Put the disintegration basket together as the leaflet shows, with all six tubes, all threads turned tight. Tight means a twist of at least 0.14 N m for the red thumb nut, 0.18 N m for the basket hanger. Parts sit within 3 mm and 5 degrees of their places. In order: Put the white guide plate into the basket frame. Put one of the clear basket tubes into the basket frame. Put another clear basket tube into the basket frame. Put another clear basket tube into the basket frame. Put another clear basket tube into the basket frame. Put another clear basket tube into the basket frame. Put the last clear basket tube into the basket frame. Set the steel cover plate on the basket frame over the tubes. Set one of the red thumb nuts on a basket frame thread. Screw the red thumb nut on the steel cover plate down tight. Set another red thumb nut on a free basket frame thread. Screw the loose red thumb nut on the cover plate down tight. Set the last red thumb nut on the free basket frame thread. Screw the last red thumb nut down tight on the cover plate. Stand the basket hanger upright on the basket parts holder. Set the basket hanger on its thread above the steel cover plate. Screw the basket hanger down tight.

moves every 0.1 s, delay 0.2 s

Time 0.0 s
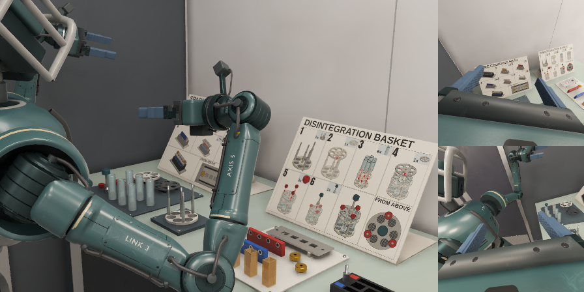C515 R470551514421512560561515578110e494607443 L421529638591523534528527408110e353589618

hold
R500497500 L500497500
R500490500e500490500 L500490500e500490500
R500482500e500482500 L500482500e501482500
R500477500e500478500 L499477500e499477500
R500476500e501477501 L500476500e498476500
R500478500e500478500 L500478500e500478500
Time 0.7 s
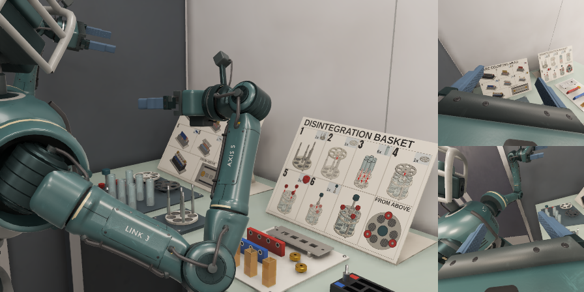C515 R470546514421512560561515578110e494603443 L421523638591523534528527408110e352584618

R500485500e498483498 L500485500e503486499
R500494500 L500494500e503494499
hold
hold
hold
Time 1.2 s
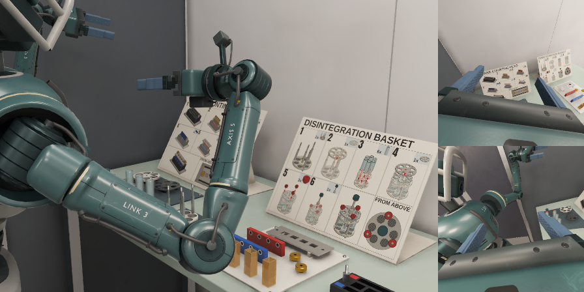C515 R470538514421512560561515578110e494593443 L421515638591523534528527408110e353575618

hold
B500500501
B497500511
B492499528
B488498542
B488498545
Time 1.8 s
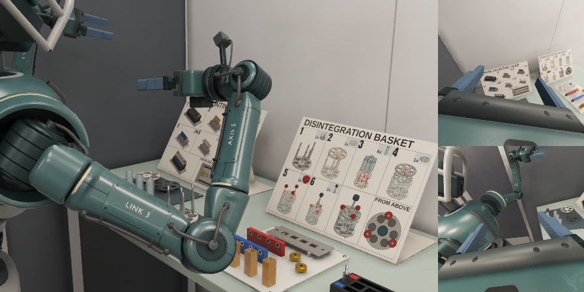C515 R469538516419512558559515579110e494593444 L418515639590524536530527408110e351575618

B490499537
B495499519
hold
hold
hold
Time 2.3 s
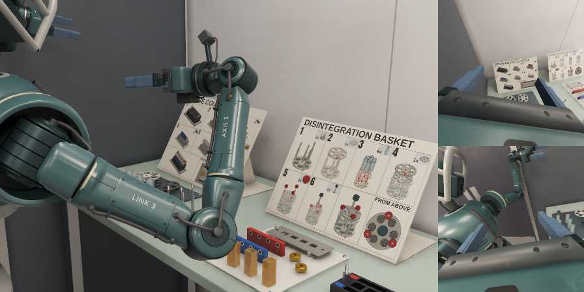C515 R461537522413513548549515586110e495593455 L395515638585523547541527413110e330575608

hold
hold
hold
R498494508499500498500 L506500502497502499500
R496488517499500495500 L513500504493505498500
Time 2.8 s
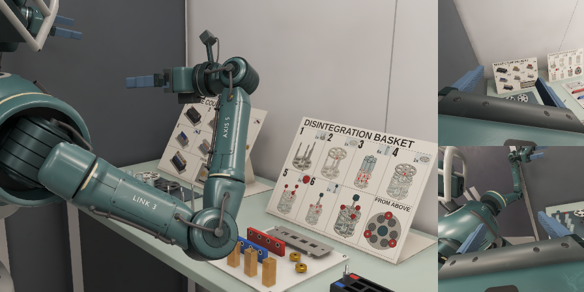C515 R462537522413512548549515586110e495593455 L396515638585523547540527413110e331575609

R493480528498499493500 L521500506489508497500
R492475536497499491500 L527500507486510496500
R491471540497499490500 L529500508485510496500
R491470541497499489500 L530499508485510496500
R490470541496499489500 L530499508485510495500e500481503
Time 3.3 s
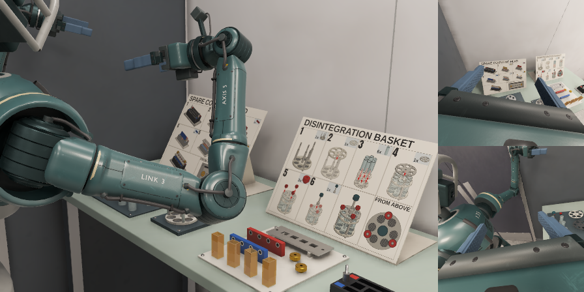C515 R459528535415525546550512586110e498581466 L406515640591526531529509405110e329570609

R490470541496499489500 L530500509484510495500e514488508
R491471541497499489500 L531501510484510496500e530496513
R492471541497499490500 L533502510484509497500
R492471539497499490500 L534504509484508498500
R492474536497498491500 L533505509484508500500
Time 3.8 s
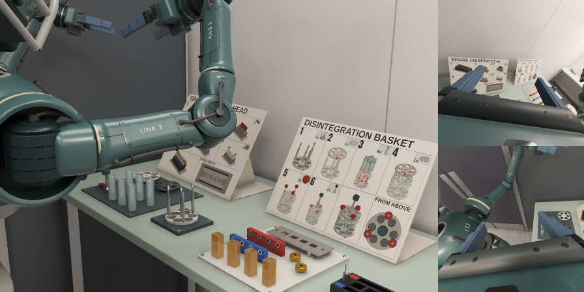C515 R453511559421546541549508587110e492545490 L425515646597525503509476403110e339562614

R493479529498499493500 L534509510484506502500
R495485522499499495500 L536513511484504505500
R498492512499500497500 L534518511485502510500
L531522511487500513500
L526525511490497515500
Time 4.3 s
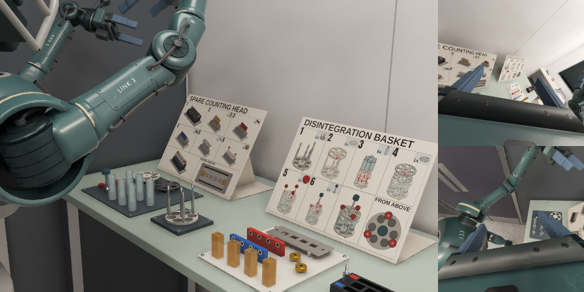C515 R450501572426557537548506588110e476523499 L442520650595528486502451413110e356560617

R501500500 L521526510493495517500
L515527509496493518500
L511528508498492517500
L509529507500491517500
L507529507501491517500
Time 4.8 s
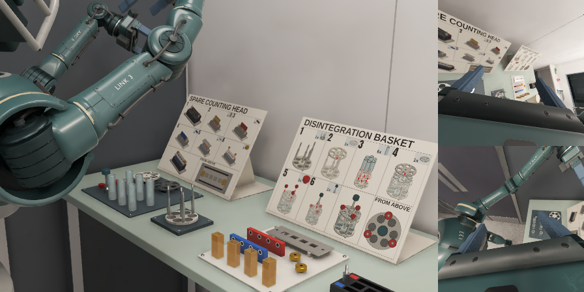C515 R450501573427557537549506587110e474521500 L454534655583554486525442422110e371552617

L505529507502491517500
L502529507503491517500
L500530506505490516500
L498532506506490515500
L496534507507491515500
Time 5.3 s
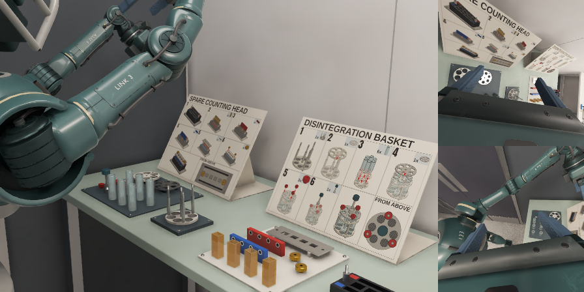C515 R450501573427557537549506587110e474521500 L456550659563577501554457427110e376550616

L494536507507491515500
L491541507508492515500
L487546508509493515500
L484550508507496513500
L481553508506499511500
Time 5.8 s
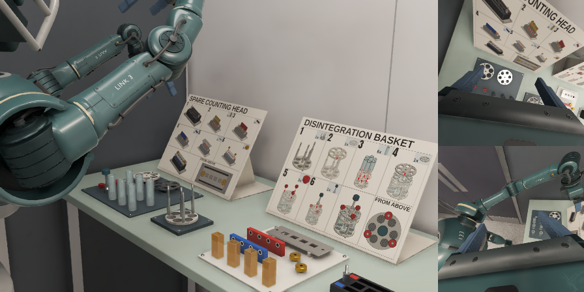C515 R450501573427557537549506587110e474521500 L453570663538590522574485434110e375555616

L478553508503503508500
L477551507500507505500
L477551506498509502500
L478551506498510501500
L485552504498507500500
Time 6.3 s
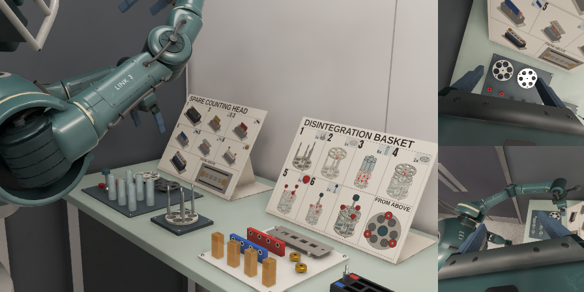C515 R450501573427557537549506587110e474521500 L442598667524593527572502430110e366565617

L493552502
L499543500499501500500
L500532500
L500517500
hold
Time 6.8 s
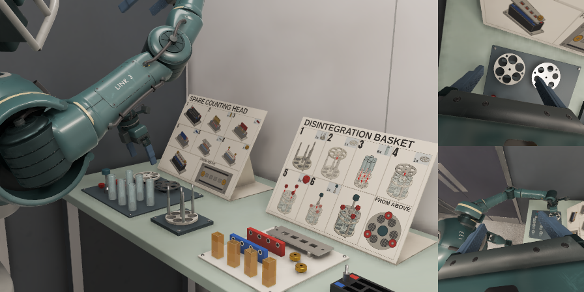C515 R450501573427557537549506587110e474521500 L437625669526594523566500425110e359575615

L500500500
hold
L500500500500500500494
L500506501
L500514501
L501520502
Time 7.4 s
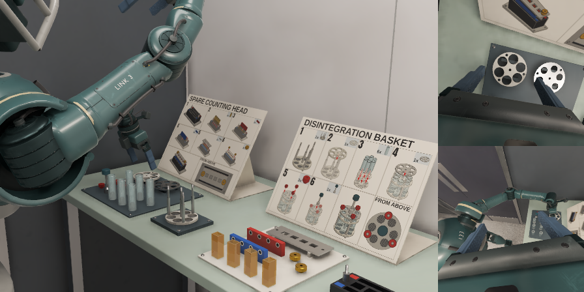C515 R450501573427557537549506587110e474521500 L437627669526594523566500425104e359575615

L503521503
L504517503
L503512503
L502508502
L502506501
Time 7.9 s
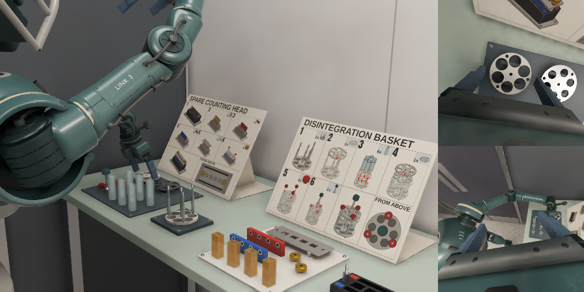C515 R450501573427557537549506587110e474521500 L438637670526594523566500425104e362578614

L501504501
L501503501
hold
hold
L500499500500500500481
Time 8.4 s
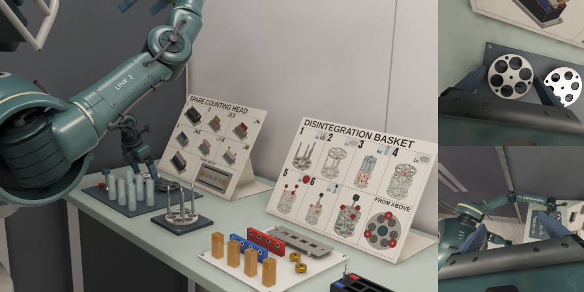C515 R450501573427557537549506587110e474521500 L439639671526594523566500425104e364580613

hold
hold
hold
hold
hold
hold
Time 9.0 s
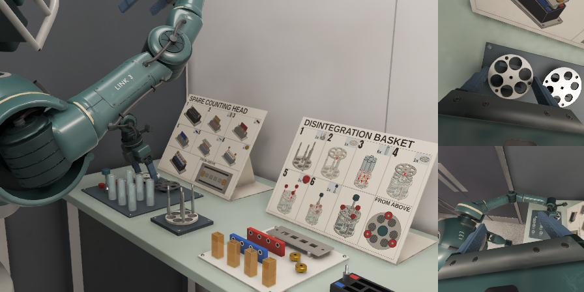C515 R450501573427557537549506587110e474521500 L439639671526594523566500425090e364580613

hold
L501490498
L503479493500501500500
L509472480500503500500
L514471466500505500500
L517473459500507501500
L518473457499507501500
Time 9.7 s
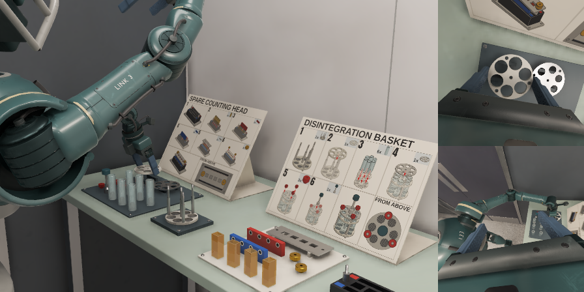C515 R450501573427557537549506587110e474521500 L441630665527594522563500423090e362577614

L519473456499507500500
L519474456499507500500
L519477455499507500500
L520480453500507500500
L521487451500507500500
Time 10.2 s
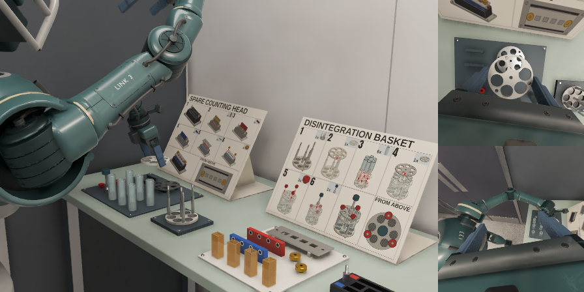C515 R450501573427557537549506587110e474521500 L451616641529594518553500415090e362574615

L522494450499507500500
L521499450499507500500
L521500450500508500500
L521501450500507500500
L522501449500507500500
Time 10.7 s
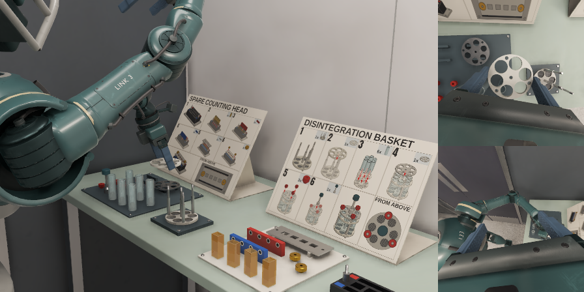C515 R450501573427557537549506587110e474521500 L462611614531594514541500409090e370575614

L521501450500507500500
L520502453500507500500
L515507465500505499500
L509512479500503499500
L504509490
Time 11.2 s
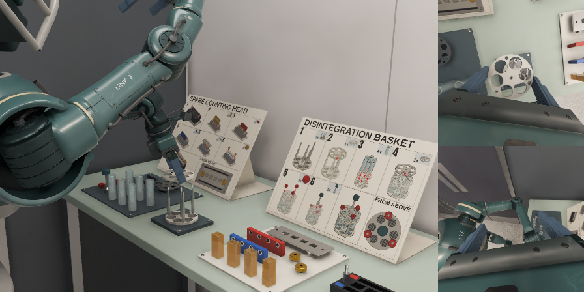C515 R450501573427557537549506587110e474521500 L473612588533594511529501404090e386578609

L501503497
hold
hold
L500504500
L501509500499500501500
L501511500
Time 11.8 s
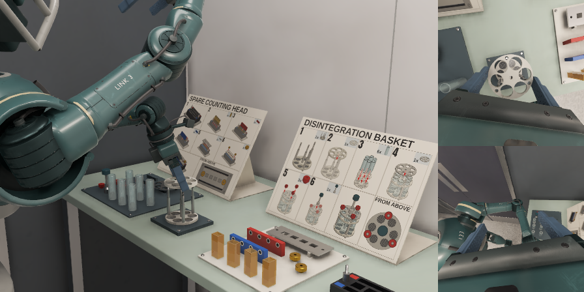C515 R450501573427557537549506587110e474521500 L474615584533594510528500404090e388580608

L500510500500500500500
L500508500
L500506500
L500504500
L500503500
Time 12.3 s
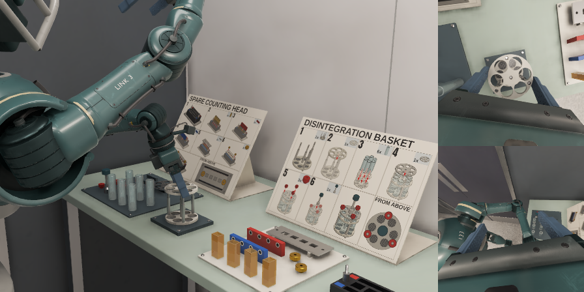C515 R450501573427557537549506587110e474521500 L475620584533594510528500404090e388582607

L500502500
hold
hold
L499507500
L499513500
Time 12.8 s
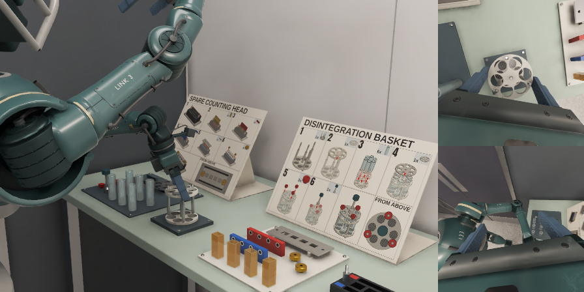C515 R450501573427557537549506587110e474521500 L475621584533594510528500404090e388583607

L500513501
L500508501
L500504500
hold
L500501500
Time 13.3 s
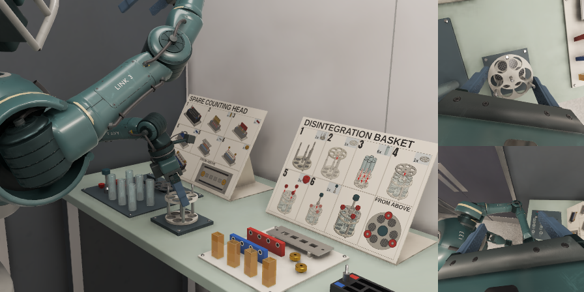C515 R450501573427557537549506587110e474521500 L475626584533594510528500404090e387585606

hold
L500501500500500500510
hold
hold
hold
L500498500
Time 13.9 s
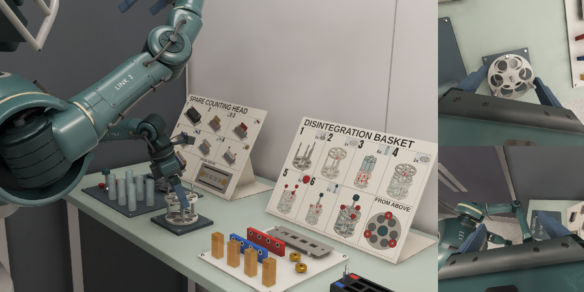C515 R450501573427557537549506587110e474521500 L474626584533594510528500404100e387585606

L500490500
L500480500
L500468501
L498461503500499500500
L487468514500495501500
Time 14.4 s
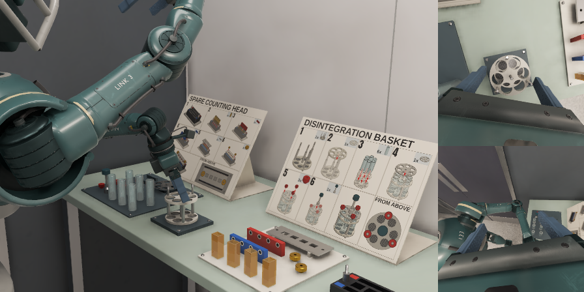C515 R450501573427557537549506587110e474521500 L474621584533594510528500404100e387583607

L475482527499491501500
L468493534499489501500
L465500536500488501460
L465502536500488501460
L465503536500488501460
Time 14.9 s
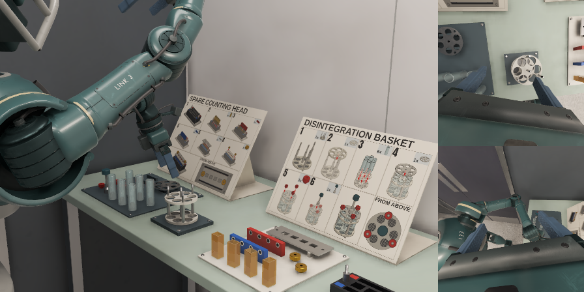C515 R450501573427557537549506587110e474521500 L463609596530594513541500409100e380577611

L469509532500489500460
L474516527501491500462
L485519516501495500500
L495518505
L499511500
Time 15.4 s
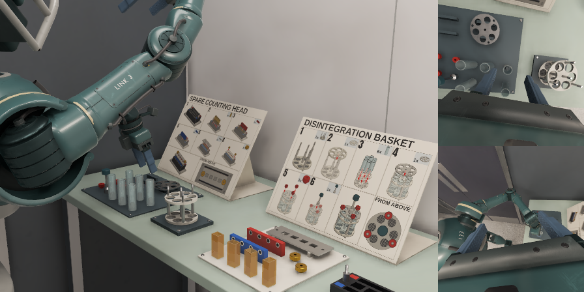C515 R450501573427557537549506587110e474521500 L447614613527594520557501418056e361576614

hold
L500501500
hold
hold
hold
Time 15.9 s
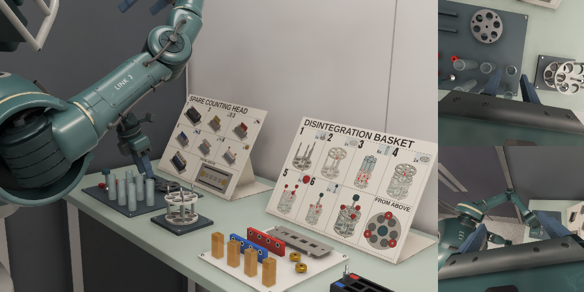C515 R450501573427557537549506587110e474521500 L447618614527594520558501418041e358577614

L501505501
L503511502
L503512502
L503509502
L502506501
L501505501
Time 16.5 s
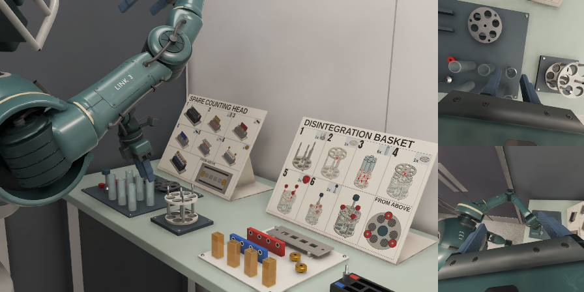C515 R450501573427557537549506587110e474521500 L448621614526594520558501418041e359579614

L501504501
hold
L501501500
L500501500500500500481
L500500500
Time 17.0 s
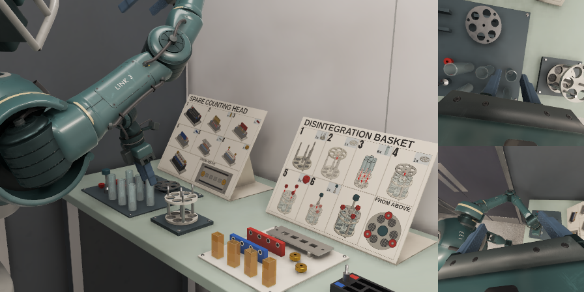C515 R450501573427557537549506587110e474521500 L448624615527594520558501418041e359579613

hold
hold
hold
hold
L500491500
L501480499
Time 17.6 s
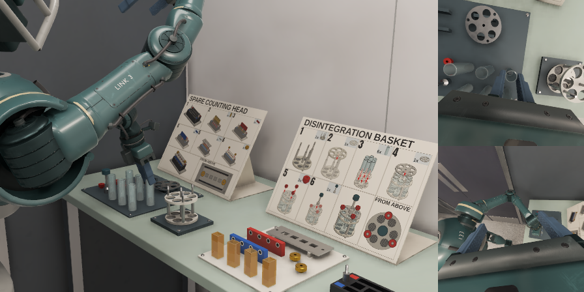C515 R450501573427557537549506587110e474521500 L449624615527594520558501418024e360580613

L504468497500499500500
L508462493
L517463485500497500500
L526469477500495501500
L532473473500495501500
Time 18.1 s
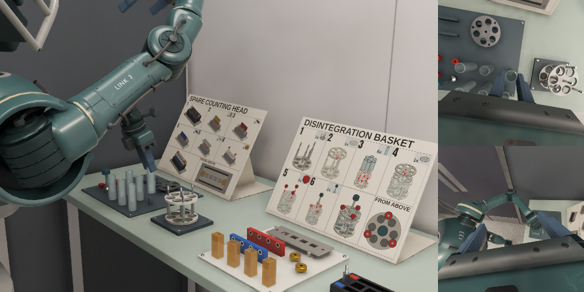C515 R450501573427557537549506587110e474521500 L450612613527594520558501419024e363576614

L533475472500495500500
L533479471500494499500e544485491
L534485470500494499500e542481489
L535491469500495500500e542484485
L534498470500495500500e537486484
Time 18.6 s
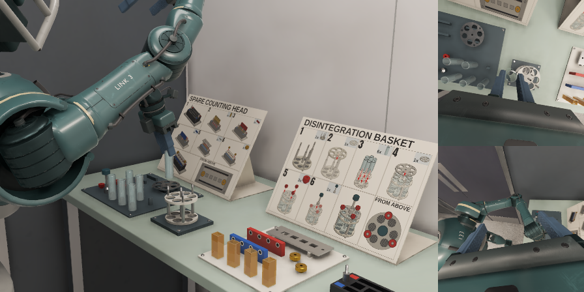C515 R450501573427557537549506587110e474521500 L466597599524594522566501425024e387571611

L525506478e526491487
L514511487500498499500e513500492
L506509494e506502496
hold
hold
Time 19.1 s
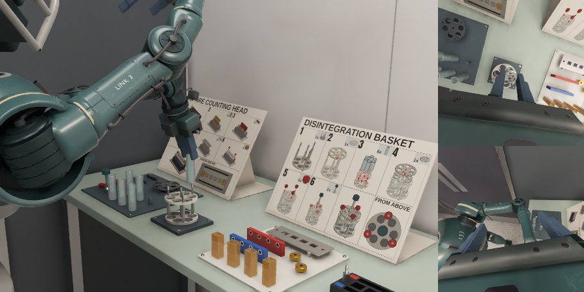C515 R450501573427557537549506587110e474521500 L481597586522594524571501430024e403566604

hold
L499508501
L499516501500500501500
L499519500
L500516500
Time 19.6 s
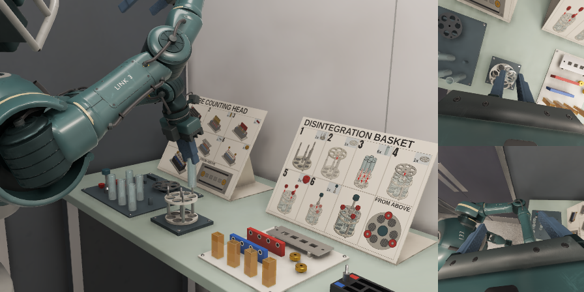C515 R450501573427557537549506587110e474521500 L481600585523594524572501430024e403566604

L500513500
L500510500
L499515500
L499521500
L500526500
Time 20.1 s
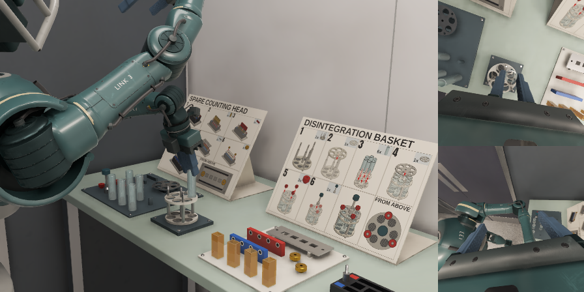C515 R450501573427557537549506587110e474521500 L481609585522595524572501430024e402571604

L500525501
L500520500
L500513500
L500509500
L500506500
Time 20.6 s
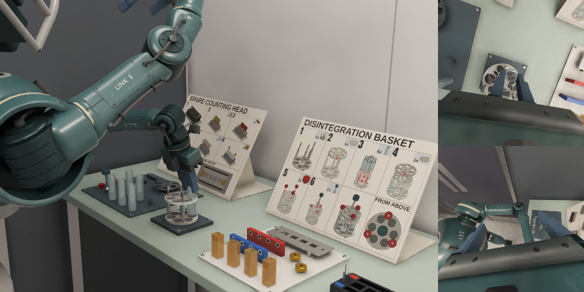C515 R450501573427557537549506587110e474521500 L481620586522595524572501430024e401576603

L500503500
hold
hold
L500501500500500500504
hold
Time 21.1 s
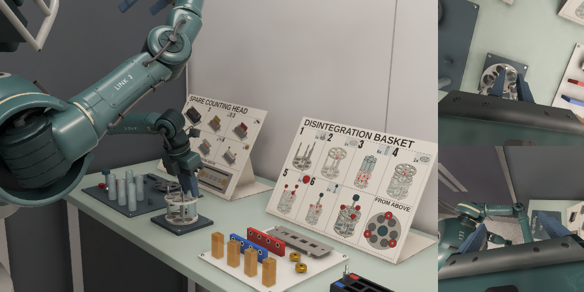C515 R450501573427557537549506587110e474521500 L481622586522594524572501430024e400577603

L500500500
hold
L500495500
L500487500
L499476501
L496467503500501500500
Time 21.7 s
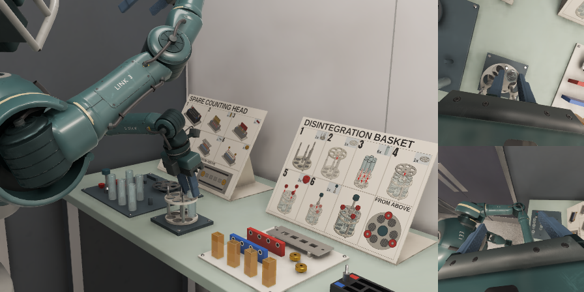C515 R450501573427557537549506587110e474521500 L481622586522595524572501430028e400577603

L484470508500502500500
L467484514500504500500
L454497517499505500512
L450502518499505500500
L450503518500505500500
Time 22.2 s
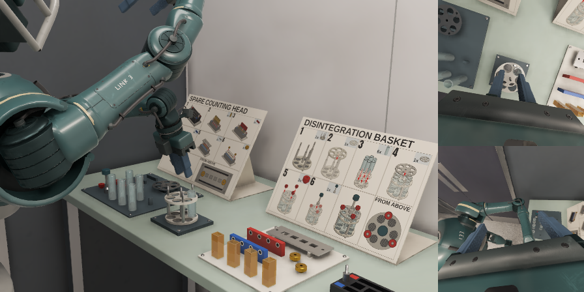C515 R450501573427557537549506587110e474521500 L474609589523594524569501428028e394571608

L451504518500505500500
L452509517499505500500
L455515516499505500500
L464518513500505500500
L475517509500504501500
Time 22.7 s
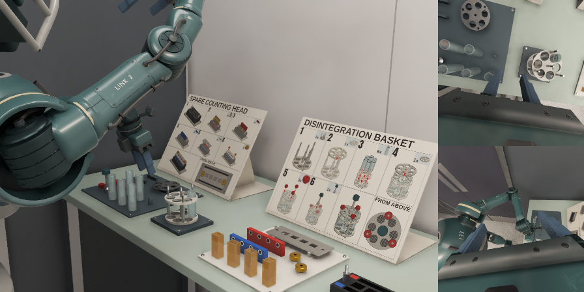C515 R450501573427557537549506587110e474521500 L447611599526594521562500422040e364571616

L486511505
L495505503
L499502501500500500500
hold
hold
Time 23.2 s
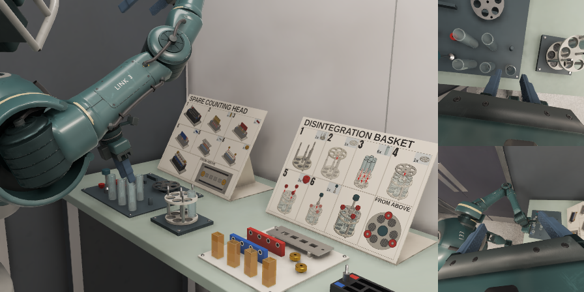C515 R450501573427557537549506587110e474521500 L435618604527594519558500418040e349570615

L502505501
L503510503
L503512503
L503509502
L502507501
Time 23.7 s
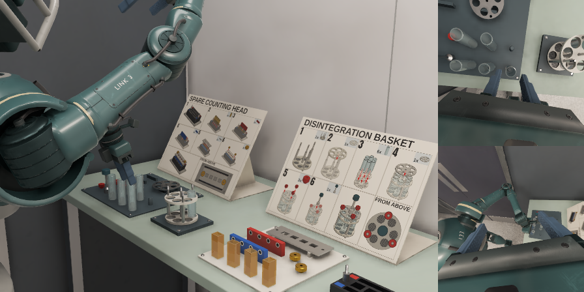C515 R450501573427557537549506587110e474521500 L436621604527594519558500418040e349571615

L501505501
L501503501
L501502501
hold
hold
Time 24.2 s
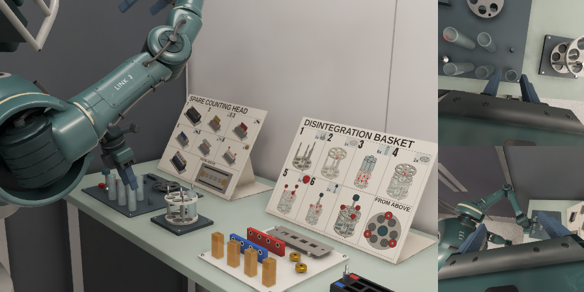C515 R450501573427557537549506587110e474521500 L437624605527594519558500418040e349572615

L500500499501500500481
hold
L500500500
hold
hold
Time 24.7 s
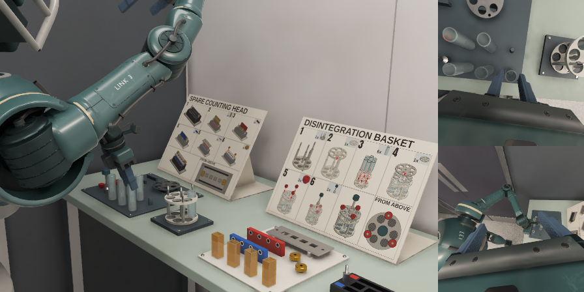C515 R450501573427557537549506587110e474521500 L437624605527594520558501418027e350572615

hold
L500490500
L501478499
L506466496
L513460492500499500500
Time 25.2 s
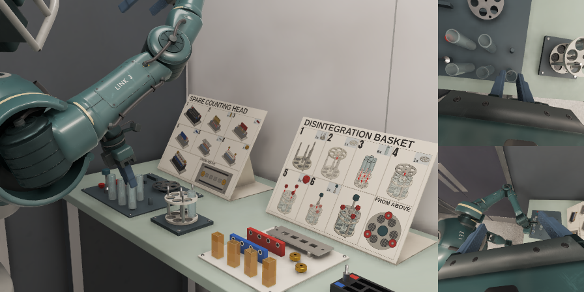C515 R450501573427557537549506587110e474521500 L437621605527594520558501418024e350572615

L525463485500498500500e536493504
L535471479500497500500e549495502
L539474477500497500500
L540476476
L542479475500498500500
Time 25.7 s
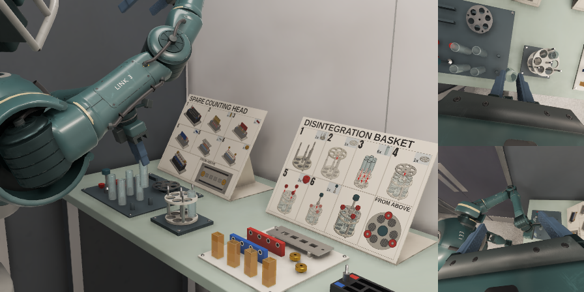C515 R450501573427557537549506587110e474521500 L451602596526594521561501420024e370568616

L543485473500497500500
L544492473500497500500
L541499474500497500500
L531506481
L519511488
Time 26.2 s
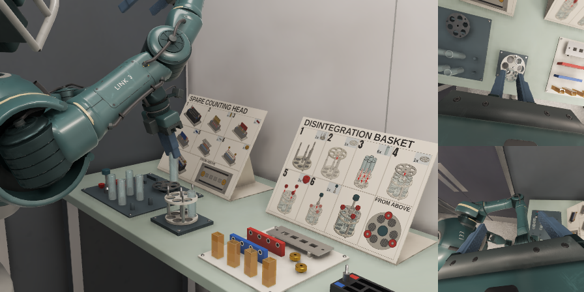C515 R450501573427557537549506587110e474521500 L472595583524595521564501423024e394565609

L509509495500500499500
hold
hold
hold
L499509501
L499517501500500499500
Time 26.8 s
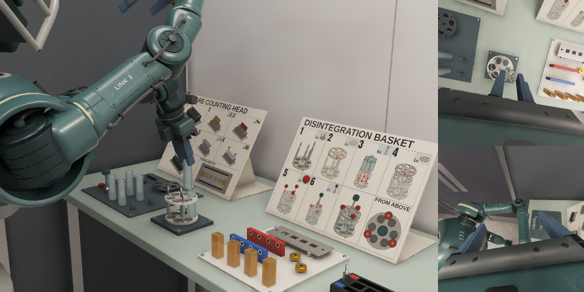C515 R450501573427557537549506587110e474521500 L479598578525594522565501424024e403566604

L499519500
L500516500
L500513500
L500511501
L500515500
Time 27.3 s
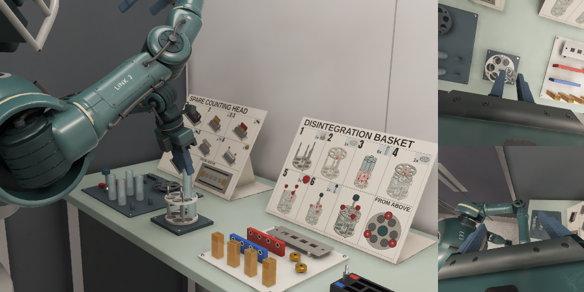C515 R450501573427557537549506587110e474521500 L479605578525594522565500424024e401570604

L500521500
L500525500
L499526500
L500519500
L500513499
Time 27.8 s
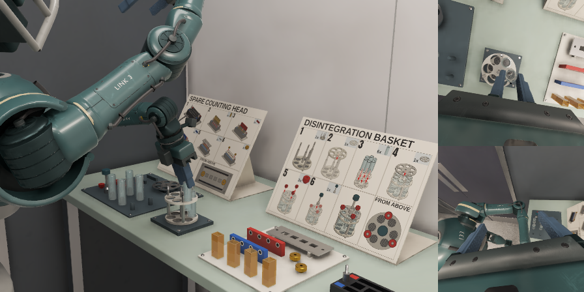C515 R450501573427557537549506587110e474521500 L479615579525594522565500424024e400574604

L500508500
L500507500
L500504500
hold
hold
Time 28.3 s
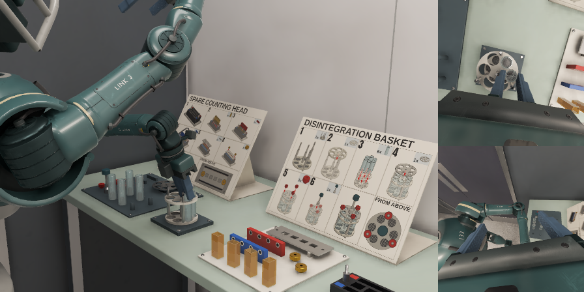C515 R450501573427557537549506587110e474521500 L479622579525594522565500424024e399578603

L500501500499500500504
hold
hold
hold
L500495500
L500486500501500500500
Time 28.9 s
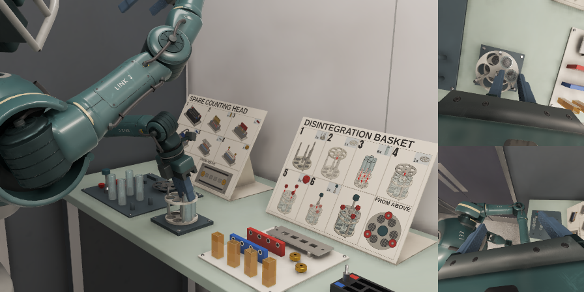C515 R450501573427557537549506587110e474521500 L479623579526594521565500424028e399578603

L499476502
L497466503
L489470513
L476485527500499500500
L466497537500499500512
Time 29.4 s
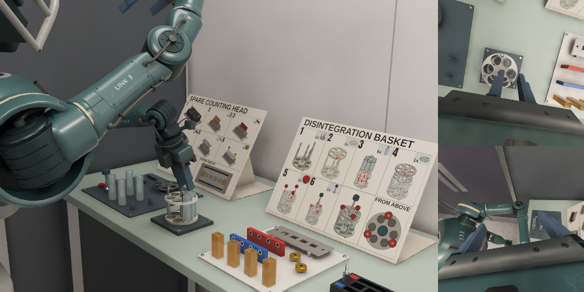C515 R450501573427557537549506587110e474521500 L478613579526594522565500424028e399574604

L463501540500499500500
L464502539
L464501539500499501500
L464502539499499501500
L464503539
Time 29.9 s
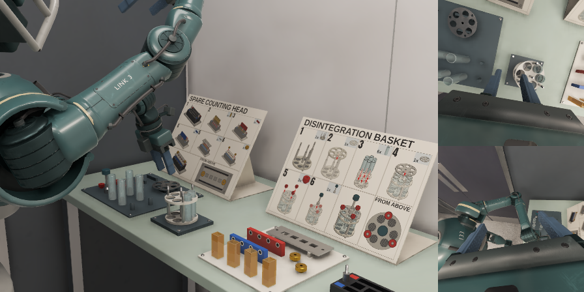C515 R450501573427557537549506587110e474521500 L462609598526594523566500425040e379571613

L466508538500499500500
L468515535
L473518529500499500500
L481516520
L489511511500499501500e489496499
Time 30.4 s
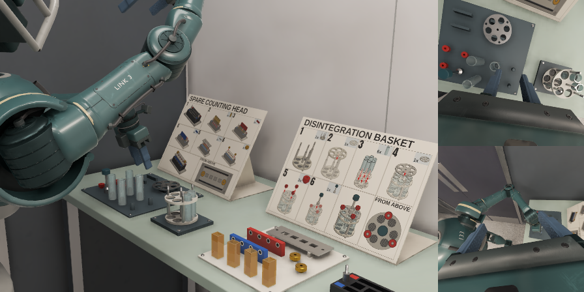C515 R450501573427557537549506587110e474521500 L443613618525594522567500426040e355569616

hold
L500501501
hold
hold
L502505502
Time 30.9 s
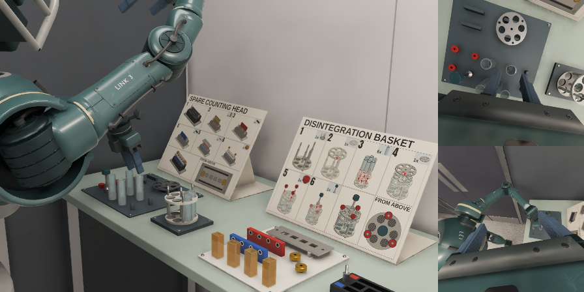C515 R450501573427557537549506587110e474521500 L437618624524594523568500427040e349568615

L503510503
L503512503
L503509503
L502506502
L501505501
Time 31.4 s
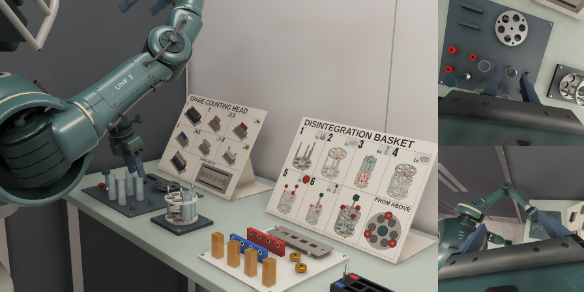C515 R450501573427557537549506587110e474521500 L438621625524594522568500427040e350569615

L501504501
hold
L501501500
L500501500501500500481
hold
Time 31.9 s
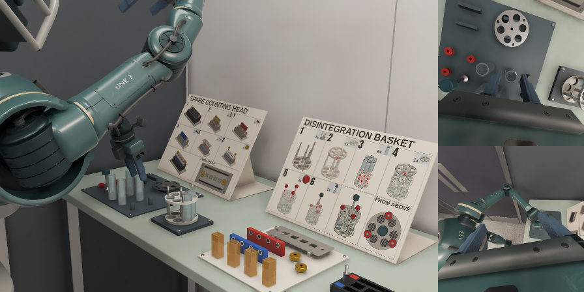C515 R450501573427557537549506587110e474521500 L439624626524594523568500427040e351570615

hold
hold
hold
hold
L500490500
L501479499
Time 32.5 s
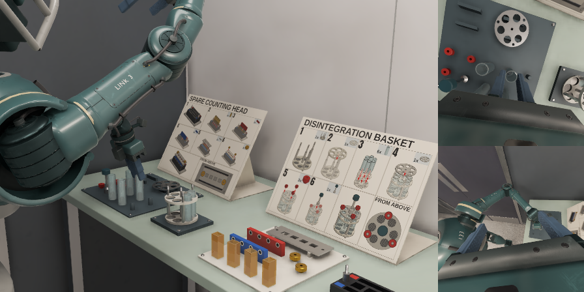C515 R450501573427557537549506587110e474521500 L439624626524594523568501427024e351570615

L504468495500502500500
L508462489500504500500
L515466478500508500500
L522473467499511501500
L526477462499513501500
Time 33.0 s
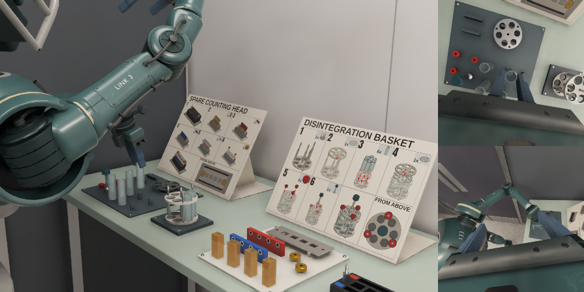C515 R450501573427557537549506587110e474521500 L441612624525594523566501425024e352567616

L527478462500513500500
L527480461500513500500
L527481460499514500500e534493498
L528486459499514500500
L529492459500514499500
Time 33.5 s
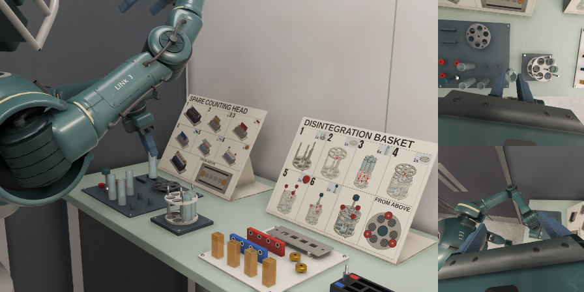C515 R450501573427557537549506587110e474521500 L454599604529594516547501412024e368566616

L528498459500513499500
L526501461500512499500
L520507471500509499500
L512512483500506499500
L505509493
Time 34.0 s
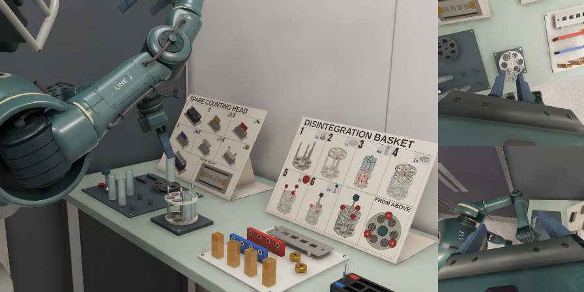C515 R450501573427557537549506587110e474521500 L469595582532594508523500403024e388565612

hold
L500500499
hold
L499501500
L499508501
L499516501501500501500
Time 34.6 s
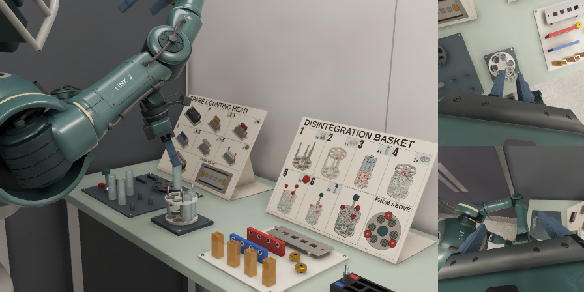C515 R450501573427557537549506587110e474521500 L472598577533594506518500402024e391567610

L499518500
L500516500500500500500
L500512500
L500511500
L500515500
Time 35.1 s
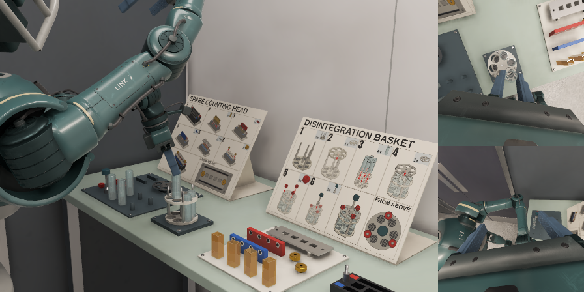C515 R450501573427557537549506587110e474521500 L472606577533594507518501402024e390570610

L499521500
L499525500
L500525500
L500520500
L500513500
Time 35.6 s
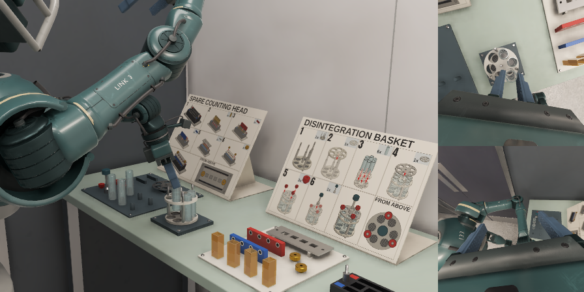C515 R450501573427557537549506587110e474521500 L471615577533594507518501402024e388574610

L500509500
L500507500
hold
hold
hold
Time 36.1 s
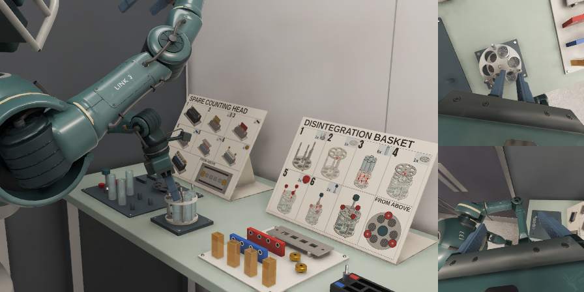C515 R450501573427557537549506587110e474521500 L471622577533594507518501402024e387577609

L500500500500500500510
L500500500500500500504
hold
hold
L500496500
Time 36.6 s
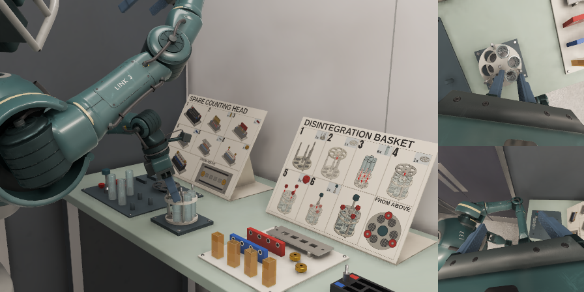C515 R450501573427557537549506587110e474521500 L471622577533594507518501402028e387578609

L500488500
L498477500
L495467501500499500500
L487470509500497500500
L473483521500495501500
L463495530500493501512
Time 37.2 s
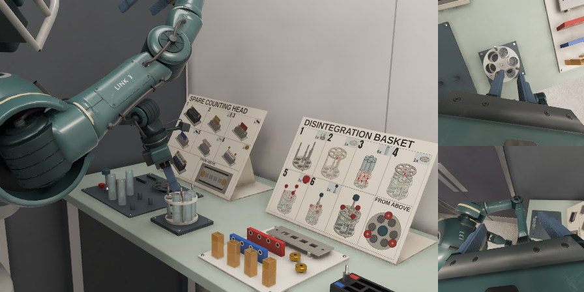C515 R450501573427557537549506587110e474521500 L470613577533594507519501402028e388574610

L460500534500492500500
L461502533499493500500
L461502533499493500500e450489505
L461503533500492500500
L461503534500492500500
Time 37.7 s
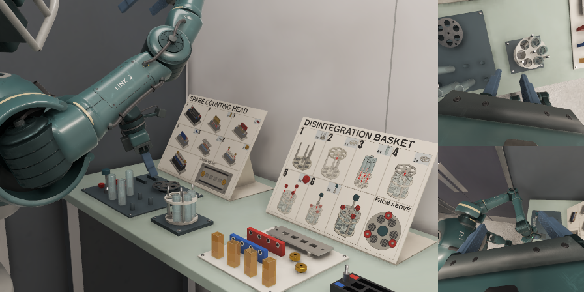C515 R450501573427557537549506587110e474521500 L452609593532594511531501405040e367570616

L462508532500493500500
L465515529500493500500
L471518524500493500500
L480515517500495500500
L489510510
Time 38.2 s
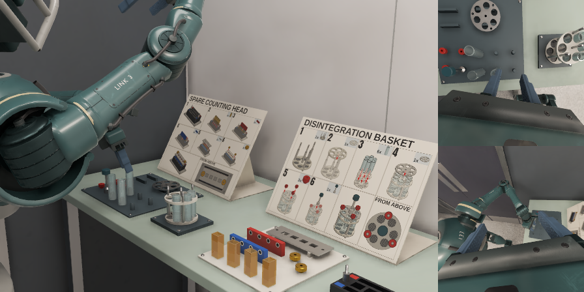C515 R450501573427557537549506587110e474521500 L432613610530594515544500410040e341565614

L495505504
hold
hold
hold
hold
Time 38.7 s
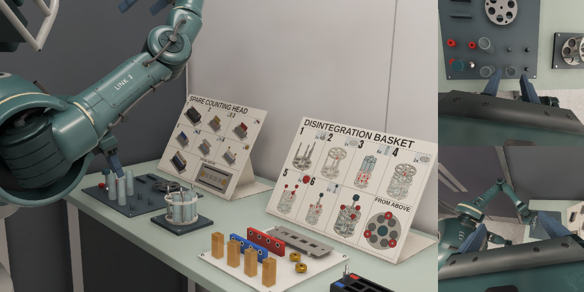C515 R450501573427557537549506587110e474521500 L426618615530594516548500412040e335564612

hold
L501500500
hold
L501500500
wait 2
L501505501
L503510502500499501500
L503512502
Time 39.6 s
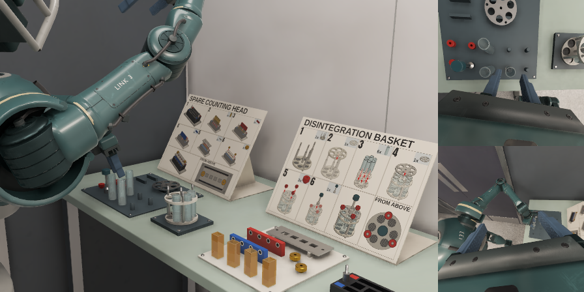C515 R450501573427557537549506587110e474521500 L427618615530594516548500412040e335564613

L503510502
L502507501
L501504501
L501503501
hold
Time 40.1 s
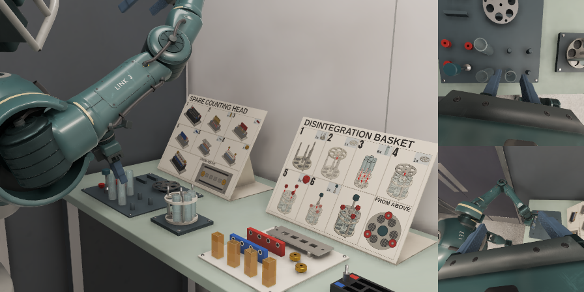C515 R450501573427557537549506587110e474521500 L428623616529594516548501412040e337566613

L500501500
L500501500500500500481
hold
L500500500
hold
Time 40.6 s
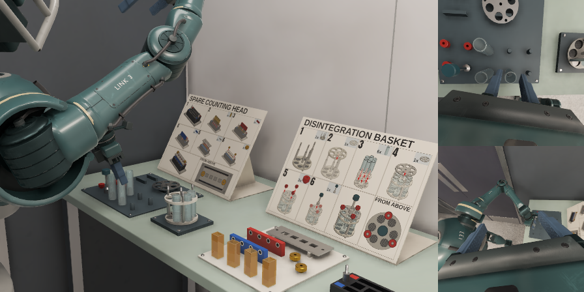C515 R450501573427557537549506587110e474521500 L428624616529594516548501412028e338566613

hold
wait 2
L500490500
L501478499
L504467496500503501500
L509463493500508502500
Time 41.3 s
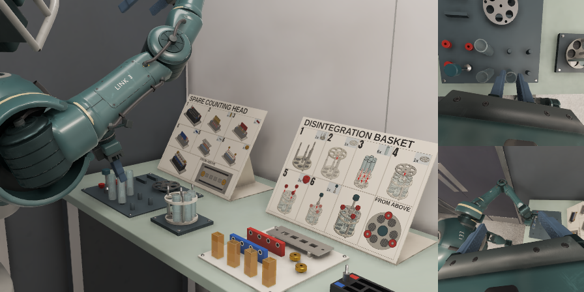C515 R450501573427557537549506587110e474521500 L428621616529594516548501412024e337566613

L514470489500513502500
L518481485499516503500
L519486483499517503500
L520487483499518502500
L520487483499518501500e523497504
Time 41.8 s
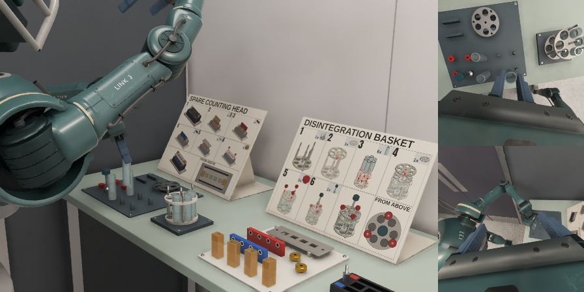C515 R450501573427557537549506587110e474521500 L435606610528596510529501404024e344564615

L520486484500518501500
L519486484500518501500
L520487483499518500500
L520489483499517500500
L521491483499517500500
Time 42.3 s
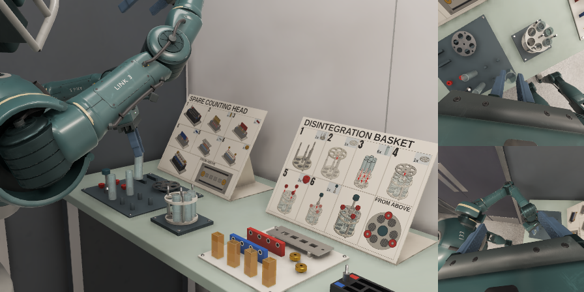C515 R450501573427557537549506587110e474521500 L445599601527596500496501400024e358564617

L521493483499518499500
L521495482499518499500
L521497482499518498500
L522499482499518498500
L522500482499517497500
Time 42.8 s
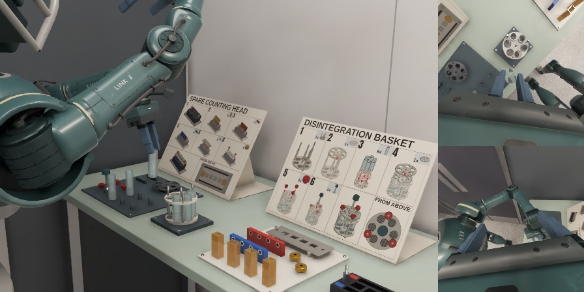C515 R450501573427557537549506587110e474521500 L456594592526596489463499407024e371564616

L521502482499516497500
L516507486499513498500
L511511491500509499500
L505509496500504499500
hold
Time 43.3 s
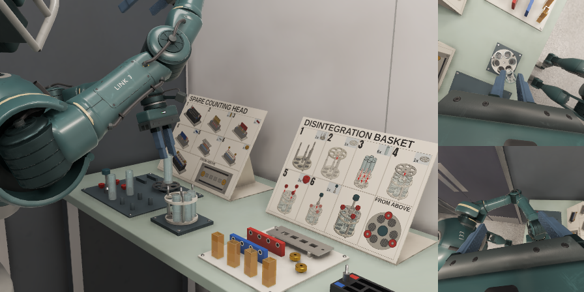C515 R450501573427557537549506587110e474521500 L467597583525595479437500422024e384566613

hold
hold
L500508500
L499517500
L499519501
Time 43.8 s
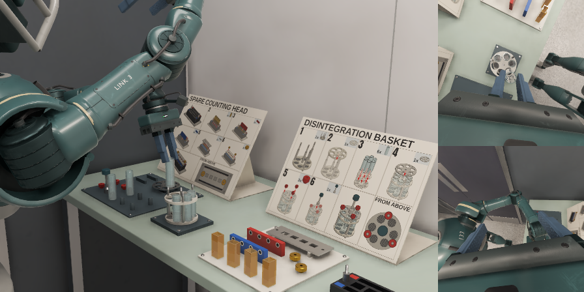C515 R450501573427557537549506587110e474521500 L467598582526594479436500423024e384567613

L500516501499500500500
L500511500
L500510500
L500515500
L500522500
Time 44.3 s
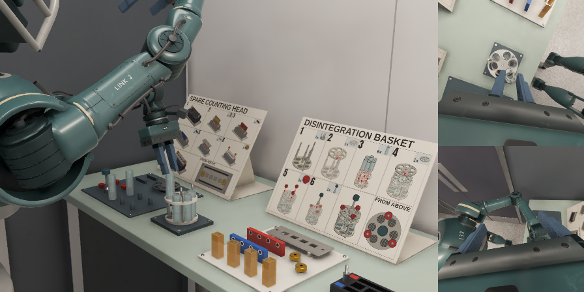C515 R450501573427557537549506587110e474521500 L467607582525594478436499423024e382571613

L500526500
L500525500
L500519500
L500512500
L500508500
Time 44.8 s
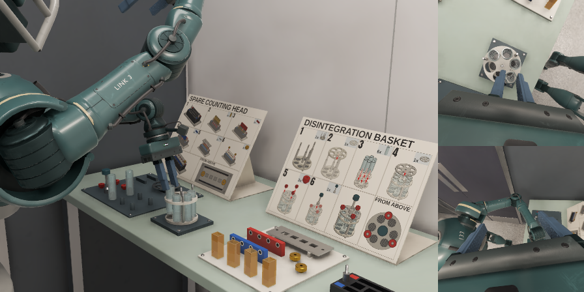C515 R450501573427557537549506587110e474521500 L467618582525594478437499423024e381575612

L500507500
hold
hold
L500500500
hold
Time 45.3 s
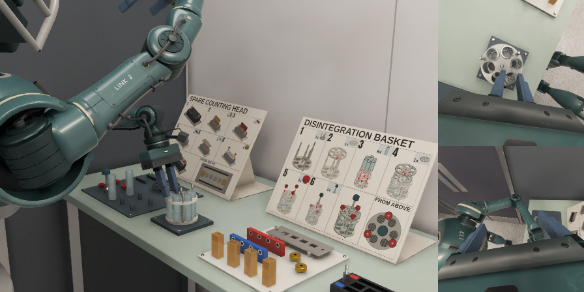C515 R450501573427557537549506587110e474521500 L467622582525594478437499423024e380577612

L500500500500500500505
hold
L500499500
L500491500
L499482500
L496472503500498501500
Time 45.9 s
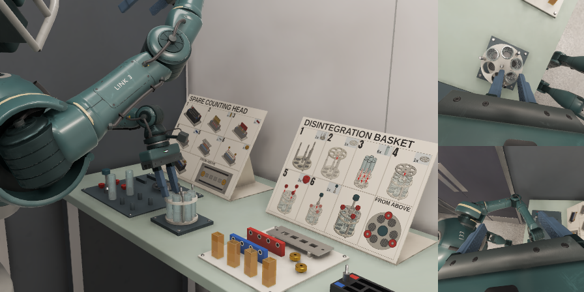C515 R450501573427557537549506587110e474521500 L467622582525594478437499423029e380577612

L493467507500495501500
L487476515501490502500
L483491523501485503511
L481498527501482503500
L481501527501482502500
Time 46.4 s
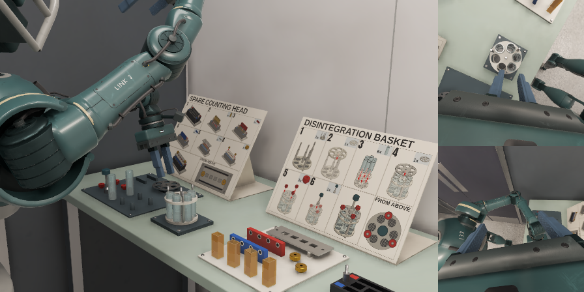C515 R450501573427557537549506587110e474521500 L462608589526595483448499414029e376571614

L481502527501482502500
L481501527501482502500
L481501527501482501500
L481501527501482501500
L481501527501482501500
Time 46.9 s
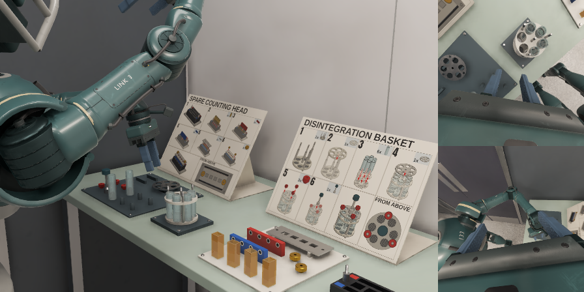C515 R450501573427557537549506587110e474521500 L453609602526596492477499403040e366569616

L481501527501483500500
L481501527501483499500
L481501527501482499500e479493499
L481502527501482499500e482492499
L482503527501482499500
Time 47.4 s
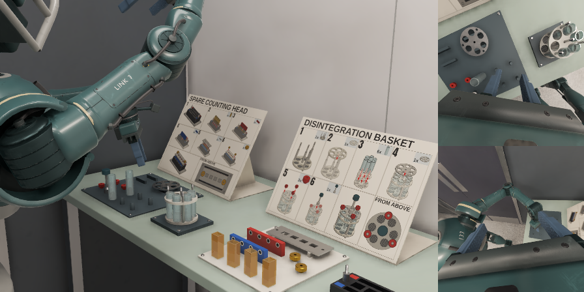C515 R450501573427557537549506587110e474521500 L443609617527596503510500400040e354568616

L482505526501482498500
L483509524501483498500
L484513522501483498500
L486515519501484497500
L489512515501488498500
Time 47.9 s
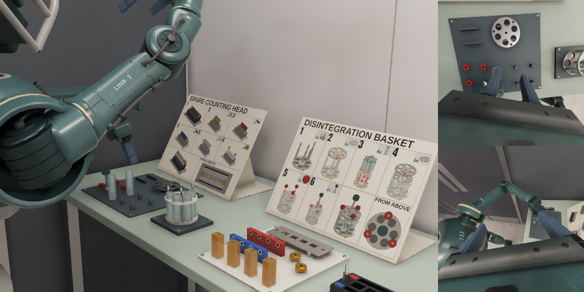C515 R450501573427557537549506587110e473521500 L433613632527595515545501411040e343565615

L493508509501492499500
L497504505500496499500
hold
hold
hold
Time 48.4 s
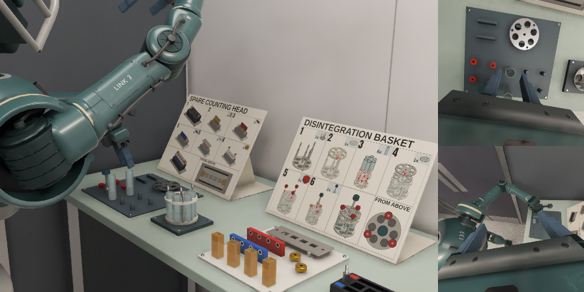C515 R450501573427557537549506587110e473521500 L429617636528594519557500418040e340565614

L501506501
L502511502
L503512503
L502509502
L502507501
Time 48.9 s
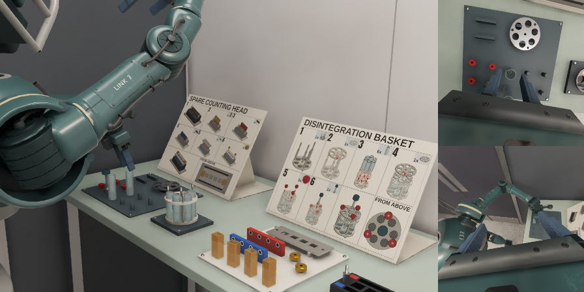C515 R450501573427557537549506587110e473521500 L430620637528594519557500417040e340566614

L501505501
L501503501
L500502501
L500502500
L500501500
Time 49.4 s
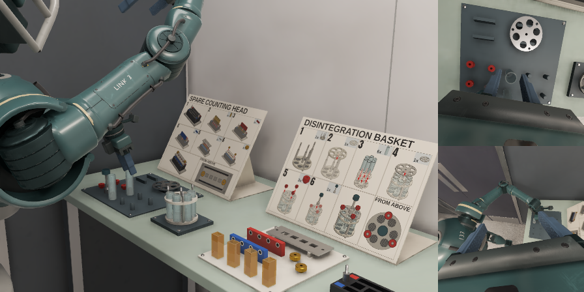C515 R450501573427557537549506587110e473521500 L431623638528594519557500418040e341567614

hold
L500500500500500500481
hold
hold
hold
hold
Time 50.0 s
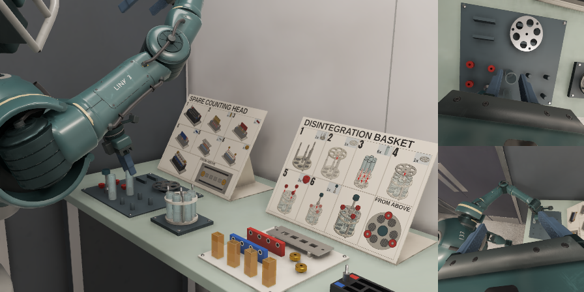C515 R450501573427557537549506587110e473521500 L431624638528594519557500418030e341568614

hold
L500489500
L501478499
L505466494
L511462487500499500500
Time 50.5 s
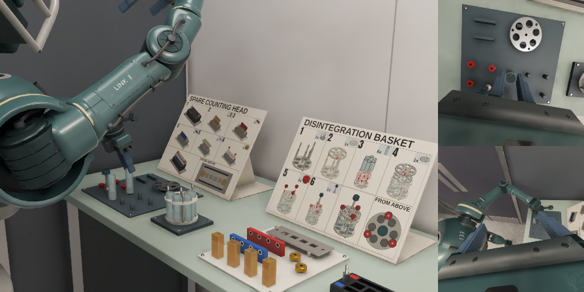C515 R450501573427557537549506587110e473521500 L431621638528594519557500418024e341567614

L520466477
L528474469500498500500
L532478464500497500500
L532478463e538497504
L531479463500498500500
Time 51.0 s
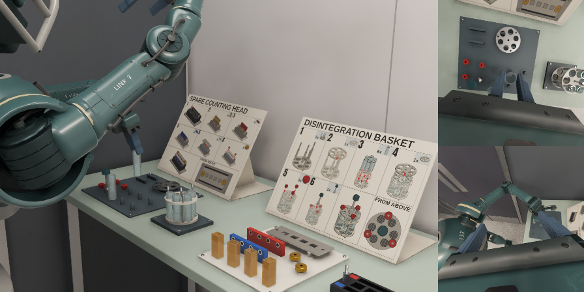C515 R450501573427557537549506587110e473521500 L440604626527594520559500419024e349565616

L532482462500498500500
L533489461500498500500
L534493461500497500500
L534497461500497500500
L532501462500498500500
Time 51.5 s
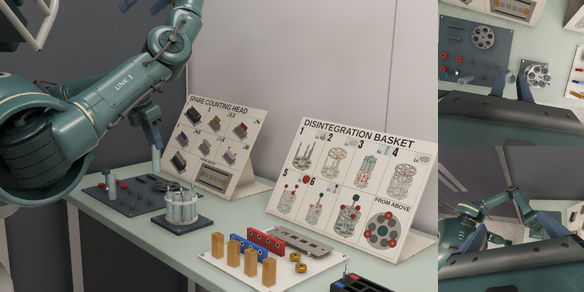C515 R450501573427557537549506587110e474521500 L457595605526594521562500421024e371564616

L523507472
L514511483
L506509493
hold
hold
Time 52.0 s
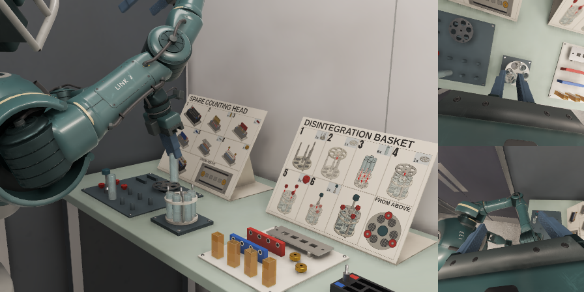C515 R450501573427557537549506587110e474521500 L470597590525594522564500423024e390566611

L500500500500499500500
hold
hold
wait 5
L499509500
L499517500500500501500
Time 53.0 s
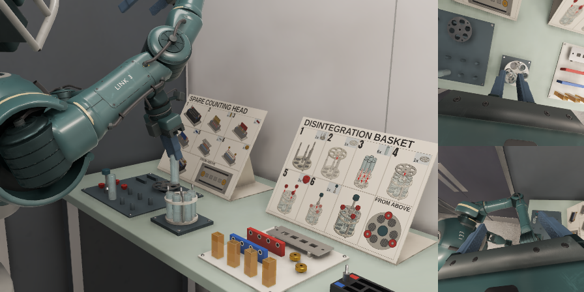C515 R450501573427557537549506587110e474521500 L470598590525594522565500424024e391566610

L499519500
L500516500
L500512500
L500510500
L500515500
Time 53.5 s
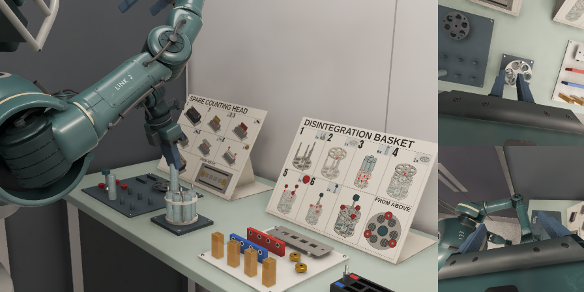C515 R450501573427557537549506587110e474521500 L470605590524594522565501424024e390569610

L500522500
L500526500
L500525500
L500519500
L499512500
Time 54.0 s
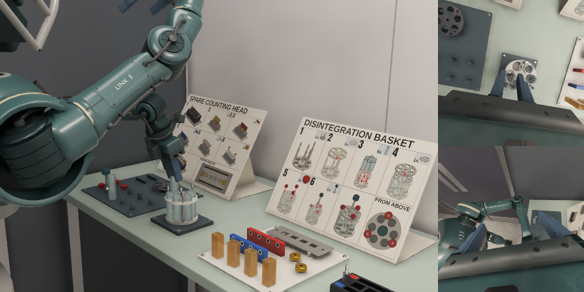C515 R450501573427557537549506587110e474521500 L470615590524594522565501424024e389574610

L500509500
L500507500
hold
hold
hold
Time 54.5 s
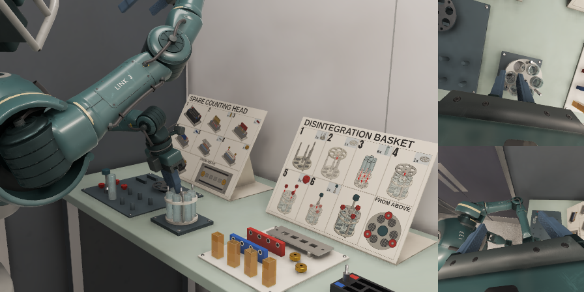C515 R450501573427557537549506587110e474521500 L470622590524594522565501424024e388577609

L500500500500500500510
L500500500500500500504
hold
hold
L500496500
L500487500
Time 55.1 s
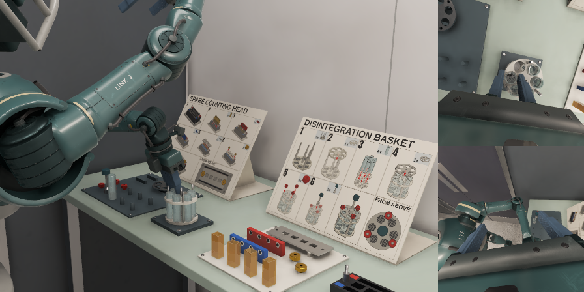C515 R450501573427557537549506587110e474521500 L470622590525594522565501424028e388577609

L497477502
L492468506499500501500
L482472514498501503500
L468485523496501505500
L458497529495501506512e458490513
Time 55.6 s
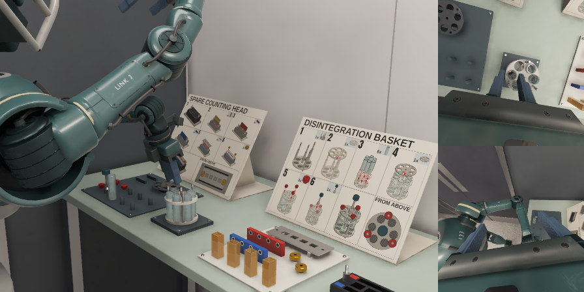C515 R450501573427557537549506587110e474521500 L467611592524595521564501424028e385572611

L456502530495502506500
L457502530495502506500
L456503530495501507500
L456503530495501507500
L456503530495501506500
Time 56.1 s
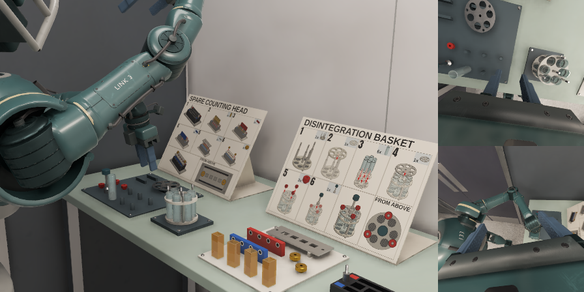C515 R450501573427557537549506587110e474521500 L448610606515598513562501422040e367568616

L457505530495502506500
L460512528495502506500
L467516523495501506500
L477515516496500505500
L487511509
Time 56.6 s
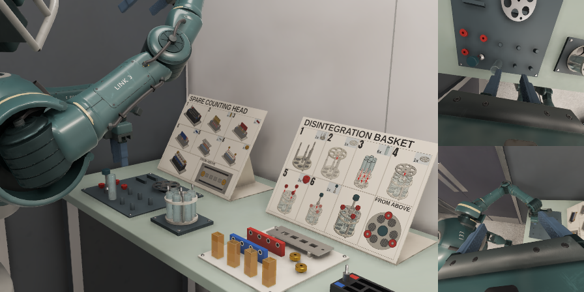C515 R450501573427557537549506587110e474521500 L425613622504600503560500420040e347565616

L495505503
hold
hold
hold
L500506500500501500500
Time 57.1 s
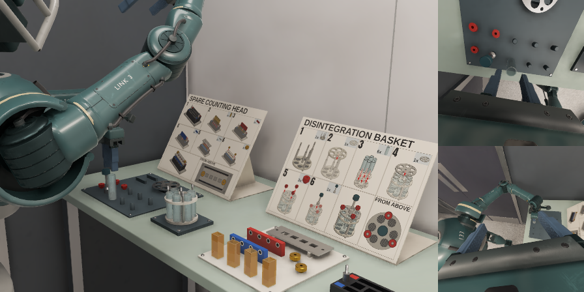C515 R450501573427557537549506587110e474521500 L418617627500600500560500420040e344565615

L500511500
L500512500
L501509500
L501507500
L500505500
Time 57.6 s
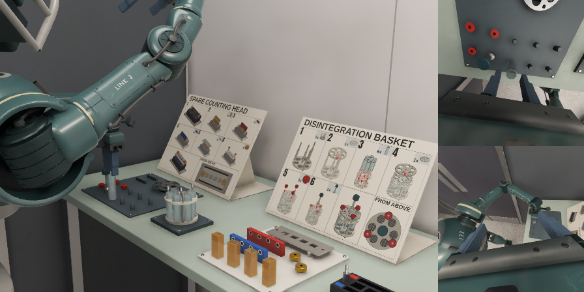C515 R450501573427557537549506587110e474521500 L418622627500600500559500419040e344567615

L500504500
L500503500
hold
hold
L500500500500500500481
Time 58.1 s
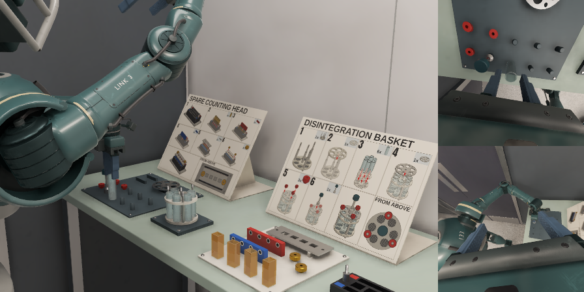C515 R450501573427557537549506587110e474521500 L418624627500600500559500419040e344567615

hold
hold
hold
hold
hold
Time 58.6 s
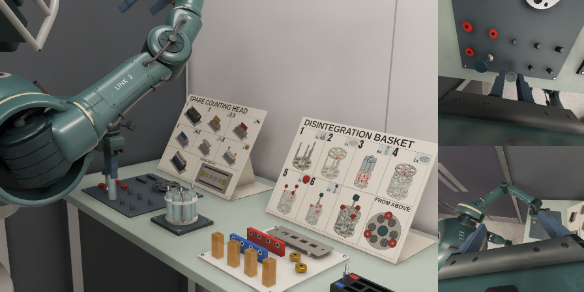C515 R450501573427557537549506587110e474521500 L418624627500600500559500419024e344567615

L500489500
L501476500500501500500
L508465496500504500500
L517462490500508500500
L527469483500513501500
L535477479500517500500
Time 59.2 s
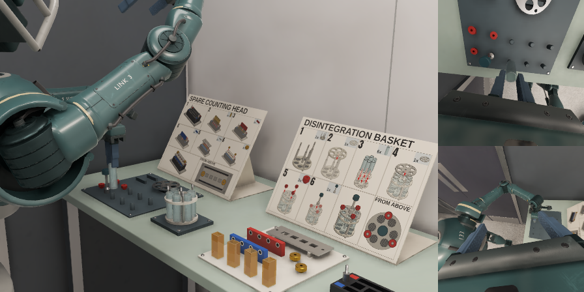C515 R450501573427557537549506587110e474521500 L422611625500600500554500416024e347565616

L538481477500519500500e540497503
L538482477500519500500e542496501
L538483476500519500500e542494499
L538484477500519500500e538485498
L539485477500519499500
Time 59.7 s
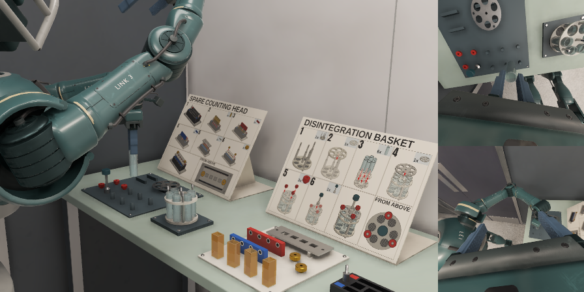C515 R450501573427557537549506587110e474521500 L439601614500600500526500403024e364564617

L540488476499519499500e541486492
L540494476499519500500e539486490
L540497476500519500500e539489487
L541500475500518499500
L539502476500517499500
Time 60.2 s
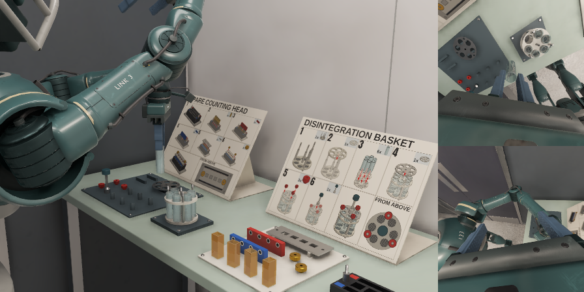C515 R450501573427557537549506587110e474521500 L460595601499600499490499401024e386556613

L530508482501514499500
L519511489500509499500
L509508495500504500500
L503503499
hold
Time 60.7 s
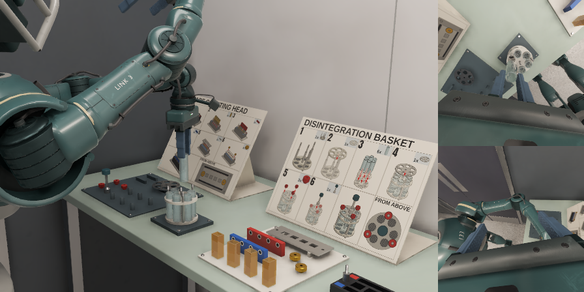C515 R450501573427557537549506587110e474521500 L476598591500600499466499406024e403556605

hold
L499509500
L499517500
L499519500
L500516500
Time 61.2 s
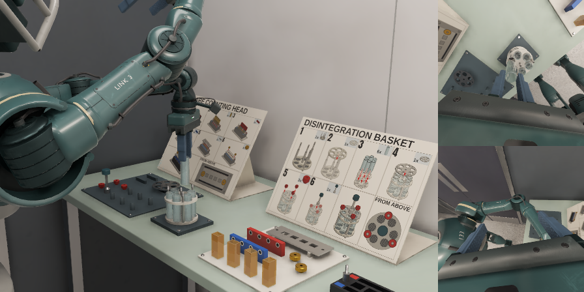C515 R450501573427557537549506587110e474521500 L476601591500600500466500406024e403557605

L500512500
L500510499
L500515499
L500522500
L500525500
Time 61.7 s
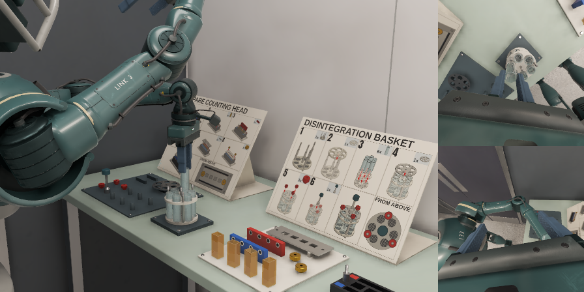C515 R450501573427557537549506587110e474521500 L476608591500600500466500406024e403560605

L500525500
L500519500
L500512500
L500508501500500499500
L500507500
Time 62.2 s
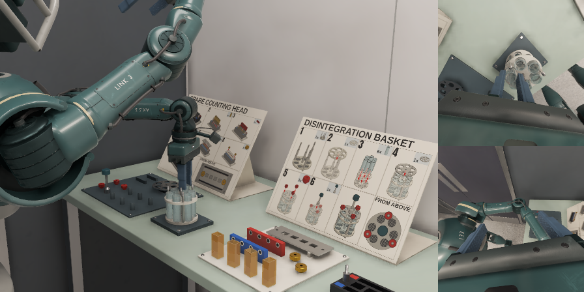C515 R450501573427557537549506587110e474521500 L476620591500600500466499406024e402566604

L500504500
hold
hold
L500500500500500500510
L500500500500500500504
hold
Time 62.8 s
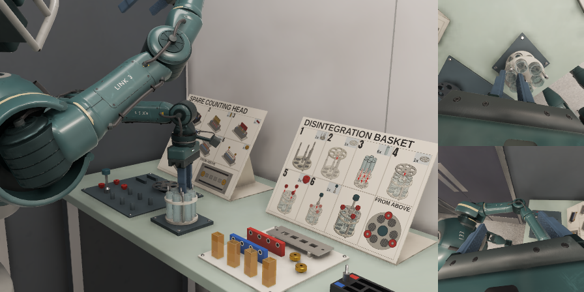C515 R450501573427557537549506587110e474521500 L476622591501600500466500406025e402567604

hold
L500495500
L500487500
L499477504500498499500
L497470511501495499500
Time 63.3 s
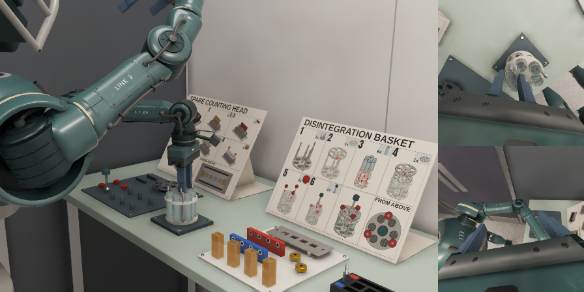C515 R450501573427557537549506587110e474521500 L476621591500600500466500406028e402567605

L494473518502491499500
L491487524503486498500
L489498528503483497540
L488501530503482496540
L488502529503482496540
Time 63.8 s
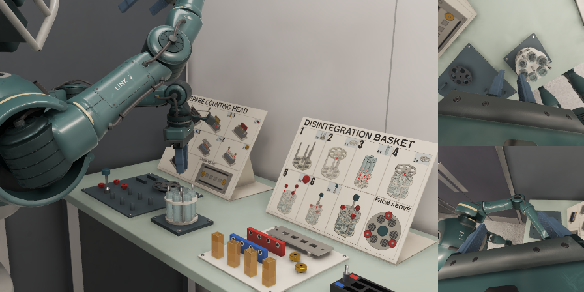C515 R450501573427557537549506587110e474521500 L473610600503600503482504402028e398562608

L489502529503482496540
L489504528503482496540
L489506527502482496540
L490509527502483495536
L490511526503483495500
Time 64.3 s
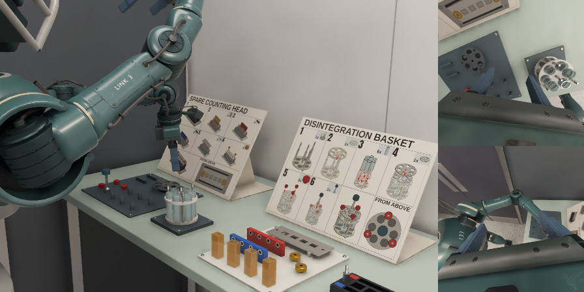C515 R450501573427557537549506587110e474521500 L467611615508599510517509402073e388562612

L490514524503482495500
L491517524502482495500
L491518524501483494500
L491518524502483494500
L491518523502483494500
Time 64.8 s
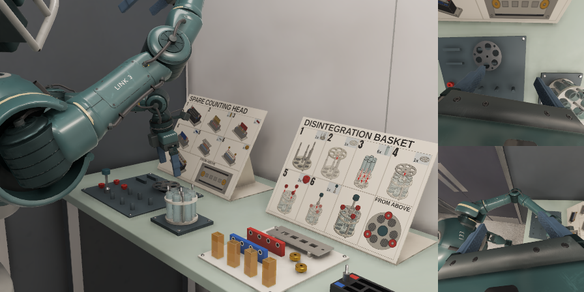C515 R450501573427557537549506587110e474521500 L462619629513598518549509413104e380565614

L491518523501483493500
L491518523501483493500
L492517522501484493500
L494514518501487494500
L495510513501490496500
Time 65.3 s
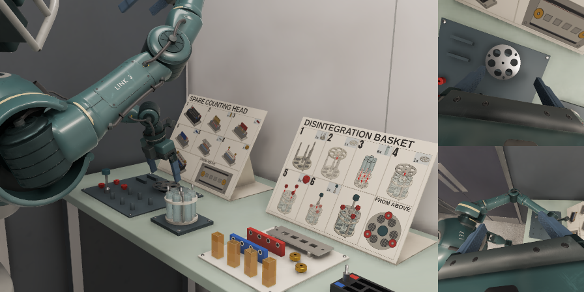C515 R450501573427557537549506587110e474521500 L457628642518595525574504433104e374570615

L497506507500494498500
L499503503500498499500
hold
hold
hold
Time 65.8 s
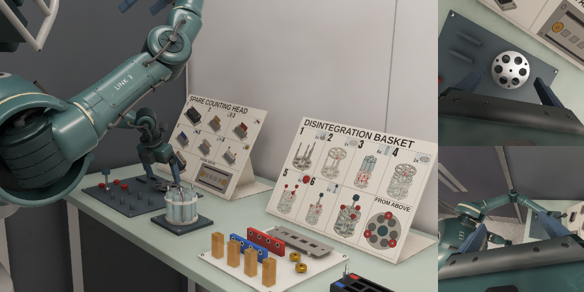C515 R450501573427557537549506587110e474521500 L456632647520594528582499443104e372572615

L501506502
L502513504
L503514505
L503511504
L502508502
L501506502501500500500
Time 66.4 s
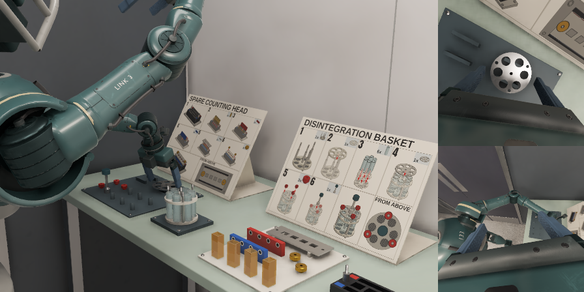C515 R450501573427557537549506587110e474521500 L457637648520594528582500443104e373574614

L501504501
hold
L500501500
L500500501500500499480
hold
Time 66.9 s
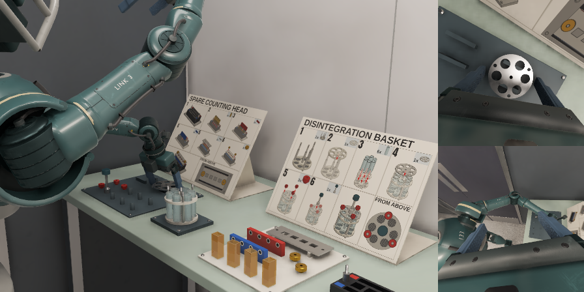C515 R450501573427557537549506587110e474521500 L457640649520594529582500443104e375575613

L500500500500500500500
hold
hold
hold
L501490498500502500500
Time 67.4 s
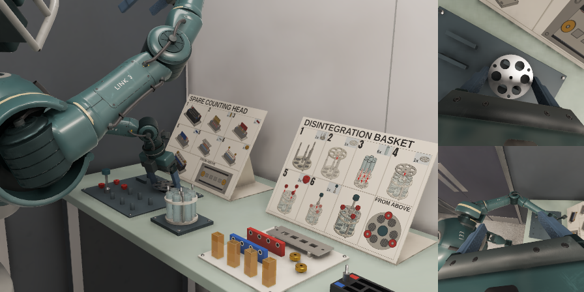C515 R450501573427557537549506587110e474521500 L457640649520594529582500443090e374575613

L501480494500504501500
L504476486499509502500
L505479478498514503500
L507481474498517503500
L507482473498518502500
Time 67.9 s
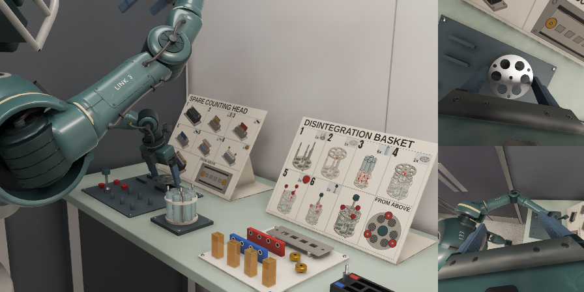C515 R450501573427557537549506587110e474521500 L458632645521594526576501435090e373573614

L508483472498518502500
L508484473498517502500
L508484472499518502500
L508483472499518501500e503491501
L508483472499518500500
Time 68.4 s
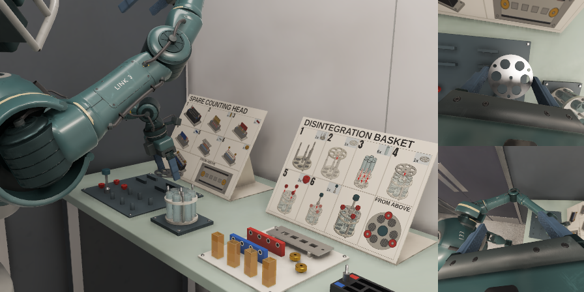C515 R450501573427557537549506587110e474521500 L462623630524596515551501414090e374570615

L508484473499518500500
L508486472498518500500
L507487472498518500500
L508489471499518499500
L508491470500518499500
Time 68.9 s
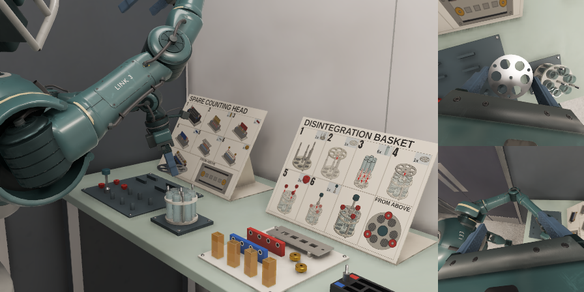C515 R450501573427557537549506587110e474521500 L467614613527596503515499401090e376566615

L508495469500518498500
L509497469499518498500
L509500469499517498500
L509501469499517497500
L508502469500517497500
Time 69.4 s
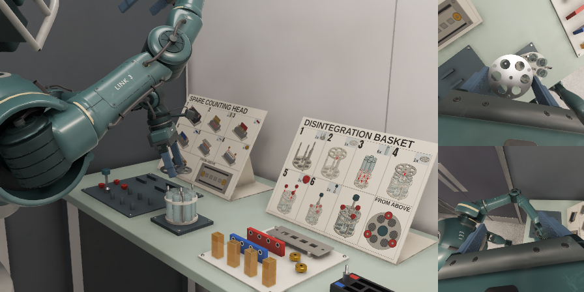C515 R450501573427557537549506587110e474521500 L471611598530595494485498401090e380566614

L507503471500516497500
L505509480500511497500
L503514489499506498500
L501511496
hold
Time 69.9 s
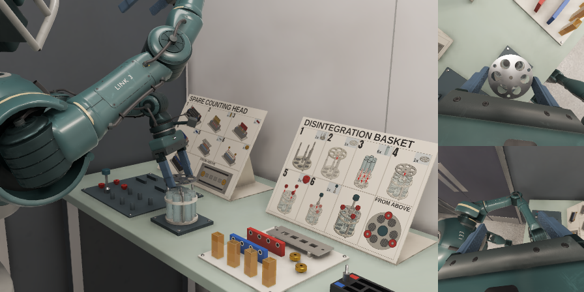C515 R450501573427557537549506587110e474521500 L474614584532594486459500409090e384569612

L500500500
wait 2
L500504500
L500507500
L500509500501501500500
L500509500
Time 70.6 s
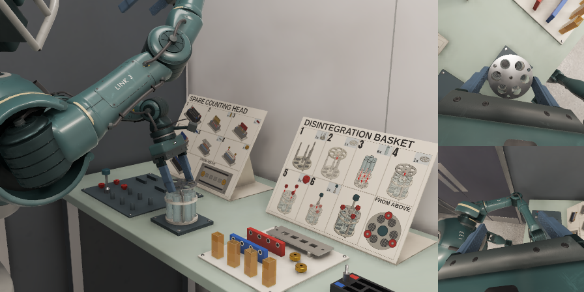C515 R450501573427557537549506587110e474521500 L474617584532593485459499409090e384571612

L500507500500500500500
L500504500
L500503500
L500503500
hold
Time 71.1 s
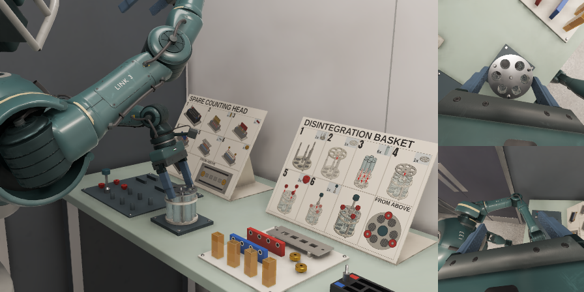C515 R450501573427557537549506587110e474521500 L475621584532594485458500409090e384572612

hold
L500501500500500500510
hold
hold
hold
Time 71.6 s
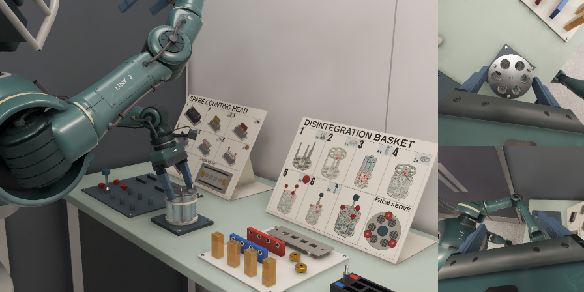C515 R450501573427557537549506587110e474521500 L475621584532594485458500409097e384573612

L500494500
L500484500
L497475504500498501500
L491470511499494502500
L485475519498489504500
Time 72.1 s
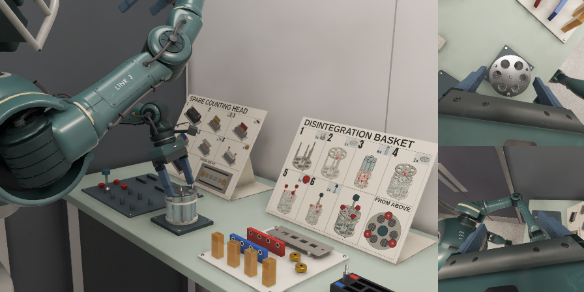C515 R450501573427557537549506587110e474521500 L474617584532594485458500409100e384571612

L480489525497486506500
L477499529497484506460
L476502530497483506460
L476502530497482506460
L476502530497482506460e480493504
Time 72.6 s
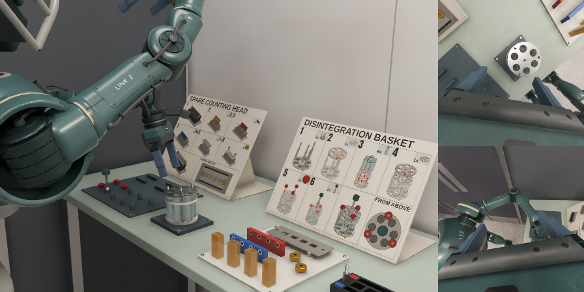C515 R450501573427557537549506587110e474521500 L465609596527596488481493402093e377566615

L477502529497483506460
L477502530498483506463
L476503530499483506500
L476503529499483506500
L477504529499482506500
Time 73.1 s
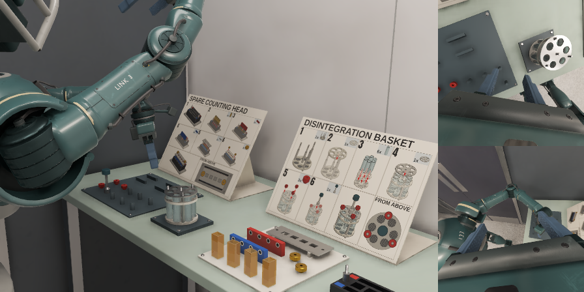C515 R450501573427557537549506587110e474521500 L452610612520598491515488402048e367564617

L478507528499482505500
L479512527499482505500
L479515526500483505500
L480518525500483505500
L481521523500482505500
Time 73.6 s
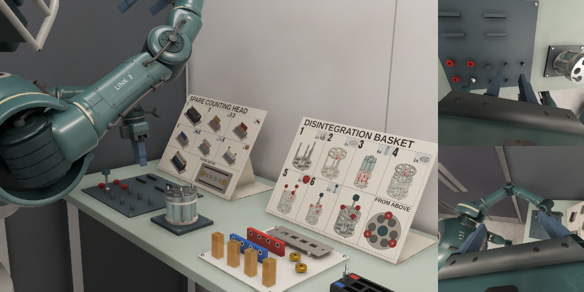C515 R450501573427557537549506587110e474521500 L439616629511599495550490414034e359564617

L481523523501482505500
L481523523501483504500
L481522523501483504500
L482521523501483504500
L485518519501485504500
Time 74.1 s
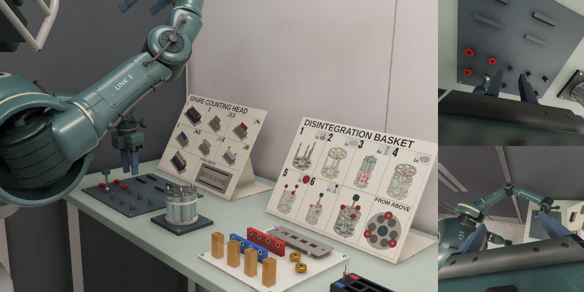C515 R450501573427557537549506587110e474521500 L430626640505600497574495433034e356566617

L489513513501490503500
L494508508501494501500
hold
hold
hold
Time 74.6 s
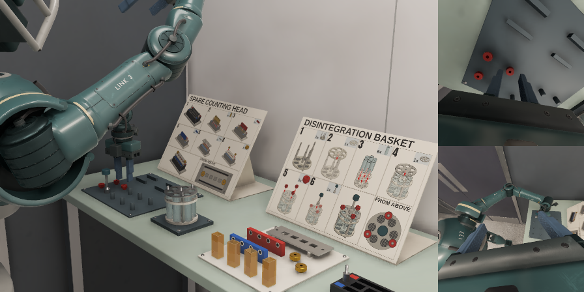C515 R450501573427557537549506587110e474521500 L424634648500600499586499449034e356568616

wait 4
L500505500
L500511500
L499512500
L499510500
L499507500
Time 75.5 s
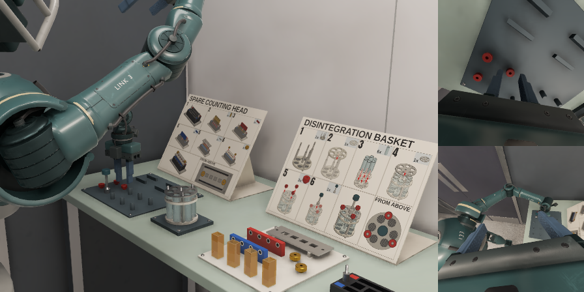C515 R450501573427557537549506587110e474521500 L424636648500600499586499449034e356569616

L500505500
L500503500
L500502500
L500501500
L500501500501500501481
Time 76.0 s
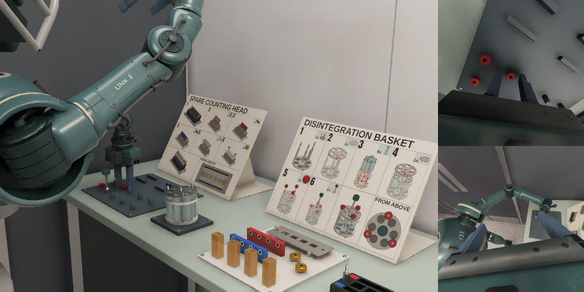C515 R450501573427557537549506587110e474521500 L423639648500600499586499449034e357570616

hold
L500499500500500500500
L500499500
hold
hold
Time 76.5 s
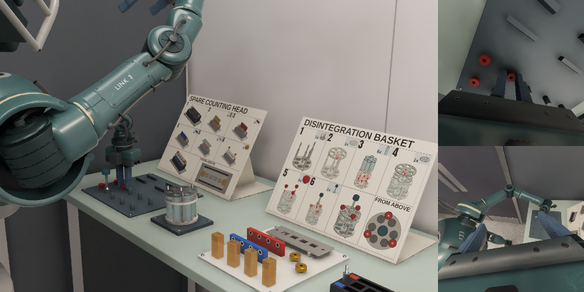C515 R450501573427557537549506587110e474521500 L423640648500600500586500449019e357570616

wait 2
L501491499500496500500
L503482496500492500500
L509476487500487500500
L515476477500484500500
L520476472500483500500
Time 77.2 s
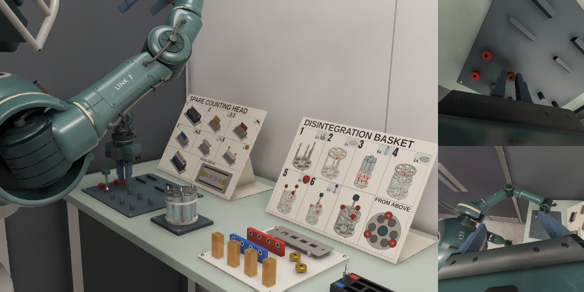C515 R450501573427557537549506587110e474521500 L424635647500600500590500456019e356569616

L522477469500482500500e511492502
L523477468500481500500
L522478468499482500500
L522478468499482500500
L522478468500481500500
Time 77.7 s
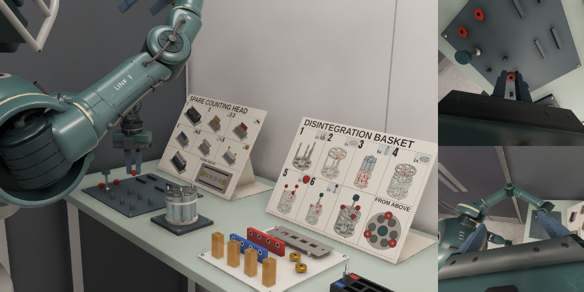C515 R450501573427557537549506587110e474521500 L435622631500600501599500488019e360566617

L522480468500481500500
L523484467499482500500
L524488465499482500500
L525492465500481500500
L525497464500481500500
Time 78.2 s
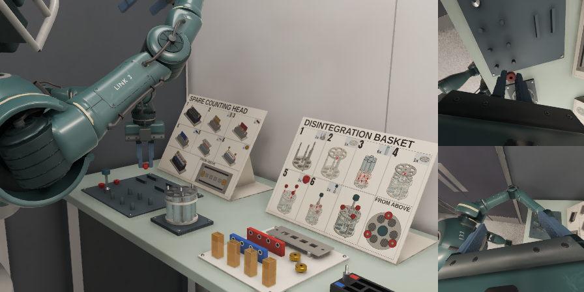C515 R450501573427557537549506587110e473521500 L447611613500600500598500522019e371564616

L525501464500482500500
L525502464500482500500
L524503465500483500500
L518507473499487500500
L511511483499491500500
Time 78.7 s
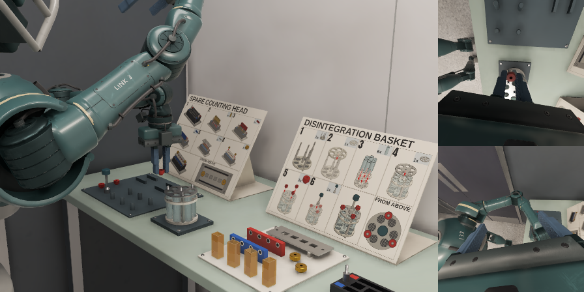C515 R450501573427557537549506587110e474521500 L461610594499600500584501554019e387565612

L505508493
L502503498500499499500
hold
hold
hold
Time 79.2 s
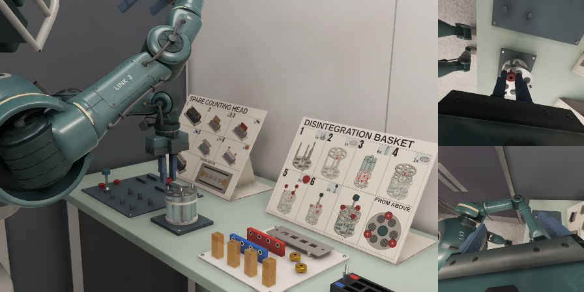C515 R450501573427557537549506587110e474521500 L465614587500600499578501563019e394567609

hold
L500502500501500501500
L499505501
L500506500
L500506500
L500506500
L500506500
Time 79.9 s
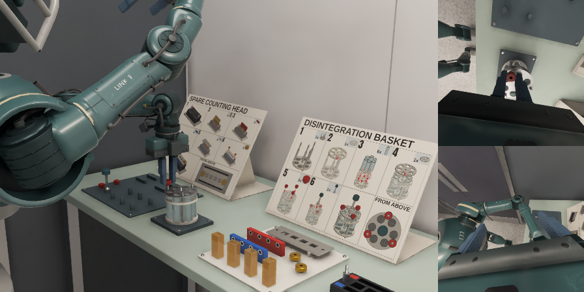C515 R450501573427557537549506587110e474521500 L465615587499600500578501563019e394568609

hold
L500501500
hold
hold
L500501500500522501500
L500501500501544501500
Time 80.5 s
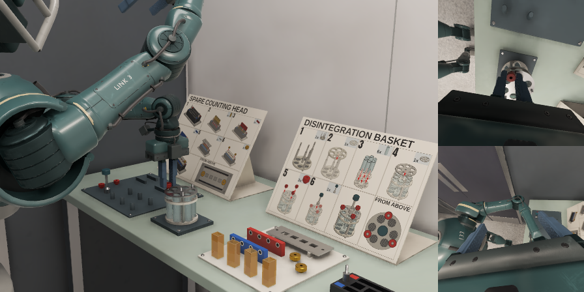C515 R450501573427557537549506587110e474521500 L465617587499600500578501563019e393569609

L500501500501552501500
L500501500500552500500
L500501500500553500500e498493502
L500501500500553500500
L500501500500553501500
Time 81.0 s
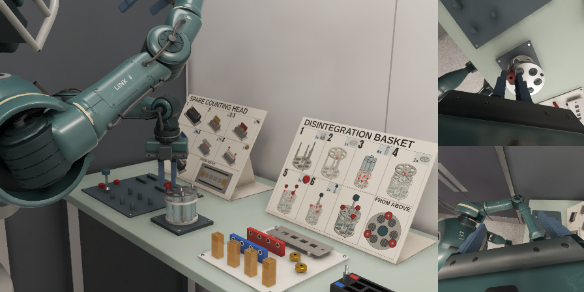C515 R450501573427557537549506587110e474521500 L465617587499600502599501488019e394567609

L500501500500554501500
L500501500499553500500
L500501500499553500500
L500501500500553500500
L500501500500553500500
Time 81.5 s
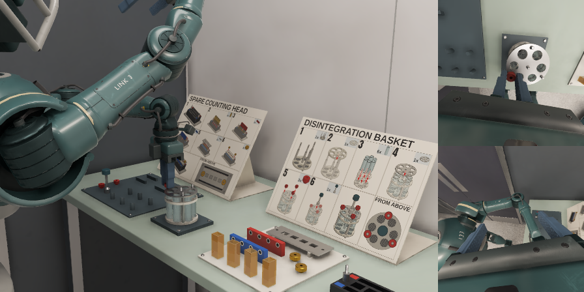C515 R450501573427557537549506587110e474521500 L465617587501600501544500410019e393565610

L500501500500553501500
L500501500500553501500
L500501500500553500500
L500501500499553500500
L500501500500553500500
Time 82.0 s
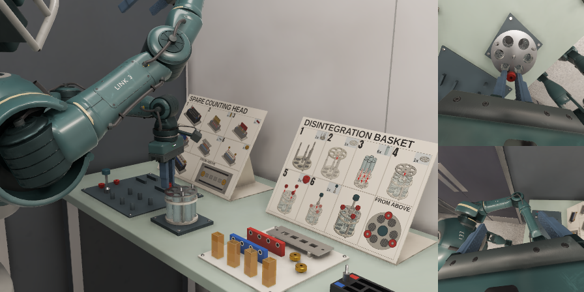C515 R450501573427557537549506587110e474521500 L465617587501600500449501414019e392564610

L500501500500554500500
L500501500500553501500
L500501500500553501500
L500501500500553500500
L500501500499553500500
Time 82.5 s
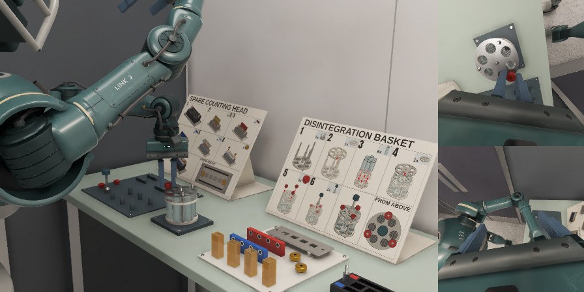C515 R450501573427557537549506587110e474521500 L465617587500600498400500495019e393563610

L500501500499554501500
L500501500500554501500
L500501500500553500500
L500501500500553500500
L500500500500553500500
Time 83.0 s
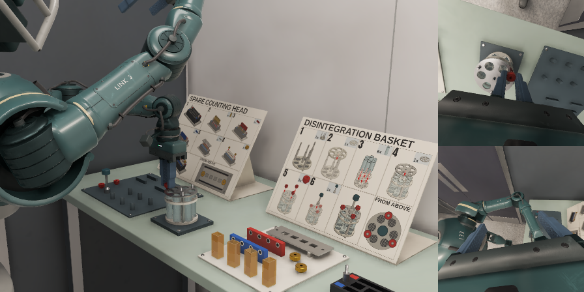C515 R450501573427557537549506587110e474521500 L465617587498600498441501581019e393562610

L500500500500550500500
L500500500500531500500
L500500500500511500500
hold
hold
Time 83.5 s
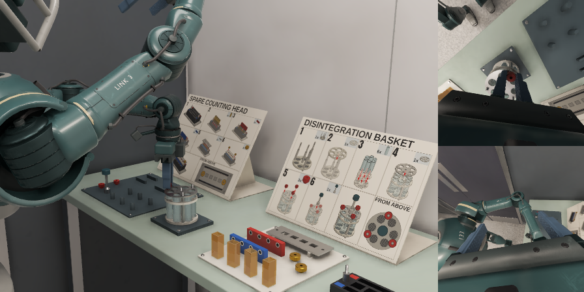C515 R450501573427557537549506587110e474521500 L465617587498600500513501599019e394561610

L500500500500500500510
L500500500500500500507
hold
hold
L500500500500496500500
L500500500500477499500
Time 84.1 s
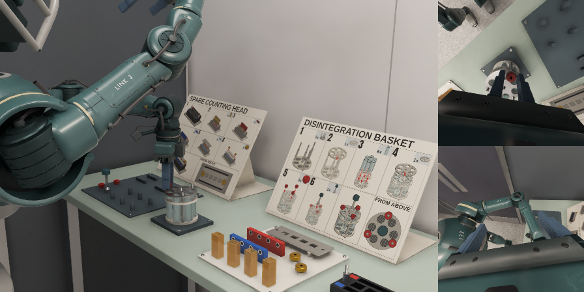C515 R450501573427557537549506587110e474521500 L465617587498600500514501599026e394561610

L500500500501456499500e498498501
L500500500501446499500
L500499500501444499500
L500500500500444499500
L500500500500444500500
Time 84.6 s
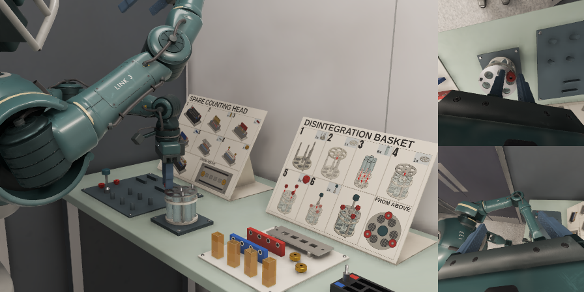C515 R450501573427557537548506587110e474521500 L465617587499600500461500592026e393561610

L500500500500444500500
L500500499500444500500
L500501500500444500500
L500500500501444500500
L500500500501444500500
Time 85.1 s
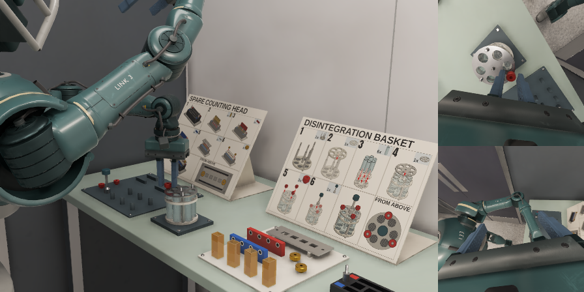C515 R450501573427557537549506587110e474521500 L465617587499600500401499513026e393562610

L500500499500444500500
L500500500500444500500
L500500500500444500500e501498500
L500500500501444500500
L500500500501444500500
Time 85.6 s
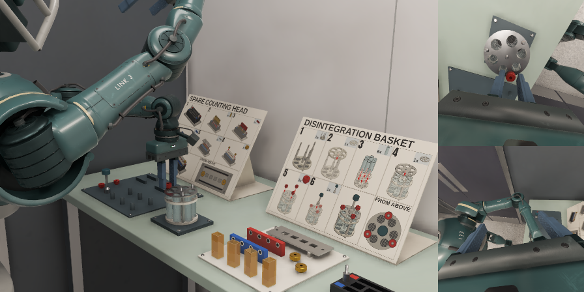C515 R450501573427557537549506587110e474521500 L465617587499600500439499421026e393564610

L500500500500444499500
L500500500500444499500
L500500500500444500500
L500500500500444500500
L500500500501444500500
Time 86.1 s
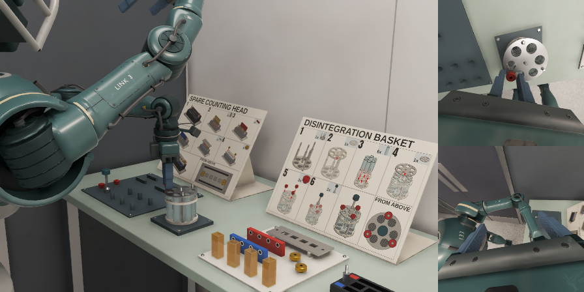C515 R450501573427557537549506587110e474521500 L465617587500600500547500412026e393565610

L500500500501444500500
L500500499500444500500
L500500500500444500500
L500500500500444500500
L500500500500448500500
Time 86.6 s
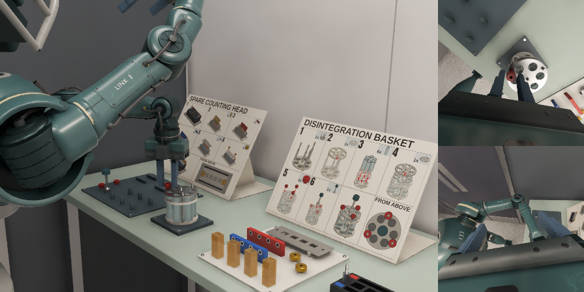C515 R450501573427557537549506587110e474521500 L465617587500600500599500485026e393567609

L500501500500467500500
L500500500500488500500
hold
L500500500500500500489
hold
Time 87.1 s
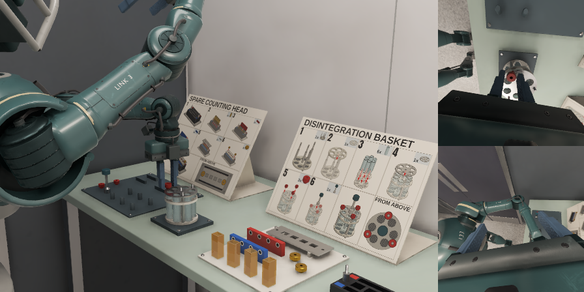C515 R450501573427557537549506587110e474521500 L465618587499600500584501554026e393569609

hold
hold
L500500500500504500500
L500500500500524500500
L500500500500544500500
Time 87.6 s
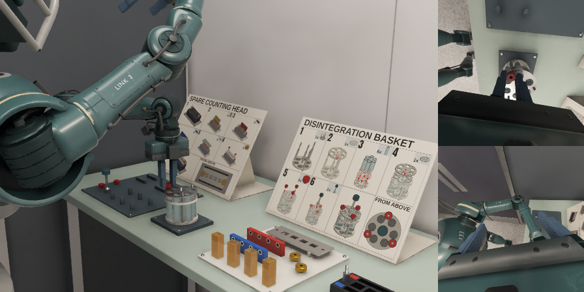C515 R450501573427557537549506587110e474521500 L465617587499600500584501554019e393569609

L500500500500554500500
L500500500500556500500
L500500500500556500500
L500500500500556500500
L500500500500556500500
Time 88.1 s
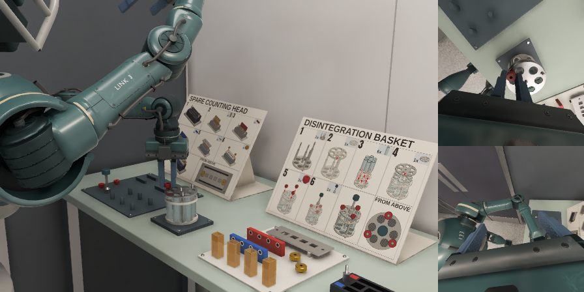C515 R450501573427557537549506587110e474521500 L465617587499600500598501481019e393567609

L500500500499556500500
L500500500499556500500
L500500500500556500500
L501500500500557500500
L501500500500557500500
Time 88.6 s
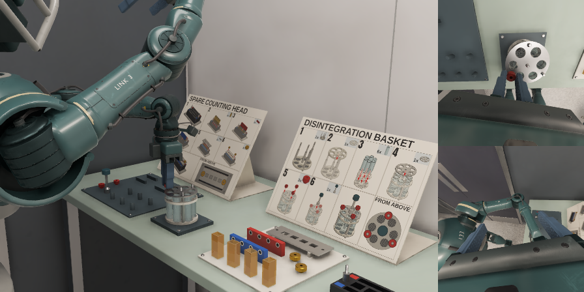C515 R450501573427557537549506587110e474521500 L465618587500600500534500406019e393565610

L500501499500556500500
L500501499500556500500
L500501500500556501500
L500501500499556501500
L500501500499557500500
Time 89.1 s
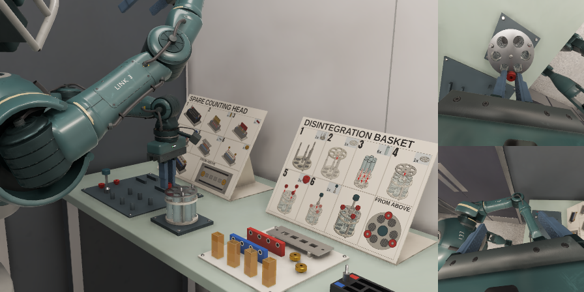C515 R450501573427557537549506587110e474521500 L465618587500600500436500424019e393564610

L500501500499556500500e499495501
L500501500500556500500
L500501500500556501500
L500501500500556501500
L499501500500556500500
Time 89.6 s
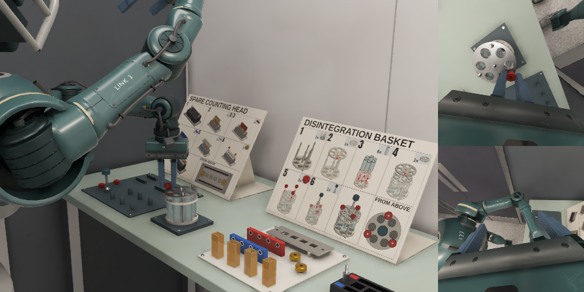C515 R450501573427557537549506587110e474521500 L465618587500600500401500517019e393562610

L499501500500557500500
L500501500500556501500
L500501500500556501500
L499501500500552501500
L499501500500533500500
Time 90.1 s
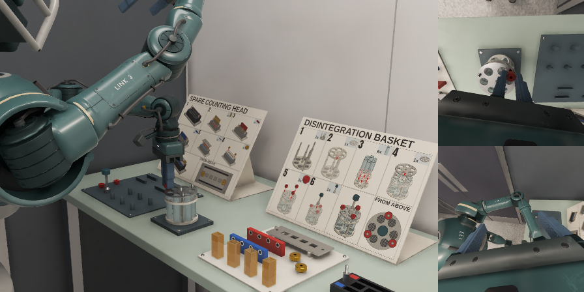C515 R450501573427557537549506587110e474521500 L465618587500600500465500594019e393561610

L499501500500512500500
hold
hold
L500501500500500501510
L500501500500500500506
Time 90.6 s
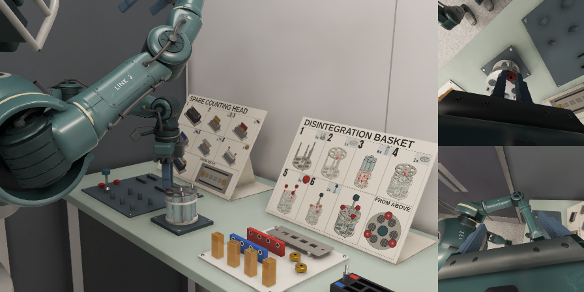C515 R450501573427557537549506587110e474521500 L465618587500600500515500599019e393561610

L500500500
hold
L500499500500496500500
L501499500500477500500
L501499500500456500500
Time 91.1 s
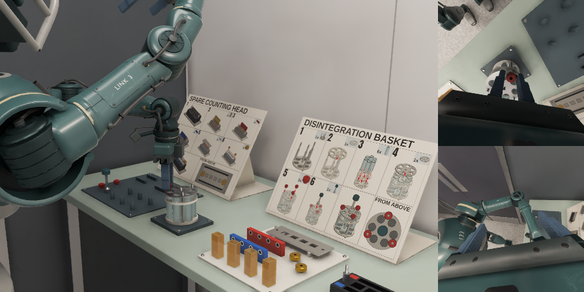C515 R450501573427557537549506587110e474521500 L465618587500600500515500599025e393561610

L500500500500446500500
L500500500500444500500
L500500500500444500500
L500500500500444500500e500500500
L500500500500444500500
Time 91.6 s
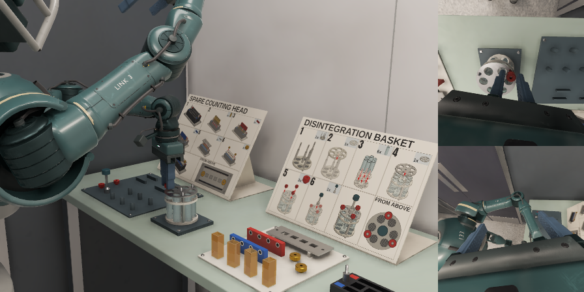C515 R450501573427557537549506587110e474521500 L465618587499600500444500583025e393562610

L500500500500444499500
L500501500501444499500
L500500500501444500500
L500500499500444500500
L500500500500444500500
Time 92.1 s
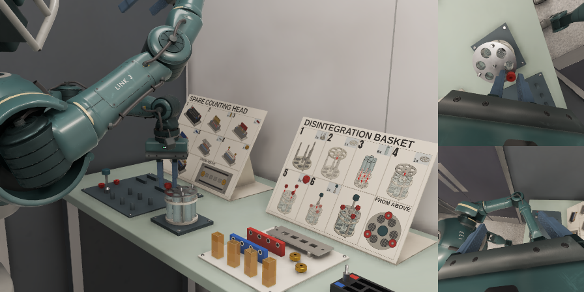C515 R450501573427557537549506587110e474521500 L465618587500600500400500493025e393563610

L500500500500444500500
L500500500500444499500e501499500
L500500500500444499500
L500500500500444500500
L500500500500444500500
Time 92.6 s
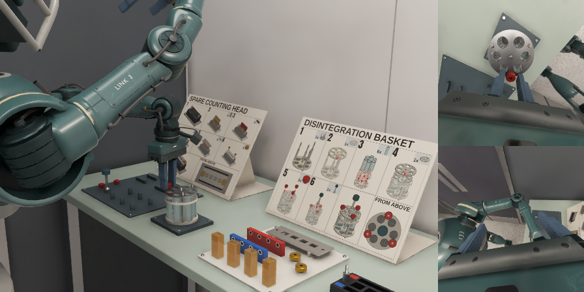C515 R450501573427557537549506587110e474521500 L465618587499600500455500411025e393564610

L500500500500444500500
L500500500500444500500
L500500500501444500500
L500500500501444500500
L500500500500444500500
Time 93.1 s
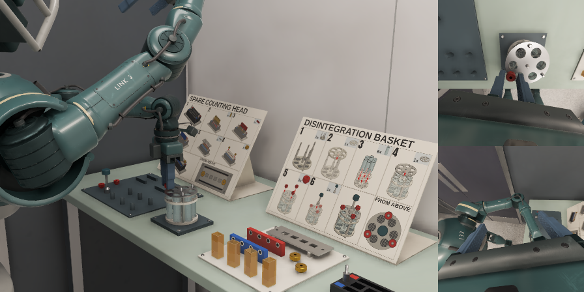C515 R450501573427557537549506587110e474521500 L465618587500600499555500416025e393565610

L500500500500444500500
L500500500500444500500
L500500500500444500500
L500500500500448500500
L500500500500468500500
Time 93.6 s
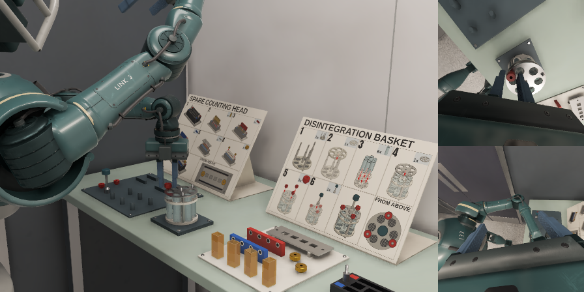C515 R450501573427557537549506587110e474521500 L465618587499600500600501505025e393568609

L500500500500488500500
hold
L500500500500500500489
hold
hold
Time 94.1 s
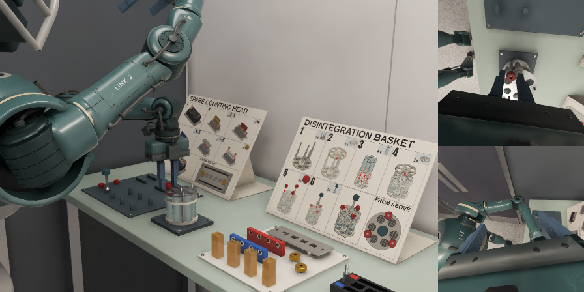C515 R450501573427557537549506587110e474521500 L465618587499600500585501553025e393569609

hold
L500500500500504500500
L500500500500523500500
L500500500500544500500
L500500500500554500500
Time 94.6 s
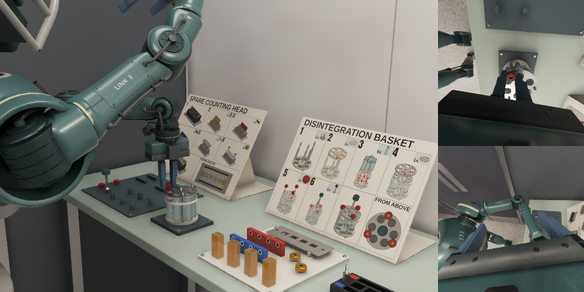C515 R450501573427557537549506587110e474521500 L465618587499600500586501551019e393569609

L500500500500556500500
L500500500500556500500
L500500500500556500500
L500500500500556500500e500494501
L500500500500557500500
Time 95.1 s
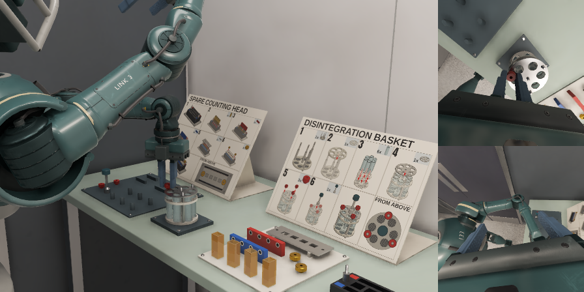C515 R450501573427557537549506587110e474521500 L465618587500600500592500460019e393567609

L500500500500556500500
L500500500500556500500
L500500500500556501500
L500500499500556501500
L500501499500556500500
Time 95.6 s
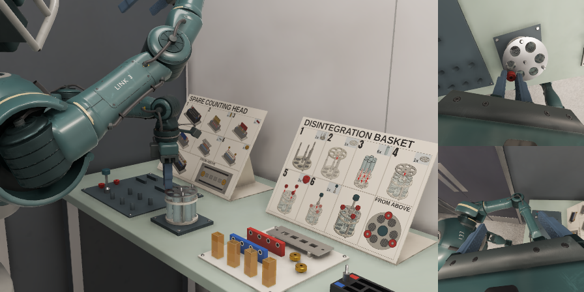C515 R450501573427557537549506587110e474521500 L465618587500600500512500401019e393565610

L500501500499556500500
L500501500499556500500
L500501499500556501500
L500501499500556501500
L500501499500557501500
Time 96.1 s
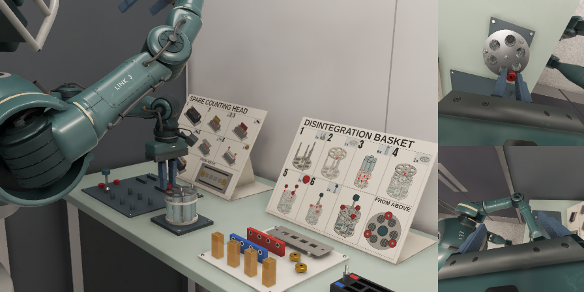C515 R450501573427557537549506587110e474521500 L465618587500600500421500439019e393564610

L500501499499557500500
L500501499499556501500
L500501499500556501500
L500501499500556501500
L500501499500556501500
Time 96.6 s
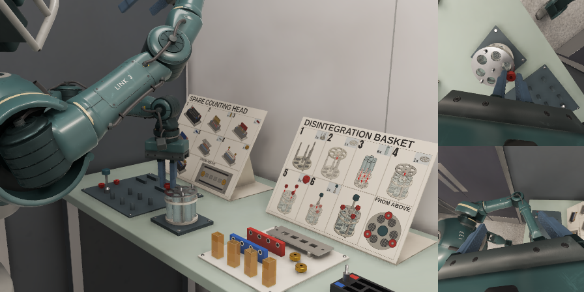C515 R450501573427557537549506587110e474521500 L465618587500600500408500538019e393562610

L500501500500556501500
L500501500499556500500
L500501500499552500500
L500501500500533500500
L500501500500512500500
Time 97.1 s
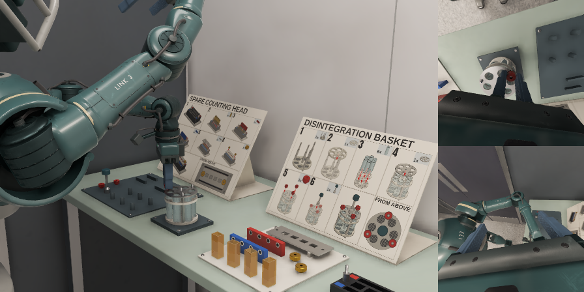C515 R450501573427557537549506587110e474521500 L465618587500600500487500599019e393562610

hold
hold
L500501500500500500510
L500501500500500500507
L500500500500499500500
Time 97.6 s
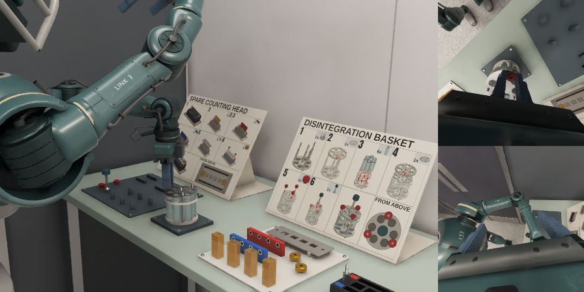C515 R450501573427557537549506587110e474521500 L465618587500600500516500599020e393561610

hold
L500499500500496500500
L500499500500478500500
L500499500500459500500e501496500
L500500500500450500500
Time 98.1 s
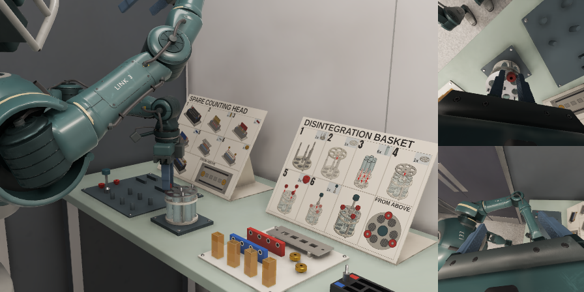C515 R450501573427557537549506587110e474521500 L465618587500600500514500599026e393561610

L500500500500448500500
L500500500500448500500
L500500501500448500500
L500500500500448500500
L500500500500447500500
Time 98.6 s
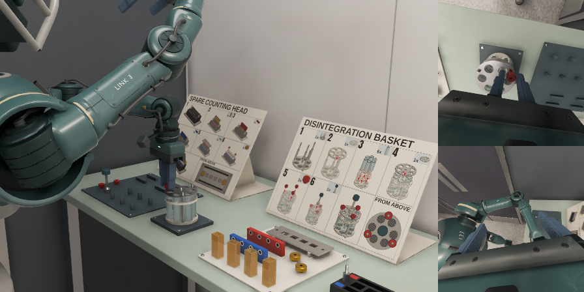C515 R450501573427557537549506587110e474521500 L465618587499600500433500574026e393561610

L500500500500448500500
L500500500501448500500
L500500500501448500500
L500500500500448500500
L500501500500448500500
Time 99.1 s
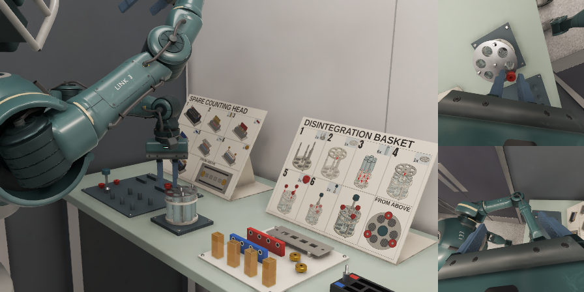C515 R450501573427557537549506587110e474521500 L465618587499600500401499487026e393562610

L500500500500448500500
L500500500500448500500
L500500500500448500500
L500500500501447500500
L500500500501448500500
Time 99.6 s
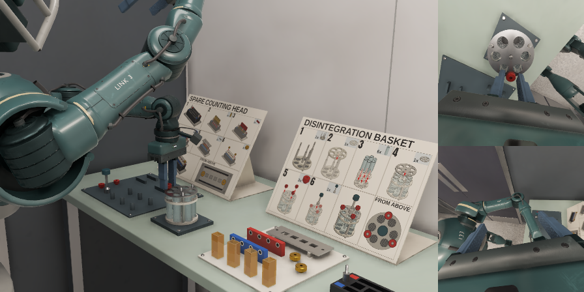C515 R450501573427557537549506587110e474521500 L465618587499600499454499411026e393564610

L500500500500448500500
L500500500500448500500e500500500
L500500500501447500500
L500500500501447500500
L500500500500448500500
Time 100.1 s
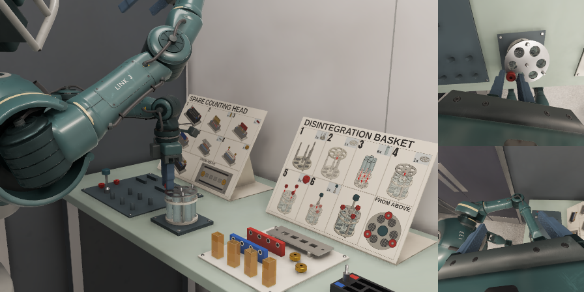C515 R450501573427557537549506587110e474521500 L465618587499600499548500412026e393565610

L500500500500452500500
L500500500500469500500
hold
L500500500
L500500500500500500487
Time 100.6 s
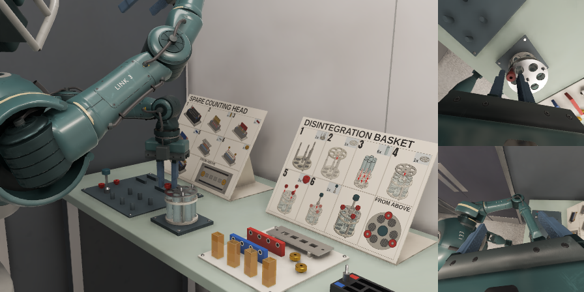C515 R450501573427557537549506587110e474521500 L465618587499600500597501478026e393567609

hold
hold
hold
L500500500500504500500
L500500500500522500500
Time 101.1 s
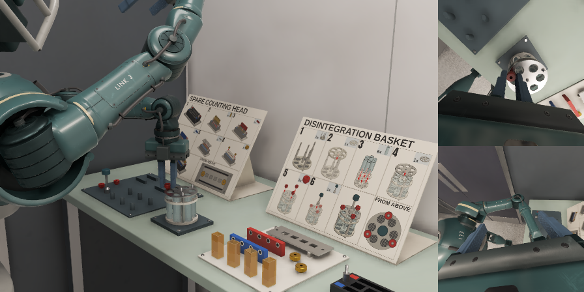C515 R450501573427557537549506587110e474521500 L465618587499600500598501479019e393567609

L500500500500541500500
L500500500500550500500
L500500500500552500500
L500500500500552500500
L500500500500552500500
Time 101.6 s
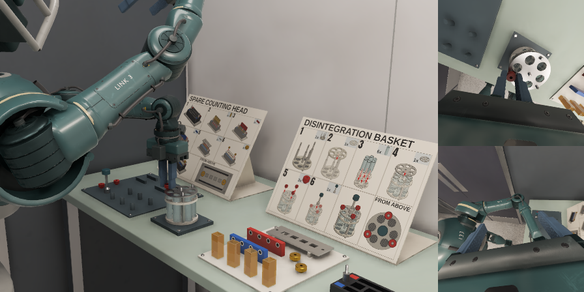C515 R450501573427557537549506587110e474521500 L465618587499600500576500435019e393566609

L500500500500552500500
L500500500500553500500
L500500500499552500500
L500500499499552500500
L500500499500552500500
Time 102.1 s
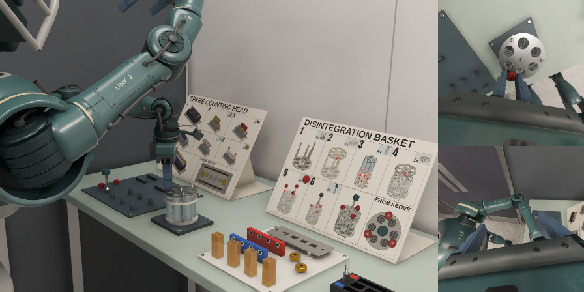C515 R450501573427557537549506587110e474521500 L465618587500600500489500401019e393565610

L500500499500553501500
L500500500500552501500
L500500500499552501500
L500501499499553500500
L500501499500553500500
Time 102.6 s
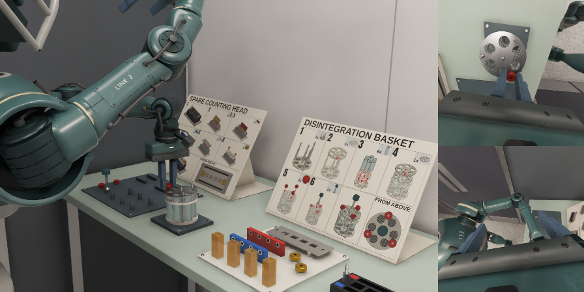C515 R450501573427557537549506587110e474521500 L465618587500600500412500453019e393563610

L500500499500553500500
L500500500500553501500
L500500500500552501500
L500501500500553500500
L501501500500553500500
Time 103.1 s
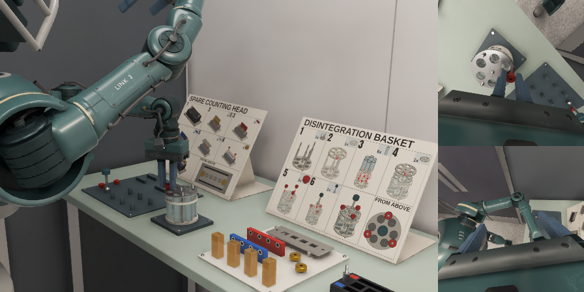C515 R450501573427557537549506587110e474521500 L465618587500600500411500546019e393562610

L501501500499553500504
L501501500499553500500
L500501499500550500500e499494501
L500500499500532500500
L501500499
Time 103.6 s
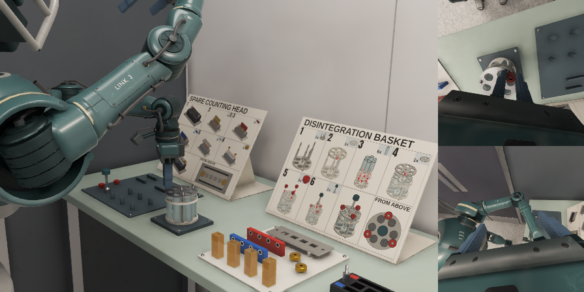C515 R450501573427557537549506587110e474521500 L465618587499600500487500599020e393562610

hold
L500500499499501500504
L500501499
hold
hold
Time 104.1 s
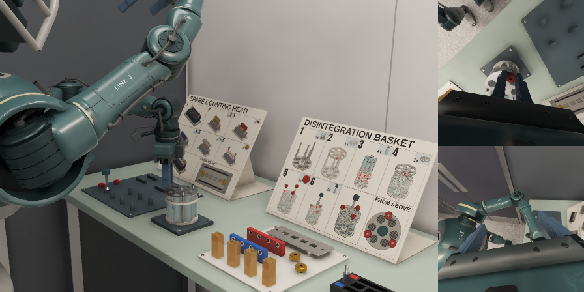C515 R450501573427557537549506587110e474521500 L465618587499600500515500599019e393560610

L500500499500500500510
L500500499500500500507
hold
hold
L500496500500498500500
L500487500500494500500
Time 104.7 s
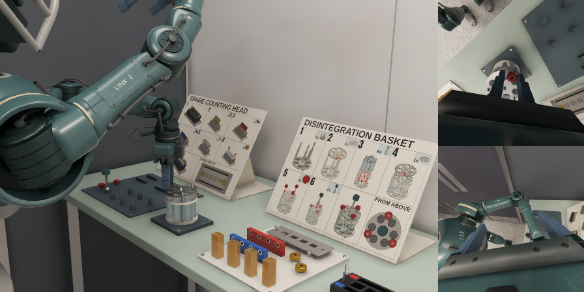C515 R450501573427557537549506587110e474521500 L465618587499600500515500599026e393560610

L498479504500490500500
L493476511500485500500
L486482520500482500500
L480492530500480500500
L475499536500480500508
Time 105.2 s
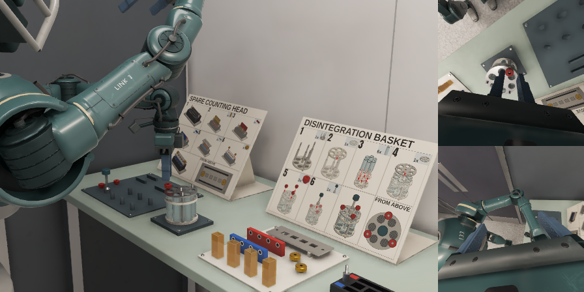C515 R450501573427557537549506587110e474521500 L464611589499600500501500600026e392557611

L474501537500481500500
L474501537500481500500
L474502537500481500500
L474502538501481500500
L474501538501481500500
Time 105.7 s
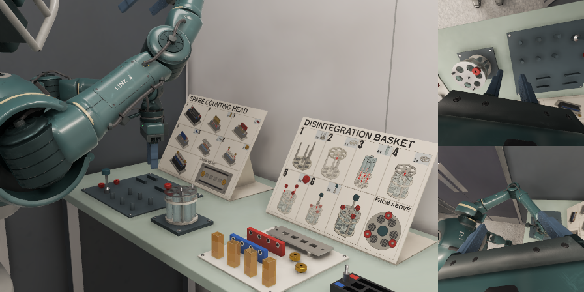C515 R450501573427557537549506587110e474521500 L451609607500600500465500594034e376556616

L475501537500481500500
L475502537500480500500
L475506536500480500500
L476511534500481500500
L477517533500481500500
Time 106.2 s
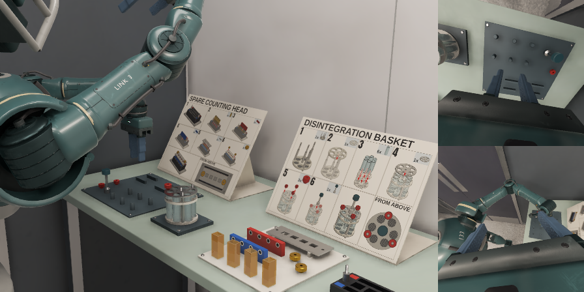C515 R450501573427557537549506587110e474521500 L437609628500600500434500575034e363557617

L478521532501481500500
L479525530501481501500
L479527529500481500500
L480528529500481500500
L480527529500481500500e499506499
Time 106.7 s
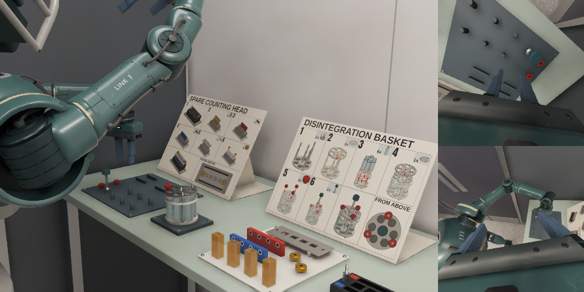C515 R450501573427557537549506587110e474521500 L425619646499600500412500547034e356560617

L484522524501484500500e501502500
L488516517501489500500e501503500
L493509511501493500500
L497504504500497500500
hold
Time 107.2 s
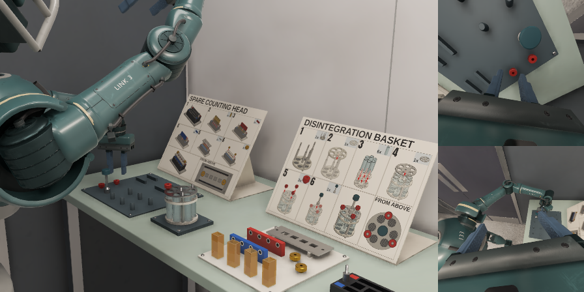C515 R450501573427557537549506587110e474521500 L416632659500600500402500518034e355563617

hold
L500500500
L500503500
L500509500
L500513499
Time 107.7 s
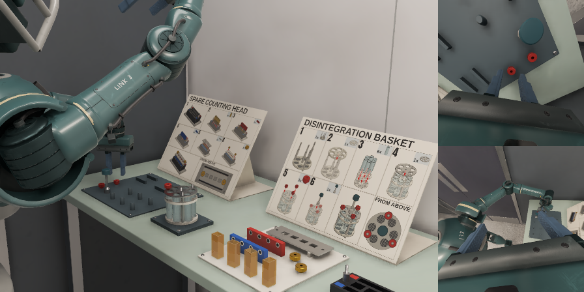C515 R450501573427557537549506587110e473521500 L415633660500600500401500515034e355563617

L500512499500500499500
L500509500
L499507500
L500505499
hold
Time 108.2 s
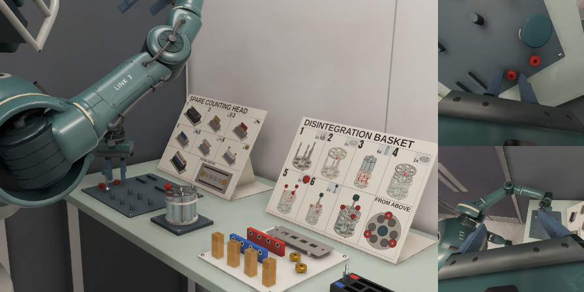C515 R450501573427557537549506587110e473521500 L415638660500600500401500515034e356565617

L500501500
L500501500500500500481
hold
hold
hold
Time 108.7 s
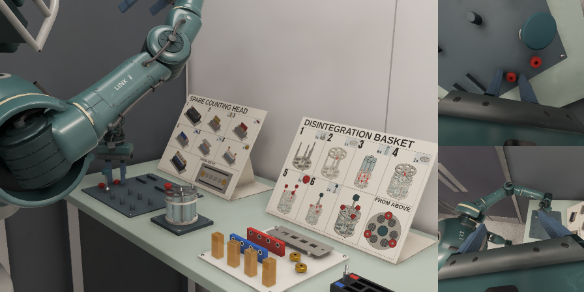C515 R450501573427557537549506587110e473521500 L415640660500600500401500515033e356566617

hold
hold
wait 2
L501490499500496500500
L504481495500492500500
L511475485500488500500
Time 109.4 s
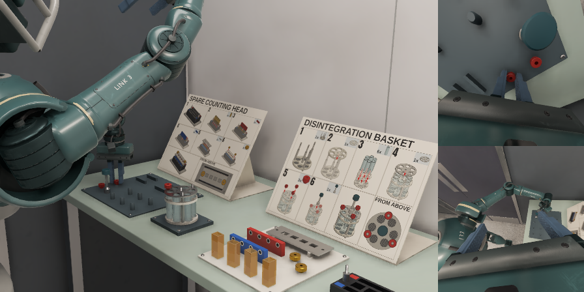C515 R450501573427557537549506587110e473521500 L415640660500600500401500514019e356566617

L519474474500484500500
L524473468500482500500
L525474465500482500500
L526474464499482500500
L526474464499482500500
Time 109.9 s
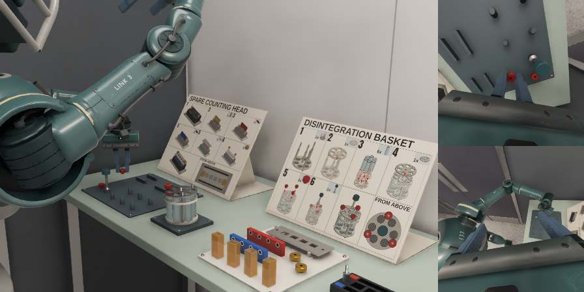C515 R450501573427557537549506587110e473521500 L424626648500600501401500487019e355562617

L526475464499482500500
L526476464500481500500
L527480463500481500500e519492500
L528485462500482500500e522494499
L529492461499482500500e526498498
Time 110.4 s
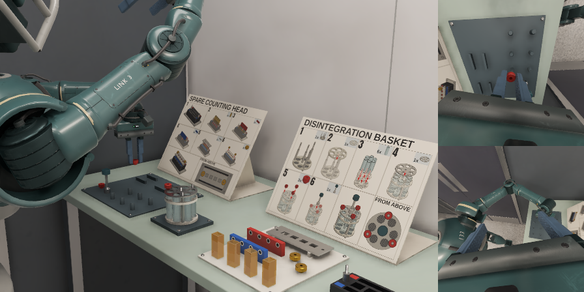C515 R450501573427557537548506587110e473521500 L438612628500600501411500455019e362559617

L530497459499481500500e528498497
L530500459500481500500
L530500459500482499500
R500499500 L529501459500482499500
L529501459500481500500
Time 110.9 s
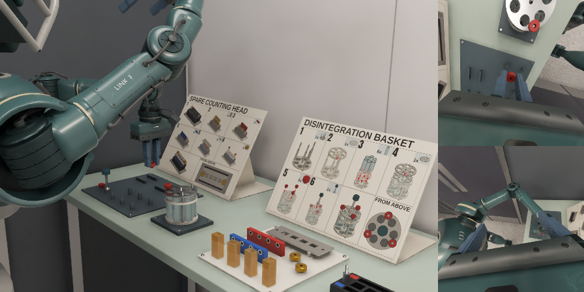C515 R450501573427557537549506587110e474521500 L453609606500600500431500428019e377557616

L530501459500481500500
L530501459500482500500
L529501460500482499500
L527503463500483499500
L519509474499488500500
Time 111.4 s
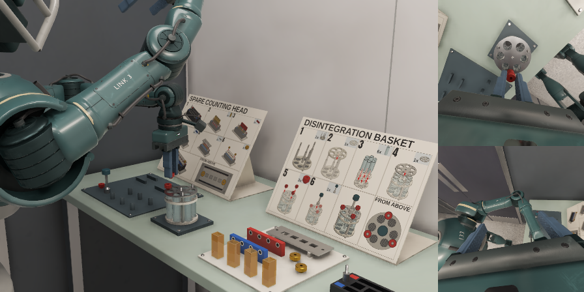C515 R450501573427557537549506587110e473521500 L469610584500600500459500409019e396558609

L510514487499491500500
L503511496500476499500
L500504500500460499500
L500500500500470500500
hold
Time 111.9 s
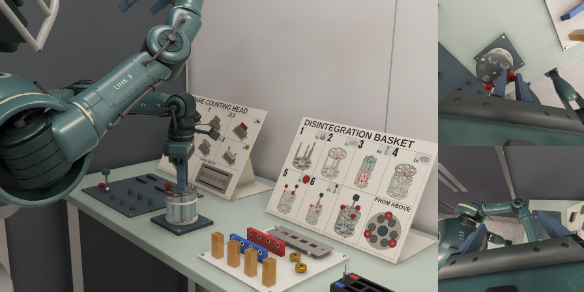C515 R450501573427557537549506587110e473521500 L476614574500600500495500400019e406560603

hold
L500500500500500500500
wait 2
L500502500500500499500
L500504500
L500505501500500499500
L500505501
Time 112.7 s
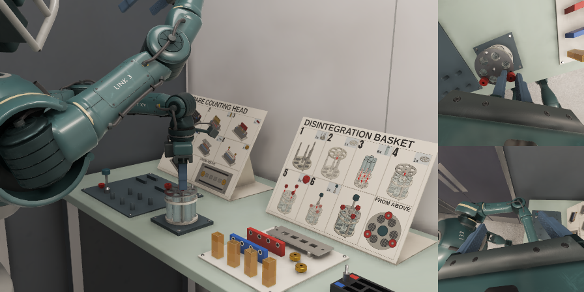C515 R450501573427557537549506587110e473521500 L476614574501600500513500401019e406561603

L500506500
L500505500
L500503500
hold
hold
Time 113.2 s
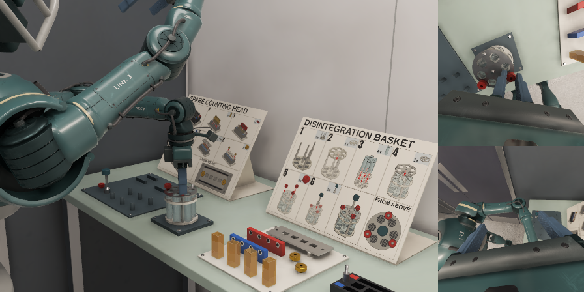C515 R450501573427557537549506587110e473521500 L476617574501600500513500401019e405562603

L500501500500521499500
L500501500500543499500
L500501499500552499500
L500501499500553499500
L500501500500553499500
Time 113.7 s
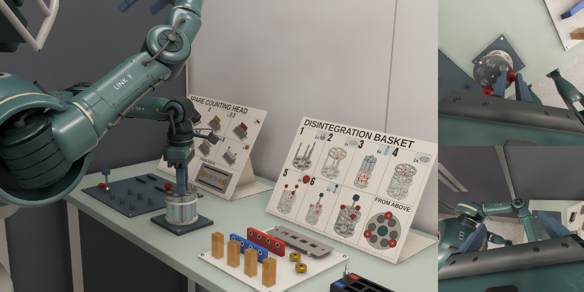C515 R450501573427557537549506587110e473521500 L476617574502600499474500404019e405562603

L500501500500554500500
L499501500500553500500
L499501500500553500500
L499501500500553500500
L499501500500552500500
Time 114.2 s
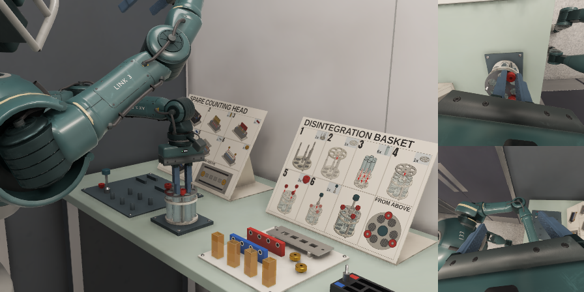C515 R450501573427557537549506587110e473521500 L476617574502600497405500468019e405561603

L499501500500552500500
L499501500500553500500
L500501501500553500500
L500501501500552500500
L500501501500552499500
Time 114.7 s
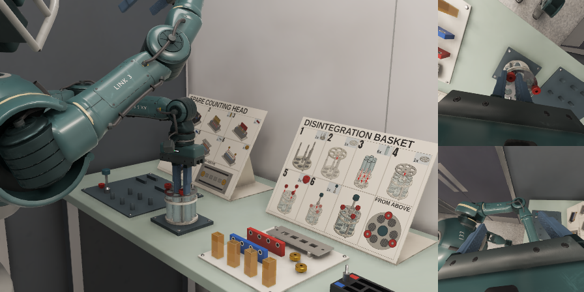C515 R450501573427557537549506587110e473521500 L475617574499600497421501561019e406561603

L500501501500553499500
L500501501501553500500
L500501501501549500500
L500501500500530500500
L500501500500511500500
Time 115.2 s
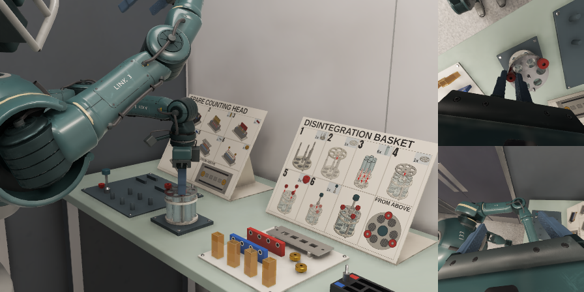C515 R450501573427557537549506587110e473521500 L475617574497600499505501600019e407560602

hold
hold
L500501500500500500510
L500501500500500500507
hold
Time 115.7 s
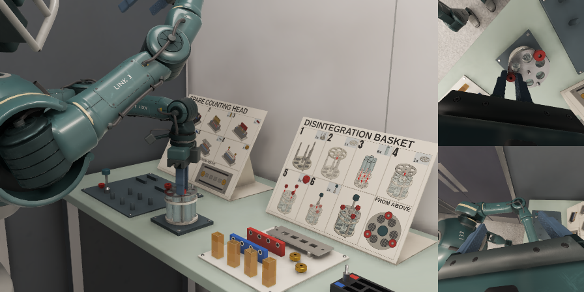C515 R450501573427557537549506587110e473521500 L475617574497600500523501597019e407560602

hold
L500499500500496500500
L501499500500476499500
L501500499501456498500
L501500499501446498500e499498501
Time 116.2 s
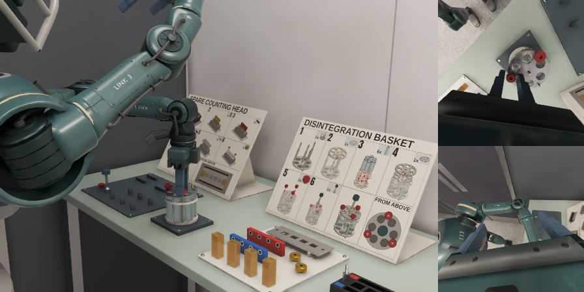C515 R450501573427557537549506587110e473521500 L475617574497600500517501599026e407560602

L501500499500444499500
L500500500500444499500
L500500500500444500500
L500500500500444500500
L500500500500444500500
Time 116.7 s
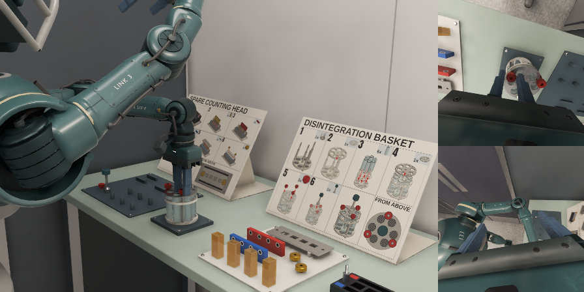C515 R450501573427557537549506587110e473521500 L476618574500600500426500568026e406560603

L500500500500444500500
L500500500500444500500
L500500500500444500500
L500500500500444500500
L500500500501443500500
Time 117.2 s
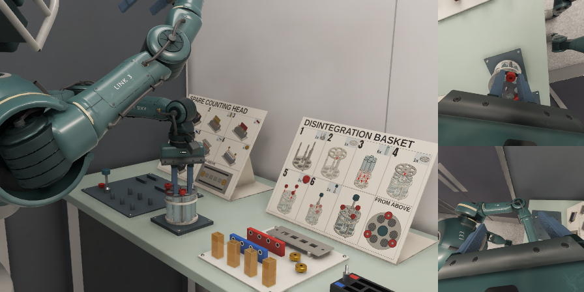C515 R450501573427557537549506587110e473521500 L476617574499600499404499471026e406561603

L500500500501443500500
L500500500500445500500
L500500500500444500500
L500500500500444500500
L500500500500444500500
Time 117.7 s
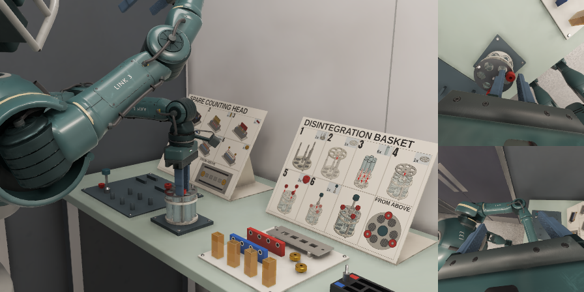C515 R450501573427557537549506587110e473521500 L476617574499600500477499403026e406562602

L500500500500444500500
L500500500501444500500
L500500500501444500500e500499500
L500500500500444500500
L500500500500443500500
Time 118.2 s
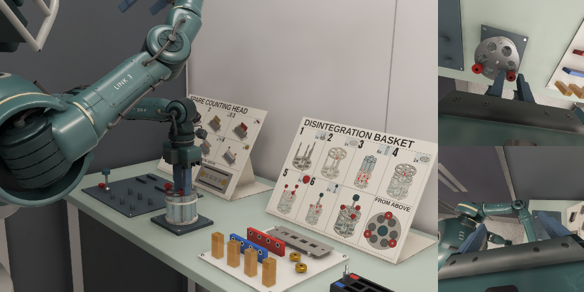C515 R450501573427557537549506587110e473521500 L476617574499600500573500431026e406564602

L500500500500444500500
L500500500500444500500
L500500500500444500500
L500500500500444500500
L500500500500448500500
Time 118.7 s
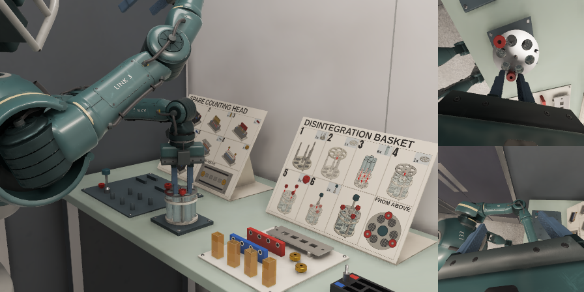C515 R450501573427557537549506587110e473521500 L476617574500600499596501528026e406565602

L500500500500467500500
L500500500500488500500
hold
L500500500500500500489
hold
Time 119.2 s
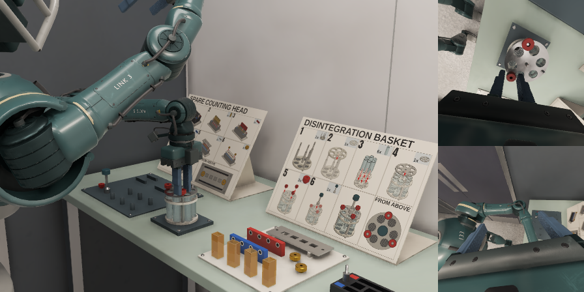C515 R450501573427557537549506587110e473521500 L476617574500600499562501578026e406566602

hold
hold
L500500500500504500500
L500500500500523500496
L500500499500544500500
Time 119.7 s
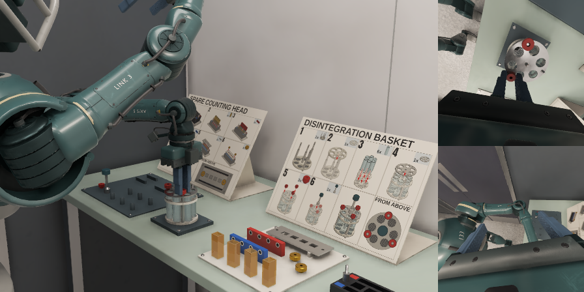C515 R450501573427557537549506587110e473521500 L476617574500600499564501577019e406566602

L500500499500554500500
L500500500500556500500
L500500500500556500500
L500500500500556500500
L500500500500556500500
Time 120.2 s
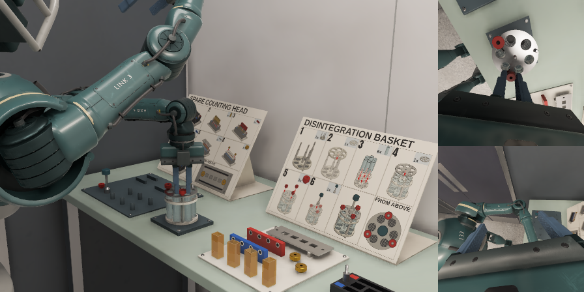C515 R450501573427557537549506587110e473521500 L476617574499600500600501504019e406565602

L500500500500556500500
L500500500500557500500
L500500500500556500500
L500500499500556500500
L500501499500556500500
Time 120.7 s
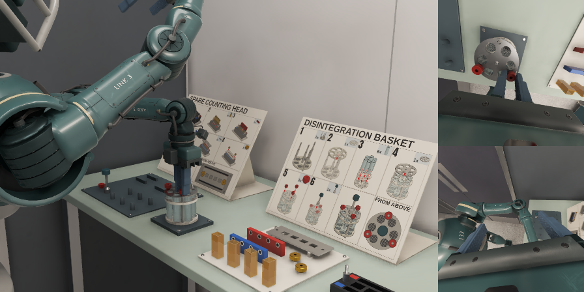C515 R450501573427557537549506587110e473521500 L476617574500600500554500416019e406563602

L500501500499556500500
L500501500499556500500
L500501500500556500500
L500501499500557500500
L500501500500556501500
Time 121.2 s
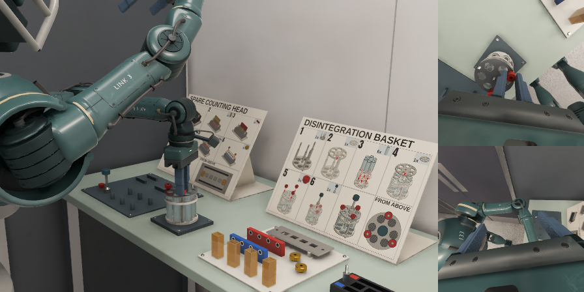C515 R450501573427557537549506587110e473521500 L476618574500600500446500416019e406562603

L500501500500556501500
L500501500500556500500
L500501499500557500500
L500501500500556500500
L500501500500556501500
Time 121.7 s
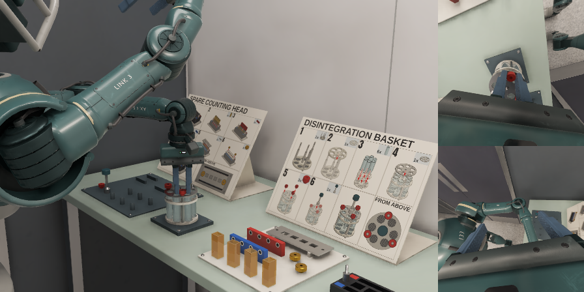C515 R450501573427557537549506587110e474521500 L476618574500600500400500494019e406561603

L500501500500556501500
L500501500500556501500
L500501500500556500500
L500501500500556500500
L500501500500557500500
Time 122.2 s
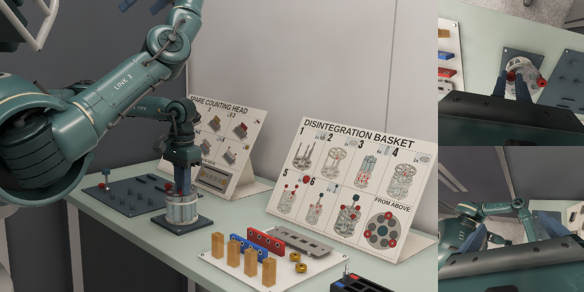C515 R450501573427557537549506587110e473521500 L476618574500600500453500588019e406560603

L500501500500553501500
L500501500500533501500
L500501500500512500500
hold
hold
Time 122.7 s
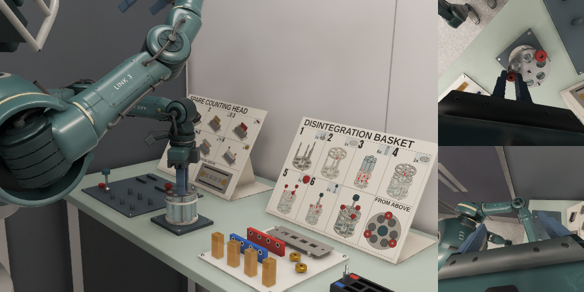C515 R450501573427557537549506587110e473521500 L476618574500600500523500597019e406560603

L500501500500499500510
L500501500500499500507
L500500500
hold
L500499500500488500500
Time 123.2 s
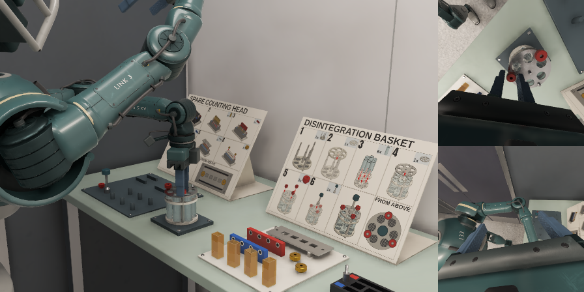C515 R450501573427557537549506587110e473521500 L476618574500600500523500597026e406560603

L500499500500466500500
L500499500500450500500
L500500500500444500500
L500500500500444500500
L500500500500444500500e500499500
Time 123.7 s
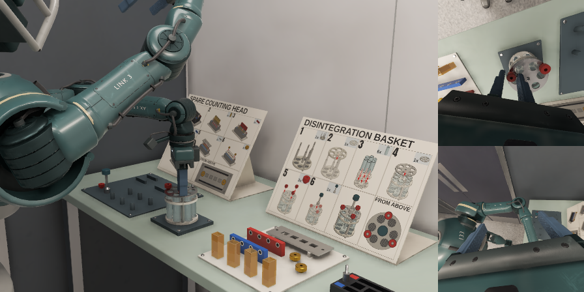C515 R450501573427557537549506587110e473521500 L476618574500600500470500595026e406560603

L500500500500444500500
L500500500500444500500
L500500500500444500500
L500500500500443500500
L500500500500444500500
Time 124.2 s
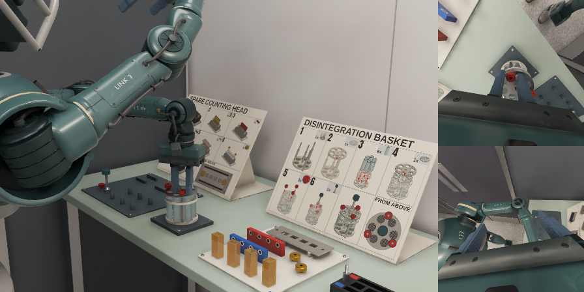C515 R450501573427557537549506587110e474521500 L476618574500600500402500522026e406560603

L500500500500444500500
L500500500500444500500
L500500500500444500500
L500500500500444500500
L500500500500444500500
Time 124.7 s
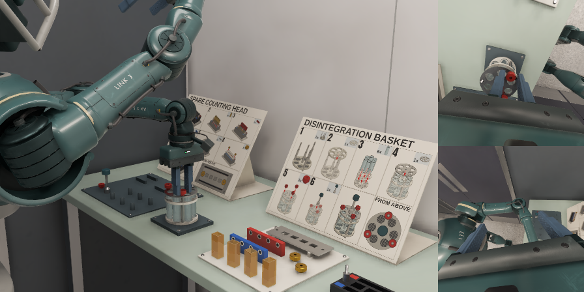C515 R450501573427557537549506587110e474521500 L476618574500600500432499427026e406562603

L500500500500444500500
L500500500501444500500e500499500
L500500500501444500500
L500500500500444500500
L500501500500444500500
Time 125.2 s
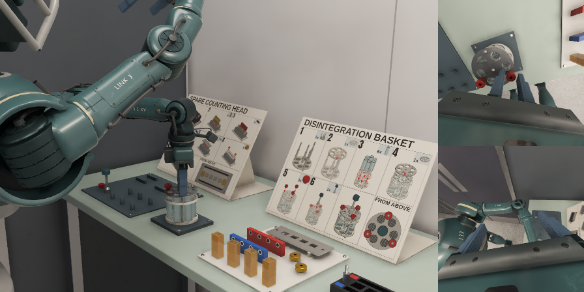C515 R450501573427557537549506587110e474521500 L476618574500600500529500404026e406563603

L500501500500443500500
L500500499500444500500
L500499500500444500500
L500500500500444500500
L500500500500444500500
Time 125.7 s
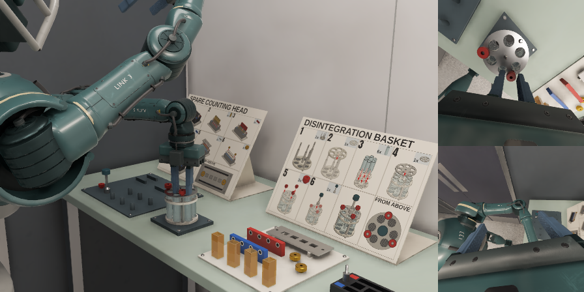C515 R450501573427557537549506587110e474521500 L476618574500600500597500477026e406564602

L500500500500444500500
L500500500500444500500
L500500500500456500500
L500500500500478500500
hold
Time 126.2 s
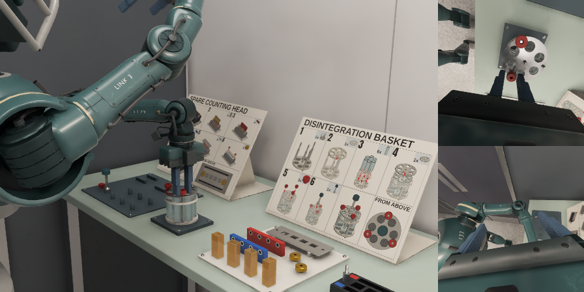C515 R450501573427557537549506587110e474521500 L475618574500600499570501571026e406566602

hold
L500500500500501500489
hold
hold
hold
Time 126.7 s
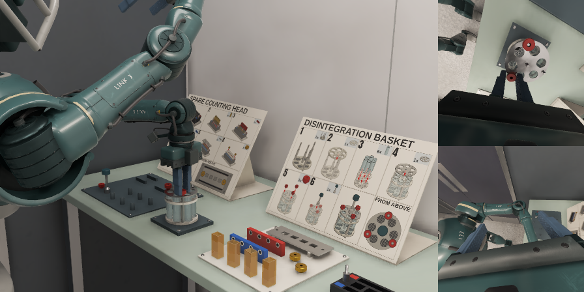C515 R450501573427557537549506587110e474521500 L476618574500600499563501578019e406567602

L500500500500512500500
L500500500500534500500
L500500500500550500500
L500500500500556500500
L500500500500556500500
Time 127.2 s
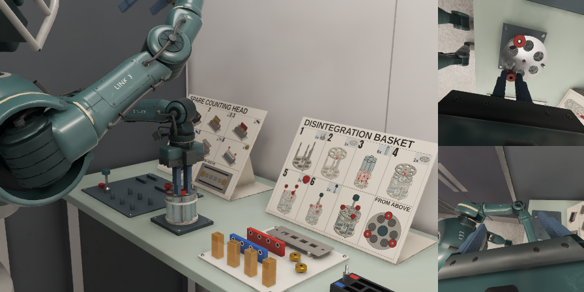C515 R450501573427557537549506587110e474521500 L476618574500600499584501554019e406566602

L500500500500556500500
L500500500500556500500
L500500500500556499500
L500500500500556499500
L500500500500556500500
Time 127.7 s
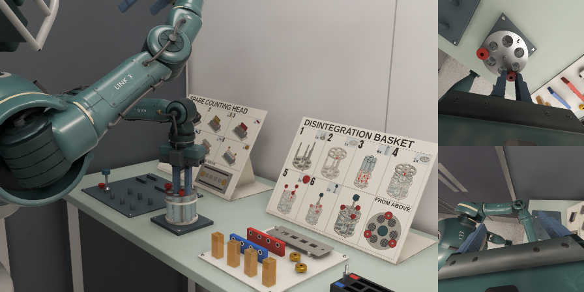C515 R450501573427557537549506587110e474521500 L476618574499600500589501454019e406564602

L500500500500557500500
L500500500500556500500
L500500500500556500500
L500500500500556500500
L500500499500556500500
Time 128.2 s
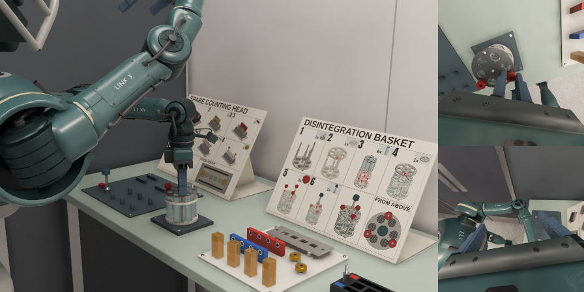C515 R450501573427557537549506587110e474521500 L476618574500600500505500400019e406563603

L500500499500556500500
L500500500500556500500
L500500500499556501500
L500500500500556501500
L500501499500556500500
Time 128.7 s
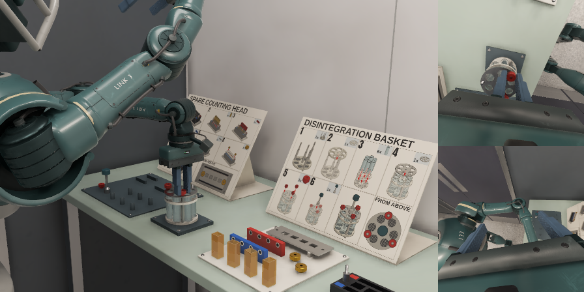C515 R450501573427557537549506587110e474521500 L476618574500600500416500445019e406562603

L500501499500556500500
L500501499500557500500
L500501500500556501500
L500501500500556501500
L500501500500556500500
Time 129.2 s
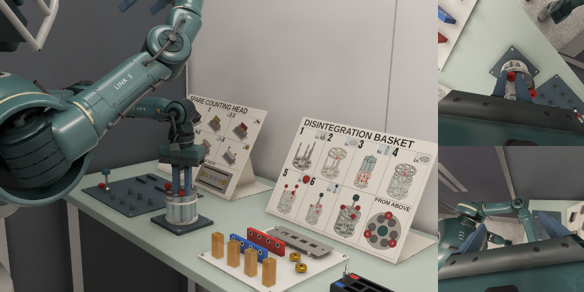C515 R450501573427557537549506587110e474521500 L476618574500600500411500545019e406561603

L500501500500556500500
L500501500500556501500
L500501500500556501500
L500501500500544500500
L500501500500522500500
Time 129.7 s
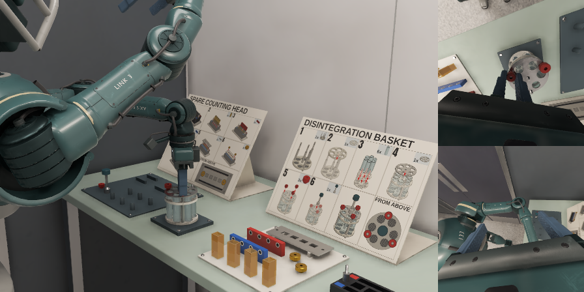C515 R450501573427557537549506587110e474521500 L476618574500600500493500600019e406560603

hold
hold
L500501500500500500510
L500501500500500500507
L500500500500499500500
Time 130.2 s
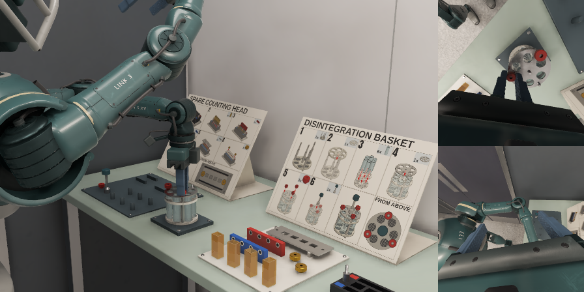C515 R450501573427557537549506587110e474521500 L476618574500600500523500597019e406560603

L500499500
L500499500500496500500
L500500500500477500500
L500500500500456500500
L500500500500446500500
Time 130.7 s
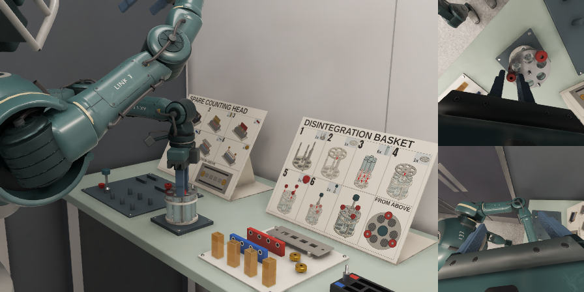C515 R450501573427557537549506587110e474521500 L476618574500600500517500599026e406560603

L500500500500444500500
L500500500500444500500e500499500
L500500500500443500500
L500500500500443500500
L500500500500444500500
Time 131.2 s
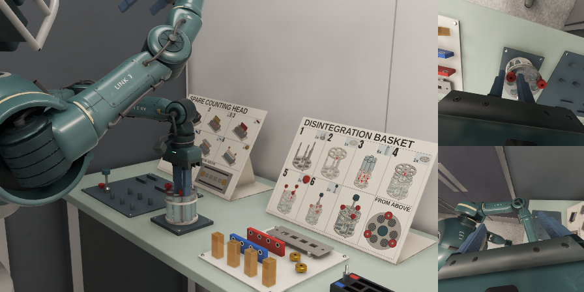C515 R450501573427557537548506587110e474521500 L476618574500600500426500567026e406560603

L500500500500444500500
L500500500500445500500
L500500500500444500500
L500500500500444500500
L500500500500444500500
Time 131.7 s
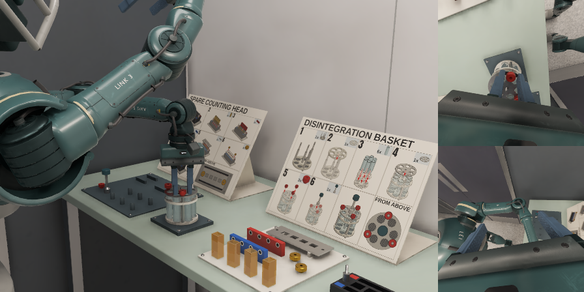C515 R450501573427557537549506587110e474521500 L476618574500600500404500470026e406561603

L500500500500444500500
L500500500500444500500
L500500500501444500500e501497500
L500500500501444500500
L500500499500444500500
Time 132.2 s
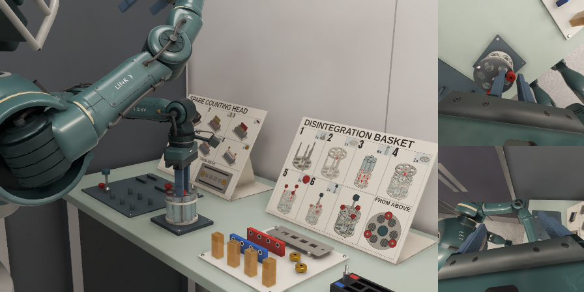C515 R450501573427557537549506587110e474521500 L476618574500600500488500401026e406562603

L500500500500444500500
L500500500500444500500
L500500500500444500500
L500500500500444500500
L500500500500443500500
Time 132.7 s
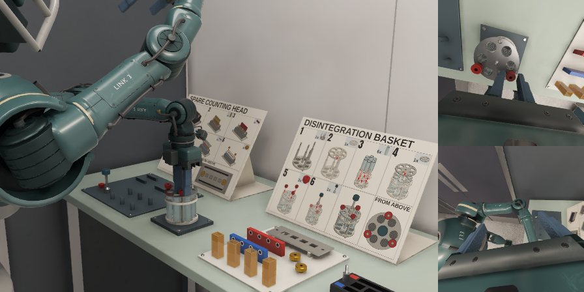C515 R450501573427557537549506587110e473521500 L476618574500600500573500431026e406563602

L500500500500444500500
L500500500500444500500
L500500500500444500500
L500500500500444500500
L500500500500448500500
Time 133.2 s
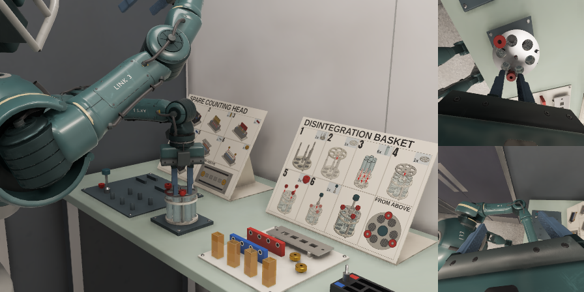C515 R450501573427557537549506587110e473521500 L476618574500600499596500529026e406564602

L500500500500467500500
L500500500500488501500
hold
L500500500500500500487
hold
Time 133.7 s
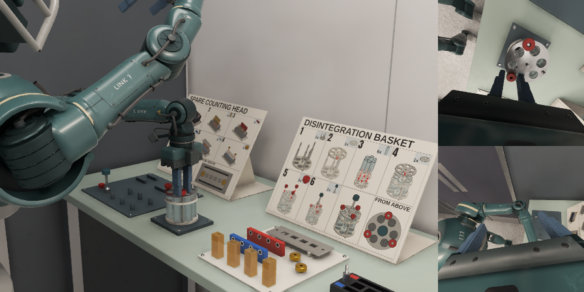C515 R450501573427557537549506587110e473521500 L476618574499600499562501578026e406566602

hold
hold
L500500500500504500500
L500500500500523500500
L500500500500544500500
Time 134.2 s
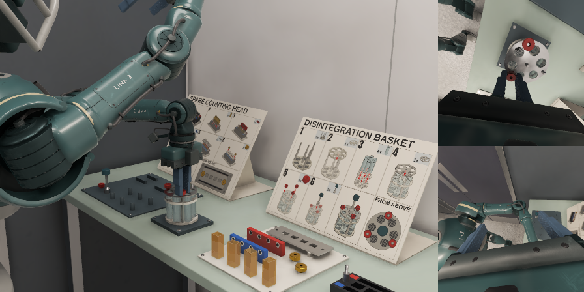C515 R450501573427557537549506587110e473521500 L476618574499600499563501578019e406566602

L500500500500554500500
L500500500500556500500
L500500500500556500500
L500500500500557500500
L500501500499557500500
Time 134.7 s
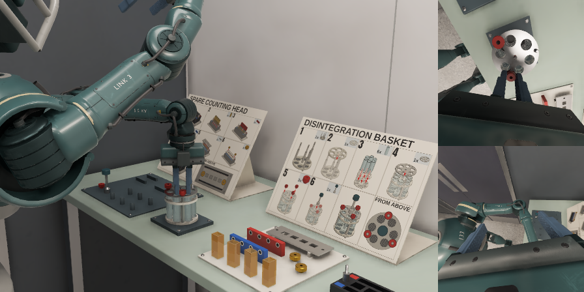C515 R450501573427557537549506587110e473521500 L476618574499600500600501505019e406565602

L500501500499556500500
L500501500500556500500
L500501500500556500500
L500501500499556500500
L500501500499556500500
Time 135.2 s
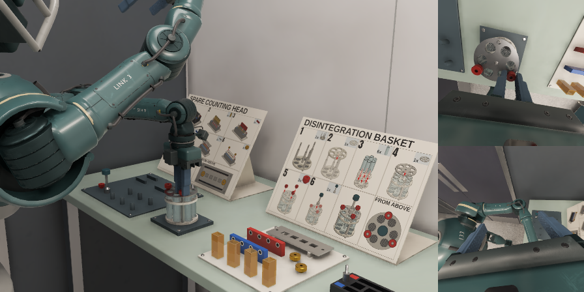C515 R450501573427557537549506587110e473521500 L476618574499600500554500416019e406563602

L501501499500556500500
L501501499500556500500
L500501499499556500500
L500501500499557500500
L500501499499556500500
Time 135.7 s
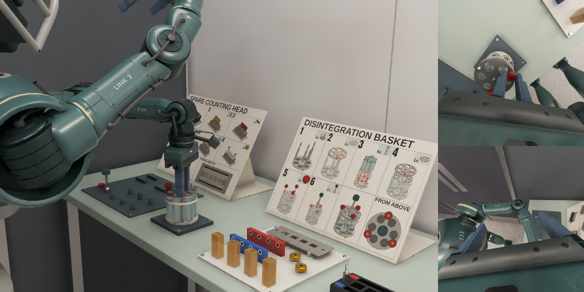C515 R450501573427557537549506587110e473521500 L476618574499600500455500411019e406562602

L500501499499556500500
L500501499500557500500
L500501500500557500500
L500501500500557501500
L500501500500556501500
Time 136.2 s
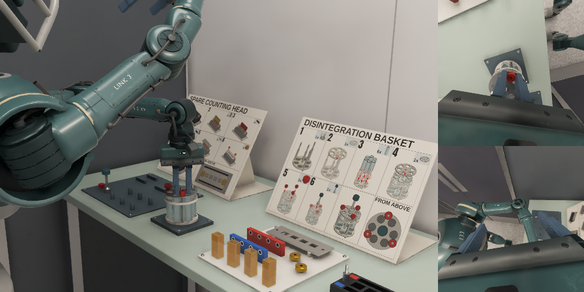C515 R450501573427557537549506587110e473521500 L476618574500600500400500494019e406561603

L500501500500556500500
L500501500499557500500
L501501500500557500500
L501500500500557500504
L501500500500557500500
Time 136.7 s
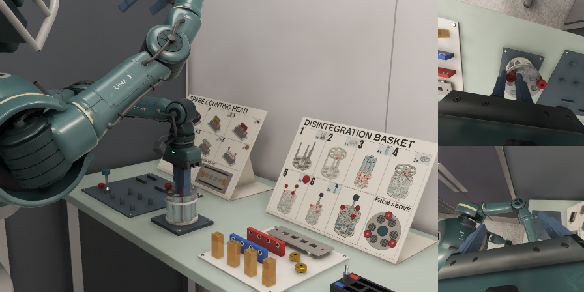C515 R450501573427557537549506587110e473521500 L475618574499600499444500583020e406560603

L500500500500554500500
L500500499500534500500
L500500499500513500500
hold
L500500499499501500504
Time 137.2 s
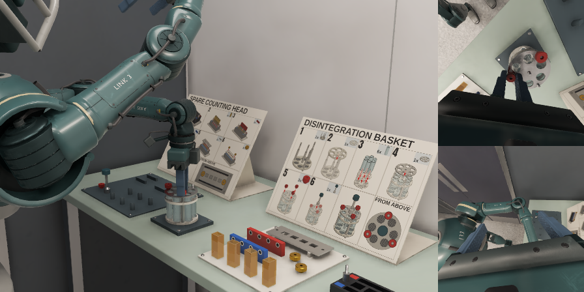C515 R450501573427557537549506587110e473521500 L476618574499600500522500598019e406560603

hold
hold
L500500499500500500510
L500500499500500500507
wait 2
L500495501499498500500
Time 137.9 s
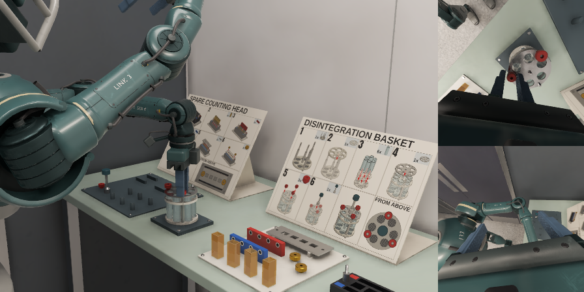C515 R450501573427557537549506587110e473521500 L476618574500600500523500597026e406560603

L500486501500495500500
L497479505500490500500
L490477511500485500500
L481482521500483500500
L472492529500482500500
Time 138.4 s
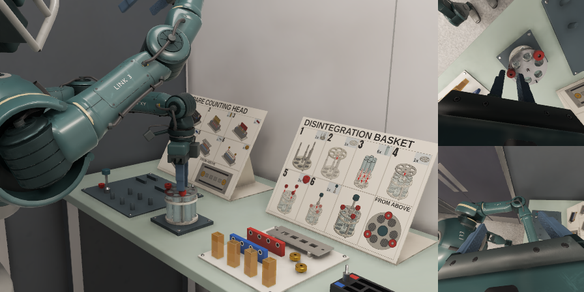C515 R450501573427557537549506587110e473521500 L475613575500600500515500599026e405557603

L467499535500482500508
L465501537500482500500e460497518
L465501536500481500500
L466501536500481500500
L466501536500482501500
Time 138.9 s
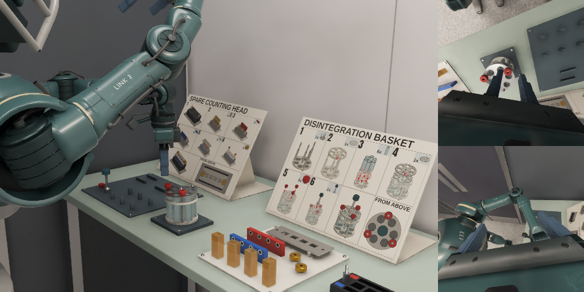C515 R450501573427557537549506587110e473521500 L461608591500600500482500598034e388555612

L466501537500482501500
L466501536500482500500
L466501536500482500500
L466501536500482500500
L466501537500481500500
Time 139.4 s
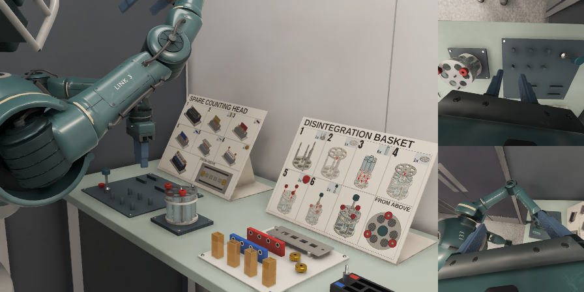C515 R450501573427557537549506587110e474521500 L440609612500600500446500584034e363555617

L466501537500481501500
L466501537500482501500
L466500536500482500500
L466500536500482500500
L467502535501482500500
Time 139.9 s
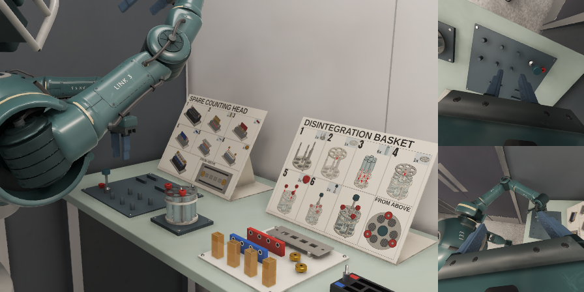C515 R450501573427557537549506587110e474521500 L424609630500600499423500564034e350556617

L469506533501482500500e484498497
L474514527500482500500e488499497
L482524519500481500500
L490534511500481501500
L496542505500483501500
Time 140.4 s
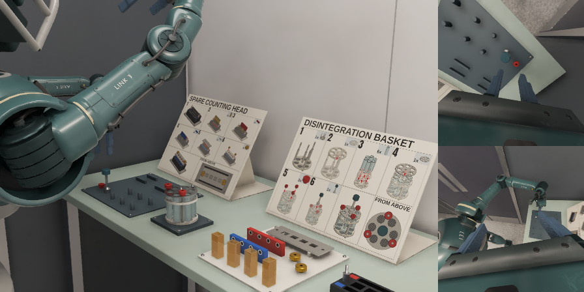C515 R450501573427557537549506587110e474521500 L407612648500600499406501534034e340555615

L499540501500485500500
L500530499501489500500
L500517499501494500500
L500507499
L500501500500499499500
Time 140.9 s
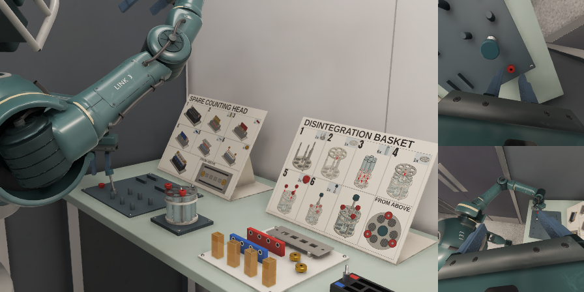C515 R450501573427557537549506587110e474521500 L404631651500600499400500505034e341560615

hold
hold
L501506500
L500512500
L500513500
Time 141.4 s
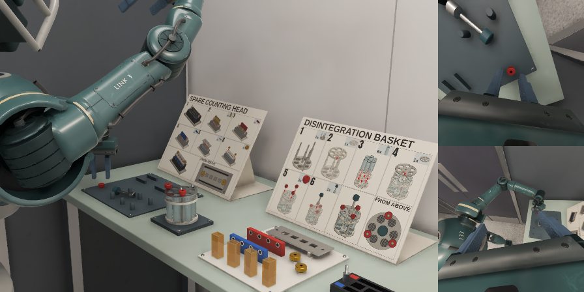C515 R450501573427557537549506587110e474521500 L404633651500600500400500502034e341560615

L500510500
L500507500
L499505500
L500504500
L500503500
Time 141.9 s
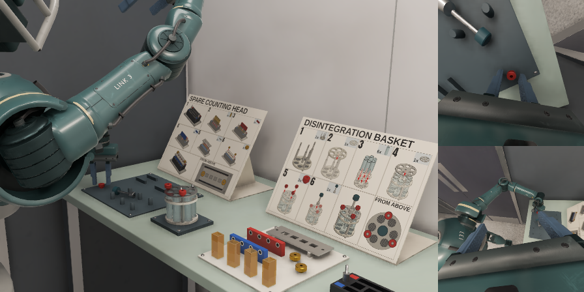C515 R450501573427557537549506587110e474521500 L405639651500600500400500502034e342562615

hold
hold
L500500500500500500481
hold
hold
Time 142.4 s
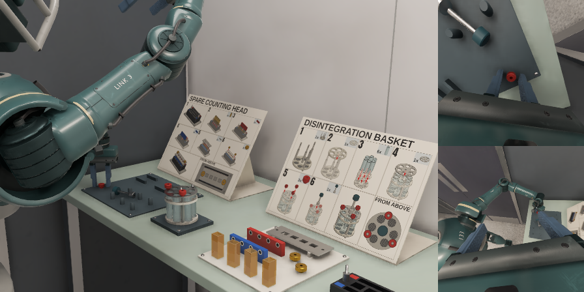C515 R450501573427557537549506587110e474521500 L404640651500600500400500502034e342562615

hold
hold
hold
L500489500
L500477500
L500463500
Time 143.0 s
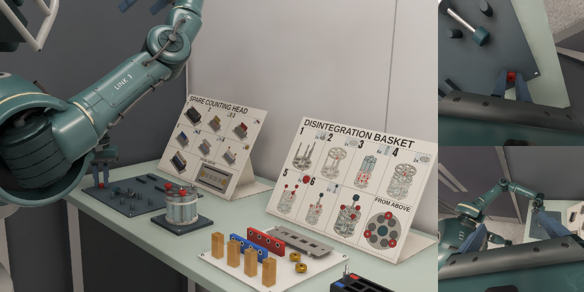C515 R450501573427557537549506587110e474521500 L404640651500600500400500502019e342562615

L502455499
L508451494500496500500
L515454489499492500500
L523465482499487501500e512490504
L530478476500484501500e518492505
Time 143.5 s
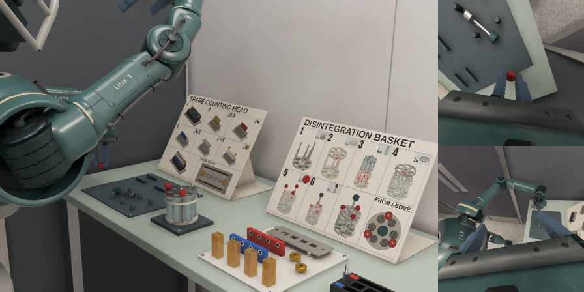C515 R450501573427557537549506587110e474521500 L406620650501600500400501500019e339558614

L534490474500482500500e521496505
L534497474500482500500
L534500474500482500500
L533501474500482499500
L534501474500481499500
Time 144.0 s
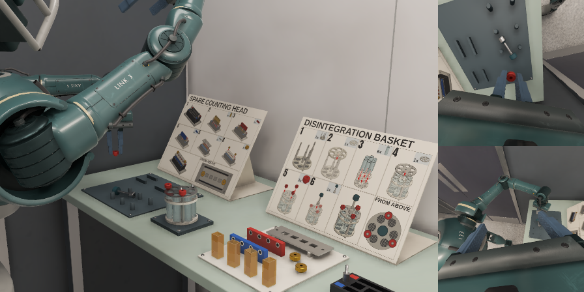C515 R450501573427557537549506587110e474521500 L421609638500600500404500471019e349555617

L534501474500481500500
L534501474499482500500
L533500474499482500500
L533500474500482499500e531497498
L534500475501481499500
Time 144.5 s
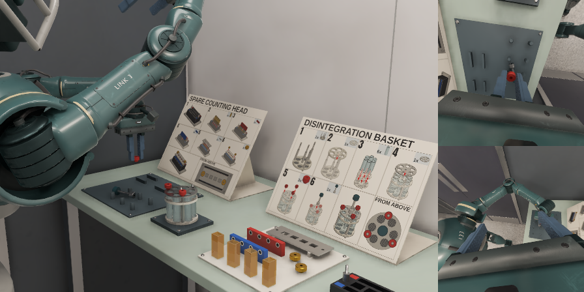C515 R450501573427557537549506587110e474521500 L439609624500600499419500441019e364556617

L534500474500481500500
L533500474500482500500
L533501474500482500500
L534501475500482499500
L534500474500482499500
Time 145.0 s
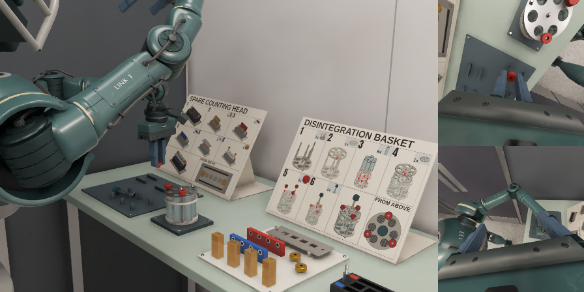C515 R450501573427557537549506587110e474521500 L457609609500600500444500417019e382555614

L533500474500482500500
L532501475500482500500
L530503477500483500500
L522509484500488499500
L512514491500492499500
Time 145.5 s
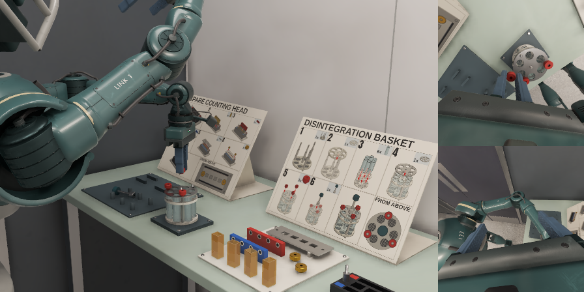C515 R450501573427557537549506587110e474521500 L475610595500600499475499403019e401556606

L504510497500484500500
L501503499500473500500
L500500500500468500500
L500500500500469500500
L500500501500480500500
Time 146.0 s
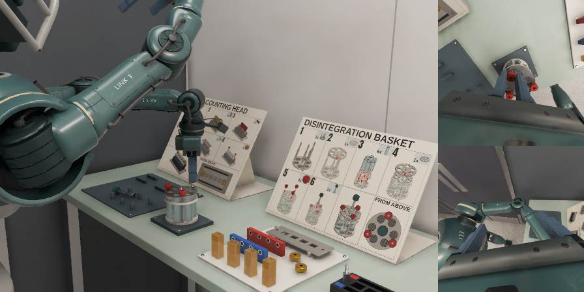C515 R450501573427557537549506587110e474521500 L482614590500600499507499400019e407558602

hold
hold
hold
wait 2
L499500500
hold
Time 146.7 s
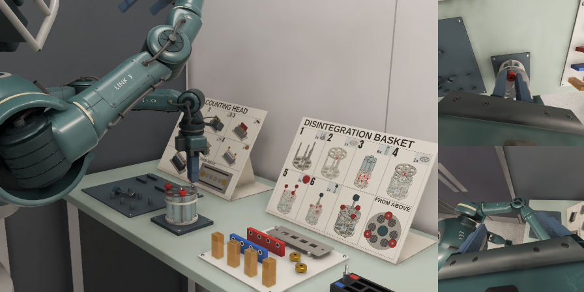C515 R450501573427557537549506587110e474521500 L482614590500600499536499407019e407558602

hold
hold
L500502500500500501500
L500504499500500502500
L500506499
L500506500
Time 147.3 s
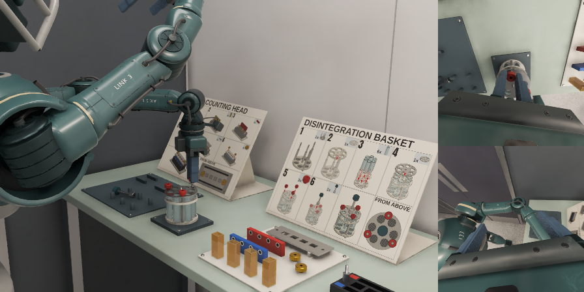C515 R450501573427557537549506587110e474521500 L481615590499600499536500407019e408558602

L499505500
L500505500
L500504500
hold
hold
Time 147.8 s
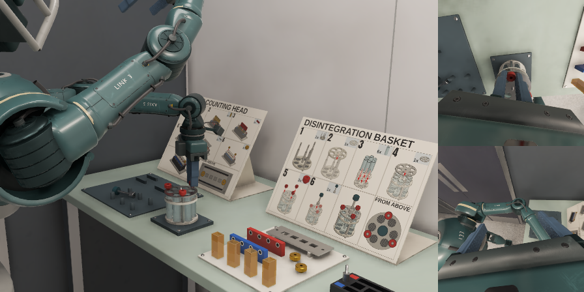C515 R450501573427557537549506587110e474521500 L481617590499600499536500407019e408559601

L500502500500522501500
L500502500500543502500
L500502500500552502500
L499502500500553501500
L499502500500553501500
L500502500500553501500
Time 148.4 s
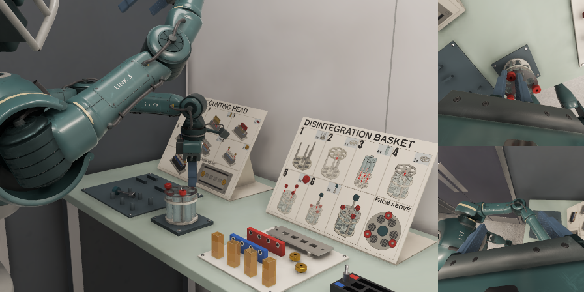C515 R450501573427557537549506587110e474521500 L481617590497600501477500403019e408559601

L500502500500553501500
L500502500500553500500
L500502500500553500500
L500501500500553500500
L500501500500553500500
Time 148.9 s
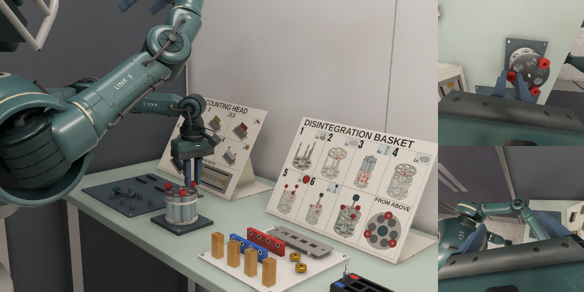C515 R450501573427557537549506587110e474521500 L481617590499600503411500455019e408559601

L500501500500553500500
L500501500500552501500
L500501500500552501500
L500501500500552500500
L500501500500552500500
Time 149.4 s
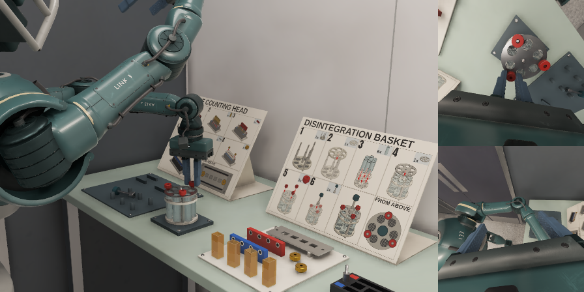C515 R450501573427557537549506587110e474521500 L481617590502600502413500549019e406558602

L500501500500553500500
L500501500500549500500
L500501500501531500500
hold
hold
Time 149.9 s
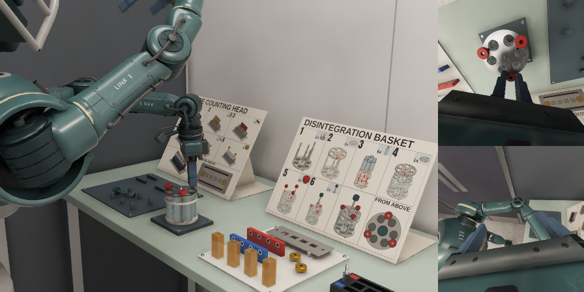C515 R450501573427557537549506587110e474521500 L481617590503600499489501599019e405559603

hold
L500501500500500500510
L500501500500500500507
hold
hold
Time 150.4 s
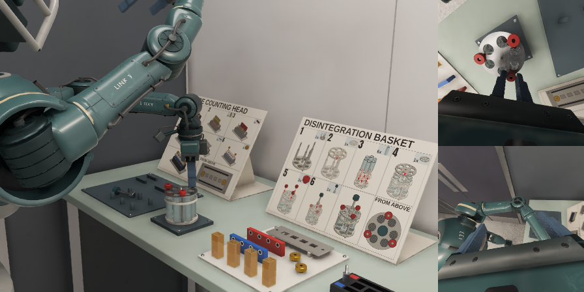C515 R450501573427557537549506587110e474521500 L481618590503600499500501600025e405559603

L500500500500487501500
L500500500499465502500
L500500500499450502500
L500500500500445502500e502495498
L500500500500444501500
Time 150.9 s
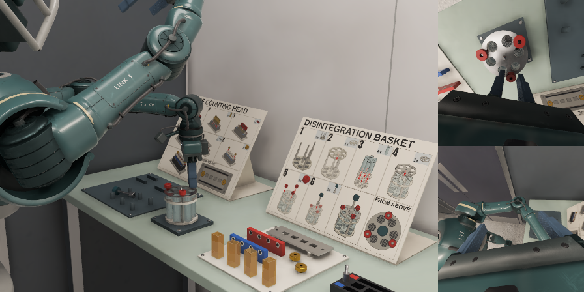C515 R450501573427557537549506587110e474521500 L481618590502600500476501597026e406559603

L500499500500444500500
L500499500500444500500
L500500500500444500500
L500500500500445500500
L500500500500445500500
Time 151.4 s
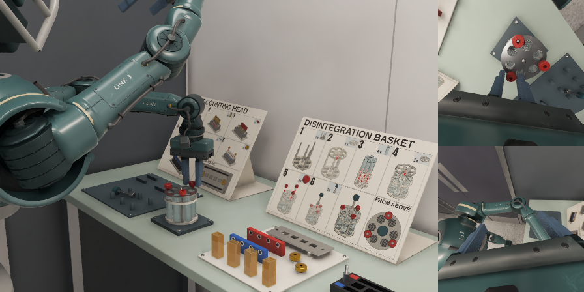C515 R450501573427557537549506587110e473521500 L481618590500600500404500529026e407558602

L500500500500444499500
L500500500500444499500
L500500500500444500500
L500500500500444500500
L500500500500444500500
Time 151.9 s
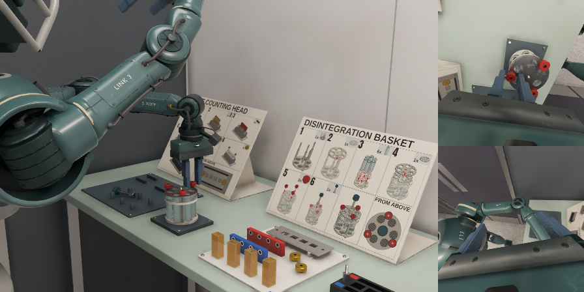C515 R450501573427557537549506587110e473521500 L481618590500600500426500433026e407558602

L500500500500444500500
L500500500500445500500
L500500500500444500500
L500500500500444500500
L500501500500444500500
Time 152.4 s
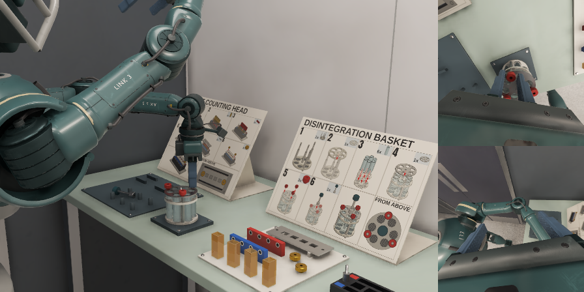C515 R450501573427557537549506587110e473521500 L481618590500600500520500402026e407559602

L500501500500444500500
L500500500500444500500
L500499500500444500500
L500500500501444500500
L500500500501444500500
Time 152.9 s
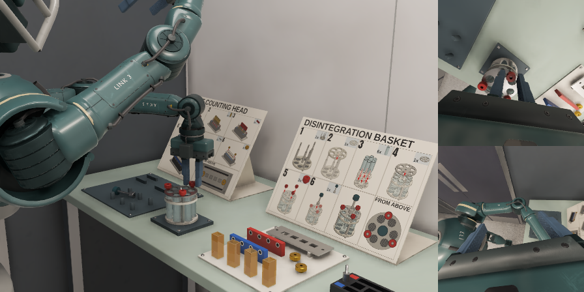C515 R450501573427557537549506587110e473521500 L481618590500600499595500468026e407559602

L500500500500445500500e500497500
L499500500500444500500
L500500501500444500500
L500501500500457500500
L500500500500479500500
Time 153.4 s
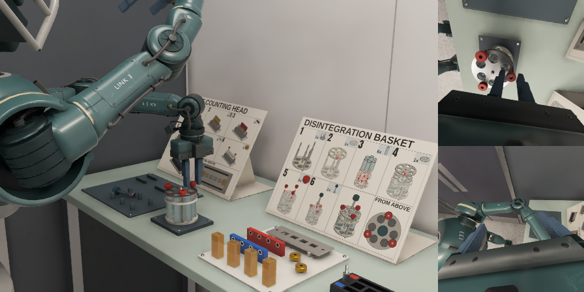C515 R450501573427557537549506587110e474521500 L481617590500600500576500565026e407559602

hold
hold
L500500500500500500489
hold
hold
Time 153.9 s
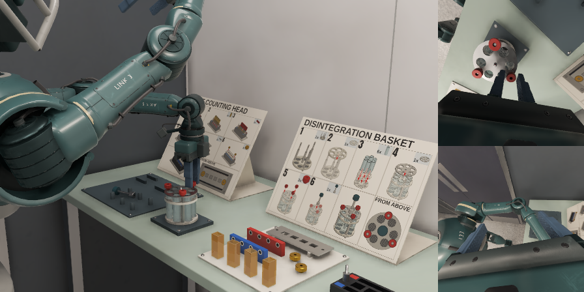C515 R450501573427557537549506587110e474521500 L481618590499600500545500589026e407559602

hold
L500500500500513500500
L500500500500535500500
L500500500500550500500
L500500500500555500500
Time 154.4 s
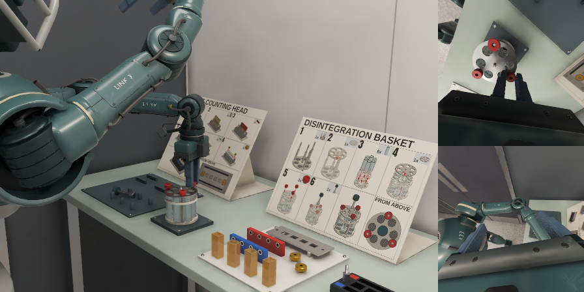C515 R450501573427557537549506587110e474521500 L481618590499600500551501586019e407559602

L500500500500556500500
L500500500500556500500
L500500500500556500500
L500500500500556500500
L500500500500556500500
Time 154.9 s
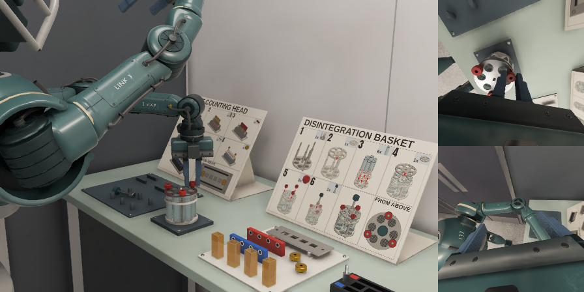C515 R450501573427557537549506587110e474521500 L481618590500600500600500505019e407559602

L499500500500556500500
L499500500500557501500
L500500500500556501500
L500501500500556500500
L500500500500556500500
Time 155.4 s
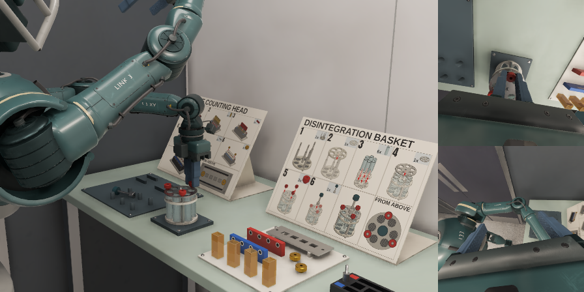C515 R450501573427557537549506587110e474521500 L481618590500600500554500416019e407559602

L500500500500557500500
L500500500500556500500
L500500500500556500500
L500500500500556500500
L500500500500556500500
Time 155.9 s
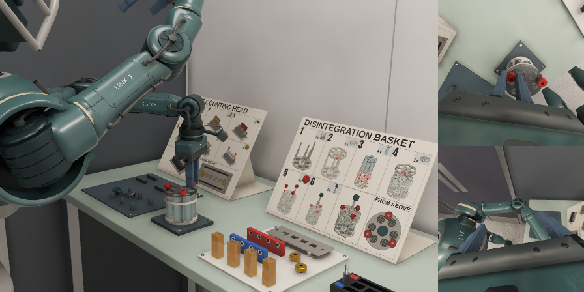C515 R450501573427557537549506587110e474521500 L481618590500600500455500411019e407559602

L500500500500556500500
L500500500500556500500
L500500500500556500500
L500501500500556500500
L500501500500556500500
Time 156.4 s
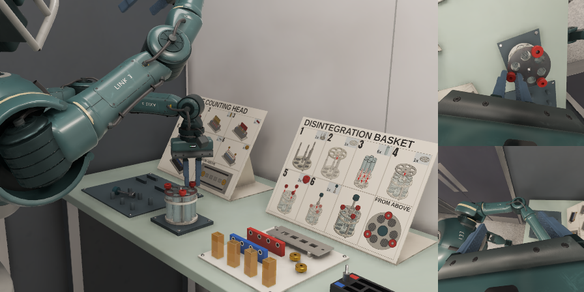C515 R450501573427557537549506587110e474521500 L481618590500600499400500494019e407559602

L500501500500556500500
L500501500500557500500
L500501500501557500500
L501501500501556500500
L500501500500543500500
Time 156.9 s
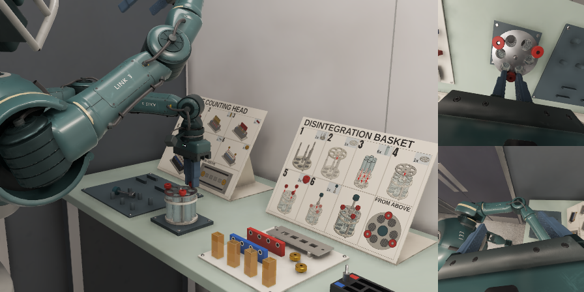C515 R450501573427557537549506587110e474521500 L481618590500600499454501589019e407558602

L500501500500522500500
hold
hold
L500501500500500501510
L500501500500500501507
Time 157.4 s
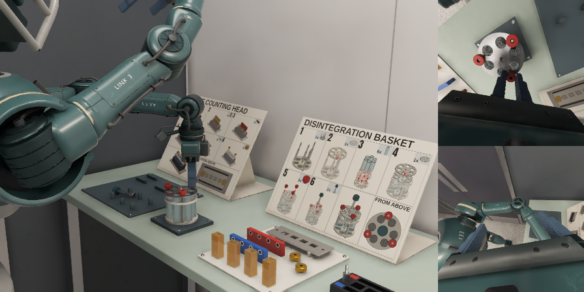C515 R450501573427557537549506587110e474521500 L481618590500600500502500600019e407558602

hold
hold
L500499500500496499500
L500499500500476499500
L500499501500456500500
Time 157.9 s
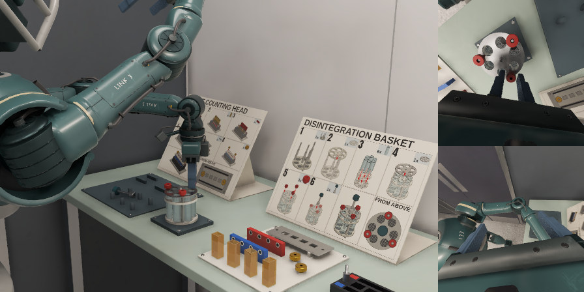C515 R450501573427557537549506587110e474521500 L481618590499600500502500600026e407559602

L500499500500446500500
L500500500500444500500e501496500
L500500500500444500500
L500499500500444500500
L500499500500444500500
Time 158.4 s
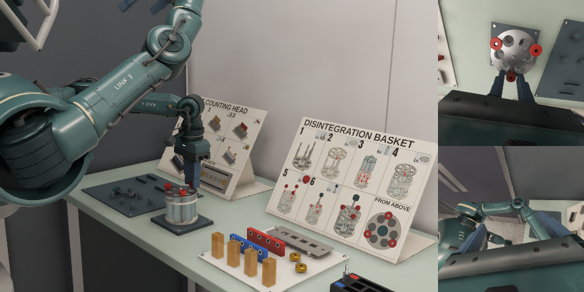C515 R450501573427557537549506587110e473521500 L481618590500600500433500574026e407558602

L500500500500444500500
L500500500500444500500
L500500500500444500500
L500500500500444500500
L500500500500444500500
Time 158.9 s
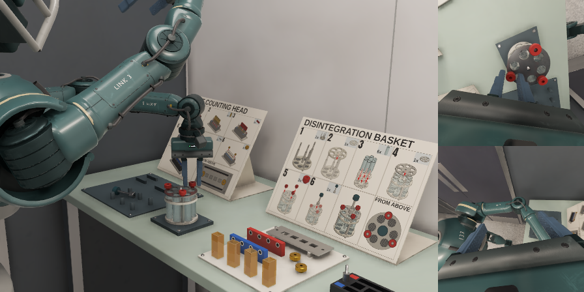C515 R450501573427557537549506587110e473521500 L481618590499600500402499480026e407558602

L500500500500444500500
L500500500500444500500
L500500500501444500500
L500501500501444500500
L500501500500444500500
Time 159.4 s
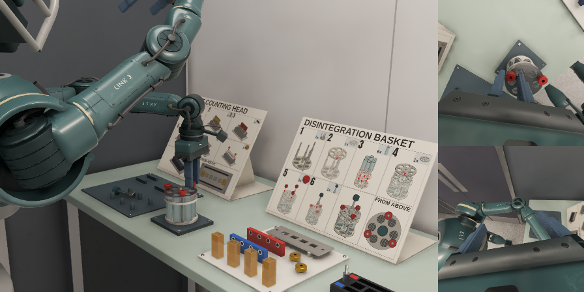C515 R450501573427557537549506587110e473521500 L481618590500600499468499405026e407558602

L500500500500444500500
L500500500500444500500
L500500500500444500500
L500500500500444500500
L500500500500444500500
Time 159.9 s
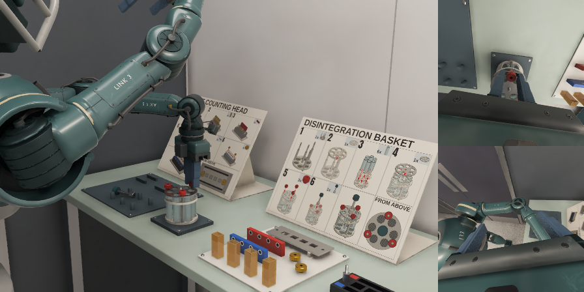C515 R450501573427557537549506587110e473521500 L481618590500600500565500424026e407559602

L500500500500444500500
L500500500500444500500
L500500500500444500500
L500500500500443500500e501497500
L500500500500443500500
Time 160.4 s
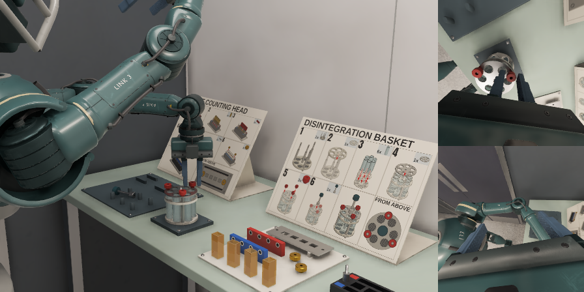C515 R450501573427557537549506587110e473521500 L481618590500600499596500528026e407560602

L500500500500448500500
L500500500500467500500
hold
hold
L500500500500500500489
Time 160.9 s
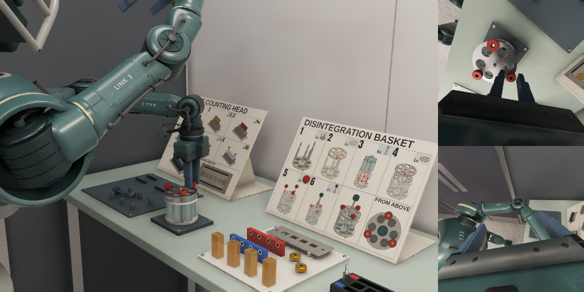C515 R450501573427557537549506587110e474521500 L481618590500600499546501589026e407559602

hold
hold
hold
L500500500500504500500
L500500500500524500495
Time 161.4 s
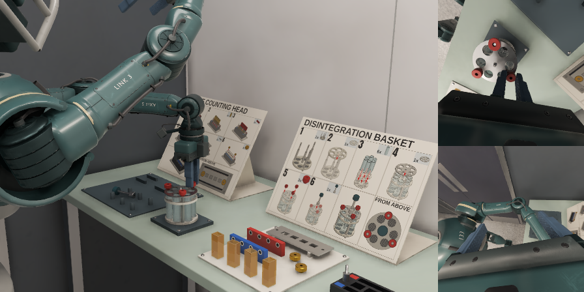C515 R450501573427557537549506587110e474521500 L481618590500600499544500590019e407559602

L500500500500544500500
L500500500500554500500
L500500500500556500500
L500500500500556500500
L500500500500556500500
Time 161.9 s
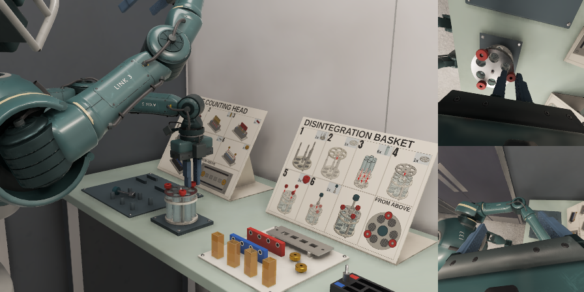C515 R450501573427557537549506587110e473521500 L481618590500600499584500554019e407559602

L500500500500556500500
L499500500500556500500
L499500500500556500500
L499501500500556500500
L500501500500556500500
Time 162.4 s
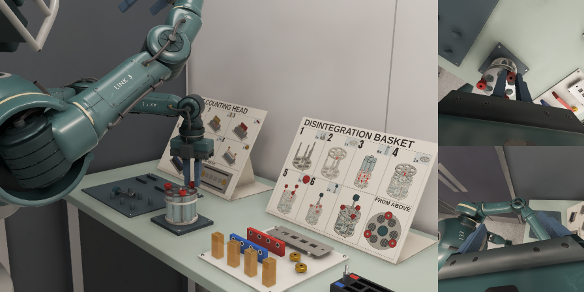C515 R450501573427557537549506587110e473521500 L481618590500600499589500455019e407559602

L500501500500556500500
L500501500500556500500
L499501500500557500500
L499501500500556500500
L499501500500556500500
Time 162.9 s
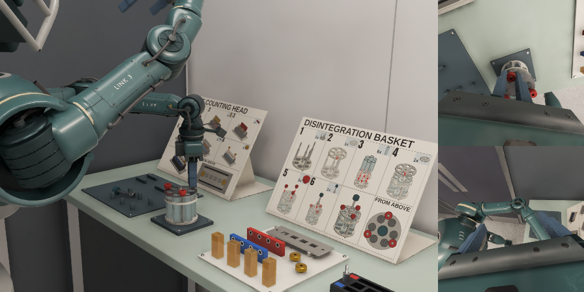C515 R450501573427557537549506587110e473521500 L481618590500600499505499400019e407559602

L500501500500556500500
L500501500500556500500
L500501500500556500500
L500501500500556500500
L500501500500556500500
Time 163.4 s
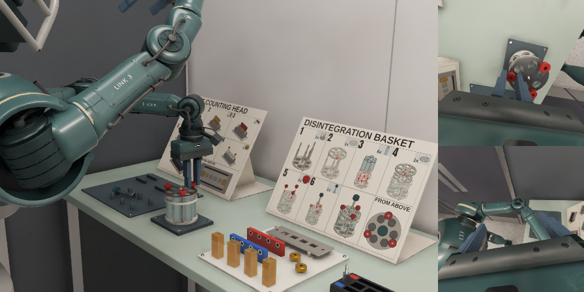C515 R450501573427557537549506587110e473521500 L481618590500600500411500454019e407559602

L500501500500556500500
L500501500500556500500
L500501500500556500500
L500501500500556500500
L500501500500556500500
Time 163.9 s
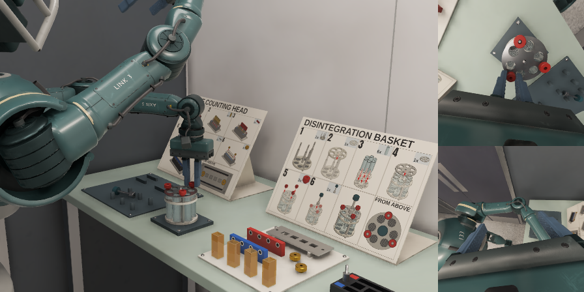C515 R450501573427557537549506587110e473521500 L481618590500600500410500544019e407559602

L500501500500556500500
L500501500500553500500
L500501500500534500500
hold
hold
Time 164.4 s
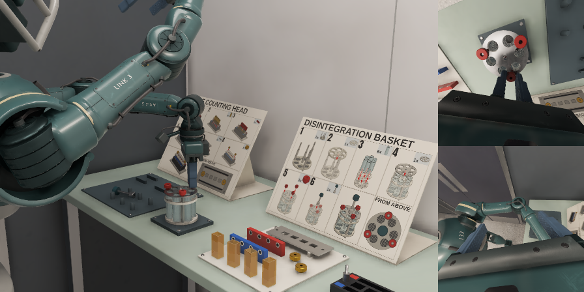C515 R450501573427557537549506587110e473521500 L481618590500600500491500600019e407559602

hold
L500501500500500500510
L500501500500500500507
hold
hold
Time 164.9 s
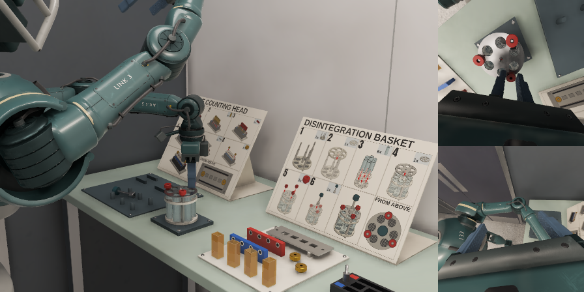C515 R450501573427557537549506587110e473521500 L481618590500600499502501600027e407559602

L500499500500487500500
L500499500500465500500
L500499500500450500500
L500500500500445500500e500498500
L500500500500444500500
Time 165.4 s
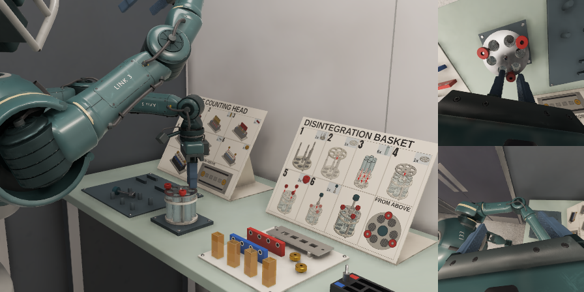C515 R450501573427557537549506587110e473521500 L481618590500600500469500595026e407559602

L500500500500444500500
L500500500500444500500
L500500500500444500500
L500500500500444500500
L500500500500444500500
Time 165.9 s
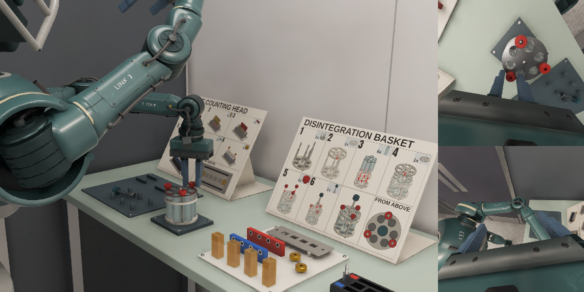C515 R450501573427557537549506587110e474521500 L481618590500600500402500522026e407558602

L500500500500443500500
L500500500500444500500
L501500500500444500500
L501500500500444500500e500496500
L500500500500444500500
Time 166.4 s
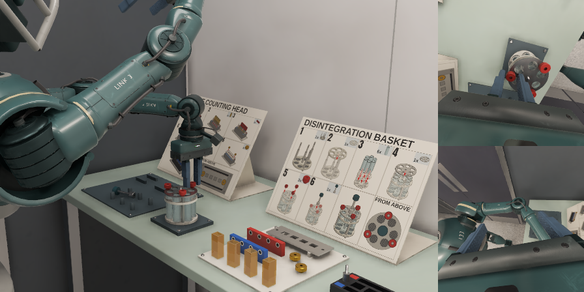C515 R450501573427557537549506587110e474521500 L481618590499600499432499427026e407559602

L499500500500444500500
L500500500500444500500
L500500500501444500500
L500500500501444500500
L500500500500444500500
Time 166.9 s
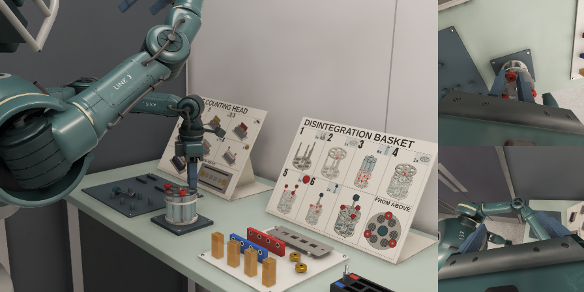C515 R450501573427557537549506587110e473521500 L481618590500600499539500408026e407558602

L500500500500443500500
L500500500500443500500
L500500500500444500500
L500500500500444500500
L500500500500444500500
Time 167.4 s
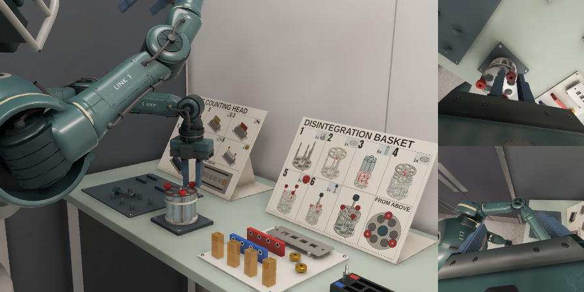C515 R450501573427557537549506587110e473521500 L481618590500600500597500477026e407559602

L500500500500444500500
L500500500500444500500
L500500500500444500500
L500500500500456500500
L500500500500478500500
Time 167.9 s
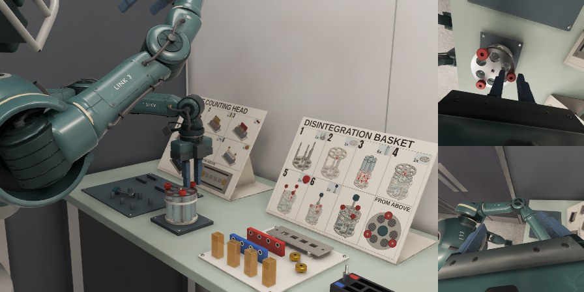C515 R450501573427557537549506587110e473521500 L481618590500600500569500573026e407559602

hold
hold
L500500500500501500487
hold
L500500500500500500500
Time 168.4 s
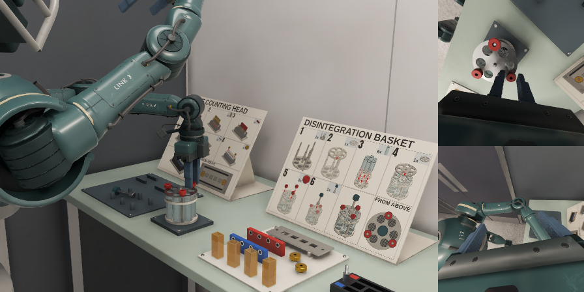C515 R450501573427557537549506587110e473521500 L481618590500600500544500590026e407559602

hold
L500500500500512500500
L500500500500535500500
L500500500500551500500
L500500500500555500500
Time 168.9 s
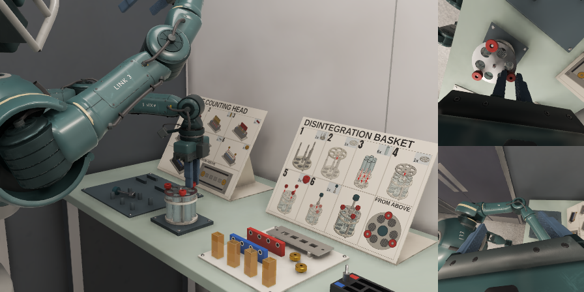C515 R450501573427557537549506587110e473521500 L481618590500600500556501583019e407559602

L500500500500556500500
L500500500500556500500
L500500500500556500500
L500500500500556500500
L500500500500556500500
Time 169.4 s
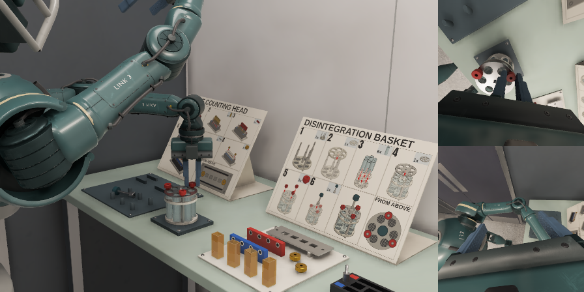C515 R450501573427557537549506587110e473521500 L481618590500600500600500494019e407559602

L500500500500556500500
L499500500500556500500
L499500500500556500500
L500500500500556501500
L500500500500556501500
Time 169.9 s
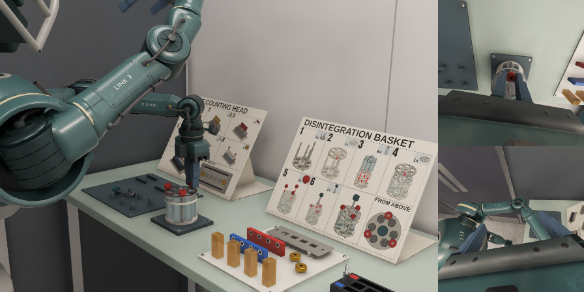C515 R450501573427557537549506587110e473521500 L481618590500600500546500411019e407559602

L499500500500556500500
L499500500500556500500
L500500500500556500500
L500501500500557500500
L500501500500557500500
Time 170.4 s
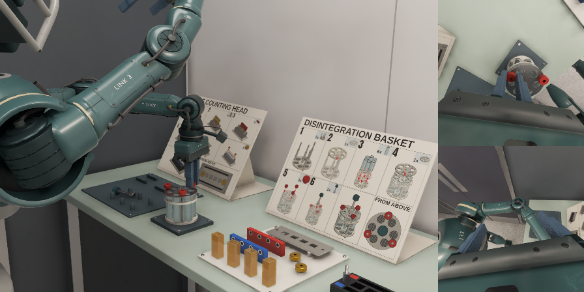C515 R450501573427557537549506587110e473521500 L481618590500600500446500416019e407559602

L499500500500556500500
L499500500500556501500
L499501499500557501500
L499501499500557501500
L499501499500558500500
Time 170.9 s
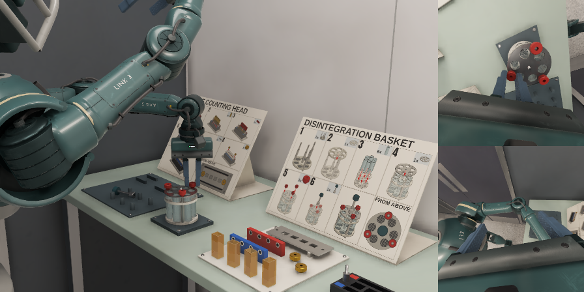C515 R450501573427557537549506587110e473521500 L481618590500600500400500503019e407559602

L499501500500557500500
L499501501500556501500
L499501501500557501504
L499501500500557501500
L499500500500545500500
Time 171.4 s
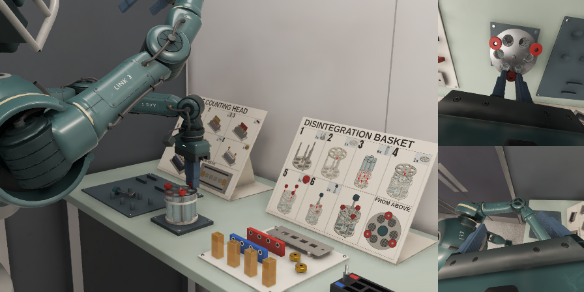C515 R450501573427557537549506587110e473521500 L481618590500600499453501588019e407559602

L500500500500523500500
hold
L500500500500501500504
hold
L500500500500500500500
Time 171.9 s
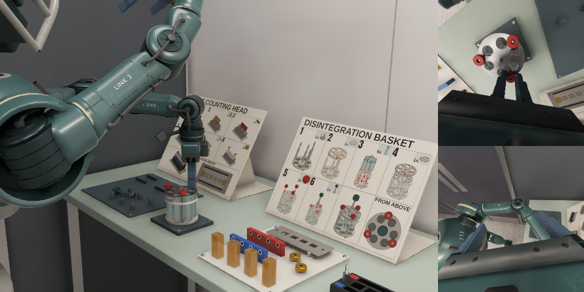C515 R450501573427557537549506587110e473521500 L481618590500600499502501600019e407559602

hold
hold
L500500500500500500510
L500500500500500500507
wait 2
L500494500
L500484500
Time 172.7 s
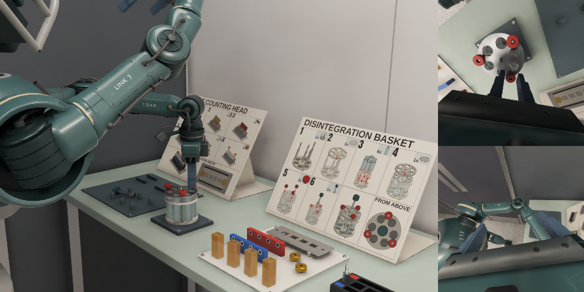C515 R450501573427557537549506587110e473521500 L481618590500600499502501600026e407559602

L497479502500496499500e495487504
L491483506499490498500e486489510
L486490509497485497500
L485497511496483496500
L485500511497482496507
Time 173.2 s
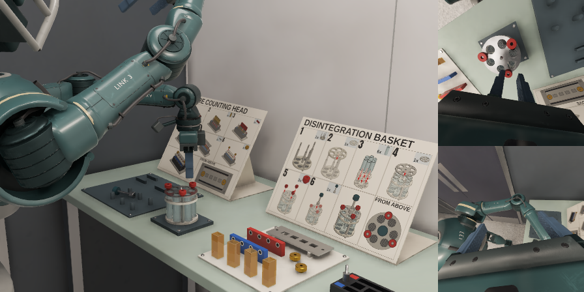C515 R450501573427557537549506587110e474521500 L479611592502600498492502600026e404555604

L484502511497482496500
L484501511496483496500
L484502511495483496500
L485502511495482497500
L485501511495482497500
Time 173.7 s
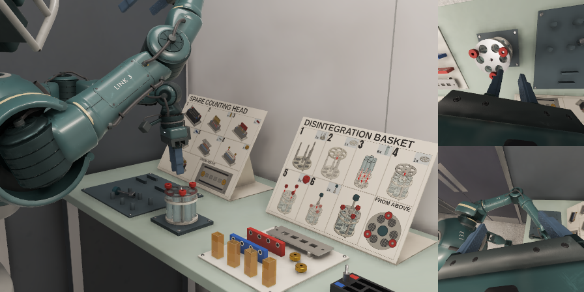C515 R450501573427557537549506587110e473521500 L469611599512599493458512590033e388556612

L485501511495483497500
L484501511494483497500
L484501511494483497500
L484501511494483498500
L485502511494483498500
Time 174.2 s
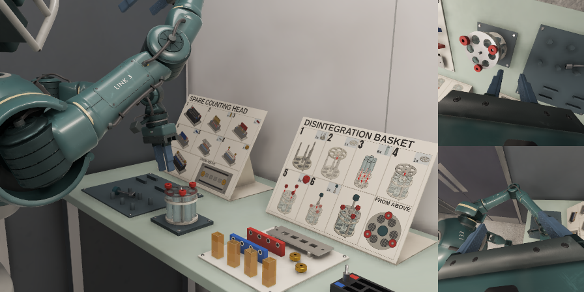C515 R450501573427557537549506587110e473521500 L462611604520597489434522572033e377558616

L485502511493483498500
L485502511493483498500
L485502511493483498500
L484503510492484498500
L484504511492484498500
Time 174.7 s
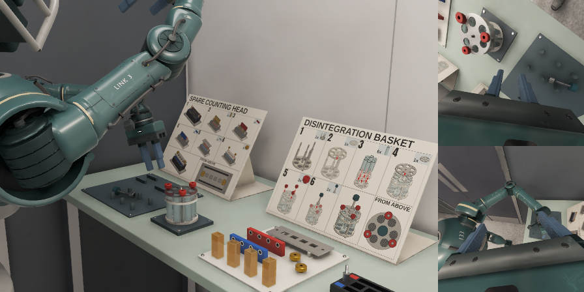C515 R450501573427557537549506587110e473521500 L454612610528595485416532544033e364560617

L485503511492483498500
L485503510492483499500
L485503510491484499500
L485504511491484499500
L485505511491484499500
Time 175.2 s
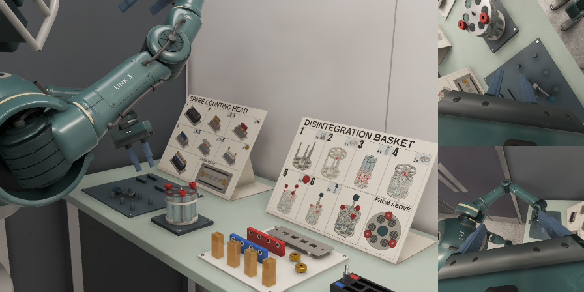C515 R450501573427557537549506587110e473521500 L445614616536591480408538511033e352561617

L485505511490485499500
L485505511490485499500
L485505511490484500500
L485505511490485500500
L486505511490485499500
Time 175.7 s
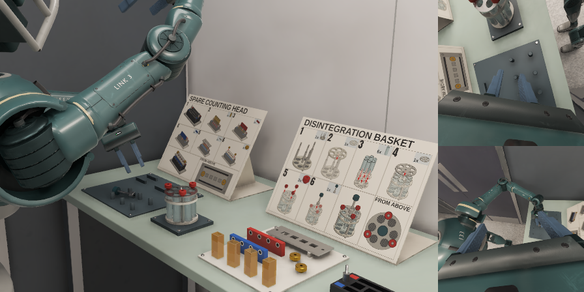C515 R450501573427557537549506587110e473521500 L437617622544587476411539477033e342561615

L485505511489485500500
L485505511489485500500
L485506510489486500500
L485506511488486500500
L485506511488486501500
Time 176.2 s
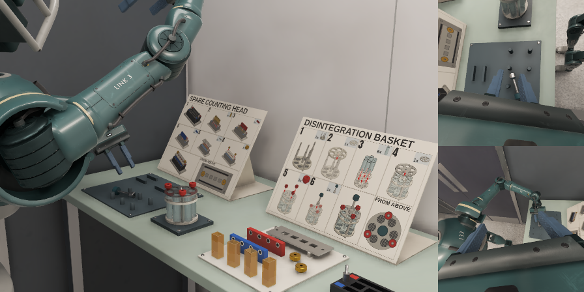C515 R450501573427557537549506587110e473521500 L429619628551581473422531446033e334561613

L485506511488486501500
L485506510488486501500
L484506511487487501500
L484510511487487501500
L484517511488488501500
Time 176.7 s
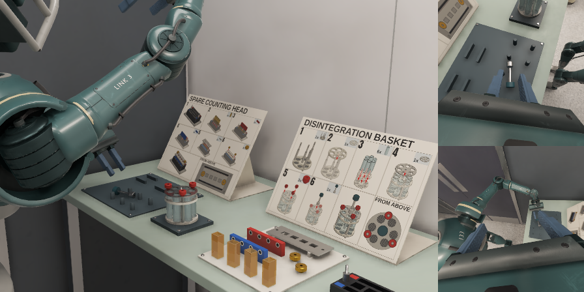C515 R450501573427557537549506587110e473521500 L421622634558575469439514422033e329561611

L486522509491491501500
L490523506495495500500
L495518503
hold
hold
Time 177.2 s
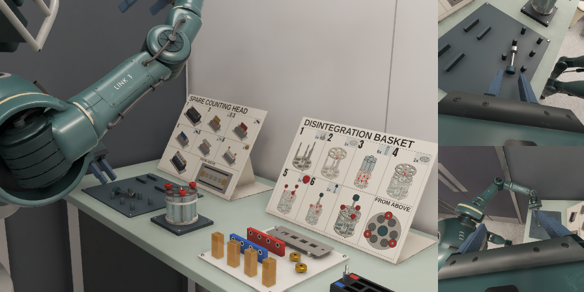C515 R450501573427557537549506587110e473521500 L414632639563570466453500412033e329563610

L500500500
hold
L503503499
L508508496e508500504
L511511494e508502503
L510509495
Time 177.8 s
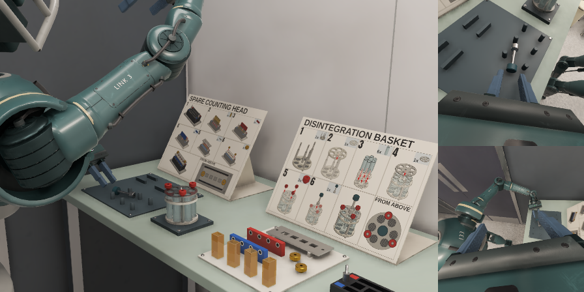C515 R450501573427557537549506587110e473521500 L414634639563570467453500412033e330564610

L506508496
L505505498
L504504499
L502503499
L501502499
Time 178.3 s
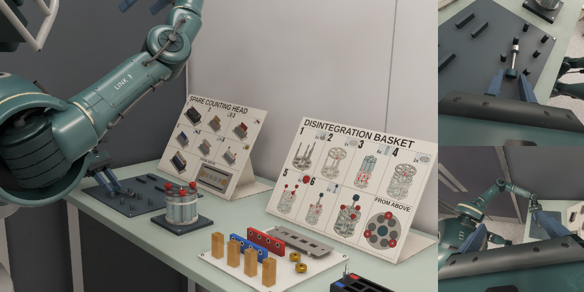C515 R450501573427557537549506587110e474521500 L419638636563570467453500412033e333565612

hold
hold
L500500500500501500487
hold
hold
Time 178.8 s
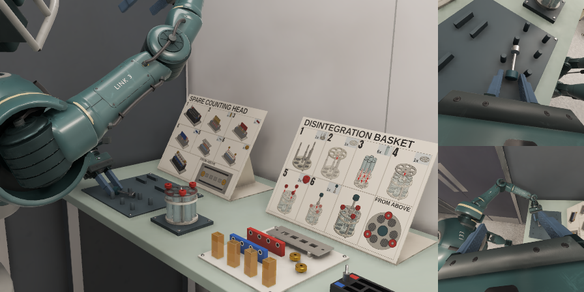C515 R450501573427557537549506587110e474521500 L420639636563571467453500412033e333566612

hold
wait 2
L500488500
L500477500501500501500
L500469501504501503500
L501469502507502505500
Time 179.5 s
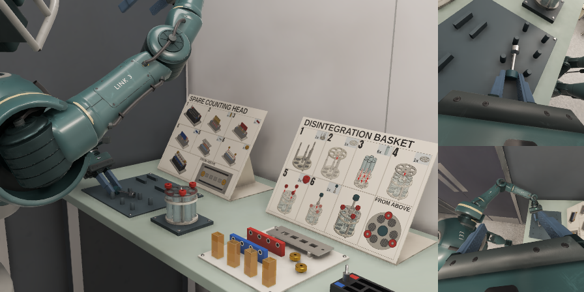C515 R450501573427557537549506587110e474521500 L420638636562571466452500412025e333565612

L501478503510502508500
L501488504513503510500
L501493505514504511500
L501493504514504511500
L501493504514504512500
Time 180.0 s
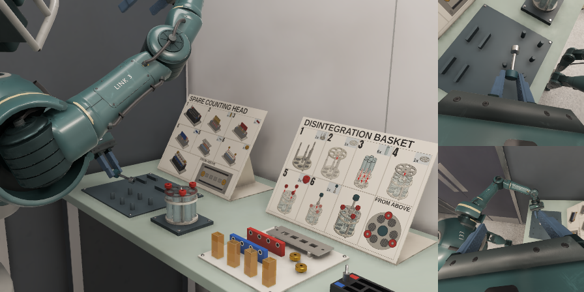C515 R450501573427557537549506587110e474521500 L420625637552582476449508415025e330560611

L501493505514504512500
L501493505514504512500
L501492504513504513500
L501492504513505513500
L500492505513505513500e516494506
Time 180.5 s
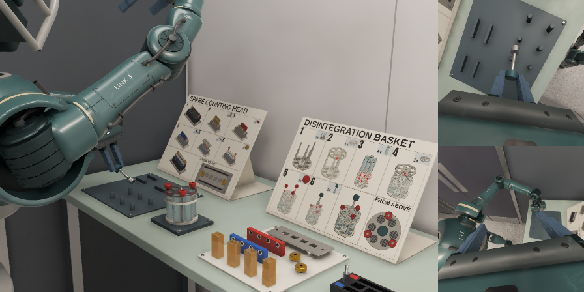C515 R450501573427557537549506587110e474521500 L420621640531595497440517422025e334559613

L501492505513504513500e516494505
L501492505512504514500
L502495505512504514500
L503496506512504514500
L504497506511504514500
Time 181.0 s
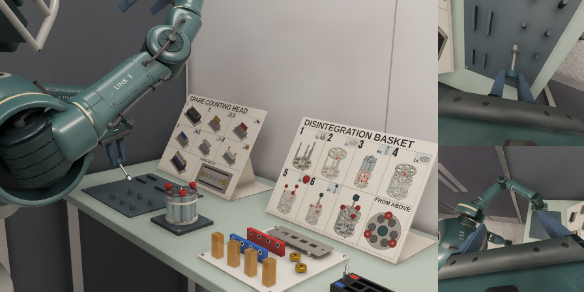C515 R450501573427557537549506587110e473521500 L421617642508598519429519432025e343557615

L505499507511505515500
L505500507511505515500
L506500507511504515500
L506499507511503515500
L505500506510503515500
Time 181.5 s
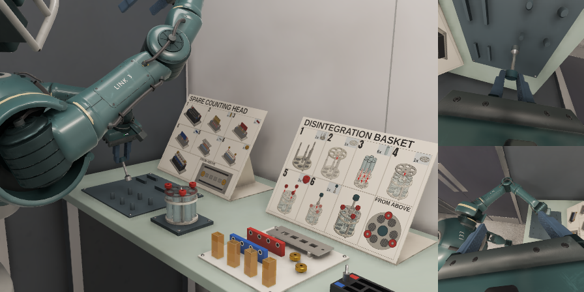C515 R450501573427557537549506587110e473521500 L423616646484590540420512442025e357557617

L505506505509503513500
L504513504507503511500
L502518503
L500518501501500502500
L500513500
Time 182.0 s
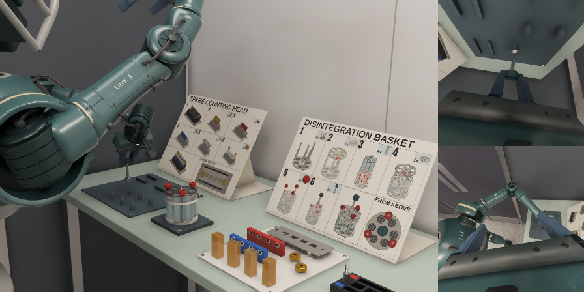C515 R450501573427557537549506587110e473521500 L426618649466576556415500447025e371559617

L500507499
L500503500
L500501500
hold
hold
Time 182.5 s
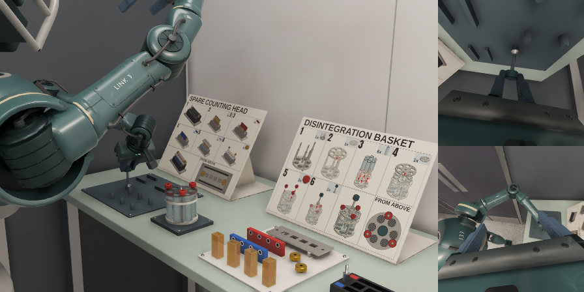C515 R450501573427557537549506587110e473521500 L426624649464574557415499447025e373561616

L500501500500500500517
hold
hold
hold
L500500500498500499500
L500500500496500497500
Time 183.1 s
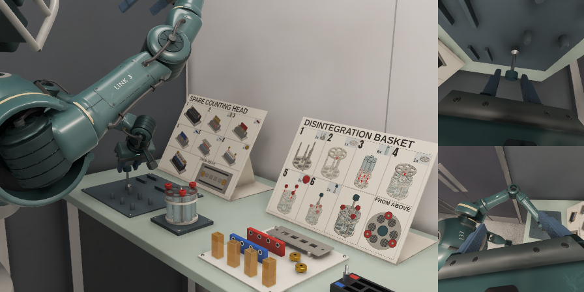C515 R450501573427557537549506587110e474521500 L426624649464574557415499447042e373561616

L500500500493500495500
L501499499489500493500
L501499500487500491500
L500499500486500491500
L500500499485500491500
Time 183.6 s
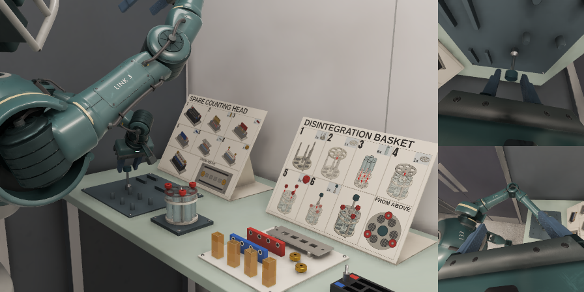C515 R450501573427557537549506587110e474521500 L426624649469582548415499447042e370561617

L501499499485500491500
L501499499486500491500
L500499499486500490500
L500499499486500491500
L500498499486500492500
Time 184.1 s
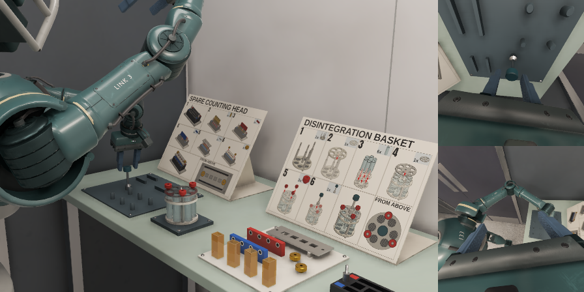C515 R450501573427557537549506587110e474521500 L426624649485596524415500448042e362560617

L501498499488500493500
L501498499492500494500
L500499499495500497500
hold
hold
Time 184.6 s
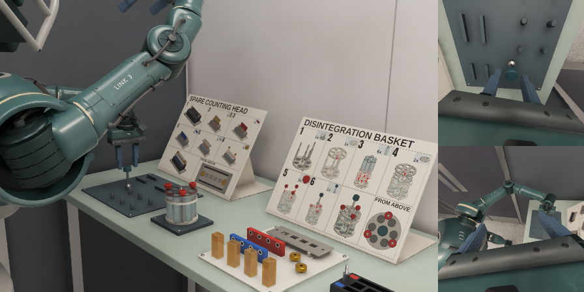C515 R450501573427557537549506587110e474521500 L427623648499600502415500448042e358561617

L500504500500500500500
L500507500
L499507500499499500500
L500504500
hold
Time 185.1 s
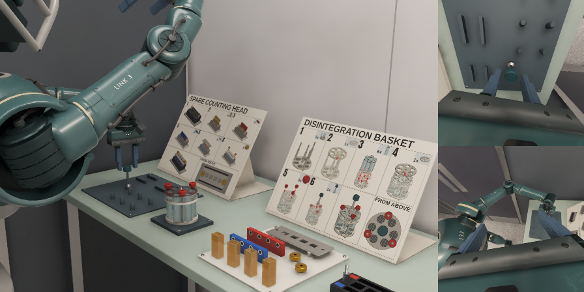C515 R450501573427557537549506587110e474521500 L426624648500600500415500448042e358561617

hold
L500500500500500500478
hold
hold
hold
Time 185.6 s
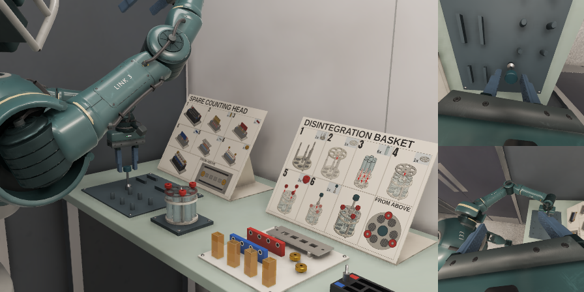C515 R450501573427557537549506587110e473521500 L426625648500600499415499447031e358562617

hold
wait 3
L501491499500496500500
L503482496500492500500
L510476486500487500500
L518474476500483500500e507489501
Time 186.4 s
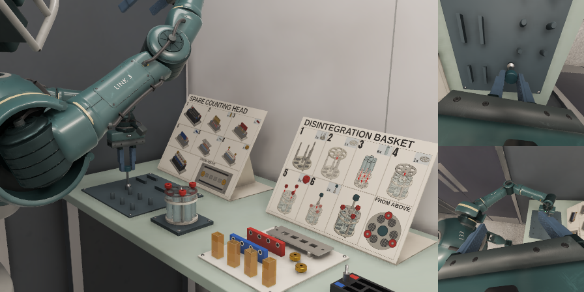C515 R450501573427557537549506587110e473521500 L427624648500600499416499445025e358561617

L524473470500481500500
L525474467500481500500
L526475466500481500500
L526476466500480500500
L526476466500480500500
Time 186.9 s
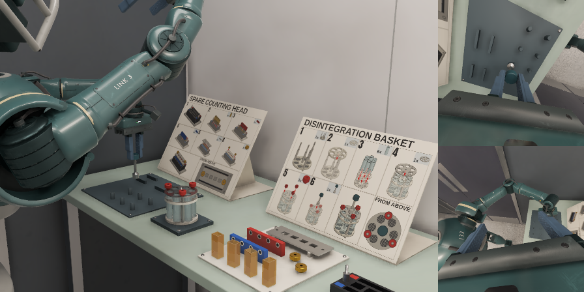C515 R450501573427557537549506587110e473521500 L436610635500600499436500423025e363557617

L526476466500480500500
L527479465500480500500
L527484464499480500500
L528489464500481500500
L528494463500481500500e532493491
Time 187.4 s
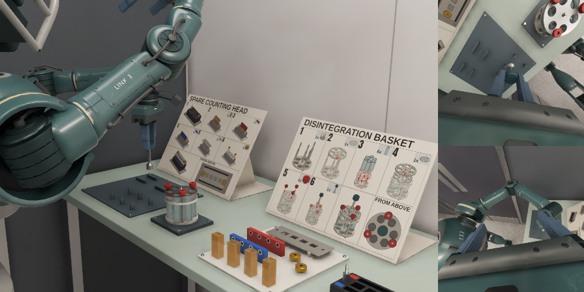C515 R450501573427557537549506587110e473521500 L450598616500600500469500405025e375552616

L529499462500481500500e533494489
L530501461500480500500
L529502462500480500500
L527503464500482500500
L519509475500488499500
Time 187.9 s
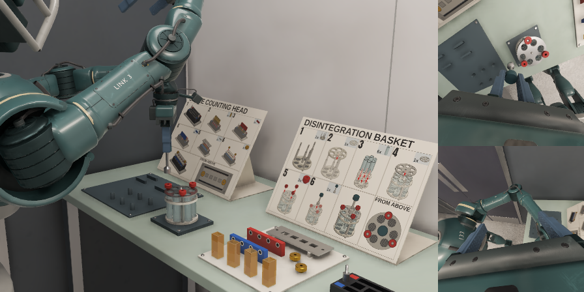C515 R450501573427557537549506587110e473521500 L465595596500600500504500400025e392550611

L511515486500493499500
L504511495
hold
L500500500500500500500
hold
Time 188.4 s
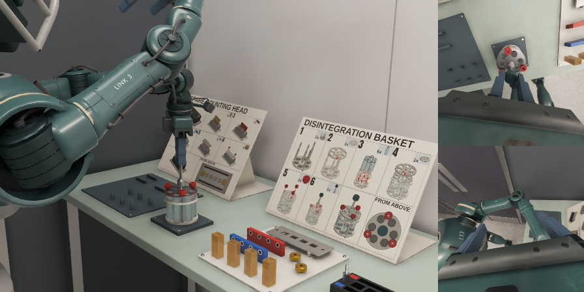C515 R450501573427557537549506587110e473521500 L474600584500600500524500403025e402552605

hold
L499503500
L499506500499500499500
L500508500
L500507500
L500504500
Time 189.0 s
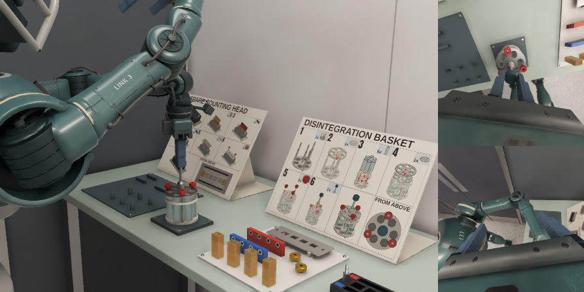C515 R450501573427557537549506587110e473521500 L474602584501600499524499403025e402552606

hold
hold
L500502500500522500500
L500502500500544500500
L500502500500552500500
L500502500500552500500
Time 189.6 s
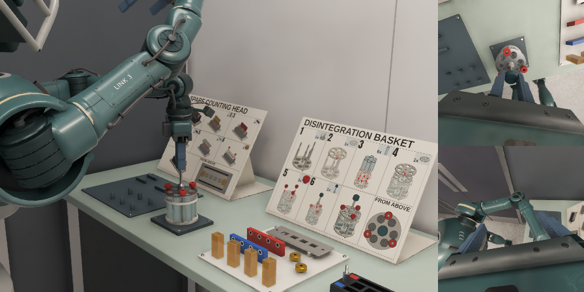C515 R450501573427557537549506587110e473521500 L474603584501600499513499401025e402553606

L500502500500553500500
L500502500500554500500
L500502501500554500500
L500502501500553500500
L500502500500553500500
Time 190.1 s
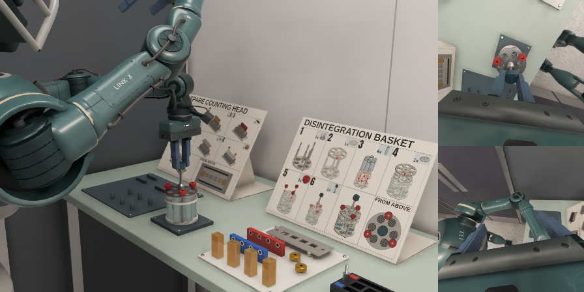C515 R450501573427557537549506587110e473521500 L474603584500600498425499433025e402554606

L500502500500553500500
L500502500500554500500
L500501501500554500500
L500501501500553500500
L500501500500553501500
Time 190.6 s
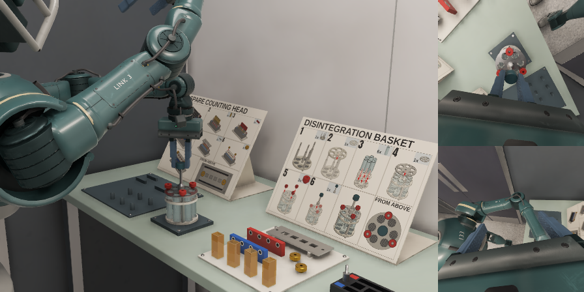C515 R450501573427557537549506587110e473521500 L474603584499600499406499534025e402554605

L500501500500553501500
L500501500500553500500
L500501500500553500500
L500501500500549500500
L500501500500531500500
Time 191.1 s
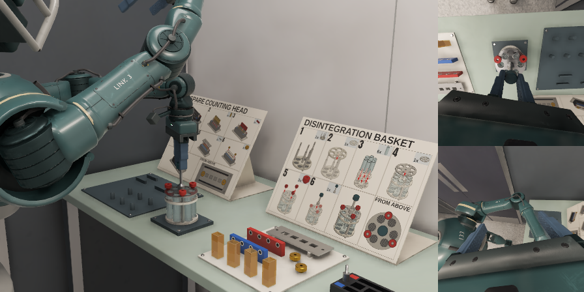C515 R450501573427557537549506587110e473521500 L474603584499600500467499594025e403554605

L500501500500511500500
hold
hold
L500501500500500500510
L500501500500500500507
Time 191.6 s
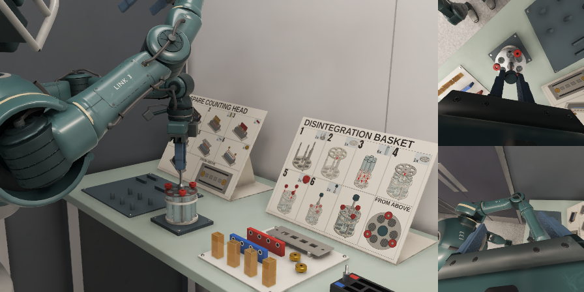C515 R450501573427557537549506587110e473521500 L474603584499600501514500599025e402554605

hold
L501500500
L500500500500487500500
L500499500499465499500
L499498500499450499500e496497502
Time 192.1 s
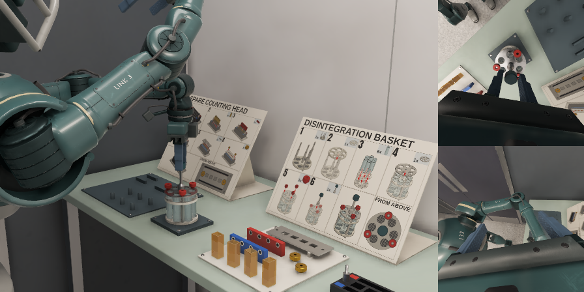C515 R450501573427557537549506587110e473521500 L474603584499600501514500599032e403554605

L499499500499445499500
L500499500500444500500
L500500500500444500500
L500500500500444500500
L500500500500444500500
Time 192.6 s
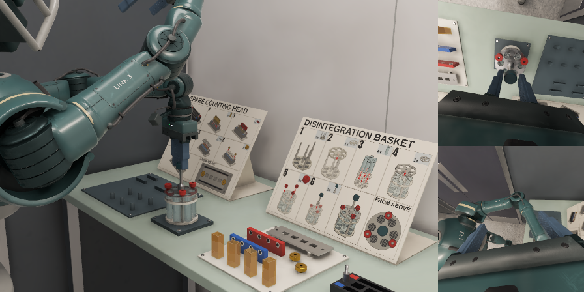C515 R450501573427557537549506587110e473521500 L474603584500600499435500576032e402553606

L500500500500444500500
L500500500500443500500
L500501500500444500500
L500500500500444500500
L500500500500444500500
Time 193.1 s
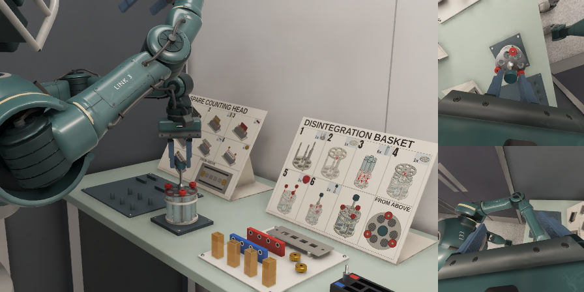C515 R450501573427557537549506587110e473521500 L474603584500600500402500481032e402554606

L500500500500444500500e500497500
L500500500500444500500
L500500500500444500500
L500500500500444500500
L500500500500444500500
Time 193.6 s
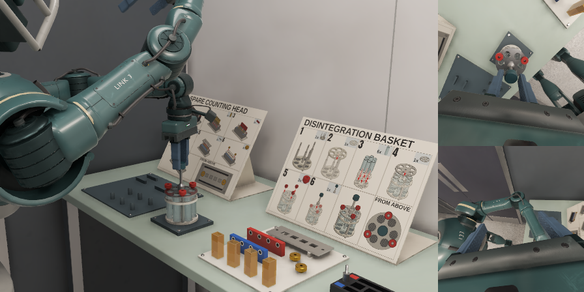C515 R450501573427557537549506587110e474521500 L474603584500600500476499403032e402553606

L500500500500444500500
L500500500500444500500
L500500500500444500500
L500500500500444500500
L500500500500444500500
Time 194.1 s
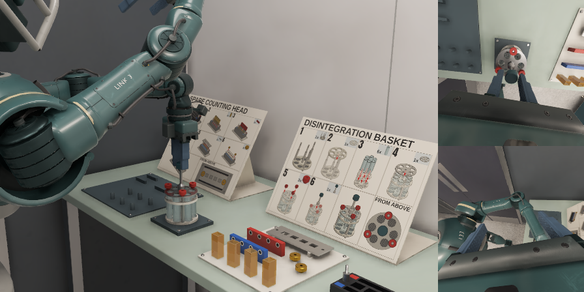C515 R450501573427557537549506587110e474521500 L474603584500600499565500424032e402554606

L500500500500444500500e500498500
L500500500500444500500
L500500500500443500500
L500501500500444500500
L500500500499444500500
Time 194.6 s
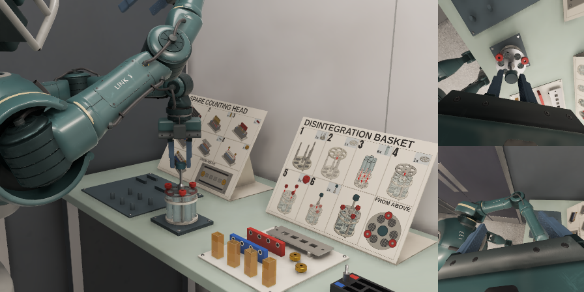C515 R450501573427557537549506587110e474521500 L474603584500600500599500517032e402553606

L500500500499457500500
L500500500500478501500
L500500500
L500500500500500500500
L500500500500501500488
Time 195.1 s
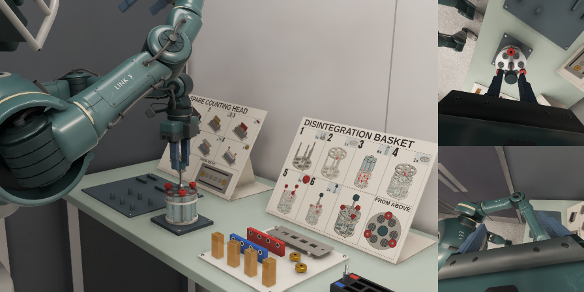C515 R450501573427557537549506587110e474521500 L474603584500600499555501583032e402554606

hold
hold
hold
L500500500500512499500
L500500500500535499500
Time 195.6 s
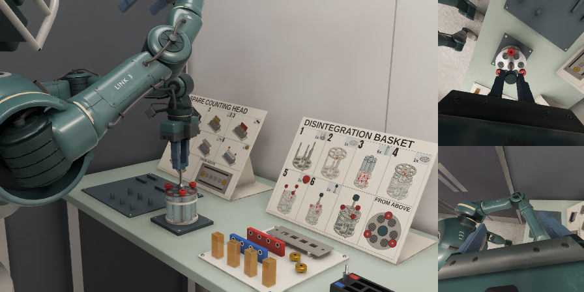C515 R450501573427557537549506587110e474521500 L474603584500600499555501584025e402554606

L500500500500551500500
L500500500500555500500
L500500499500556500500
L500500499500556500500
L500500500500556500500
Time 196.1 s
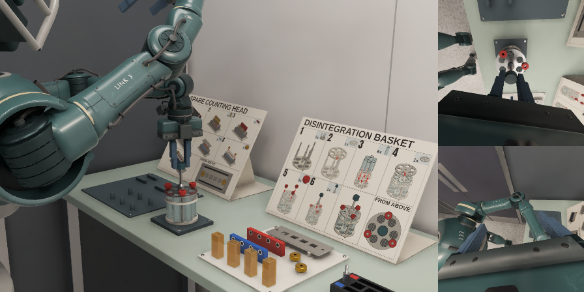C515 R450501573427557537549506587110e474521500 L474603584500600499594500534025e402554606

L500500500500556500500
L500500500499556500500e499497500
L500500500499556500500
L499500500500556500500
L499500499500556500500
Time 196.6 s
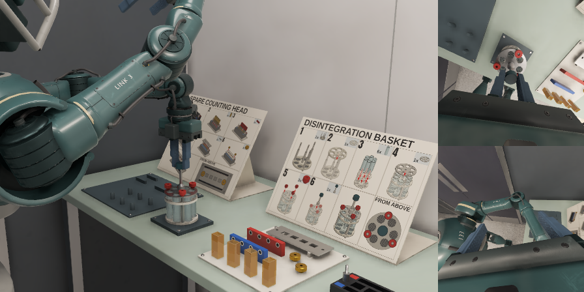C515 R450501573427557537549506587110e473521500 L474603584500600499570500428025e402553606

L499500500500556500500
L500500500499556500500
L500500500499556500500
L500501500500556500500
L499501500500556500500
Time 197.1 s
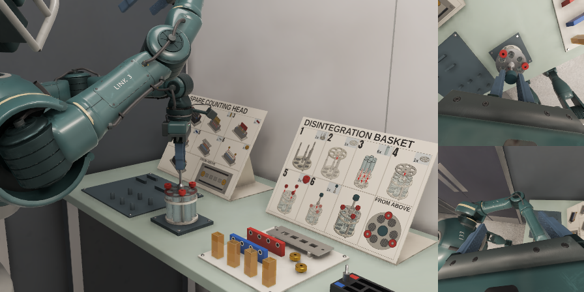C515 R450501573427557537549506587110e473521500 L474603584500600500483500401025e402553606

L499500500500556500500
L500500500500557500500
L500501500500557500500
L500501500500556500500
L500500500500556500500
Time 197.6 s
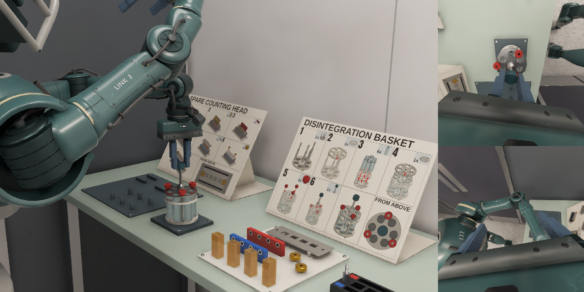C515 R450501573427557537549506587110e473521500 L474603584500600500403500475025e402554606

L500500500500556500500
L500500500500556500500
L500500500500556500500
L500500500500556500500
L500500500500557501500
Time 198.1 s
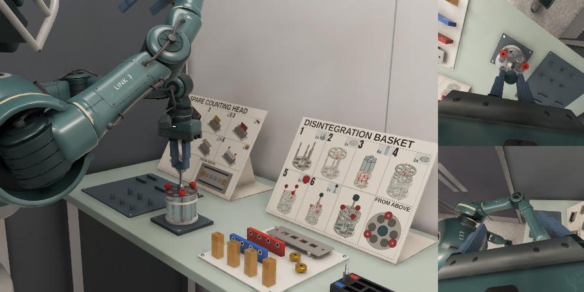C515 R450501573427557537549506587110e473521500 L474603584501600500429501571025e402554606

L500500500500557501500
L500500500500544500500
L500500500500521500500
hold
hold
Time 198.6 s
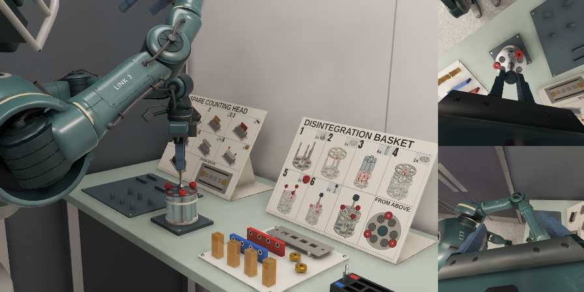C515 R450501573427557537549506587110e473521500 L474603584500600499509501600025e402554606

L500500500500500500510
L500500500500500500507
hold
hold
L500500500500496500500
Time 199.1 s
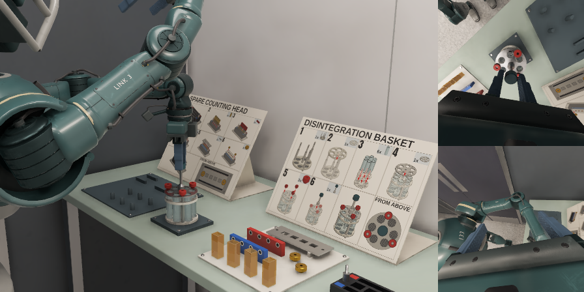C515 R450501573427557537549506587110e473521500 L474603584500600499514501599032e402554606

L500500500500477500500
L500500500500456500500
L500500500500446500500e500496500
L500500500500444500500
L500500500500444500500
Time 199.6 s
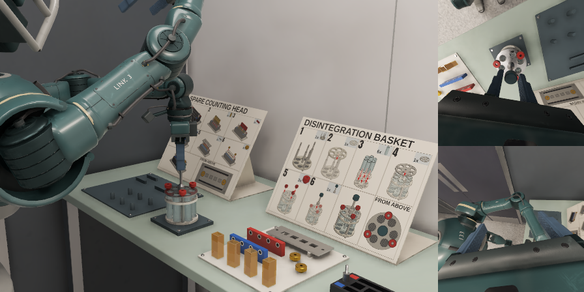C515 R450501573427557537549506587110e473521500 L474603584500600499481501598032e402554606

L500500500500444500500
L500500500500444500500
L500500500500444500500
L500500500500444500500
L500500500500444500500
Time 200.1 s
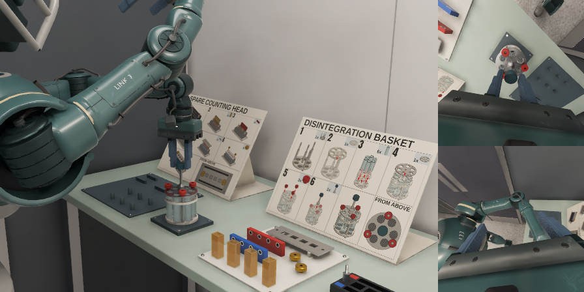C515 R450501573427557537549506587110e474521500 L474603584500600500405500533032e402553606

L500500500499444500500
L500500500500444500500
L500500500500444500500
L500500500500444500500
L500500500500444500500
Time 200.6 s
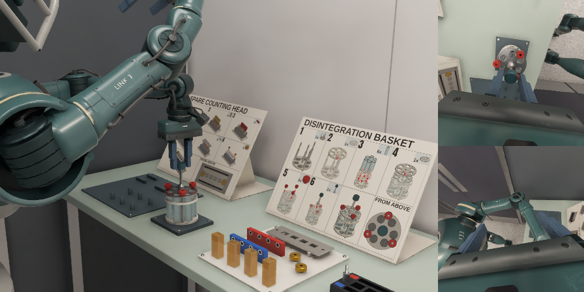C515 R450501573427557537549506587110e474521500 L474603584500600499424499435032e402554606

L500500500500444500500e500497500
L500500500500444500500
L500500500500444500500
L500500500500444500500
L500500500500444500500
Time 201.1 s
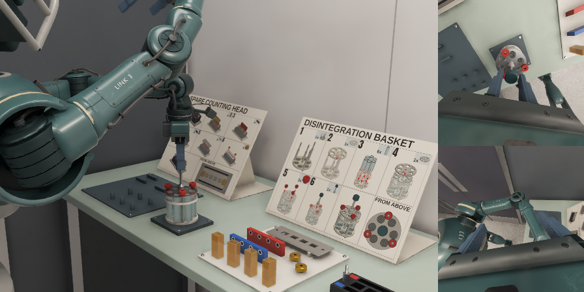C515 R450501573427557537549506587110e474521500 L474603584500600499528499404032e402553606

L500500500500444500500
L500500500500444501500
L500500500500444501500
L500500500500444500500
L500500500500444500500
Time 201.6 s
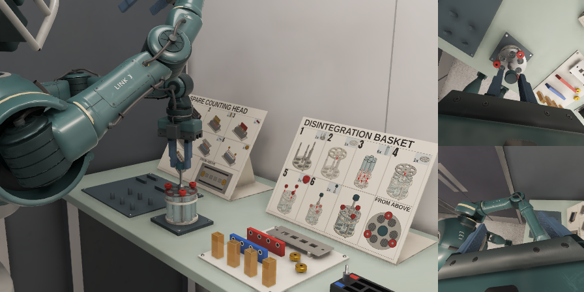C515 R450501573427557537549506587110e474521500 L474603584500600499594500466032e402554606

L500500500500444500500e499497500
L500500500500444500500
L500500500500448500500
L500500500500467500500
L500500500500487500500
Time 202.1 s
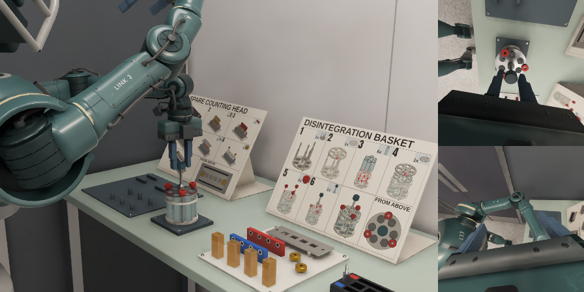C515 R450501573427557537549506587110e473521500 L474603584500600499577500564032e402553606

hold
L500500500500500500488
hold
hold
hold
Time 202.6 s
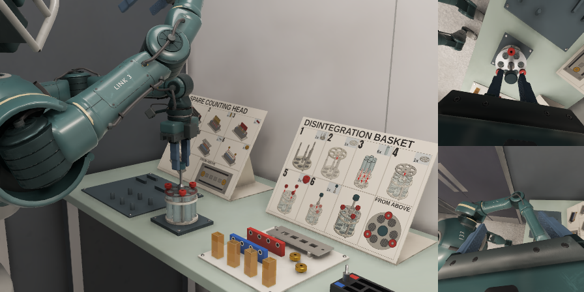C515 R450501573427557537549506587110e473521500 L474603584500600499554500584029e402553606

L500500500500504500500
L500500500500524500500
L500500500500544500500
L500500500500554500500
L500500500500556500500
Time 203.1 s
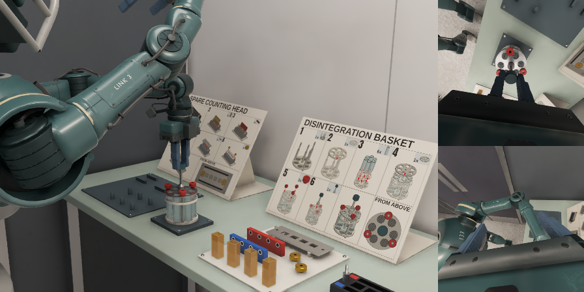C515 R450501573427557537549506587110e473521500 L474603584500600499573500569025e402553606

L500500500500556500500
L500500500500556500500
L499500500500556500500
L499500500500556500500
L500500500500556500500
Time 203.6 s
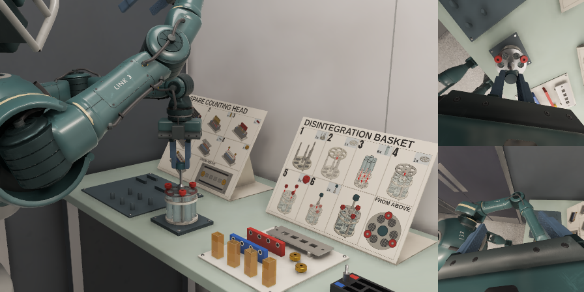C515 R450501573427557537549506587110e473521500 L474603584500600499596500473025e402554606

L500500500500556500500
L500500500500556500500
L499500500500557500500
L499500500500557500500
L500500500500556500500
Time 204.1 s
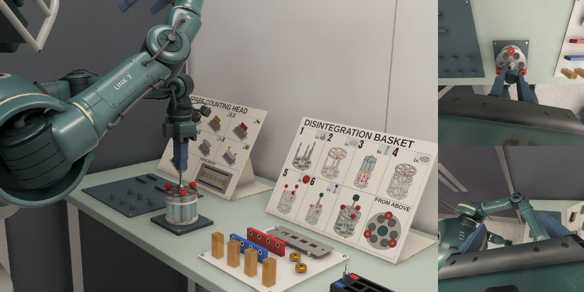C515 R450501573427557537549506587110e473521500 L474603584500600500535500406025e402554606

L500500500500556500500
L500500500500556500500
L500500500500556500500
L500500500500556500500
L500500500500556500500
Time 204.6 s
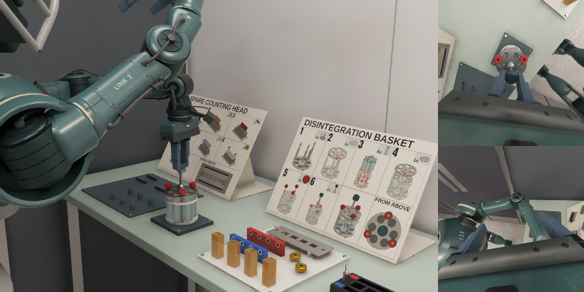C515 R450501573427557537549506587110e473521500 L474603584500600500429500430025e402554606

L500500500500556500500
L500500500500556500500e500497500
L500500500500556500500
L500500500500556500500
L500500500500556500500
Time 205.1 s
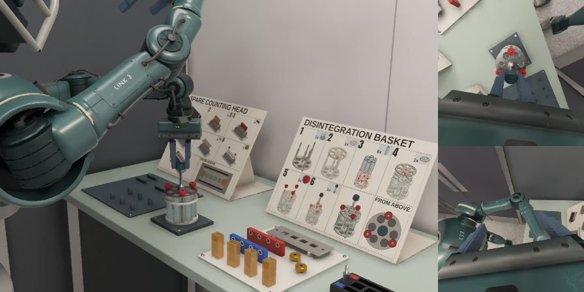C515 R450501573427557537549506587110e473521500 L474603584500600500401500516025e402554606

L500500500500557500500
L500500500500557500500
L500500500500556500500
L500500500500552500500
L500500500500533500500
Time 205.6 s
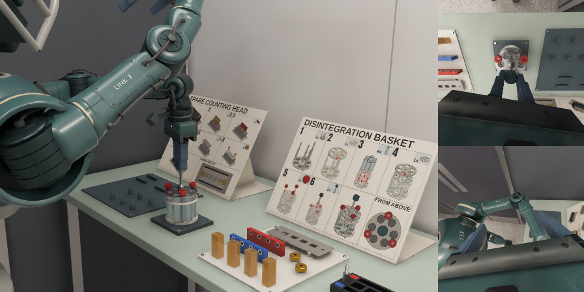C515 R450501573427557537549506587110e473521500 L474603584500600500464500593025e402554606

hold
hold
hold
L500500500500500500510
L500500500500500500507
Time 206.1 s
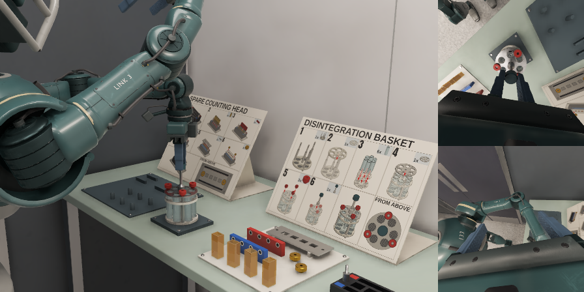C515 R450501573427557537549506587110e473521500 L474603584500600499513501599025e402554606

hold
hold
L500500500500488500500
L500500500500466500500
L500500500500450500500
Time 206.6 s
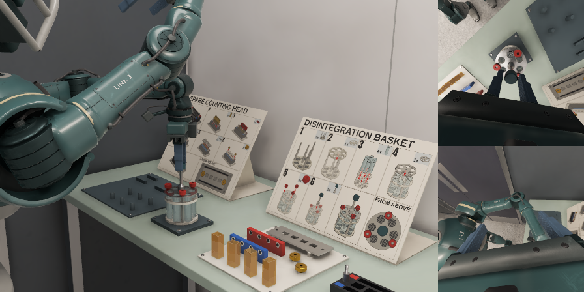C515 R450501573427557537549506587110e473521500 L474603584500600499512501599032e402554606

L500500500500444500500
L500500500500444500500
L500500500500444500500
L500500500500444500500e500497500
L500500500500444500500
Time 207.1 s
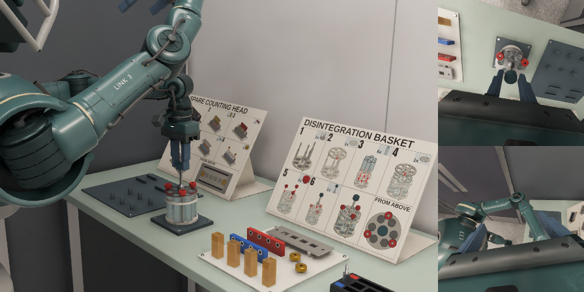C515 R450501573427557537549506587110e473521500 L474603584500600500427500568032e402554606

L500499500500444500500
L500500500499444500500
L500500500500444500500
L500500500500444500500
L500500499500444500500
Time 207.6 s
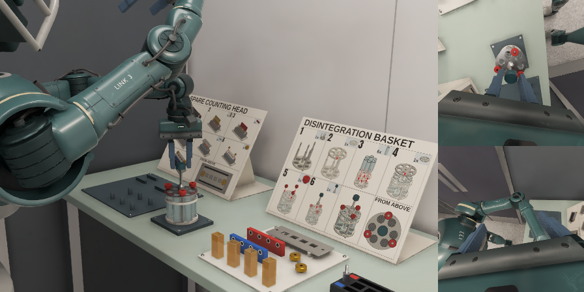C515 R450501573427557537549506587110e474521500 L474603584500600499404500472032e402554606

L500500500500444500500
L500500500500444500500
L500500500500444500500
L500500500500444500500e500497500
L500500500500444500500
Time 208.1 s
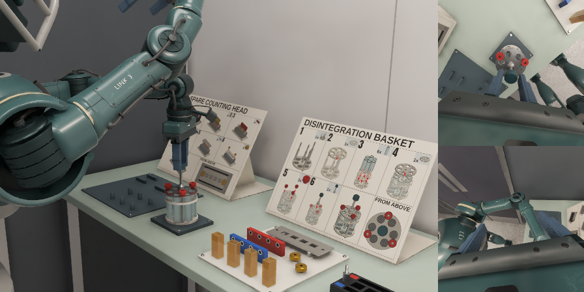C515 R450501573427557537549506587110e474521500 L474603584500600499486499401032e402554606

L500500500500444500500
L499501500500444500500
L500500500500444500500
L500500500500444500500
L500500500500444500500
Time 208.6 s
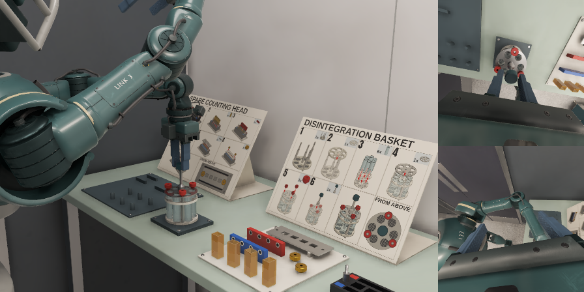C515 R450501573427557537549506587110e474521500 L474603584500600499578499438032e402554606

L500500500500444500500
L500500500500444501500
L500500500500444501500
L500500500500444500500e499497500
L500500500500444500500
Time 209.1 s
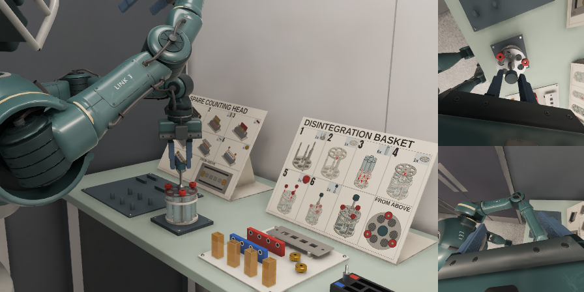C515 R450501573427557537549506587110e474521500 L474603584500600500596501527032e402554606

L500500500500456500500
L500499500500479500500
L500500500500495500500
hold
L500500500500500500487
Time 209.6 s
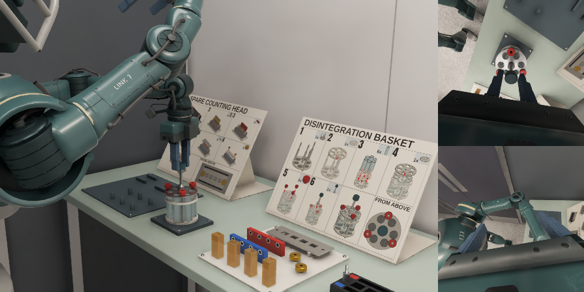C515 R450501573427557537549506587110e473521500 L474603584500600500556501583032e402553606

hold
hold
hold
L500500500500512500500
L500500500500535500500
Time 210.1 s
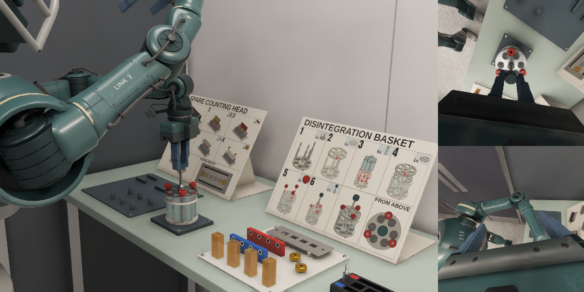C515 R450501573427557537549506587110e473521500 L474603584500600500556501583025e402553606

L500500500500551500500
L500500500500555500500
L500500500500555500500
L500500500500556500500
L500500500500557500500
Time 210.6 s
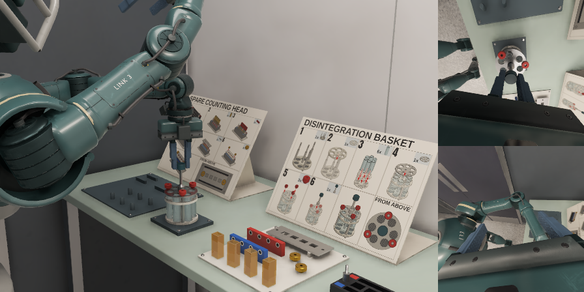C515 R450501573427557537549506587110e473521500 L474603584500600500597500524025e402553606

L500500499500556500500
L499500499499556500500
L499500500499557500500
L500500500500556500500
L500500500500556500500
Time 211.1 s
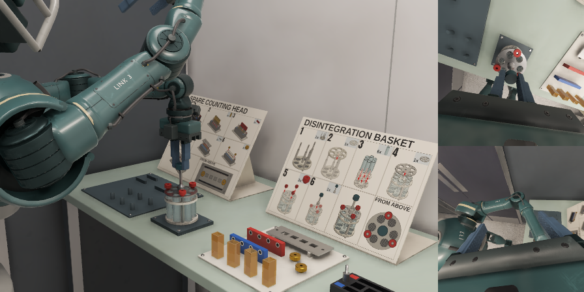C515 R450501573427557537549506587110e473521500 L474603584500600500569500428025e402554606

L500500500500556500500
L500500500500556500500
L500500500500556500500
L500500500499556500500
L500500500499556500500
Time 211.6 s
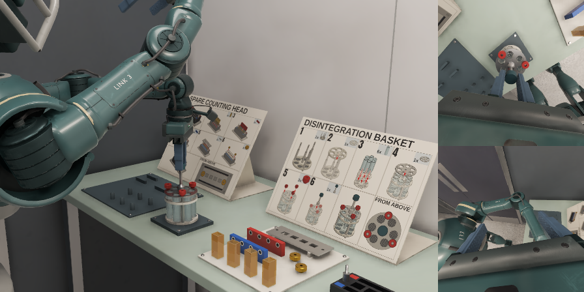C515 R450501573427557537549506587110e473521500 L474603584500600500473500404025e402554606

L499500500500556500500
L499500500500556500500
L500500500500556500500
L500500500499556500500
L500500500500556500500
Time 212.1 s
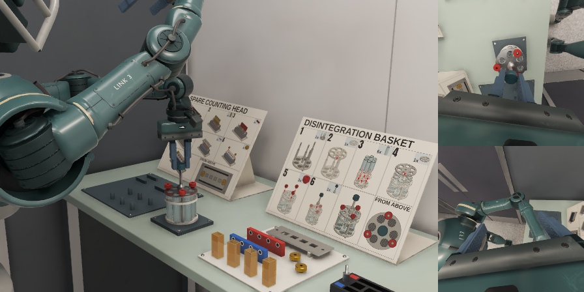C515 R450501573427557537549506587110e473521500 L474603584500600500403500475025e402554606

L500500500500557500500e500496500
L500500500500558500500
L500500500500557500504
L499500500500557500500
L499500500500557500500
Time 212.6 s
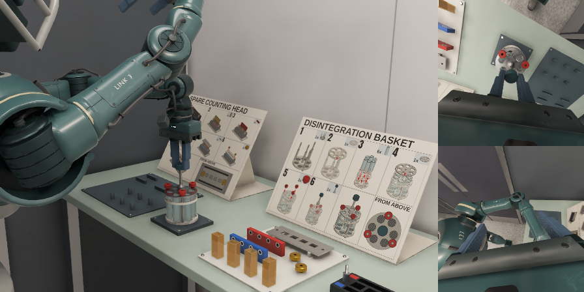C515 R450501573427557537549506587110e474521500 L474603584500600499429501570026e402553606

L500501500500557500500
L500501500500545500500
L500500500500523500500
hold
L500500500
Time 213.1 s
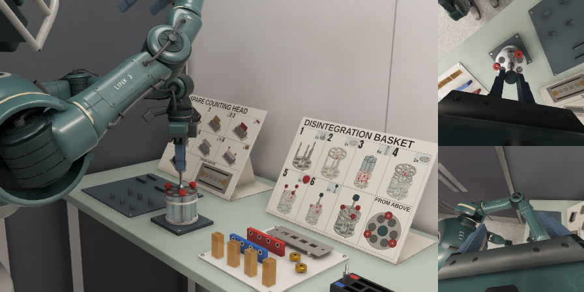C515 R450501573427557537549506587110e474521500 L474604584500600499511501599026e402554606

L500500500500501499504
hold
L500500500500501500500
L500500500500501500515
hold
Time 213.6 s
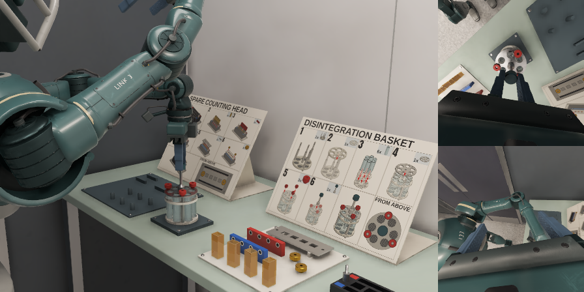C515 R450501573427557537549506587110e474521500 L474604584500600499513501599025e402554606

hold
hold
L500494500
L500484500500499500500
L494477506500496499500
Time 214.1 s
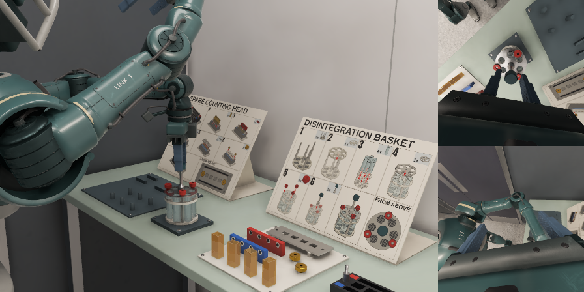C515 R450501573427557537549506587110e474521500 L474603584500600499514501599040e402554606

L483478518502492495500
L473483528503488492500
L469489532502487491500
L472494529501488492500
L479497522501491494500
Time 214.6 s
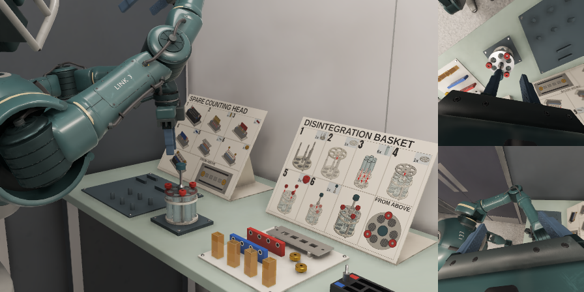C515 R450501573427557537549506587110e474521500 L466593593508600503500497600040e392550611

L488498513501494496500
L495499505
hold
hold
hold
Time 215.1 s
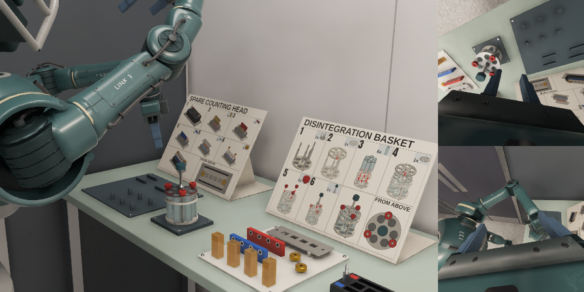C515 R450501573427557537549506587110e474521500 L458592601516598506488496599040e377551616

hold
hold
hold
hold
hold
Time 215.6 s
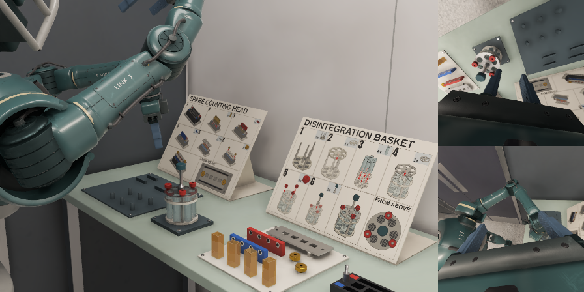C515 R450501573427557537549506587110e474521500 L458592601516599506488496599040e377551616

hold
hold
hold
hold
hold
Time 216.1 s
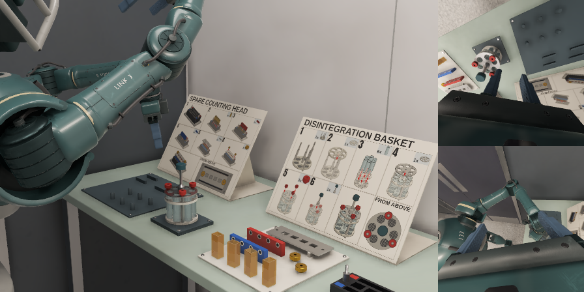C515 R450501573427557537549506587110e474521500 L458592601516599506488496599040e377551616

done
